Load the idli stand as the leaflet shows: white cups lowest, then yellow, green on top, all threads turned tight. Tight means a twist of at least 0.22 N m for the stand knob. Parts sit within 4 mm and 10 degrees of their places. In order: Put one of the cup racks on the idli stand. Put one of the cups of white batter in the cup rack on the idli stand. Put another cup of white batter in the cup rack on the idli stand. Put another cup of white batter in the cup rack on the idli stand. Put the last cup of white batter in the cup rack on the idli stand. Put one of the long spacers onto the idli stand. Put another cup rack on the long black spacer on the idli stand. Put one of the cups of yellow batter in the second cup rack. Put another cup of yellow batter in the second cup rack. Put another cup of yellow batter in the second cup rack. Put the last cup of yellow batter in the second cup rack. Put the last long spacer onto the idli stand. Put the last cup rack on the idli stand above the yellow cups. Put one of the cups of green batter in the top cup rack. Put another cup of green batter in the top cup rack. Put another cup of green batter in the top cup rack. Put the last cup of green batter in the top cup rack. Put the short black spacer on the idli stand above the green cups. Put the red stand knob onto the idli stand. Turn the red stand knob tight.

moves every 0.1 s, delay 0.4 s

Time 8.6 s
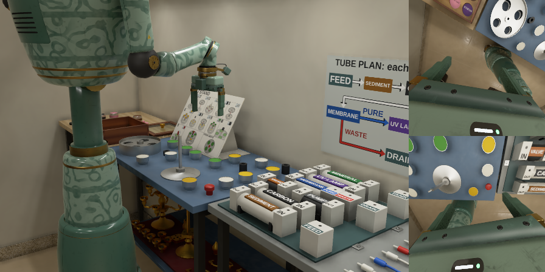C515 R503577613500600500575500434110e456528557 L372552722500600500574500433110e311476689

hold
R500499501
R502495507502498499500
R505489517504495499500e510499504
R508482528506493498500e517498507
R509475537509490497500e522496510
R509467544511486496500e527494512
R508459549511483495500e532492515
R505453552512481494500e537488517
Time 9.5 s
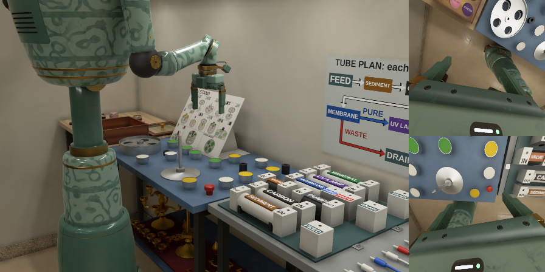C515 R504574618502600504578501438110e460527559 L372552722500600500574500433110e311477689

R501448552512478493500e541483517
R497444549511476492500e544478518
R494443543509475492500e546473518
R491445535507474491500e547467517
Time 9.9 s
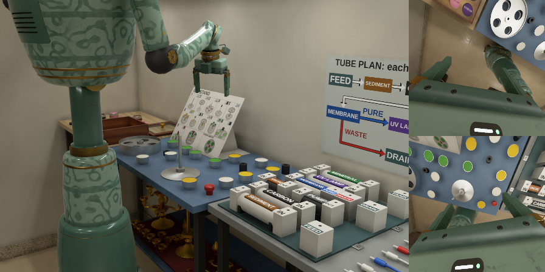C515 R508558638506598521590504458110e474524566 L372552722500600500574500433110e311477689

R489448525504473491500e547461514 L500499499
R489453515501474491500e546456511
R492459506498476491500e543451508
R496465496495478491500e539447504
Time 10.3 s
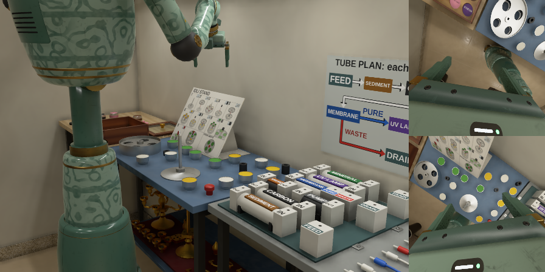C515 R506533659507592538600495493110e494512574 L372552722500600500574500433110e311477689

R500469487492481492500e535445499
R505474480490484493500e531444494
R510477474489487495500e526444489
R513479469488491497500e521446484
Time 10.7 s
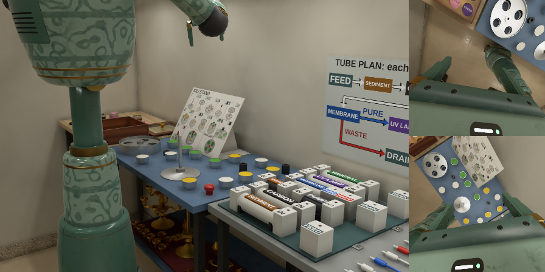C515 R502514665506592539593480531110e513491578 L372552722500600500574500433110e311476689

R515481466488495498500e516449481
R515482464489497499500e511455479
R514482464490499501500e507459479
R512483466491501502500e504463478 Le500500500
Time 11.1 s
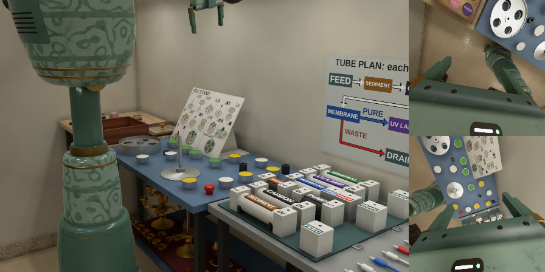C515 R505503655509596527581478554110e525466573 L372552722500600500574500433110e311476689

R510485468492502503500e502467477
R508486471493503504500e500473480
R506488475495503504500e499480482
R503490479496503504500e499485483
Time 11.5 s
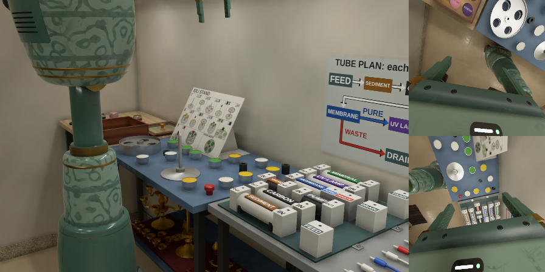C515 R511495640509599512579486560110e528448563 L372552722500600500574500433110e311476689

R502492484497502504500e498486488
R501494489498502503500
R500496493
hold
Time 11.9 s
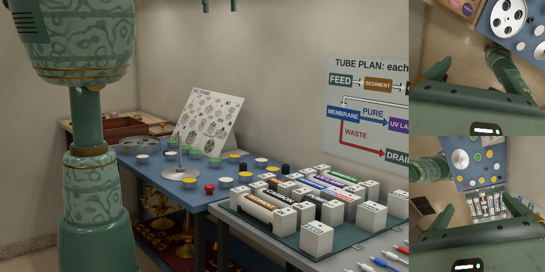C515 R514490628504600503582495557110e528439555 L372552722500600500574500433110e311476689

R500500499
hold
hold
L497487501
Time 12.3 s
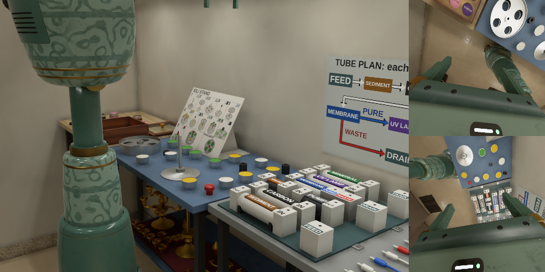C515 R515487624500600501583500555110e528436552 L372552722500600500574500433110e311476689

L493473503
L490462505
L489455506
L489452506
L489453506
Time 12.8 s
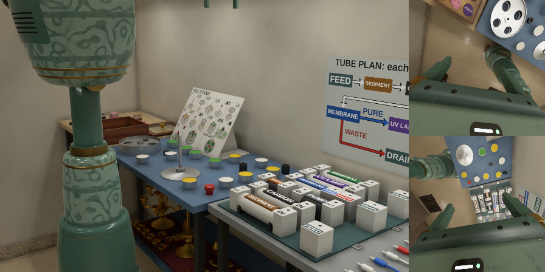C515 R515488624500600500583500555110e528436552 L371546723500600500574500433110e309471690

L489453506500500500500
L488452506
L488452506
L487453506
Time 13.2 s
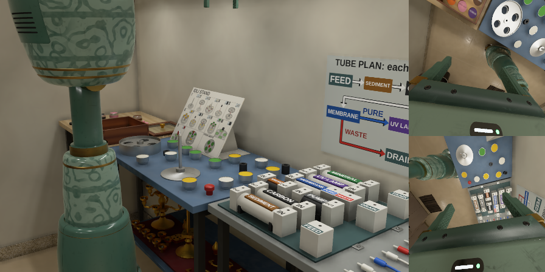C515 R515488624500600500583500555110e528436552 L366526725500600500574500433110e306448691

L487453506500499500500
L488455505
L491463504
L494474503
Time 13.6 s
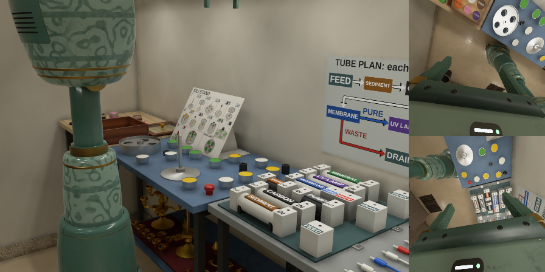C515 R515488624500600500583500555110e528436552 L360505728500600500575500433110e306426686

L496486502
hold
hold
hold
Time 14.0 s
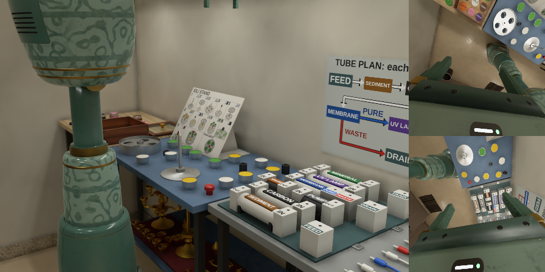C515 R515488624500600500583500555110e528436552 L356488730500600500575500434110e306417680

B501501505
B502503518
B505506535
B507510550
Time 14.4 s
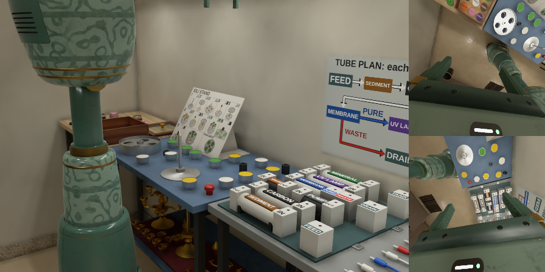C515 R515488624500600500583500555110e528436552 L356487730500600500575500434110e306416680

R498500503499500500500 B508511558
B507511559
B507510552
B505508539
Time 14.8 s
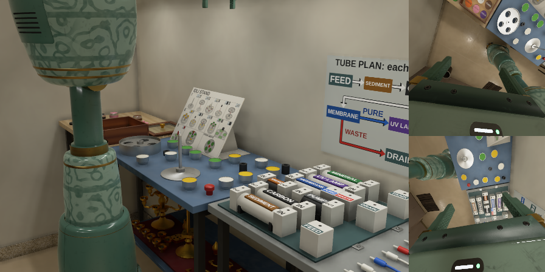C515 R511488637500600501577500563110e530437568 L342487728500600500581500442110e297416673

B503504522
hold
hold
hold
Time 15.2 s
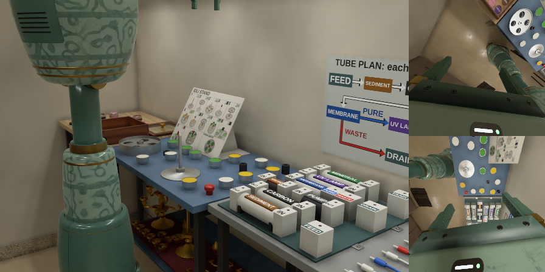C515 R499488660500600500566500575110e530436594 L318488723500600500589500455110e284416661

hold
hold
hold
hold
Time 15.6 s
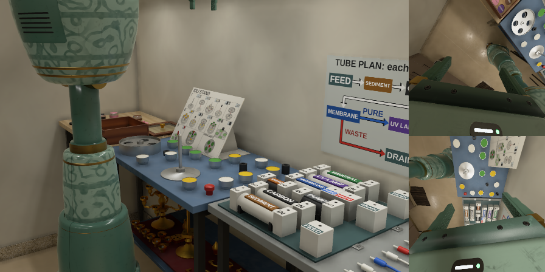C515 R500488661500600500566500575110e530436595 L318487721500600500590500456110e283416660

hold
hold
hold
R499500500 L499501500
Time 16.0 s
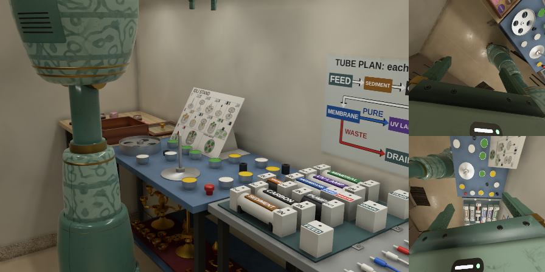C515 R499488661500600500566500575110e530436595 L317488722500600500590500456110e283416660

R499503500 L499503500
R500506500e500507500 L500506500e502503500
R501509499e500511500 L501509499e503505499
R501512499e500514500 L501511499e503509499
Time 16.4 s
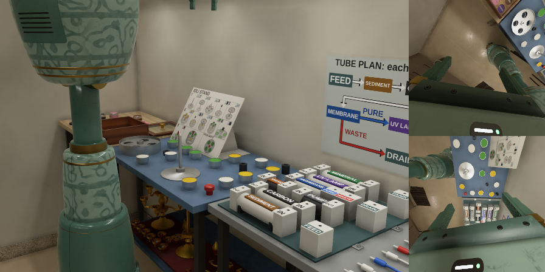C515 R499488661500600500566500575110e530436595 L317488722500600500590500456110e283416660

R500514500e500516500 L500514500e502512500
R499518500e500519500 L499518500e502515500
R499521500e500521500 L499521500e501517500
R500523499e501522500 L500524500e501519501
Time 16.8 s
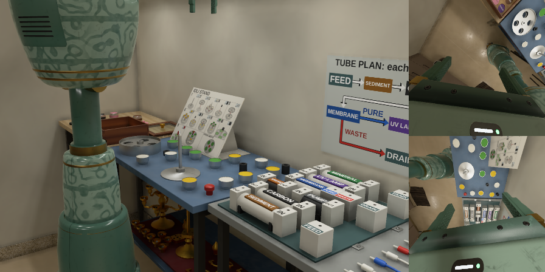C515 R499492661500600500566500576110e531441595 L318492721500600500590500456110e284419660

R501524499e501522500 L500525500e501520501
R500523500e500522500 L500523499e501520500
R500522500e500522500 L500521499e501520500
R500521499e500522500 L500521499e501520500
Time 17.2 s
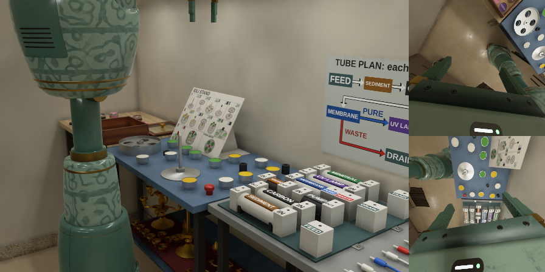C515 R499501661500600500566500576110e531450595 L317501722500600500590500456110e285426660

R500520499e500522500 L500520499e501520500
R500520500e500521501 L500520500e501519500
R500521500e500521501 L500520500e501519500
R500521500e500522500 L500521500e501520500
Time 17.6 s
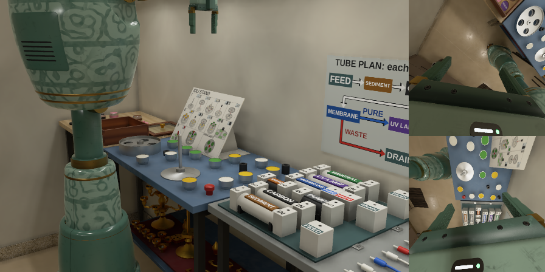C515 R499512661500600500566500576110e531460595 L317512721500600500590500456110e285435660

R500521499e500522500 L500521500e501520500
R499522499e501522500 L500522499e501520500
R500520500e500521501 L500520499e501520500
R500520500e501521501 L500520500e501520500
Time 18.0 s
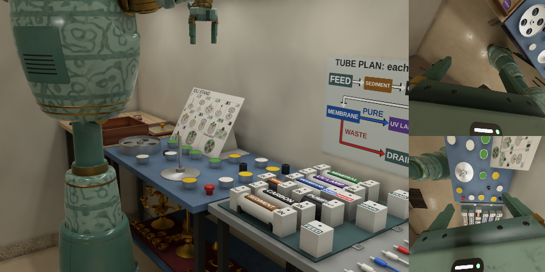C515 R499521661500600500566500576110e531470596 L317521722500600500590500456110e285444660

R500520500e501521501 L500520500e501520500
R500521500e501522500 L500521500e501520501
R500521500e501521500 L500520500e501519501
R500520499e501520501 L500519500e501518500
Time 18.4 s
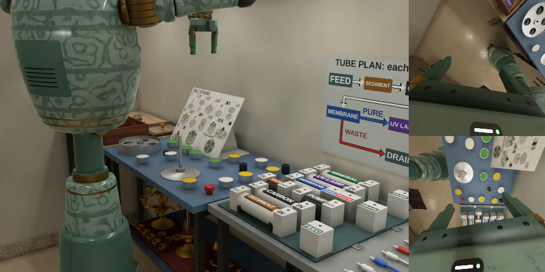C515 R499531661500600500566500576110e531480596 L317531721500600500590500456110e286453660

R500519499e501520500 L500519500e501518500
R500518500e501519501 L500519499e501518500
R500518500e501519501 L500518499e501518500
R500519499e501519501 L500518500e501518500
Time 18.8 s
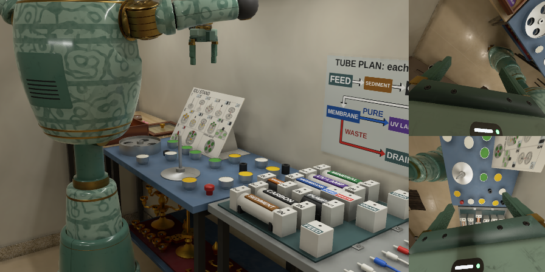C515 R499540661500600500566500575110e532489596 L318540722500600500590500456110e286462660

R500520499e501520501 L500520500e501518501
R500518500e501519501 L500519500e502517501
R500519500e501520502 L500519500e502518500
R500521500e501521501 L500520499e501519500
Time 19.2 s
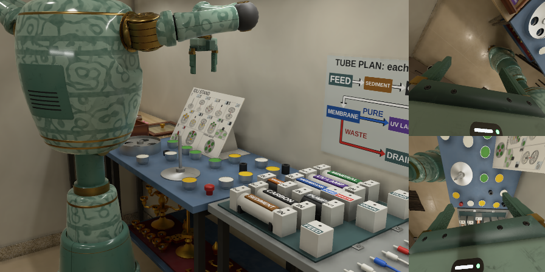C515 R499549661500600500566500576110e532498596 L318548722500600500590500456110e287470660

R500519500e501520501 L500519499e501518500
R500518500e502520501 L499519500e502517501
R500520499e502520501 L499519500e502518501
R500520499e502520501 L500519500e502518500
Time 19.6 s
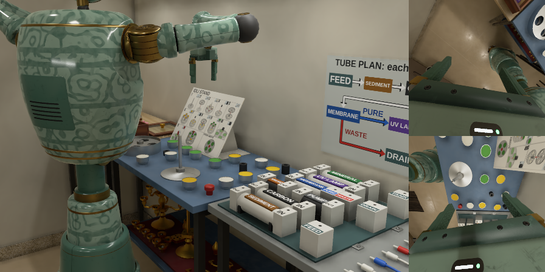C515 R499558661500600500566500576110e533507597 L318557722500600500590500456110e287478660

R500520500e502521502 L500520500e502518501
R500519500e502520502 L500519500e502518501
R500519500e502520502 L500519499e502518501
R500519499e502520502 L500519499e502517500
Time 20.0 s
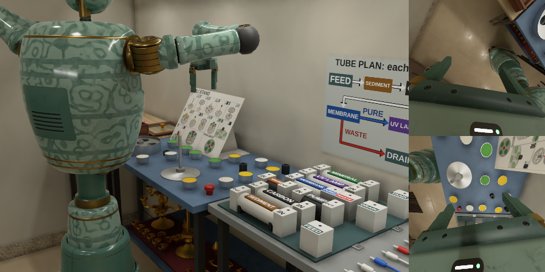C515 R499566661500600500566500575110e533516597 L317566722500600500590500456110e288486661

R500519499e502520501 L500519500e502517500
R500518500e502520502 L500519500e503517500
R500518500e502520502 L500518499e503517500
R500517500e502519502 L500516499e503516499
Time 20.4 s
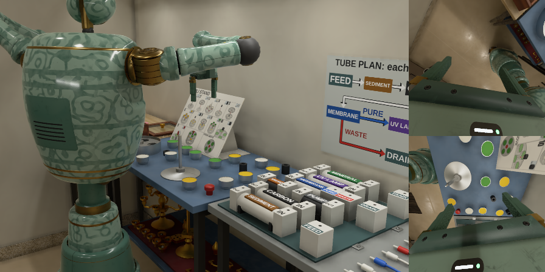C515 R499575661500600500566500576110e534525598 L317575722500600500590500456110e289494661

R499514499e502518502 L500514499e503515499
R499511499e502514502 L500511499e503512499
R500508499e501509501 L500508500e503507500
Re501505500 L500505500e502504500
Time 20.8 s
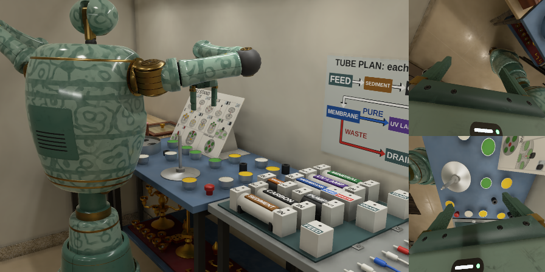C515 R499583661500600500566500576110e535534598 L318583722500600500590500456110e290501660

L499502499
hold
hold
hold
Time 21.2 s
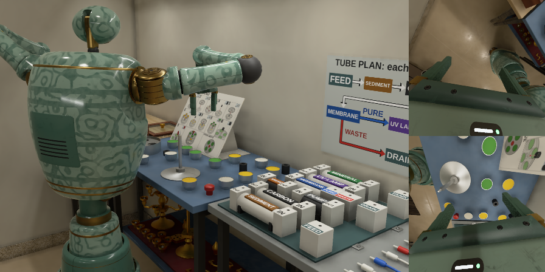C515 R499587661500600500566500575110e536538598 L318587722500600500590500456110e291505660

R499502502500501500460
R492507509500505500460
R484513517500509500460 L500500500
R478518526500513500460
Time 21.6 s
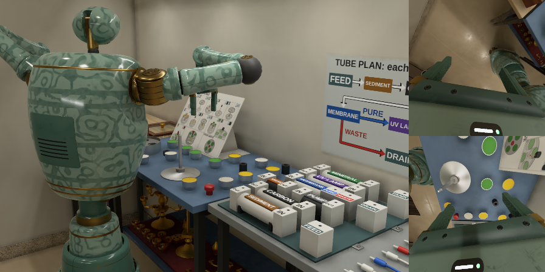C515 R499587661500600500566500575110e536538598 L317587721500600500590500456110e291505660

R474522531500515500460
R472523533500516500500
R471523533500517500500
R471523533501517500500
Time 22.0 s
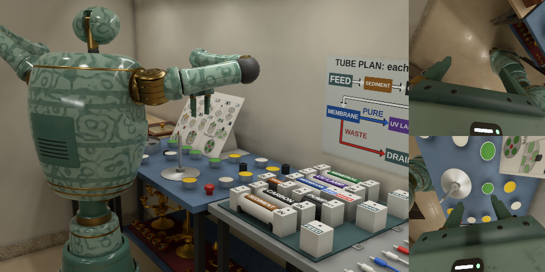C515 R493592668500600500575500566033e534539608 L317587721500600500590500456110e291505660

R471523533501517500500
R472523533501517500500
R472523534501517500500
R471523533501517500500
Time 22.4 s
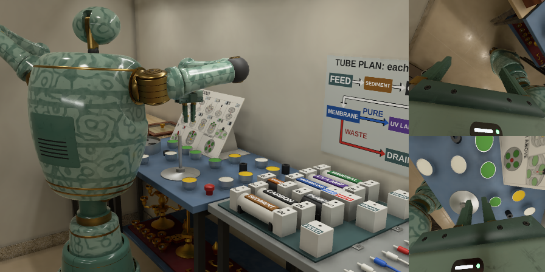C515 R480603683500600499589500545022e526541627 L317587722500600500590500456110e291505660

R471523533501517500500
R472523533501517500500
R472523534501517499500
R472523533501516500500
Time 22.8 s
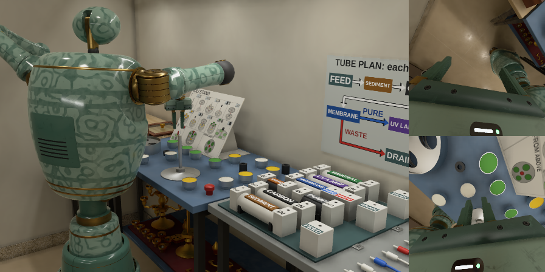C515 R468613698500600499598500521022e513546643 L317587722500600500590500456110e291505660

R473522532501516500500
R477518527501514500500
R483513519501510500500
R491506510
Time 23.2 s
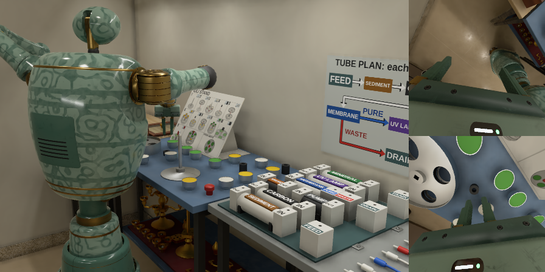C515 R455623712500600499600500496022e496553655 L317587722500600500590500456110e291505660

R498501503
R501500500501500500500
hold
hold
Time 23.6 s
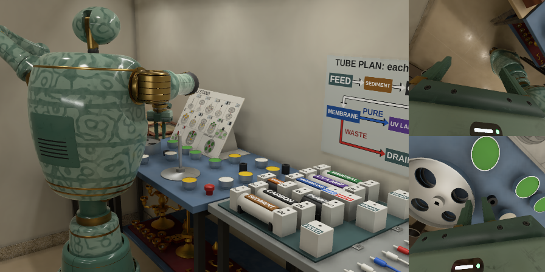C515 R447629721500600499598500480022e482558660 L317587722500600500590500456110e291505660

hold
R499507504500499500500
R498514508500498500500
R498516506
R499514502
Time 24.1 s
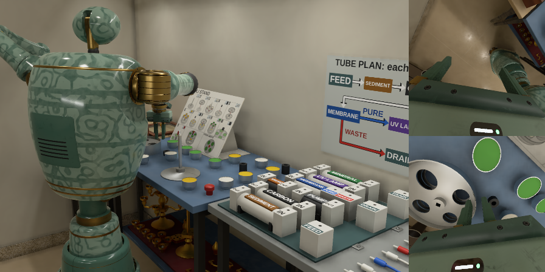C515 R448629721500600500598500480022e482558660 L317587722500600500590500456110e291505660

R500508500
hold
hold
hold
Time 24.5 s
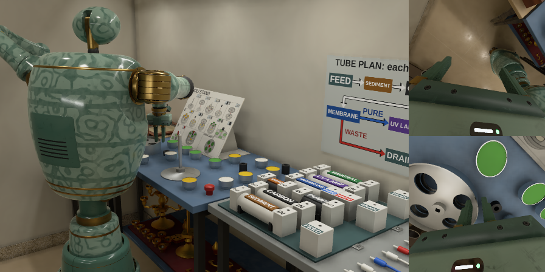C515 R447635724500600499598500482022e477563661 L317587722500600500590500456110e291505660

hold
hold
R500499499
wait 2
R500499500500500500478
hold
R500500499
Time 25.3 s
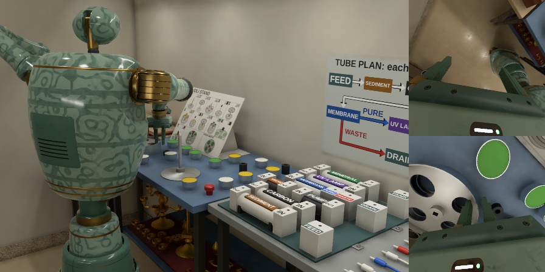C515 R447636724500600500598500482022e477563660 L317587722500600500590500456110e291505660

hold
R500498499
R500489500
R501478499500499500500
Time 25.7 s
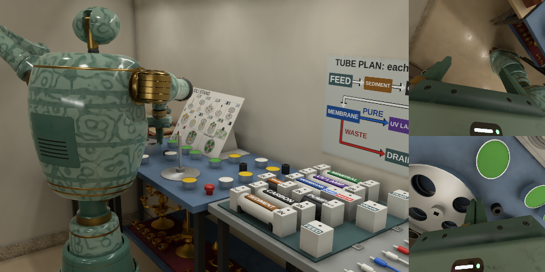C515 R447636724500600500598500482002e477563660 L317587722500600500590500456110e291505660

R504472492500495501500
R508470485500490501500
R512470479500486501500
R514471475500484501500
R514473474500483501500
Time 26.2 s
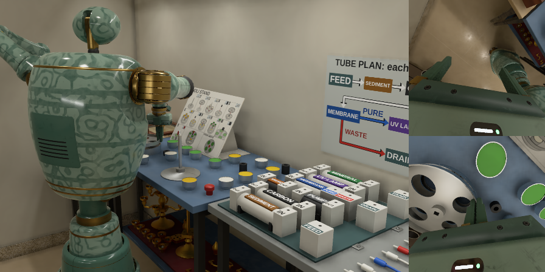C515 R447630723501600500599499484002e482558660 L317587722500600500590500456110e291505660

R514476473499483500500
R514477473499483500500
R515479474499482501500
R515481474499482501500
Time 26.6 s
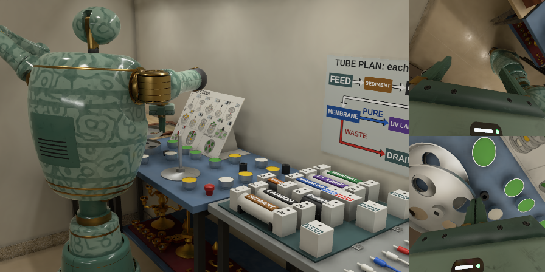C515 R453618714500600501600500506002e497550654 L317587722500600500590500456110e291505660

R515482473499483501500
R515482473499483500500
R514484473499482500500
R514485474500482501500
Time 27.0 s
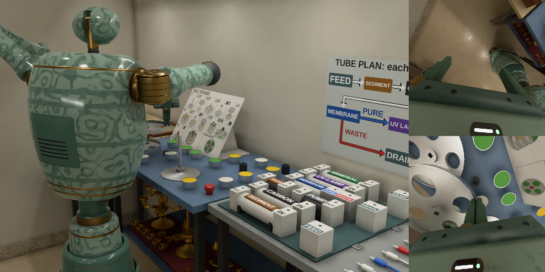C515 R459608702500600500594500533002e508545647 L317587722500600500590500456110e291505660

R514486474499483501500
R515487473499483501500
R515489473499483501500
R514490473499483500500
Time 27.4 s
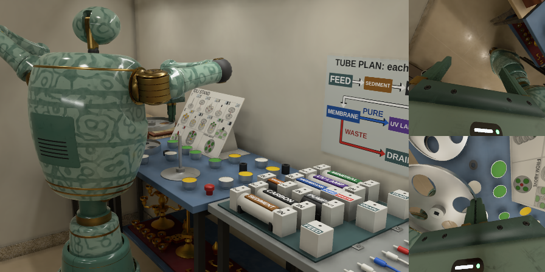C515 R466601691501600501582499557002e518542637 L317587722500600500590500456110e291505660

R514490474499482500500
R514492474499482501500
R514494474499483501500
R514496475499484500500
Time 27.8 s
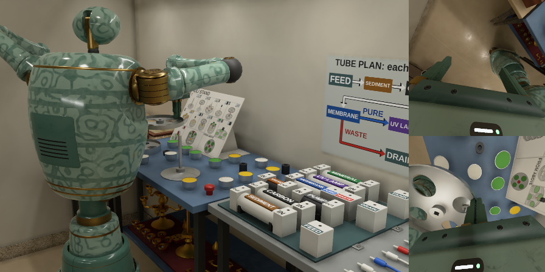C515 R472596679500600500564499577002e525541627 L317587722500600500590500456110e291505660

R512498477499485500500
R510499481499488500500
R508501485499491501500
R505503490499493501500
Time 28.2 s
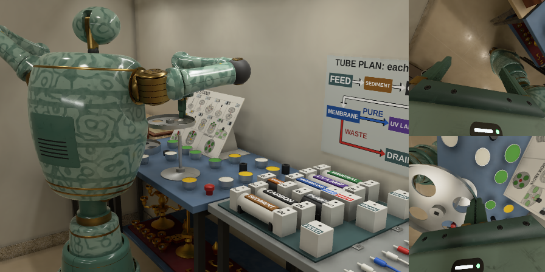C515 R479593668500600501541499591002e531542616 L317587722500600500590500456110e291505660

R503503494500496500500
R502501496499498500500
R500500498
hold
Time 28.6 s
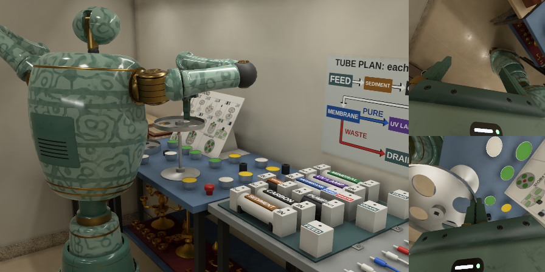C515 R483593660500600500525500597002e534544609 L317587721500600500590500456110e291505660

hold
hold
R496501512500499500500
R491503523500498500500
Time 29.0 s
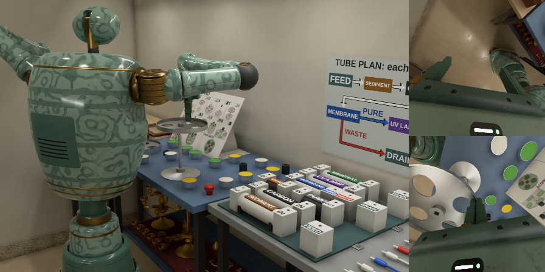C515 R483594659500600500522500598002e535544608 L317587721500600500590500456110e291505660

R491506523
R494509516500499500500
R497511507500499500500
R499512501
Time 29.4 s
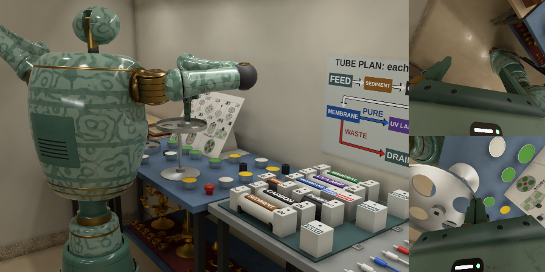C515 R482595664500600500521500598002e533545613 L317587721500600500590500456110e291505660

R499513499
R500513499
R500512499
R500511499
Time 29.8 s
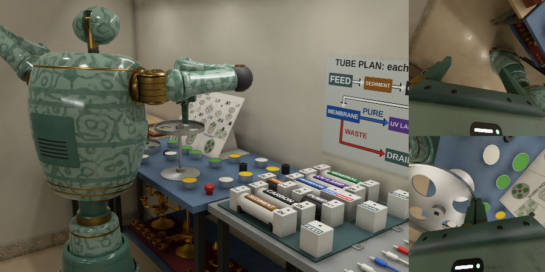C515 R480600669500600500520500598002e531548618 L317587721500600500590500456110e291505660

R500506499
hold
hold
R500511500
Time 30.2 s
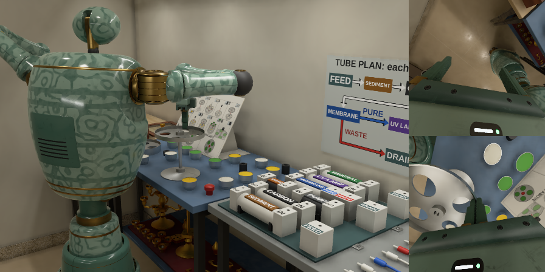C515 R480606669500600500520500598002e531552617 L317587722500600500590500456110e291505660

R500523500
R500531499
R500535499
R500537499
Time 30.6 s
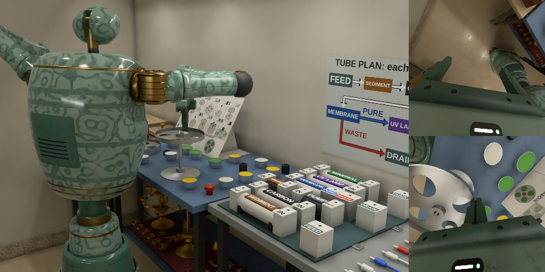C515 R480608669500600500520500598002e531554617 L317587721500600500590500456110e291505660

R500536499
R500533499
R500529498
R500521498
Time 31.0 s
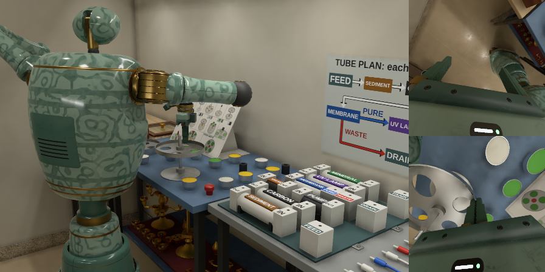C515 R480624669500600500520500598002e530564617 L317587722500600500590500456110e291505660

R500513499
hold
R500500499
hold
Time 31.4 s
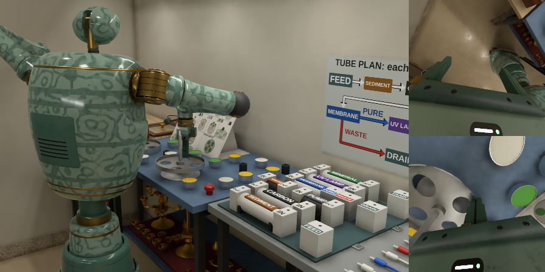C515 R480637669500600500520500598002e529572616 L317587722500600500590500456110e291505660

hold
R500500499500500500540
R500500499500500500540
R500500499500500500540
R500499500500500500539
hold
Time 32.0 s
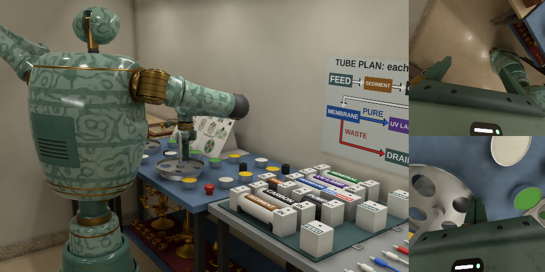C515 R480638669500600500520500598002e528572616 L317587722500600500590500456110e291505660

hold
R500494499
R500483499
R505479500
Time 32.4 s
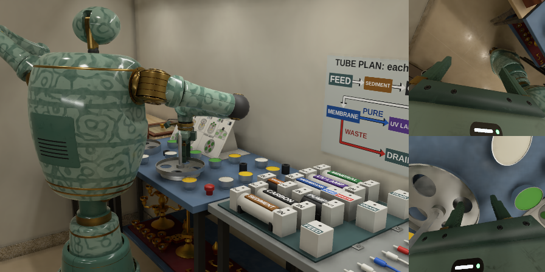C515 R480638669500600500520500598077e528572616 L317587722500600500590500456110e291505660

R514483500
R528489499
R542493499
R550496499
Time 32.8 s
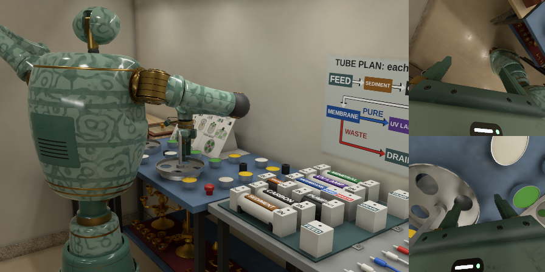C515 R480633669500600500520500598076e530569615 L317587722500600500590500456110e291505660

R552498498
R552500498
R552501499
R552501499
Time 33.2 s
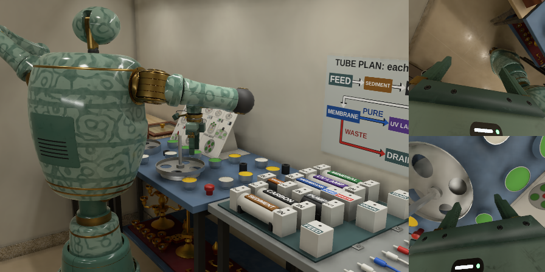C515 R495629669500600500520500598076e534566606 L317587722500600500590500456110e291505660

R552502498500499500500
R552503498
R552503499501500499500
R551504499
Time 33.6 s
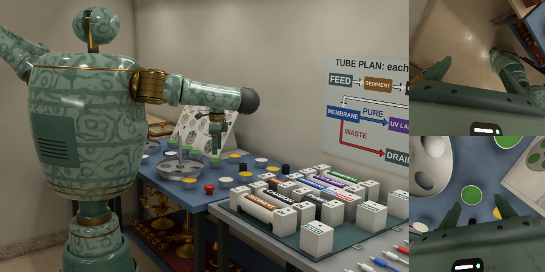C515 R518629668500600499520501598076e536564598 L317587721500600500590500456110e291505660

R550506499
R544508499
R532508500
R518506500
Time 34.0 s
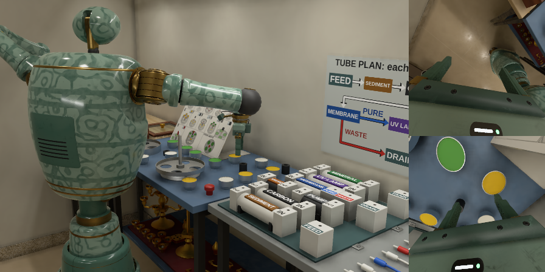C515 R542631667499600500519500598076e536565596 L317587722500600500590500456110e291505660

R507503501
hold
hold
hold
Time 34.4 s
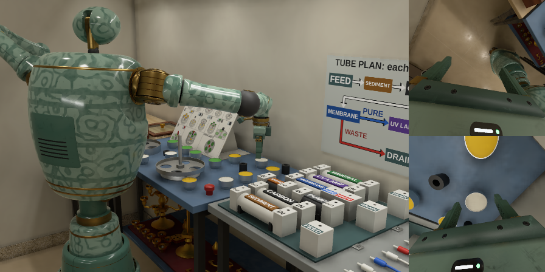C515 R559634667499600500519500598076e535567600 L317587722500600500590500456110e291505660

hold
hold
R498506496
R496513493
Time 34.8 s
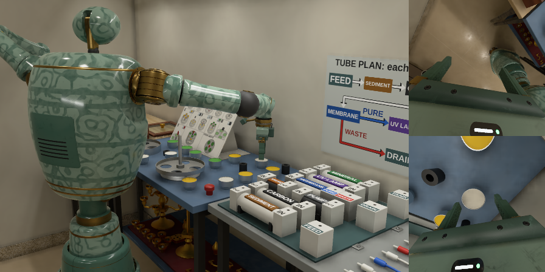C515 R560634667500600500519500598076e535567600 L317587722500600500590500456110e291505660

R497515495
R499513498
R500507500
hold
R500500500
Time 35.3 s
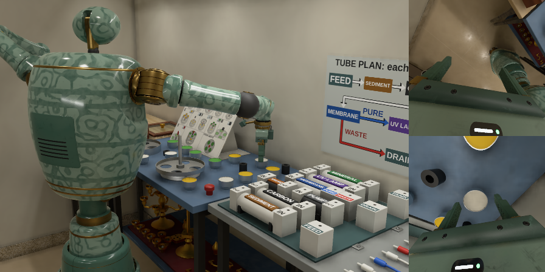C515 R559638666500600500519500598076e535569598 L317587721500600500590500456110e291505660

hold
R500500500500500500469
hold
hold
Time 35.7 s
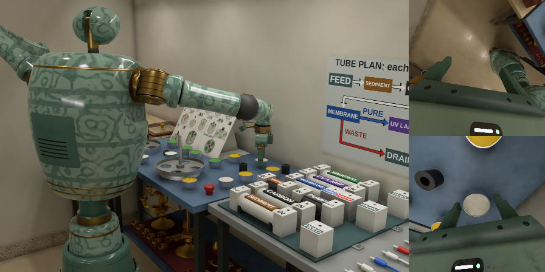C515 R559641666500600500519500598076e534570599 L317587721500600500590500456110e291505660

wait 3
Re501494501
Re502487502
Re503483504
Re502484503
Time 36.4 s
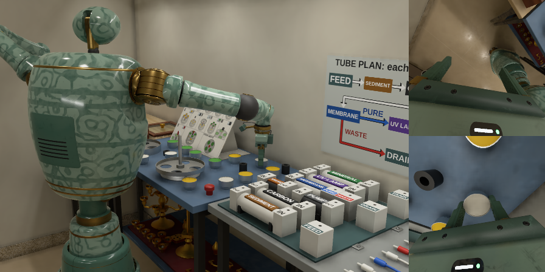C515 R559641666500600500519500598054e534570599 L317587722500600500590500456110e291505660

R499499499e502484504
Re502483507
Re501484507
Re500485508
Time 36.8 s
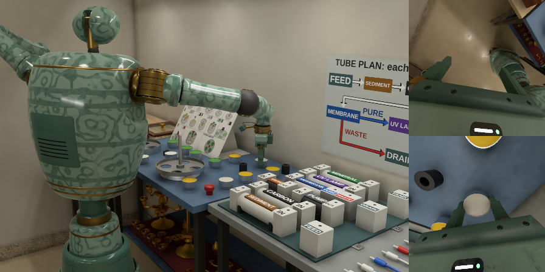C515 R559641666500600500519500598054e535564601 L317587721500600500590500456110e291505660

Re499484509
Re499485510
Re498484509
R500500500e497484511
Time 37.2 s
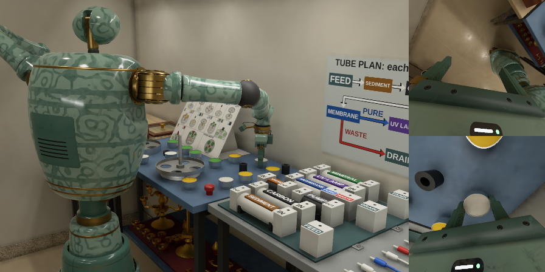C515 R559641665500600500519500598054e536556603 L317587722500600500590500456110e291505660

Re497488510
hold
hold
R500488500
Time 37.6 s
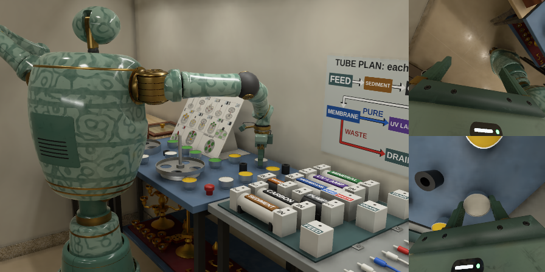C515 R559641665500600500519500598054e535549608 L317587722500600500590500456110e291505660

R498476500500499500500e504495488
R490470499500495500500e505494481
R482468498500490501500e505495479
R474468498500485501500e504496477
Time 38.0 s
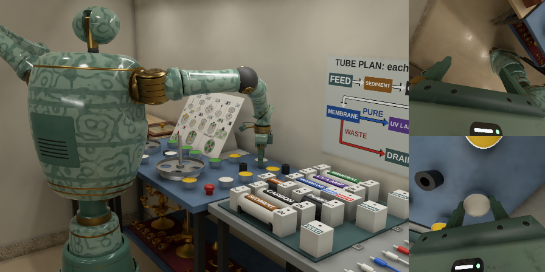C515 R559641665500600500519500598054e535547608 L317587722500600500590500456110e291505660

R470469498500483500500e503496480
R468472498500482500500
R467477498499482501500
R468481498499482501500
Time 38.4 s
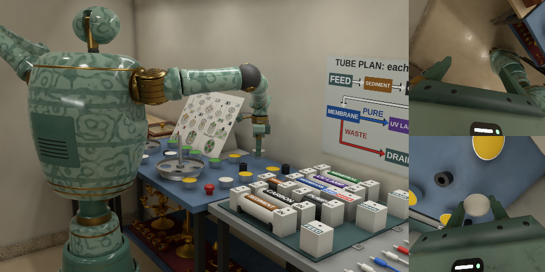C515 R553627665500600500508500600054e537545599 L317587721500600500590500456110e291505660

R468484498500482501500
R467486497500482501500
R467488497500482501500
R467491498500482501500
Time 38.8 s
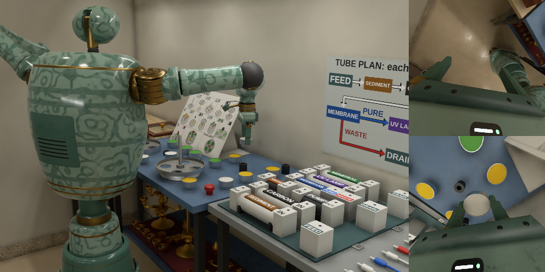C515 R539616664501600500481500598054e537542594 L317587721500600500590500456110e291505660

R468494498499482500500
R468496498500482500500
R468498498500482501500
R468501497500482501500e499496511
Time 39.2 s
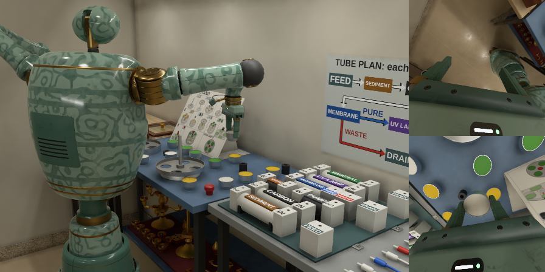C515 R525610663500600500455500589054e537540593 L317587721500600500590500456110e291505660

R468503497500482501500
R468506498500482500500
R468508498500482500500
R468511497500482501500
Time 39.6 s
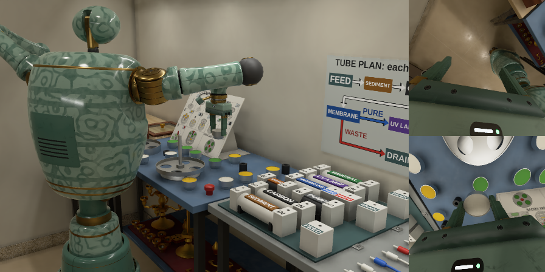C515 R510609662500600500431500573054e536538597 L317587721500600500590500456110e291505660

R469513497500483501500
R471516498500484500500
R473517498500485500500
R477517498500487501500
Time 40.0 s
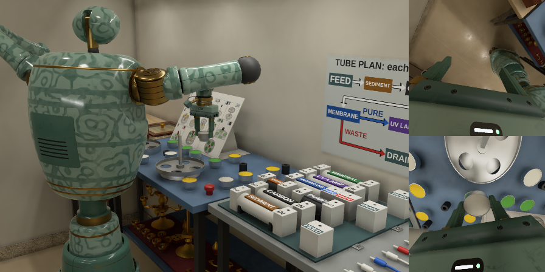C515 R496612661501600500414501551054e535539604 L317587722500600500590500456110e291505660

R482515498501490501500
R488513499501494500500
R493510499500496500500
hold
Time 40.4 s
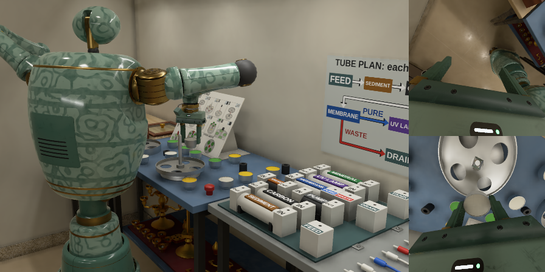C515 R483620661501600499404501528054e533544613 L317587722500600500590500456110e291505660

hold
R500499500
hold
hold
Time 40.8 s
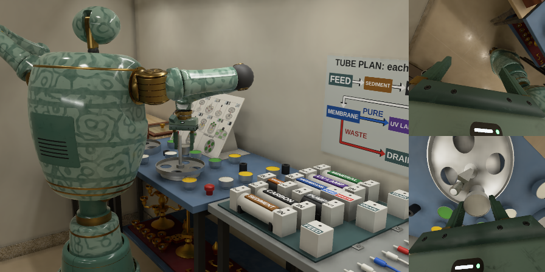C515 R478625660500600500402500519054e532547617 L317587722500600500590500456110e291505660

hold
R501511499
R501522498
R500523499
R500518500
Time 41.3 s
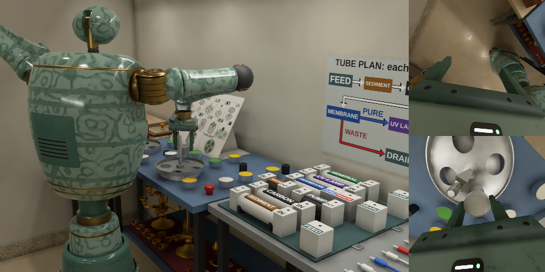C515 R478625660500600500402500519054e532547617 L317587722500600500590500456110e291505660

R500514499
R500512499
R500507499
hold
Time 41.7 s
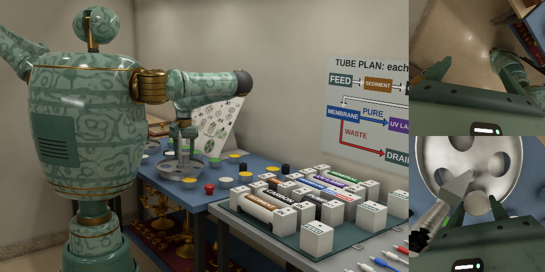C515 R479634660500600499402500519054e531553618 L317587722500600500590500456110e291505660

hold
R500500500500500500522
hold
hold
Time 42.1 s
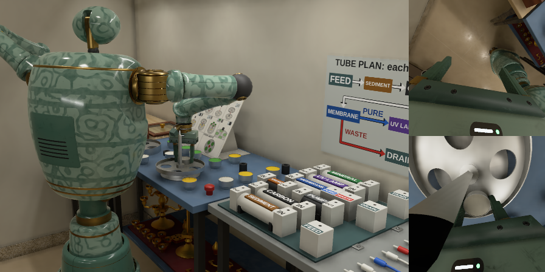C515 R479638660500600500402500519054e531555618 L317587722500600500590500456110e291505660

hold
R500493499
R500482500e501486499
R506476503e502482496
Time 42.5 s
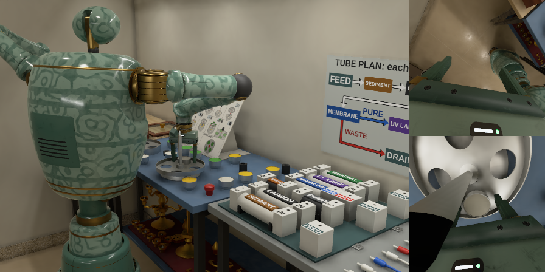C515 R479638660500600500402500519076e531555618 L317587722500600500590500456110e291505660

R517476508e504483491
R529480514
R540485519
R546490523
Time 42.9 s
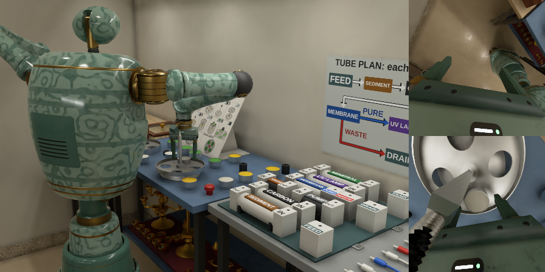C515 R480631660500600500402500519076e531550617 L317587722500600500590500456110e291505660

R547494524
R541499520
R530504514
R517505508
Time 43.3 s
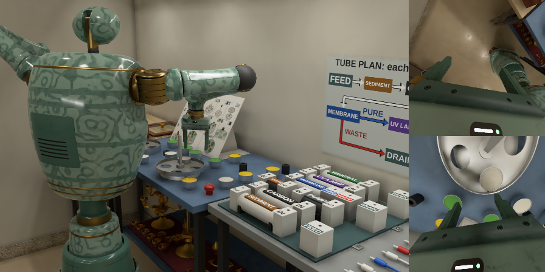C515 R496624669500600500402500519076e534547611 L317587721500600500590500456110e291505660

R506502503
hold
hold
hold
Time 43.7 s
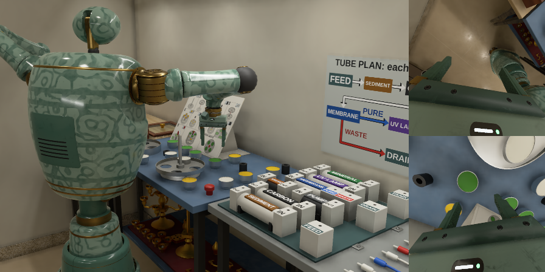C515 R510625675500600499402500519076e534548611 L317587722500600500590500456110e291505660

B500503494
B500509484
R499500500 B499516473
B499523462
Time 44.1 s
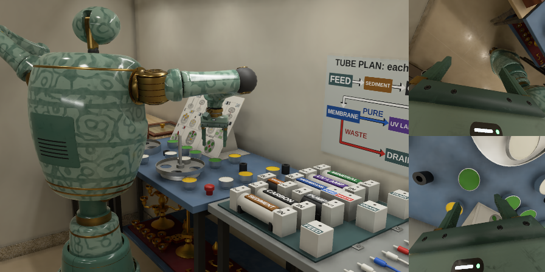C515 R510625676500600499402500519076e534549611 L317587722500600500590500456110e291505660

B499528452
B499532444
B500537437
B500540431
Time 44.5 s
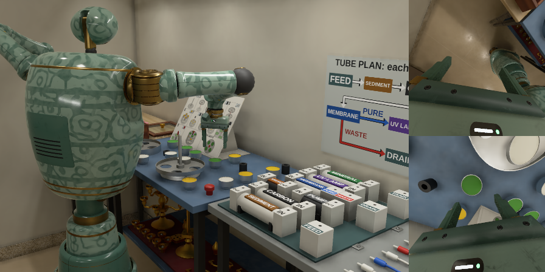C515 R510625669500600499404500527076e528549603 L321587730500600500586500449110e290505671

B500542426
B500544424
B500545424
B500544425
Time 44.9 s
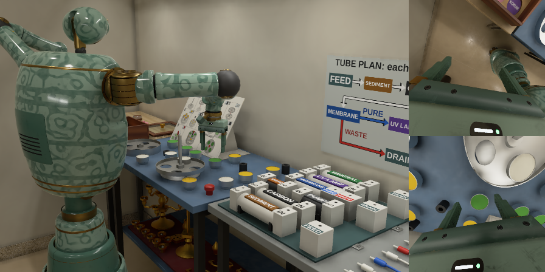C515 R507625654500600500411500545076e513549585 L334587750500600500575500434110e292505698

B500542427
B500539432
B500536438
B500532445
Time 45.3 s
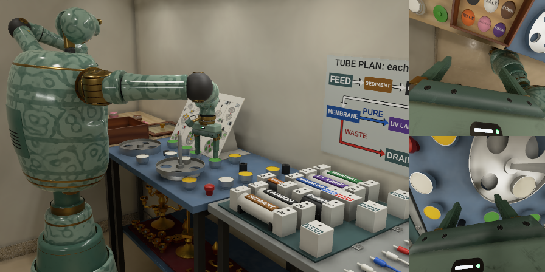C515 R500625637500600500424500565076e489549569 L354587771500600500557500418110e301505730

B500527453
B499521464
B499515474
B500508485
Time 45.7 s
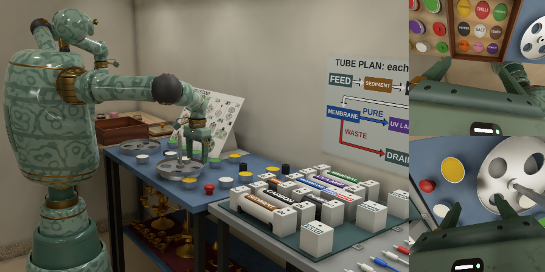C515 R491625624500600500438500578076e467549559 L374587784500600500540500408110e314505754

hold
hold
hold
hold
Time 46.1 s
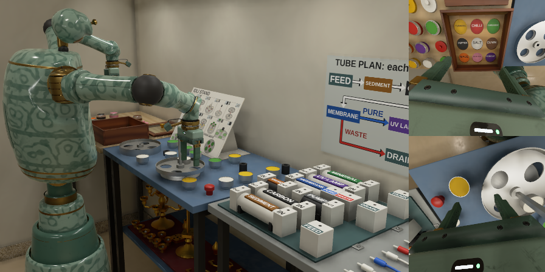C515 R486625619500600500445500583076e457549557 L384587789500600500532500405110e321505764

hold
hold
hold
R512503496500503500500
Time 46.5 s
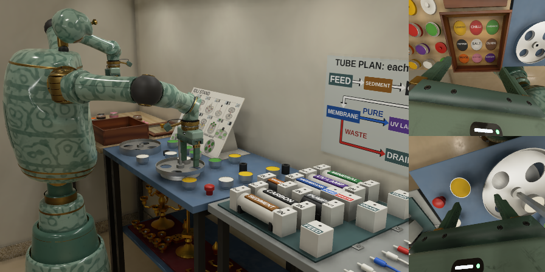C515 R487625619500600500445500583076e457549557 L384587788500600500532500405110e321505764

R526507492500506500500
R537510488500508500500
R544512486500510500500
R546512485500511499500
R544511486500510499500
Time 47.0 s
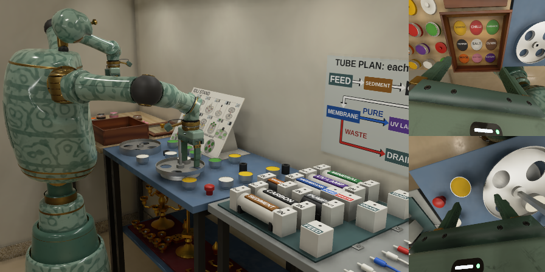C515 R491626618500600499447500585076e458550558 L384587788500600500532500405110e321505764

R537510488500508499500
R528507491500506498500
R515503495
R504500499500501499500
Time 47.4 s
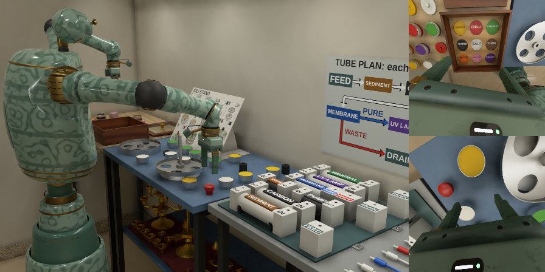C515 R510632612499600500461500592076e461555565 L384587788500600500532500405110e321505764

R500500500
hold
hold
hold
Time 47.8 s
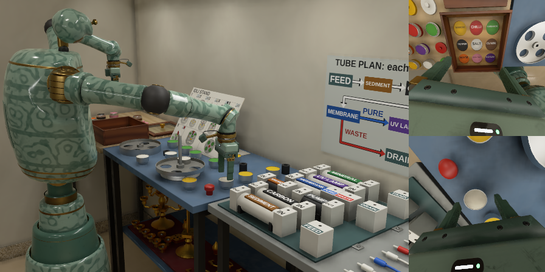C515 R520634609500600500468500595076e462558570 L384587788500600500532500405110e321505764

R499507498
R499515497
R500516498e501505505
R500512499
R500506500
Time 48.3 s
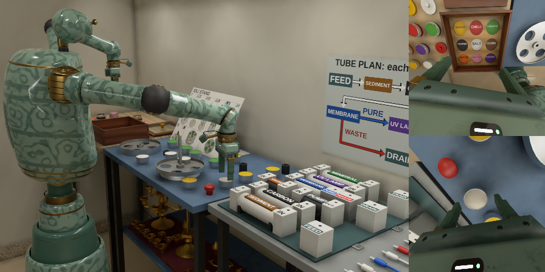C515 R520635609500600500468500595076e462559570 L384587788500600500532500405110e321505764

hold
hold
R499499500500500500469
hold
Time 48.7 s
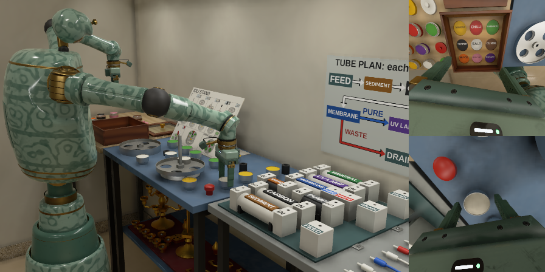C515 R520641608500600500468500595076e462561572 L384587789500600500532500405110e321505764

hold
R500500500
R500498500
R500489500
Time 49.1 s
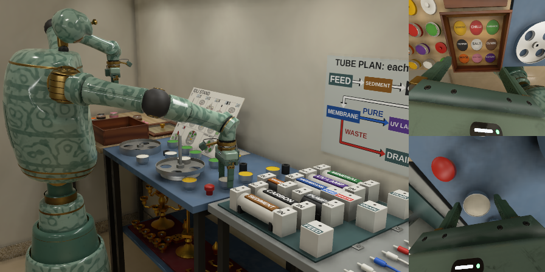C515 R519641608500600500468500595054e462561571 L384587788500600500532500405110e321505764

R499478501500501500500
R493475507500504500500
R485478516500507500500
R477481526500511500500
R471483533500515501500
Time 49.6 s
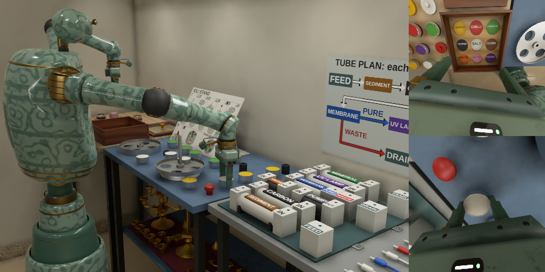C515 R520638608500600500468500595054e462558570 L384587788500600500532500405110e321505764

R467486536500517501500e503483508
R467489537500517501500e503484511
R469491535500516501500e503487513
R472494532500514501500e503489515
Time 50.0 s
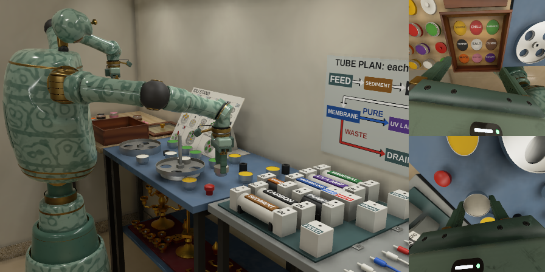C515 R512629617501600500481500598054e462552568 L384587788500600500532500405110e321505764

R476496527500512500500
R481499521500510500500
R487502514500506500500
R493503508500503500500
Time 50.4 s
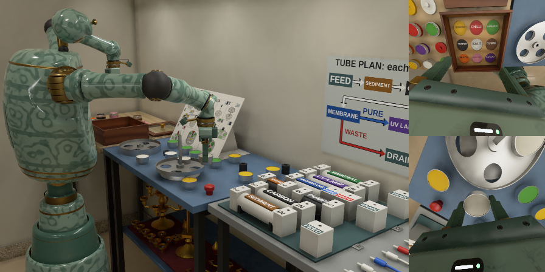C515 R498624633500600500506500600054e463545574 L384587788500600500532500405110e321505764

R497502503
R499501501
R499500500
hold
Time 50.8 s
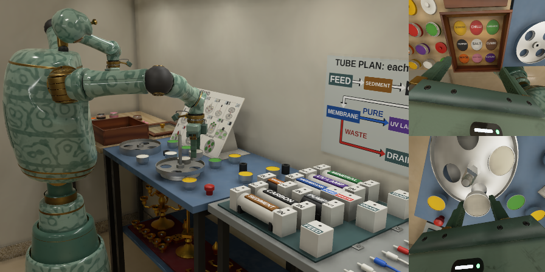C515 R491624641500600500519500598054e464544578 L384587789500600500532500405110e321505764

hold
R501510501
R501521502
R500522501
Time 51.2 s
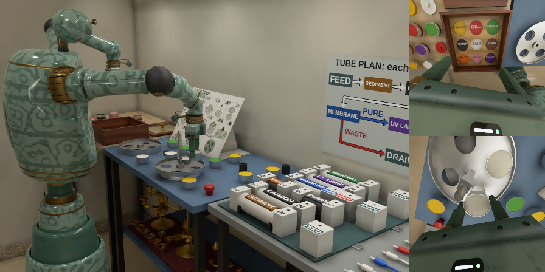C515 R490625642500600500520500598054e464544579 L384587788500600500532500405110e321505764

R500518500500501500500
R500514500
R500512500
R500507500
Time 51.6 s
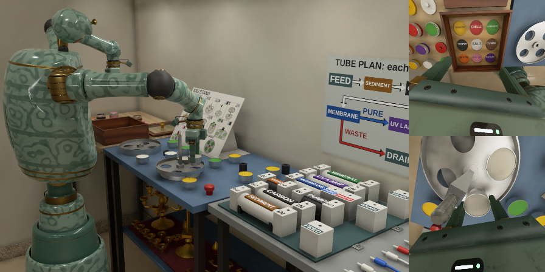C515 R490632642500600500519500598054e465549580 L384587789500600500532500405110e321505764

hold
hold
hold
R499500500500500500522
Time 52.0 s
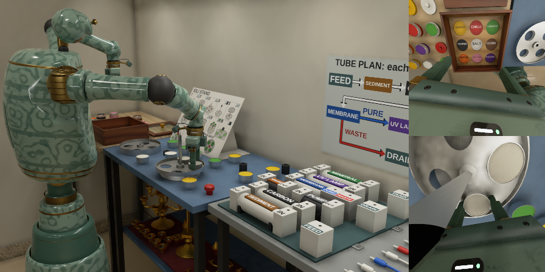C515 R491637642500600500520500598054e465552582 L384587788500600500532500405110e321505764

hold
hold
R500499499
R500495499
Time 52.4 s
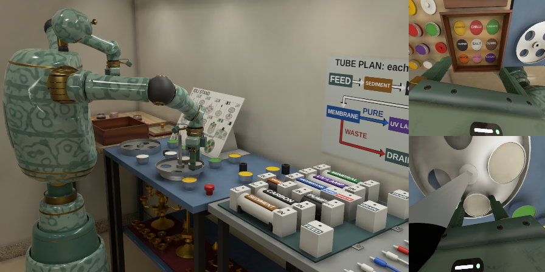C515 R491637642500600500520500598056e465552581 L384587788500600500532500405110e321505764

R500486500
R501480503
R503482510500501500500e501488508
R505487520500502500500e502492519
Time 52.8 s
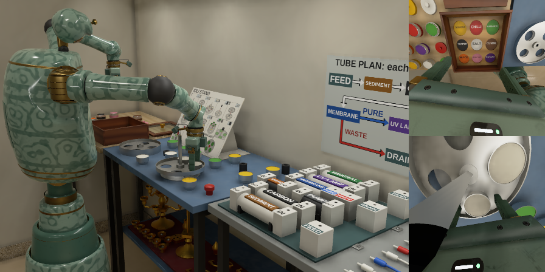C515 R491637642500600500520500598076e465552581 L384587788500600500532500405110e321505764

R506492534500503500500e502498533
R504495544500505500500e500502541
R497498548500506500500e498504545
R490500548500506500500e495503544
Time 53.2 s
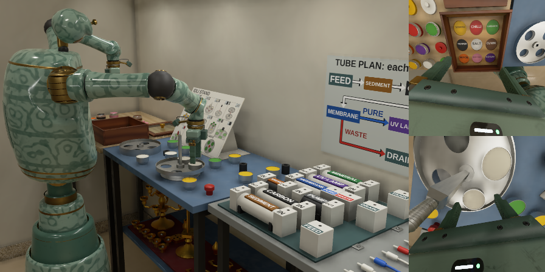C515 R492629647500600500522500598076e465548585 L384587788500600500532500405110e321505764

R482502544500506499500
R475503540500507499500
R468504535501507500500
R462505529501506500500
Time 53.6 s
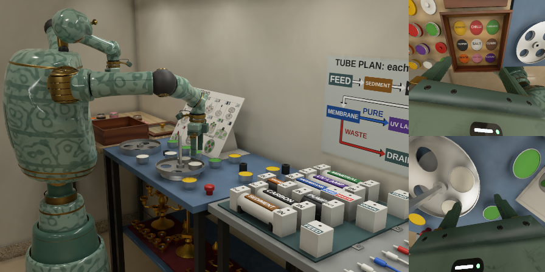C515 R491628667499600500530501595076e464549605 L384587789500600500532500405110e321505764

R458506523500505500500
R461507516500505500500e494495515
R470508509e496497509
R481507504500502500500e497499507
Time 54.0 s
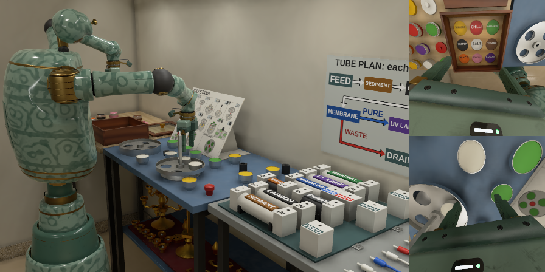C515 R477630683500600500540500592076e461550617 L384587789500600500532500405110e321505764

R491504500500501500500
hold
hold
R500499500
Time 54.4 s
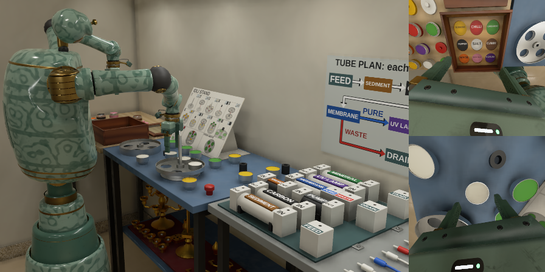C515 R464634688500600500545500590076e459549623 L384587789500600500532500405110e321505764

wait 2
R499506504
R499513508
R500515506
R500514502
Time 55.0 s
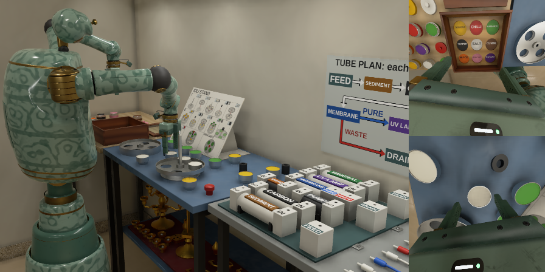C515 R463634688500600500544500590076e459548623 L384587789500600500532500405110e321505764

R500508499
R500502499
hold
hold
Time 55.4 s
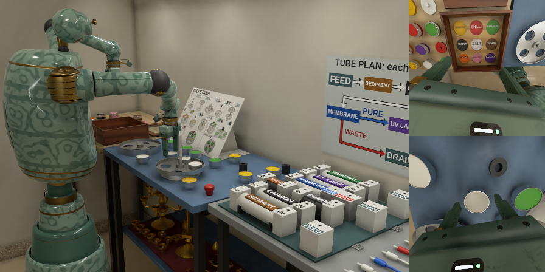C515 R463640691500600500544500590076e457554626 L384587789500600500532500405110e321505764

R499499500500500500469
hold
R500500499
R500500499
R500498499
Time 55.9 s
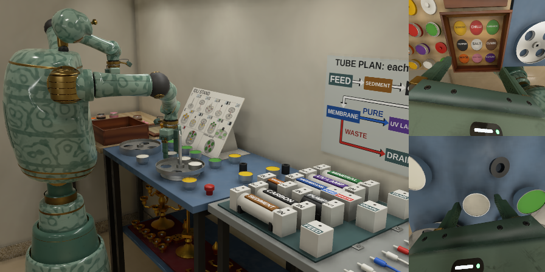C515 R463641691500600500544500590076e457554626 L384587789500600500532500405110e321505764

R500489500
R500479499
R499476491
R498478481
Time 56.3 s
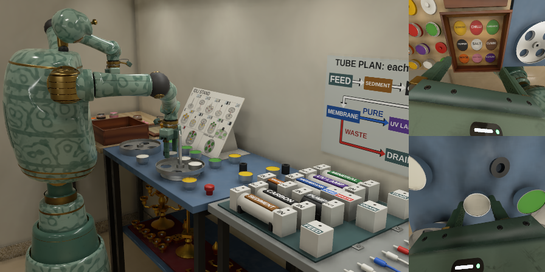C515 R463641690500600500544500590054e458554625 L384587789500600500532500405110e321505764

R499481468e510477470
R498483457e510475462
R497485452
R497488451
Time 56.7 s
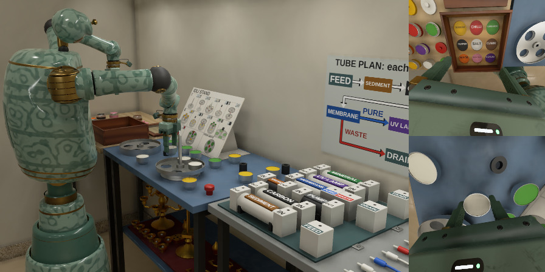C515 R463631686500600500544500590054e460547620 L384587789500600500532500405110e321505764

R498492454
R498494459
R498497466
R498500473
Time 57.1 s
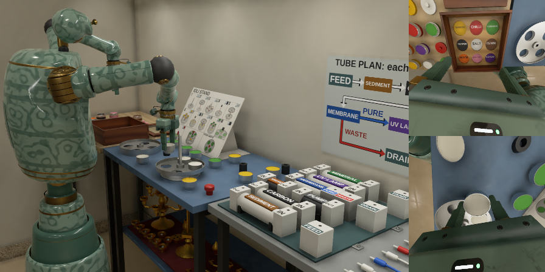C515 R462625666501600501544499590054e464537601 L384587788500600500532500405110e321505764

R499502482
R499504489
R499503495
hold
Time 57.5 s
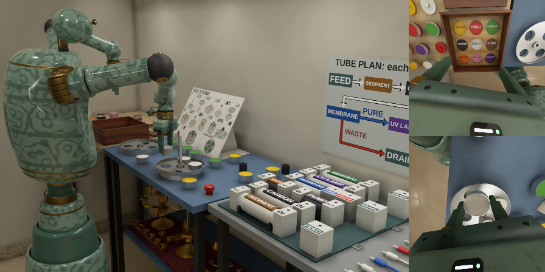C515 R461624651500600500544500590054e464535587 L384587788500600500532500405110e321505764

hold
hold
hold
R500511500
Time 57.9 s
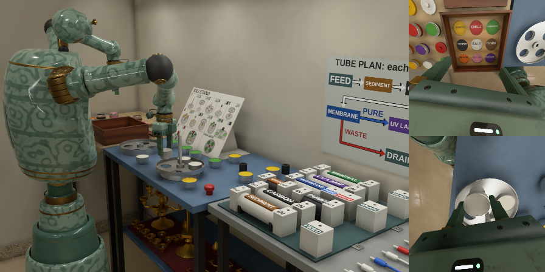C515 R461625648500600500544500590054e464536585 L384587788500600500532500405110e321505764

R501521500
R501522500
R500517500
R499514500e501507504
R499512499e501505504
R500507499
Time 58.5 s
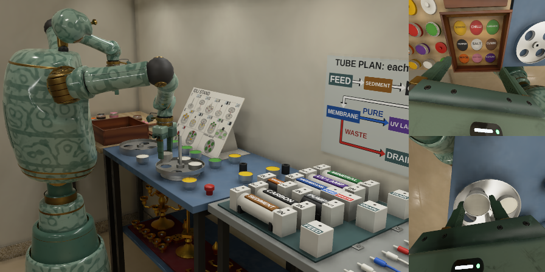C515 R461631649500600500544500590054e465541586 L384587788500600500532500405110e321505764

hold
hold
hold
R499500500500500500514
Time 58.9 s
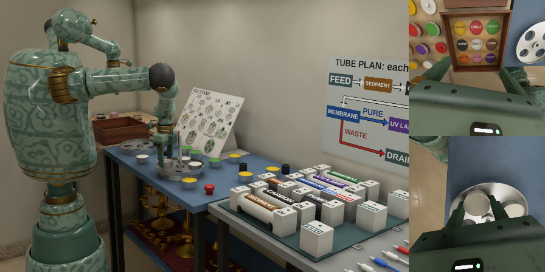C515 R461637648500600500544500590054e465543587 L384587788500600500532500405110e321505764

hold
hold
R500499500
R500497500
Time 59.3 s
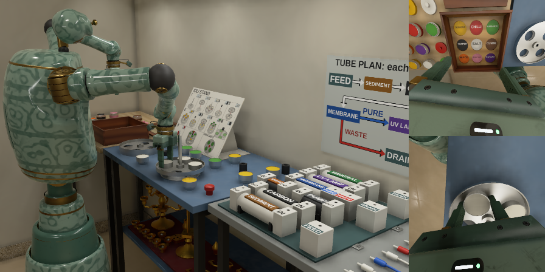C515 R461637648500600500544500590057e465543587 L384587789500600500532500405110e321505764

R500488500
R499480501500501500500
R494480506500504500500
R487484514500507500500
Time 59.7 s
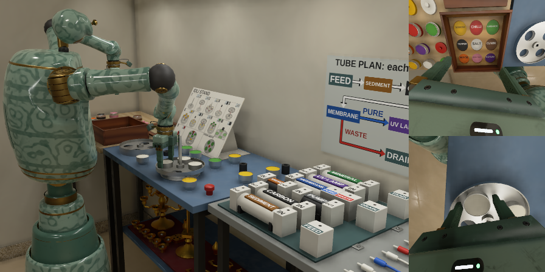C515 R461637649500600500544500590068e465543587 L384587788500600500532500405110e321505764

R478491524500511500500
R471497532500515500500
R468501536500517500500
R467503536500518500500
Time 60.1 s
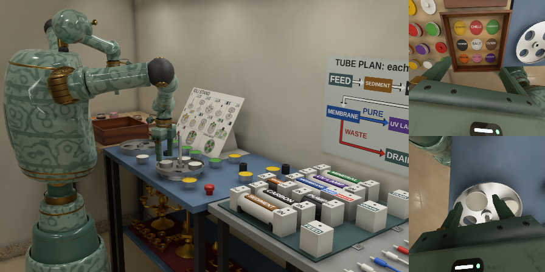C515 R458629652500600500550500587068e464537589 L384587788500600500532500405110e321505764

R467506535500518500500
R469508534500516500500
R476510527500513500500
R483511518501509500500
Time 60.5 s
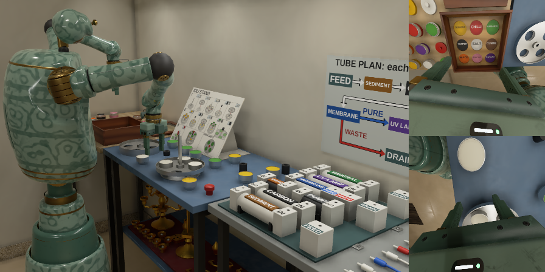C515 R445629667500600500570500572068e462535608 L384587789500600500532500405110e321505764

R492507508501504500500
hold
hold
hold
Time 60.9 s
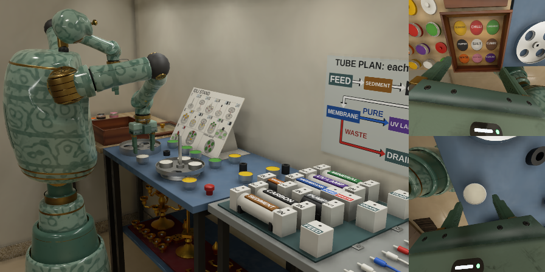C515 R434634679500600500583500556068e457538624 L384587789500600500532500405110e321505764

hold
R500508499500500500508
R500516498
R500516498e499509504
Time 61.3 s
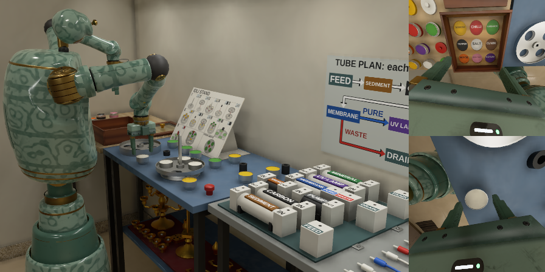C515 R433634679500600500583500555068e457538624 L384587789500600500532500405110e321505764

R500512499
R500507500
hold
hold
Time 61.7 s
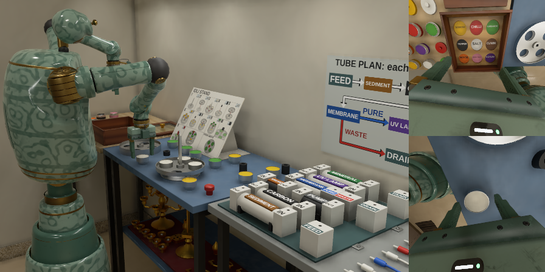C515 R433639679500600500583500555076e457542625 L384587789500600500532500405110e321505764

hold
R499499500500500500469
hold
hold
hold
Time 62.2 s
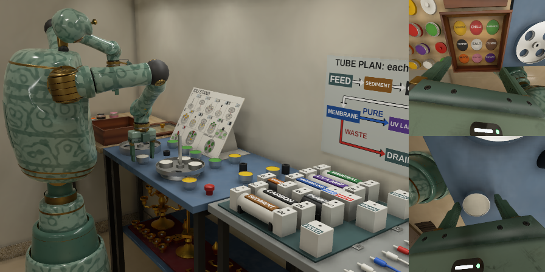C515 R434641679500600500583500555076e457543626 L384587788500600500532500405110e321505764

hold
hold
Re502505497
Re506515490
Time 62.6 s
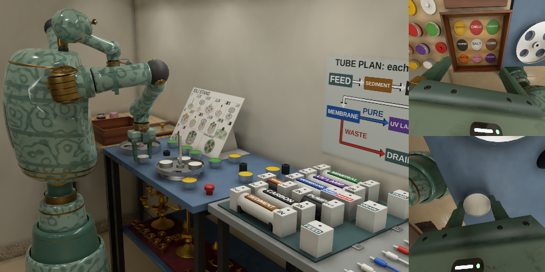C515 R433641679500600500583500555055e457543626 L384587789500600500532500405110e321505764

R500500499e507521487
Re506520488
hold
hold
hold
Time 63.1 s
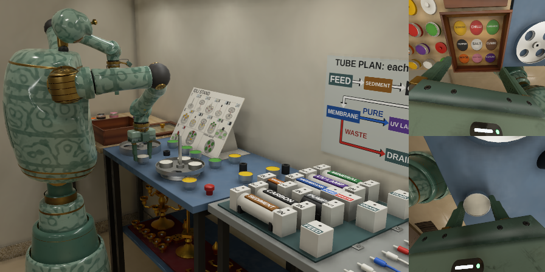C515 R433641679500600500583500555055e459548623 L384587789500600500532500405110e321505764

R500489500
R500479498
R499478489500503500500
R498482478500506501500
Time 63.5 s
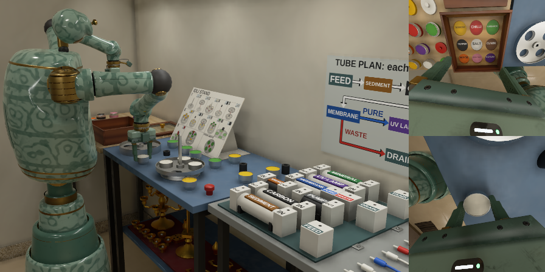C515 R433641679500600500583500555055e460551621 L384587789500600500532500405110e321505764

R501484464500511501500
R505486453499514500500
R511488450499516500500
R517490451499518500500
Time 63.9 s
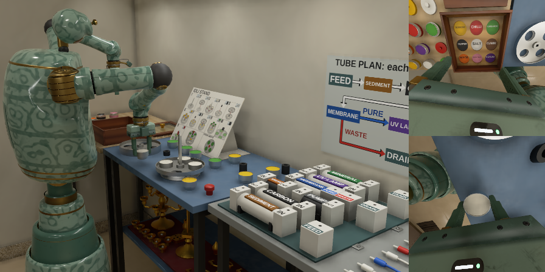C515 R433633674500600501586500552055e461543616 L384587789500600500532500405110e321505764

R524491455499519500500
R530492459499518500500
R536494464499518500500
R540495469499518500500
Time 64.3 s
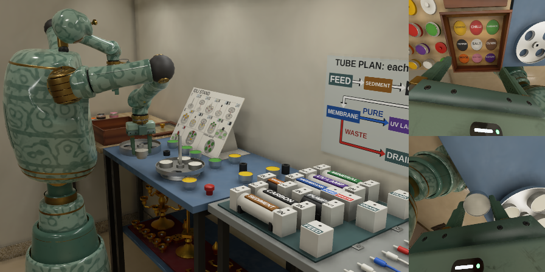C515 R438627653500600501596499529055e464536596 L384587788500600500532500405110e321505764

R542496475499517500500
R542497482500515500500e494506475
R536499488500512500500e497512481
R529501493500509499500e499510490
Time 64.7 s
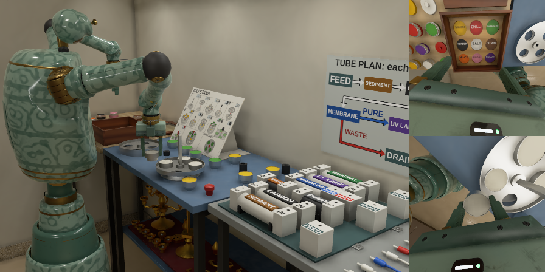C515 R453624637500600500600500502055e462533575 L384587788500600500532500405110e321505764

R521503497500505499500
R513503499500503499500
R505502499
hold
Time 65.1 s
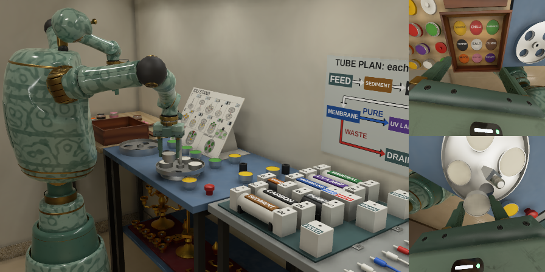C515 R469624631500600500598501483055e460537567 L384587788500600500532500405110e321505764

hold
hold
hold
R500511500
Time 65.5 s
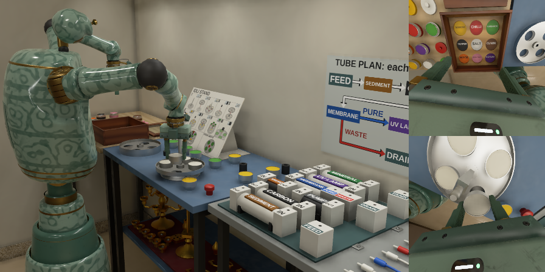C515 R473625631500600500598500480055e460538567 L384587788500600500532500405110e321505764

R500522499
R500522499
R500518499500500500500
R499515499
R499512500
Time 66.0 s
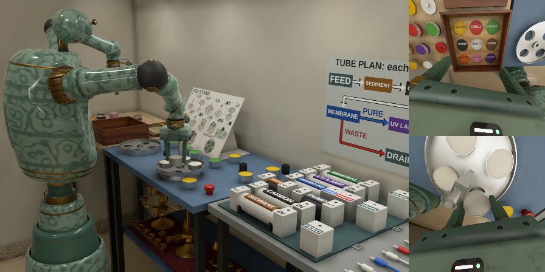C515 R473630631500600500598500480055e461541568 L384587788500600500532500405110e321505764

R500506500
hold
hold
R500500500500500500514
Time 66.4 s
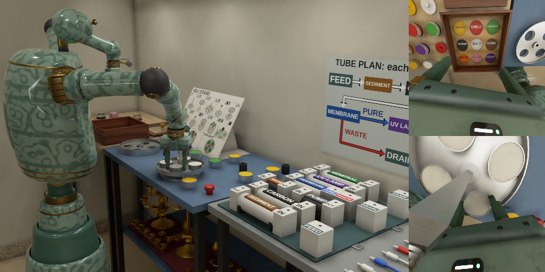C515 R473637631500600500598500480055e462545569 L384587788500600500532500405110e321505764

hold
hold
hold
R499493500
R499483500
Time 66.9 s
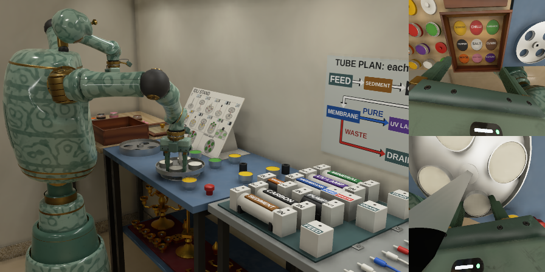C515 R473638631500600500598500480069e462546569 L384587788500600500532500405110e321505764

R504480498501501500500
R513484494503503499500
R525489491506505499500
R539492489510507498500
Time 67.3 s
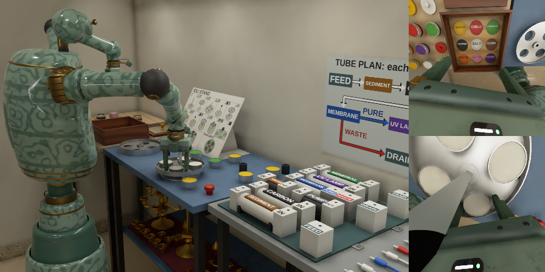C515 R473635631500600500598500480069e462544568 L384587788500600500532500405110e321505764

R547495491513509496500
R549498495513510495500
R549500501513511494500
R549500507514511494500e501511502
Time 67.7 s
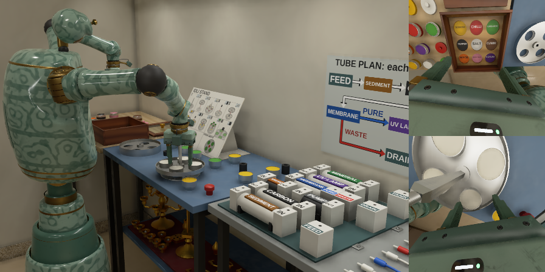C515 R481629628502600507597500475069e459543561 L384587789500600500532500405110e321505764

R548501511513510493500
R546501516513510492500
R544502522513511492500
R543502528512511491500
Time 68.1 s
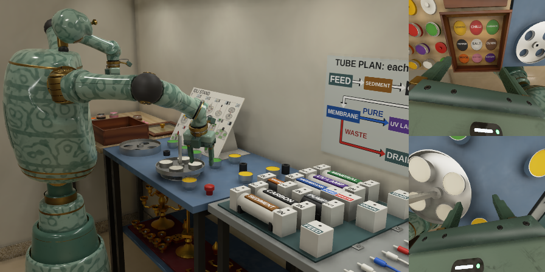C515 R503628627511596526592500460069e458549558 L384587788500600500532500405110e321505764

R541503532512510491500
R538504536512510491500e508517534
R531506534509509492500e506514535
R521507528506506493500e503513529
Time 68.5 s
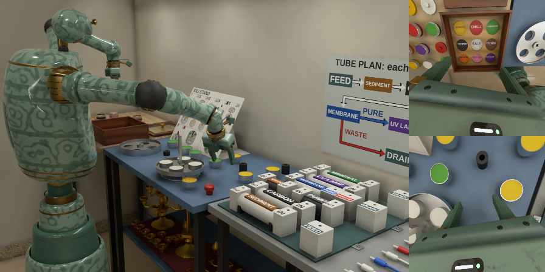C515 R523629635526587541584501446069e461556566 L384587788500600500532500405110e321505764

R511506518504503496500
R504502508502501498500
hold
hold
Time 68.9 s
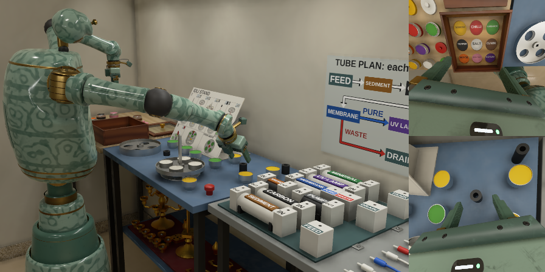C515 R538631649541577549576500435069e463563580 L384587789500600500532500405110e321505764

hold
R499500500
hold
hold
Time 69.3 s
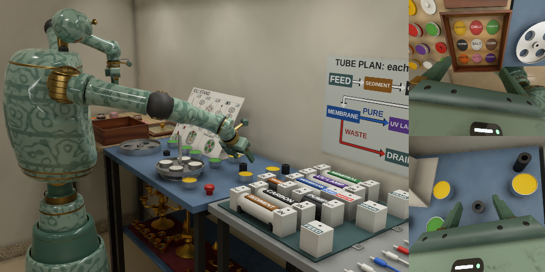C515 R540632652544574550575500434069e463565582 L384587788500600500532500405110e321505764

hold
R501508502500500500484
R502516503
R501517502
R500513501
R500507499
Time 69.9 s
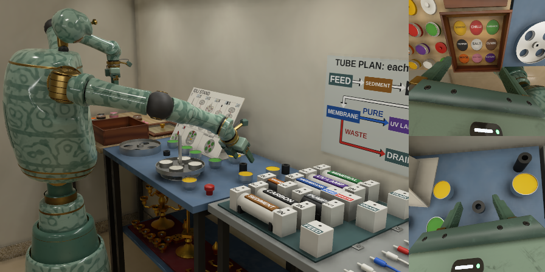C515 R540632652544574550575500434066e463566583 L384587788500600500532500405110e321505764

hold
hold
hold
R500500500500500500469
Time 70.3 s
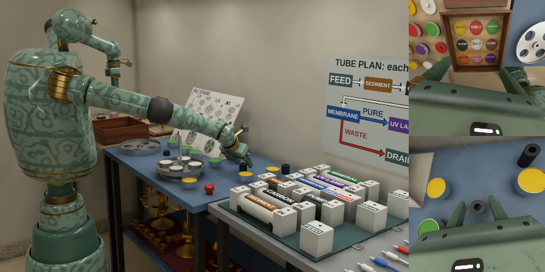C515 R541639653544574550575500434053e462571586 L384587788500600500532500405110e321505764

hold
R499499500
hold
R500492500
R500479500
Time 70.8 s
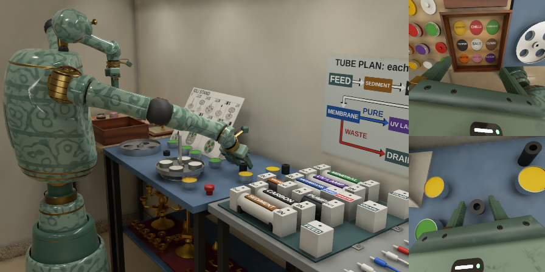C515 R541639653544574550575500434031e462571586 L384587788500600500532500405110e321505764

R495467500500502500500
R486459500500505500500e505455481
R476459500500508500500e503448482
R468464500500510501500e499455483
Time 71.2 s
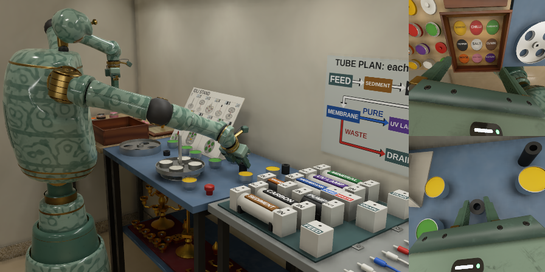C515 R541637654544574550575500434031e463568584 L384587788500600500532500405110e321505764

R463468501500511501500e496467483
R461470501500513501500
R459471501500514500500
R458473502499514500500
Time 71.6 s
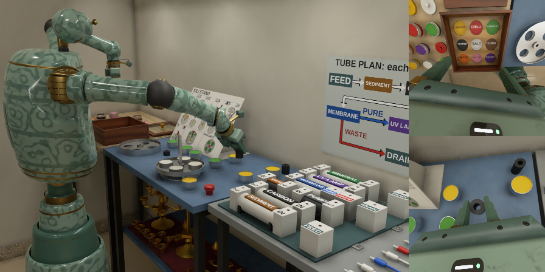C515 R534620654549574546569500427031e464548576 L384587789500600500532500405110e321505764

R457474502499514500500
R455476502500515501500e498477507
R454477502500515501500e498474515 Le500499500
R454478501499515500500
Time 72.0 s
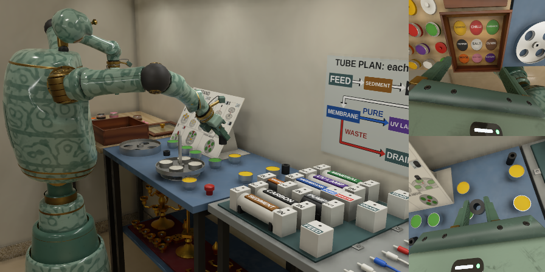C515 R516607654557574536553500415031e462539570 L384587788500600500532500405110e321505764

R456481501499515500500
R458482502499514501500
R462485501499513501500
R469489500499511500500
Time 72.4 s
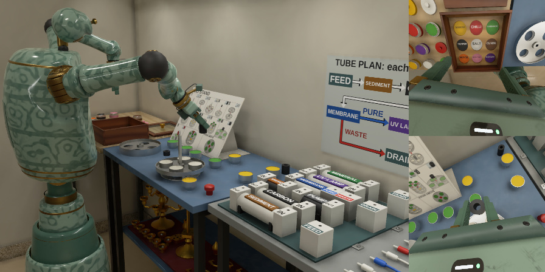C515 R496596654563574523533501406031e461528575 L384587788500600500532500405110e322505764

R476494500499508500500
R484498500500505500500
R491500500500503500500
R496500500
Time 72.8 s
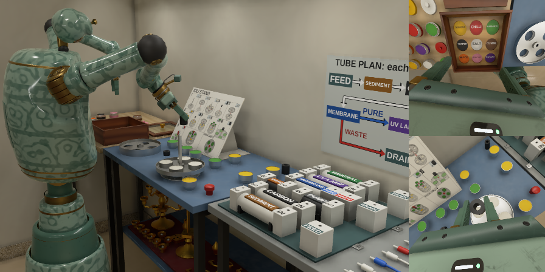C515 R479589655567574509513501401031e458516587 L384587789500600500532500405110e322505764

hold
hold
hold
hold
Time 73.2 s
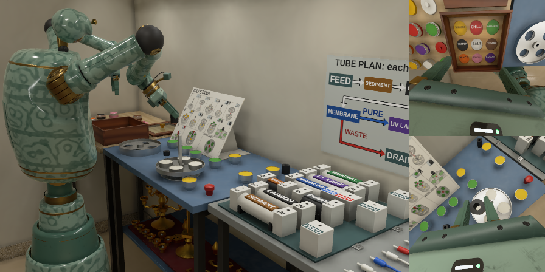C515 R473588655567574504506500400031e456513592 L384587788500600500532500405110e321505764

R507502488
R513504478
R513507478
R510511484
R505515492
R501517498
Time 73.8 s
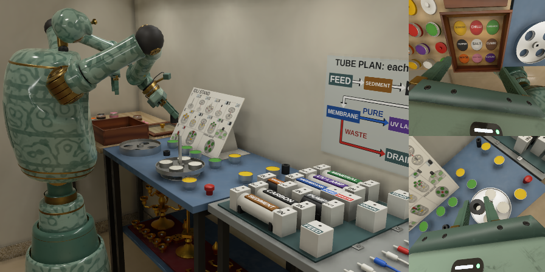C515 R475589652567574504506500400031e457515586 L384587789500600500532500405110e321505764

R499517499
R499518499
R499524500
R499532500e511534502
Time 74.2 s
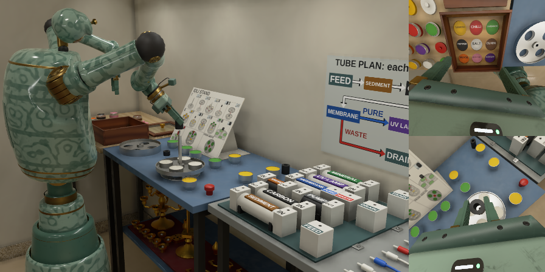C515 R479595646567574504506500400031e459520582 L384587788500600500532500405110e321505764

R499537500e512550495
R499541500e509553495
R498540500e505551494
R498537500e501549494
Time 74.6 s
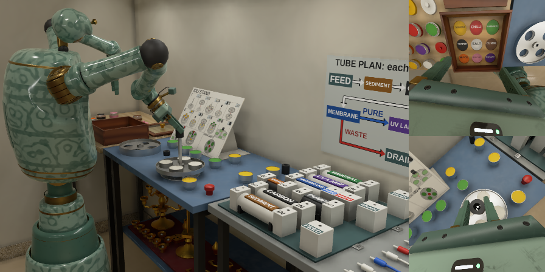C515 R479605646568574504506500400031e462530584 L384587788500600500532500405110e321505764

R498528499e499534496
R498517500
R498508500
hold
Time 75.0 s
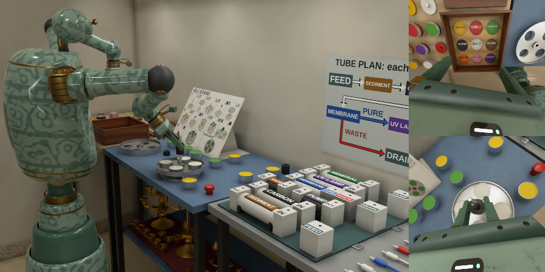C515 R479622646567574504506500400031e465552582 L384587788500600500532500405110e321505764

hold
R500499500500500500500
hold
hold
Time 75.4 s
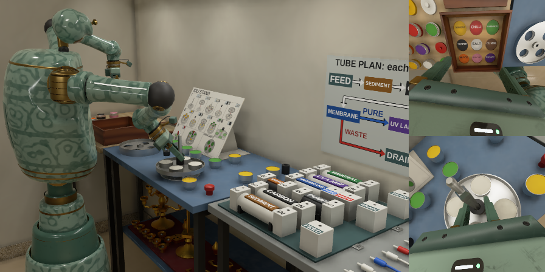C515 R479629646567574505506500400031e465557582 L384587788500600500532500405110e321505764

hold
R499500500500500500513
hold
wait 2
R500494500
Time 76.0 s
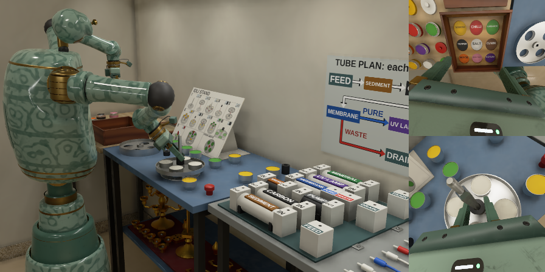C515 R479629646567574504506500400044e465557582 L384587788500600500532500405110e321505764

R499481500500500501500
R499468500
R497457500
R493452502499499501500e499464496
R485453505499498504500e497461501
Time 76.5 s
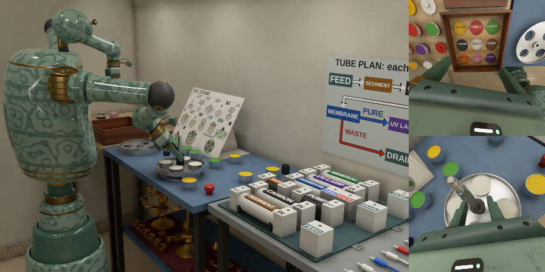C515 R479627646567574504506500400044e465555581 L384587788500600500532500405110e321505764

R475459510499497506500
R465469516499496509500
R459480522499495512500
R457493528498494513500
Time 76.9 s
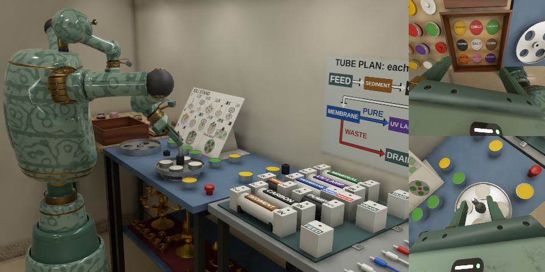C515 R476608646566575505508500400044e464540580 L384587788500600500532500405110e322505764

R458504532498493514500
R461513535497492515500
R465519537497492514500e501520539
R470523539497493513500e500528539
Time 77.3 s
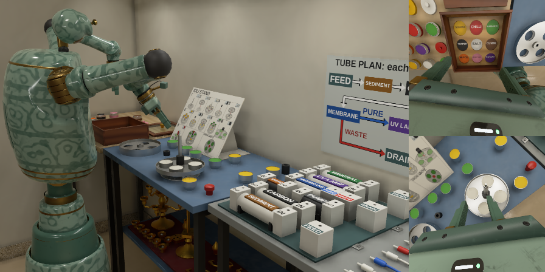C515 R460596654553584508515500401044e463529590 L384587788500600500532500405110e322505764

R475527540497494513500
R479530540497494513500
R483532539497493512500
R488533539498494511500
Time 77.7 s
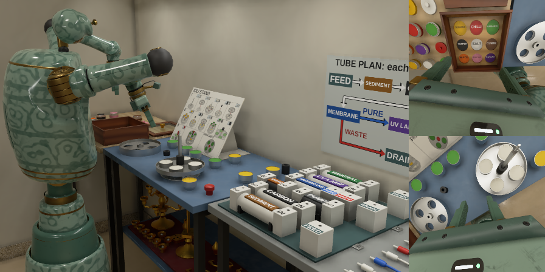C515 R444603670534594508526499403044e463536607 L384587788500600500532500405110e321505764

R491534539498495510500
R494535538497495509500
R497533534498495508500
R499528526499496506500
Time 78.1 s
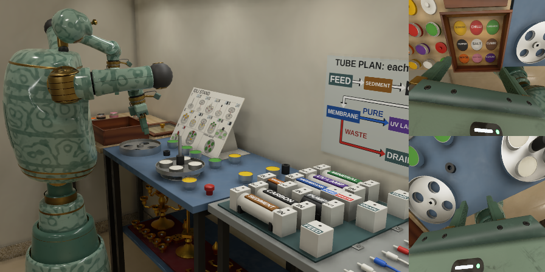C515 R436616687515599505535499406044e459551622 L384587789500600500532500405110e322505764

R501520517499498503500
R501510508500499501500
hold
hold
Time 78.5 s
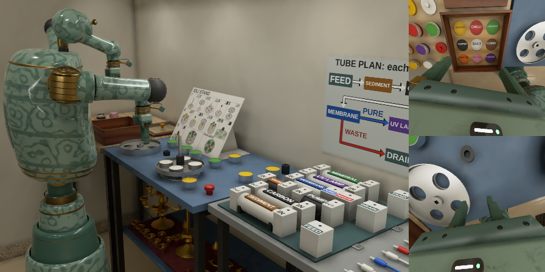C515 R434630703502600500541500409044e451564634 L384587789500600500532500405110e321505764

hold
hold
R499508501500500500478
R498515501
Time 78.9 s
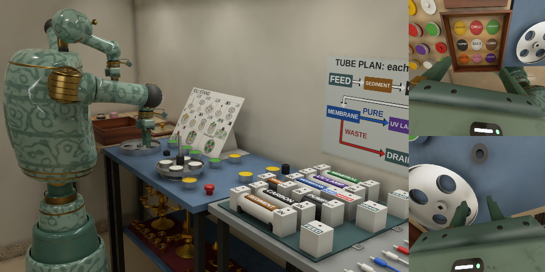C515 R434634706500600500543500410044e449566636 L384587789500600500532500405110e321505764

R498515500
R499511500
R500506500
hold
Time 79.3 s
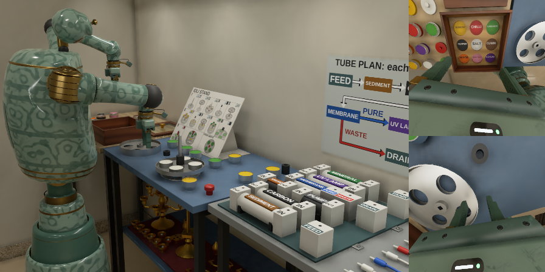C515 R434637706500600500543500410022e449568636 L384587789500600500532500405110e321505764

hold
R499500499500500500478
hold
hold
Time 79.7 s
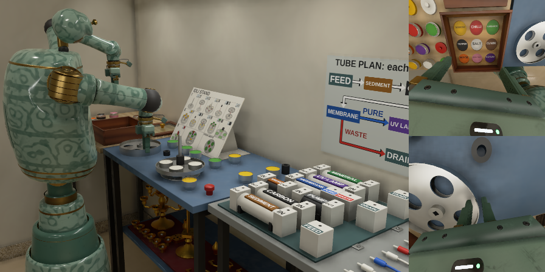C515 R434641706500600500543500410022e448570637 L384587789500600500532500405110e321505764

R500499500
R500497500
R500485500
R501472498
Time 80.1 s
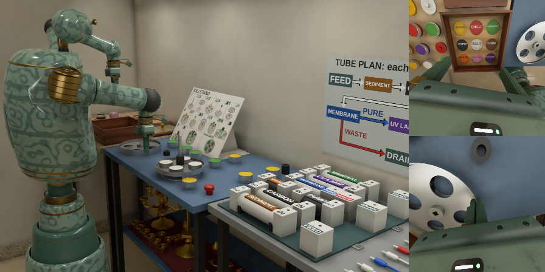C515 R434641706500600500543500410002e448570637 L384587789500600500532500405110e321505764

R507464490
R513461482e518478479
R519463473
R523467467
R525471463
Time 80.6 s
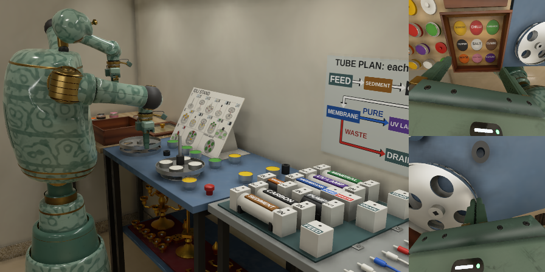C515 R434633705500600500543500410002e451563635 L384587789500600500532500405110e321505764

R526475462
R528477461
R528478460
R528479459500501500500e508491456
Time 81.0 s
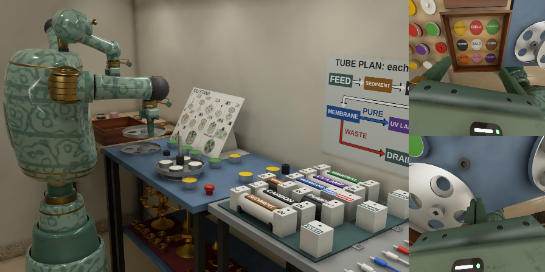C515 R443617693500600500543500410002e460554620 L384587789500600500532500405110e321505764

R528481459
R528482459
R529482459
R529483458
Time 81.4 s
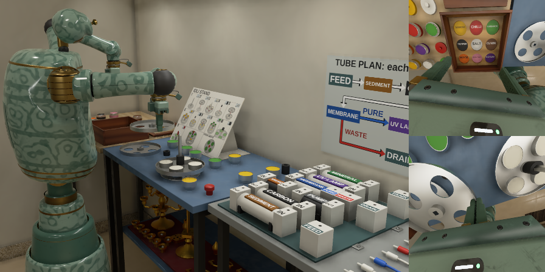C515 R455607676500600500543500410002e465548601 L384587789500600500532500405110e321505764

R529484459
R527487461
R525488464501501500500
R521491470
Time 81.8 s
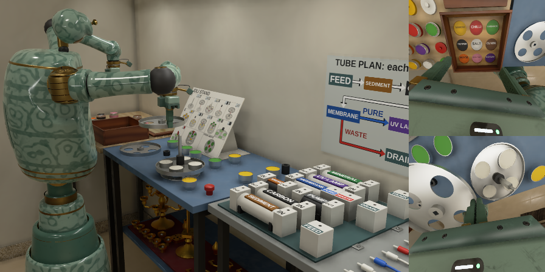C515 R468600658500600500542500409002e465544583 L384587789500600500532500405110e321505764

R517494476
R511498483
R507500490
R503501495
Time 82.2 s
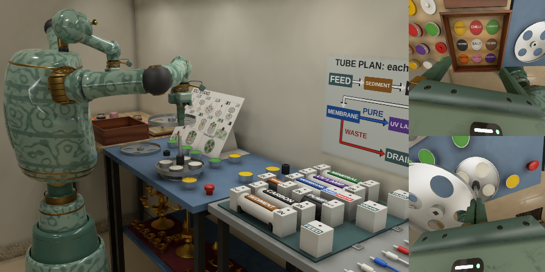C515 R480594641500600500542500409002e462543569 L384587788500600500532500405110e321505764

hold
hold
hold
hold
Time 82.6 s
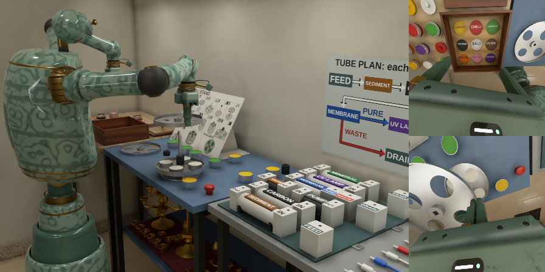C515 R485593635501600500542500409002e461543566 L384587788500600500532500405110e321505764

R502500486e496506488
R503502474
R503506473501500501500
R503509480
R502512490
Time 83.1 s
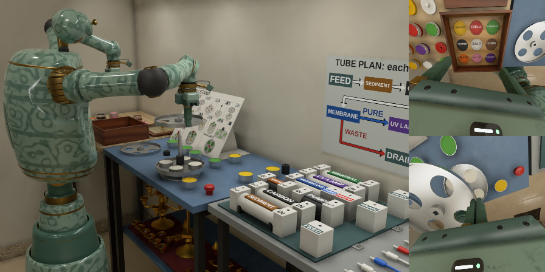C515 R485594632501600500542500409002e460544564 L384587789500600500532500405110e321505764

R500513498
R499513500
R499513500
R500513500
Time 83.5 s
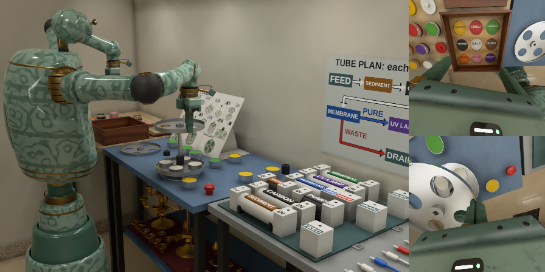C515 R486598623500600500542500409002e457548557 L384587788500600500532500405110e321505764

R499511500
R499506500
hold
hold
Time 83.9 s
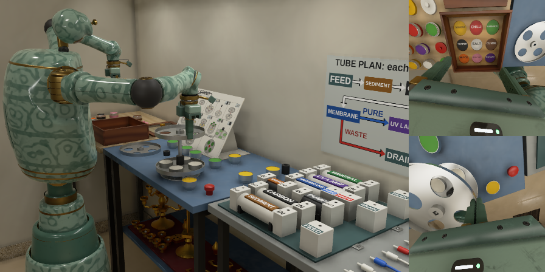C515 R486604624500600500542500409002e457551557 L384587788500600500532500405110e321505764

R500508500
R500519500
R499526500
R499529500
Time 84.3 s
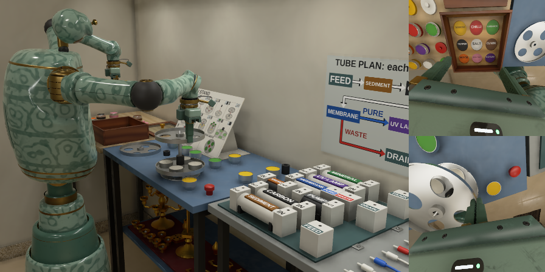C515 R486606624500600500542500409002e457552557 L384587788500600500532500405110e321505764

R499527500
R500522499
R500515499
R499509500
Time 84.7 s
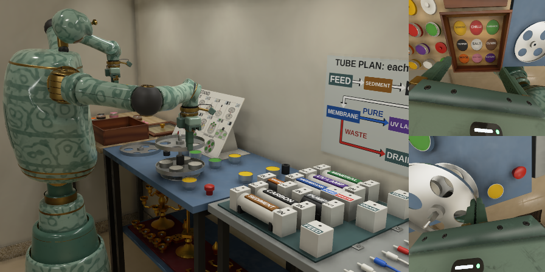C515 R486617624500600500542500409002e457558557 L384587788500600500532500405110e321505764

R499504500
hold
hold
R500500499499500500540
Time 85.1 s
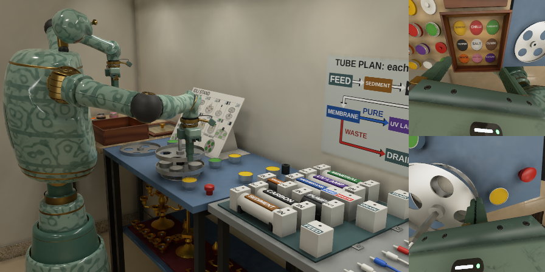C515 R486625624500600500542500409002e457562557 L384587788500600500532500405110e321505764

R500500499499500500540
R500500500500500500540
R500499500501500500535
R499499500
R499500500
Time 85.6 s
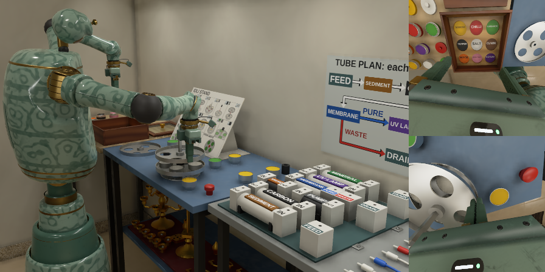C515 R486625623500600500542500409028e457562558 L384587788500600500532500405110e321505764

R500493500
R500480500
R500473497500497500500
R500474493500492500500
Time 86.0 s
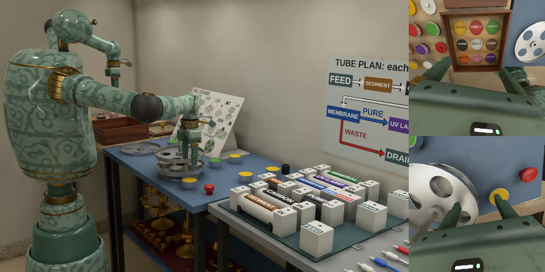C515 R486625624500600500542501409077e457562557 L384587788500600500532500405110e321505764

R500480489500487500500
R501487486500484500500
R501495485500482500500
R500502485500482500500
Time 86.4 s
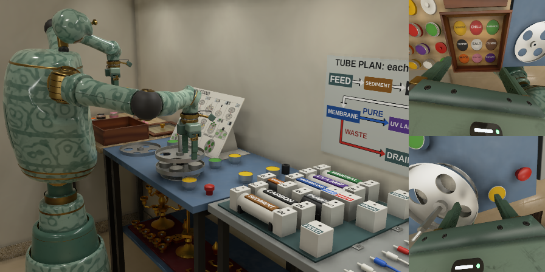C515 R486617623500600500545501411077e456557556 L384587789500600500532500405110e321505764

R500510485500482500500
R501517484500482500500
R501525485500483500500
R501534485500483500500
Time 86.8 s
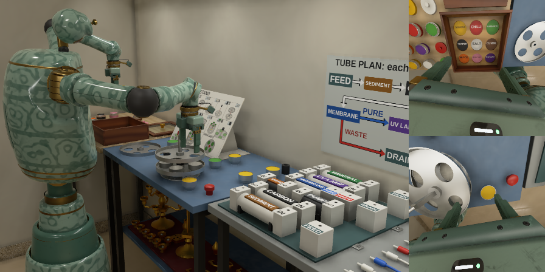C515 R487612617500600500566500425077e454557551 L384587788500600500532500405110e321505764

R500537488500486500500
R500533493500492499500
R500522496500496499500
R499509499
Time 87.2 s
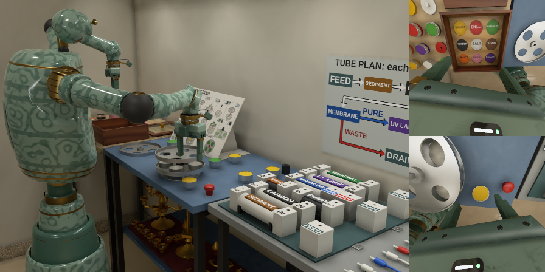C515 R487622610500600500584500446077e450563547 L384587788500600500532500405110e321505764

hold
hold
hold
hold
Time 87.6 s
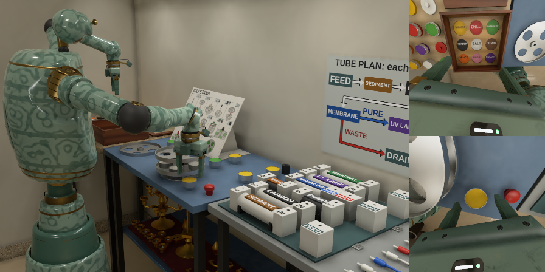C515 R487634607500600500590500456077e449567546 L384587788500600500532500405110e321505764

R499507500
R498515500
R498516501
R499512500
R500506500
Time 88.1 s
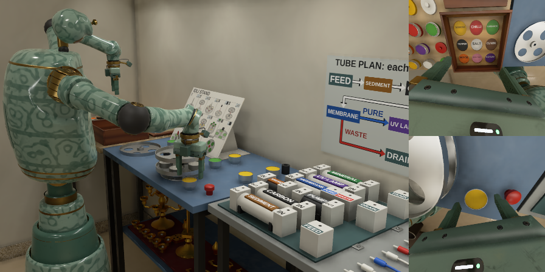C515 R487634607500600500590500456077e449568546 L384587788500600500532500405110e321505764

hold
hold
R499500500500500500469
hold
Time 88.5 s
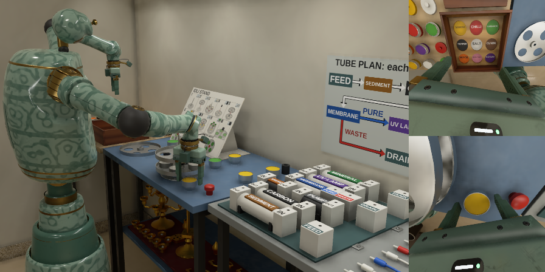C515 R487641607500600500590500456077e449571547 L384587788500600500532500405110e321505764

hold
hold
R500497500
R500484500
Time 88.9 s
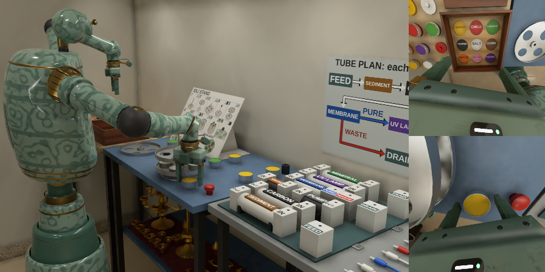C515 R487641607500600500590500456055e449571547 L384587788500600500532500405110e321505764

R500469500
R499457502
R496452506500498500500
R491455516500494501500
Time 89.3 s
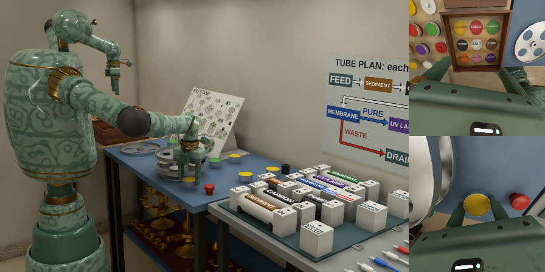C515 R487638607500600500590500456054e449569547 L384587788500600500532500405110e321505764

R485462526499491501500
R481472533499490500500
R480483536500489500500
R482492532501489501500
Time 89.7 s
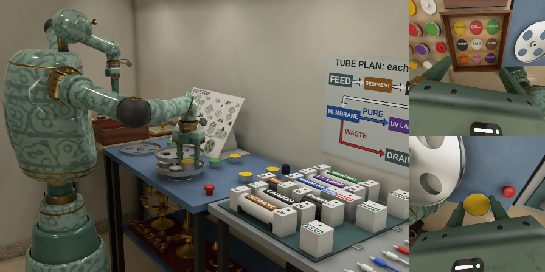C515 R485619611500600501591500459054e450561546 L384587788500600500532500405110e321505764

R485498525500491501500
R490502517500495500500
R494504510501497500500
R497503504
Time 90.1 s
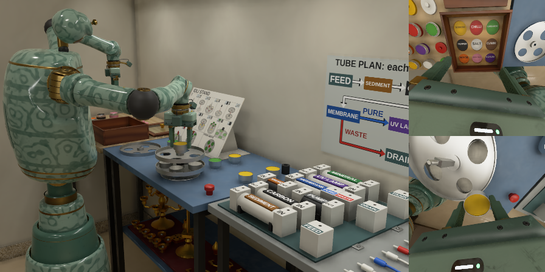C515 R476610625500600500597500475054e456558555 L384587789500600500532500405110e321505764

R499501500
hold
hold
hold
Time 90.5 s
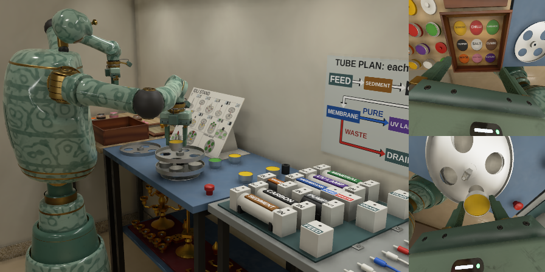C515 R473612631500600500598500480054e458559559 L384587788500600500532500405110e322505764

R499511500
R499522500
R500523500
R500518500
R499515500
R499512500
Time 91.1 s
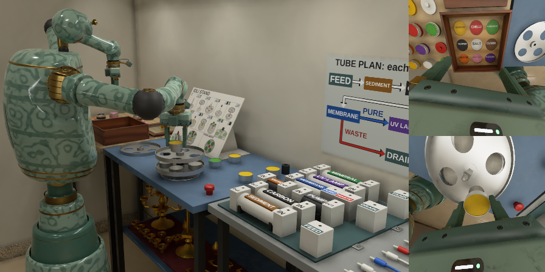C515 R473615631500600500598500480054e458562559 L384587788500600500532500405110e321505764

R499506500
hold
R500500500
hold
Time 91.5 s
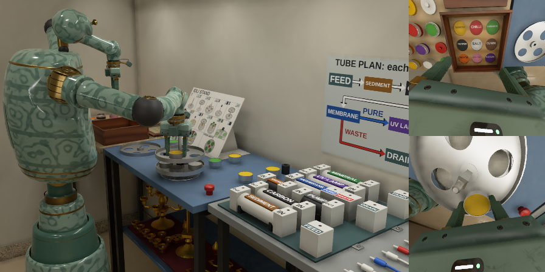C515 R473624631500600500598500480054e457566560 L384587788500600500532500405110e321505764

hold
R500500500499500500522
hold
hold
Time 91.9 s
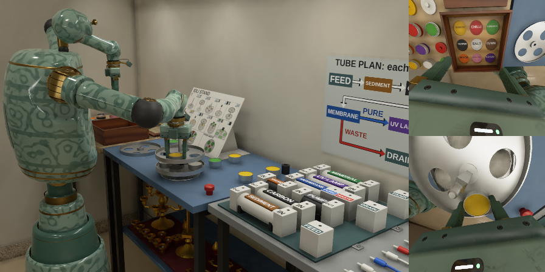C515 R473625631500600501598500480054e457566560 L384587788500600500532500405110e321505764

hold
hold
R499492500
R500480500
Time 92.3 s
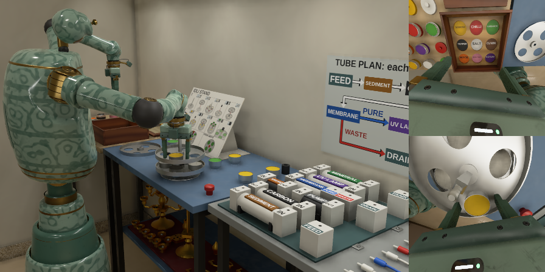C515 R473625631500600500598500480076e457566560 L384587788500600500532500405110e321505764

R500472500
R499469499
R500478499
R500493500
hold
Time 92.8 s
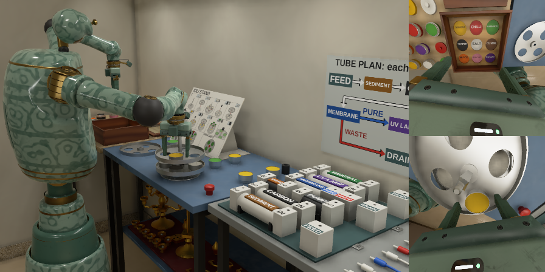C515 R473619631500600500598500480076e458562560 L384587788500600500532500405110e321505764

R500501500
hold
hold
B500499501
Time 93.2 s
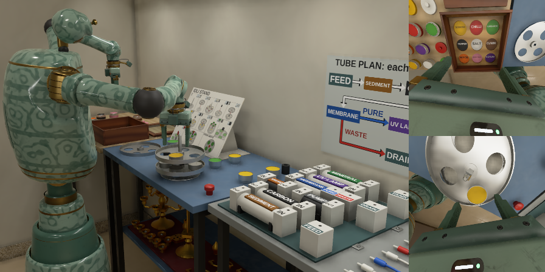C515 R473612631500600500598500480076e458559560 L384587788500600500532500405110e321505764

B503495504
B508488510
B514480517
B519473523
B523468527
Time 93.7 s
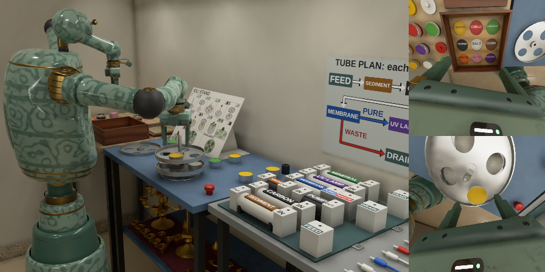C515 R473612631500600500598500481076e459559560 L384587788500600500533500405110e322505763

B525464531
B527461534
B529460535
B528461534
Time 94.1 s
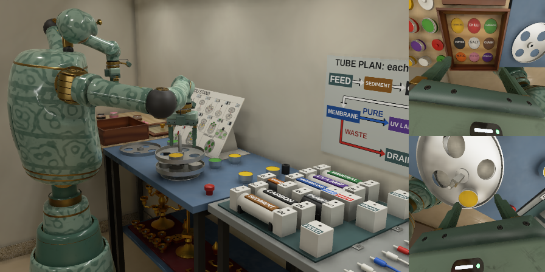C515 R484612631500600500599500486076e476559559 L385587783500600500538500407110e325505752

B526463532
B524466529
B520471525
B515478519
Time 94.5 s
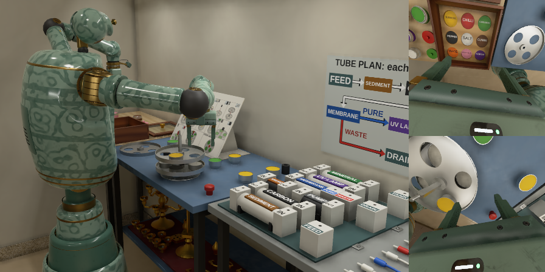C515 R502612632500600500600500497076e502559560 L388587773500600500547500412110e331505736

B510485513
B505493506
hold
hold
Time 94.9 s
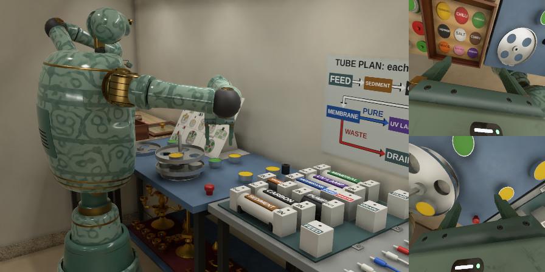C515 R517612635500600500600500505076e521559562 L391587765500600500555500416110e337505725

hold
hold
R505507512
R509514525
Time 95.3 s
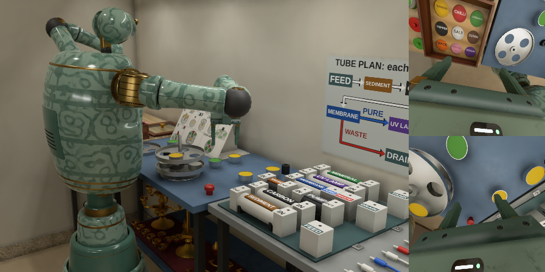C515 R519612635500600500600500507076e523559563 L391587764500600500556500417110e338505723

R511519535
R514521541
R515523544
R515523544
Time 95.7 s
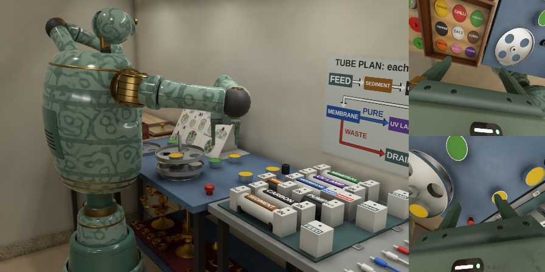C515 R521614639500600500600500507076e524561568 L391587764500600500556500417110e338505723

R515524544
R515523543
R512519535
R509513526
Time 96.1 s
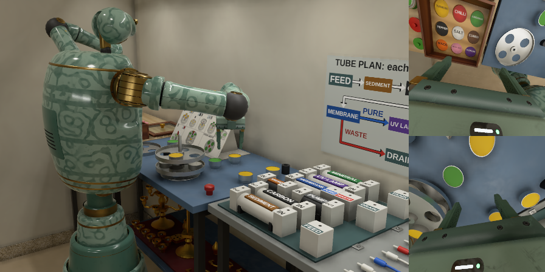C515 R527624657499600499600501507076e522567588 L391587764500600500556500417110e338505723

R505507514
hold
hold
R500500500
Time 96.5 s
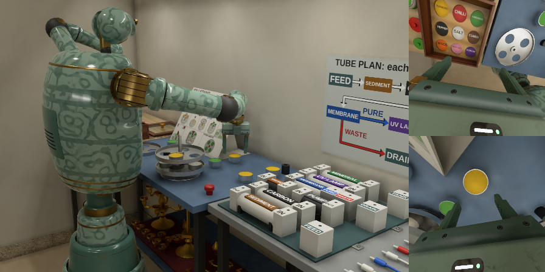C515 R533633674499600499600501507076e515572605 L391587764500600500556500417110e338505723

hold
hold
hold
hold
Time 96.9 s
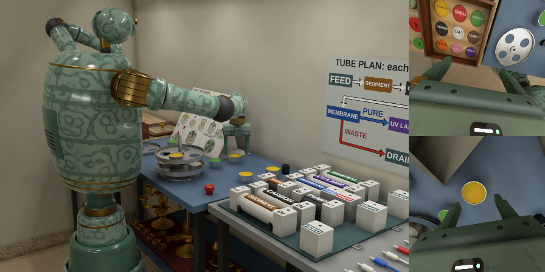C515 R534634676500600499600500507076e515572606 L391587764500600500556500417110e338505723

R502499487
R503499474
R505499463
R506499456
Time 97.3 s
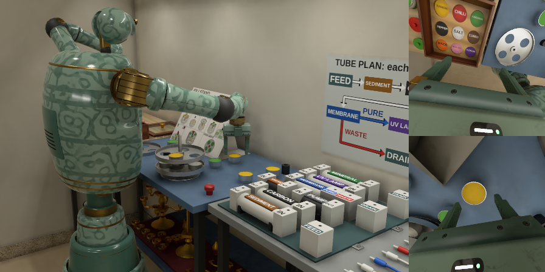C515 R533634676500600499600500507076e515572606 L391587764500600500556500417110e338505723

R506500454
R506500454
R506499453
R506499453
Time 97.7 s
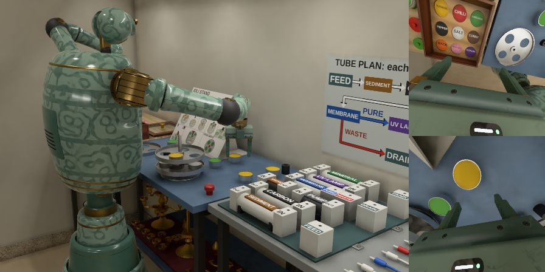C515 R536634661500600500600500507076e520573590 L391587764500600500556500417110e338505724

R506500453
R506500456
R505500464
R503500474
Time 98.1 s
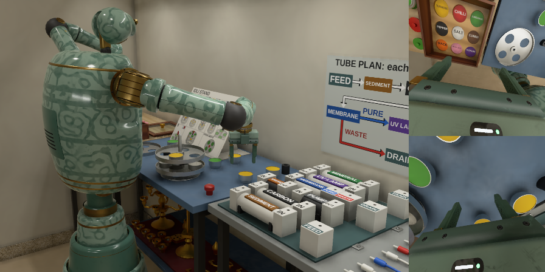C515 R539634641500600500600500507076e522572570 L391587764500600500556500417110e338505724

R502499486
hold
hold
hold
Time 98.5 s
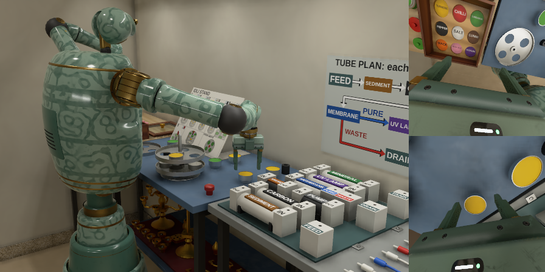C515 R541634625500600500600500507076e520570555 L391587764500600500556500417110e338505724

hold
R496507499
R492514498
R494516499
R498513500
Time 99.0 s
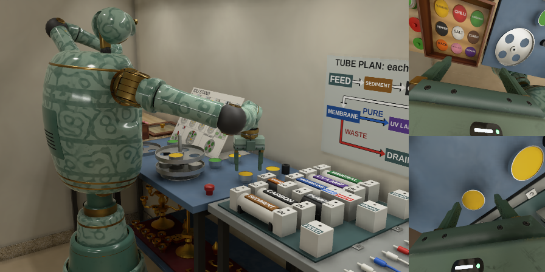C515 R541634623500600500600500507076e520570555 L391587764500600500556500417110e338505724

R499508500
hold
hold
hold
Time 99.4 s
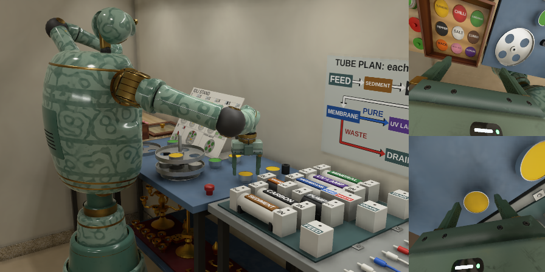C515 R539640623500600499600500507076e519573555 L391587764500600500556500417110e338505723

R500500499500500500469
hold
hold
hold
R499491500
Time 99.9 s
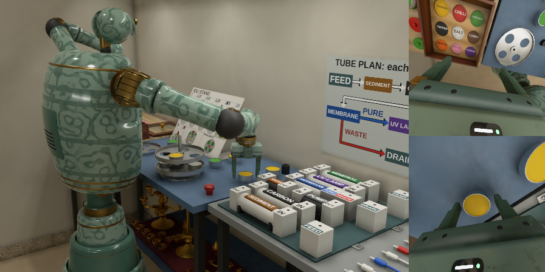C515 R539641623500600500600500507076e519574555 L391587764500600500556500417110e338505723

R499477501
R494467504501501500500
R485463509500502500500
R475465515499503500500
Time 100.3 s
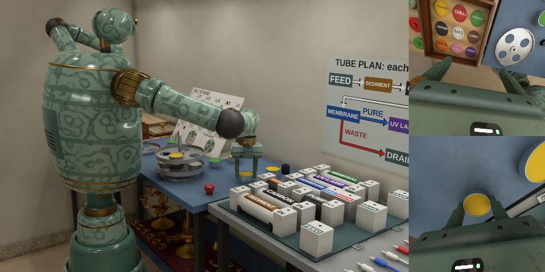C515 R539641623500600499600500507055e519573554 L391587764500600500556500417110e338505723

R466470521500504501500
R460476525500505501500
R457481527500505500500
R455484528500505500500
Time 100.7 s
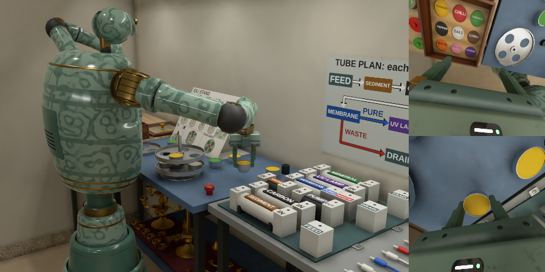C515 R534626626501600500600499505055e521566555 L391587764500600500556500417110e338505724

R455487528500506501500
R455489527500506501500
R454490527500505501500
R456492527500505500500
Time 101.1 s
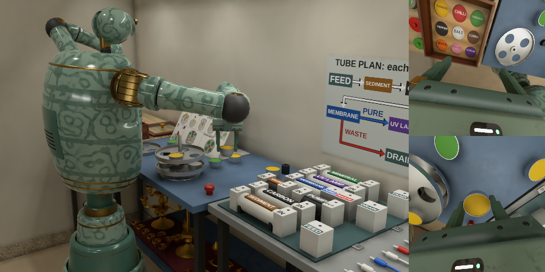C515 R517617637501600500600499497055e524561566 L391587764500600500556500417110e338505724

R459494526500505500500
R464495522500505501500
R470498518500504501500e493499530
R478500513501503500500
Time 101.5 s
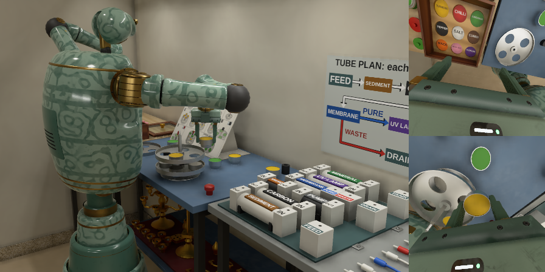C515 R496612649500600500599500489055e524556585 L391587764500600500556500417110e338505724

R486502508
R492502504
R497502501
hold
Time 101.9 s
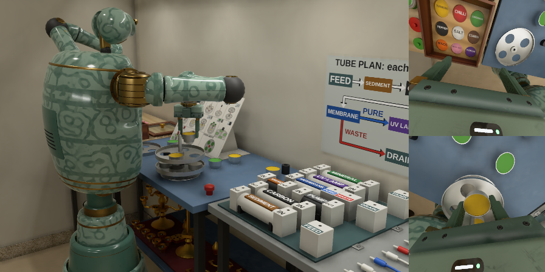C515 R481611658500600499598500482055e521554599 L391587764500600500556500417110e338505723

hold
hold
R500499500
hold
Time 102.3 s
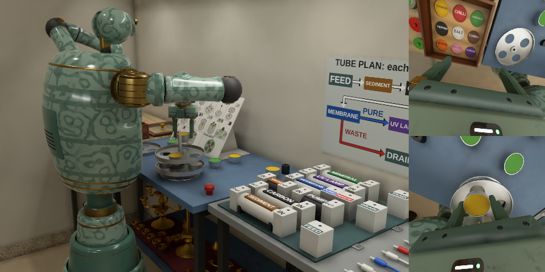C515 R478612660500600500598500481055e520555601 L391587764500600500556500417110e338505723

hold
R500511499
R500521499
R500522500
R500517500
R500514499
R500512499
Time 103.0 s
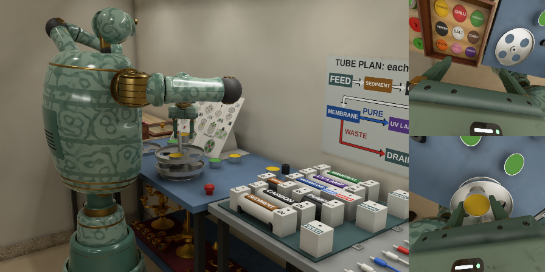C515 R479615660500600500598500481055e520558600 L391587764500600500556500417110e338505723

R500507499
hold
R499499500
hold
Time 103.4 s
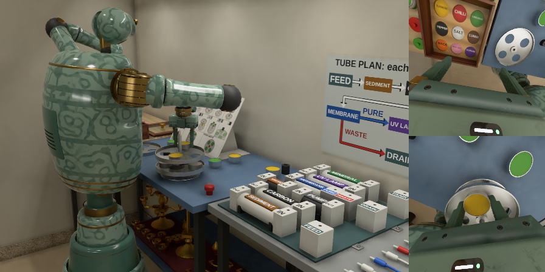C515 R479623660500600500598500481055e520563600 L391587764500600500556500417110e338505723

hold
hold
R500500500500500500522
hold
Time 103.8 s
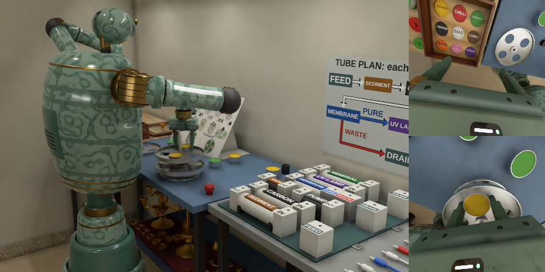C515 R479624660500600500598500481055e519564600 L391587764500600500556500417110e338505723

hold
hold
R500493499
R500483499
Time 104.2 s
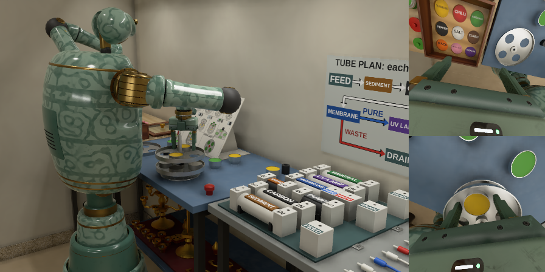C515 R479624660500600500598500481077e519564600 L391587764500600500556500417110e338505723

R506478499500498500500e503488496
R516480496500493500500
R527486493500489500500
R537491490500484500500
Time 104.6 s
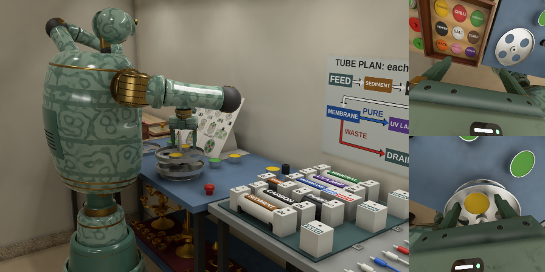C515 R479621660500600500598500481077e520561600 L391587764500600500556500417110e338505723

R542494489500482500500
R543497488500482500500
R543500488500481500500
R543502489500481500500
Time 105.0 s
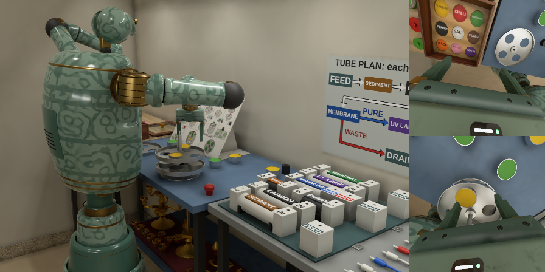C515 R490614657500600500600500498077e522559592 L391587764500600500556500417110e338505724

R543504489500482500500
R543506489500482499500e499513485
R543507489500481499500
R543509489501481500500
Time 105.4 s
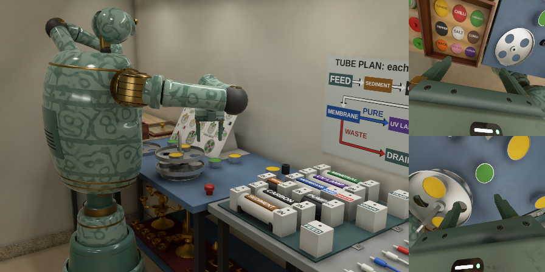C515 R510614652499600500596501526077e524562581 L391587764500600500556500417110e338505724

R543510489501481499500
R543512489500481499500
R543514489500482499500
R543516490501482499500
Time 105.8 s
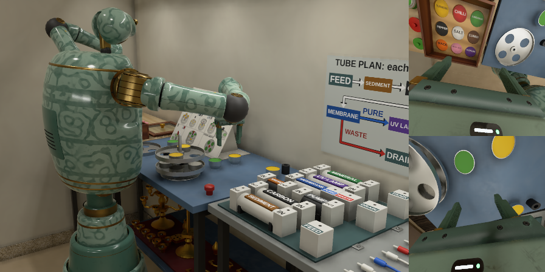C515 R529617647499600500585501552077e523567575 L391587764500600500556500417110e338505723

R543518490501481499500
R543521490501481499500
R538522491500484499500
R529520493500487499500
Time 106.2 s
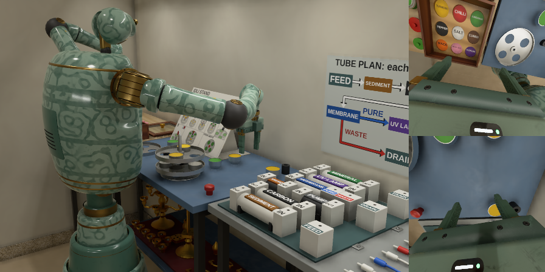C515 R549623642499600500567501574077e522572575 L391587764500600500556500417110e338505723

R517514497501492498500
R506506500501497498500
R501501500
hold
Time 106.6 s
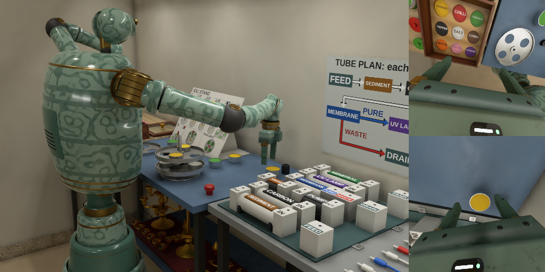C515 R565633638498600499546501589077e520576581 L391587764500600500556500417110e338505723

hold
hold
hold
hold
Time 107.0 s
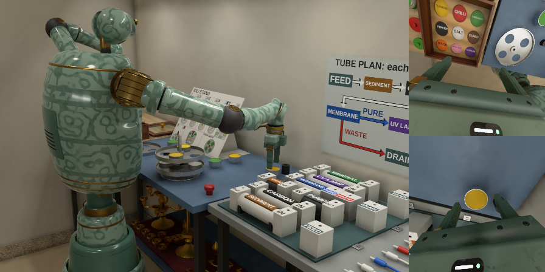C515 R567634638500600500544500590077e520576582 L391587764500600500556500417110e338505723

R499507500
R499515499
R499515499
R499512500
R500507500
hold
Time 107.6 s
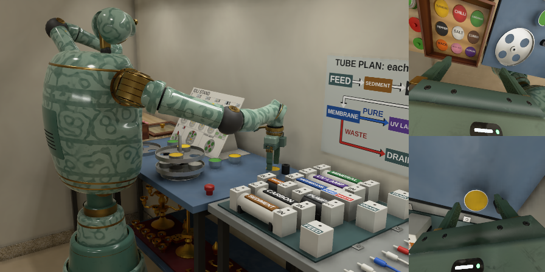C515 R567638638500600500544500590077e520578582 L391587764500600500556500417110e338505723

R500499500
hold
hold
hold
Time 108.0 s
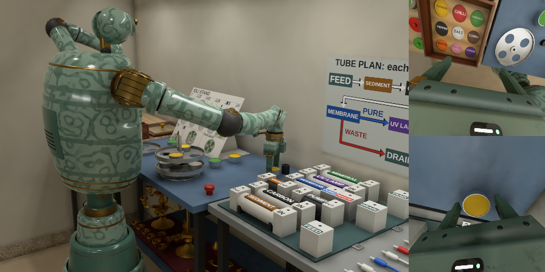C515 R567641638500600500544500590077e519579583 L391587764500600500556500417110e338505723

R500499500500500500469
hold
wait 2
R499492499
R499480500
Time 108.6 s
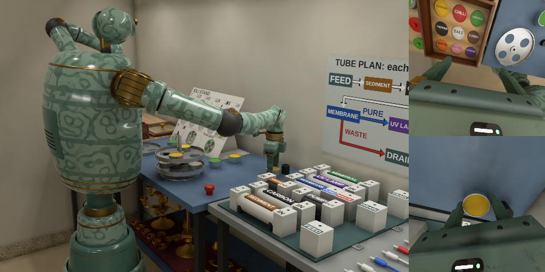C515 R567641638500600500544500590054e519579583 L391587764500600500556500417110e338505723

R495470500
R485465501500498501500
R474466502500497501500
R463471502499496500500
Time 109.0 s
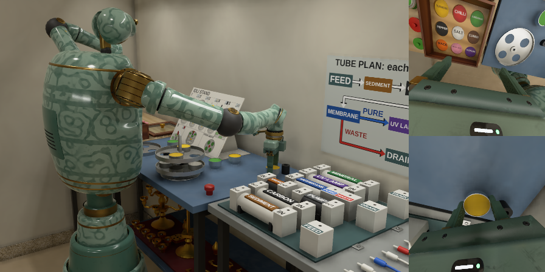C515 R567637638500600500544500590054e520578582 L391587764500600500556500417110e338505723

R456477502499496501500
R453481503500496501500
R451484503500495501500
R450487503499495502500
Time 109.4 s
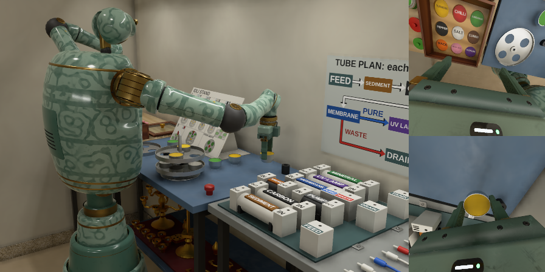C515 R556623639501600500540499591054e521573574 L391587764500600500556500417110e338505723

R449489503499495502500
R449490503500495501500
R449491503500495501500
R449493504500495501500
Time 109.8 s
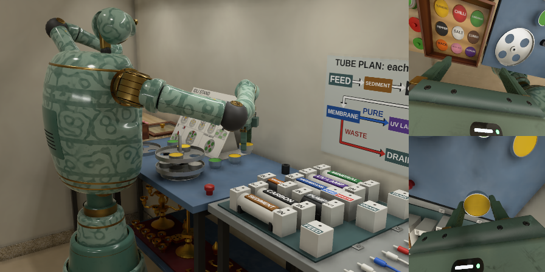C515 R535616640501600500534500594054e522570569 L391587764500600500556500417110e338505723

R451495504500495501500
R454496503500495501500
R461497502499496501500
R468499502499497501500
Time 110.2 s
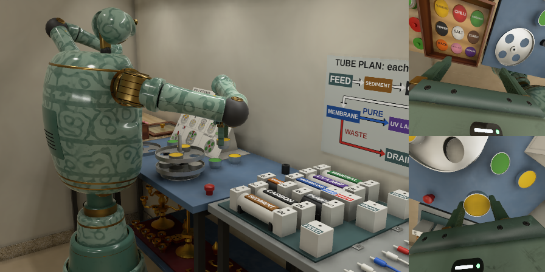C515 R513612641501600500527500596054e523567570 L391587764500600500556500417110e338505723

R476501502500498501500
R484502501
R491502500500499500500
hold
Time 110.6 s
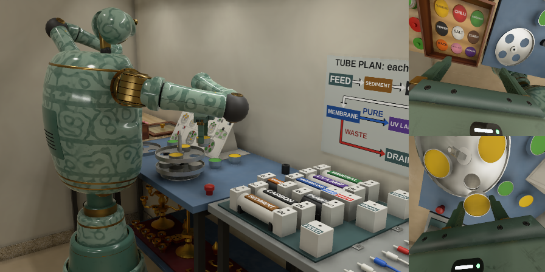C515 R495611643500600500521500598054e523565576 L391587764500600500556500417110e338505723

hold
R500500500
hold
hold
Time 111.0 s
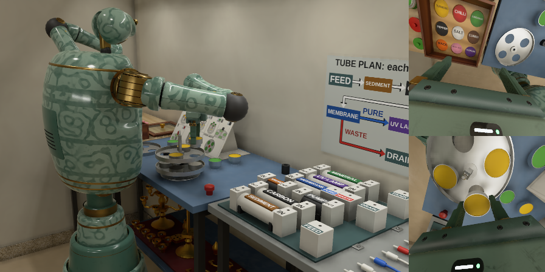C515 R491612643500600500519500598054e523565579 L391587764500600500556500417110e338505723

hold
R499511499
R499522498e495521495
R499522498
R499518499
R499515499
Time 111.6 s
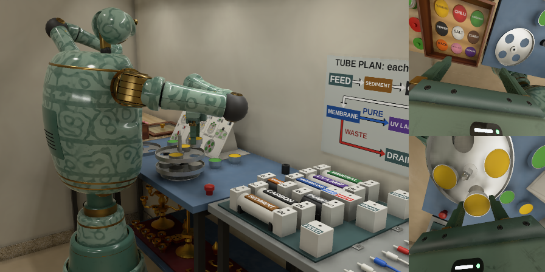C515 R491614643500600500519500598054e523567578 L391587764500600500556500417110e338505723

R500512499
R500507499
hold
hold
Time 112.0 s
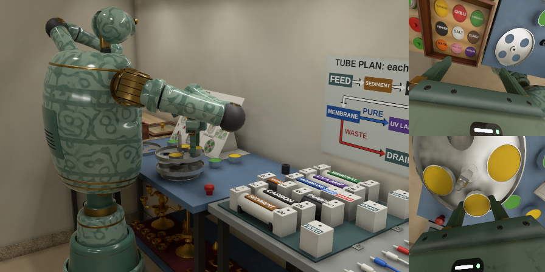C515 R490623642500600500519500598054e521575577 L391587764500600500556500417110e338505724

hold
R499500500500500500522
hold
hold
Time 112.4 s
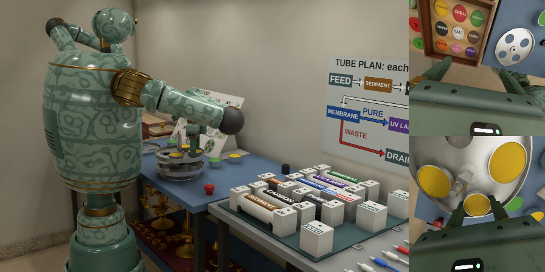C515 R491625642500600500519500598054e520576576 L391587764500600500556500417110e338505724

hold
R500494500
R501483500
R505477504500501501500
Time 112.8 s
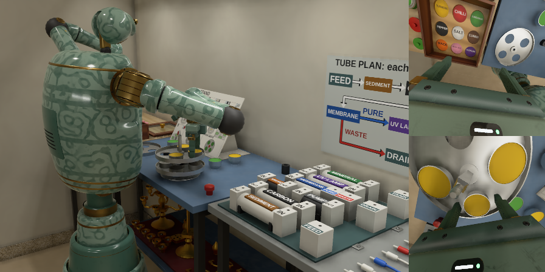C515 R490625642500600500519500598076e520576576 L391587764500600500556500417110e338505724

R513478512500505502500
R523483522501509503500
R532490530502512505500e500499513
R537499535502514505500e497506517
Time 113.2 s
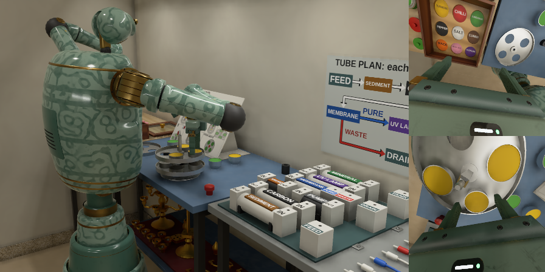C515 R491619643499600500520500598076e522571577 L391587764500600500556500417110e338505724

R539507536502514505500
R538513535503514505500
R538519535503514504500
R537524534503514503500
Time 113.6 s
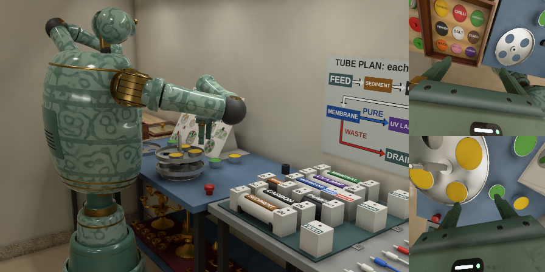C515 R504614656493600502537501593076e522569584 L391587764500600500556500417110e338505723

R534528532504513503500
R529530527504511502500
R522528520503508501500
R513522511502505500500
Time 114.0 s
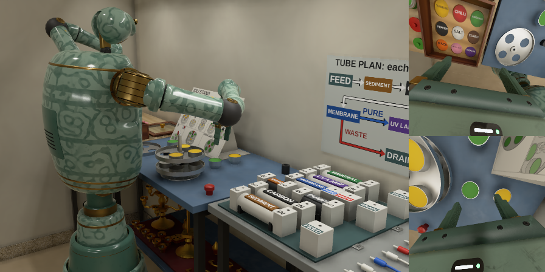C515 R521622671486599508555502583076e518574595 L391587764500600500556500417110e338505724

R505511504501503499500
hold
R500500500
hold
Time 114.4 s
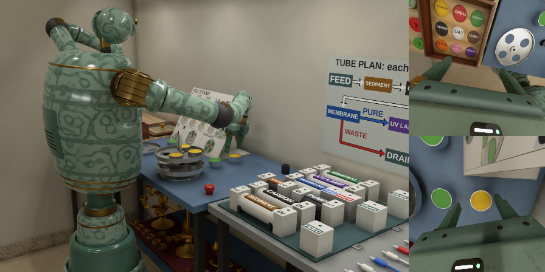C515 R531633680483598513565501576076e513578606 L391587764500600500556500417110e338505724

hold
hold
hold
R501508500
R502515500
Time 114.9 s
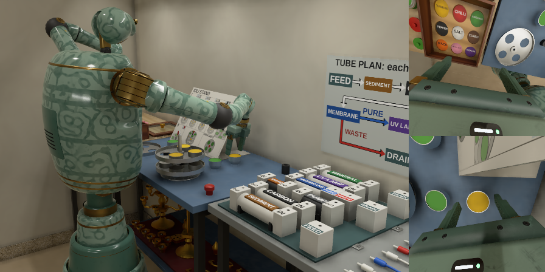C515 R531634681484598514566500575076e513578606 L391587764500600500556500417110e338505724

R501516500
R500512500
R500507499
hold
hold
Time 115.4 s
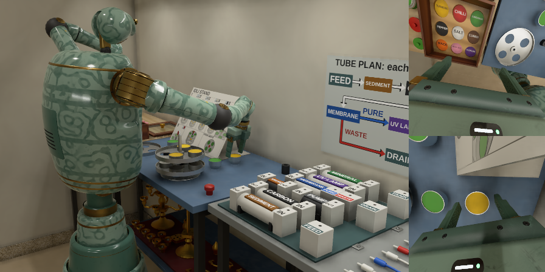C515 R532638681484598513566500575076e511580607 L391587764500600500556500417110e338505724

hold
R499499500500500500469
hold
hold
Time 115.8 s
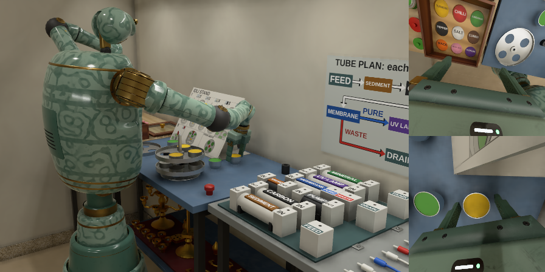C515 R532641681484598514566500575076e511581607 L391587764500600500556500417110e338505724

hold
R500492500
R500478500
R495465497500499500500
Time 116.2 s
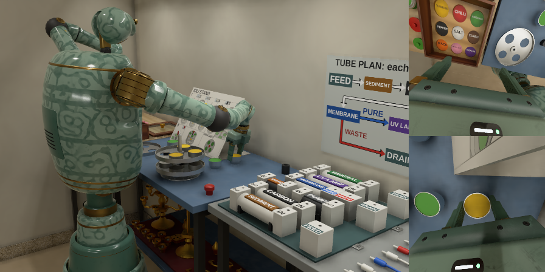C515 R532641681484598513566500575055e511581607 L391587764500600500556500417110e338505724

R487457493500497500500
R478456490500495501500
R471458487500494501500
R467462485499493501500
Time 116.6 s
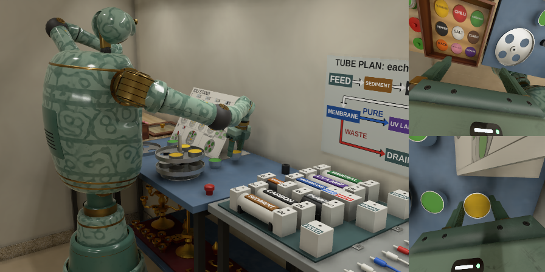C515 R531632681485598514566500576055e513578605 L391587764500600500556500417110e338505724

R463465483499492501500
R461468482499491501500
R459471481499491501500
R457474481500491501500
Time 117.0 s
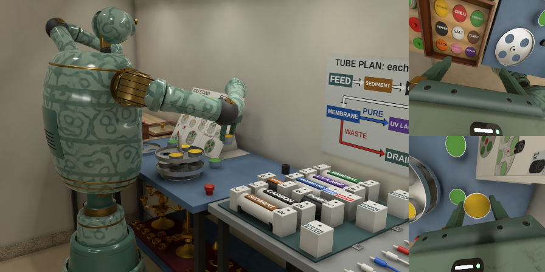C515 R519614675484598513559499581055e518572597 L391587764500600500556500417110e338505724

R455477480500490501500
R454480479499490501500
R454484479499490501500
R452489479499490501500
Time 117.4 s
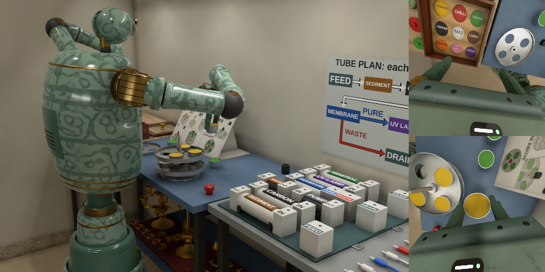C515 R501601667482598511548499588055e522565591 L391587764500600500556500417110e338505724

R451493478499490501500e499496507
R453499479500490501500
R456507480500490501500
R466516484499492501500
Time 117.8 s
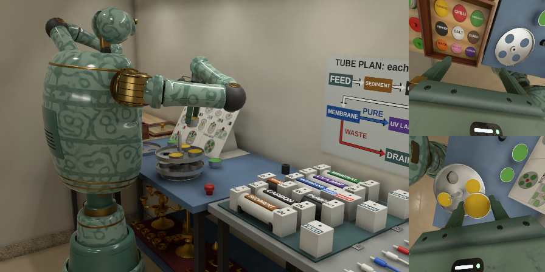C515 R481595658481598507534500594055e523559591 L391587764500600500556500417110e338505724

R480523491
R491526496500498500500
R496527498e495527497
R499523499
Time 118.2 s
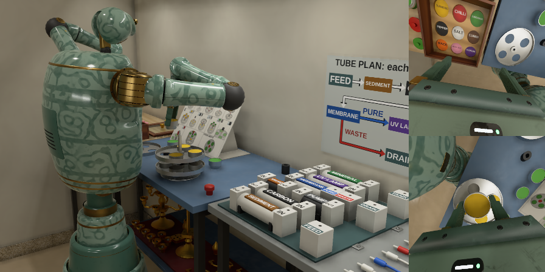C515 R463598650480598504521500598055e521561595 L391587764500600500556500417110e338505724

R500516500
R500509500
hold
hold
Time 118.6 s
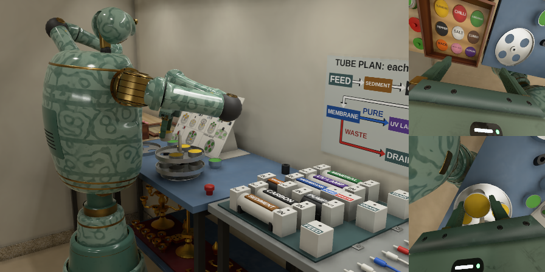C515 R460609649479598504519500598055e519571594 L391587764500600500556500417110e338505724

hold
hold
R500500500
hold
hold
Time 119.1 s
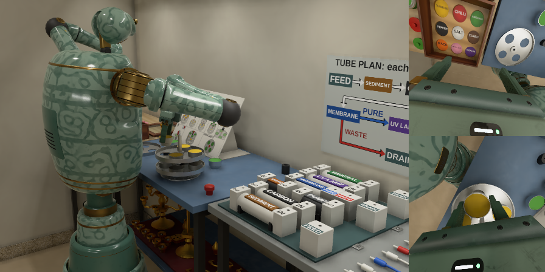C515 R461612649480598504519500598055e519573593 L391587764500600500556500417110e338505724

hold
R499511499
R498523499
R498524499
R499518499
R500515499
R500513500
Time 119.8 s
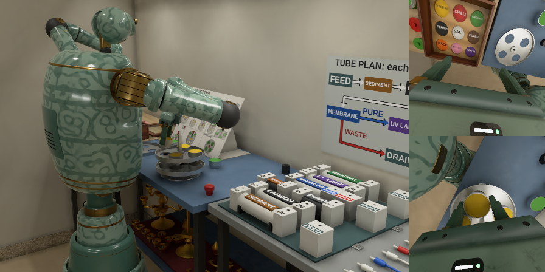C515 R460617649480598504519500598055e518577592 L391587764500600500556500417110e338505724

R500507500
hold
hold
R500500499500500500514
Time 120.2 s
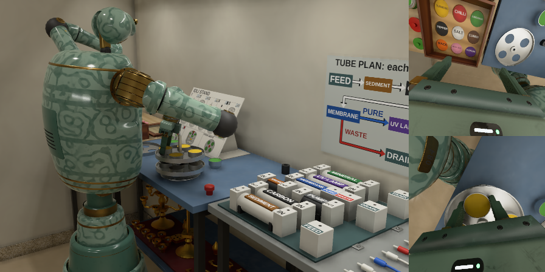C515 R460624649480598504519500598055e516583590 L391587764500600500556500417110e338505724

hold
hold
hold
R500492500e501498502
R500478500
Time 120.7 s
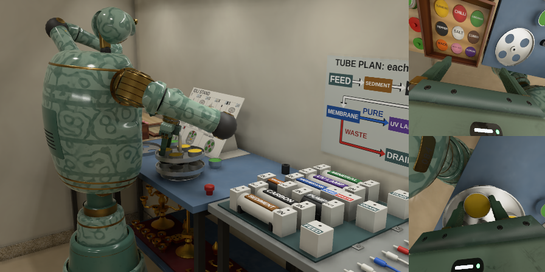C515 R460625648480598504519500598068e516583590 L391587764500600500556500417110e338505724

R504466500
R511458500499500499500
R523460500499500497500
R535469500499500495500
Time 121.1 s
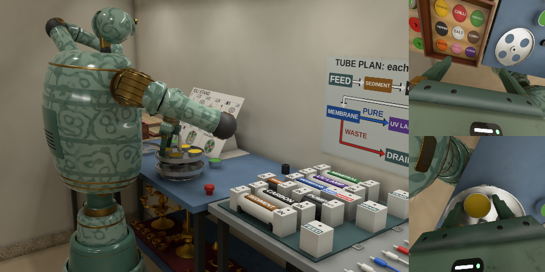C515 R460622648480598504519500598069e517581591 L391587764500600500556500417110e338505724

R545480499499500493500e507479484
R551490499498500492500
R553498499498500492500
R554504499498500492500
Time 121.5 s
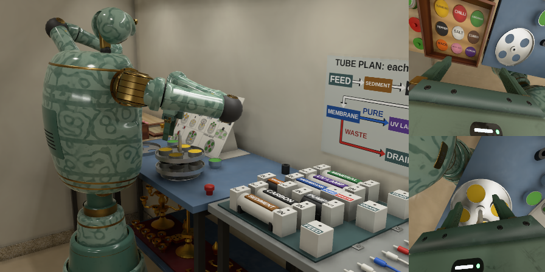C515 R468605649483599503519500598069e522564590 L391587764500600500556500417110e338505724

R554508498498500492500
R553511498499500491500e500509488
R553512499499500491500e499513491
R553514499498500491500
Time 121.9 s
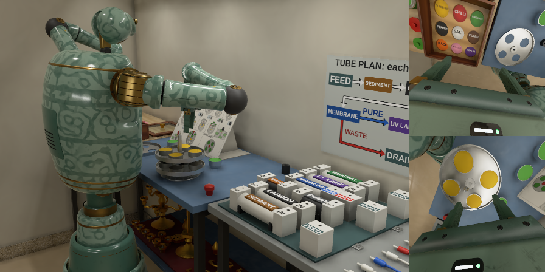C515 R490602648494600501519500598069e524560582 L391587764500600500556500417110e338505724

R552515499499500491500
R551517499499500491500
R551518499499500491500
R551518499499500491500
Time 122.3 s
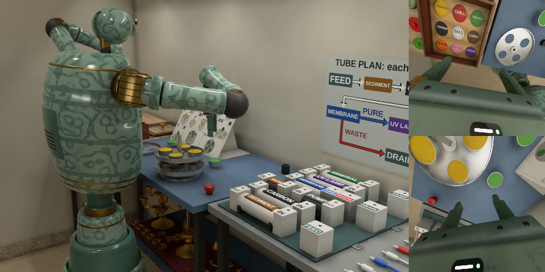C515 R514606648506600498519500598069e523565578 L391587764500600500556500417110e338505723

R551519499498500491500
R551520499498500491500
R550520499499499491500
R550520498499499491500
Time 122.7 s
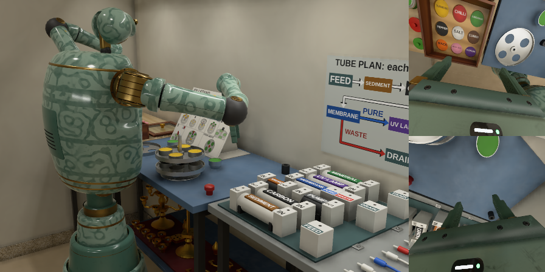C515 R537613647518598496520500598069e522571578 L391587764500600500556500417110e338505723

R549521499499500491500
R549523499499500492500
R542521499499500492500
R531517500499500493500
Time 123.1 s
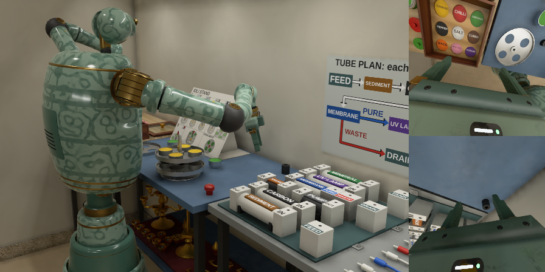C515 R559621647529595494519501598069e520576583 L391587764500600500556500417110e338505723

R519512500
R507506500500499498500
R501502500
hold
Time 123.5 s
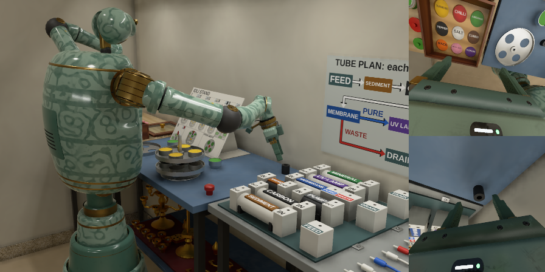C515 R579630647539592491520501598069e518578591 L391587764500600500556500417110e338505723

hold
hold
hold
hold
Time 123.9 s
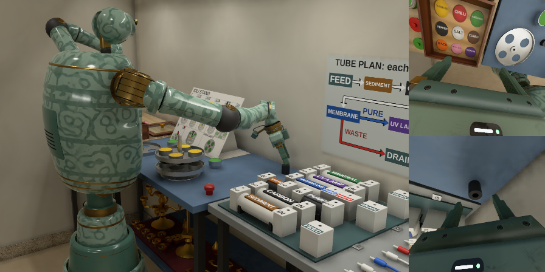C515 R582633647541591491519501598069e518578592 L391587764500600500556500417110e338505723

hold
R499500501
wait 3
R500508499501500500484
R500517499
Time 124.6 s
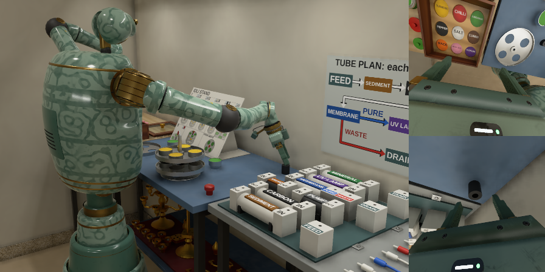C515 R582633647541591491519501598069e518578592 L391587764500600500556500417110e338505723

R500518499
R499513500
R499507499
hold
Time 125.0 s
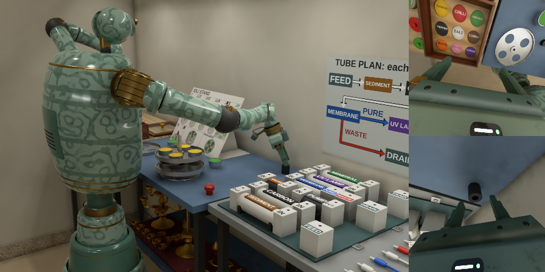C515 R582637647541591492519500598053e517579593 L391587764500600500556500417110e338505723

hold
hold
R500499500500500500469
hold
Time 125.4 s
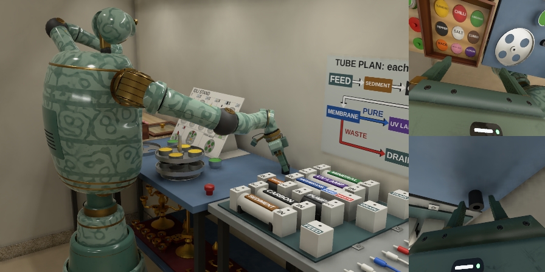C515 R582641647541591492519500598053e516581593 L391587764500600500556500417110e338505723

hold
hold
R500497499
R499485500
R497471500500500499490
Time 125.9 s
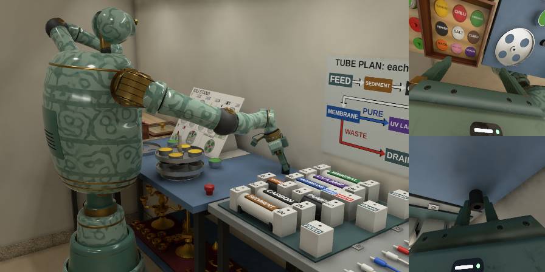C515 R582640647541591492519500598029e516581593 L391587764500600500556500417110e338505723

R487463499
R476461498
R466462498499500501500
R458466498
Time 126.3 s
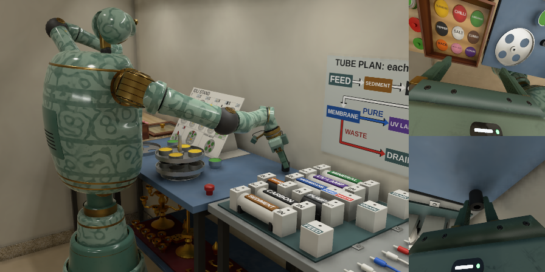C515 R582634647542591492519500598029e518579591 L391587764500600500556500417110e338505723

R454471498
R452474498
R451475498
R450477498
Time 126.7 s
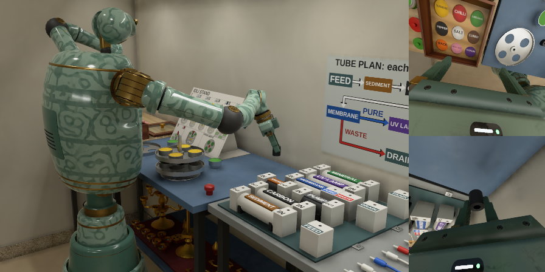C515 R567618646542590492519500598029e520577582 L391587764500600500556500417110e338505723

R449478498
R449479497
R448480497
R447481497
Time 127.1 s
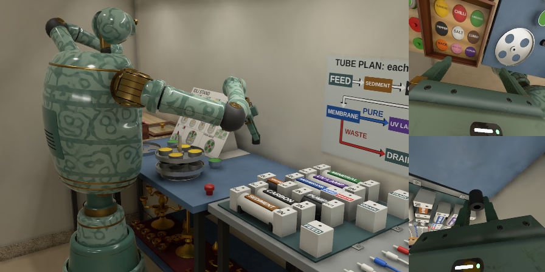C515 R546607645542590493519499598029e522571578 L391587764500600500556500417110e338505723

R447482497
R448482497
R450484497
R454486497
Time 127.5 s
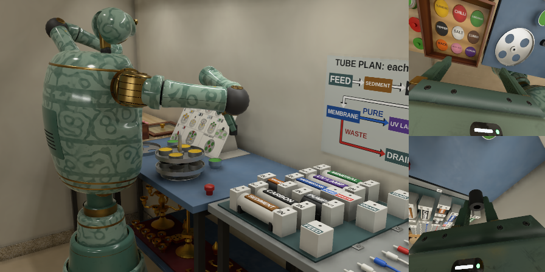C515 R523598644542590493519499598029e524556580 L391587764500600500556500417110e338505723

R461489498e492476523
R468493498
R477497499
R486500499
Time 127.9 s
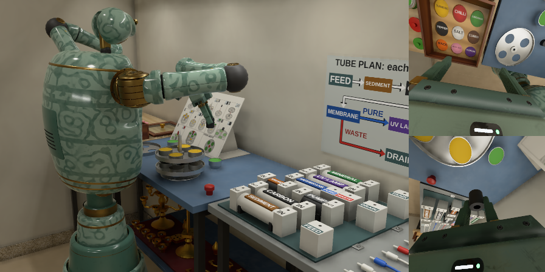C515 R502591643542590492519500598029e523539589 L391587764500600500556500417110e338505723

R493501499
hold
hold
hold
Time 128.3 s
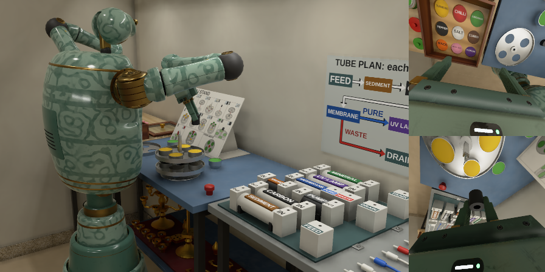C515 R492589642542591492519500598029e520534596 L391587764500600500556500417110e338505723

hold
R486501503
R472502506
R469503507
R473506505e487498526
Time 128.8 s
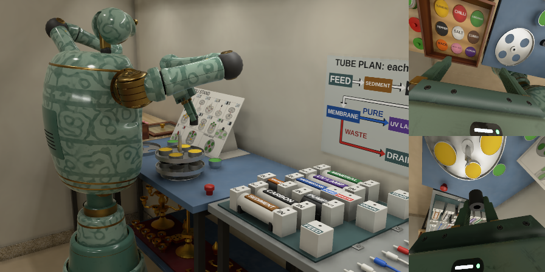C515 R491589642541591492519500598029e520534596 L391587764500600500556500417110e338505723

R483512502e493507518
R493517500e498514510
R499518500e502517504
R500518500e502518503
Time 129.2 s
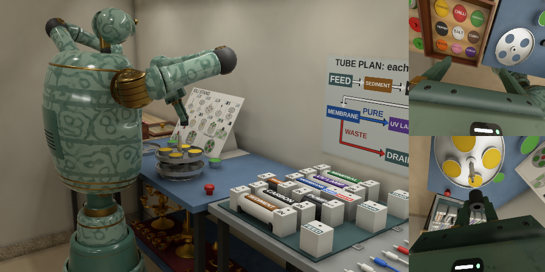C515 R479591645542590492519500598029e515531608 L391587764500600500556500417110e338505723

R500521499e502521503
R499524499e500523504
R500530499e502528502
R500533499500500500500e500532502
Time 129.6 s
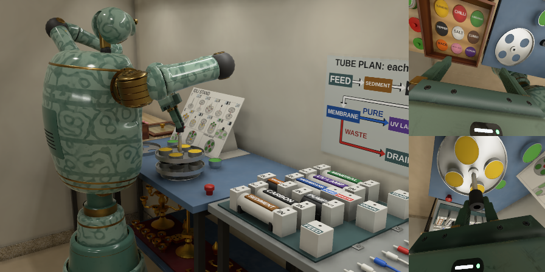C515 R477599645541591492519500598029e515538611 L391587764500600500556500417110e338505724

R500527499
R500517499
R500508499
hold
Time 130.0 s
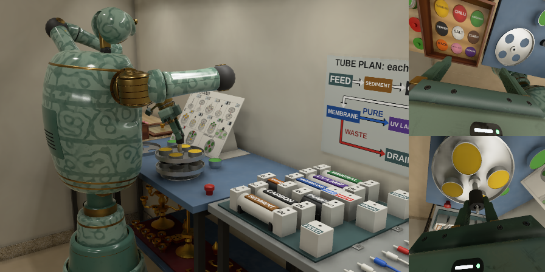C515 R477612645542591492519500598029e515550612 L391587764500600500556500417110e338505724

R500500499
hold
R500500499500500500515
hold
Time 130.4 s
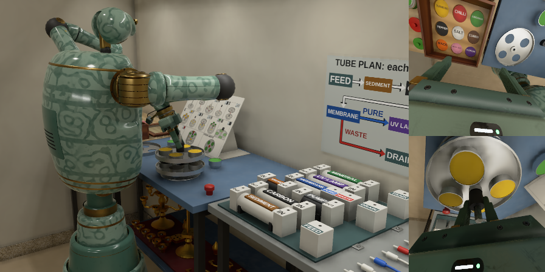C515 R477617645541591492519500598029e515554612 L391587764500600500556500417110e338505724

hold
hold
R499497500
R499487500
R499476501
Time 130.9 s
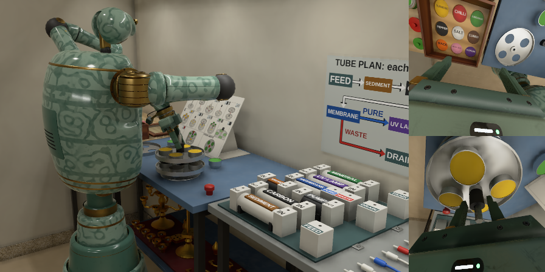C515 R477617645541591492519500598044e515554612 L391587764500600500556500417110e338505724

R498467506e498471503
R496462511e494468506
R494467515e490472510
R492478519e489481513
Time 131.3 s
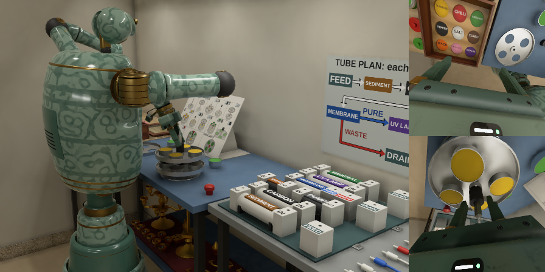C515 R477612645541591492519500598044e515549612 L391587764500600500556500417110e338505724

R492494520e490496515
R493507518e490507516
R495516513e493516513
R496518508500500500500e496519509
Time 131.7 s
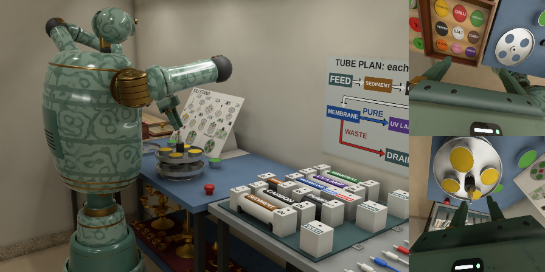C515 R474598652541591492519500598044e511537616 L391587764500600500556500417110e338505724

R498512503
R499504501
hold
hold
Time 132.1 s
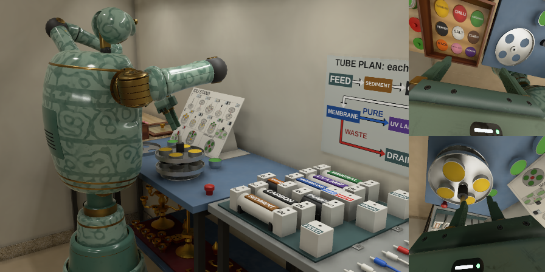C515 R472604658541591491519501598044e508543622 L391587764500600500556500417110e338505724

hold
hold
hold
R501499499
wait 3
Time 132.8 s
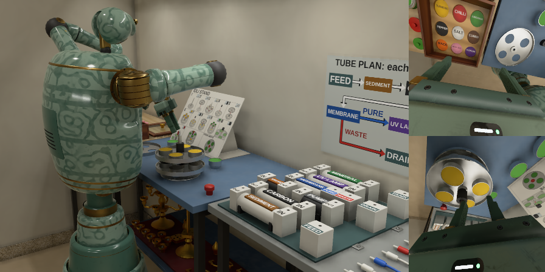C515 R472605658541591492519500598044e508544622 L391587764500600500556500417110e338505724

B500501499
B498505497
B496511493
B494517490
B493522487
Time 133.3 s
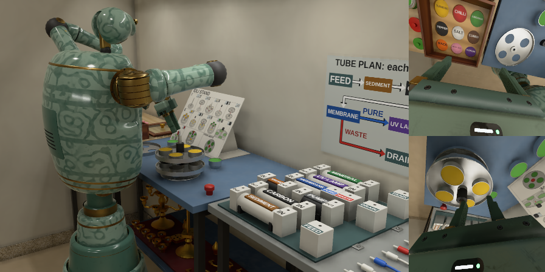C515 R472605658541591492519500598044e508543622 L391587764500600500556500417110e338505724

B491527483
B490531480
R499500500 B489534479
B488536478
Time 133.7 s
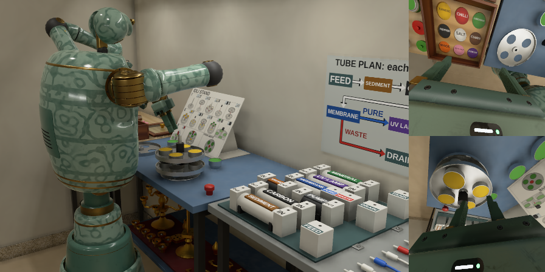C515 R467604660541591490522500598044e503544624 L390587769500600500554500416110e335505730

B488538476
B488539475
B488539476
B488538477
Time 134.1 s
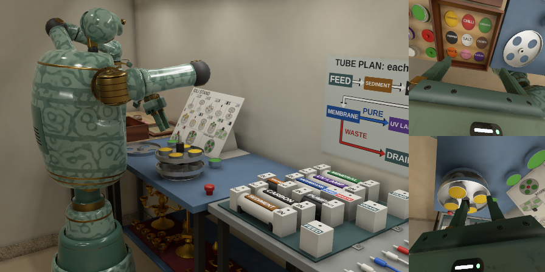C515 R457605666540591488528500596044e491544627 L388587779500600500548500412110e330505744

B488537477
B488535478
B490531481
B491527483
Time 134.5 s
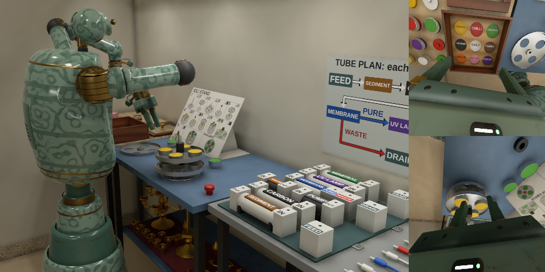C515 R447605673539591485536500593044e477544632 L386587791500600500541500409110e326505760

B493522486
B494517489
B496512493
B498506496
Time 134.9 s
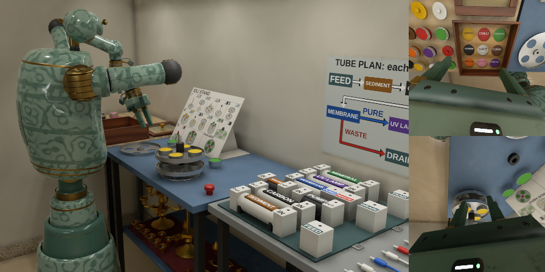C515 R439605680538591482541500591044e466544636 L385587801500600500536500407110e324505774

hold
hold
hold
hold
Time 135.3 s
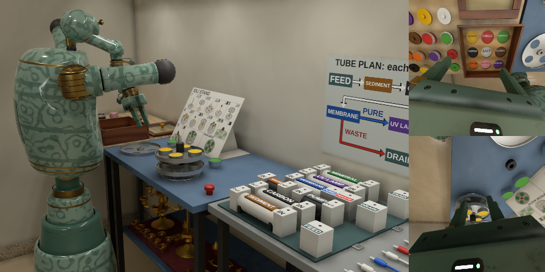C515 R435605682538591481544500590044e462544638 L385587805500600500533500406110e323505780

hold
R495508506502498503478
R489518513503495507500
R485526519504493510500
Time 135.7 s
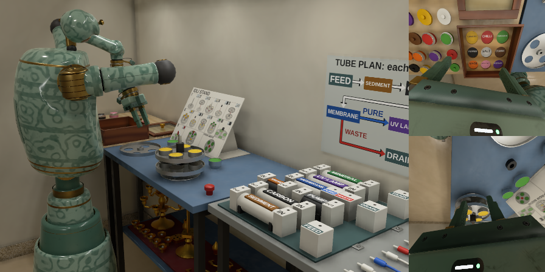C515 R436605682538591481544500590044e462544638 L385587805500600500533500406110e323505779

R482530523505492512500
R480532524505492513500e491557500
R480532524505492513500e486558500
R480532524505491513500e482554499
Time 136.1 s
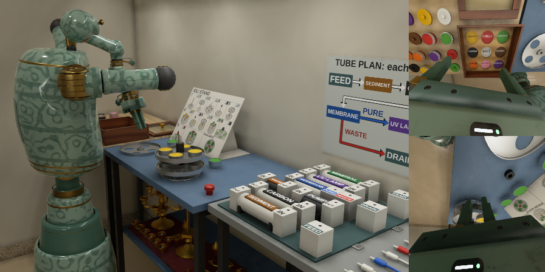C515 R432612687530594487538501593022e462554639 L385587805500600500533500406110e323505779

R481530523505491512500e479548499
R484525518504493510500e480538499
R488518513502495507500e484527500
R494509507502498504500e491514500
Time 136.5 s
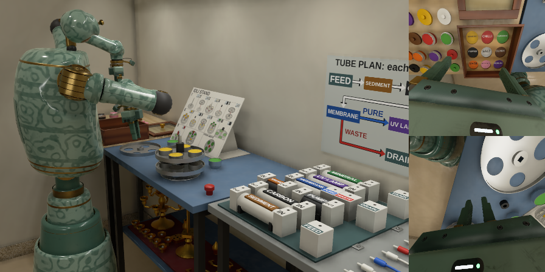C515 R423626698512599496525501597022e456578640 L385587805500600500533500406110e323505779

hold
hold
R500500499500500500500
hold
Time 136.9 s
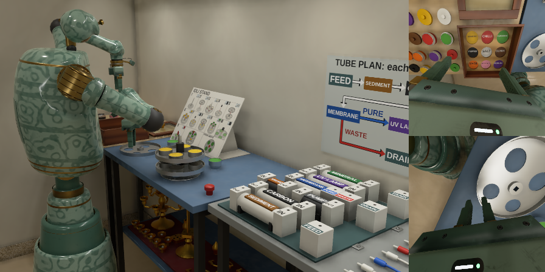C515 R418634704500600500518500598022e449590640 L385587805500600500533500406110e323505779

hold
R500499500
hold
R500501500
R501508500
R502516500
R502517500
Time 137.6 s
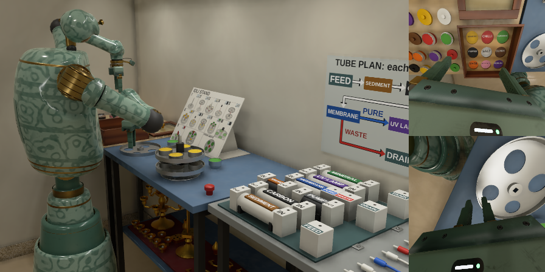C515 R418634704500600500518500598022e449590640 L385587805500600500533500406110e323505779

R501515500
R500513500
R499510500
R499506499
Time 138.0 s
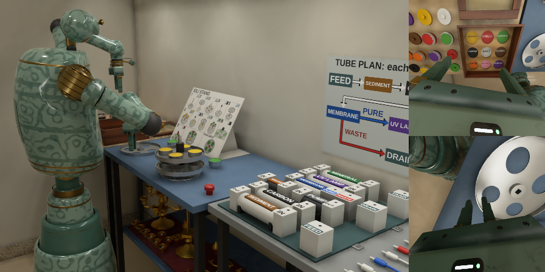C515 R419640705500600500518500598022e447594638 L385587805500600500533500406110e323505779

hold
hold
hold
R500499500500500500478
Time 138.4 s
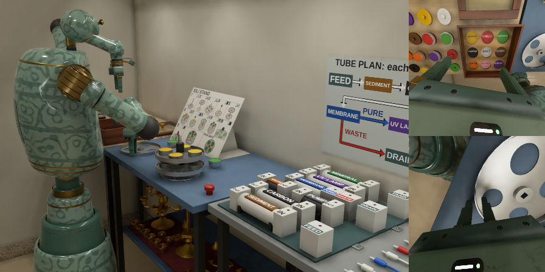C515 R419644705500600500518500598022e445597637 L385587805500600500533500406110e323505779

hold
hold
hold
R499494500
R500483500
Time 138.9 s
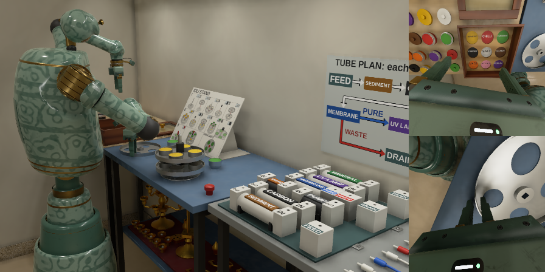C515 R419644705500600500518500598002e445597637 L385587805500600500533500406110e323505779

R503474496e511486501
R509471489
R515470481
R521467474
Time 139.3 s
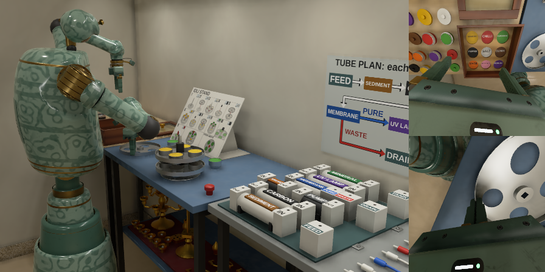C515 R419641704500600499518500598002e447595638 L385587805500600500533500406110e323505779

R525467469
R527468466500501500500e521476465
R527470465
R527472465
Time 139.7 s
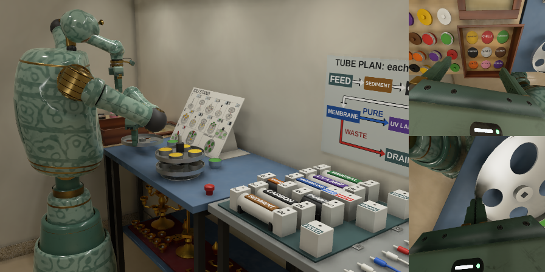C515 R425628697500600500518500598002e456585632 L385587805500600500533500406110e323505779

R528473464
R529474464
R529475463e503484457
R529477462
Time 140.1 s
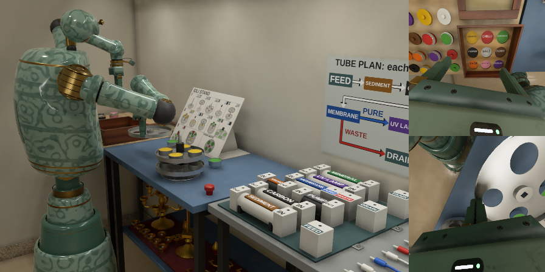C515 R437615682500600500518500598002e464575616 L385587805500600500533500406110e323505779

R530478462
R531479462
R531482461
R531484460
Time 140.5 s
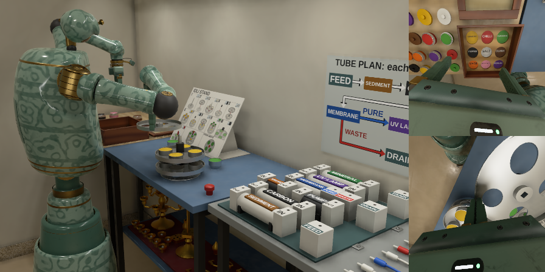C515 R450604665500600500518500598002e466567597 L385587805500600500533500406110e323505779

R530486461e486496464
R529488463
R525492468
R520496474
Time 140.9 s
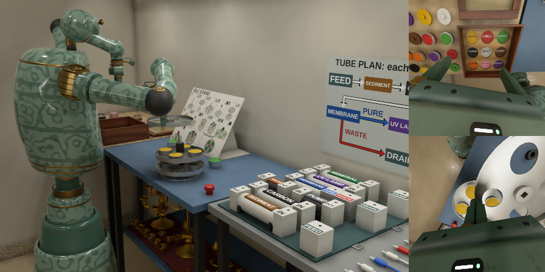C515 R463596648500600500518500598002e462561578 L385587805500600500533500406110e323505779

R515499481
R510502487
R505502493
hold
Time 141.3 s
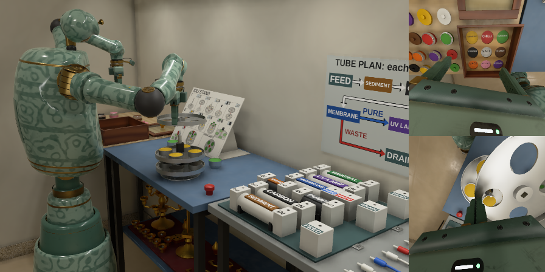C515 R474593634500600499518501598002e457560567 L385587805500600500533500406110e323505780

R500499500501501500500
hold
R500500500501500500500
hold
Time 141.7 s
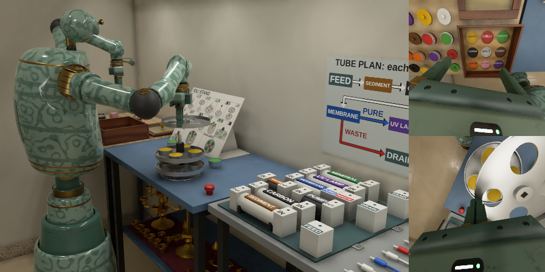C515 R477593631500600499519501598002e455560565 L385587805500600500533500406110e323505780

hold
hold
R492500489
R486502479
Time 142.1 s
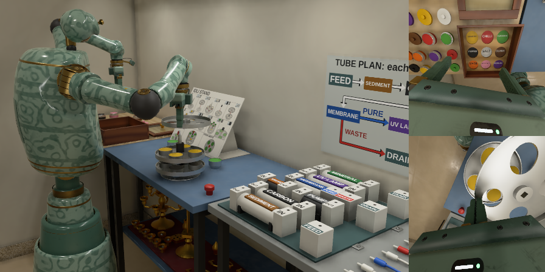C515 R477594631500600500519500598002e455561565 L385587805500600500533500406110e323505780

R486505479501499500500
R489508484
R494510491
R499512497
R500513500
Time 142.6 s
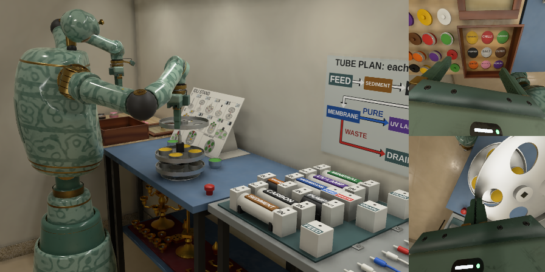C515 R474595625500600500519500598002e450561558 L385587805500600500533500406110e323505780

R499512501e498511501
R499512500
R500512500
R500512500
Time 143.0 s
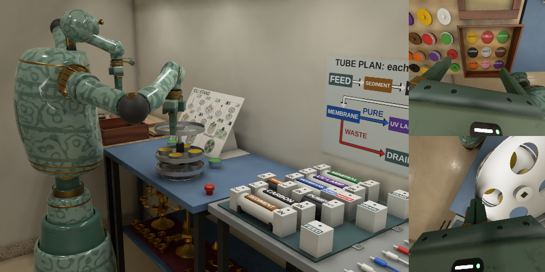C515 R472600621500600500518500598002e447563555 L385587805500600500533500406110e323505780

R500513499
R500512499
R500511499
R500506499
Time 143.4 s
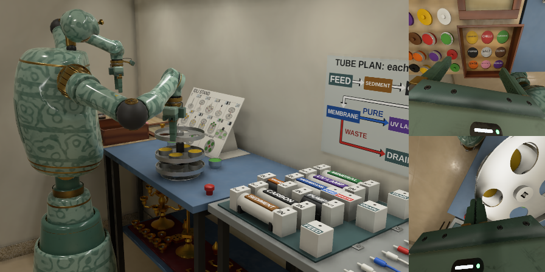C515 R472606622500600500518500598002e446568556 L385587805500600500533500406110e323505780

hold
hold
R500500499499500500540
R499500499499500500540
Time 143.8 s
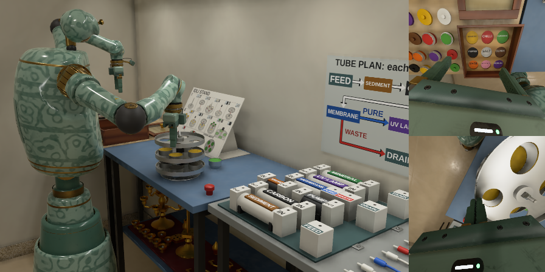C515 R472611622500600501518500598002e445570555 L385587805500600500533500406110e323505780

R499500499500501500540
R499500500500501500540
R500500500500500500534
hold
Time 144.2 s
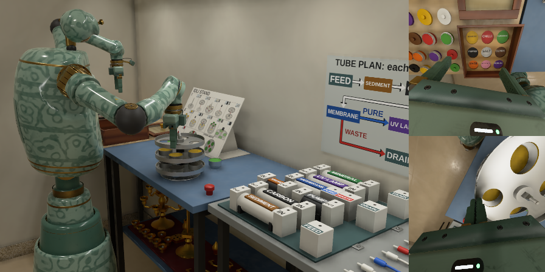C515 R472611622500600500518500598031e445570556 L385587805500600500533500406110e323505780

R500494500
R499483500
R505479501
R514482501
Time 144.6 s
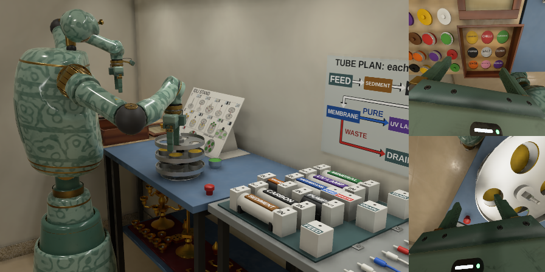C515 R472611621500600500518500598076e445570555 L385587805500600500533500406110e323505780

R527487503
R540492508
R546498515
R546503521
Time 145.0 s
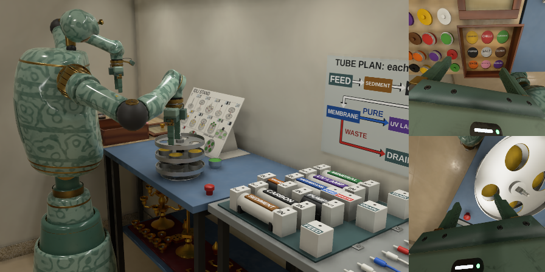C515 R474604622500600500518500598076e447566557 L385587805500600500533500406110e323505779

R542510526
R537516531e516518544
R530520535e513521546
R524524538500501498500
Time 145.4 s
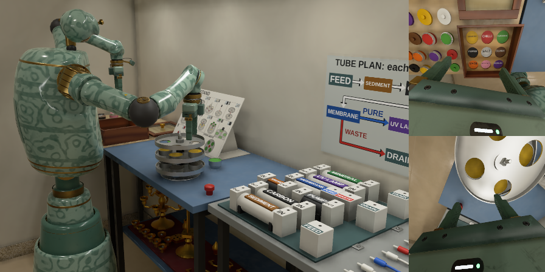C515 R493602628499600500518501598076e456568569 L385587805500600500533500406110e323505779

R519527540
R513529540
R507533539
R504535538
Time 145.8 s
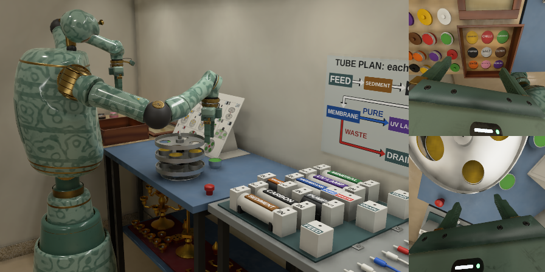C515 R507611643499600499519501598076e462575589 L385587805500600500533500406110e323505779

R501534531
R499530521
R498521511
hold
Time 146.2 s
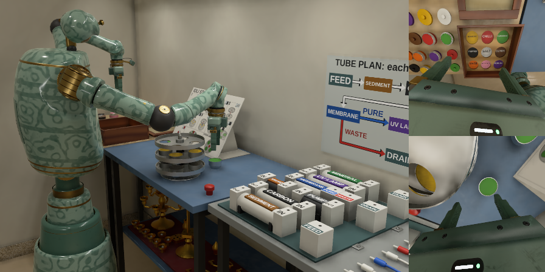C515 R511625660499600499519501598076e462581609 L385587805500600500533500406110e323505779

hold
R500500500
hold
hold
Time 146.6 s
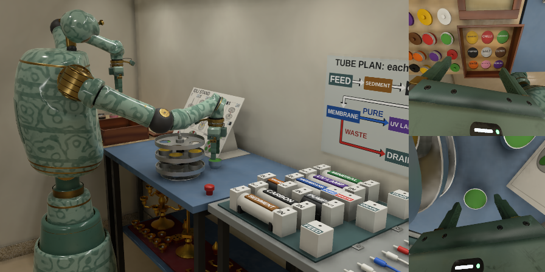C515 R511634666500600499519501598076e460585614 L385587805500600500533500406110e323505779

hold
R499507498
R499515496
R499517497
R500513499
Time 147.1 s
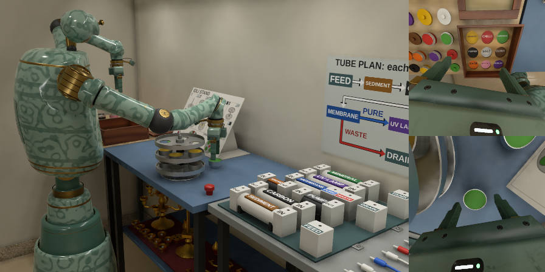C515 R511634666500600499519500598076e460585614 L385587805500600500533500406110e323505779

R500506500
hold
hold
hold
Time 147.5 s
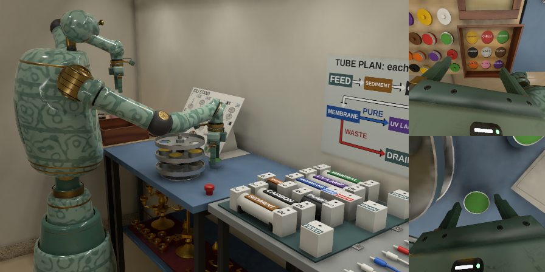C515 R511640665500600499519501598076e459587614 L385587805500600500533500406110e323505779

R500500500500500500469
hold
hold
hold
R499492499
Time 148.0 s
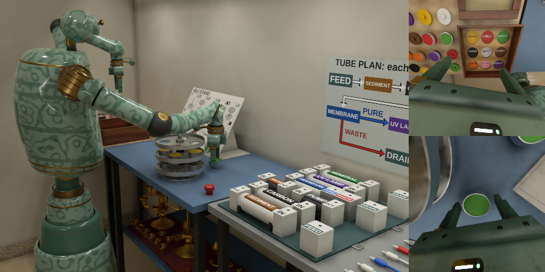C515 R511641665500600499519500598076e459588614 L385587805500600500533500406110e323505779

R499479500
R500466500
R500456499
R498452498
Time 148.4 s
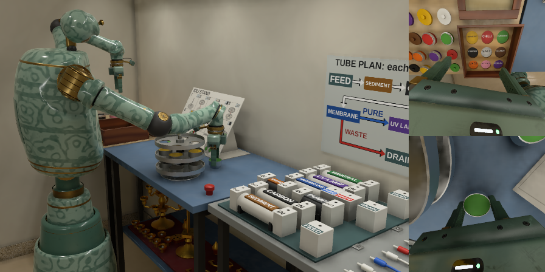C515 R511641665500600499519501598054e459587614 L385587805500600500533500406110e323505779

R496451496
R494451492
R490453489
R484458483
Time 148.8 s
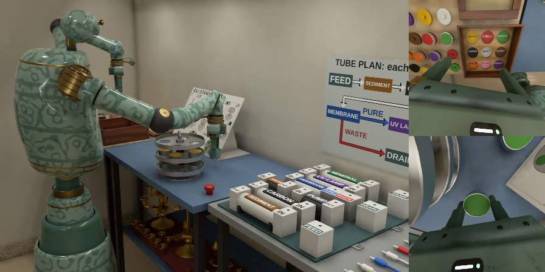C515 R511625665501600500519500598054e462581612 L385587805500600500533500406110e323505779

R478465476
R474477471e499476457
R472489470
R475497473
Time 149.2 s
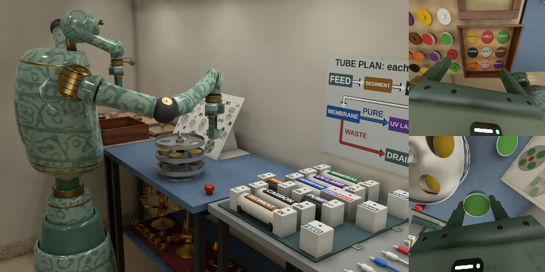C515 R507604661501600500519500598054e466570603 L385587805500600500533500406110e323505779

R480502478
R485506484
R490508490
R495505495500499501500
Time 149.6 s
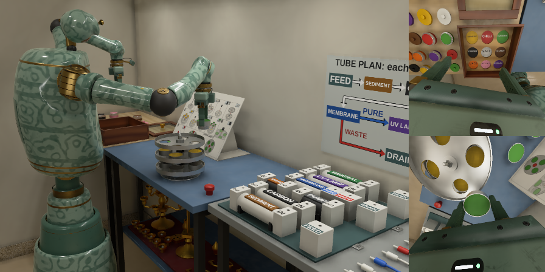C515 R496596649501600500519500598054e464563585 L385587805500600500533500406110e323505779

hold
R500500500
R500500500
hold
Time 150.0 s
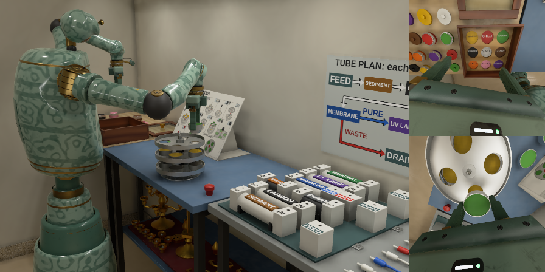C515 R491598643500600500519500598054e462564579 L385587805500600500533500406110e323505779

hold
R500511499
R500523499
R500523500
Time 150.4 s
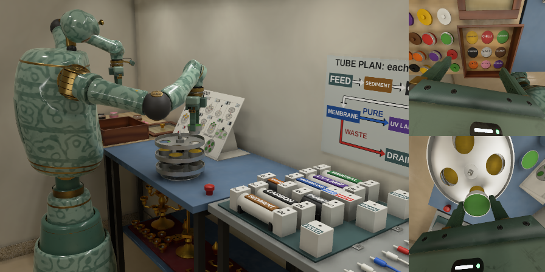C515 R491599643500600500518500598054e462564579 L385587805500600500533500406110e323505779

R500518500
R500515500
R500512499
R500507499
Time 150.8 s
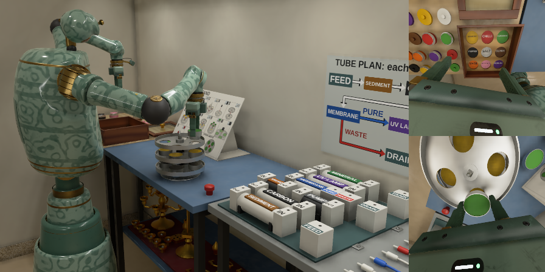C515 R491606643500600500518500598054e460570579 L385587805500600500533500406110e323505779

hold
hold
R499500500500500500522
hold
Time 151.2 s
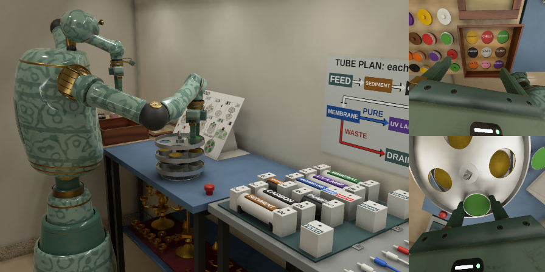C515 R491612643500600500518500598054e459573579 L385587805500600500533500406110e323505779

hold
hold
R500497500
R500488500
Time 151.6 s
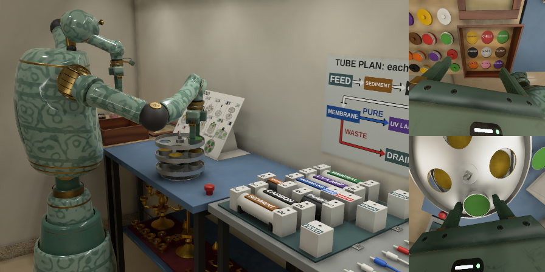C515 R491612643500600500518500598076e459574579 L385587805500600500533500406110e323505779

R500478502
R499473513e509485512
R499474526
R499481540
R498489550
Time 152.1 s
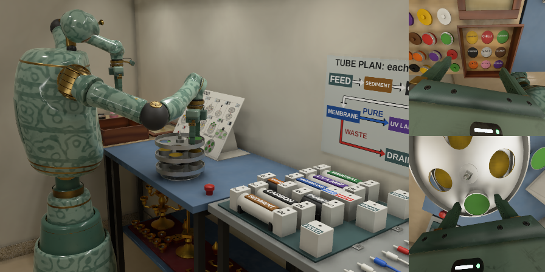C515 R491608643500600500518500598076e460570579 L385587805500600500533500406110e323505779

R497499553
R498508552500501499500
R498517550
R498526546e493522545
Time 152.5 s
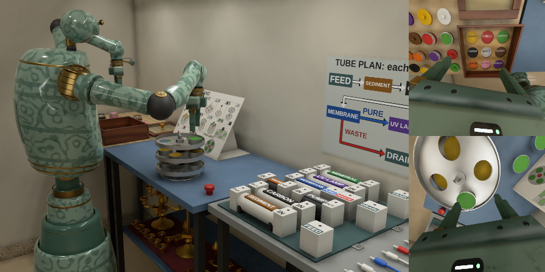C515 R490599656500600500518500598076e466564594 L385587805500600500533500406110e323505779

R498535540
R498542535
R498547527
R499549519
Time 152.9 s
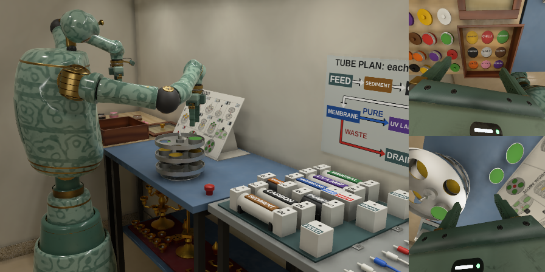C515 R490604679500600499519501598076e466568615 L385587805500600500533500406110e323505779

R499543511
R499533504
R500519500
hold
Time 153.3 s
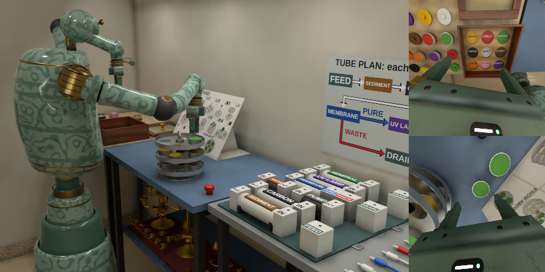C515 R489622693499600499519501598076e460580629 L385587805500600500533500406110e323505779

hold
hold
hold
R501508497
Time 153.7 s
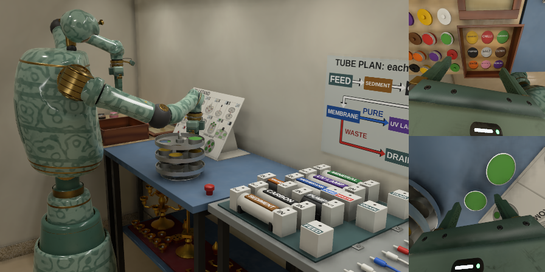C515 R489634695500600499519501598076e457584630 L385587805500600500533500406110e323505779

R503515495
R502516496
R500513499
R500507500
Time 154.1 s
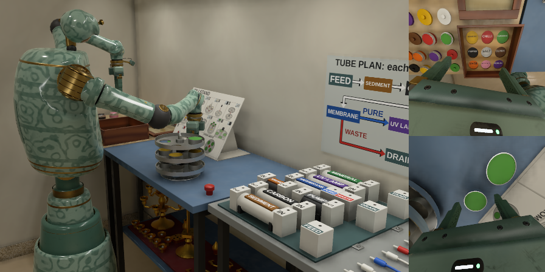C515 R489636695500600500519500598076e457585630 L385587805500600500533500406110e323505779

hold
hold
R500500500500500500469
hold
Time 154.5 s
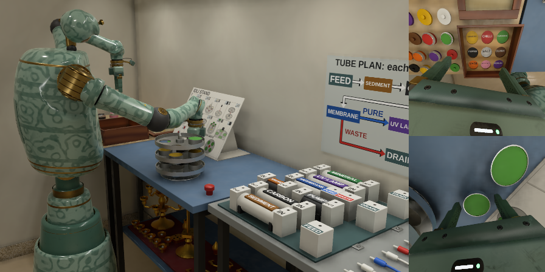C515 R490641694500600499519501598076e456587630 L385587805500600500533500406110e323505779

hold
hold
R499497499
R499485499
R500470499
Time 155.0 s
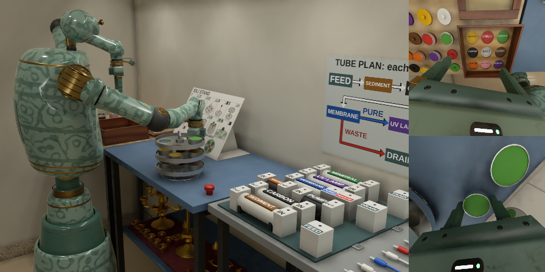C515 R490641694500600499519501598055e456587630 L385587805500600500533500406110e323505779

R498458498
R496452494
R493451488
R489453483500500501500
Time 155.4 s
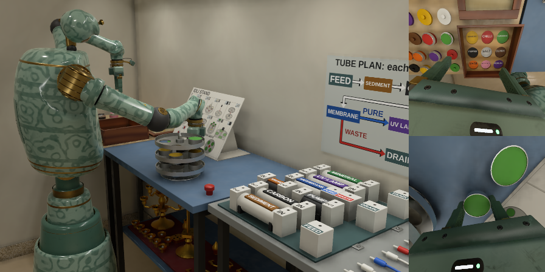C515 R490637694500600500519500598055e457585629 L385587805500600500533500406110e323505779

R485458476
R481463469
R477471464
R475477460
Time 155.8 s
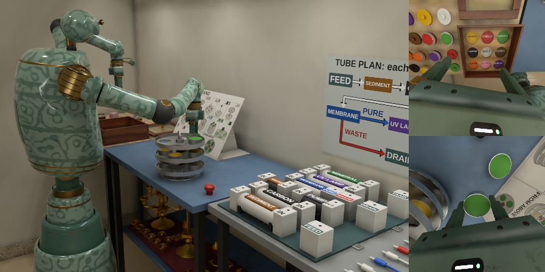C515 R487616690501600500519500598055e463575622 L385587805500600500533500406110e323505779

R473483458
R472488457
R474493459
R477496463e492497464
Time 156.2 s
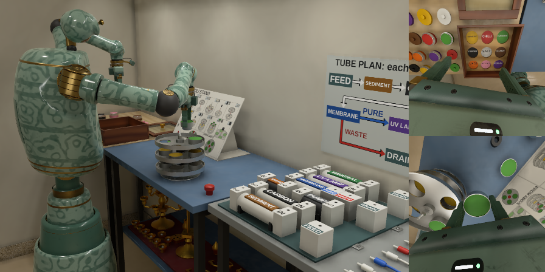C515 R479602677501600501519499598055e467565604 L385587805500600500533500406110e323505779

R480500469
R484502475
R489504484
R493505491
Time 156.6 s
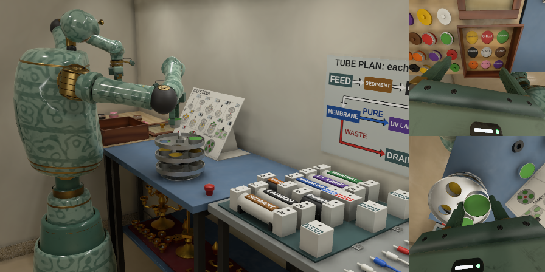C515 R467597658501600501519499598055e465562586 L385587805500600500533500406110e323505779

R497503495
hold
hold
hold
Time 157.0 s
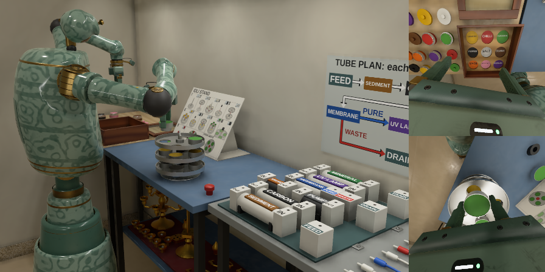C515 R461598649500600500519500598055e462562579 L385587805500600500533500406110e323505779

hold
R500511499
R500522498
R500523498
R500518499
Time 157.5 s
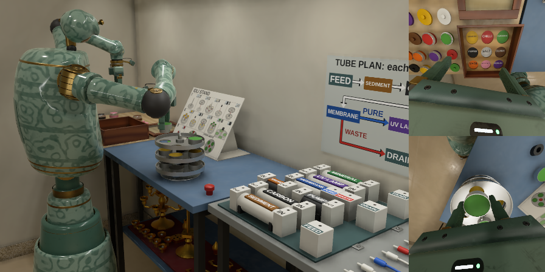C515 R461599648500600500519500598055e462562578 L385587805500600500533500406110e323505779

R500515500
R500512500
R499507500
hold
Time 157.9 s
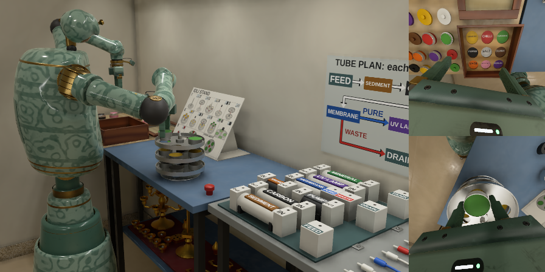C515 R461608648500600500519500598055e460569577 L385587805500600500533500406110e323505779

hold
hold
R500499500500500500522
hold
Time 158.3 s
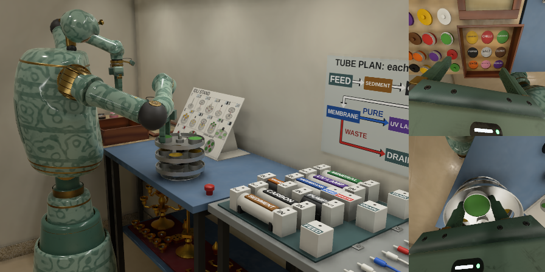C515 R461612648500600500519500598055e459572577 L385587805500600500533500406110e323505779

hold
hold
R500494500
R500484500
R500480504500501500500e506488506
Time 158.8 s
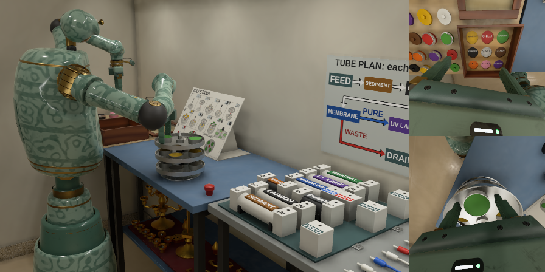C515 R461612648500600500519500598077e459572577 L385587805500600500533500406110e323505779

R499483512500504502500
R499489525501508504500
R499494538502512505500
R499499545502515505500
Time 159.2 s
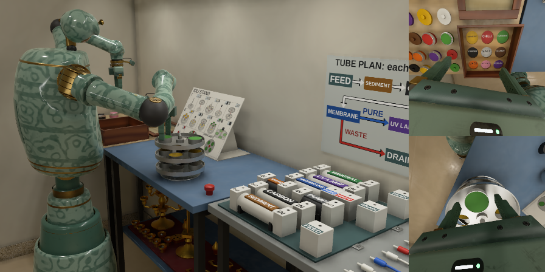C515 R461606649500600500519500598077e460568578 L385587805500600500533500406110e323505779

R499502547502516505500
R498505548503516506500e504509540
R498508548504516506500e500514538
R499511548504516505500e498514537
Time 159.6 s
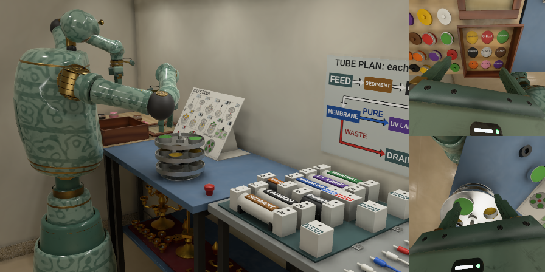C515 R461603664493600502536500593077e465565592 L385587805500600500533500406110e323505779

R499512548505516504500e495515536
R499514549505516504500
R500516549505516504500
R500519548506516504500
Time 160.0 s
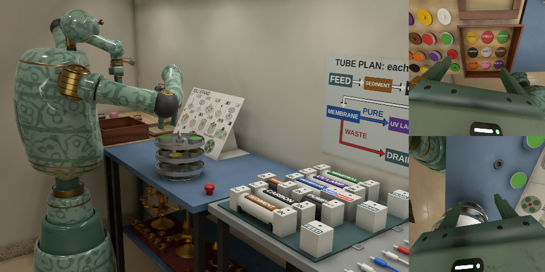C515 R460606685485598509558501582077e466569609 L385587805500600500533500406110e323505779

R500520548506516504500
R500521547506516503500
R500523546506516502500
R500524545506515502500
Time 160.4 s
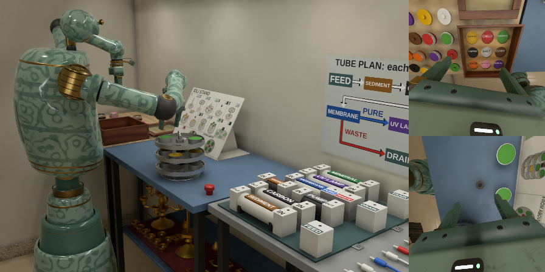C515 R460613707482596520575501566077e462576625 L385587805500600500533500406110e323505779

R501526544506515502500
R501526537506513501500
R501522527505509500500
R501515516503505500500
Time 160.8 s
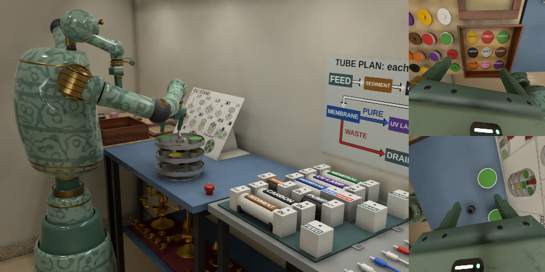C515 R460623728483593531589501546077e454581640 L385587805500600500533500406110e323505779

R501507506
R500502500501501499500
R500500499
hold
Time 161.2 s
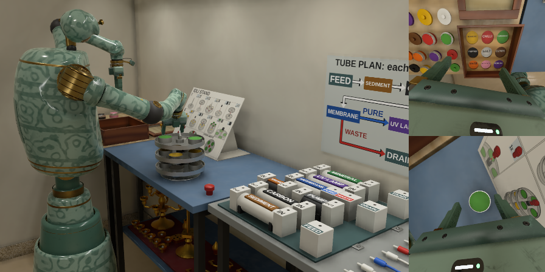C515 R460633740485591539594501533077e447584649 L385587805500600500533500406110e323505779

hold
R501508500
R501517499
R501517499
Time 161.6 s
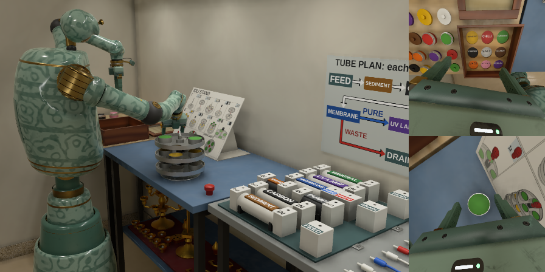C515 R461633740486591540595500533077e447585649 L385587805500600500533500406110e323505779

R500512500
R499507500
hold
hold
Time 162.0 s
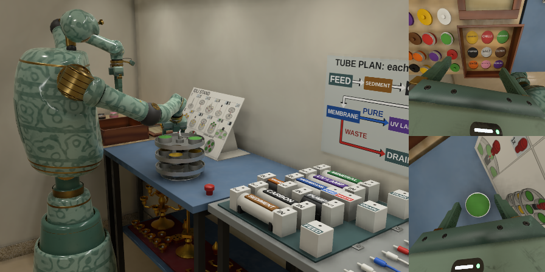C515 R461639740486591540595500533077e446586649 L385587805500600500533500406110e323505779

hold
R500499499500500500469
hold
R500500500
R500500500
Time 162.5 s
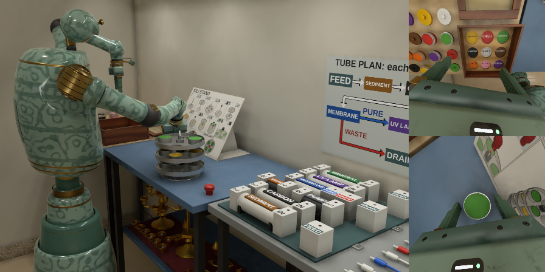C515 R461641740486591540594500533077e445587650 L385587805500600500533500406110e323505779

R500492500
R500478500
R501467493500502500500
R504461482500503500500
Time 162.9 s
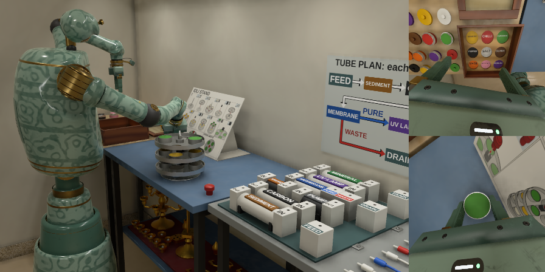C515 R461640740486591540594500533054e445587650 L385587805500600500533500406110e323505779

R507462471500505500500
R508466462500507501500
R509470455500508501500
R510474452499508501500
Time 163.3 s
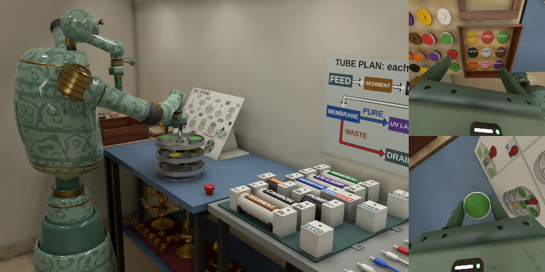C515 R462628737488591540595499530054e450584644 L385587805500600500533500406110e323505779

R511478451499509501500
R511480451499509501500
R511481450499509501500
R511482449499509500500
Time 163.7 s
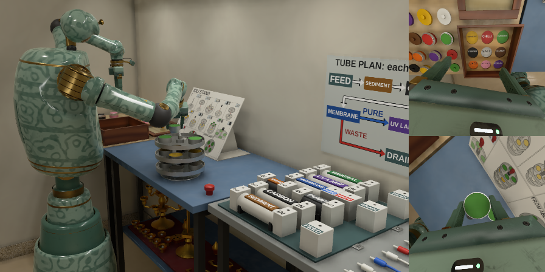C515 R466614718493590542598499518054e459582625 L385587805500600500533500406110e323505780

R511483449500509500500
R511484449500510501500
R511486450499509501500e494491455
R510488453499509500500
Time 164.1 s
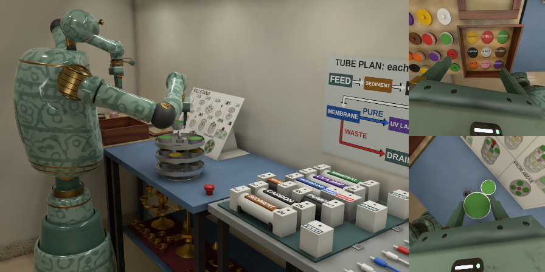C515 R471606696499591542600499504054e463578604 L385587805500600500533500406110e323505780

R509491458499508500500
R508493465500506501500
R506497474500505501500
R504501483
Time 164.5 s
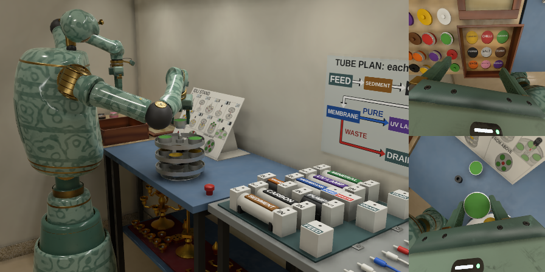C515 R476600675505591542599499490054e461573584 L385587805500600500533500406110e323505779

R502501490500502500500
R500500496
hold
hold
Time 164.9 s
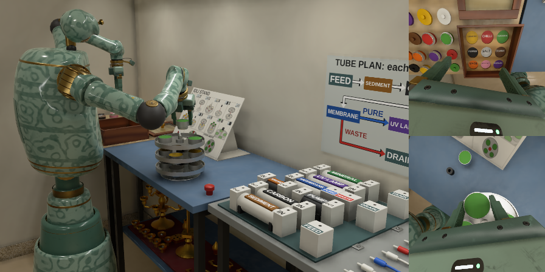C515 R479598663507591542598500482054e457571573 L385587805500600500533500406110e323505779

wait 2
R500511500
R500522499
R501522499
R500517499
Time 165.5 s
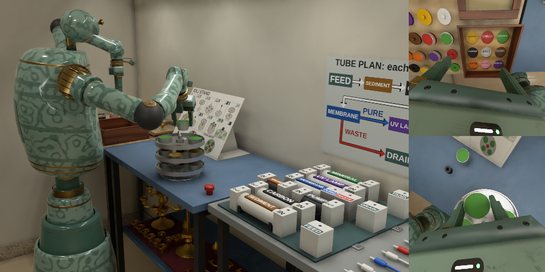C515 R479598662508591542598500481054e457571572 L385587805500600500533500406110e323505779

R499514500
R499512500
R500507499
R500502499
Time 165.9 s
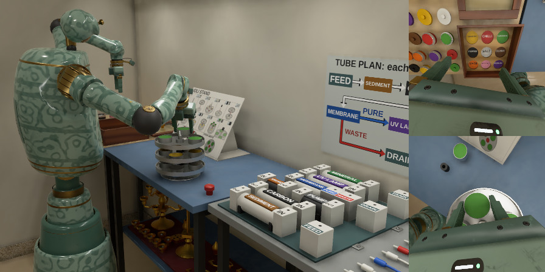C515 R479607662508591542598500481054e455576571 L385587805500600500533500406110e323505779

hold
hold
R500500500500500500522
hold
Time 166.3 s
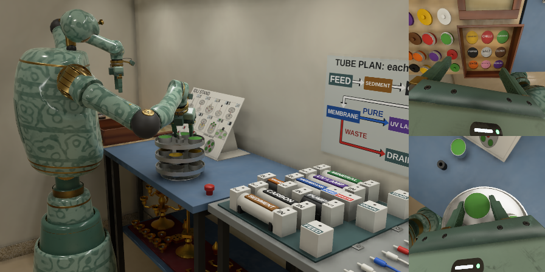C515 R479611662508591542598500481054e454577571 L385587805500600500533500406110e323505779

hold
hold
R499494500
R499483500
R500479504499500500500
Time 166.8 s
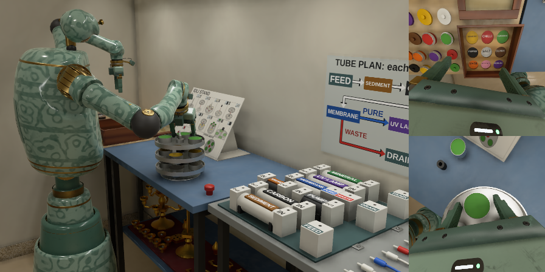C515 R479611662508591542598500481076e454577571 L385587805500600500533500406110e323505779

R500483512497500500500
R500490523494500501500
R500499536491500502500
R500507543490500502500
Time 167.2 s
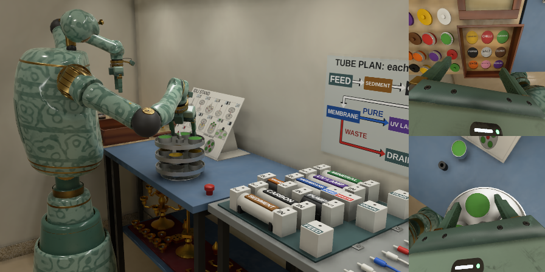C515 R479606662508591541598500481076e456574572 L385587805500600500533500406110e323505779

R499514544490500502500e513499559
R499519542490500502500e507502559
R500523541490500501500
R500527539491500501500
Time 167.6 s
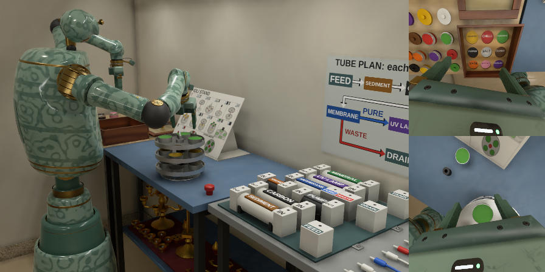C515 R479604674506595532598500481076e464571591 L385587805500600500533500406110e323505779

R499530538491500501500
R499533536492500501500
R499535533493500501500
R500533527494500501500
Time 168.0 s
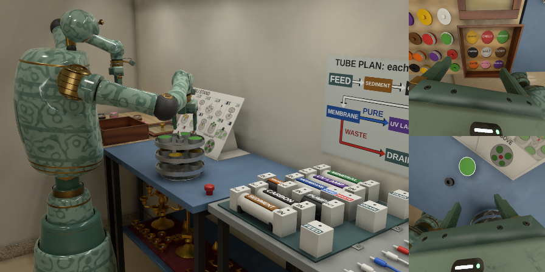C515 R479613693503599516598500481076e465571616 L385587805500600500533500406110e323505779

R500528519496500500500
R500519511498500499500
hold
R500502500
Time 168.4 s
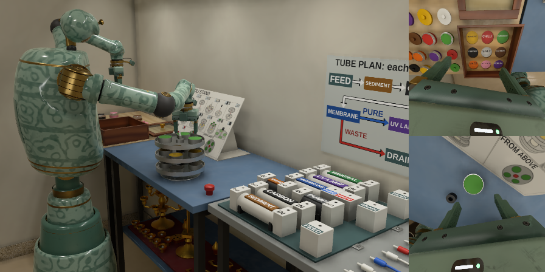C515 R479627709500600503598500481076e458574639 L385587805500600500533500406110e323505779

hold
hold
hold
R500508499
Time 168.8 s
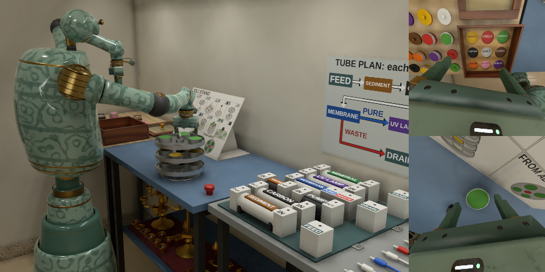C515 R479634713500600500598500481076e455576644 L385587805500600500533500406110e323505779

R501515499
R501516499
R500512500
R499507500
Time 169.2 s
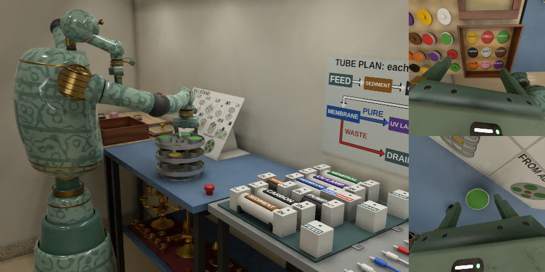C515 R479636713501600500598499481076e454576644 L385587805500600500533500406110e323505779

R500502500500500500500
hold
hold
R500499499500500500469
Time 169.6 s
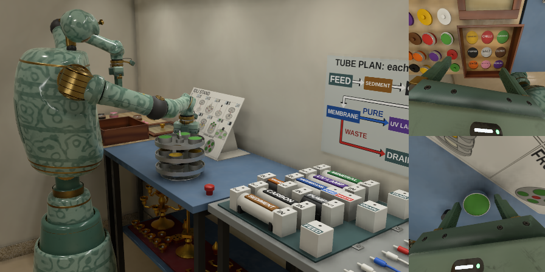C515 R479641713500600500598500481076e453579645 L385587805500600500533500406110e323505779

hold
hold
hold
R499497500
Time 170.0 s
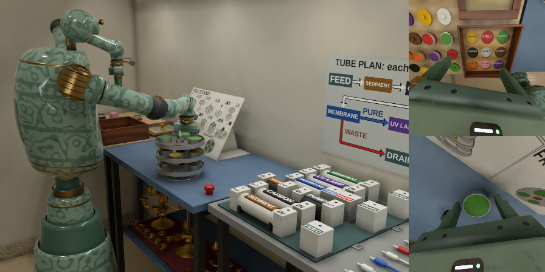C515 R479641712500600500598500481059e453579645 L385587805500600500533500406110e323505779

R499484500
R500468499
R500458496
R499453490
R498454479
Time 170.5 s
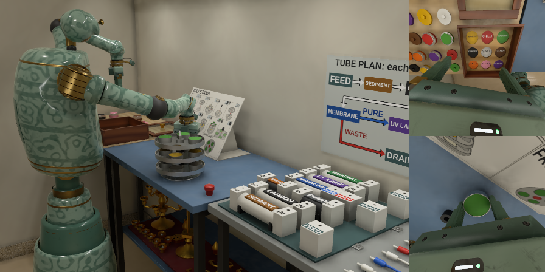C515 R479640712500600500598500481054e453578645 L385587805500600500533500406110e323505779

R497457469
R497461462
R497465457
R496469454
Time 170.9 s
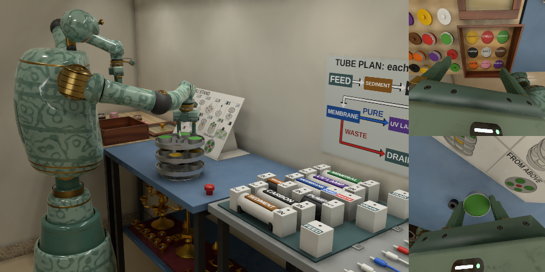C515 R479621709501600500598499481054e460570637 L385587805500600500533500406110e323505779

R496472453
R496476451
R495479449
R495482448
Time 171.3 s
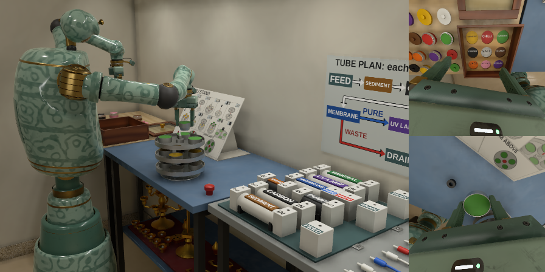C515 R478605692501600501598499481054e467561618 L385587805500600500533500406110e323505779

R496486447e493492450
R496490446e489497450
R495495446
R495500448
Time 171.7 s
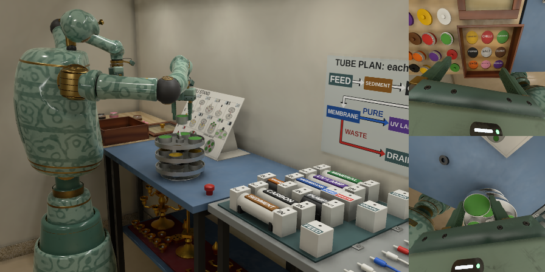C515 R476595671501600501598499481054e468553596 L385587805500600500533500406110e323505780

R496505453
R497511463
R497514473
R498514483
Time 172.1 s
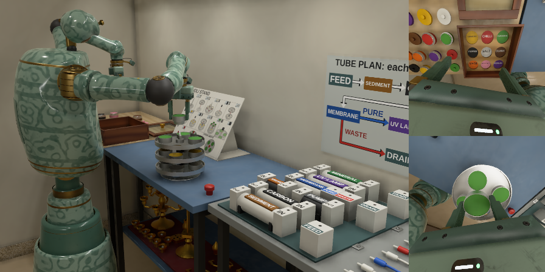C515 R475591647501600500598499481054e461553574 L385587805500600500533500406110e323505779

R499511492
R500506498
hold
hold
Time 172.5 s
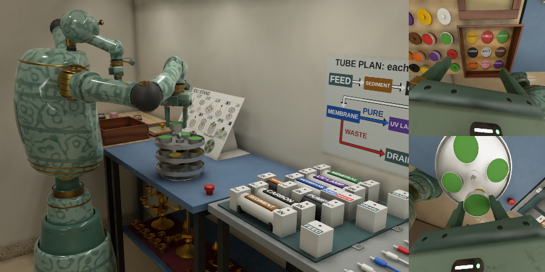C515 R474596632500600500598500481054e454556563 L385587805500600500533500406110e323505779

hold
hold
R499511498
R499523497
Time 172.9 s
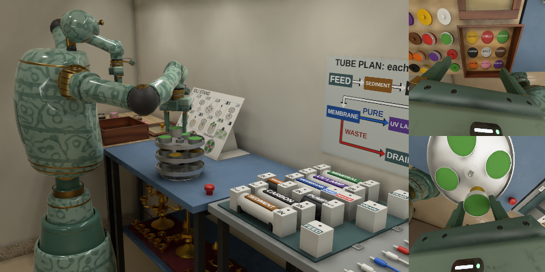C515 R474599631500600500598500481054e454557563 L385587805500600500533500406110e323505779

R500524498
R500518499
R499514499
R499512499e497511500
R500507500e498508500
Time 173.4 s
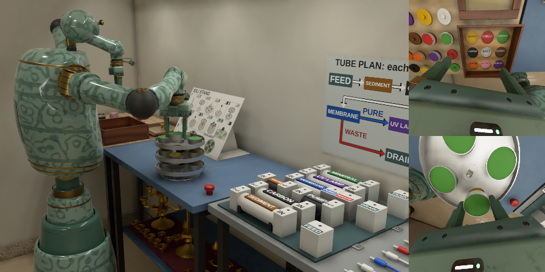C515 R474606631500600500598500481054e453561562 L385587805500600500533500406110e323505779

R500502500
hold
hold
R499500500500500500514
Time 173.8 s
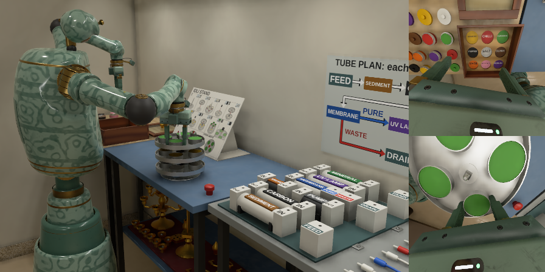C515 R474612631500600500598500481054e452565562 L385587805500600500533500406110e323505779

hold
hold
hold
R500493500
R500483500
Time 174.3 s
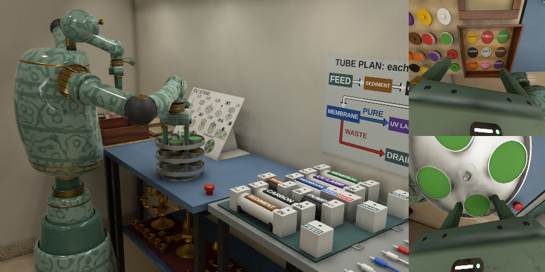C515 R473612631500600500598500481068e452565562 L385587805500600500533500406110e323505779

R499475506
R497473516
R494476529
R491480541
R490486548
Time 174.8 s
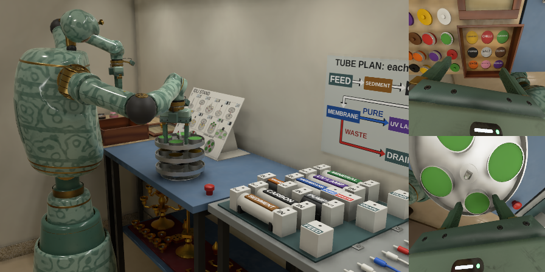C515 R473607631500600500598500481068e453561563 L385587805500600500533500406110e323505779

R490493551
R489501552e516501550
R489508551e512508550
R489515549
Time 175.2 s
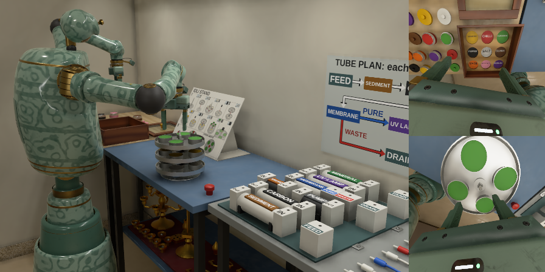C515 R470597646501600500598499481068e462555577 L385587805500600500533500406110e323505779

R490520548
R490524546
R490529544
R491532542e491528540
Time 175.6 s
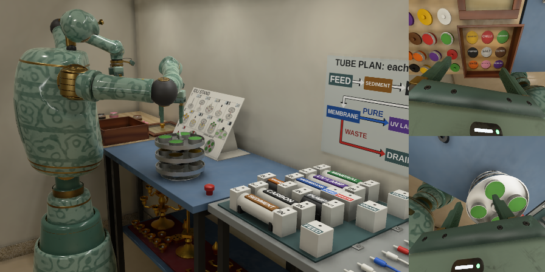C515 R466598668500600499598500481068e468557600 L385587805500600500533500406110e323505779

R492535539e488531537
R492538536e485530534
R493540534e483529531
R494538529e482526526
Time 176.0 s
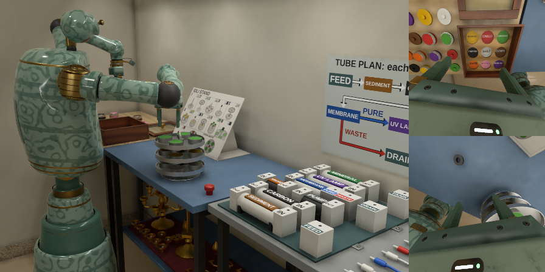C515 R461610689500600499598500481068e466565619 L385587805500600500533500406110e323505779

R495533520e485522518
R498522511e490515510
R500510503
R500503500
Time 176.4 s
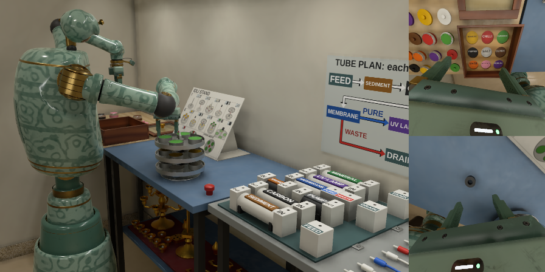C515 R458626705500600499598500481068e459577634 L385587805500600500533500406110e323505779

R500501499
hold
hold
R499512500500500500484
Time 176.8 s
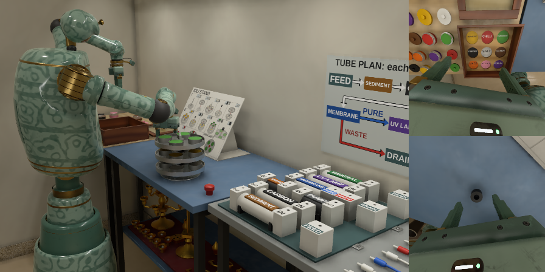C515 R457634709500600500598500481068e456581637 L385587805500600500533500406110e323505779

R499523500
R499523500
R500517499
R500509499
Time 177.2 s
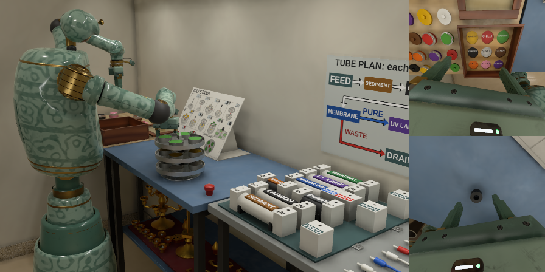C515 R457636709500600500598500481057e456582637 L385587805500600500533500406110e323505779

hold
hold
hold
R500499500500500500469
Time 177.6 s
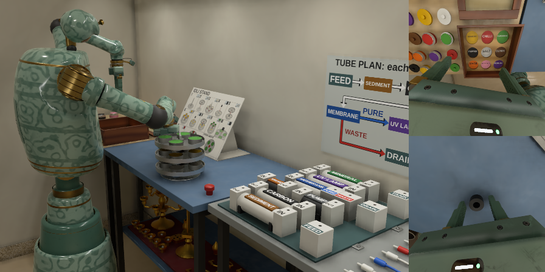C515 R457644709500600500598500481052e453586637 L385587805500600500533500406110e323505779

hold
hold
hold
R500491500
R500477500
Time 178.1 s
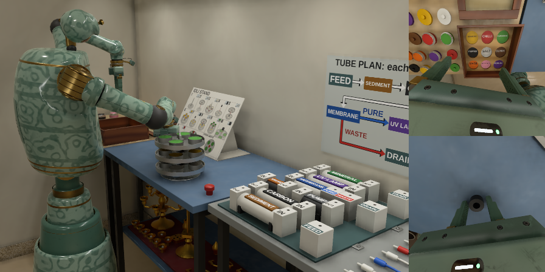C515 R457644709500600500598500481030e453586637 L385587805500600500533500406110e323505779

R502465494
R504458485
R507456475
R510459468
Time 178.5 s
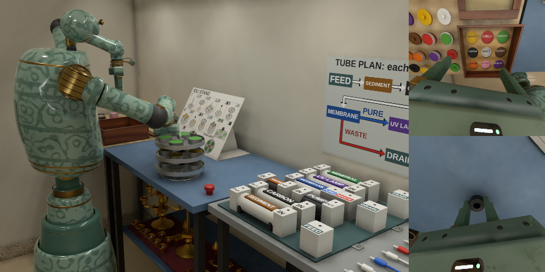C515 R457639709500600500598500481030e455584637 L385587805500600500533500406110e323505779

R512463463
R513466460e513479463
R513469457
R513471456
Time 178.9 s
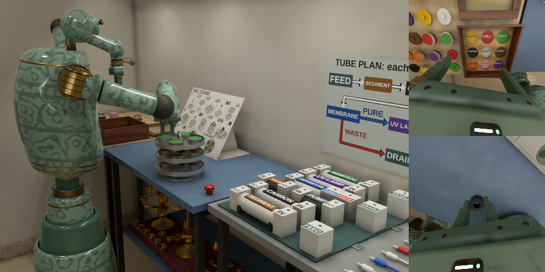C515 R460621700501600501598499481030e463572627 L385587805500600500533500406110e323505779

R514472456
R514473455
R514475456e497485459
R513478458
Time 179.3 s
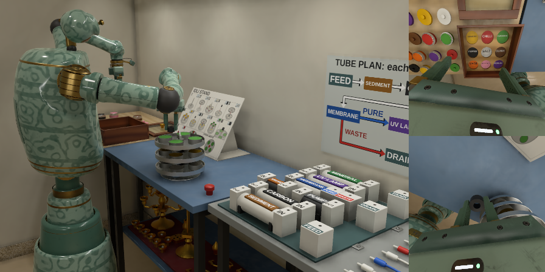C515 R466607681501600501598499481030e467563609 L385587805500600500533500406110e323505779

R511482462
R509487469
R507492476
R505497484
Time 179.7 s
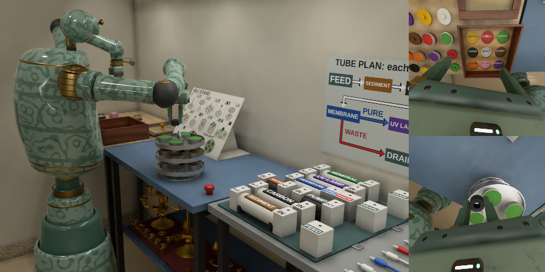C515 R472596662501600500598500481030e466556591 L385587805500600500533500406110e323505779

R503500491
hold
hold
hold
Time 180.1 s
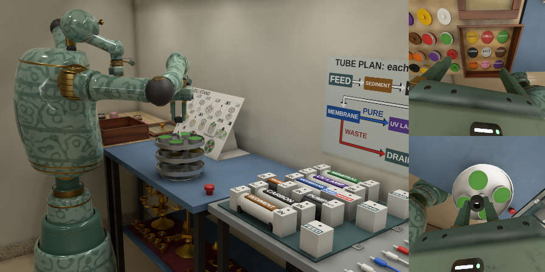C515 R475592651500600500598500481030e464553581 L385587805500600500533500406110e323505779

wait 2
R501502491
R502506484
R501511486
R500515493
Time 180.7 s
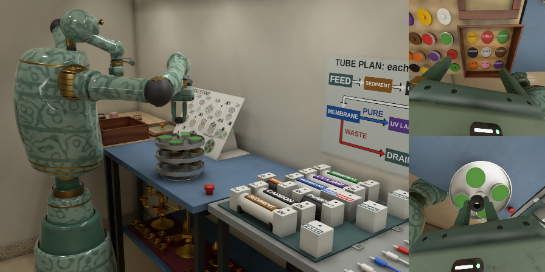C515 R476593651500600500598500481030e464553581 L385587805500600500533500406110e323505779

R500516498e498514498
R499515500e498514499
R499514500
R500513499
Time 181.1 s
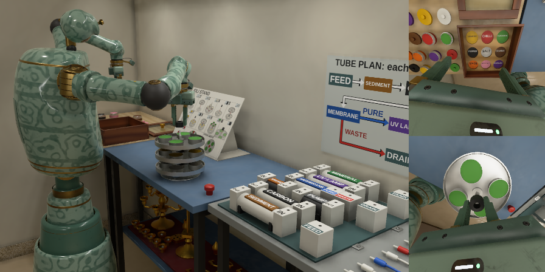C515 R476597645500600500598500481030e461556576 L385587805500600500533500406110e323505779

R500513499
R500512500
R499508500
hold
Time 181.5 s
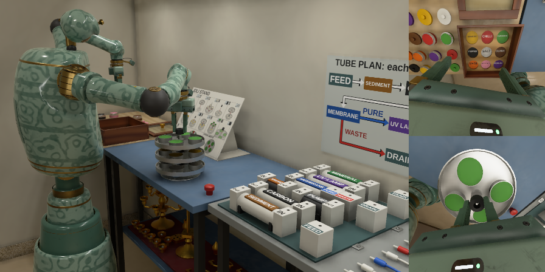C515 R476604645500600500598500481030e461562576 L385587805500600500533500406110e323505779

hold
hold
R500499500500500500526
hold
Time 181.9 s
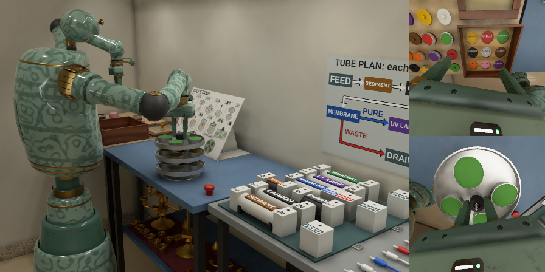C515 R476607645500600500598500481030e460564575 L385587805500600500533500406110e323505779

hold
hold
R500494500
R500483500
R503478494500499500500
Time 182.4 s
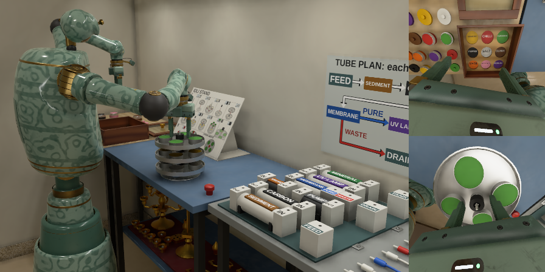C515 R476607645500600500598500481056e460564575 L385587805500600500533500406110e323505779

R508481484500496500500
R515489472500492500500
R522498461500488500500
R525507456500487500500e483512474
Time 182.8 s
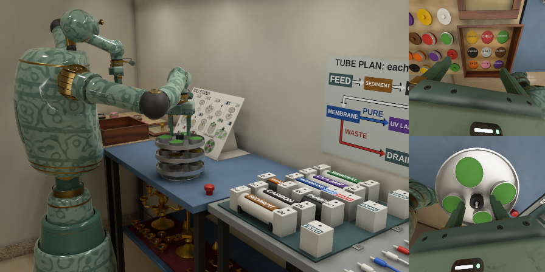C515 R476603645500600500598500481056e460560575 L385587805500600500533500406110e323505779

R525514455500487500500
R524520456500487500500
R523524458500488500500
R522529461500488499500
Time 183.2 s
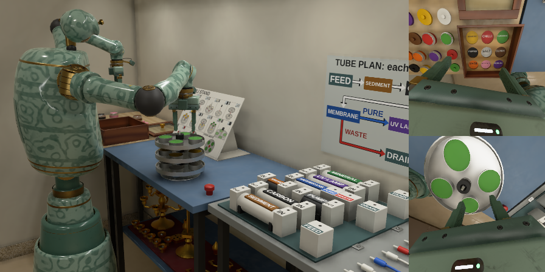C515 R484599631500600500600500495056e455561565 L385587805500600500533500406110e323505779

R521533463500489499500
R519537465500490499500
R517540469499491499500
R514539476499493499500
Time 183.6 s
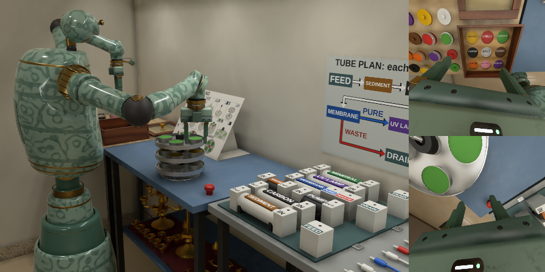C515 R495609612499600500599501515056e448567557 L385587805500600500533500406110e323505779

R509534485500495499500
R504523493
R501510498
hold
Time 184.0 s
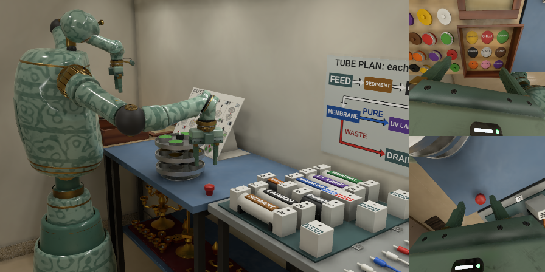C515 R503626598499600500596501529056e444573556 L385587805500600500533500406110e323505779

hold
hold
hold
R499510499
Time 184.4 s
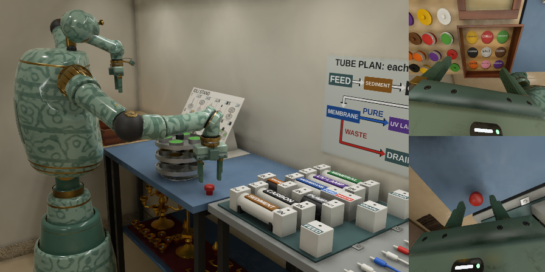C515 R505634595500600500595500532056e443576556 L385587805500600500533500406110e323505779

R498519497
R499519498
R500515500
R500508500
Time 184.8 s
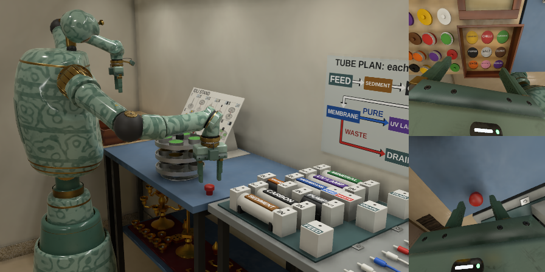C515 R505636594500600500595500532056e443576556 L385587805500600500533500406110e323505779

R499502500
hold
hold
R500500500500500500467
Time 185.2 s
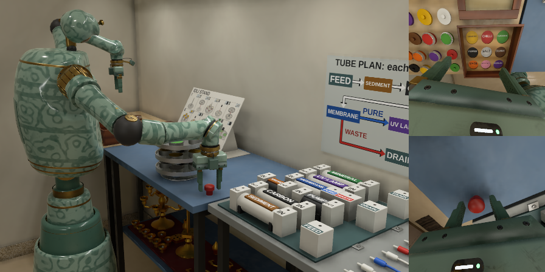C515 R505642594500600500595500532056e442579557 L385587805500600500533500406110e323505779

hold
hold
hold
R499497500
R499484500
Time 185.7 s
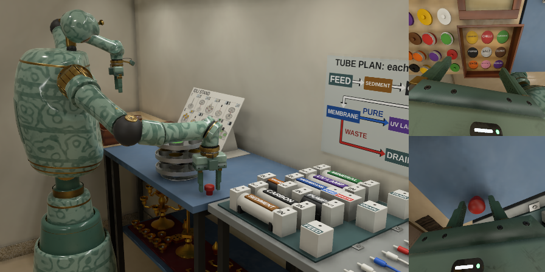C515 R505642594500600500595500532035e442579557 L385587805500600500533500406110e323505779

R499468501500499500500
R495457508500497500500
R490452514500496501500
R485453521500494501500
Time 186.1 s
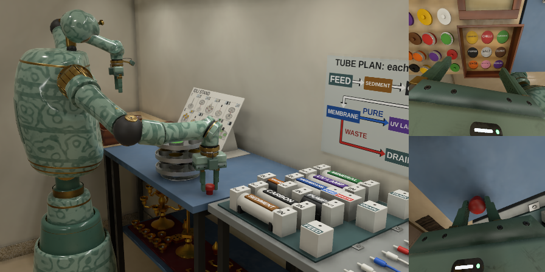C515 R504640594500600500595500532035e442578556 L385587805500600500533500406110e323505779

R482456525500492501500
R479459529500491501500
R478461532500490501500
R476465535500490501500
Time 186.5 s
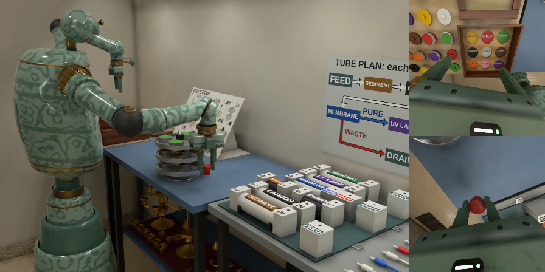C515 R500619600501600500592499538035e444570554 L385587805500600500533500406110e323505779

R475468537501489501500
R473471538501488501500
R472475540500488501500
R472480540500488501500
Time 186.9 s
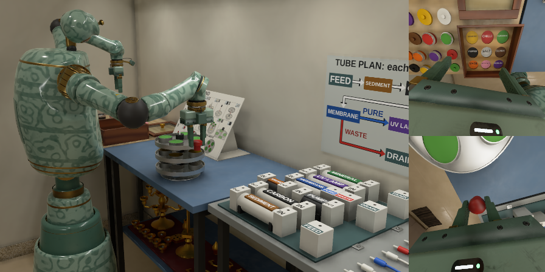C515 R491602614501600499586500551035e448564557 L385587805500600500533500406110e323505779

R474486538500488501500
R477493532501490501500
R481498526501492500500
R487502518500495500500
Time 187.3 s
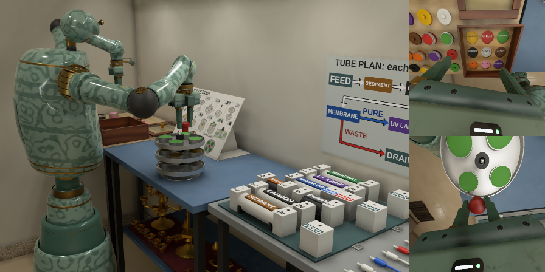C515 R479591631501600499575500566035e455558565 L385587805500600500533500406110e323505779

R492504510500497500500
hold
R499500501
R500500500
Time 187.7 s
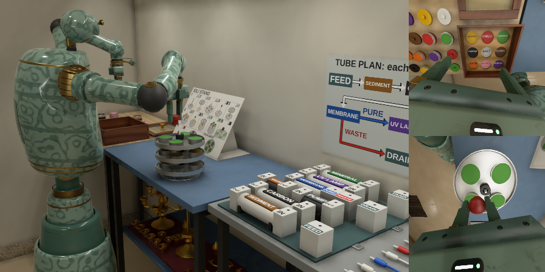C515 R471590642500600499567500574035e460556574 L385587805500600500533500406110e323505779

hold
hold
hold
R509503503
R518507506
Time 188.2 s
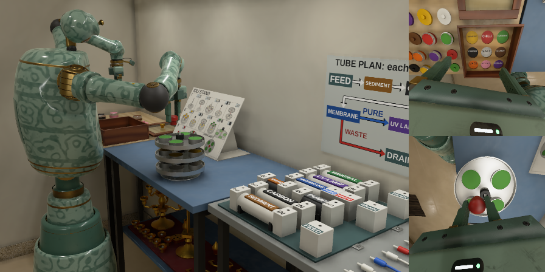C515 R470591643500600500566500575035e461557574 L385587805500600500533500406110e323505779

R515512506
R507514503
R502509500
hold
hold
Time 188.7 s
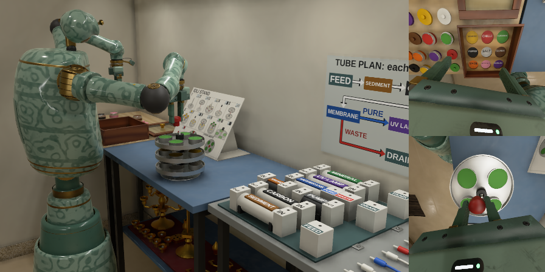C515 R475593645500600500566500575035e462560577 L385587805500600500533500406110e323505779

hold
R499500501
hold
R499501501
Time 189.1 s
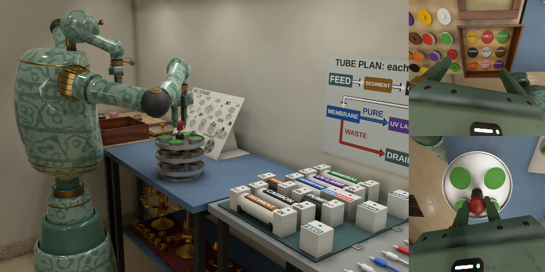C515 R476597645500600500566500575035e461562577 L385587805500600500533500406110e323505779

R499503500
R499504500
R500505500
R500505500
R500505500
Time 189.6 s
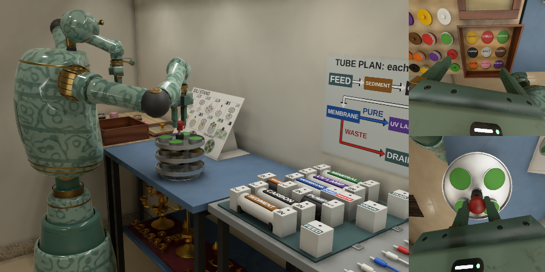C515 R476597646500600500566500575035e461562577 L385587805500600500533500406110e323505779

R500505500
R500505500
R500499500
hold
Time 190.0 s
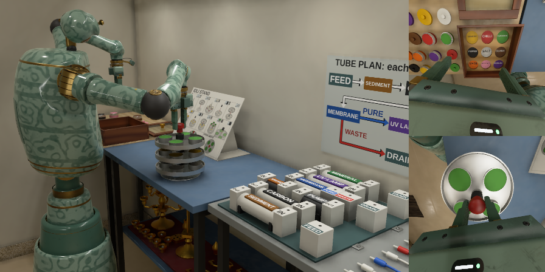C515 R476599646500600500566500575035e461564577 L385587805500600500533500406110e323505779

hold
hold
hold
hold
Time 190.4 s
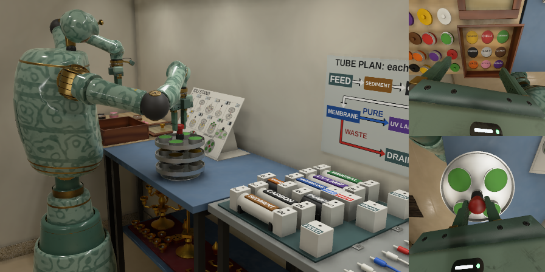C515 R476600646500600500566500575035e461564577 L385587805500600500533500406110e323505779

R500499500500509500500
R500499500500530500500
R500499500499545500500
R500499500499550500500
R499499500499551500500
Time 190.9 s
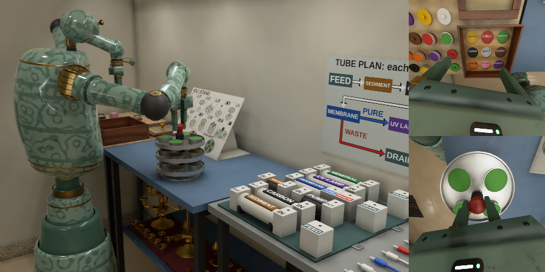C515 R476600646500600500567500574035e461563577 L385587805500600500533500406110e323505779

R499499500499550501500
R498499500499550501500
R498500500499550500500
R498500500499550500500
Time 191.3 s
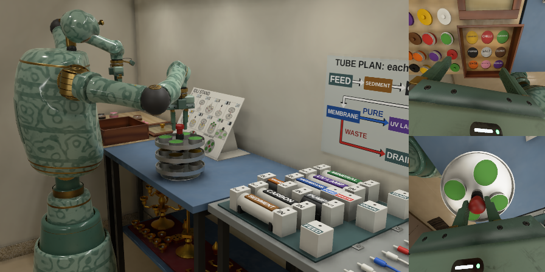C515 R476600646500600500599500516035e461556576 L385587805500600500533500406110e323505779

R498500500499551500500
R498499501499551500500
R498499501499550501500
R498499501500550501500
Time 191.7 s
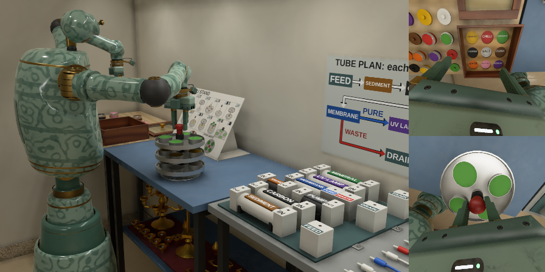C515 R476600646500600500582500442035e461550575 L385587805500600500533500406110e323505779

R498499502499550500500
R499499502499550500500
R499499502500550500500
R499500502500550500500
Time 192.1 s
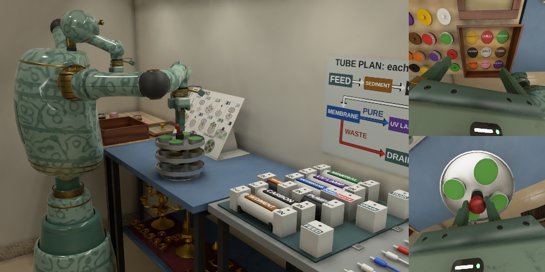C515 R477600645500600500517500401035e461544574 L385587805500600500533500406110e323505779

R500499502499551501500
R500499502499541501500
R500499502500520500500
R500500502500505500500
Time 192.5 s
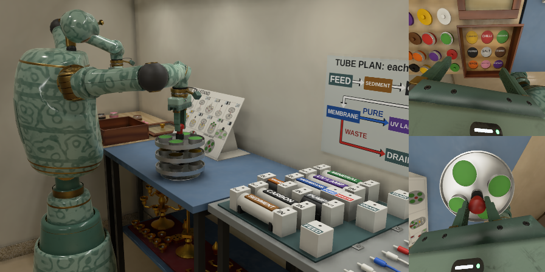C515 R477600645501600501443501418035e460539574 L385587805500600500533500406110e323505779

hold
hold
R500500501500500500500
hold
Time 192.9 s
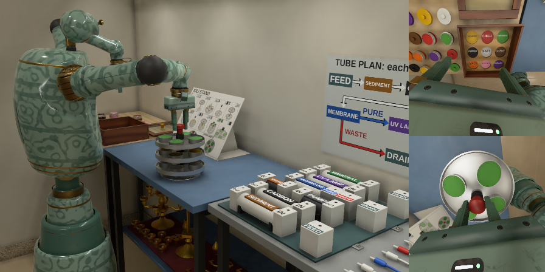C515 R476600645501600501412501453035e460535575 L385587805500600500533500406110e323505779

hold
hold
R501499502500499500511
hold
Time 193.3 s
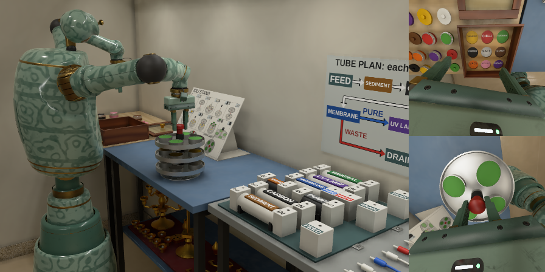C515 R476600645501600501411501454035e459534575 L385587805500600500533500406110e323505779

hold
hold
R499500499500492501500
R499500500500471501500
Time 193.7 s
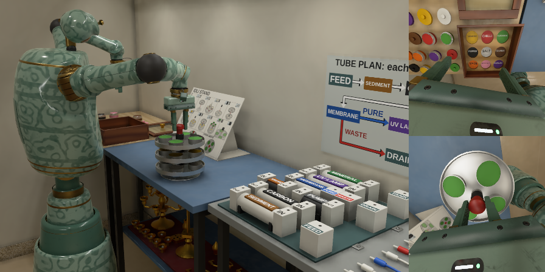C515 R477600645501600501412501453046e459534575 L385587805500600500533500406110e323505779

R500500501500453500500
R500500501500446500500
R500500500501445500500
R499500500501446501500
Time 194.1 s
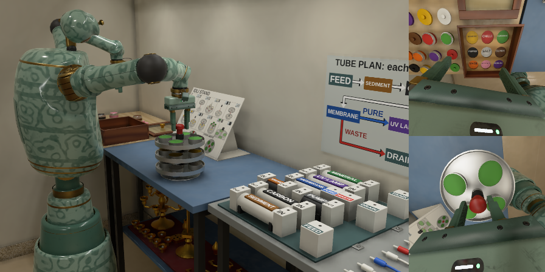C515 R477600645500600501423500436046e460536575 L385587805500600500533500406110e323505779

R499499500501446501500
R500499500501445500500
R500500499501445500500e501516499
R499500499501446500500
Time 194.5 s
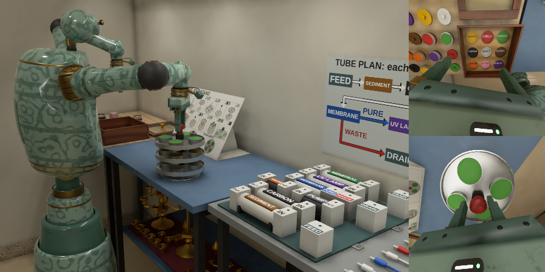C515 R477600646499600500495500400046e461541575 L385587805500600500533500406110e323505779

R500500499501446500500
R500500500501445500500
R500500500500445500500
R500500500500446500500
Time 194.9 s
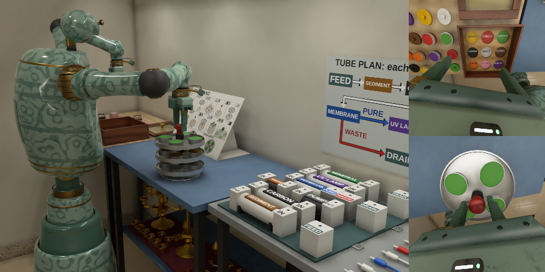C515 R476600646498600500571501430046e461547574 L385587805500600500533500406110e323505779

R499500500501446500500
R499500500501445500500e500516502
R500500499501445500500
R500500500501446500500
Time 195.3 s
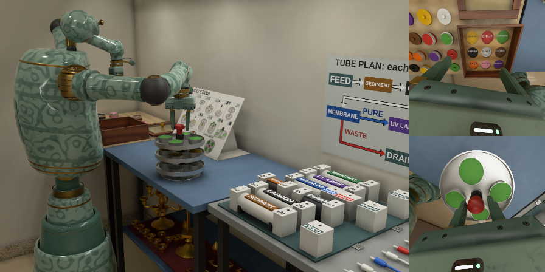C515 R477600646498600499600502507046e461553575 L385587805500600500533500406110e323505779

R500500500501446500500
R500500500500445500500e500515505
R500500499500445500500
R500500500501446501500
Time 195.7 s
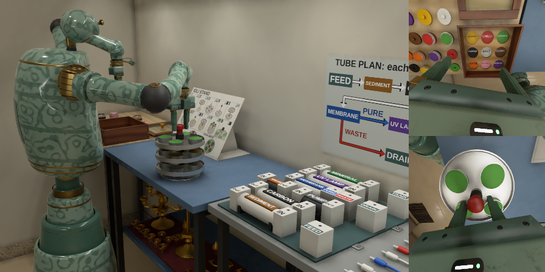C515 R477600646499600499561501579046e461559576 L385587805500600500533500406110e323505779

R499499500501446501500e499509502
R499500500501446500500e499504500
R500500500501445500500e499502499
R500499500501445500500e500501499
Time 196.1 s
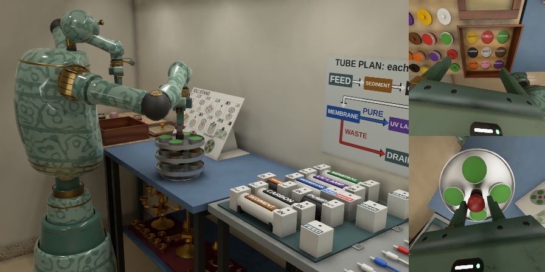C515 R477600646499600499482501598046e461565578 L385587805500600500533500406110e323505779

R500499500501446500500e500500499
R500500500501446501500
R499500500501452501500e499504501
R499500500500473500500
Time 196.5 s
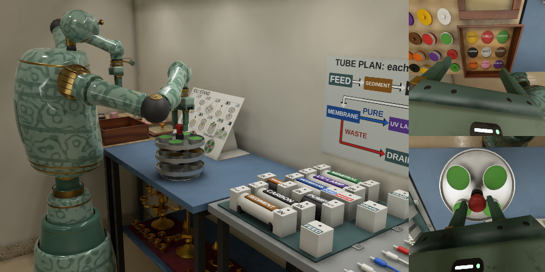C515 R477600646500600499414501552046e461567578 L385587805500600500533500406110e323505779

hold
hold
R500500500501500500477
hold
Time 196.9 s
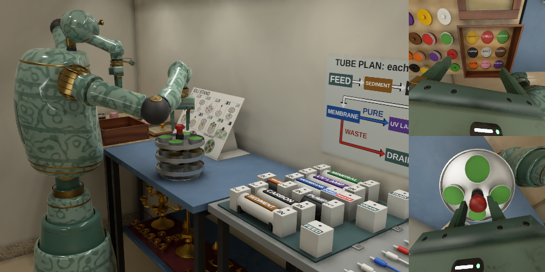C515 R477600646500600500401500489046e461568578 L385587805500600500533500406110e323505779

hold
hold
R502499499499501500500
R501499499499516500500
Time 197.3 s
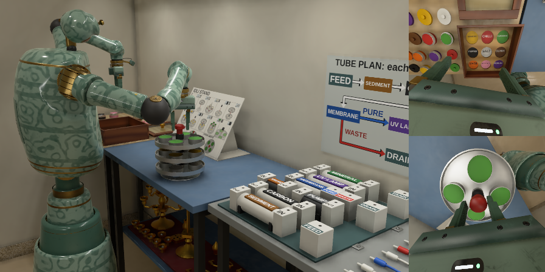C515 R476600646500600500401500488035e460568578 L385587805500600500533500406110e323505779

R501499499499537500500
R501499499499549500500
R500499499499552500500
R500499499499552500500
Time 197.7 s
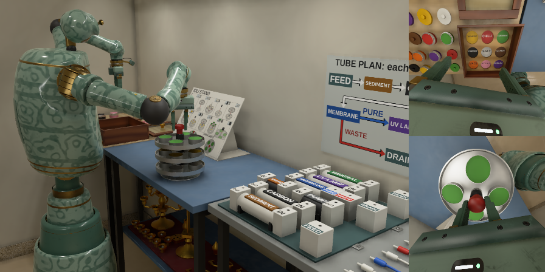C515 R476600646500600500400500498035e461567578 L385587805500600500533500406110e323505779

R500499499499551500500
R499499500498551500500
R499499500498551500500
R499499500499551500500
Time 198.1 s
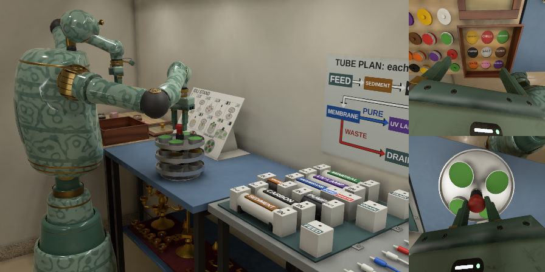C515 R476600646500600500427500568035e461560576 L385587805500600500533500406110e323505779

R499499500499551500500
R499499501499551500500
R499499501498551500500
R499499501498551500500
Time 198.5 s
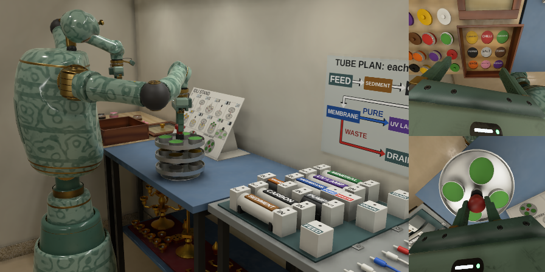C515 R476600645500600500497500600035e461554575 L385587805500600500533500406110e323505779

R500499501499551500500
R500499501499551500500
R500498501499551500500
R500498501499550500500
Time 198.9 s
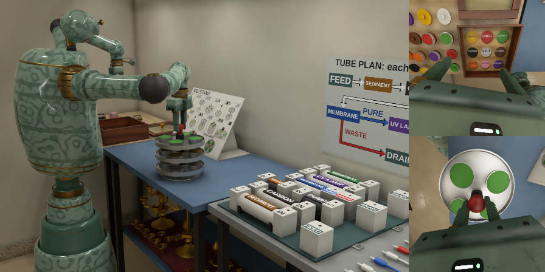C515 R476600645501600500568499573035e461548574 L385587805500600500533500406110e323505779

R500498501499550500500
R501498501499551500500
R501498501499551500500
R501498500499551500500
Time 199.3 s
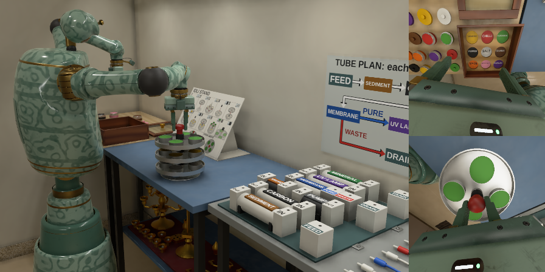C515 R476600645501600500600499504035e460543574 L385587805500600500533500406110e323505779

R501498500499551499500
R501498500499551499500
R501498499498551500500
R501498499498551500500
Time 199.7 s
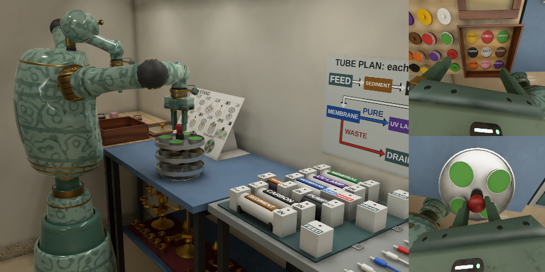C515 R476600645500600499573500432035e460537575 L385587805500600500533500406110e323505779

R501498499498551499500
R500498499498551500500
R500498499498551500500
R500498499498551500500
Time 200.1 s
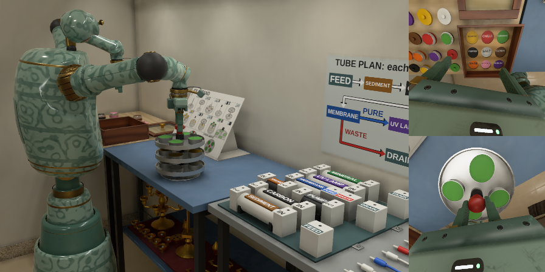C515 R476600645499600500503500400035e459532576 L385587805500600500533500406110e323505779

R500498499499550500500
R500498499499535501500
R499498498499514501500
R499498498499503501500
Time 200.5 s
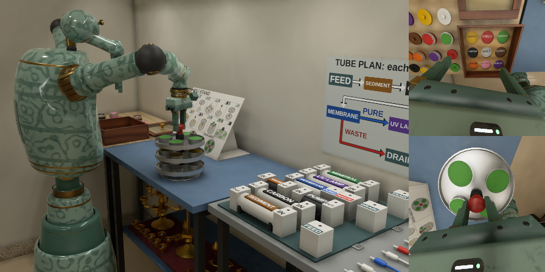C515 R476600645499600501431500427035e458526577 L385587805500600500533500406110e323505779

hold
R499499499500500500500
hold
hold
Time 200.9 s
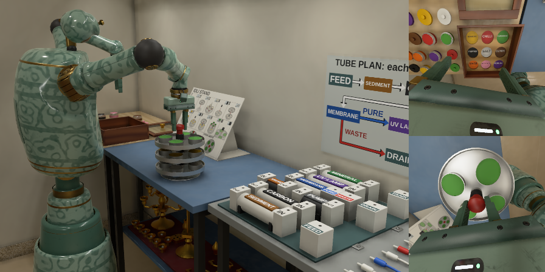C515 R476600646500600501412500453035e457524578 L385587805500600500533500406110e323505779

hold
hold
R499499499500500500500
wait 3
R499499499500499500511
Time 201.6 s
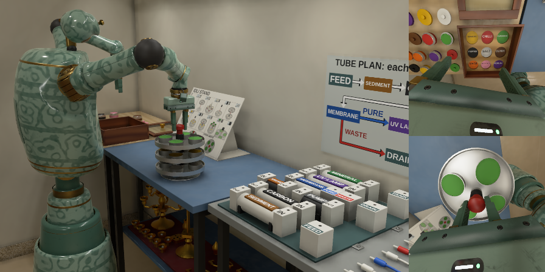C515 R476600646500600501411501454035e457523578 L385587805500600500533500406110e323505779

hold
hold
R500500500
R500500500499490501500
R499499499499468501500
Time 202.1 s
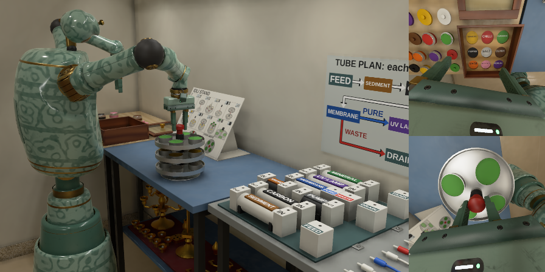C515 R476600645500600501411501454046e457523578 L385587805500600500533500406110e323505779

R499498499500452501500
R500499499501446500500
R500500499501445500500
R499500499501445501500
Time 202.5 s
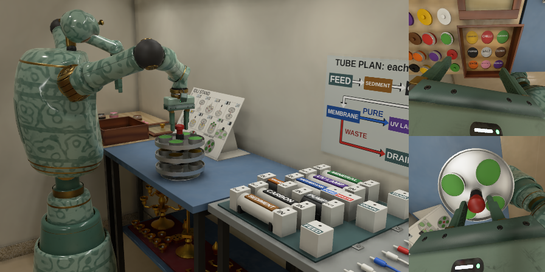C515 R476600645499600500418499442046e458525578 L385587805500600500533500406110e323505779

R499500500501446501500
R500500500501446500500
R500500499501445500500
R500500499500445501500
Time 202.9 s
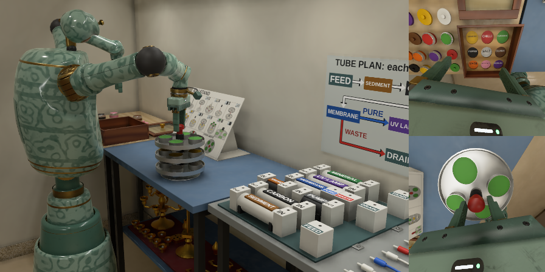C515 R476600645498600500487499401046e459532576 L385587805500600500533500406110e323505779

R500500500500446501500
R500500500501446501500
R499500500501445501500
R499500500501445500500
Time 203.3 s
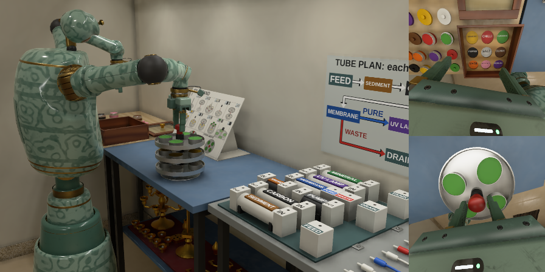C515 R476600645498600499565500424046e460537575 L385587805500600500533500406110e323505779

R500500500501446500500
R500499499501446501500
R500499500501445501500
R500500500501445501500
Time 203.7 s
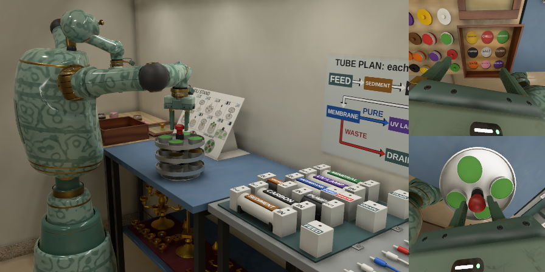C515 R476600645499600497600501499046e461543575 L385587805500600500533500406110e323505779

R500500500501446500500
R499500500501446500500
R499500500501445501500
R500500500501445501500
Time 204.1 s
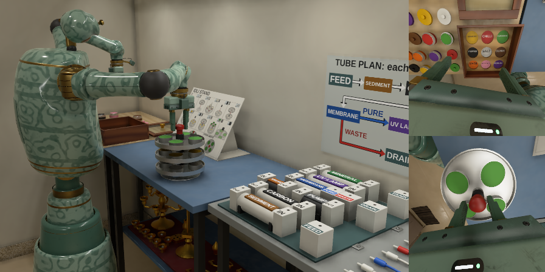C515 R476600645500600498568502574046e461549575 L385587805500600500533500406110e323505779

R500500500501446501500
R500500500501446500500
R500500500501446500500
R499500500501445501500
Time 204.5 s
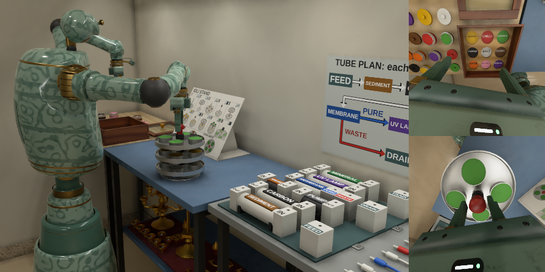C515 R476600645500600499490501599046e461555575 L385587805500600500533500406110e323505779

R499500500501445501500
R500500500501446501500e499517505
R500500500501454500500
R499500500500476500500
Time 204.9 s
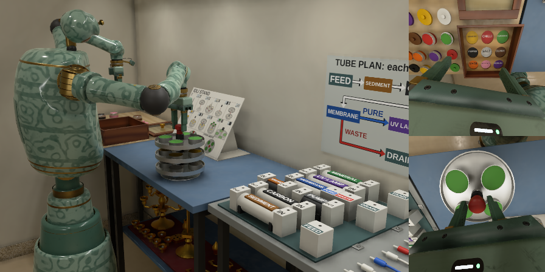C515 R476600645501600500419501559046e461561576 L385587805500600500533500406110e323505779

R499500499500494500500
R500500499
hold
R500499500500500500477
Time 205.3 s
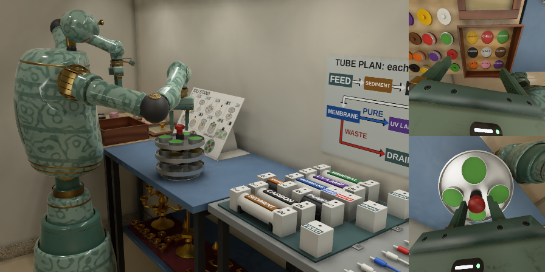C515 R476600645500600501400500490046e460567577 L385587805500600500533500406110e323505779

hold
hold
hold
R499500500500508500500
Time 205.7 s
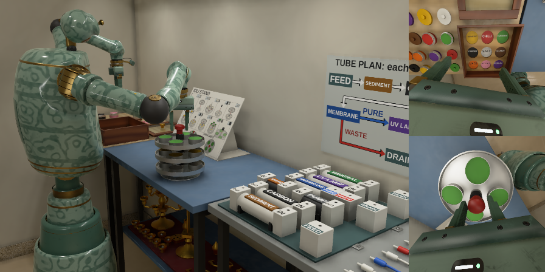C515 R476600645500600501401500489046e460567577 L385587805500600500533500406110e323505779

R499500500499528500500
R499500500499545499500
R499500500499551499500
R500500500499551499500
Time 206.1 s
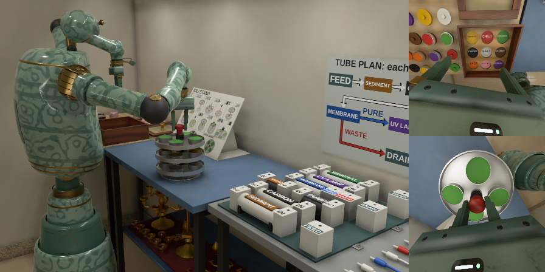C515 R476600645500600501400500490035e460567577 L385587805500600500533500406110e323505779

R500500499498551499500
R500500499498551500500
R500500499498551500500
R500499499499551499500
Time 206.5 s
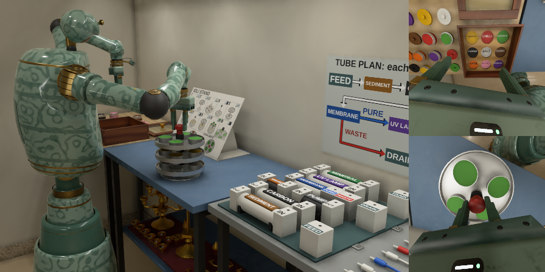C515 R476600645500600501416500554035e461560575 L385587805500600500533500406110e323505779

R500499499499551499500
R500499499498551500500
R500499499498551500500
R500499499498551500500
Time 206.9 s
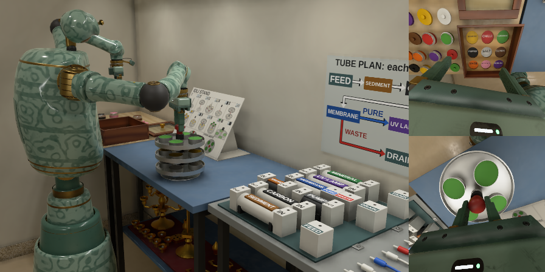C515 R476600645500600501479499598035e461554574 L385587805500600500533500406110e323505779

R500499499498551500500
R500499499499551500500
R500499499499551500500
R500499499499551499500
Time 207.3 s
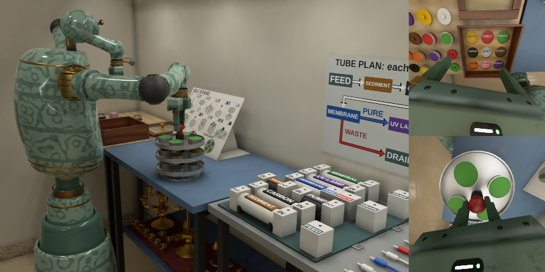C515 R476600645501600501554499584035e461548574 L385587805500600500533500406110e323505779

R500499499499551499500
R500499499499551499500
R499499499498551499500
R499499499498551499500
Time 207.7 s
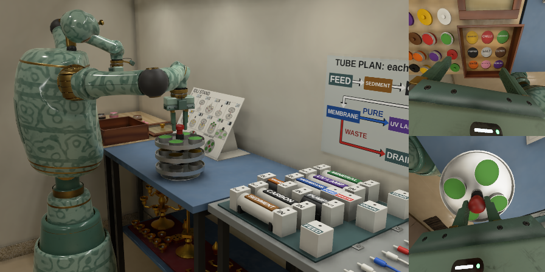C515 R476600646501600501598499521035e460543574 L385587805500600500533500406110e323505779

R499499499499550499500
R499499499499550499500
R499499500498551500500
R499499500498551500500
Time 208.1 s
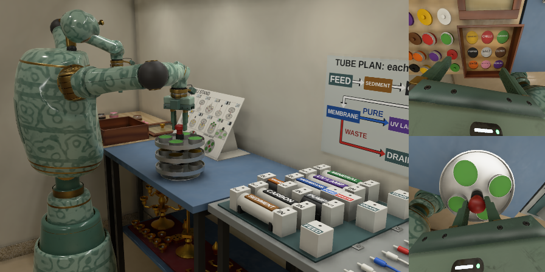C515 R476600645501600499584498445035e460537575 L385587805500600500533500406110e323505779

R499499500498551500500
R498499500498551500500
R498499501499551500500
R499499501499551500500
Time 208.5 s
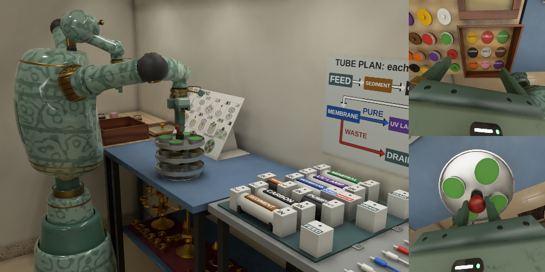C515 R476600645500600499521499402035e460532576 L385587805500600500533500406110e323505779

R499499501499551500500
R499498501499543500500
R499498501499523500500
hold
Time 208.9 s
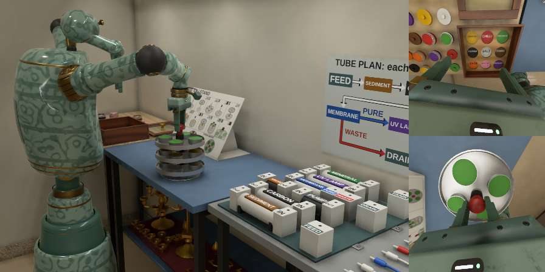C515 R476600645499600500445500416035e458526578 L385587805500600500533500406110e323505779

hold
R499498501499499500511
hold
R500499501499498500500
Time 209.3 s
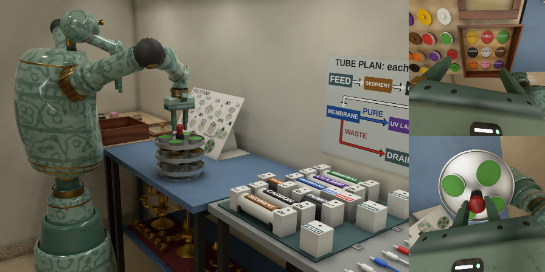C515 R476600645500600500412500453035e457523579 L385587805500600500533500406110e323505779

R500500500500481500500
R500500500500458501500
R500500499500447501500
R500500499501446500500
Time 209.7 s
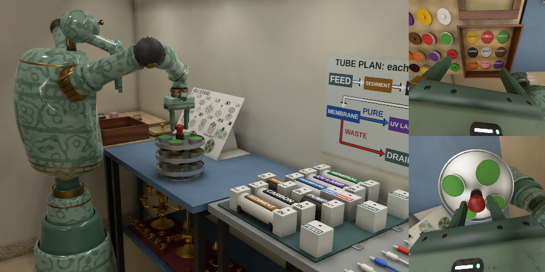C515 R476600645500600500412500452046e458522579 L385587805500600500533500406110e323505779

R499500500501446500500
R499500500500445501500
R500500500500445501500
R500500500501446501500
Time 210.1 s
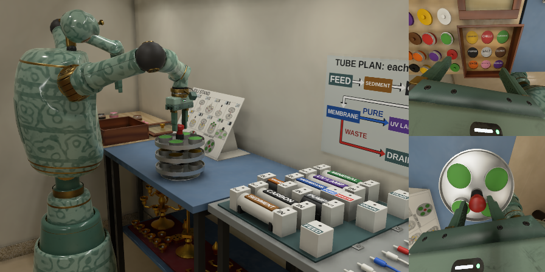C515 R476600645500600499457499410046e459528577 L385587805500600500533500406110e323505779

R500500499501446500500
R499500499501445500500
R499500500500445500500
R500500500500446500500
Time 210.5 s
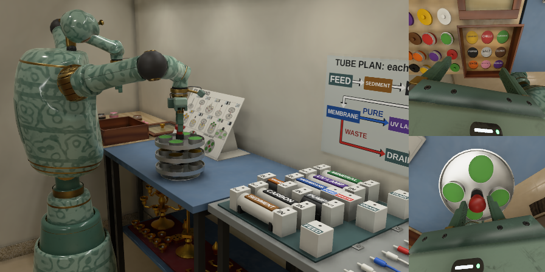C515 R476600646499600499539499408046e460535576 L385587805500600500533500406110e323505779

R500500500500446501500
R500500500501445501500
R500500500501445501500
R500499499500446500500
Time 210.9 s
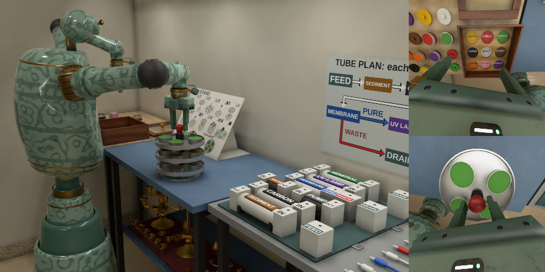C515 R476600645500600499595499468046e461541575 L385587805500600500533500406110e323505779

R499499499501446500500
R499500500501445500500
R500501500500445500500
R500500500500446501500
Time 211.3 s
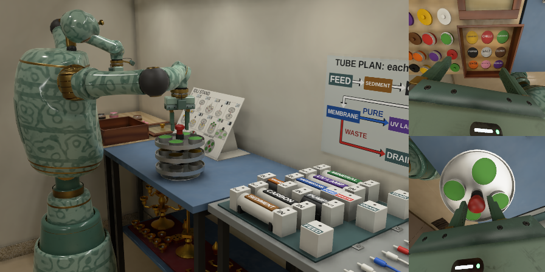C515 R476600645500600499587501549046e461546575 L385587805500600500533500406110e323505779

R500500500501446501500
R500500500501445500500
R499500499501445500500
R499500500500446501500
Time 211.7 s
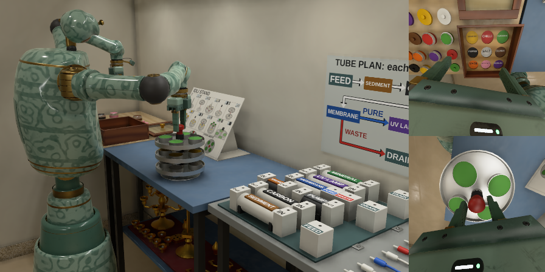C515 R476600645500600499521501598046e461552575 L385587805500600500533500406110e323505779

R499500500500446501500
R500500500501445500500
R500500500501445500500
R499500500501447501500
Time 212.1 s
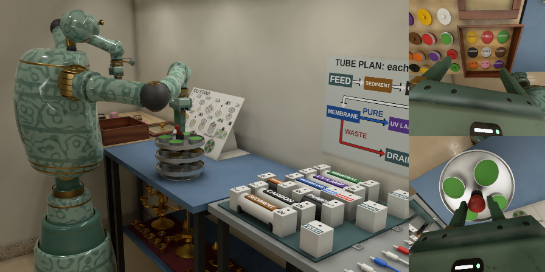C515 R476600645500600500441500581046e461558576 L385587805500600500533500406110e323505779

R500500500500465501500
R500499500500487500500
hold
hold
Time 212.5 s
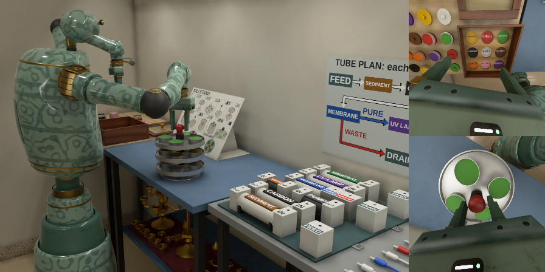C515 R476600645500600500401500510046e461564577 L385587805500600500533500406110e323505779

R500500499500500500477
hold
hold
hold
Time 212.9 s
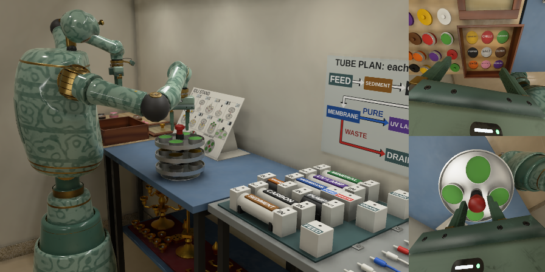C515 R476600645500600500401500489046e461565577 L385587805500600500533500406110e323505779

R500500500500502500500
R500500500500518500500
R500499500499538499500
R500499500499549499500
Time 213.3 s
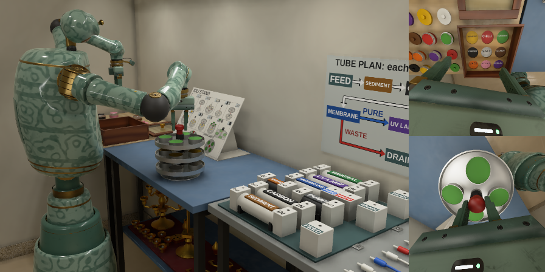C515 R476600645499600500401499488035e461565577 L385587805500600500533500406110e323505779

R500499500499551499500
R500499500499551499500
R500499500499551499500
R500499500499551499500
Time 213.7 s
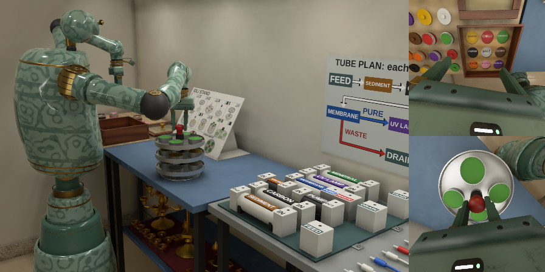C515 R476600645499600500404500527035e461561576 L385587805500600500533500406110e323505779

R500499500499551499500
R500499500499551500500
R500499500499550500500
R500499500499551500500
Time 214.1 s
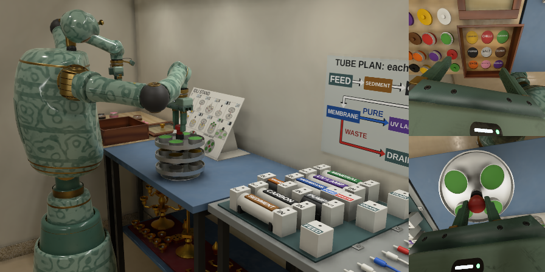C515 R476600645500600501452499587035e461555574 L385587805500600500533500406110e323505779

R500499500499551500500
R500499500499551500500
R500499500499551500500
R500499500499551500500
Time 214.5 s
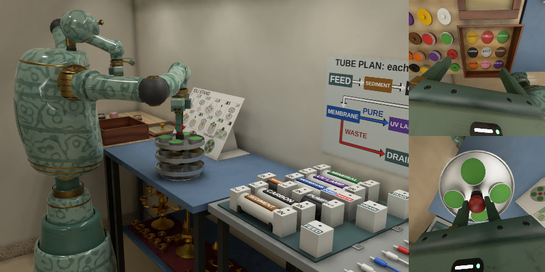C515 R476600645500600502527498596035e461550574 L385587805500600500533500406110e323505779

R500499500499551500500
R500499500499551500500
R500499500499551500500
R500499500499551500500
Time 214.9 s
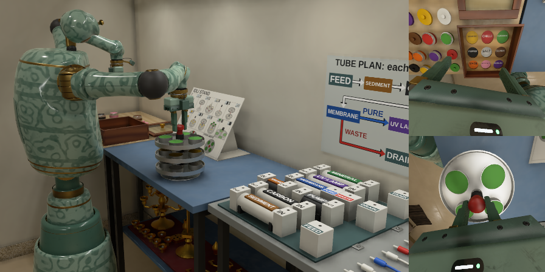C515 R476600645502600501588498548035e460544573 L385587805500600500533500406110e323505779

R500499500499551500500
R500499500499551499500
R500499500499551499500
R500499500499551499500
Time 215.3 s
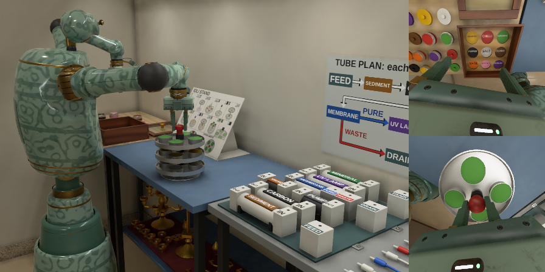C515 R476601645502600500596498472035e460539575 L385587805500600500533500406110e323505779

R500499500499551499500
R500499500499551499500
R500499500499551500500
R499499500499551500500
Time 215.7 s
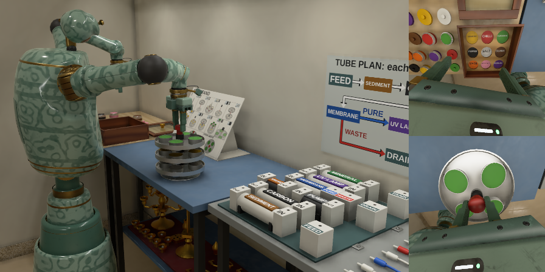C515 R476601645501600499548498412035e460533576 L385587805500600500533500406110e323505779

R499499500499551500500
R499499500499551500500
R499498500499549500500
R499498500499533500500
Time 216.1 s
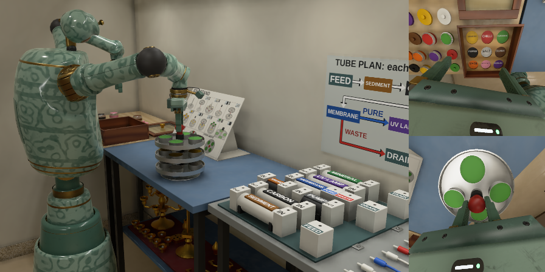C515 R476601645500600499472499404035e459528578 L385587805500600500533500406110e323505779

R499498500499513500500
hold
hold
R499498500499499501511
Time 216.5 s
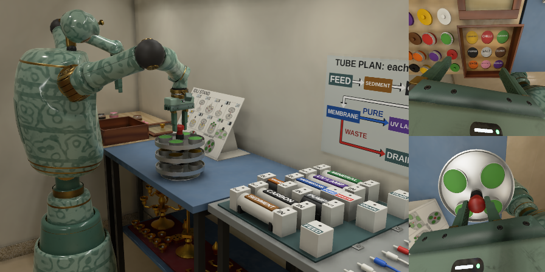C515 R476601645500600500415500448035e457522579 L385587805500600500533500406110e323505779

hold
R500499500499500500500
hold
R500500499500491500500
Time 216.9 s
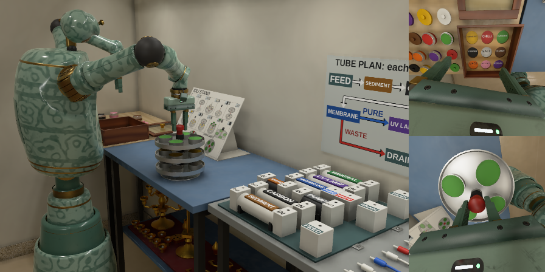C515 R476601645500600499412500453037e457522579 L385587805500600500533500406110e323505779

R499500499500470501500
R499500500501453501500
R500500500501447500500
R500500499501447500500
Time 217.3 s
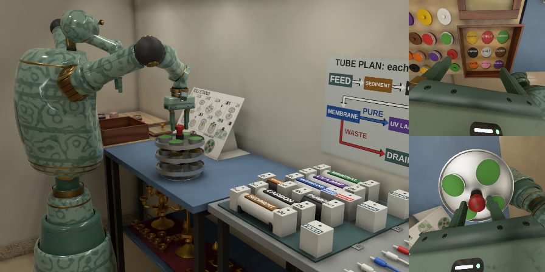C515 R476600645500600499413499451046e458522580 L385587805500600500533500406110e323505779

R500500500501447501500
R500500500501446501500
R500500500501446500500
R499500500501446500500
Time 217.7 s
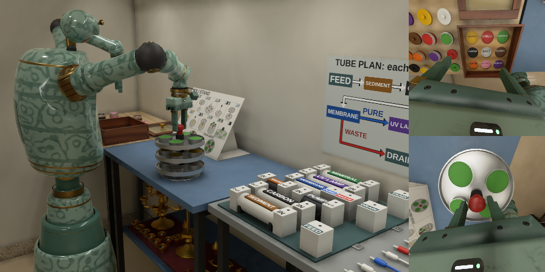C515 R476600645500600499465499406046e459529577 L385587805500600500533500406110e323505779

R499500500500447500500
R500500499500447501500
R500500500501446501500
R500500500501446500500
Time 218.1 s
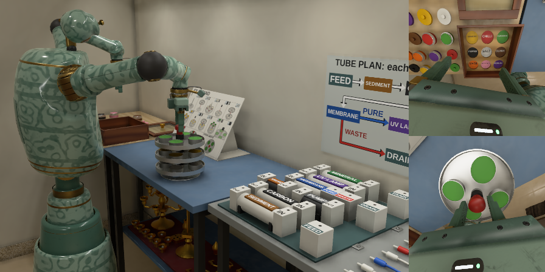C515 R476600645500600499546499411046e460535576 L385587805500600500533500406110e323505779

R500500499501447500500
R499499500501447501500
R499500500500446501500
R500500500501446500500
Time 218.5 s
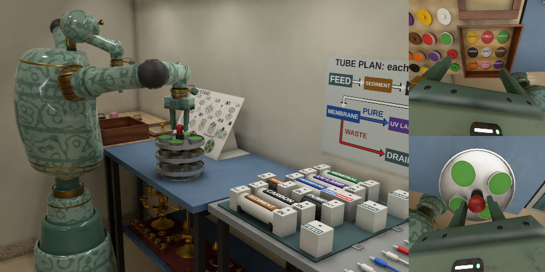C515 R476600645500600499596500474046e461541575 L385587805500600500533500406110e323505779

R500500500501447500500
R499500499501447500500
R499500500501446501500
R500500500500446501500
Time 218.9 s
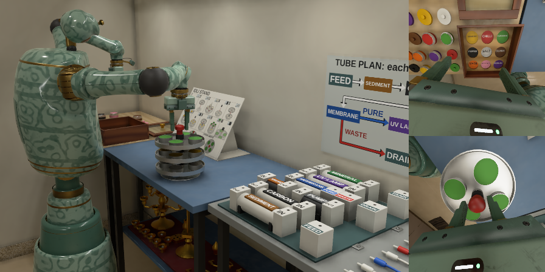C515 R476601645499600499585501553046e461547575 L385587805500600500533500406110e323505779

R500500500501447500500
R499500500501447501500
R499500499501446501500
R500500500501455500500
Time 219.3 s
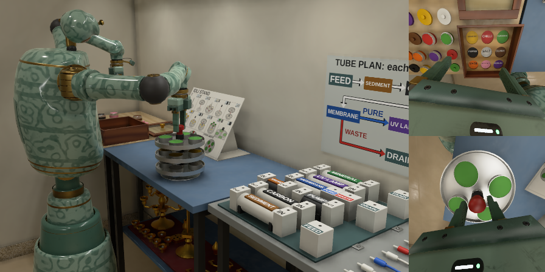C515 R476601645499600499518501598046e461552575 L385587805500600500533500406110e323505779

R500500500500476500500
hold
hold
R500499500500500500477
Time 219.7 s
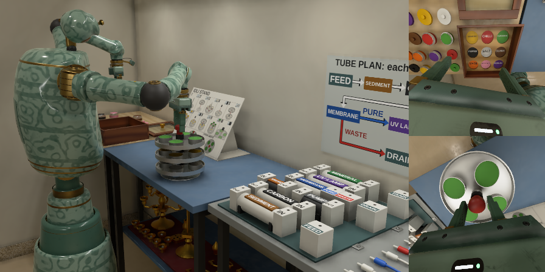C515 R476601645499600499441500581046e461558576 L385587805500600500533500406110e323505779

hold
hold
hold
R500499500500502500500
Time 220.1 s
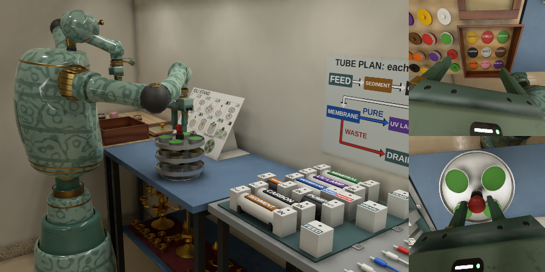C515 R476601645499600499431500573045e461558576 L385587805500600500533500406110e323505779

R500499500500518499500
R500499500500539499500
R500499500499549499500
R500499500499551499500
R500499500498552499500
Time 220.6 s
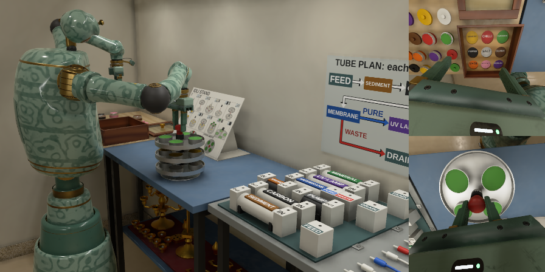C515 R476601645499600499435500576035e461557576 L385587805500600500533500406110e323505779

R500499500498552499500
R500499500498551499500
R500499500498551500500
R499499500498551500500
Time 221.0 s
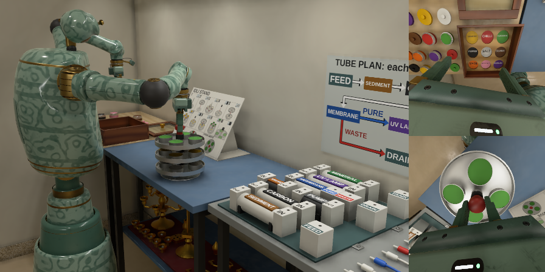C515 R476601645499600500503500600035e461551574 L385587805500600500533500406110e323505779

R499499500498552500500
R499499500498552500500
R499499500499551500500
R500499500499551500500
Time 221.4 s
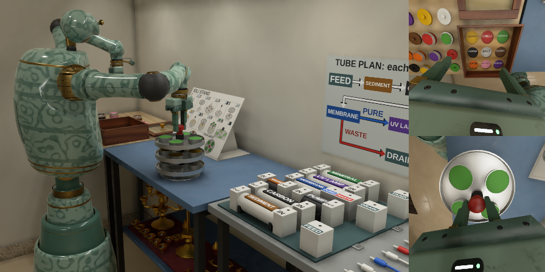C515 R476601645500600501574500568035e461546574 L385587805500600500533500406110e323505779

R500499500499551500500
R500499500499552500500
R500499500499552500500
R499499500499551499500
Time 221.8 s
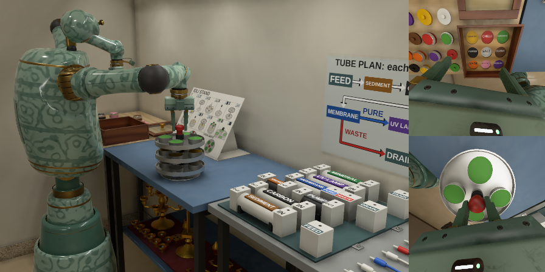C515 R476601645500600500600500495035e461540575 L385587805500600500533500406110e323505779

R499499500498550499500
R499499500498543500500
R500499500498533500500
R500499500498527499500
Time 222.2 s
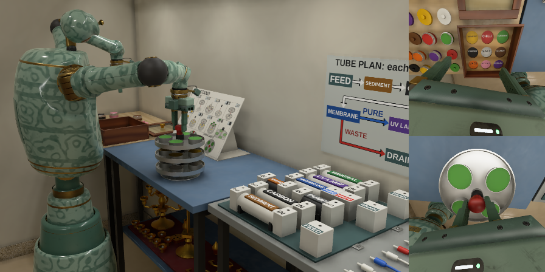C515 R476601645500600500566500425035e460535575 L385587805500600500533500406110e323505779

R500499500498526499500
R499499500499526500500
R499499500499525500500
R499499500498517500500
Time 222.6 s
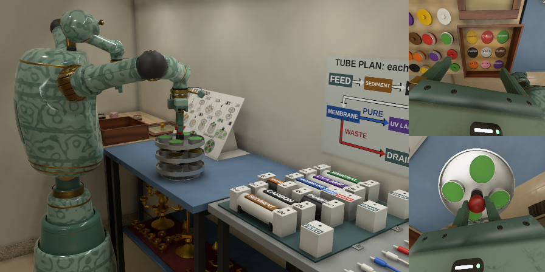C515 R476601645499600500513500401035e459531576 L385587805500600500533500406110e323505779

R499499500499508500500
hold
hold
R499499500499501500525
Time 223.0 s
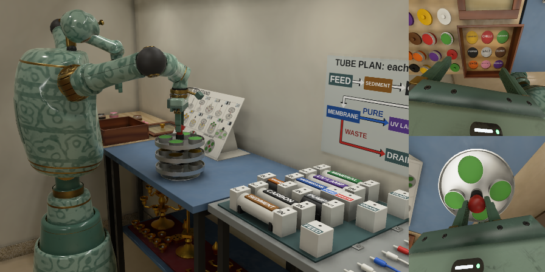C515 R476601645500600500477500403035e459529577 L385587805500600500533500406110e323505779

hold
hold
hold
R500495499
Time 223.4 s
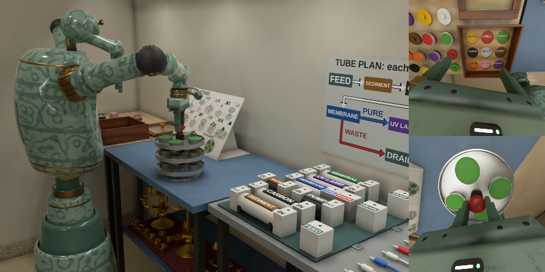C515 R476601645500600500474500404035e459528577 L385587805500600500533500406110e323505779

R500485500
R496476501
R487472502
R477471503
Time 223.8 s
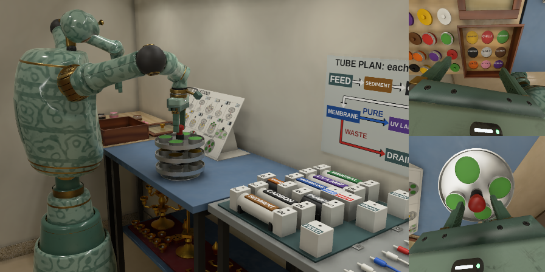C515 R476600645500600499473499404060e459528577 L385587805500600500533500406110e323505779

R467472504
R460473505
R457474506
R456476506
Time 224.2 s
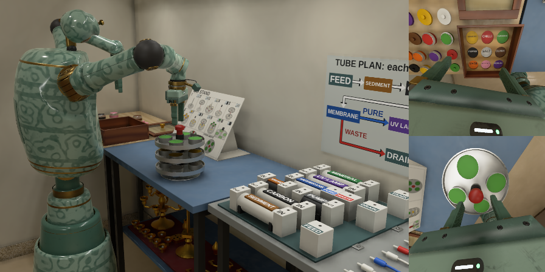C515 R472590646500600499473499404060e456521577 L385587805500600500533500406110e323505779

R456479506
R461484505
R471492503
R483498502
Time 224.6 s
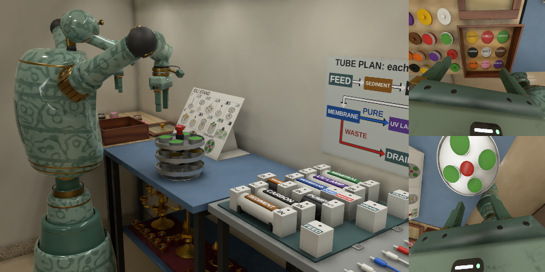C515 R455578648501600499473499404060e450510577 L385587805500600500533500406110e323505779

R493501501
hold
hold
hold
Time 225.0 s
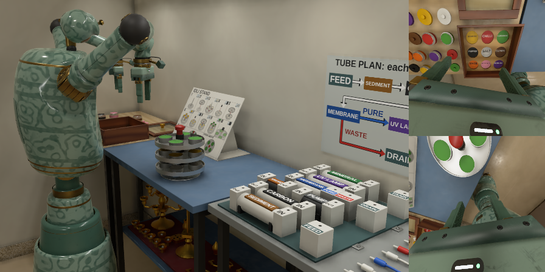C515 R440573650501600499473499404060e447504580 L385587805500600500533500406110e323505779

hold
hold
hold
hold
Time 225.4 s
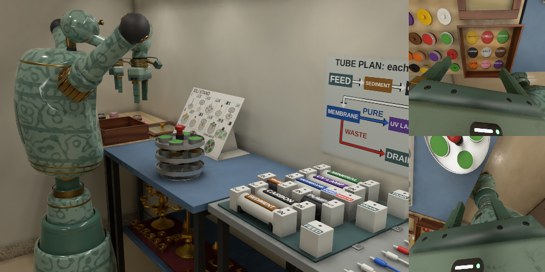C515 R439573650500600499473499404060e447504580 L385587805500600500533500406110e323505779

hold
hold
hold
hold
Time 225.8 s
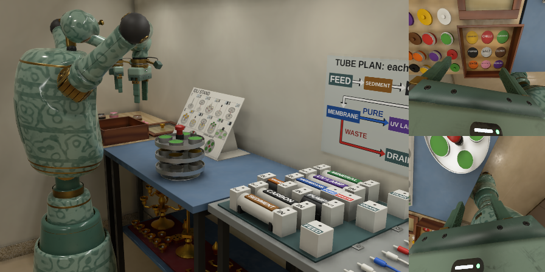C515 R439573650500600499473499404060e447504580 L385587805500600500533500406110e323505779

hold
hold
hold
hold
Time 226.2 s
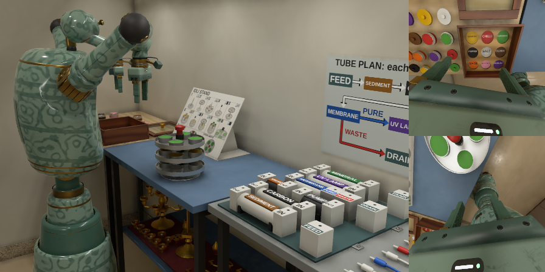C515 R439573650500600499473499404060e447504580 L385587805500600500533500406110e323505779

done
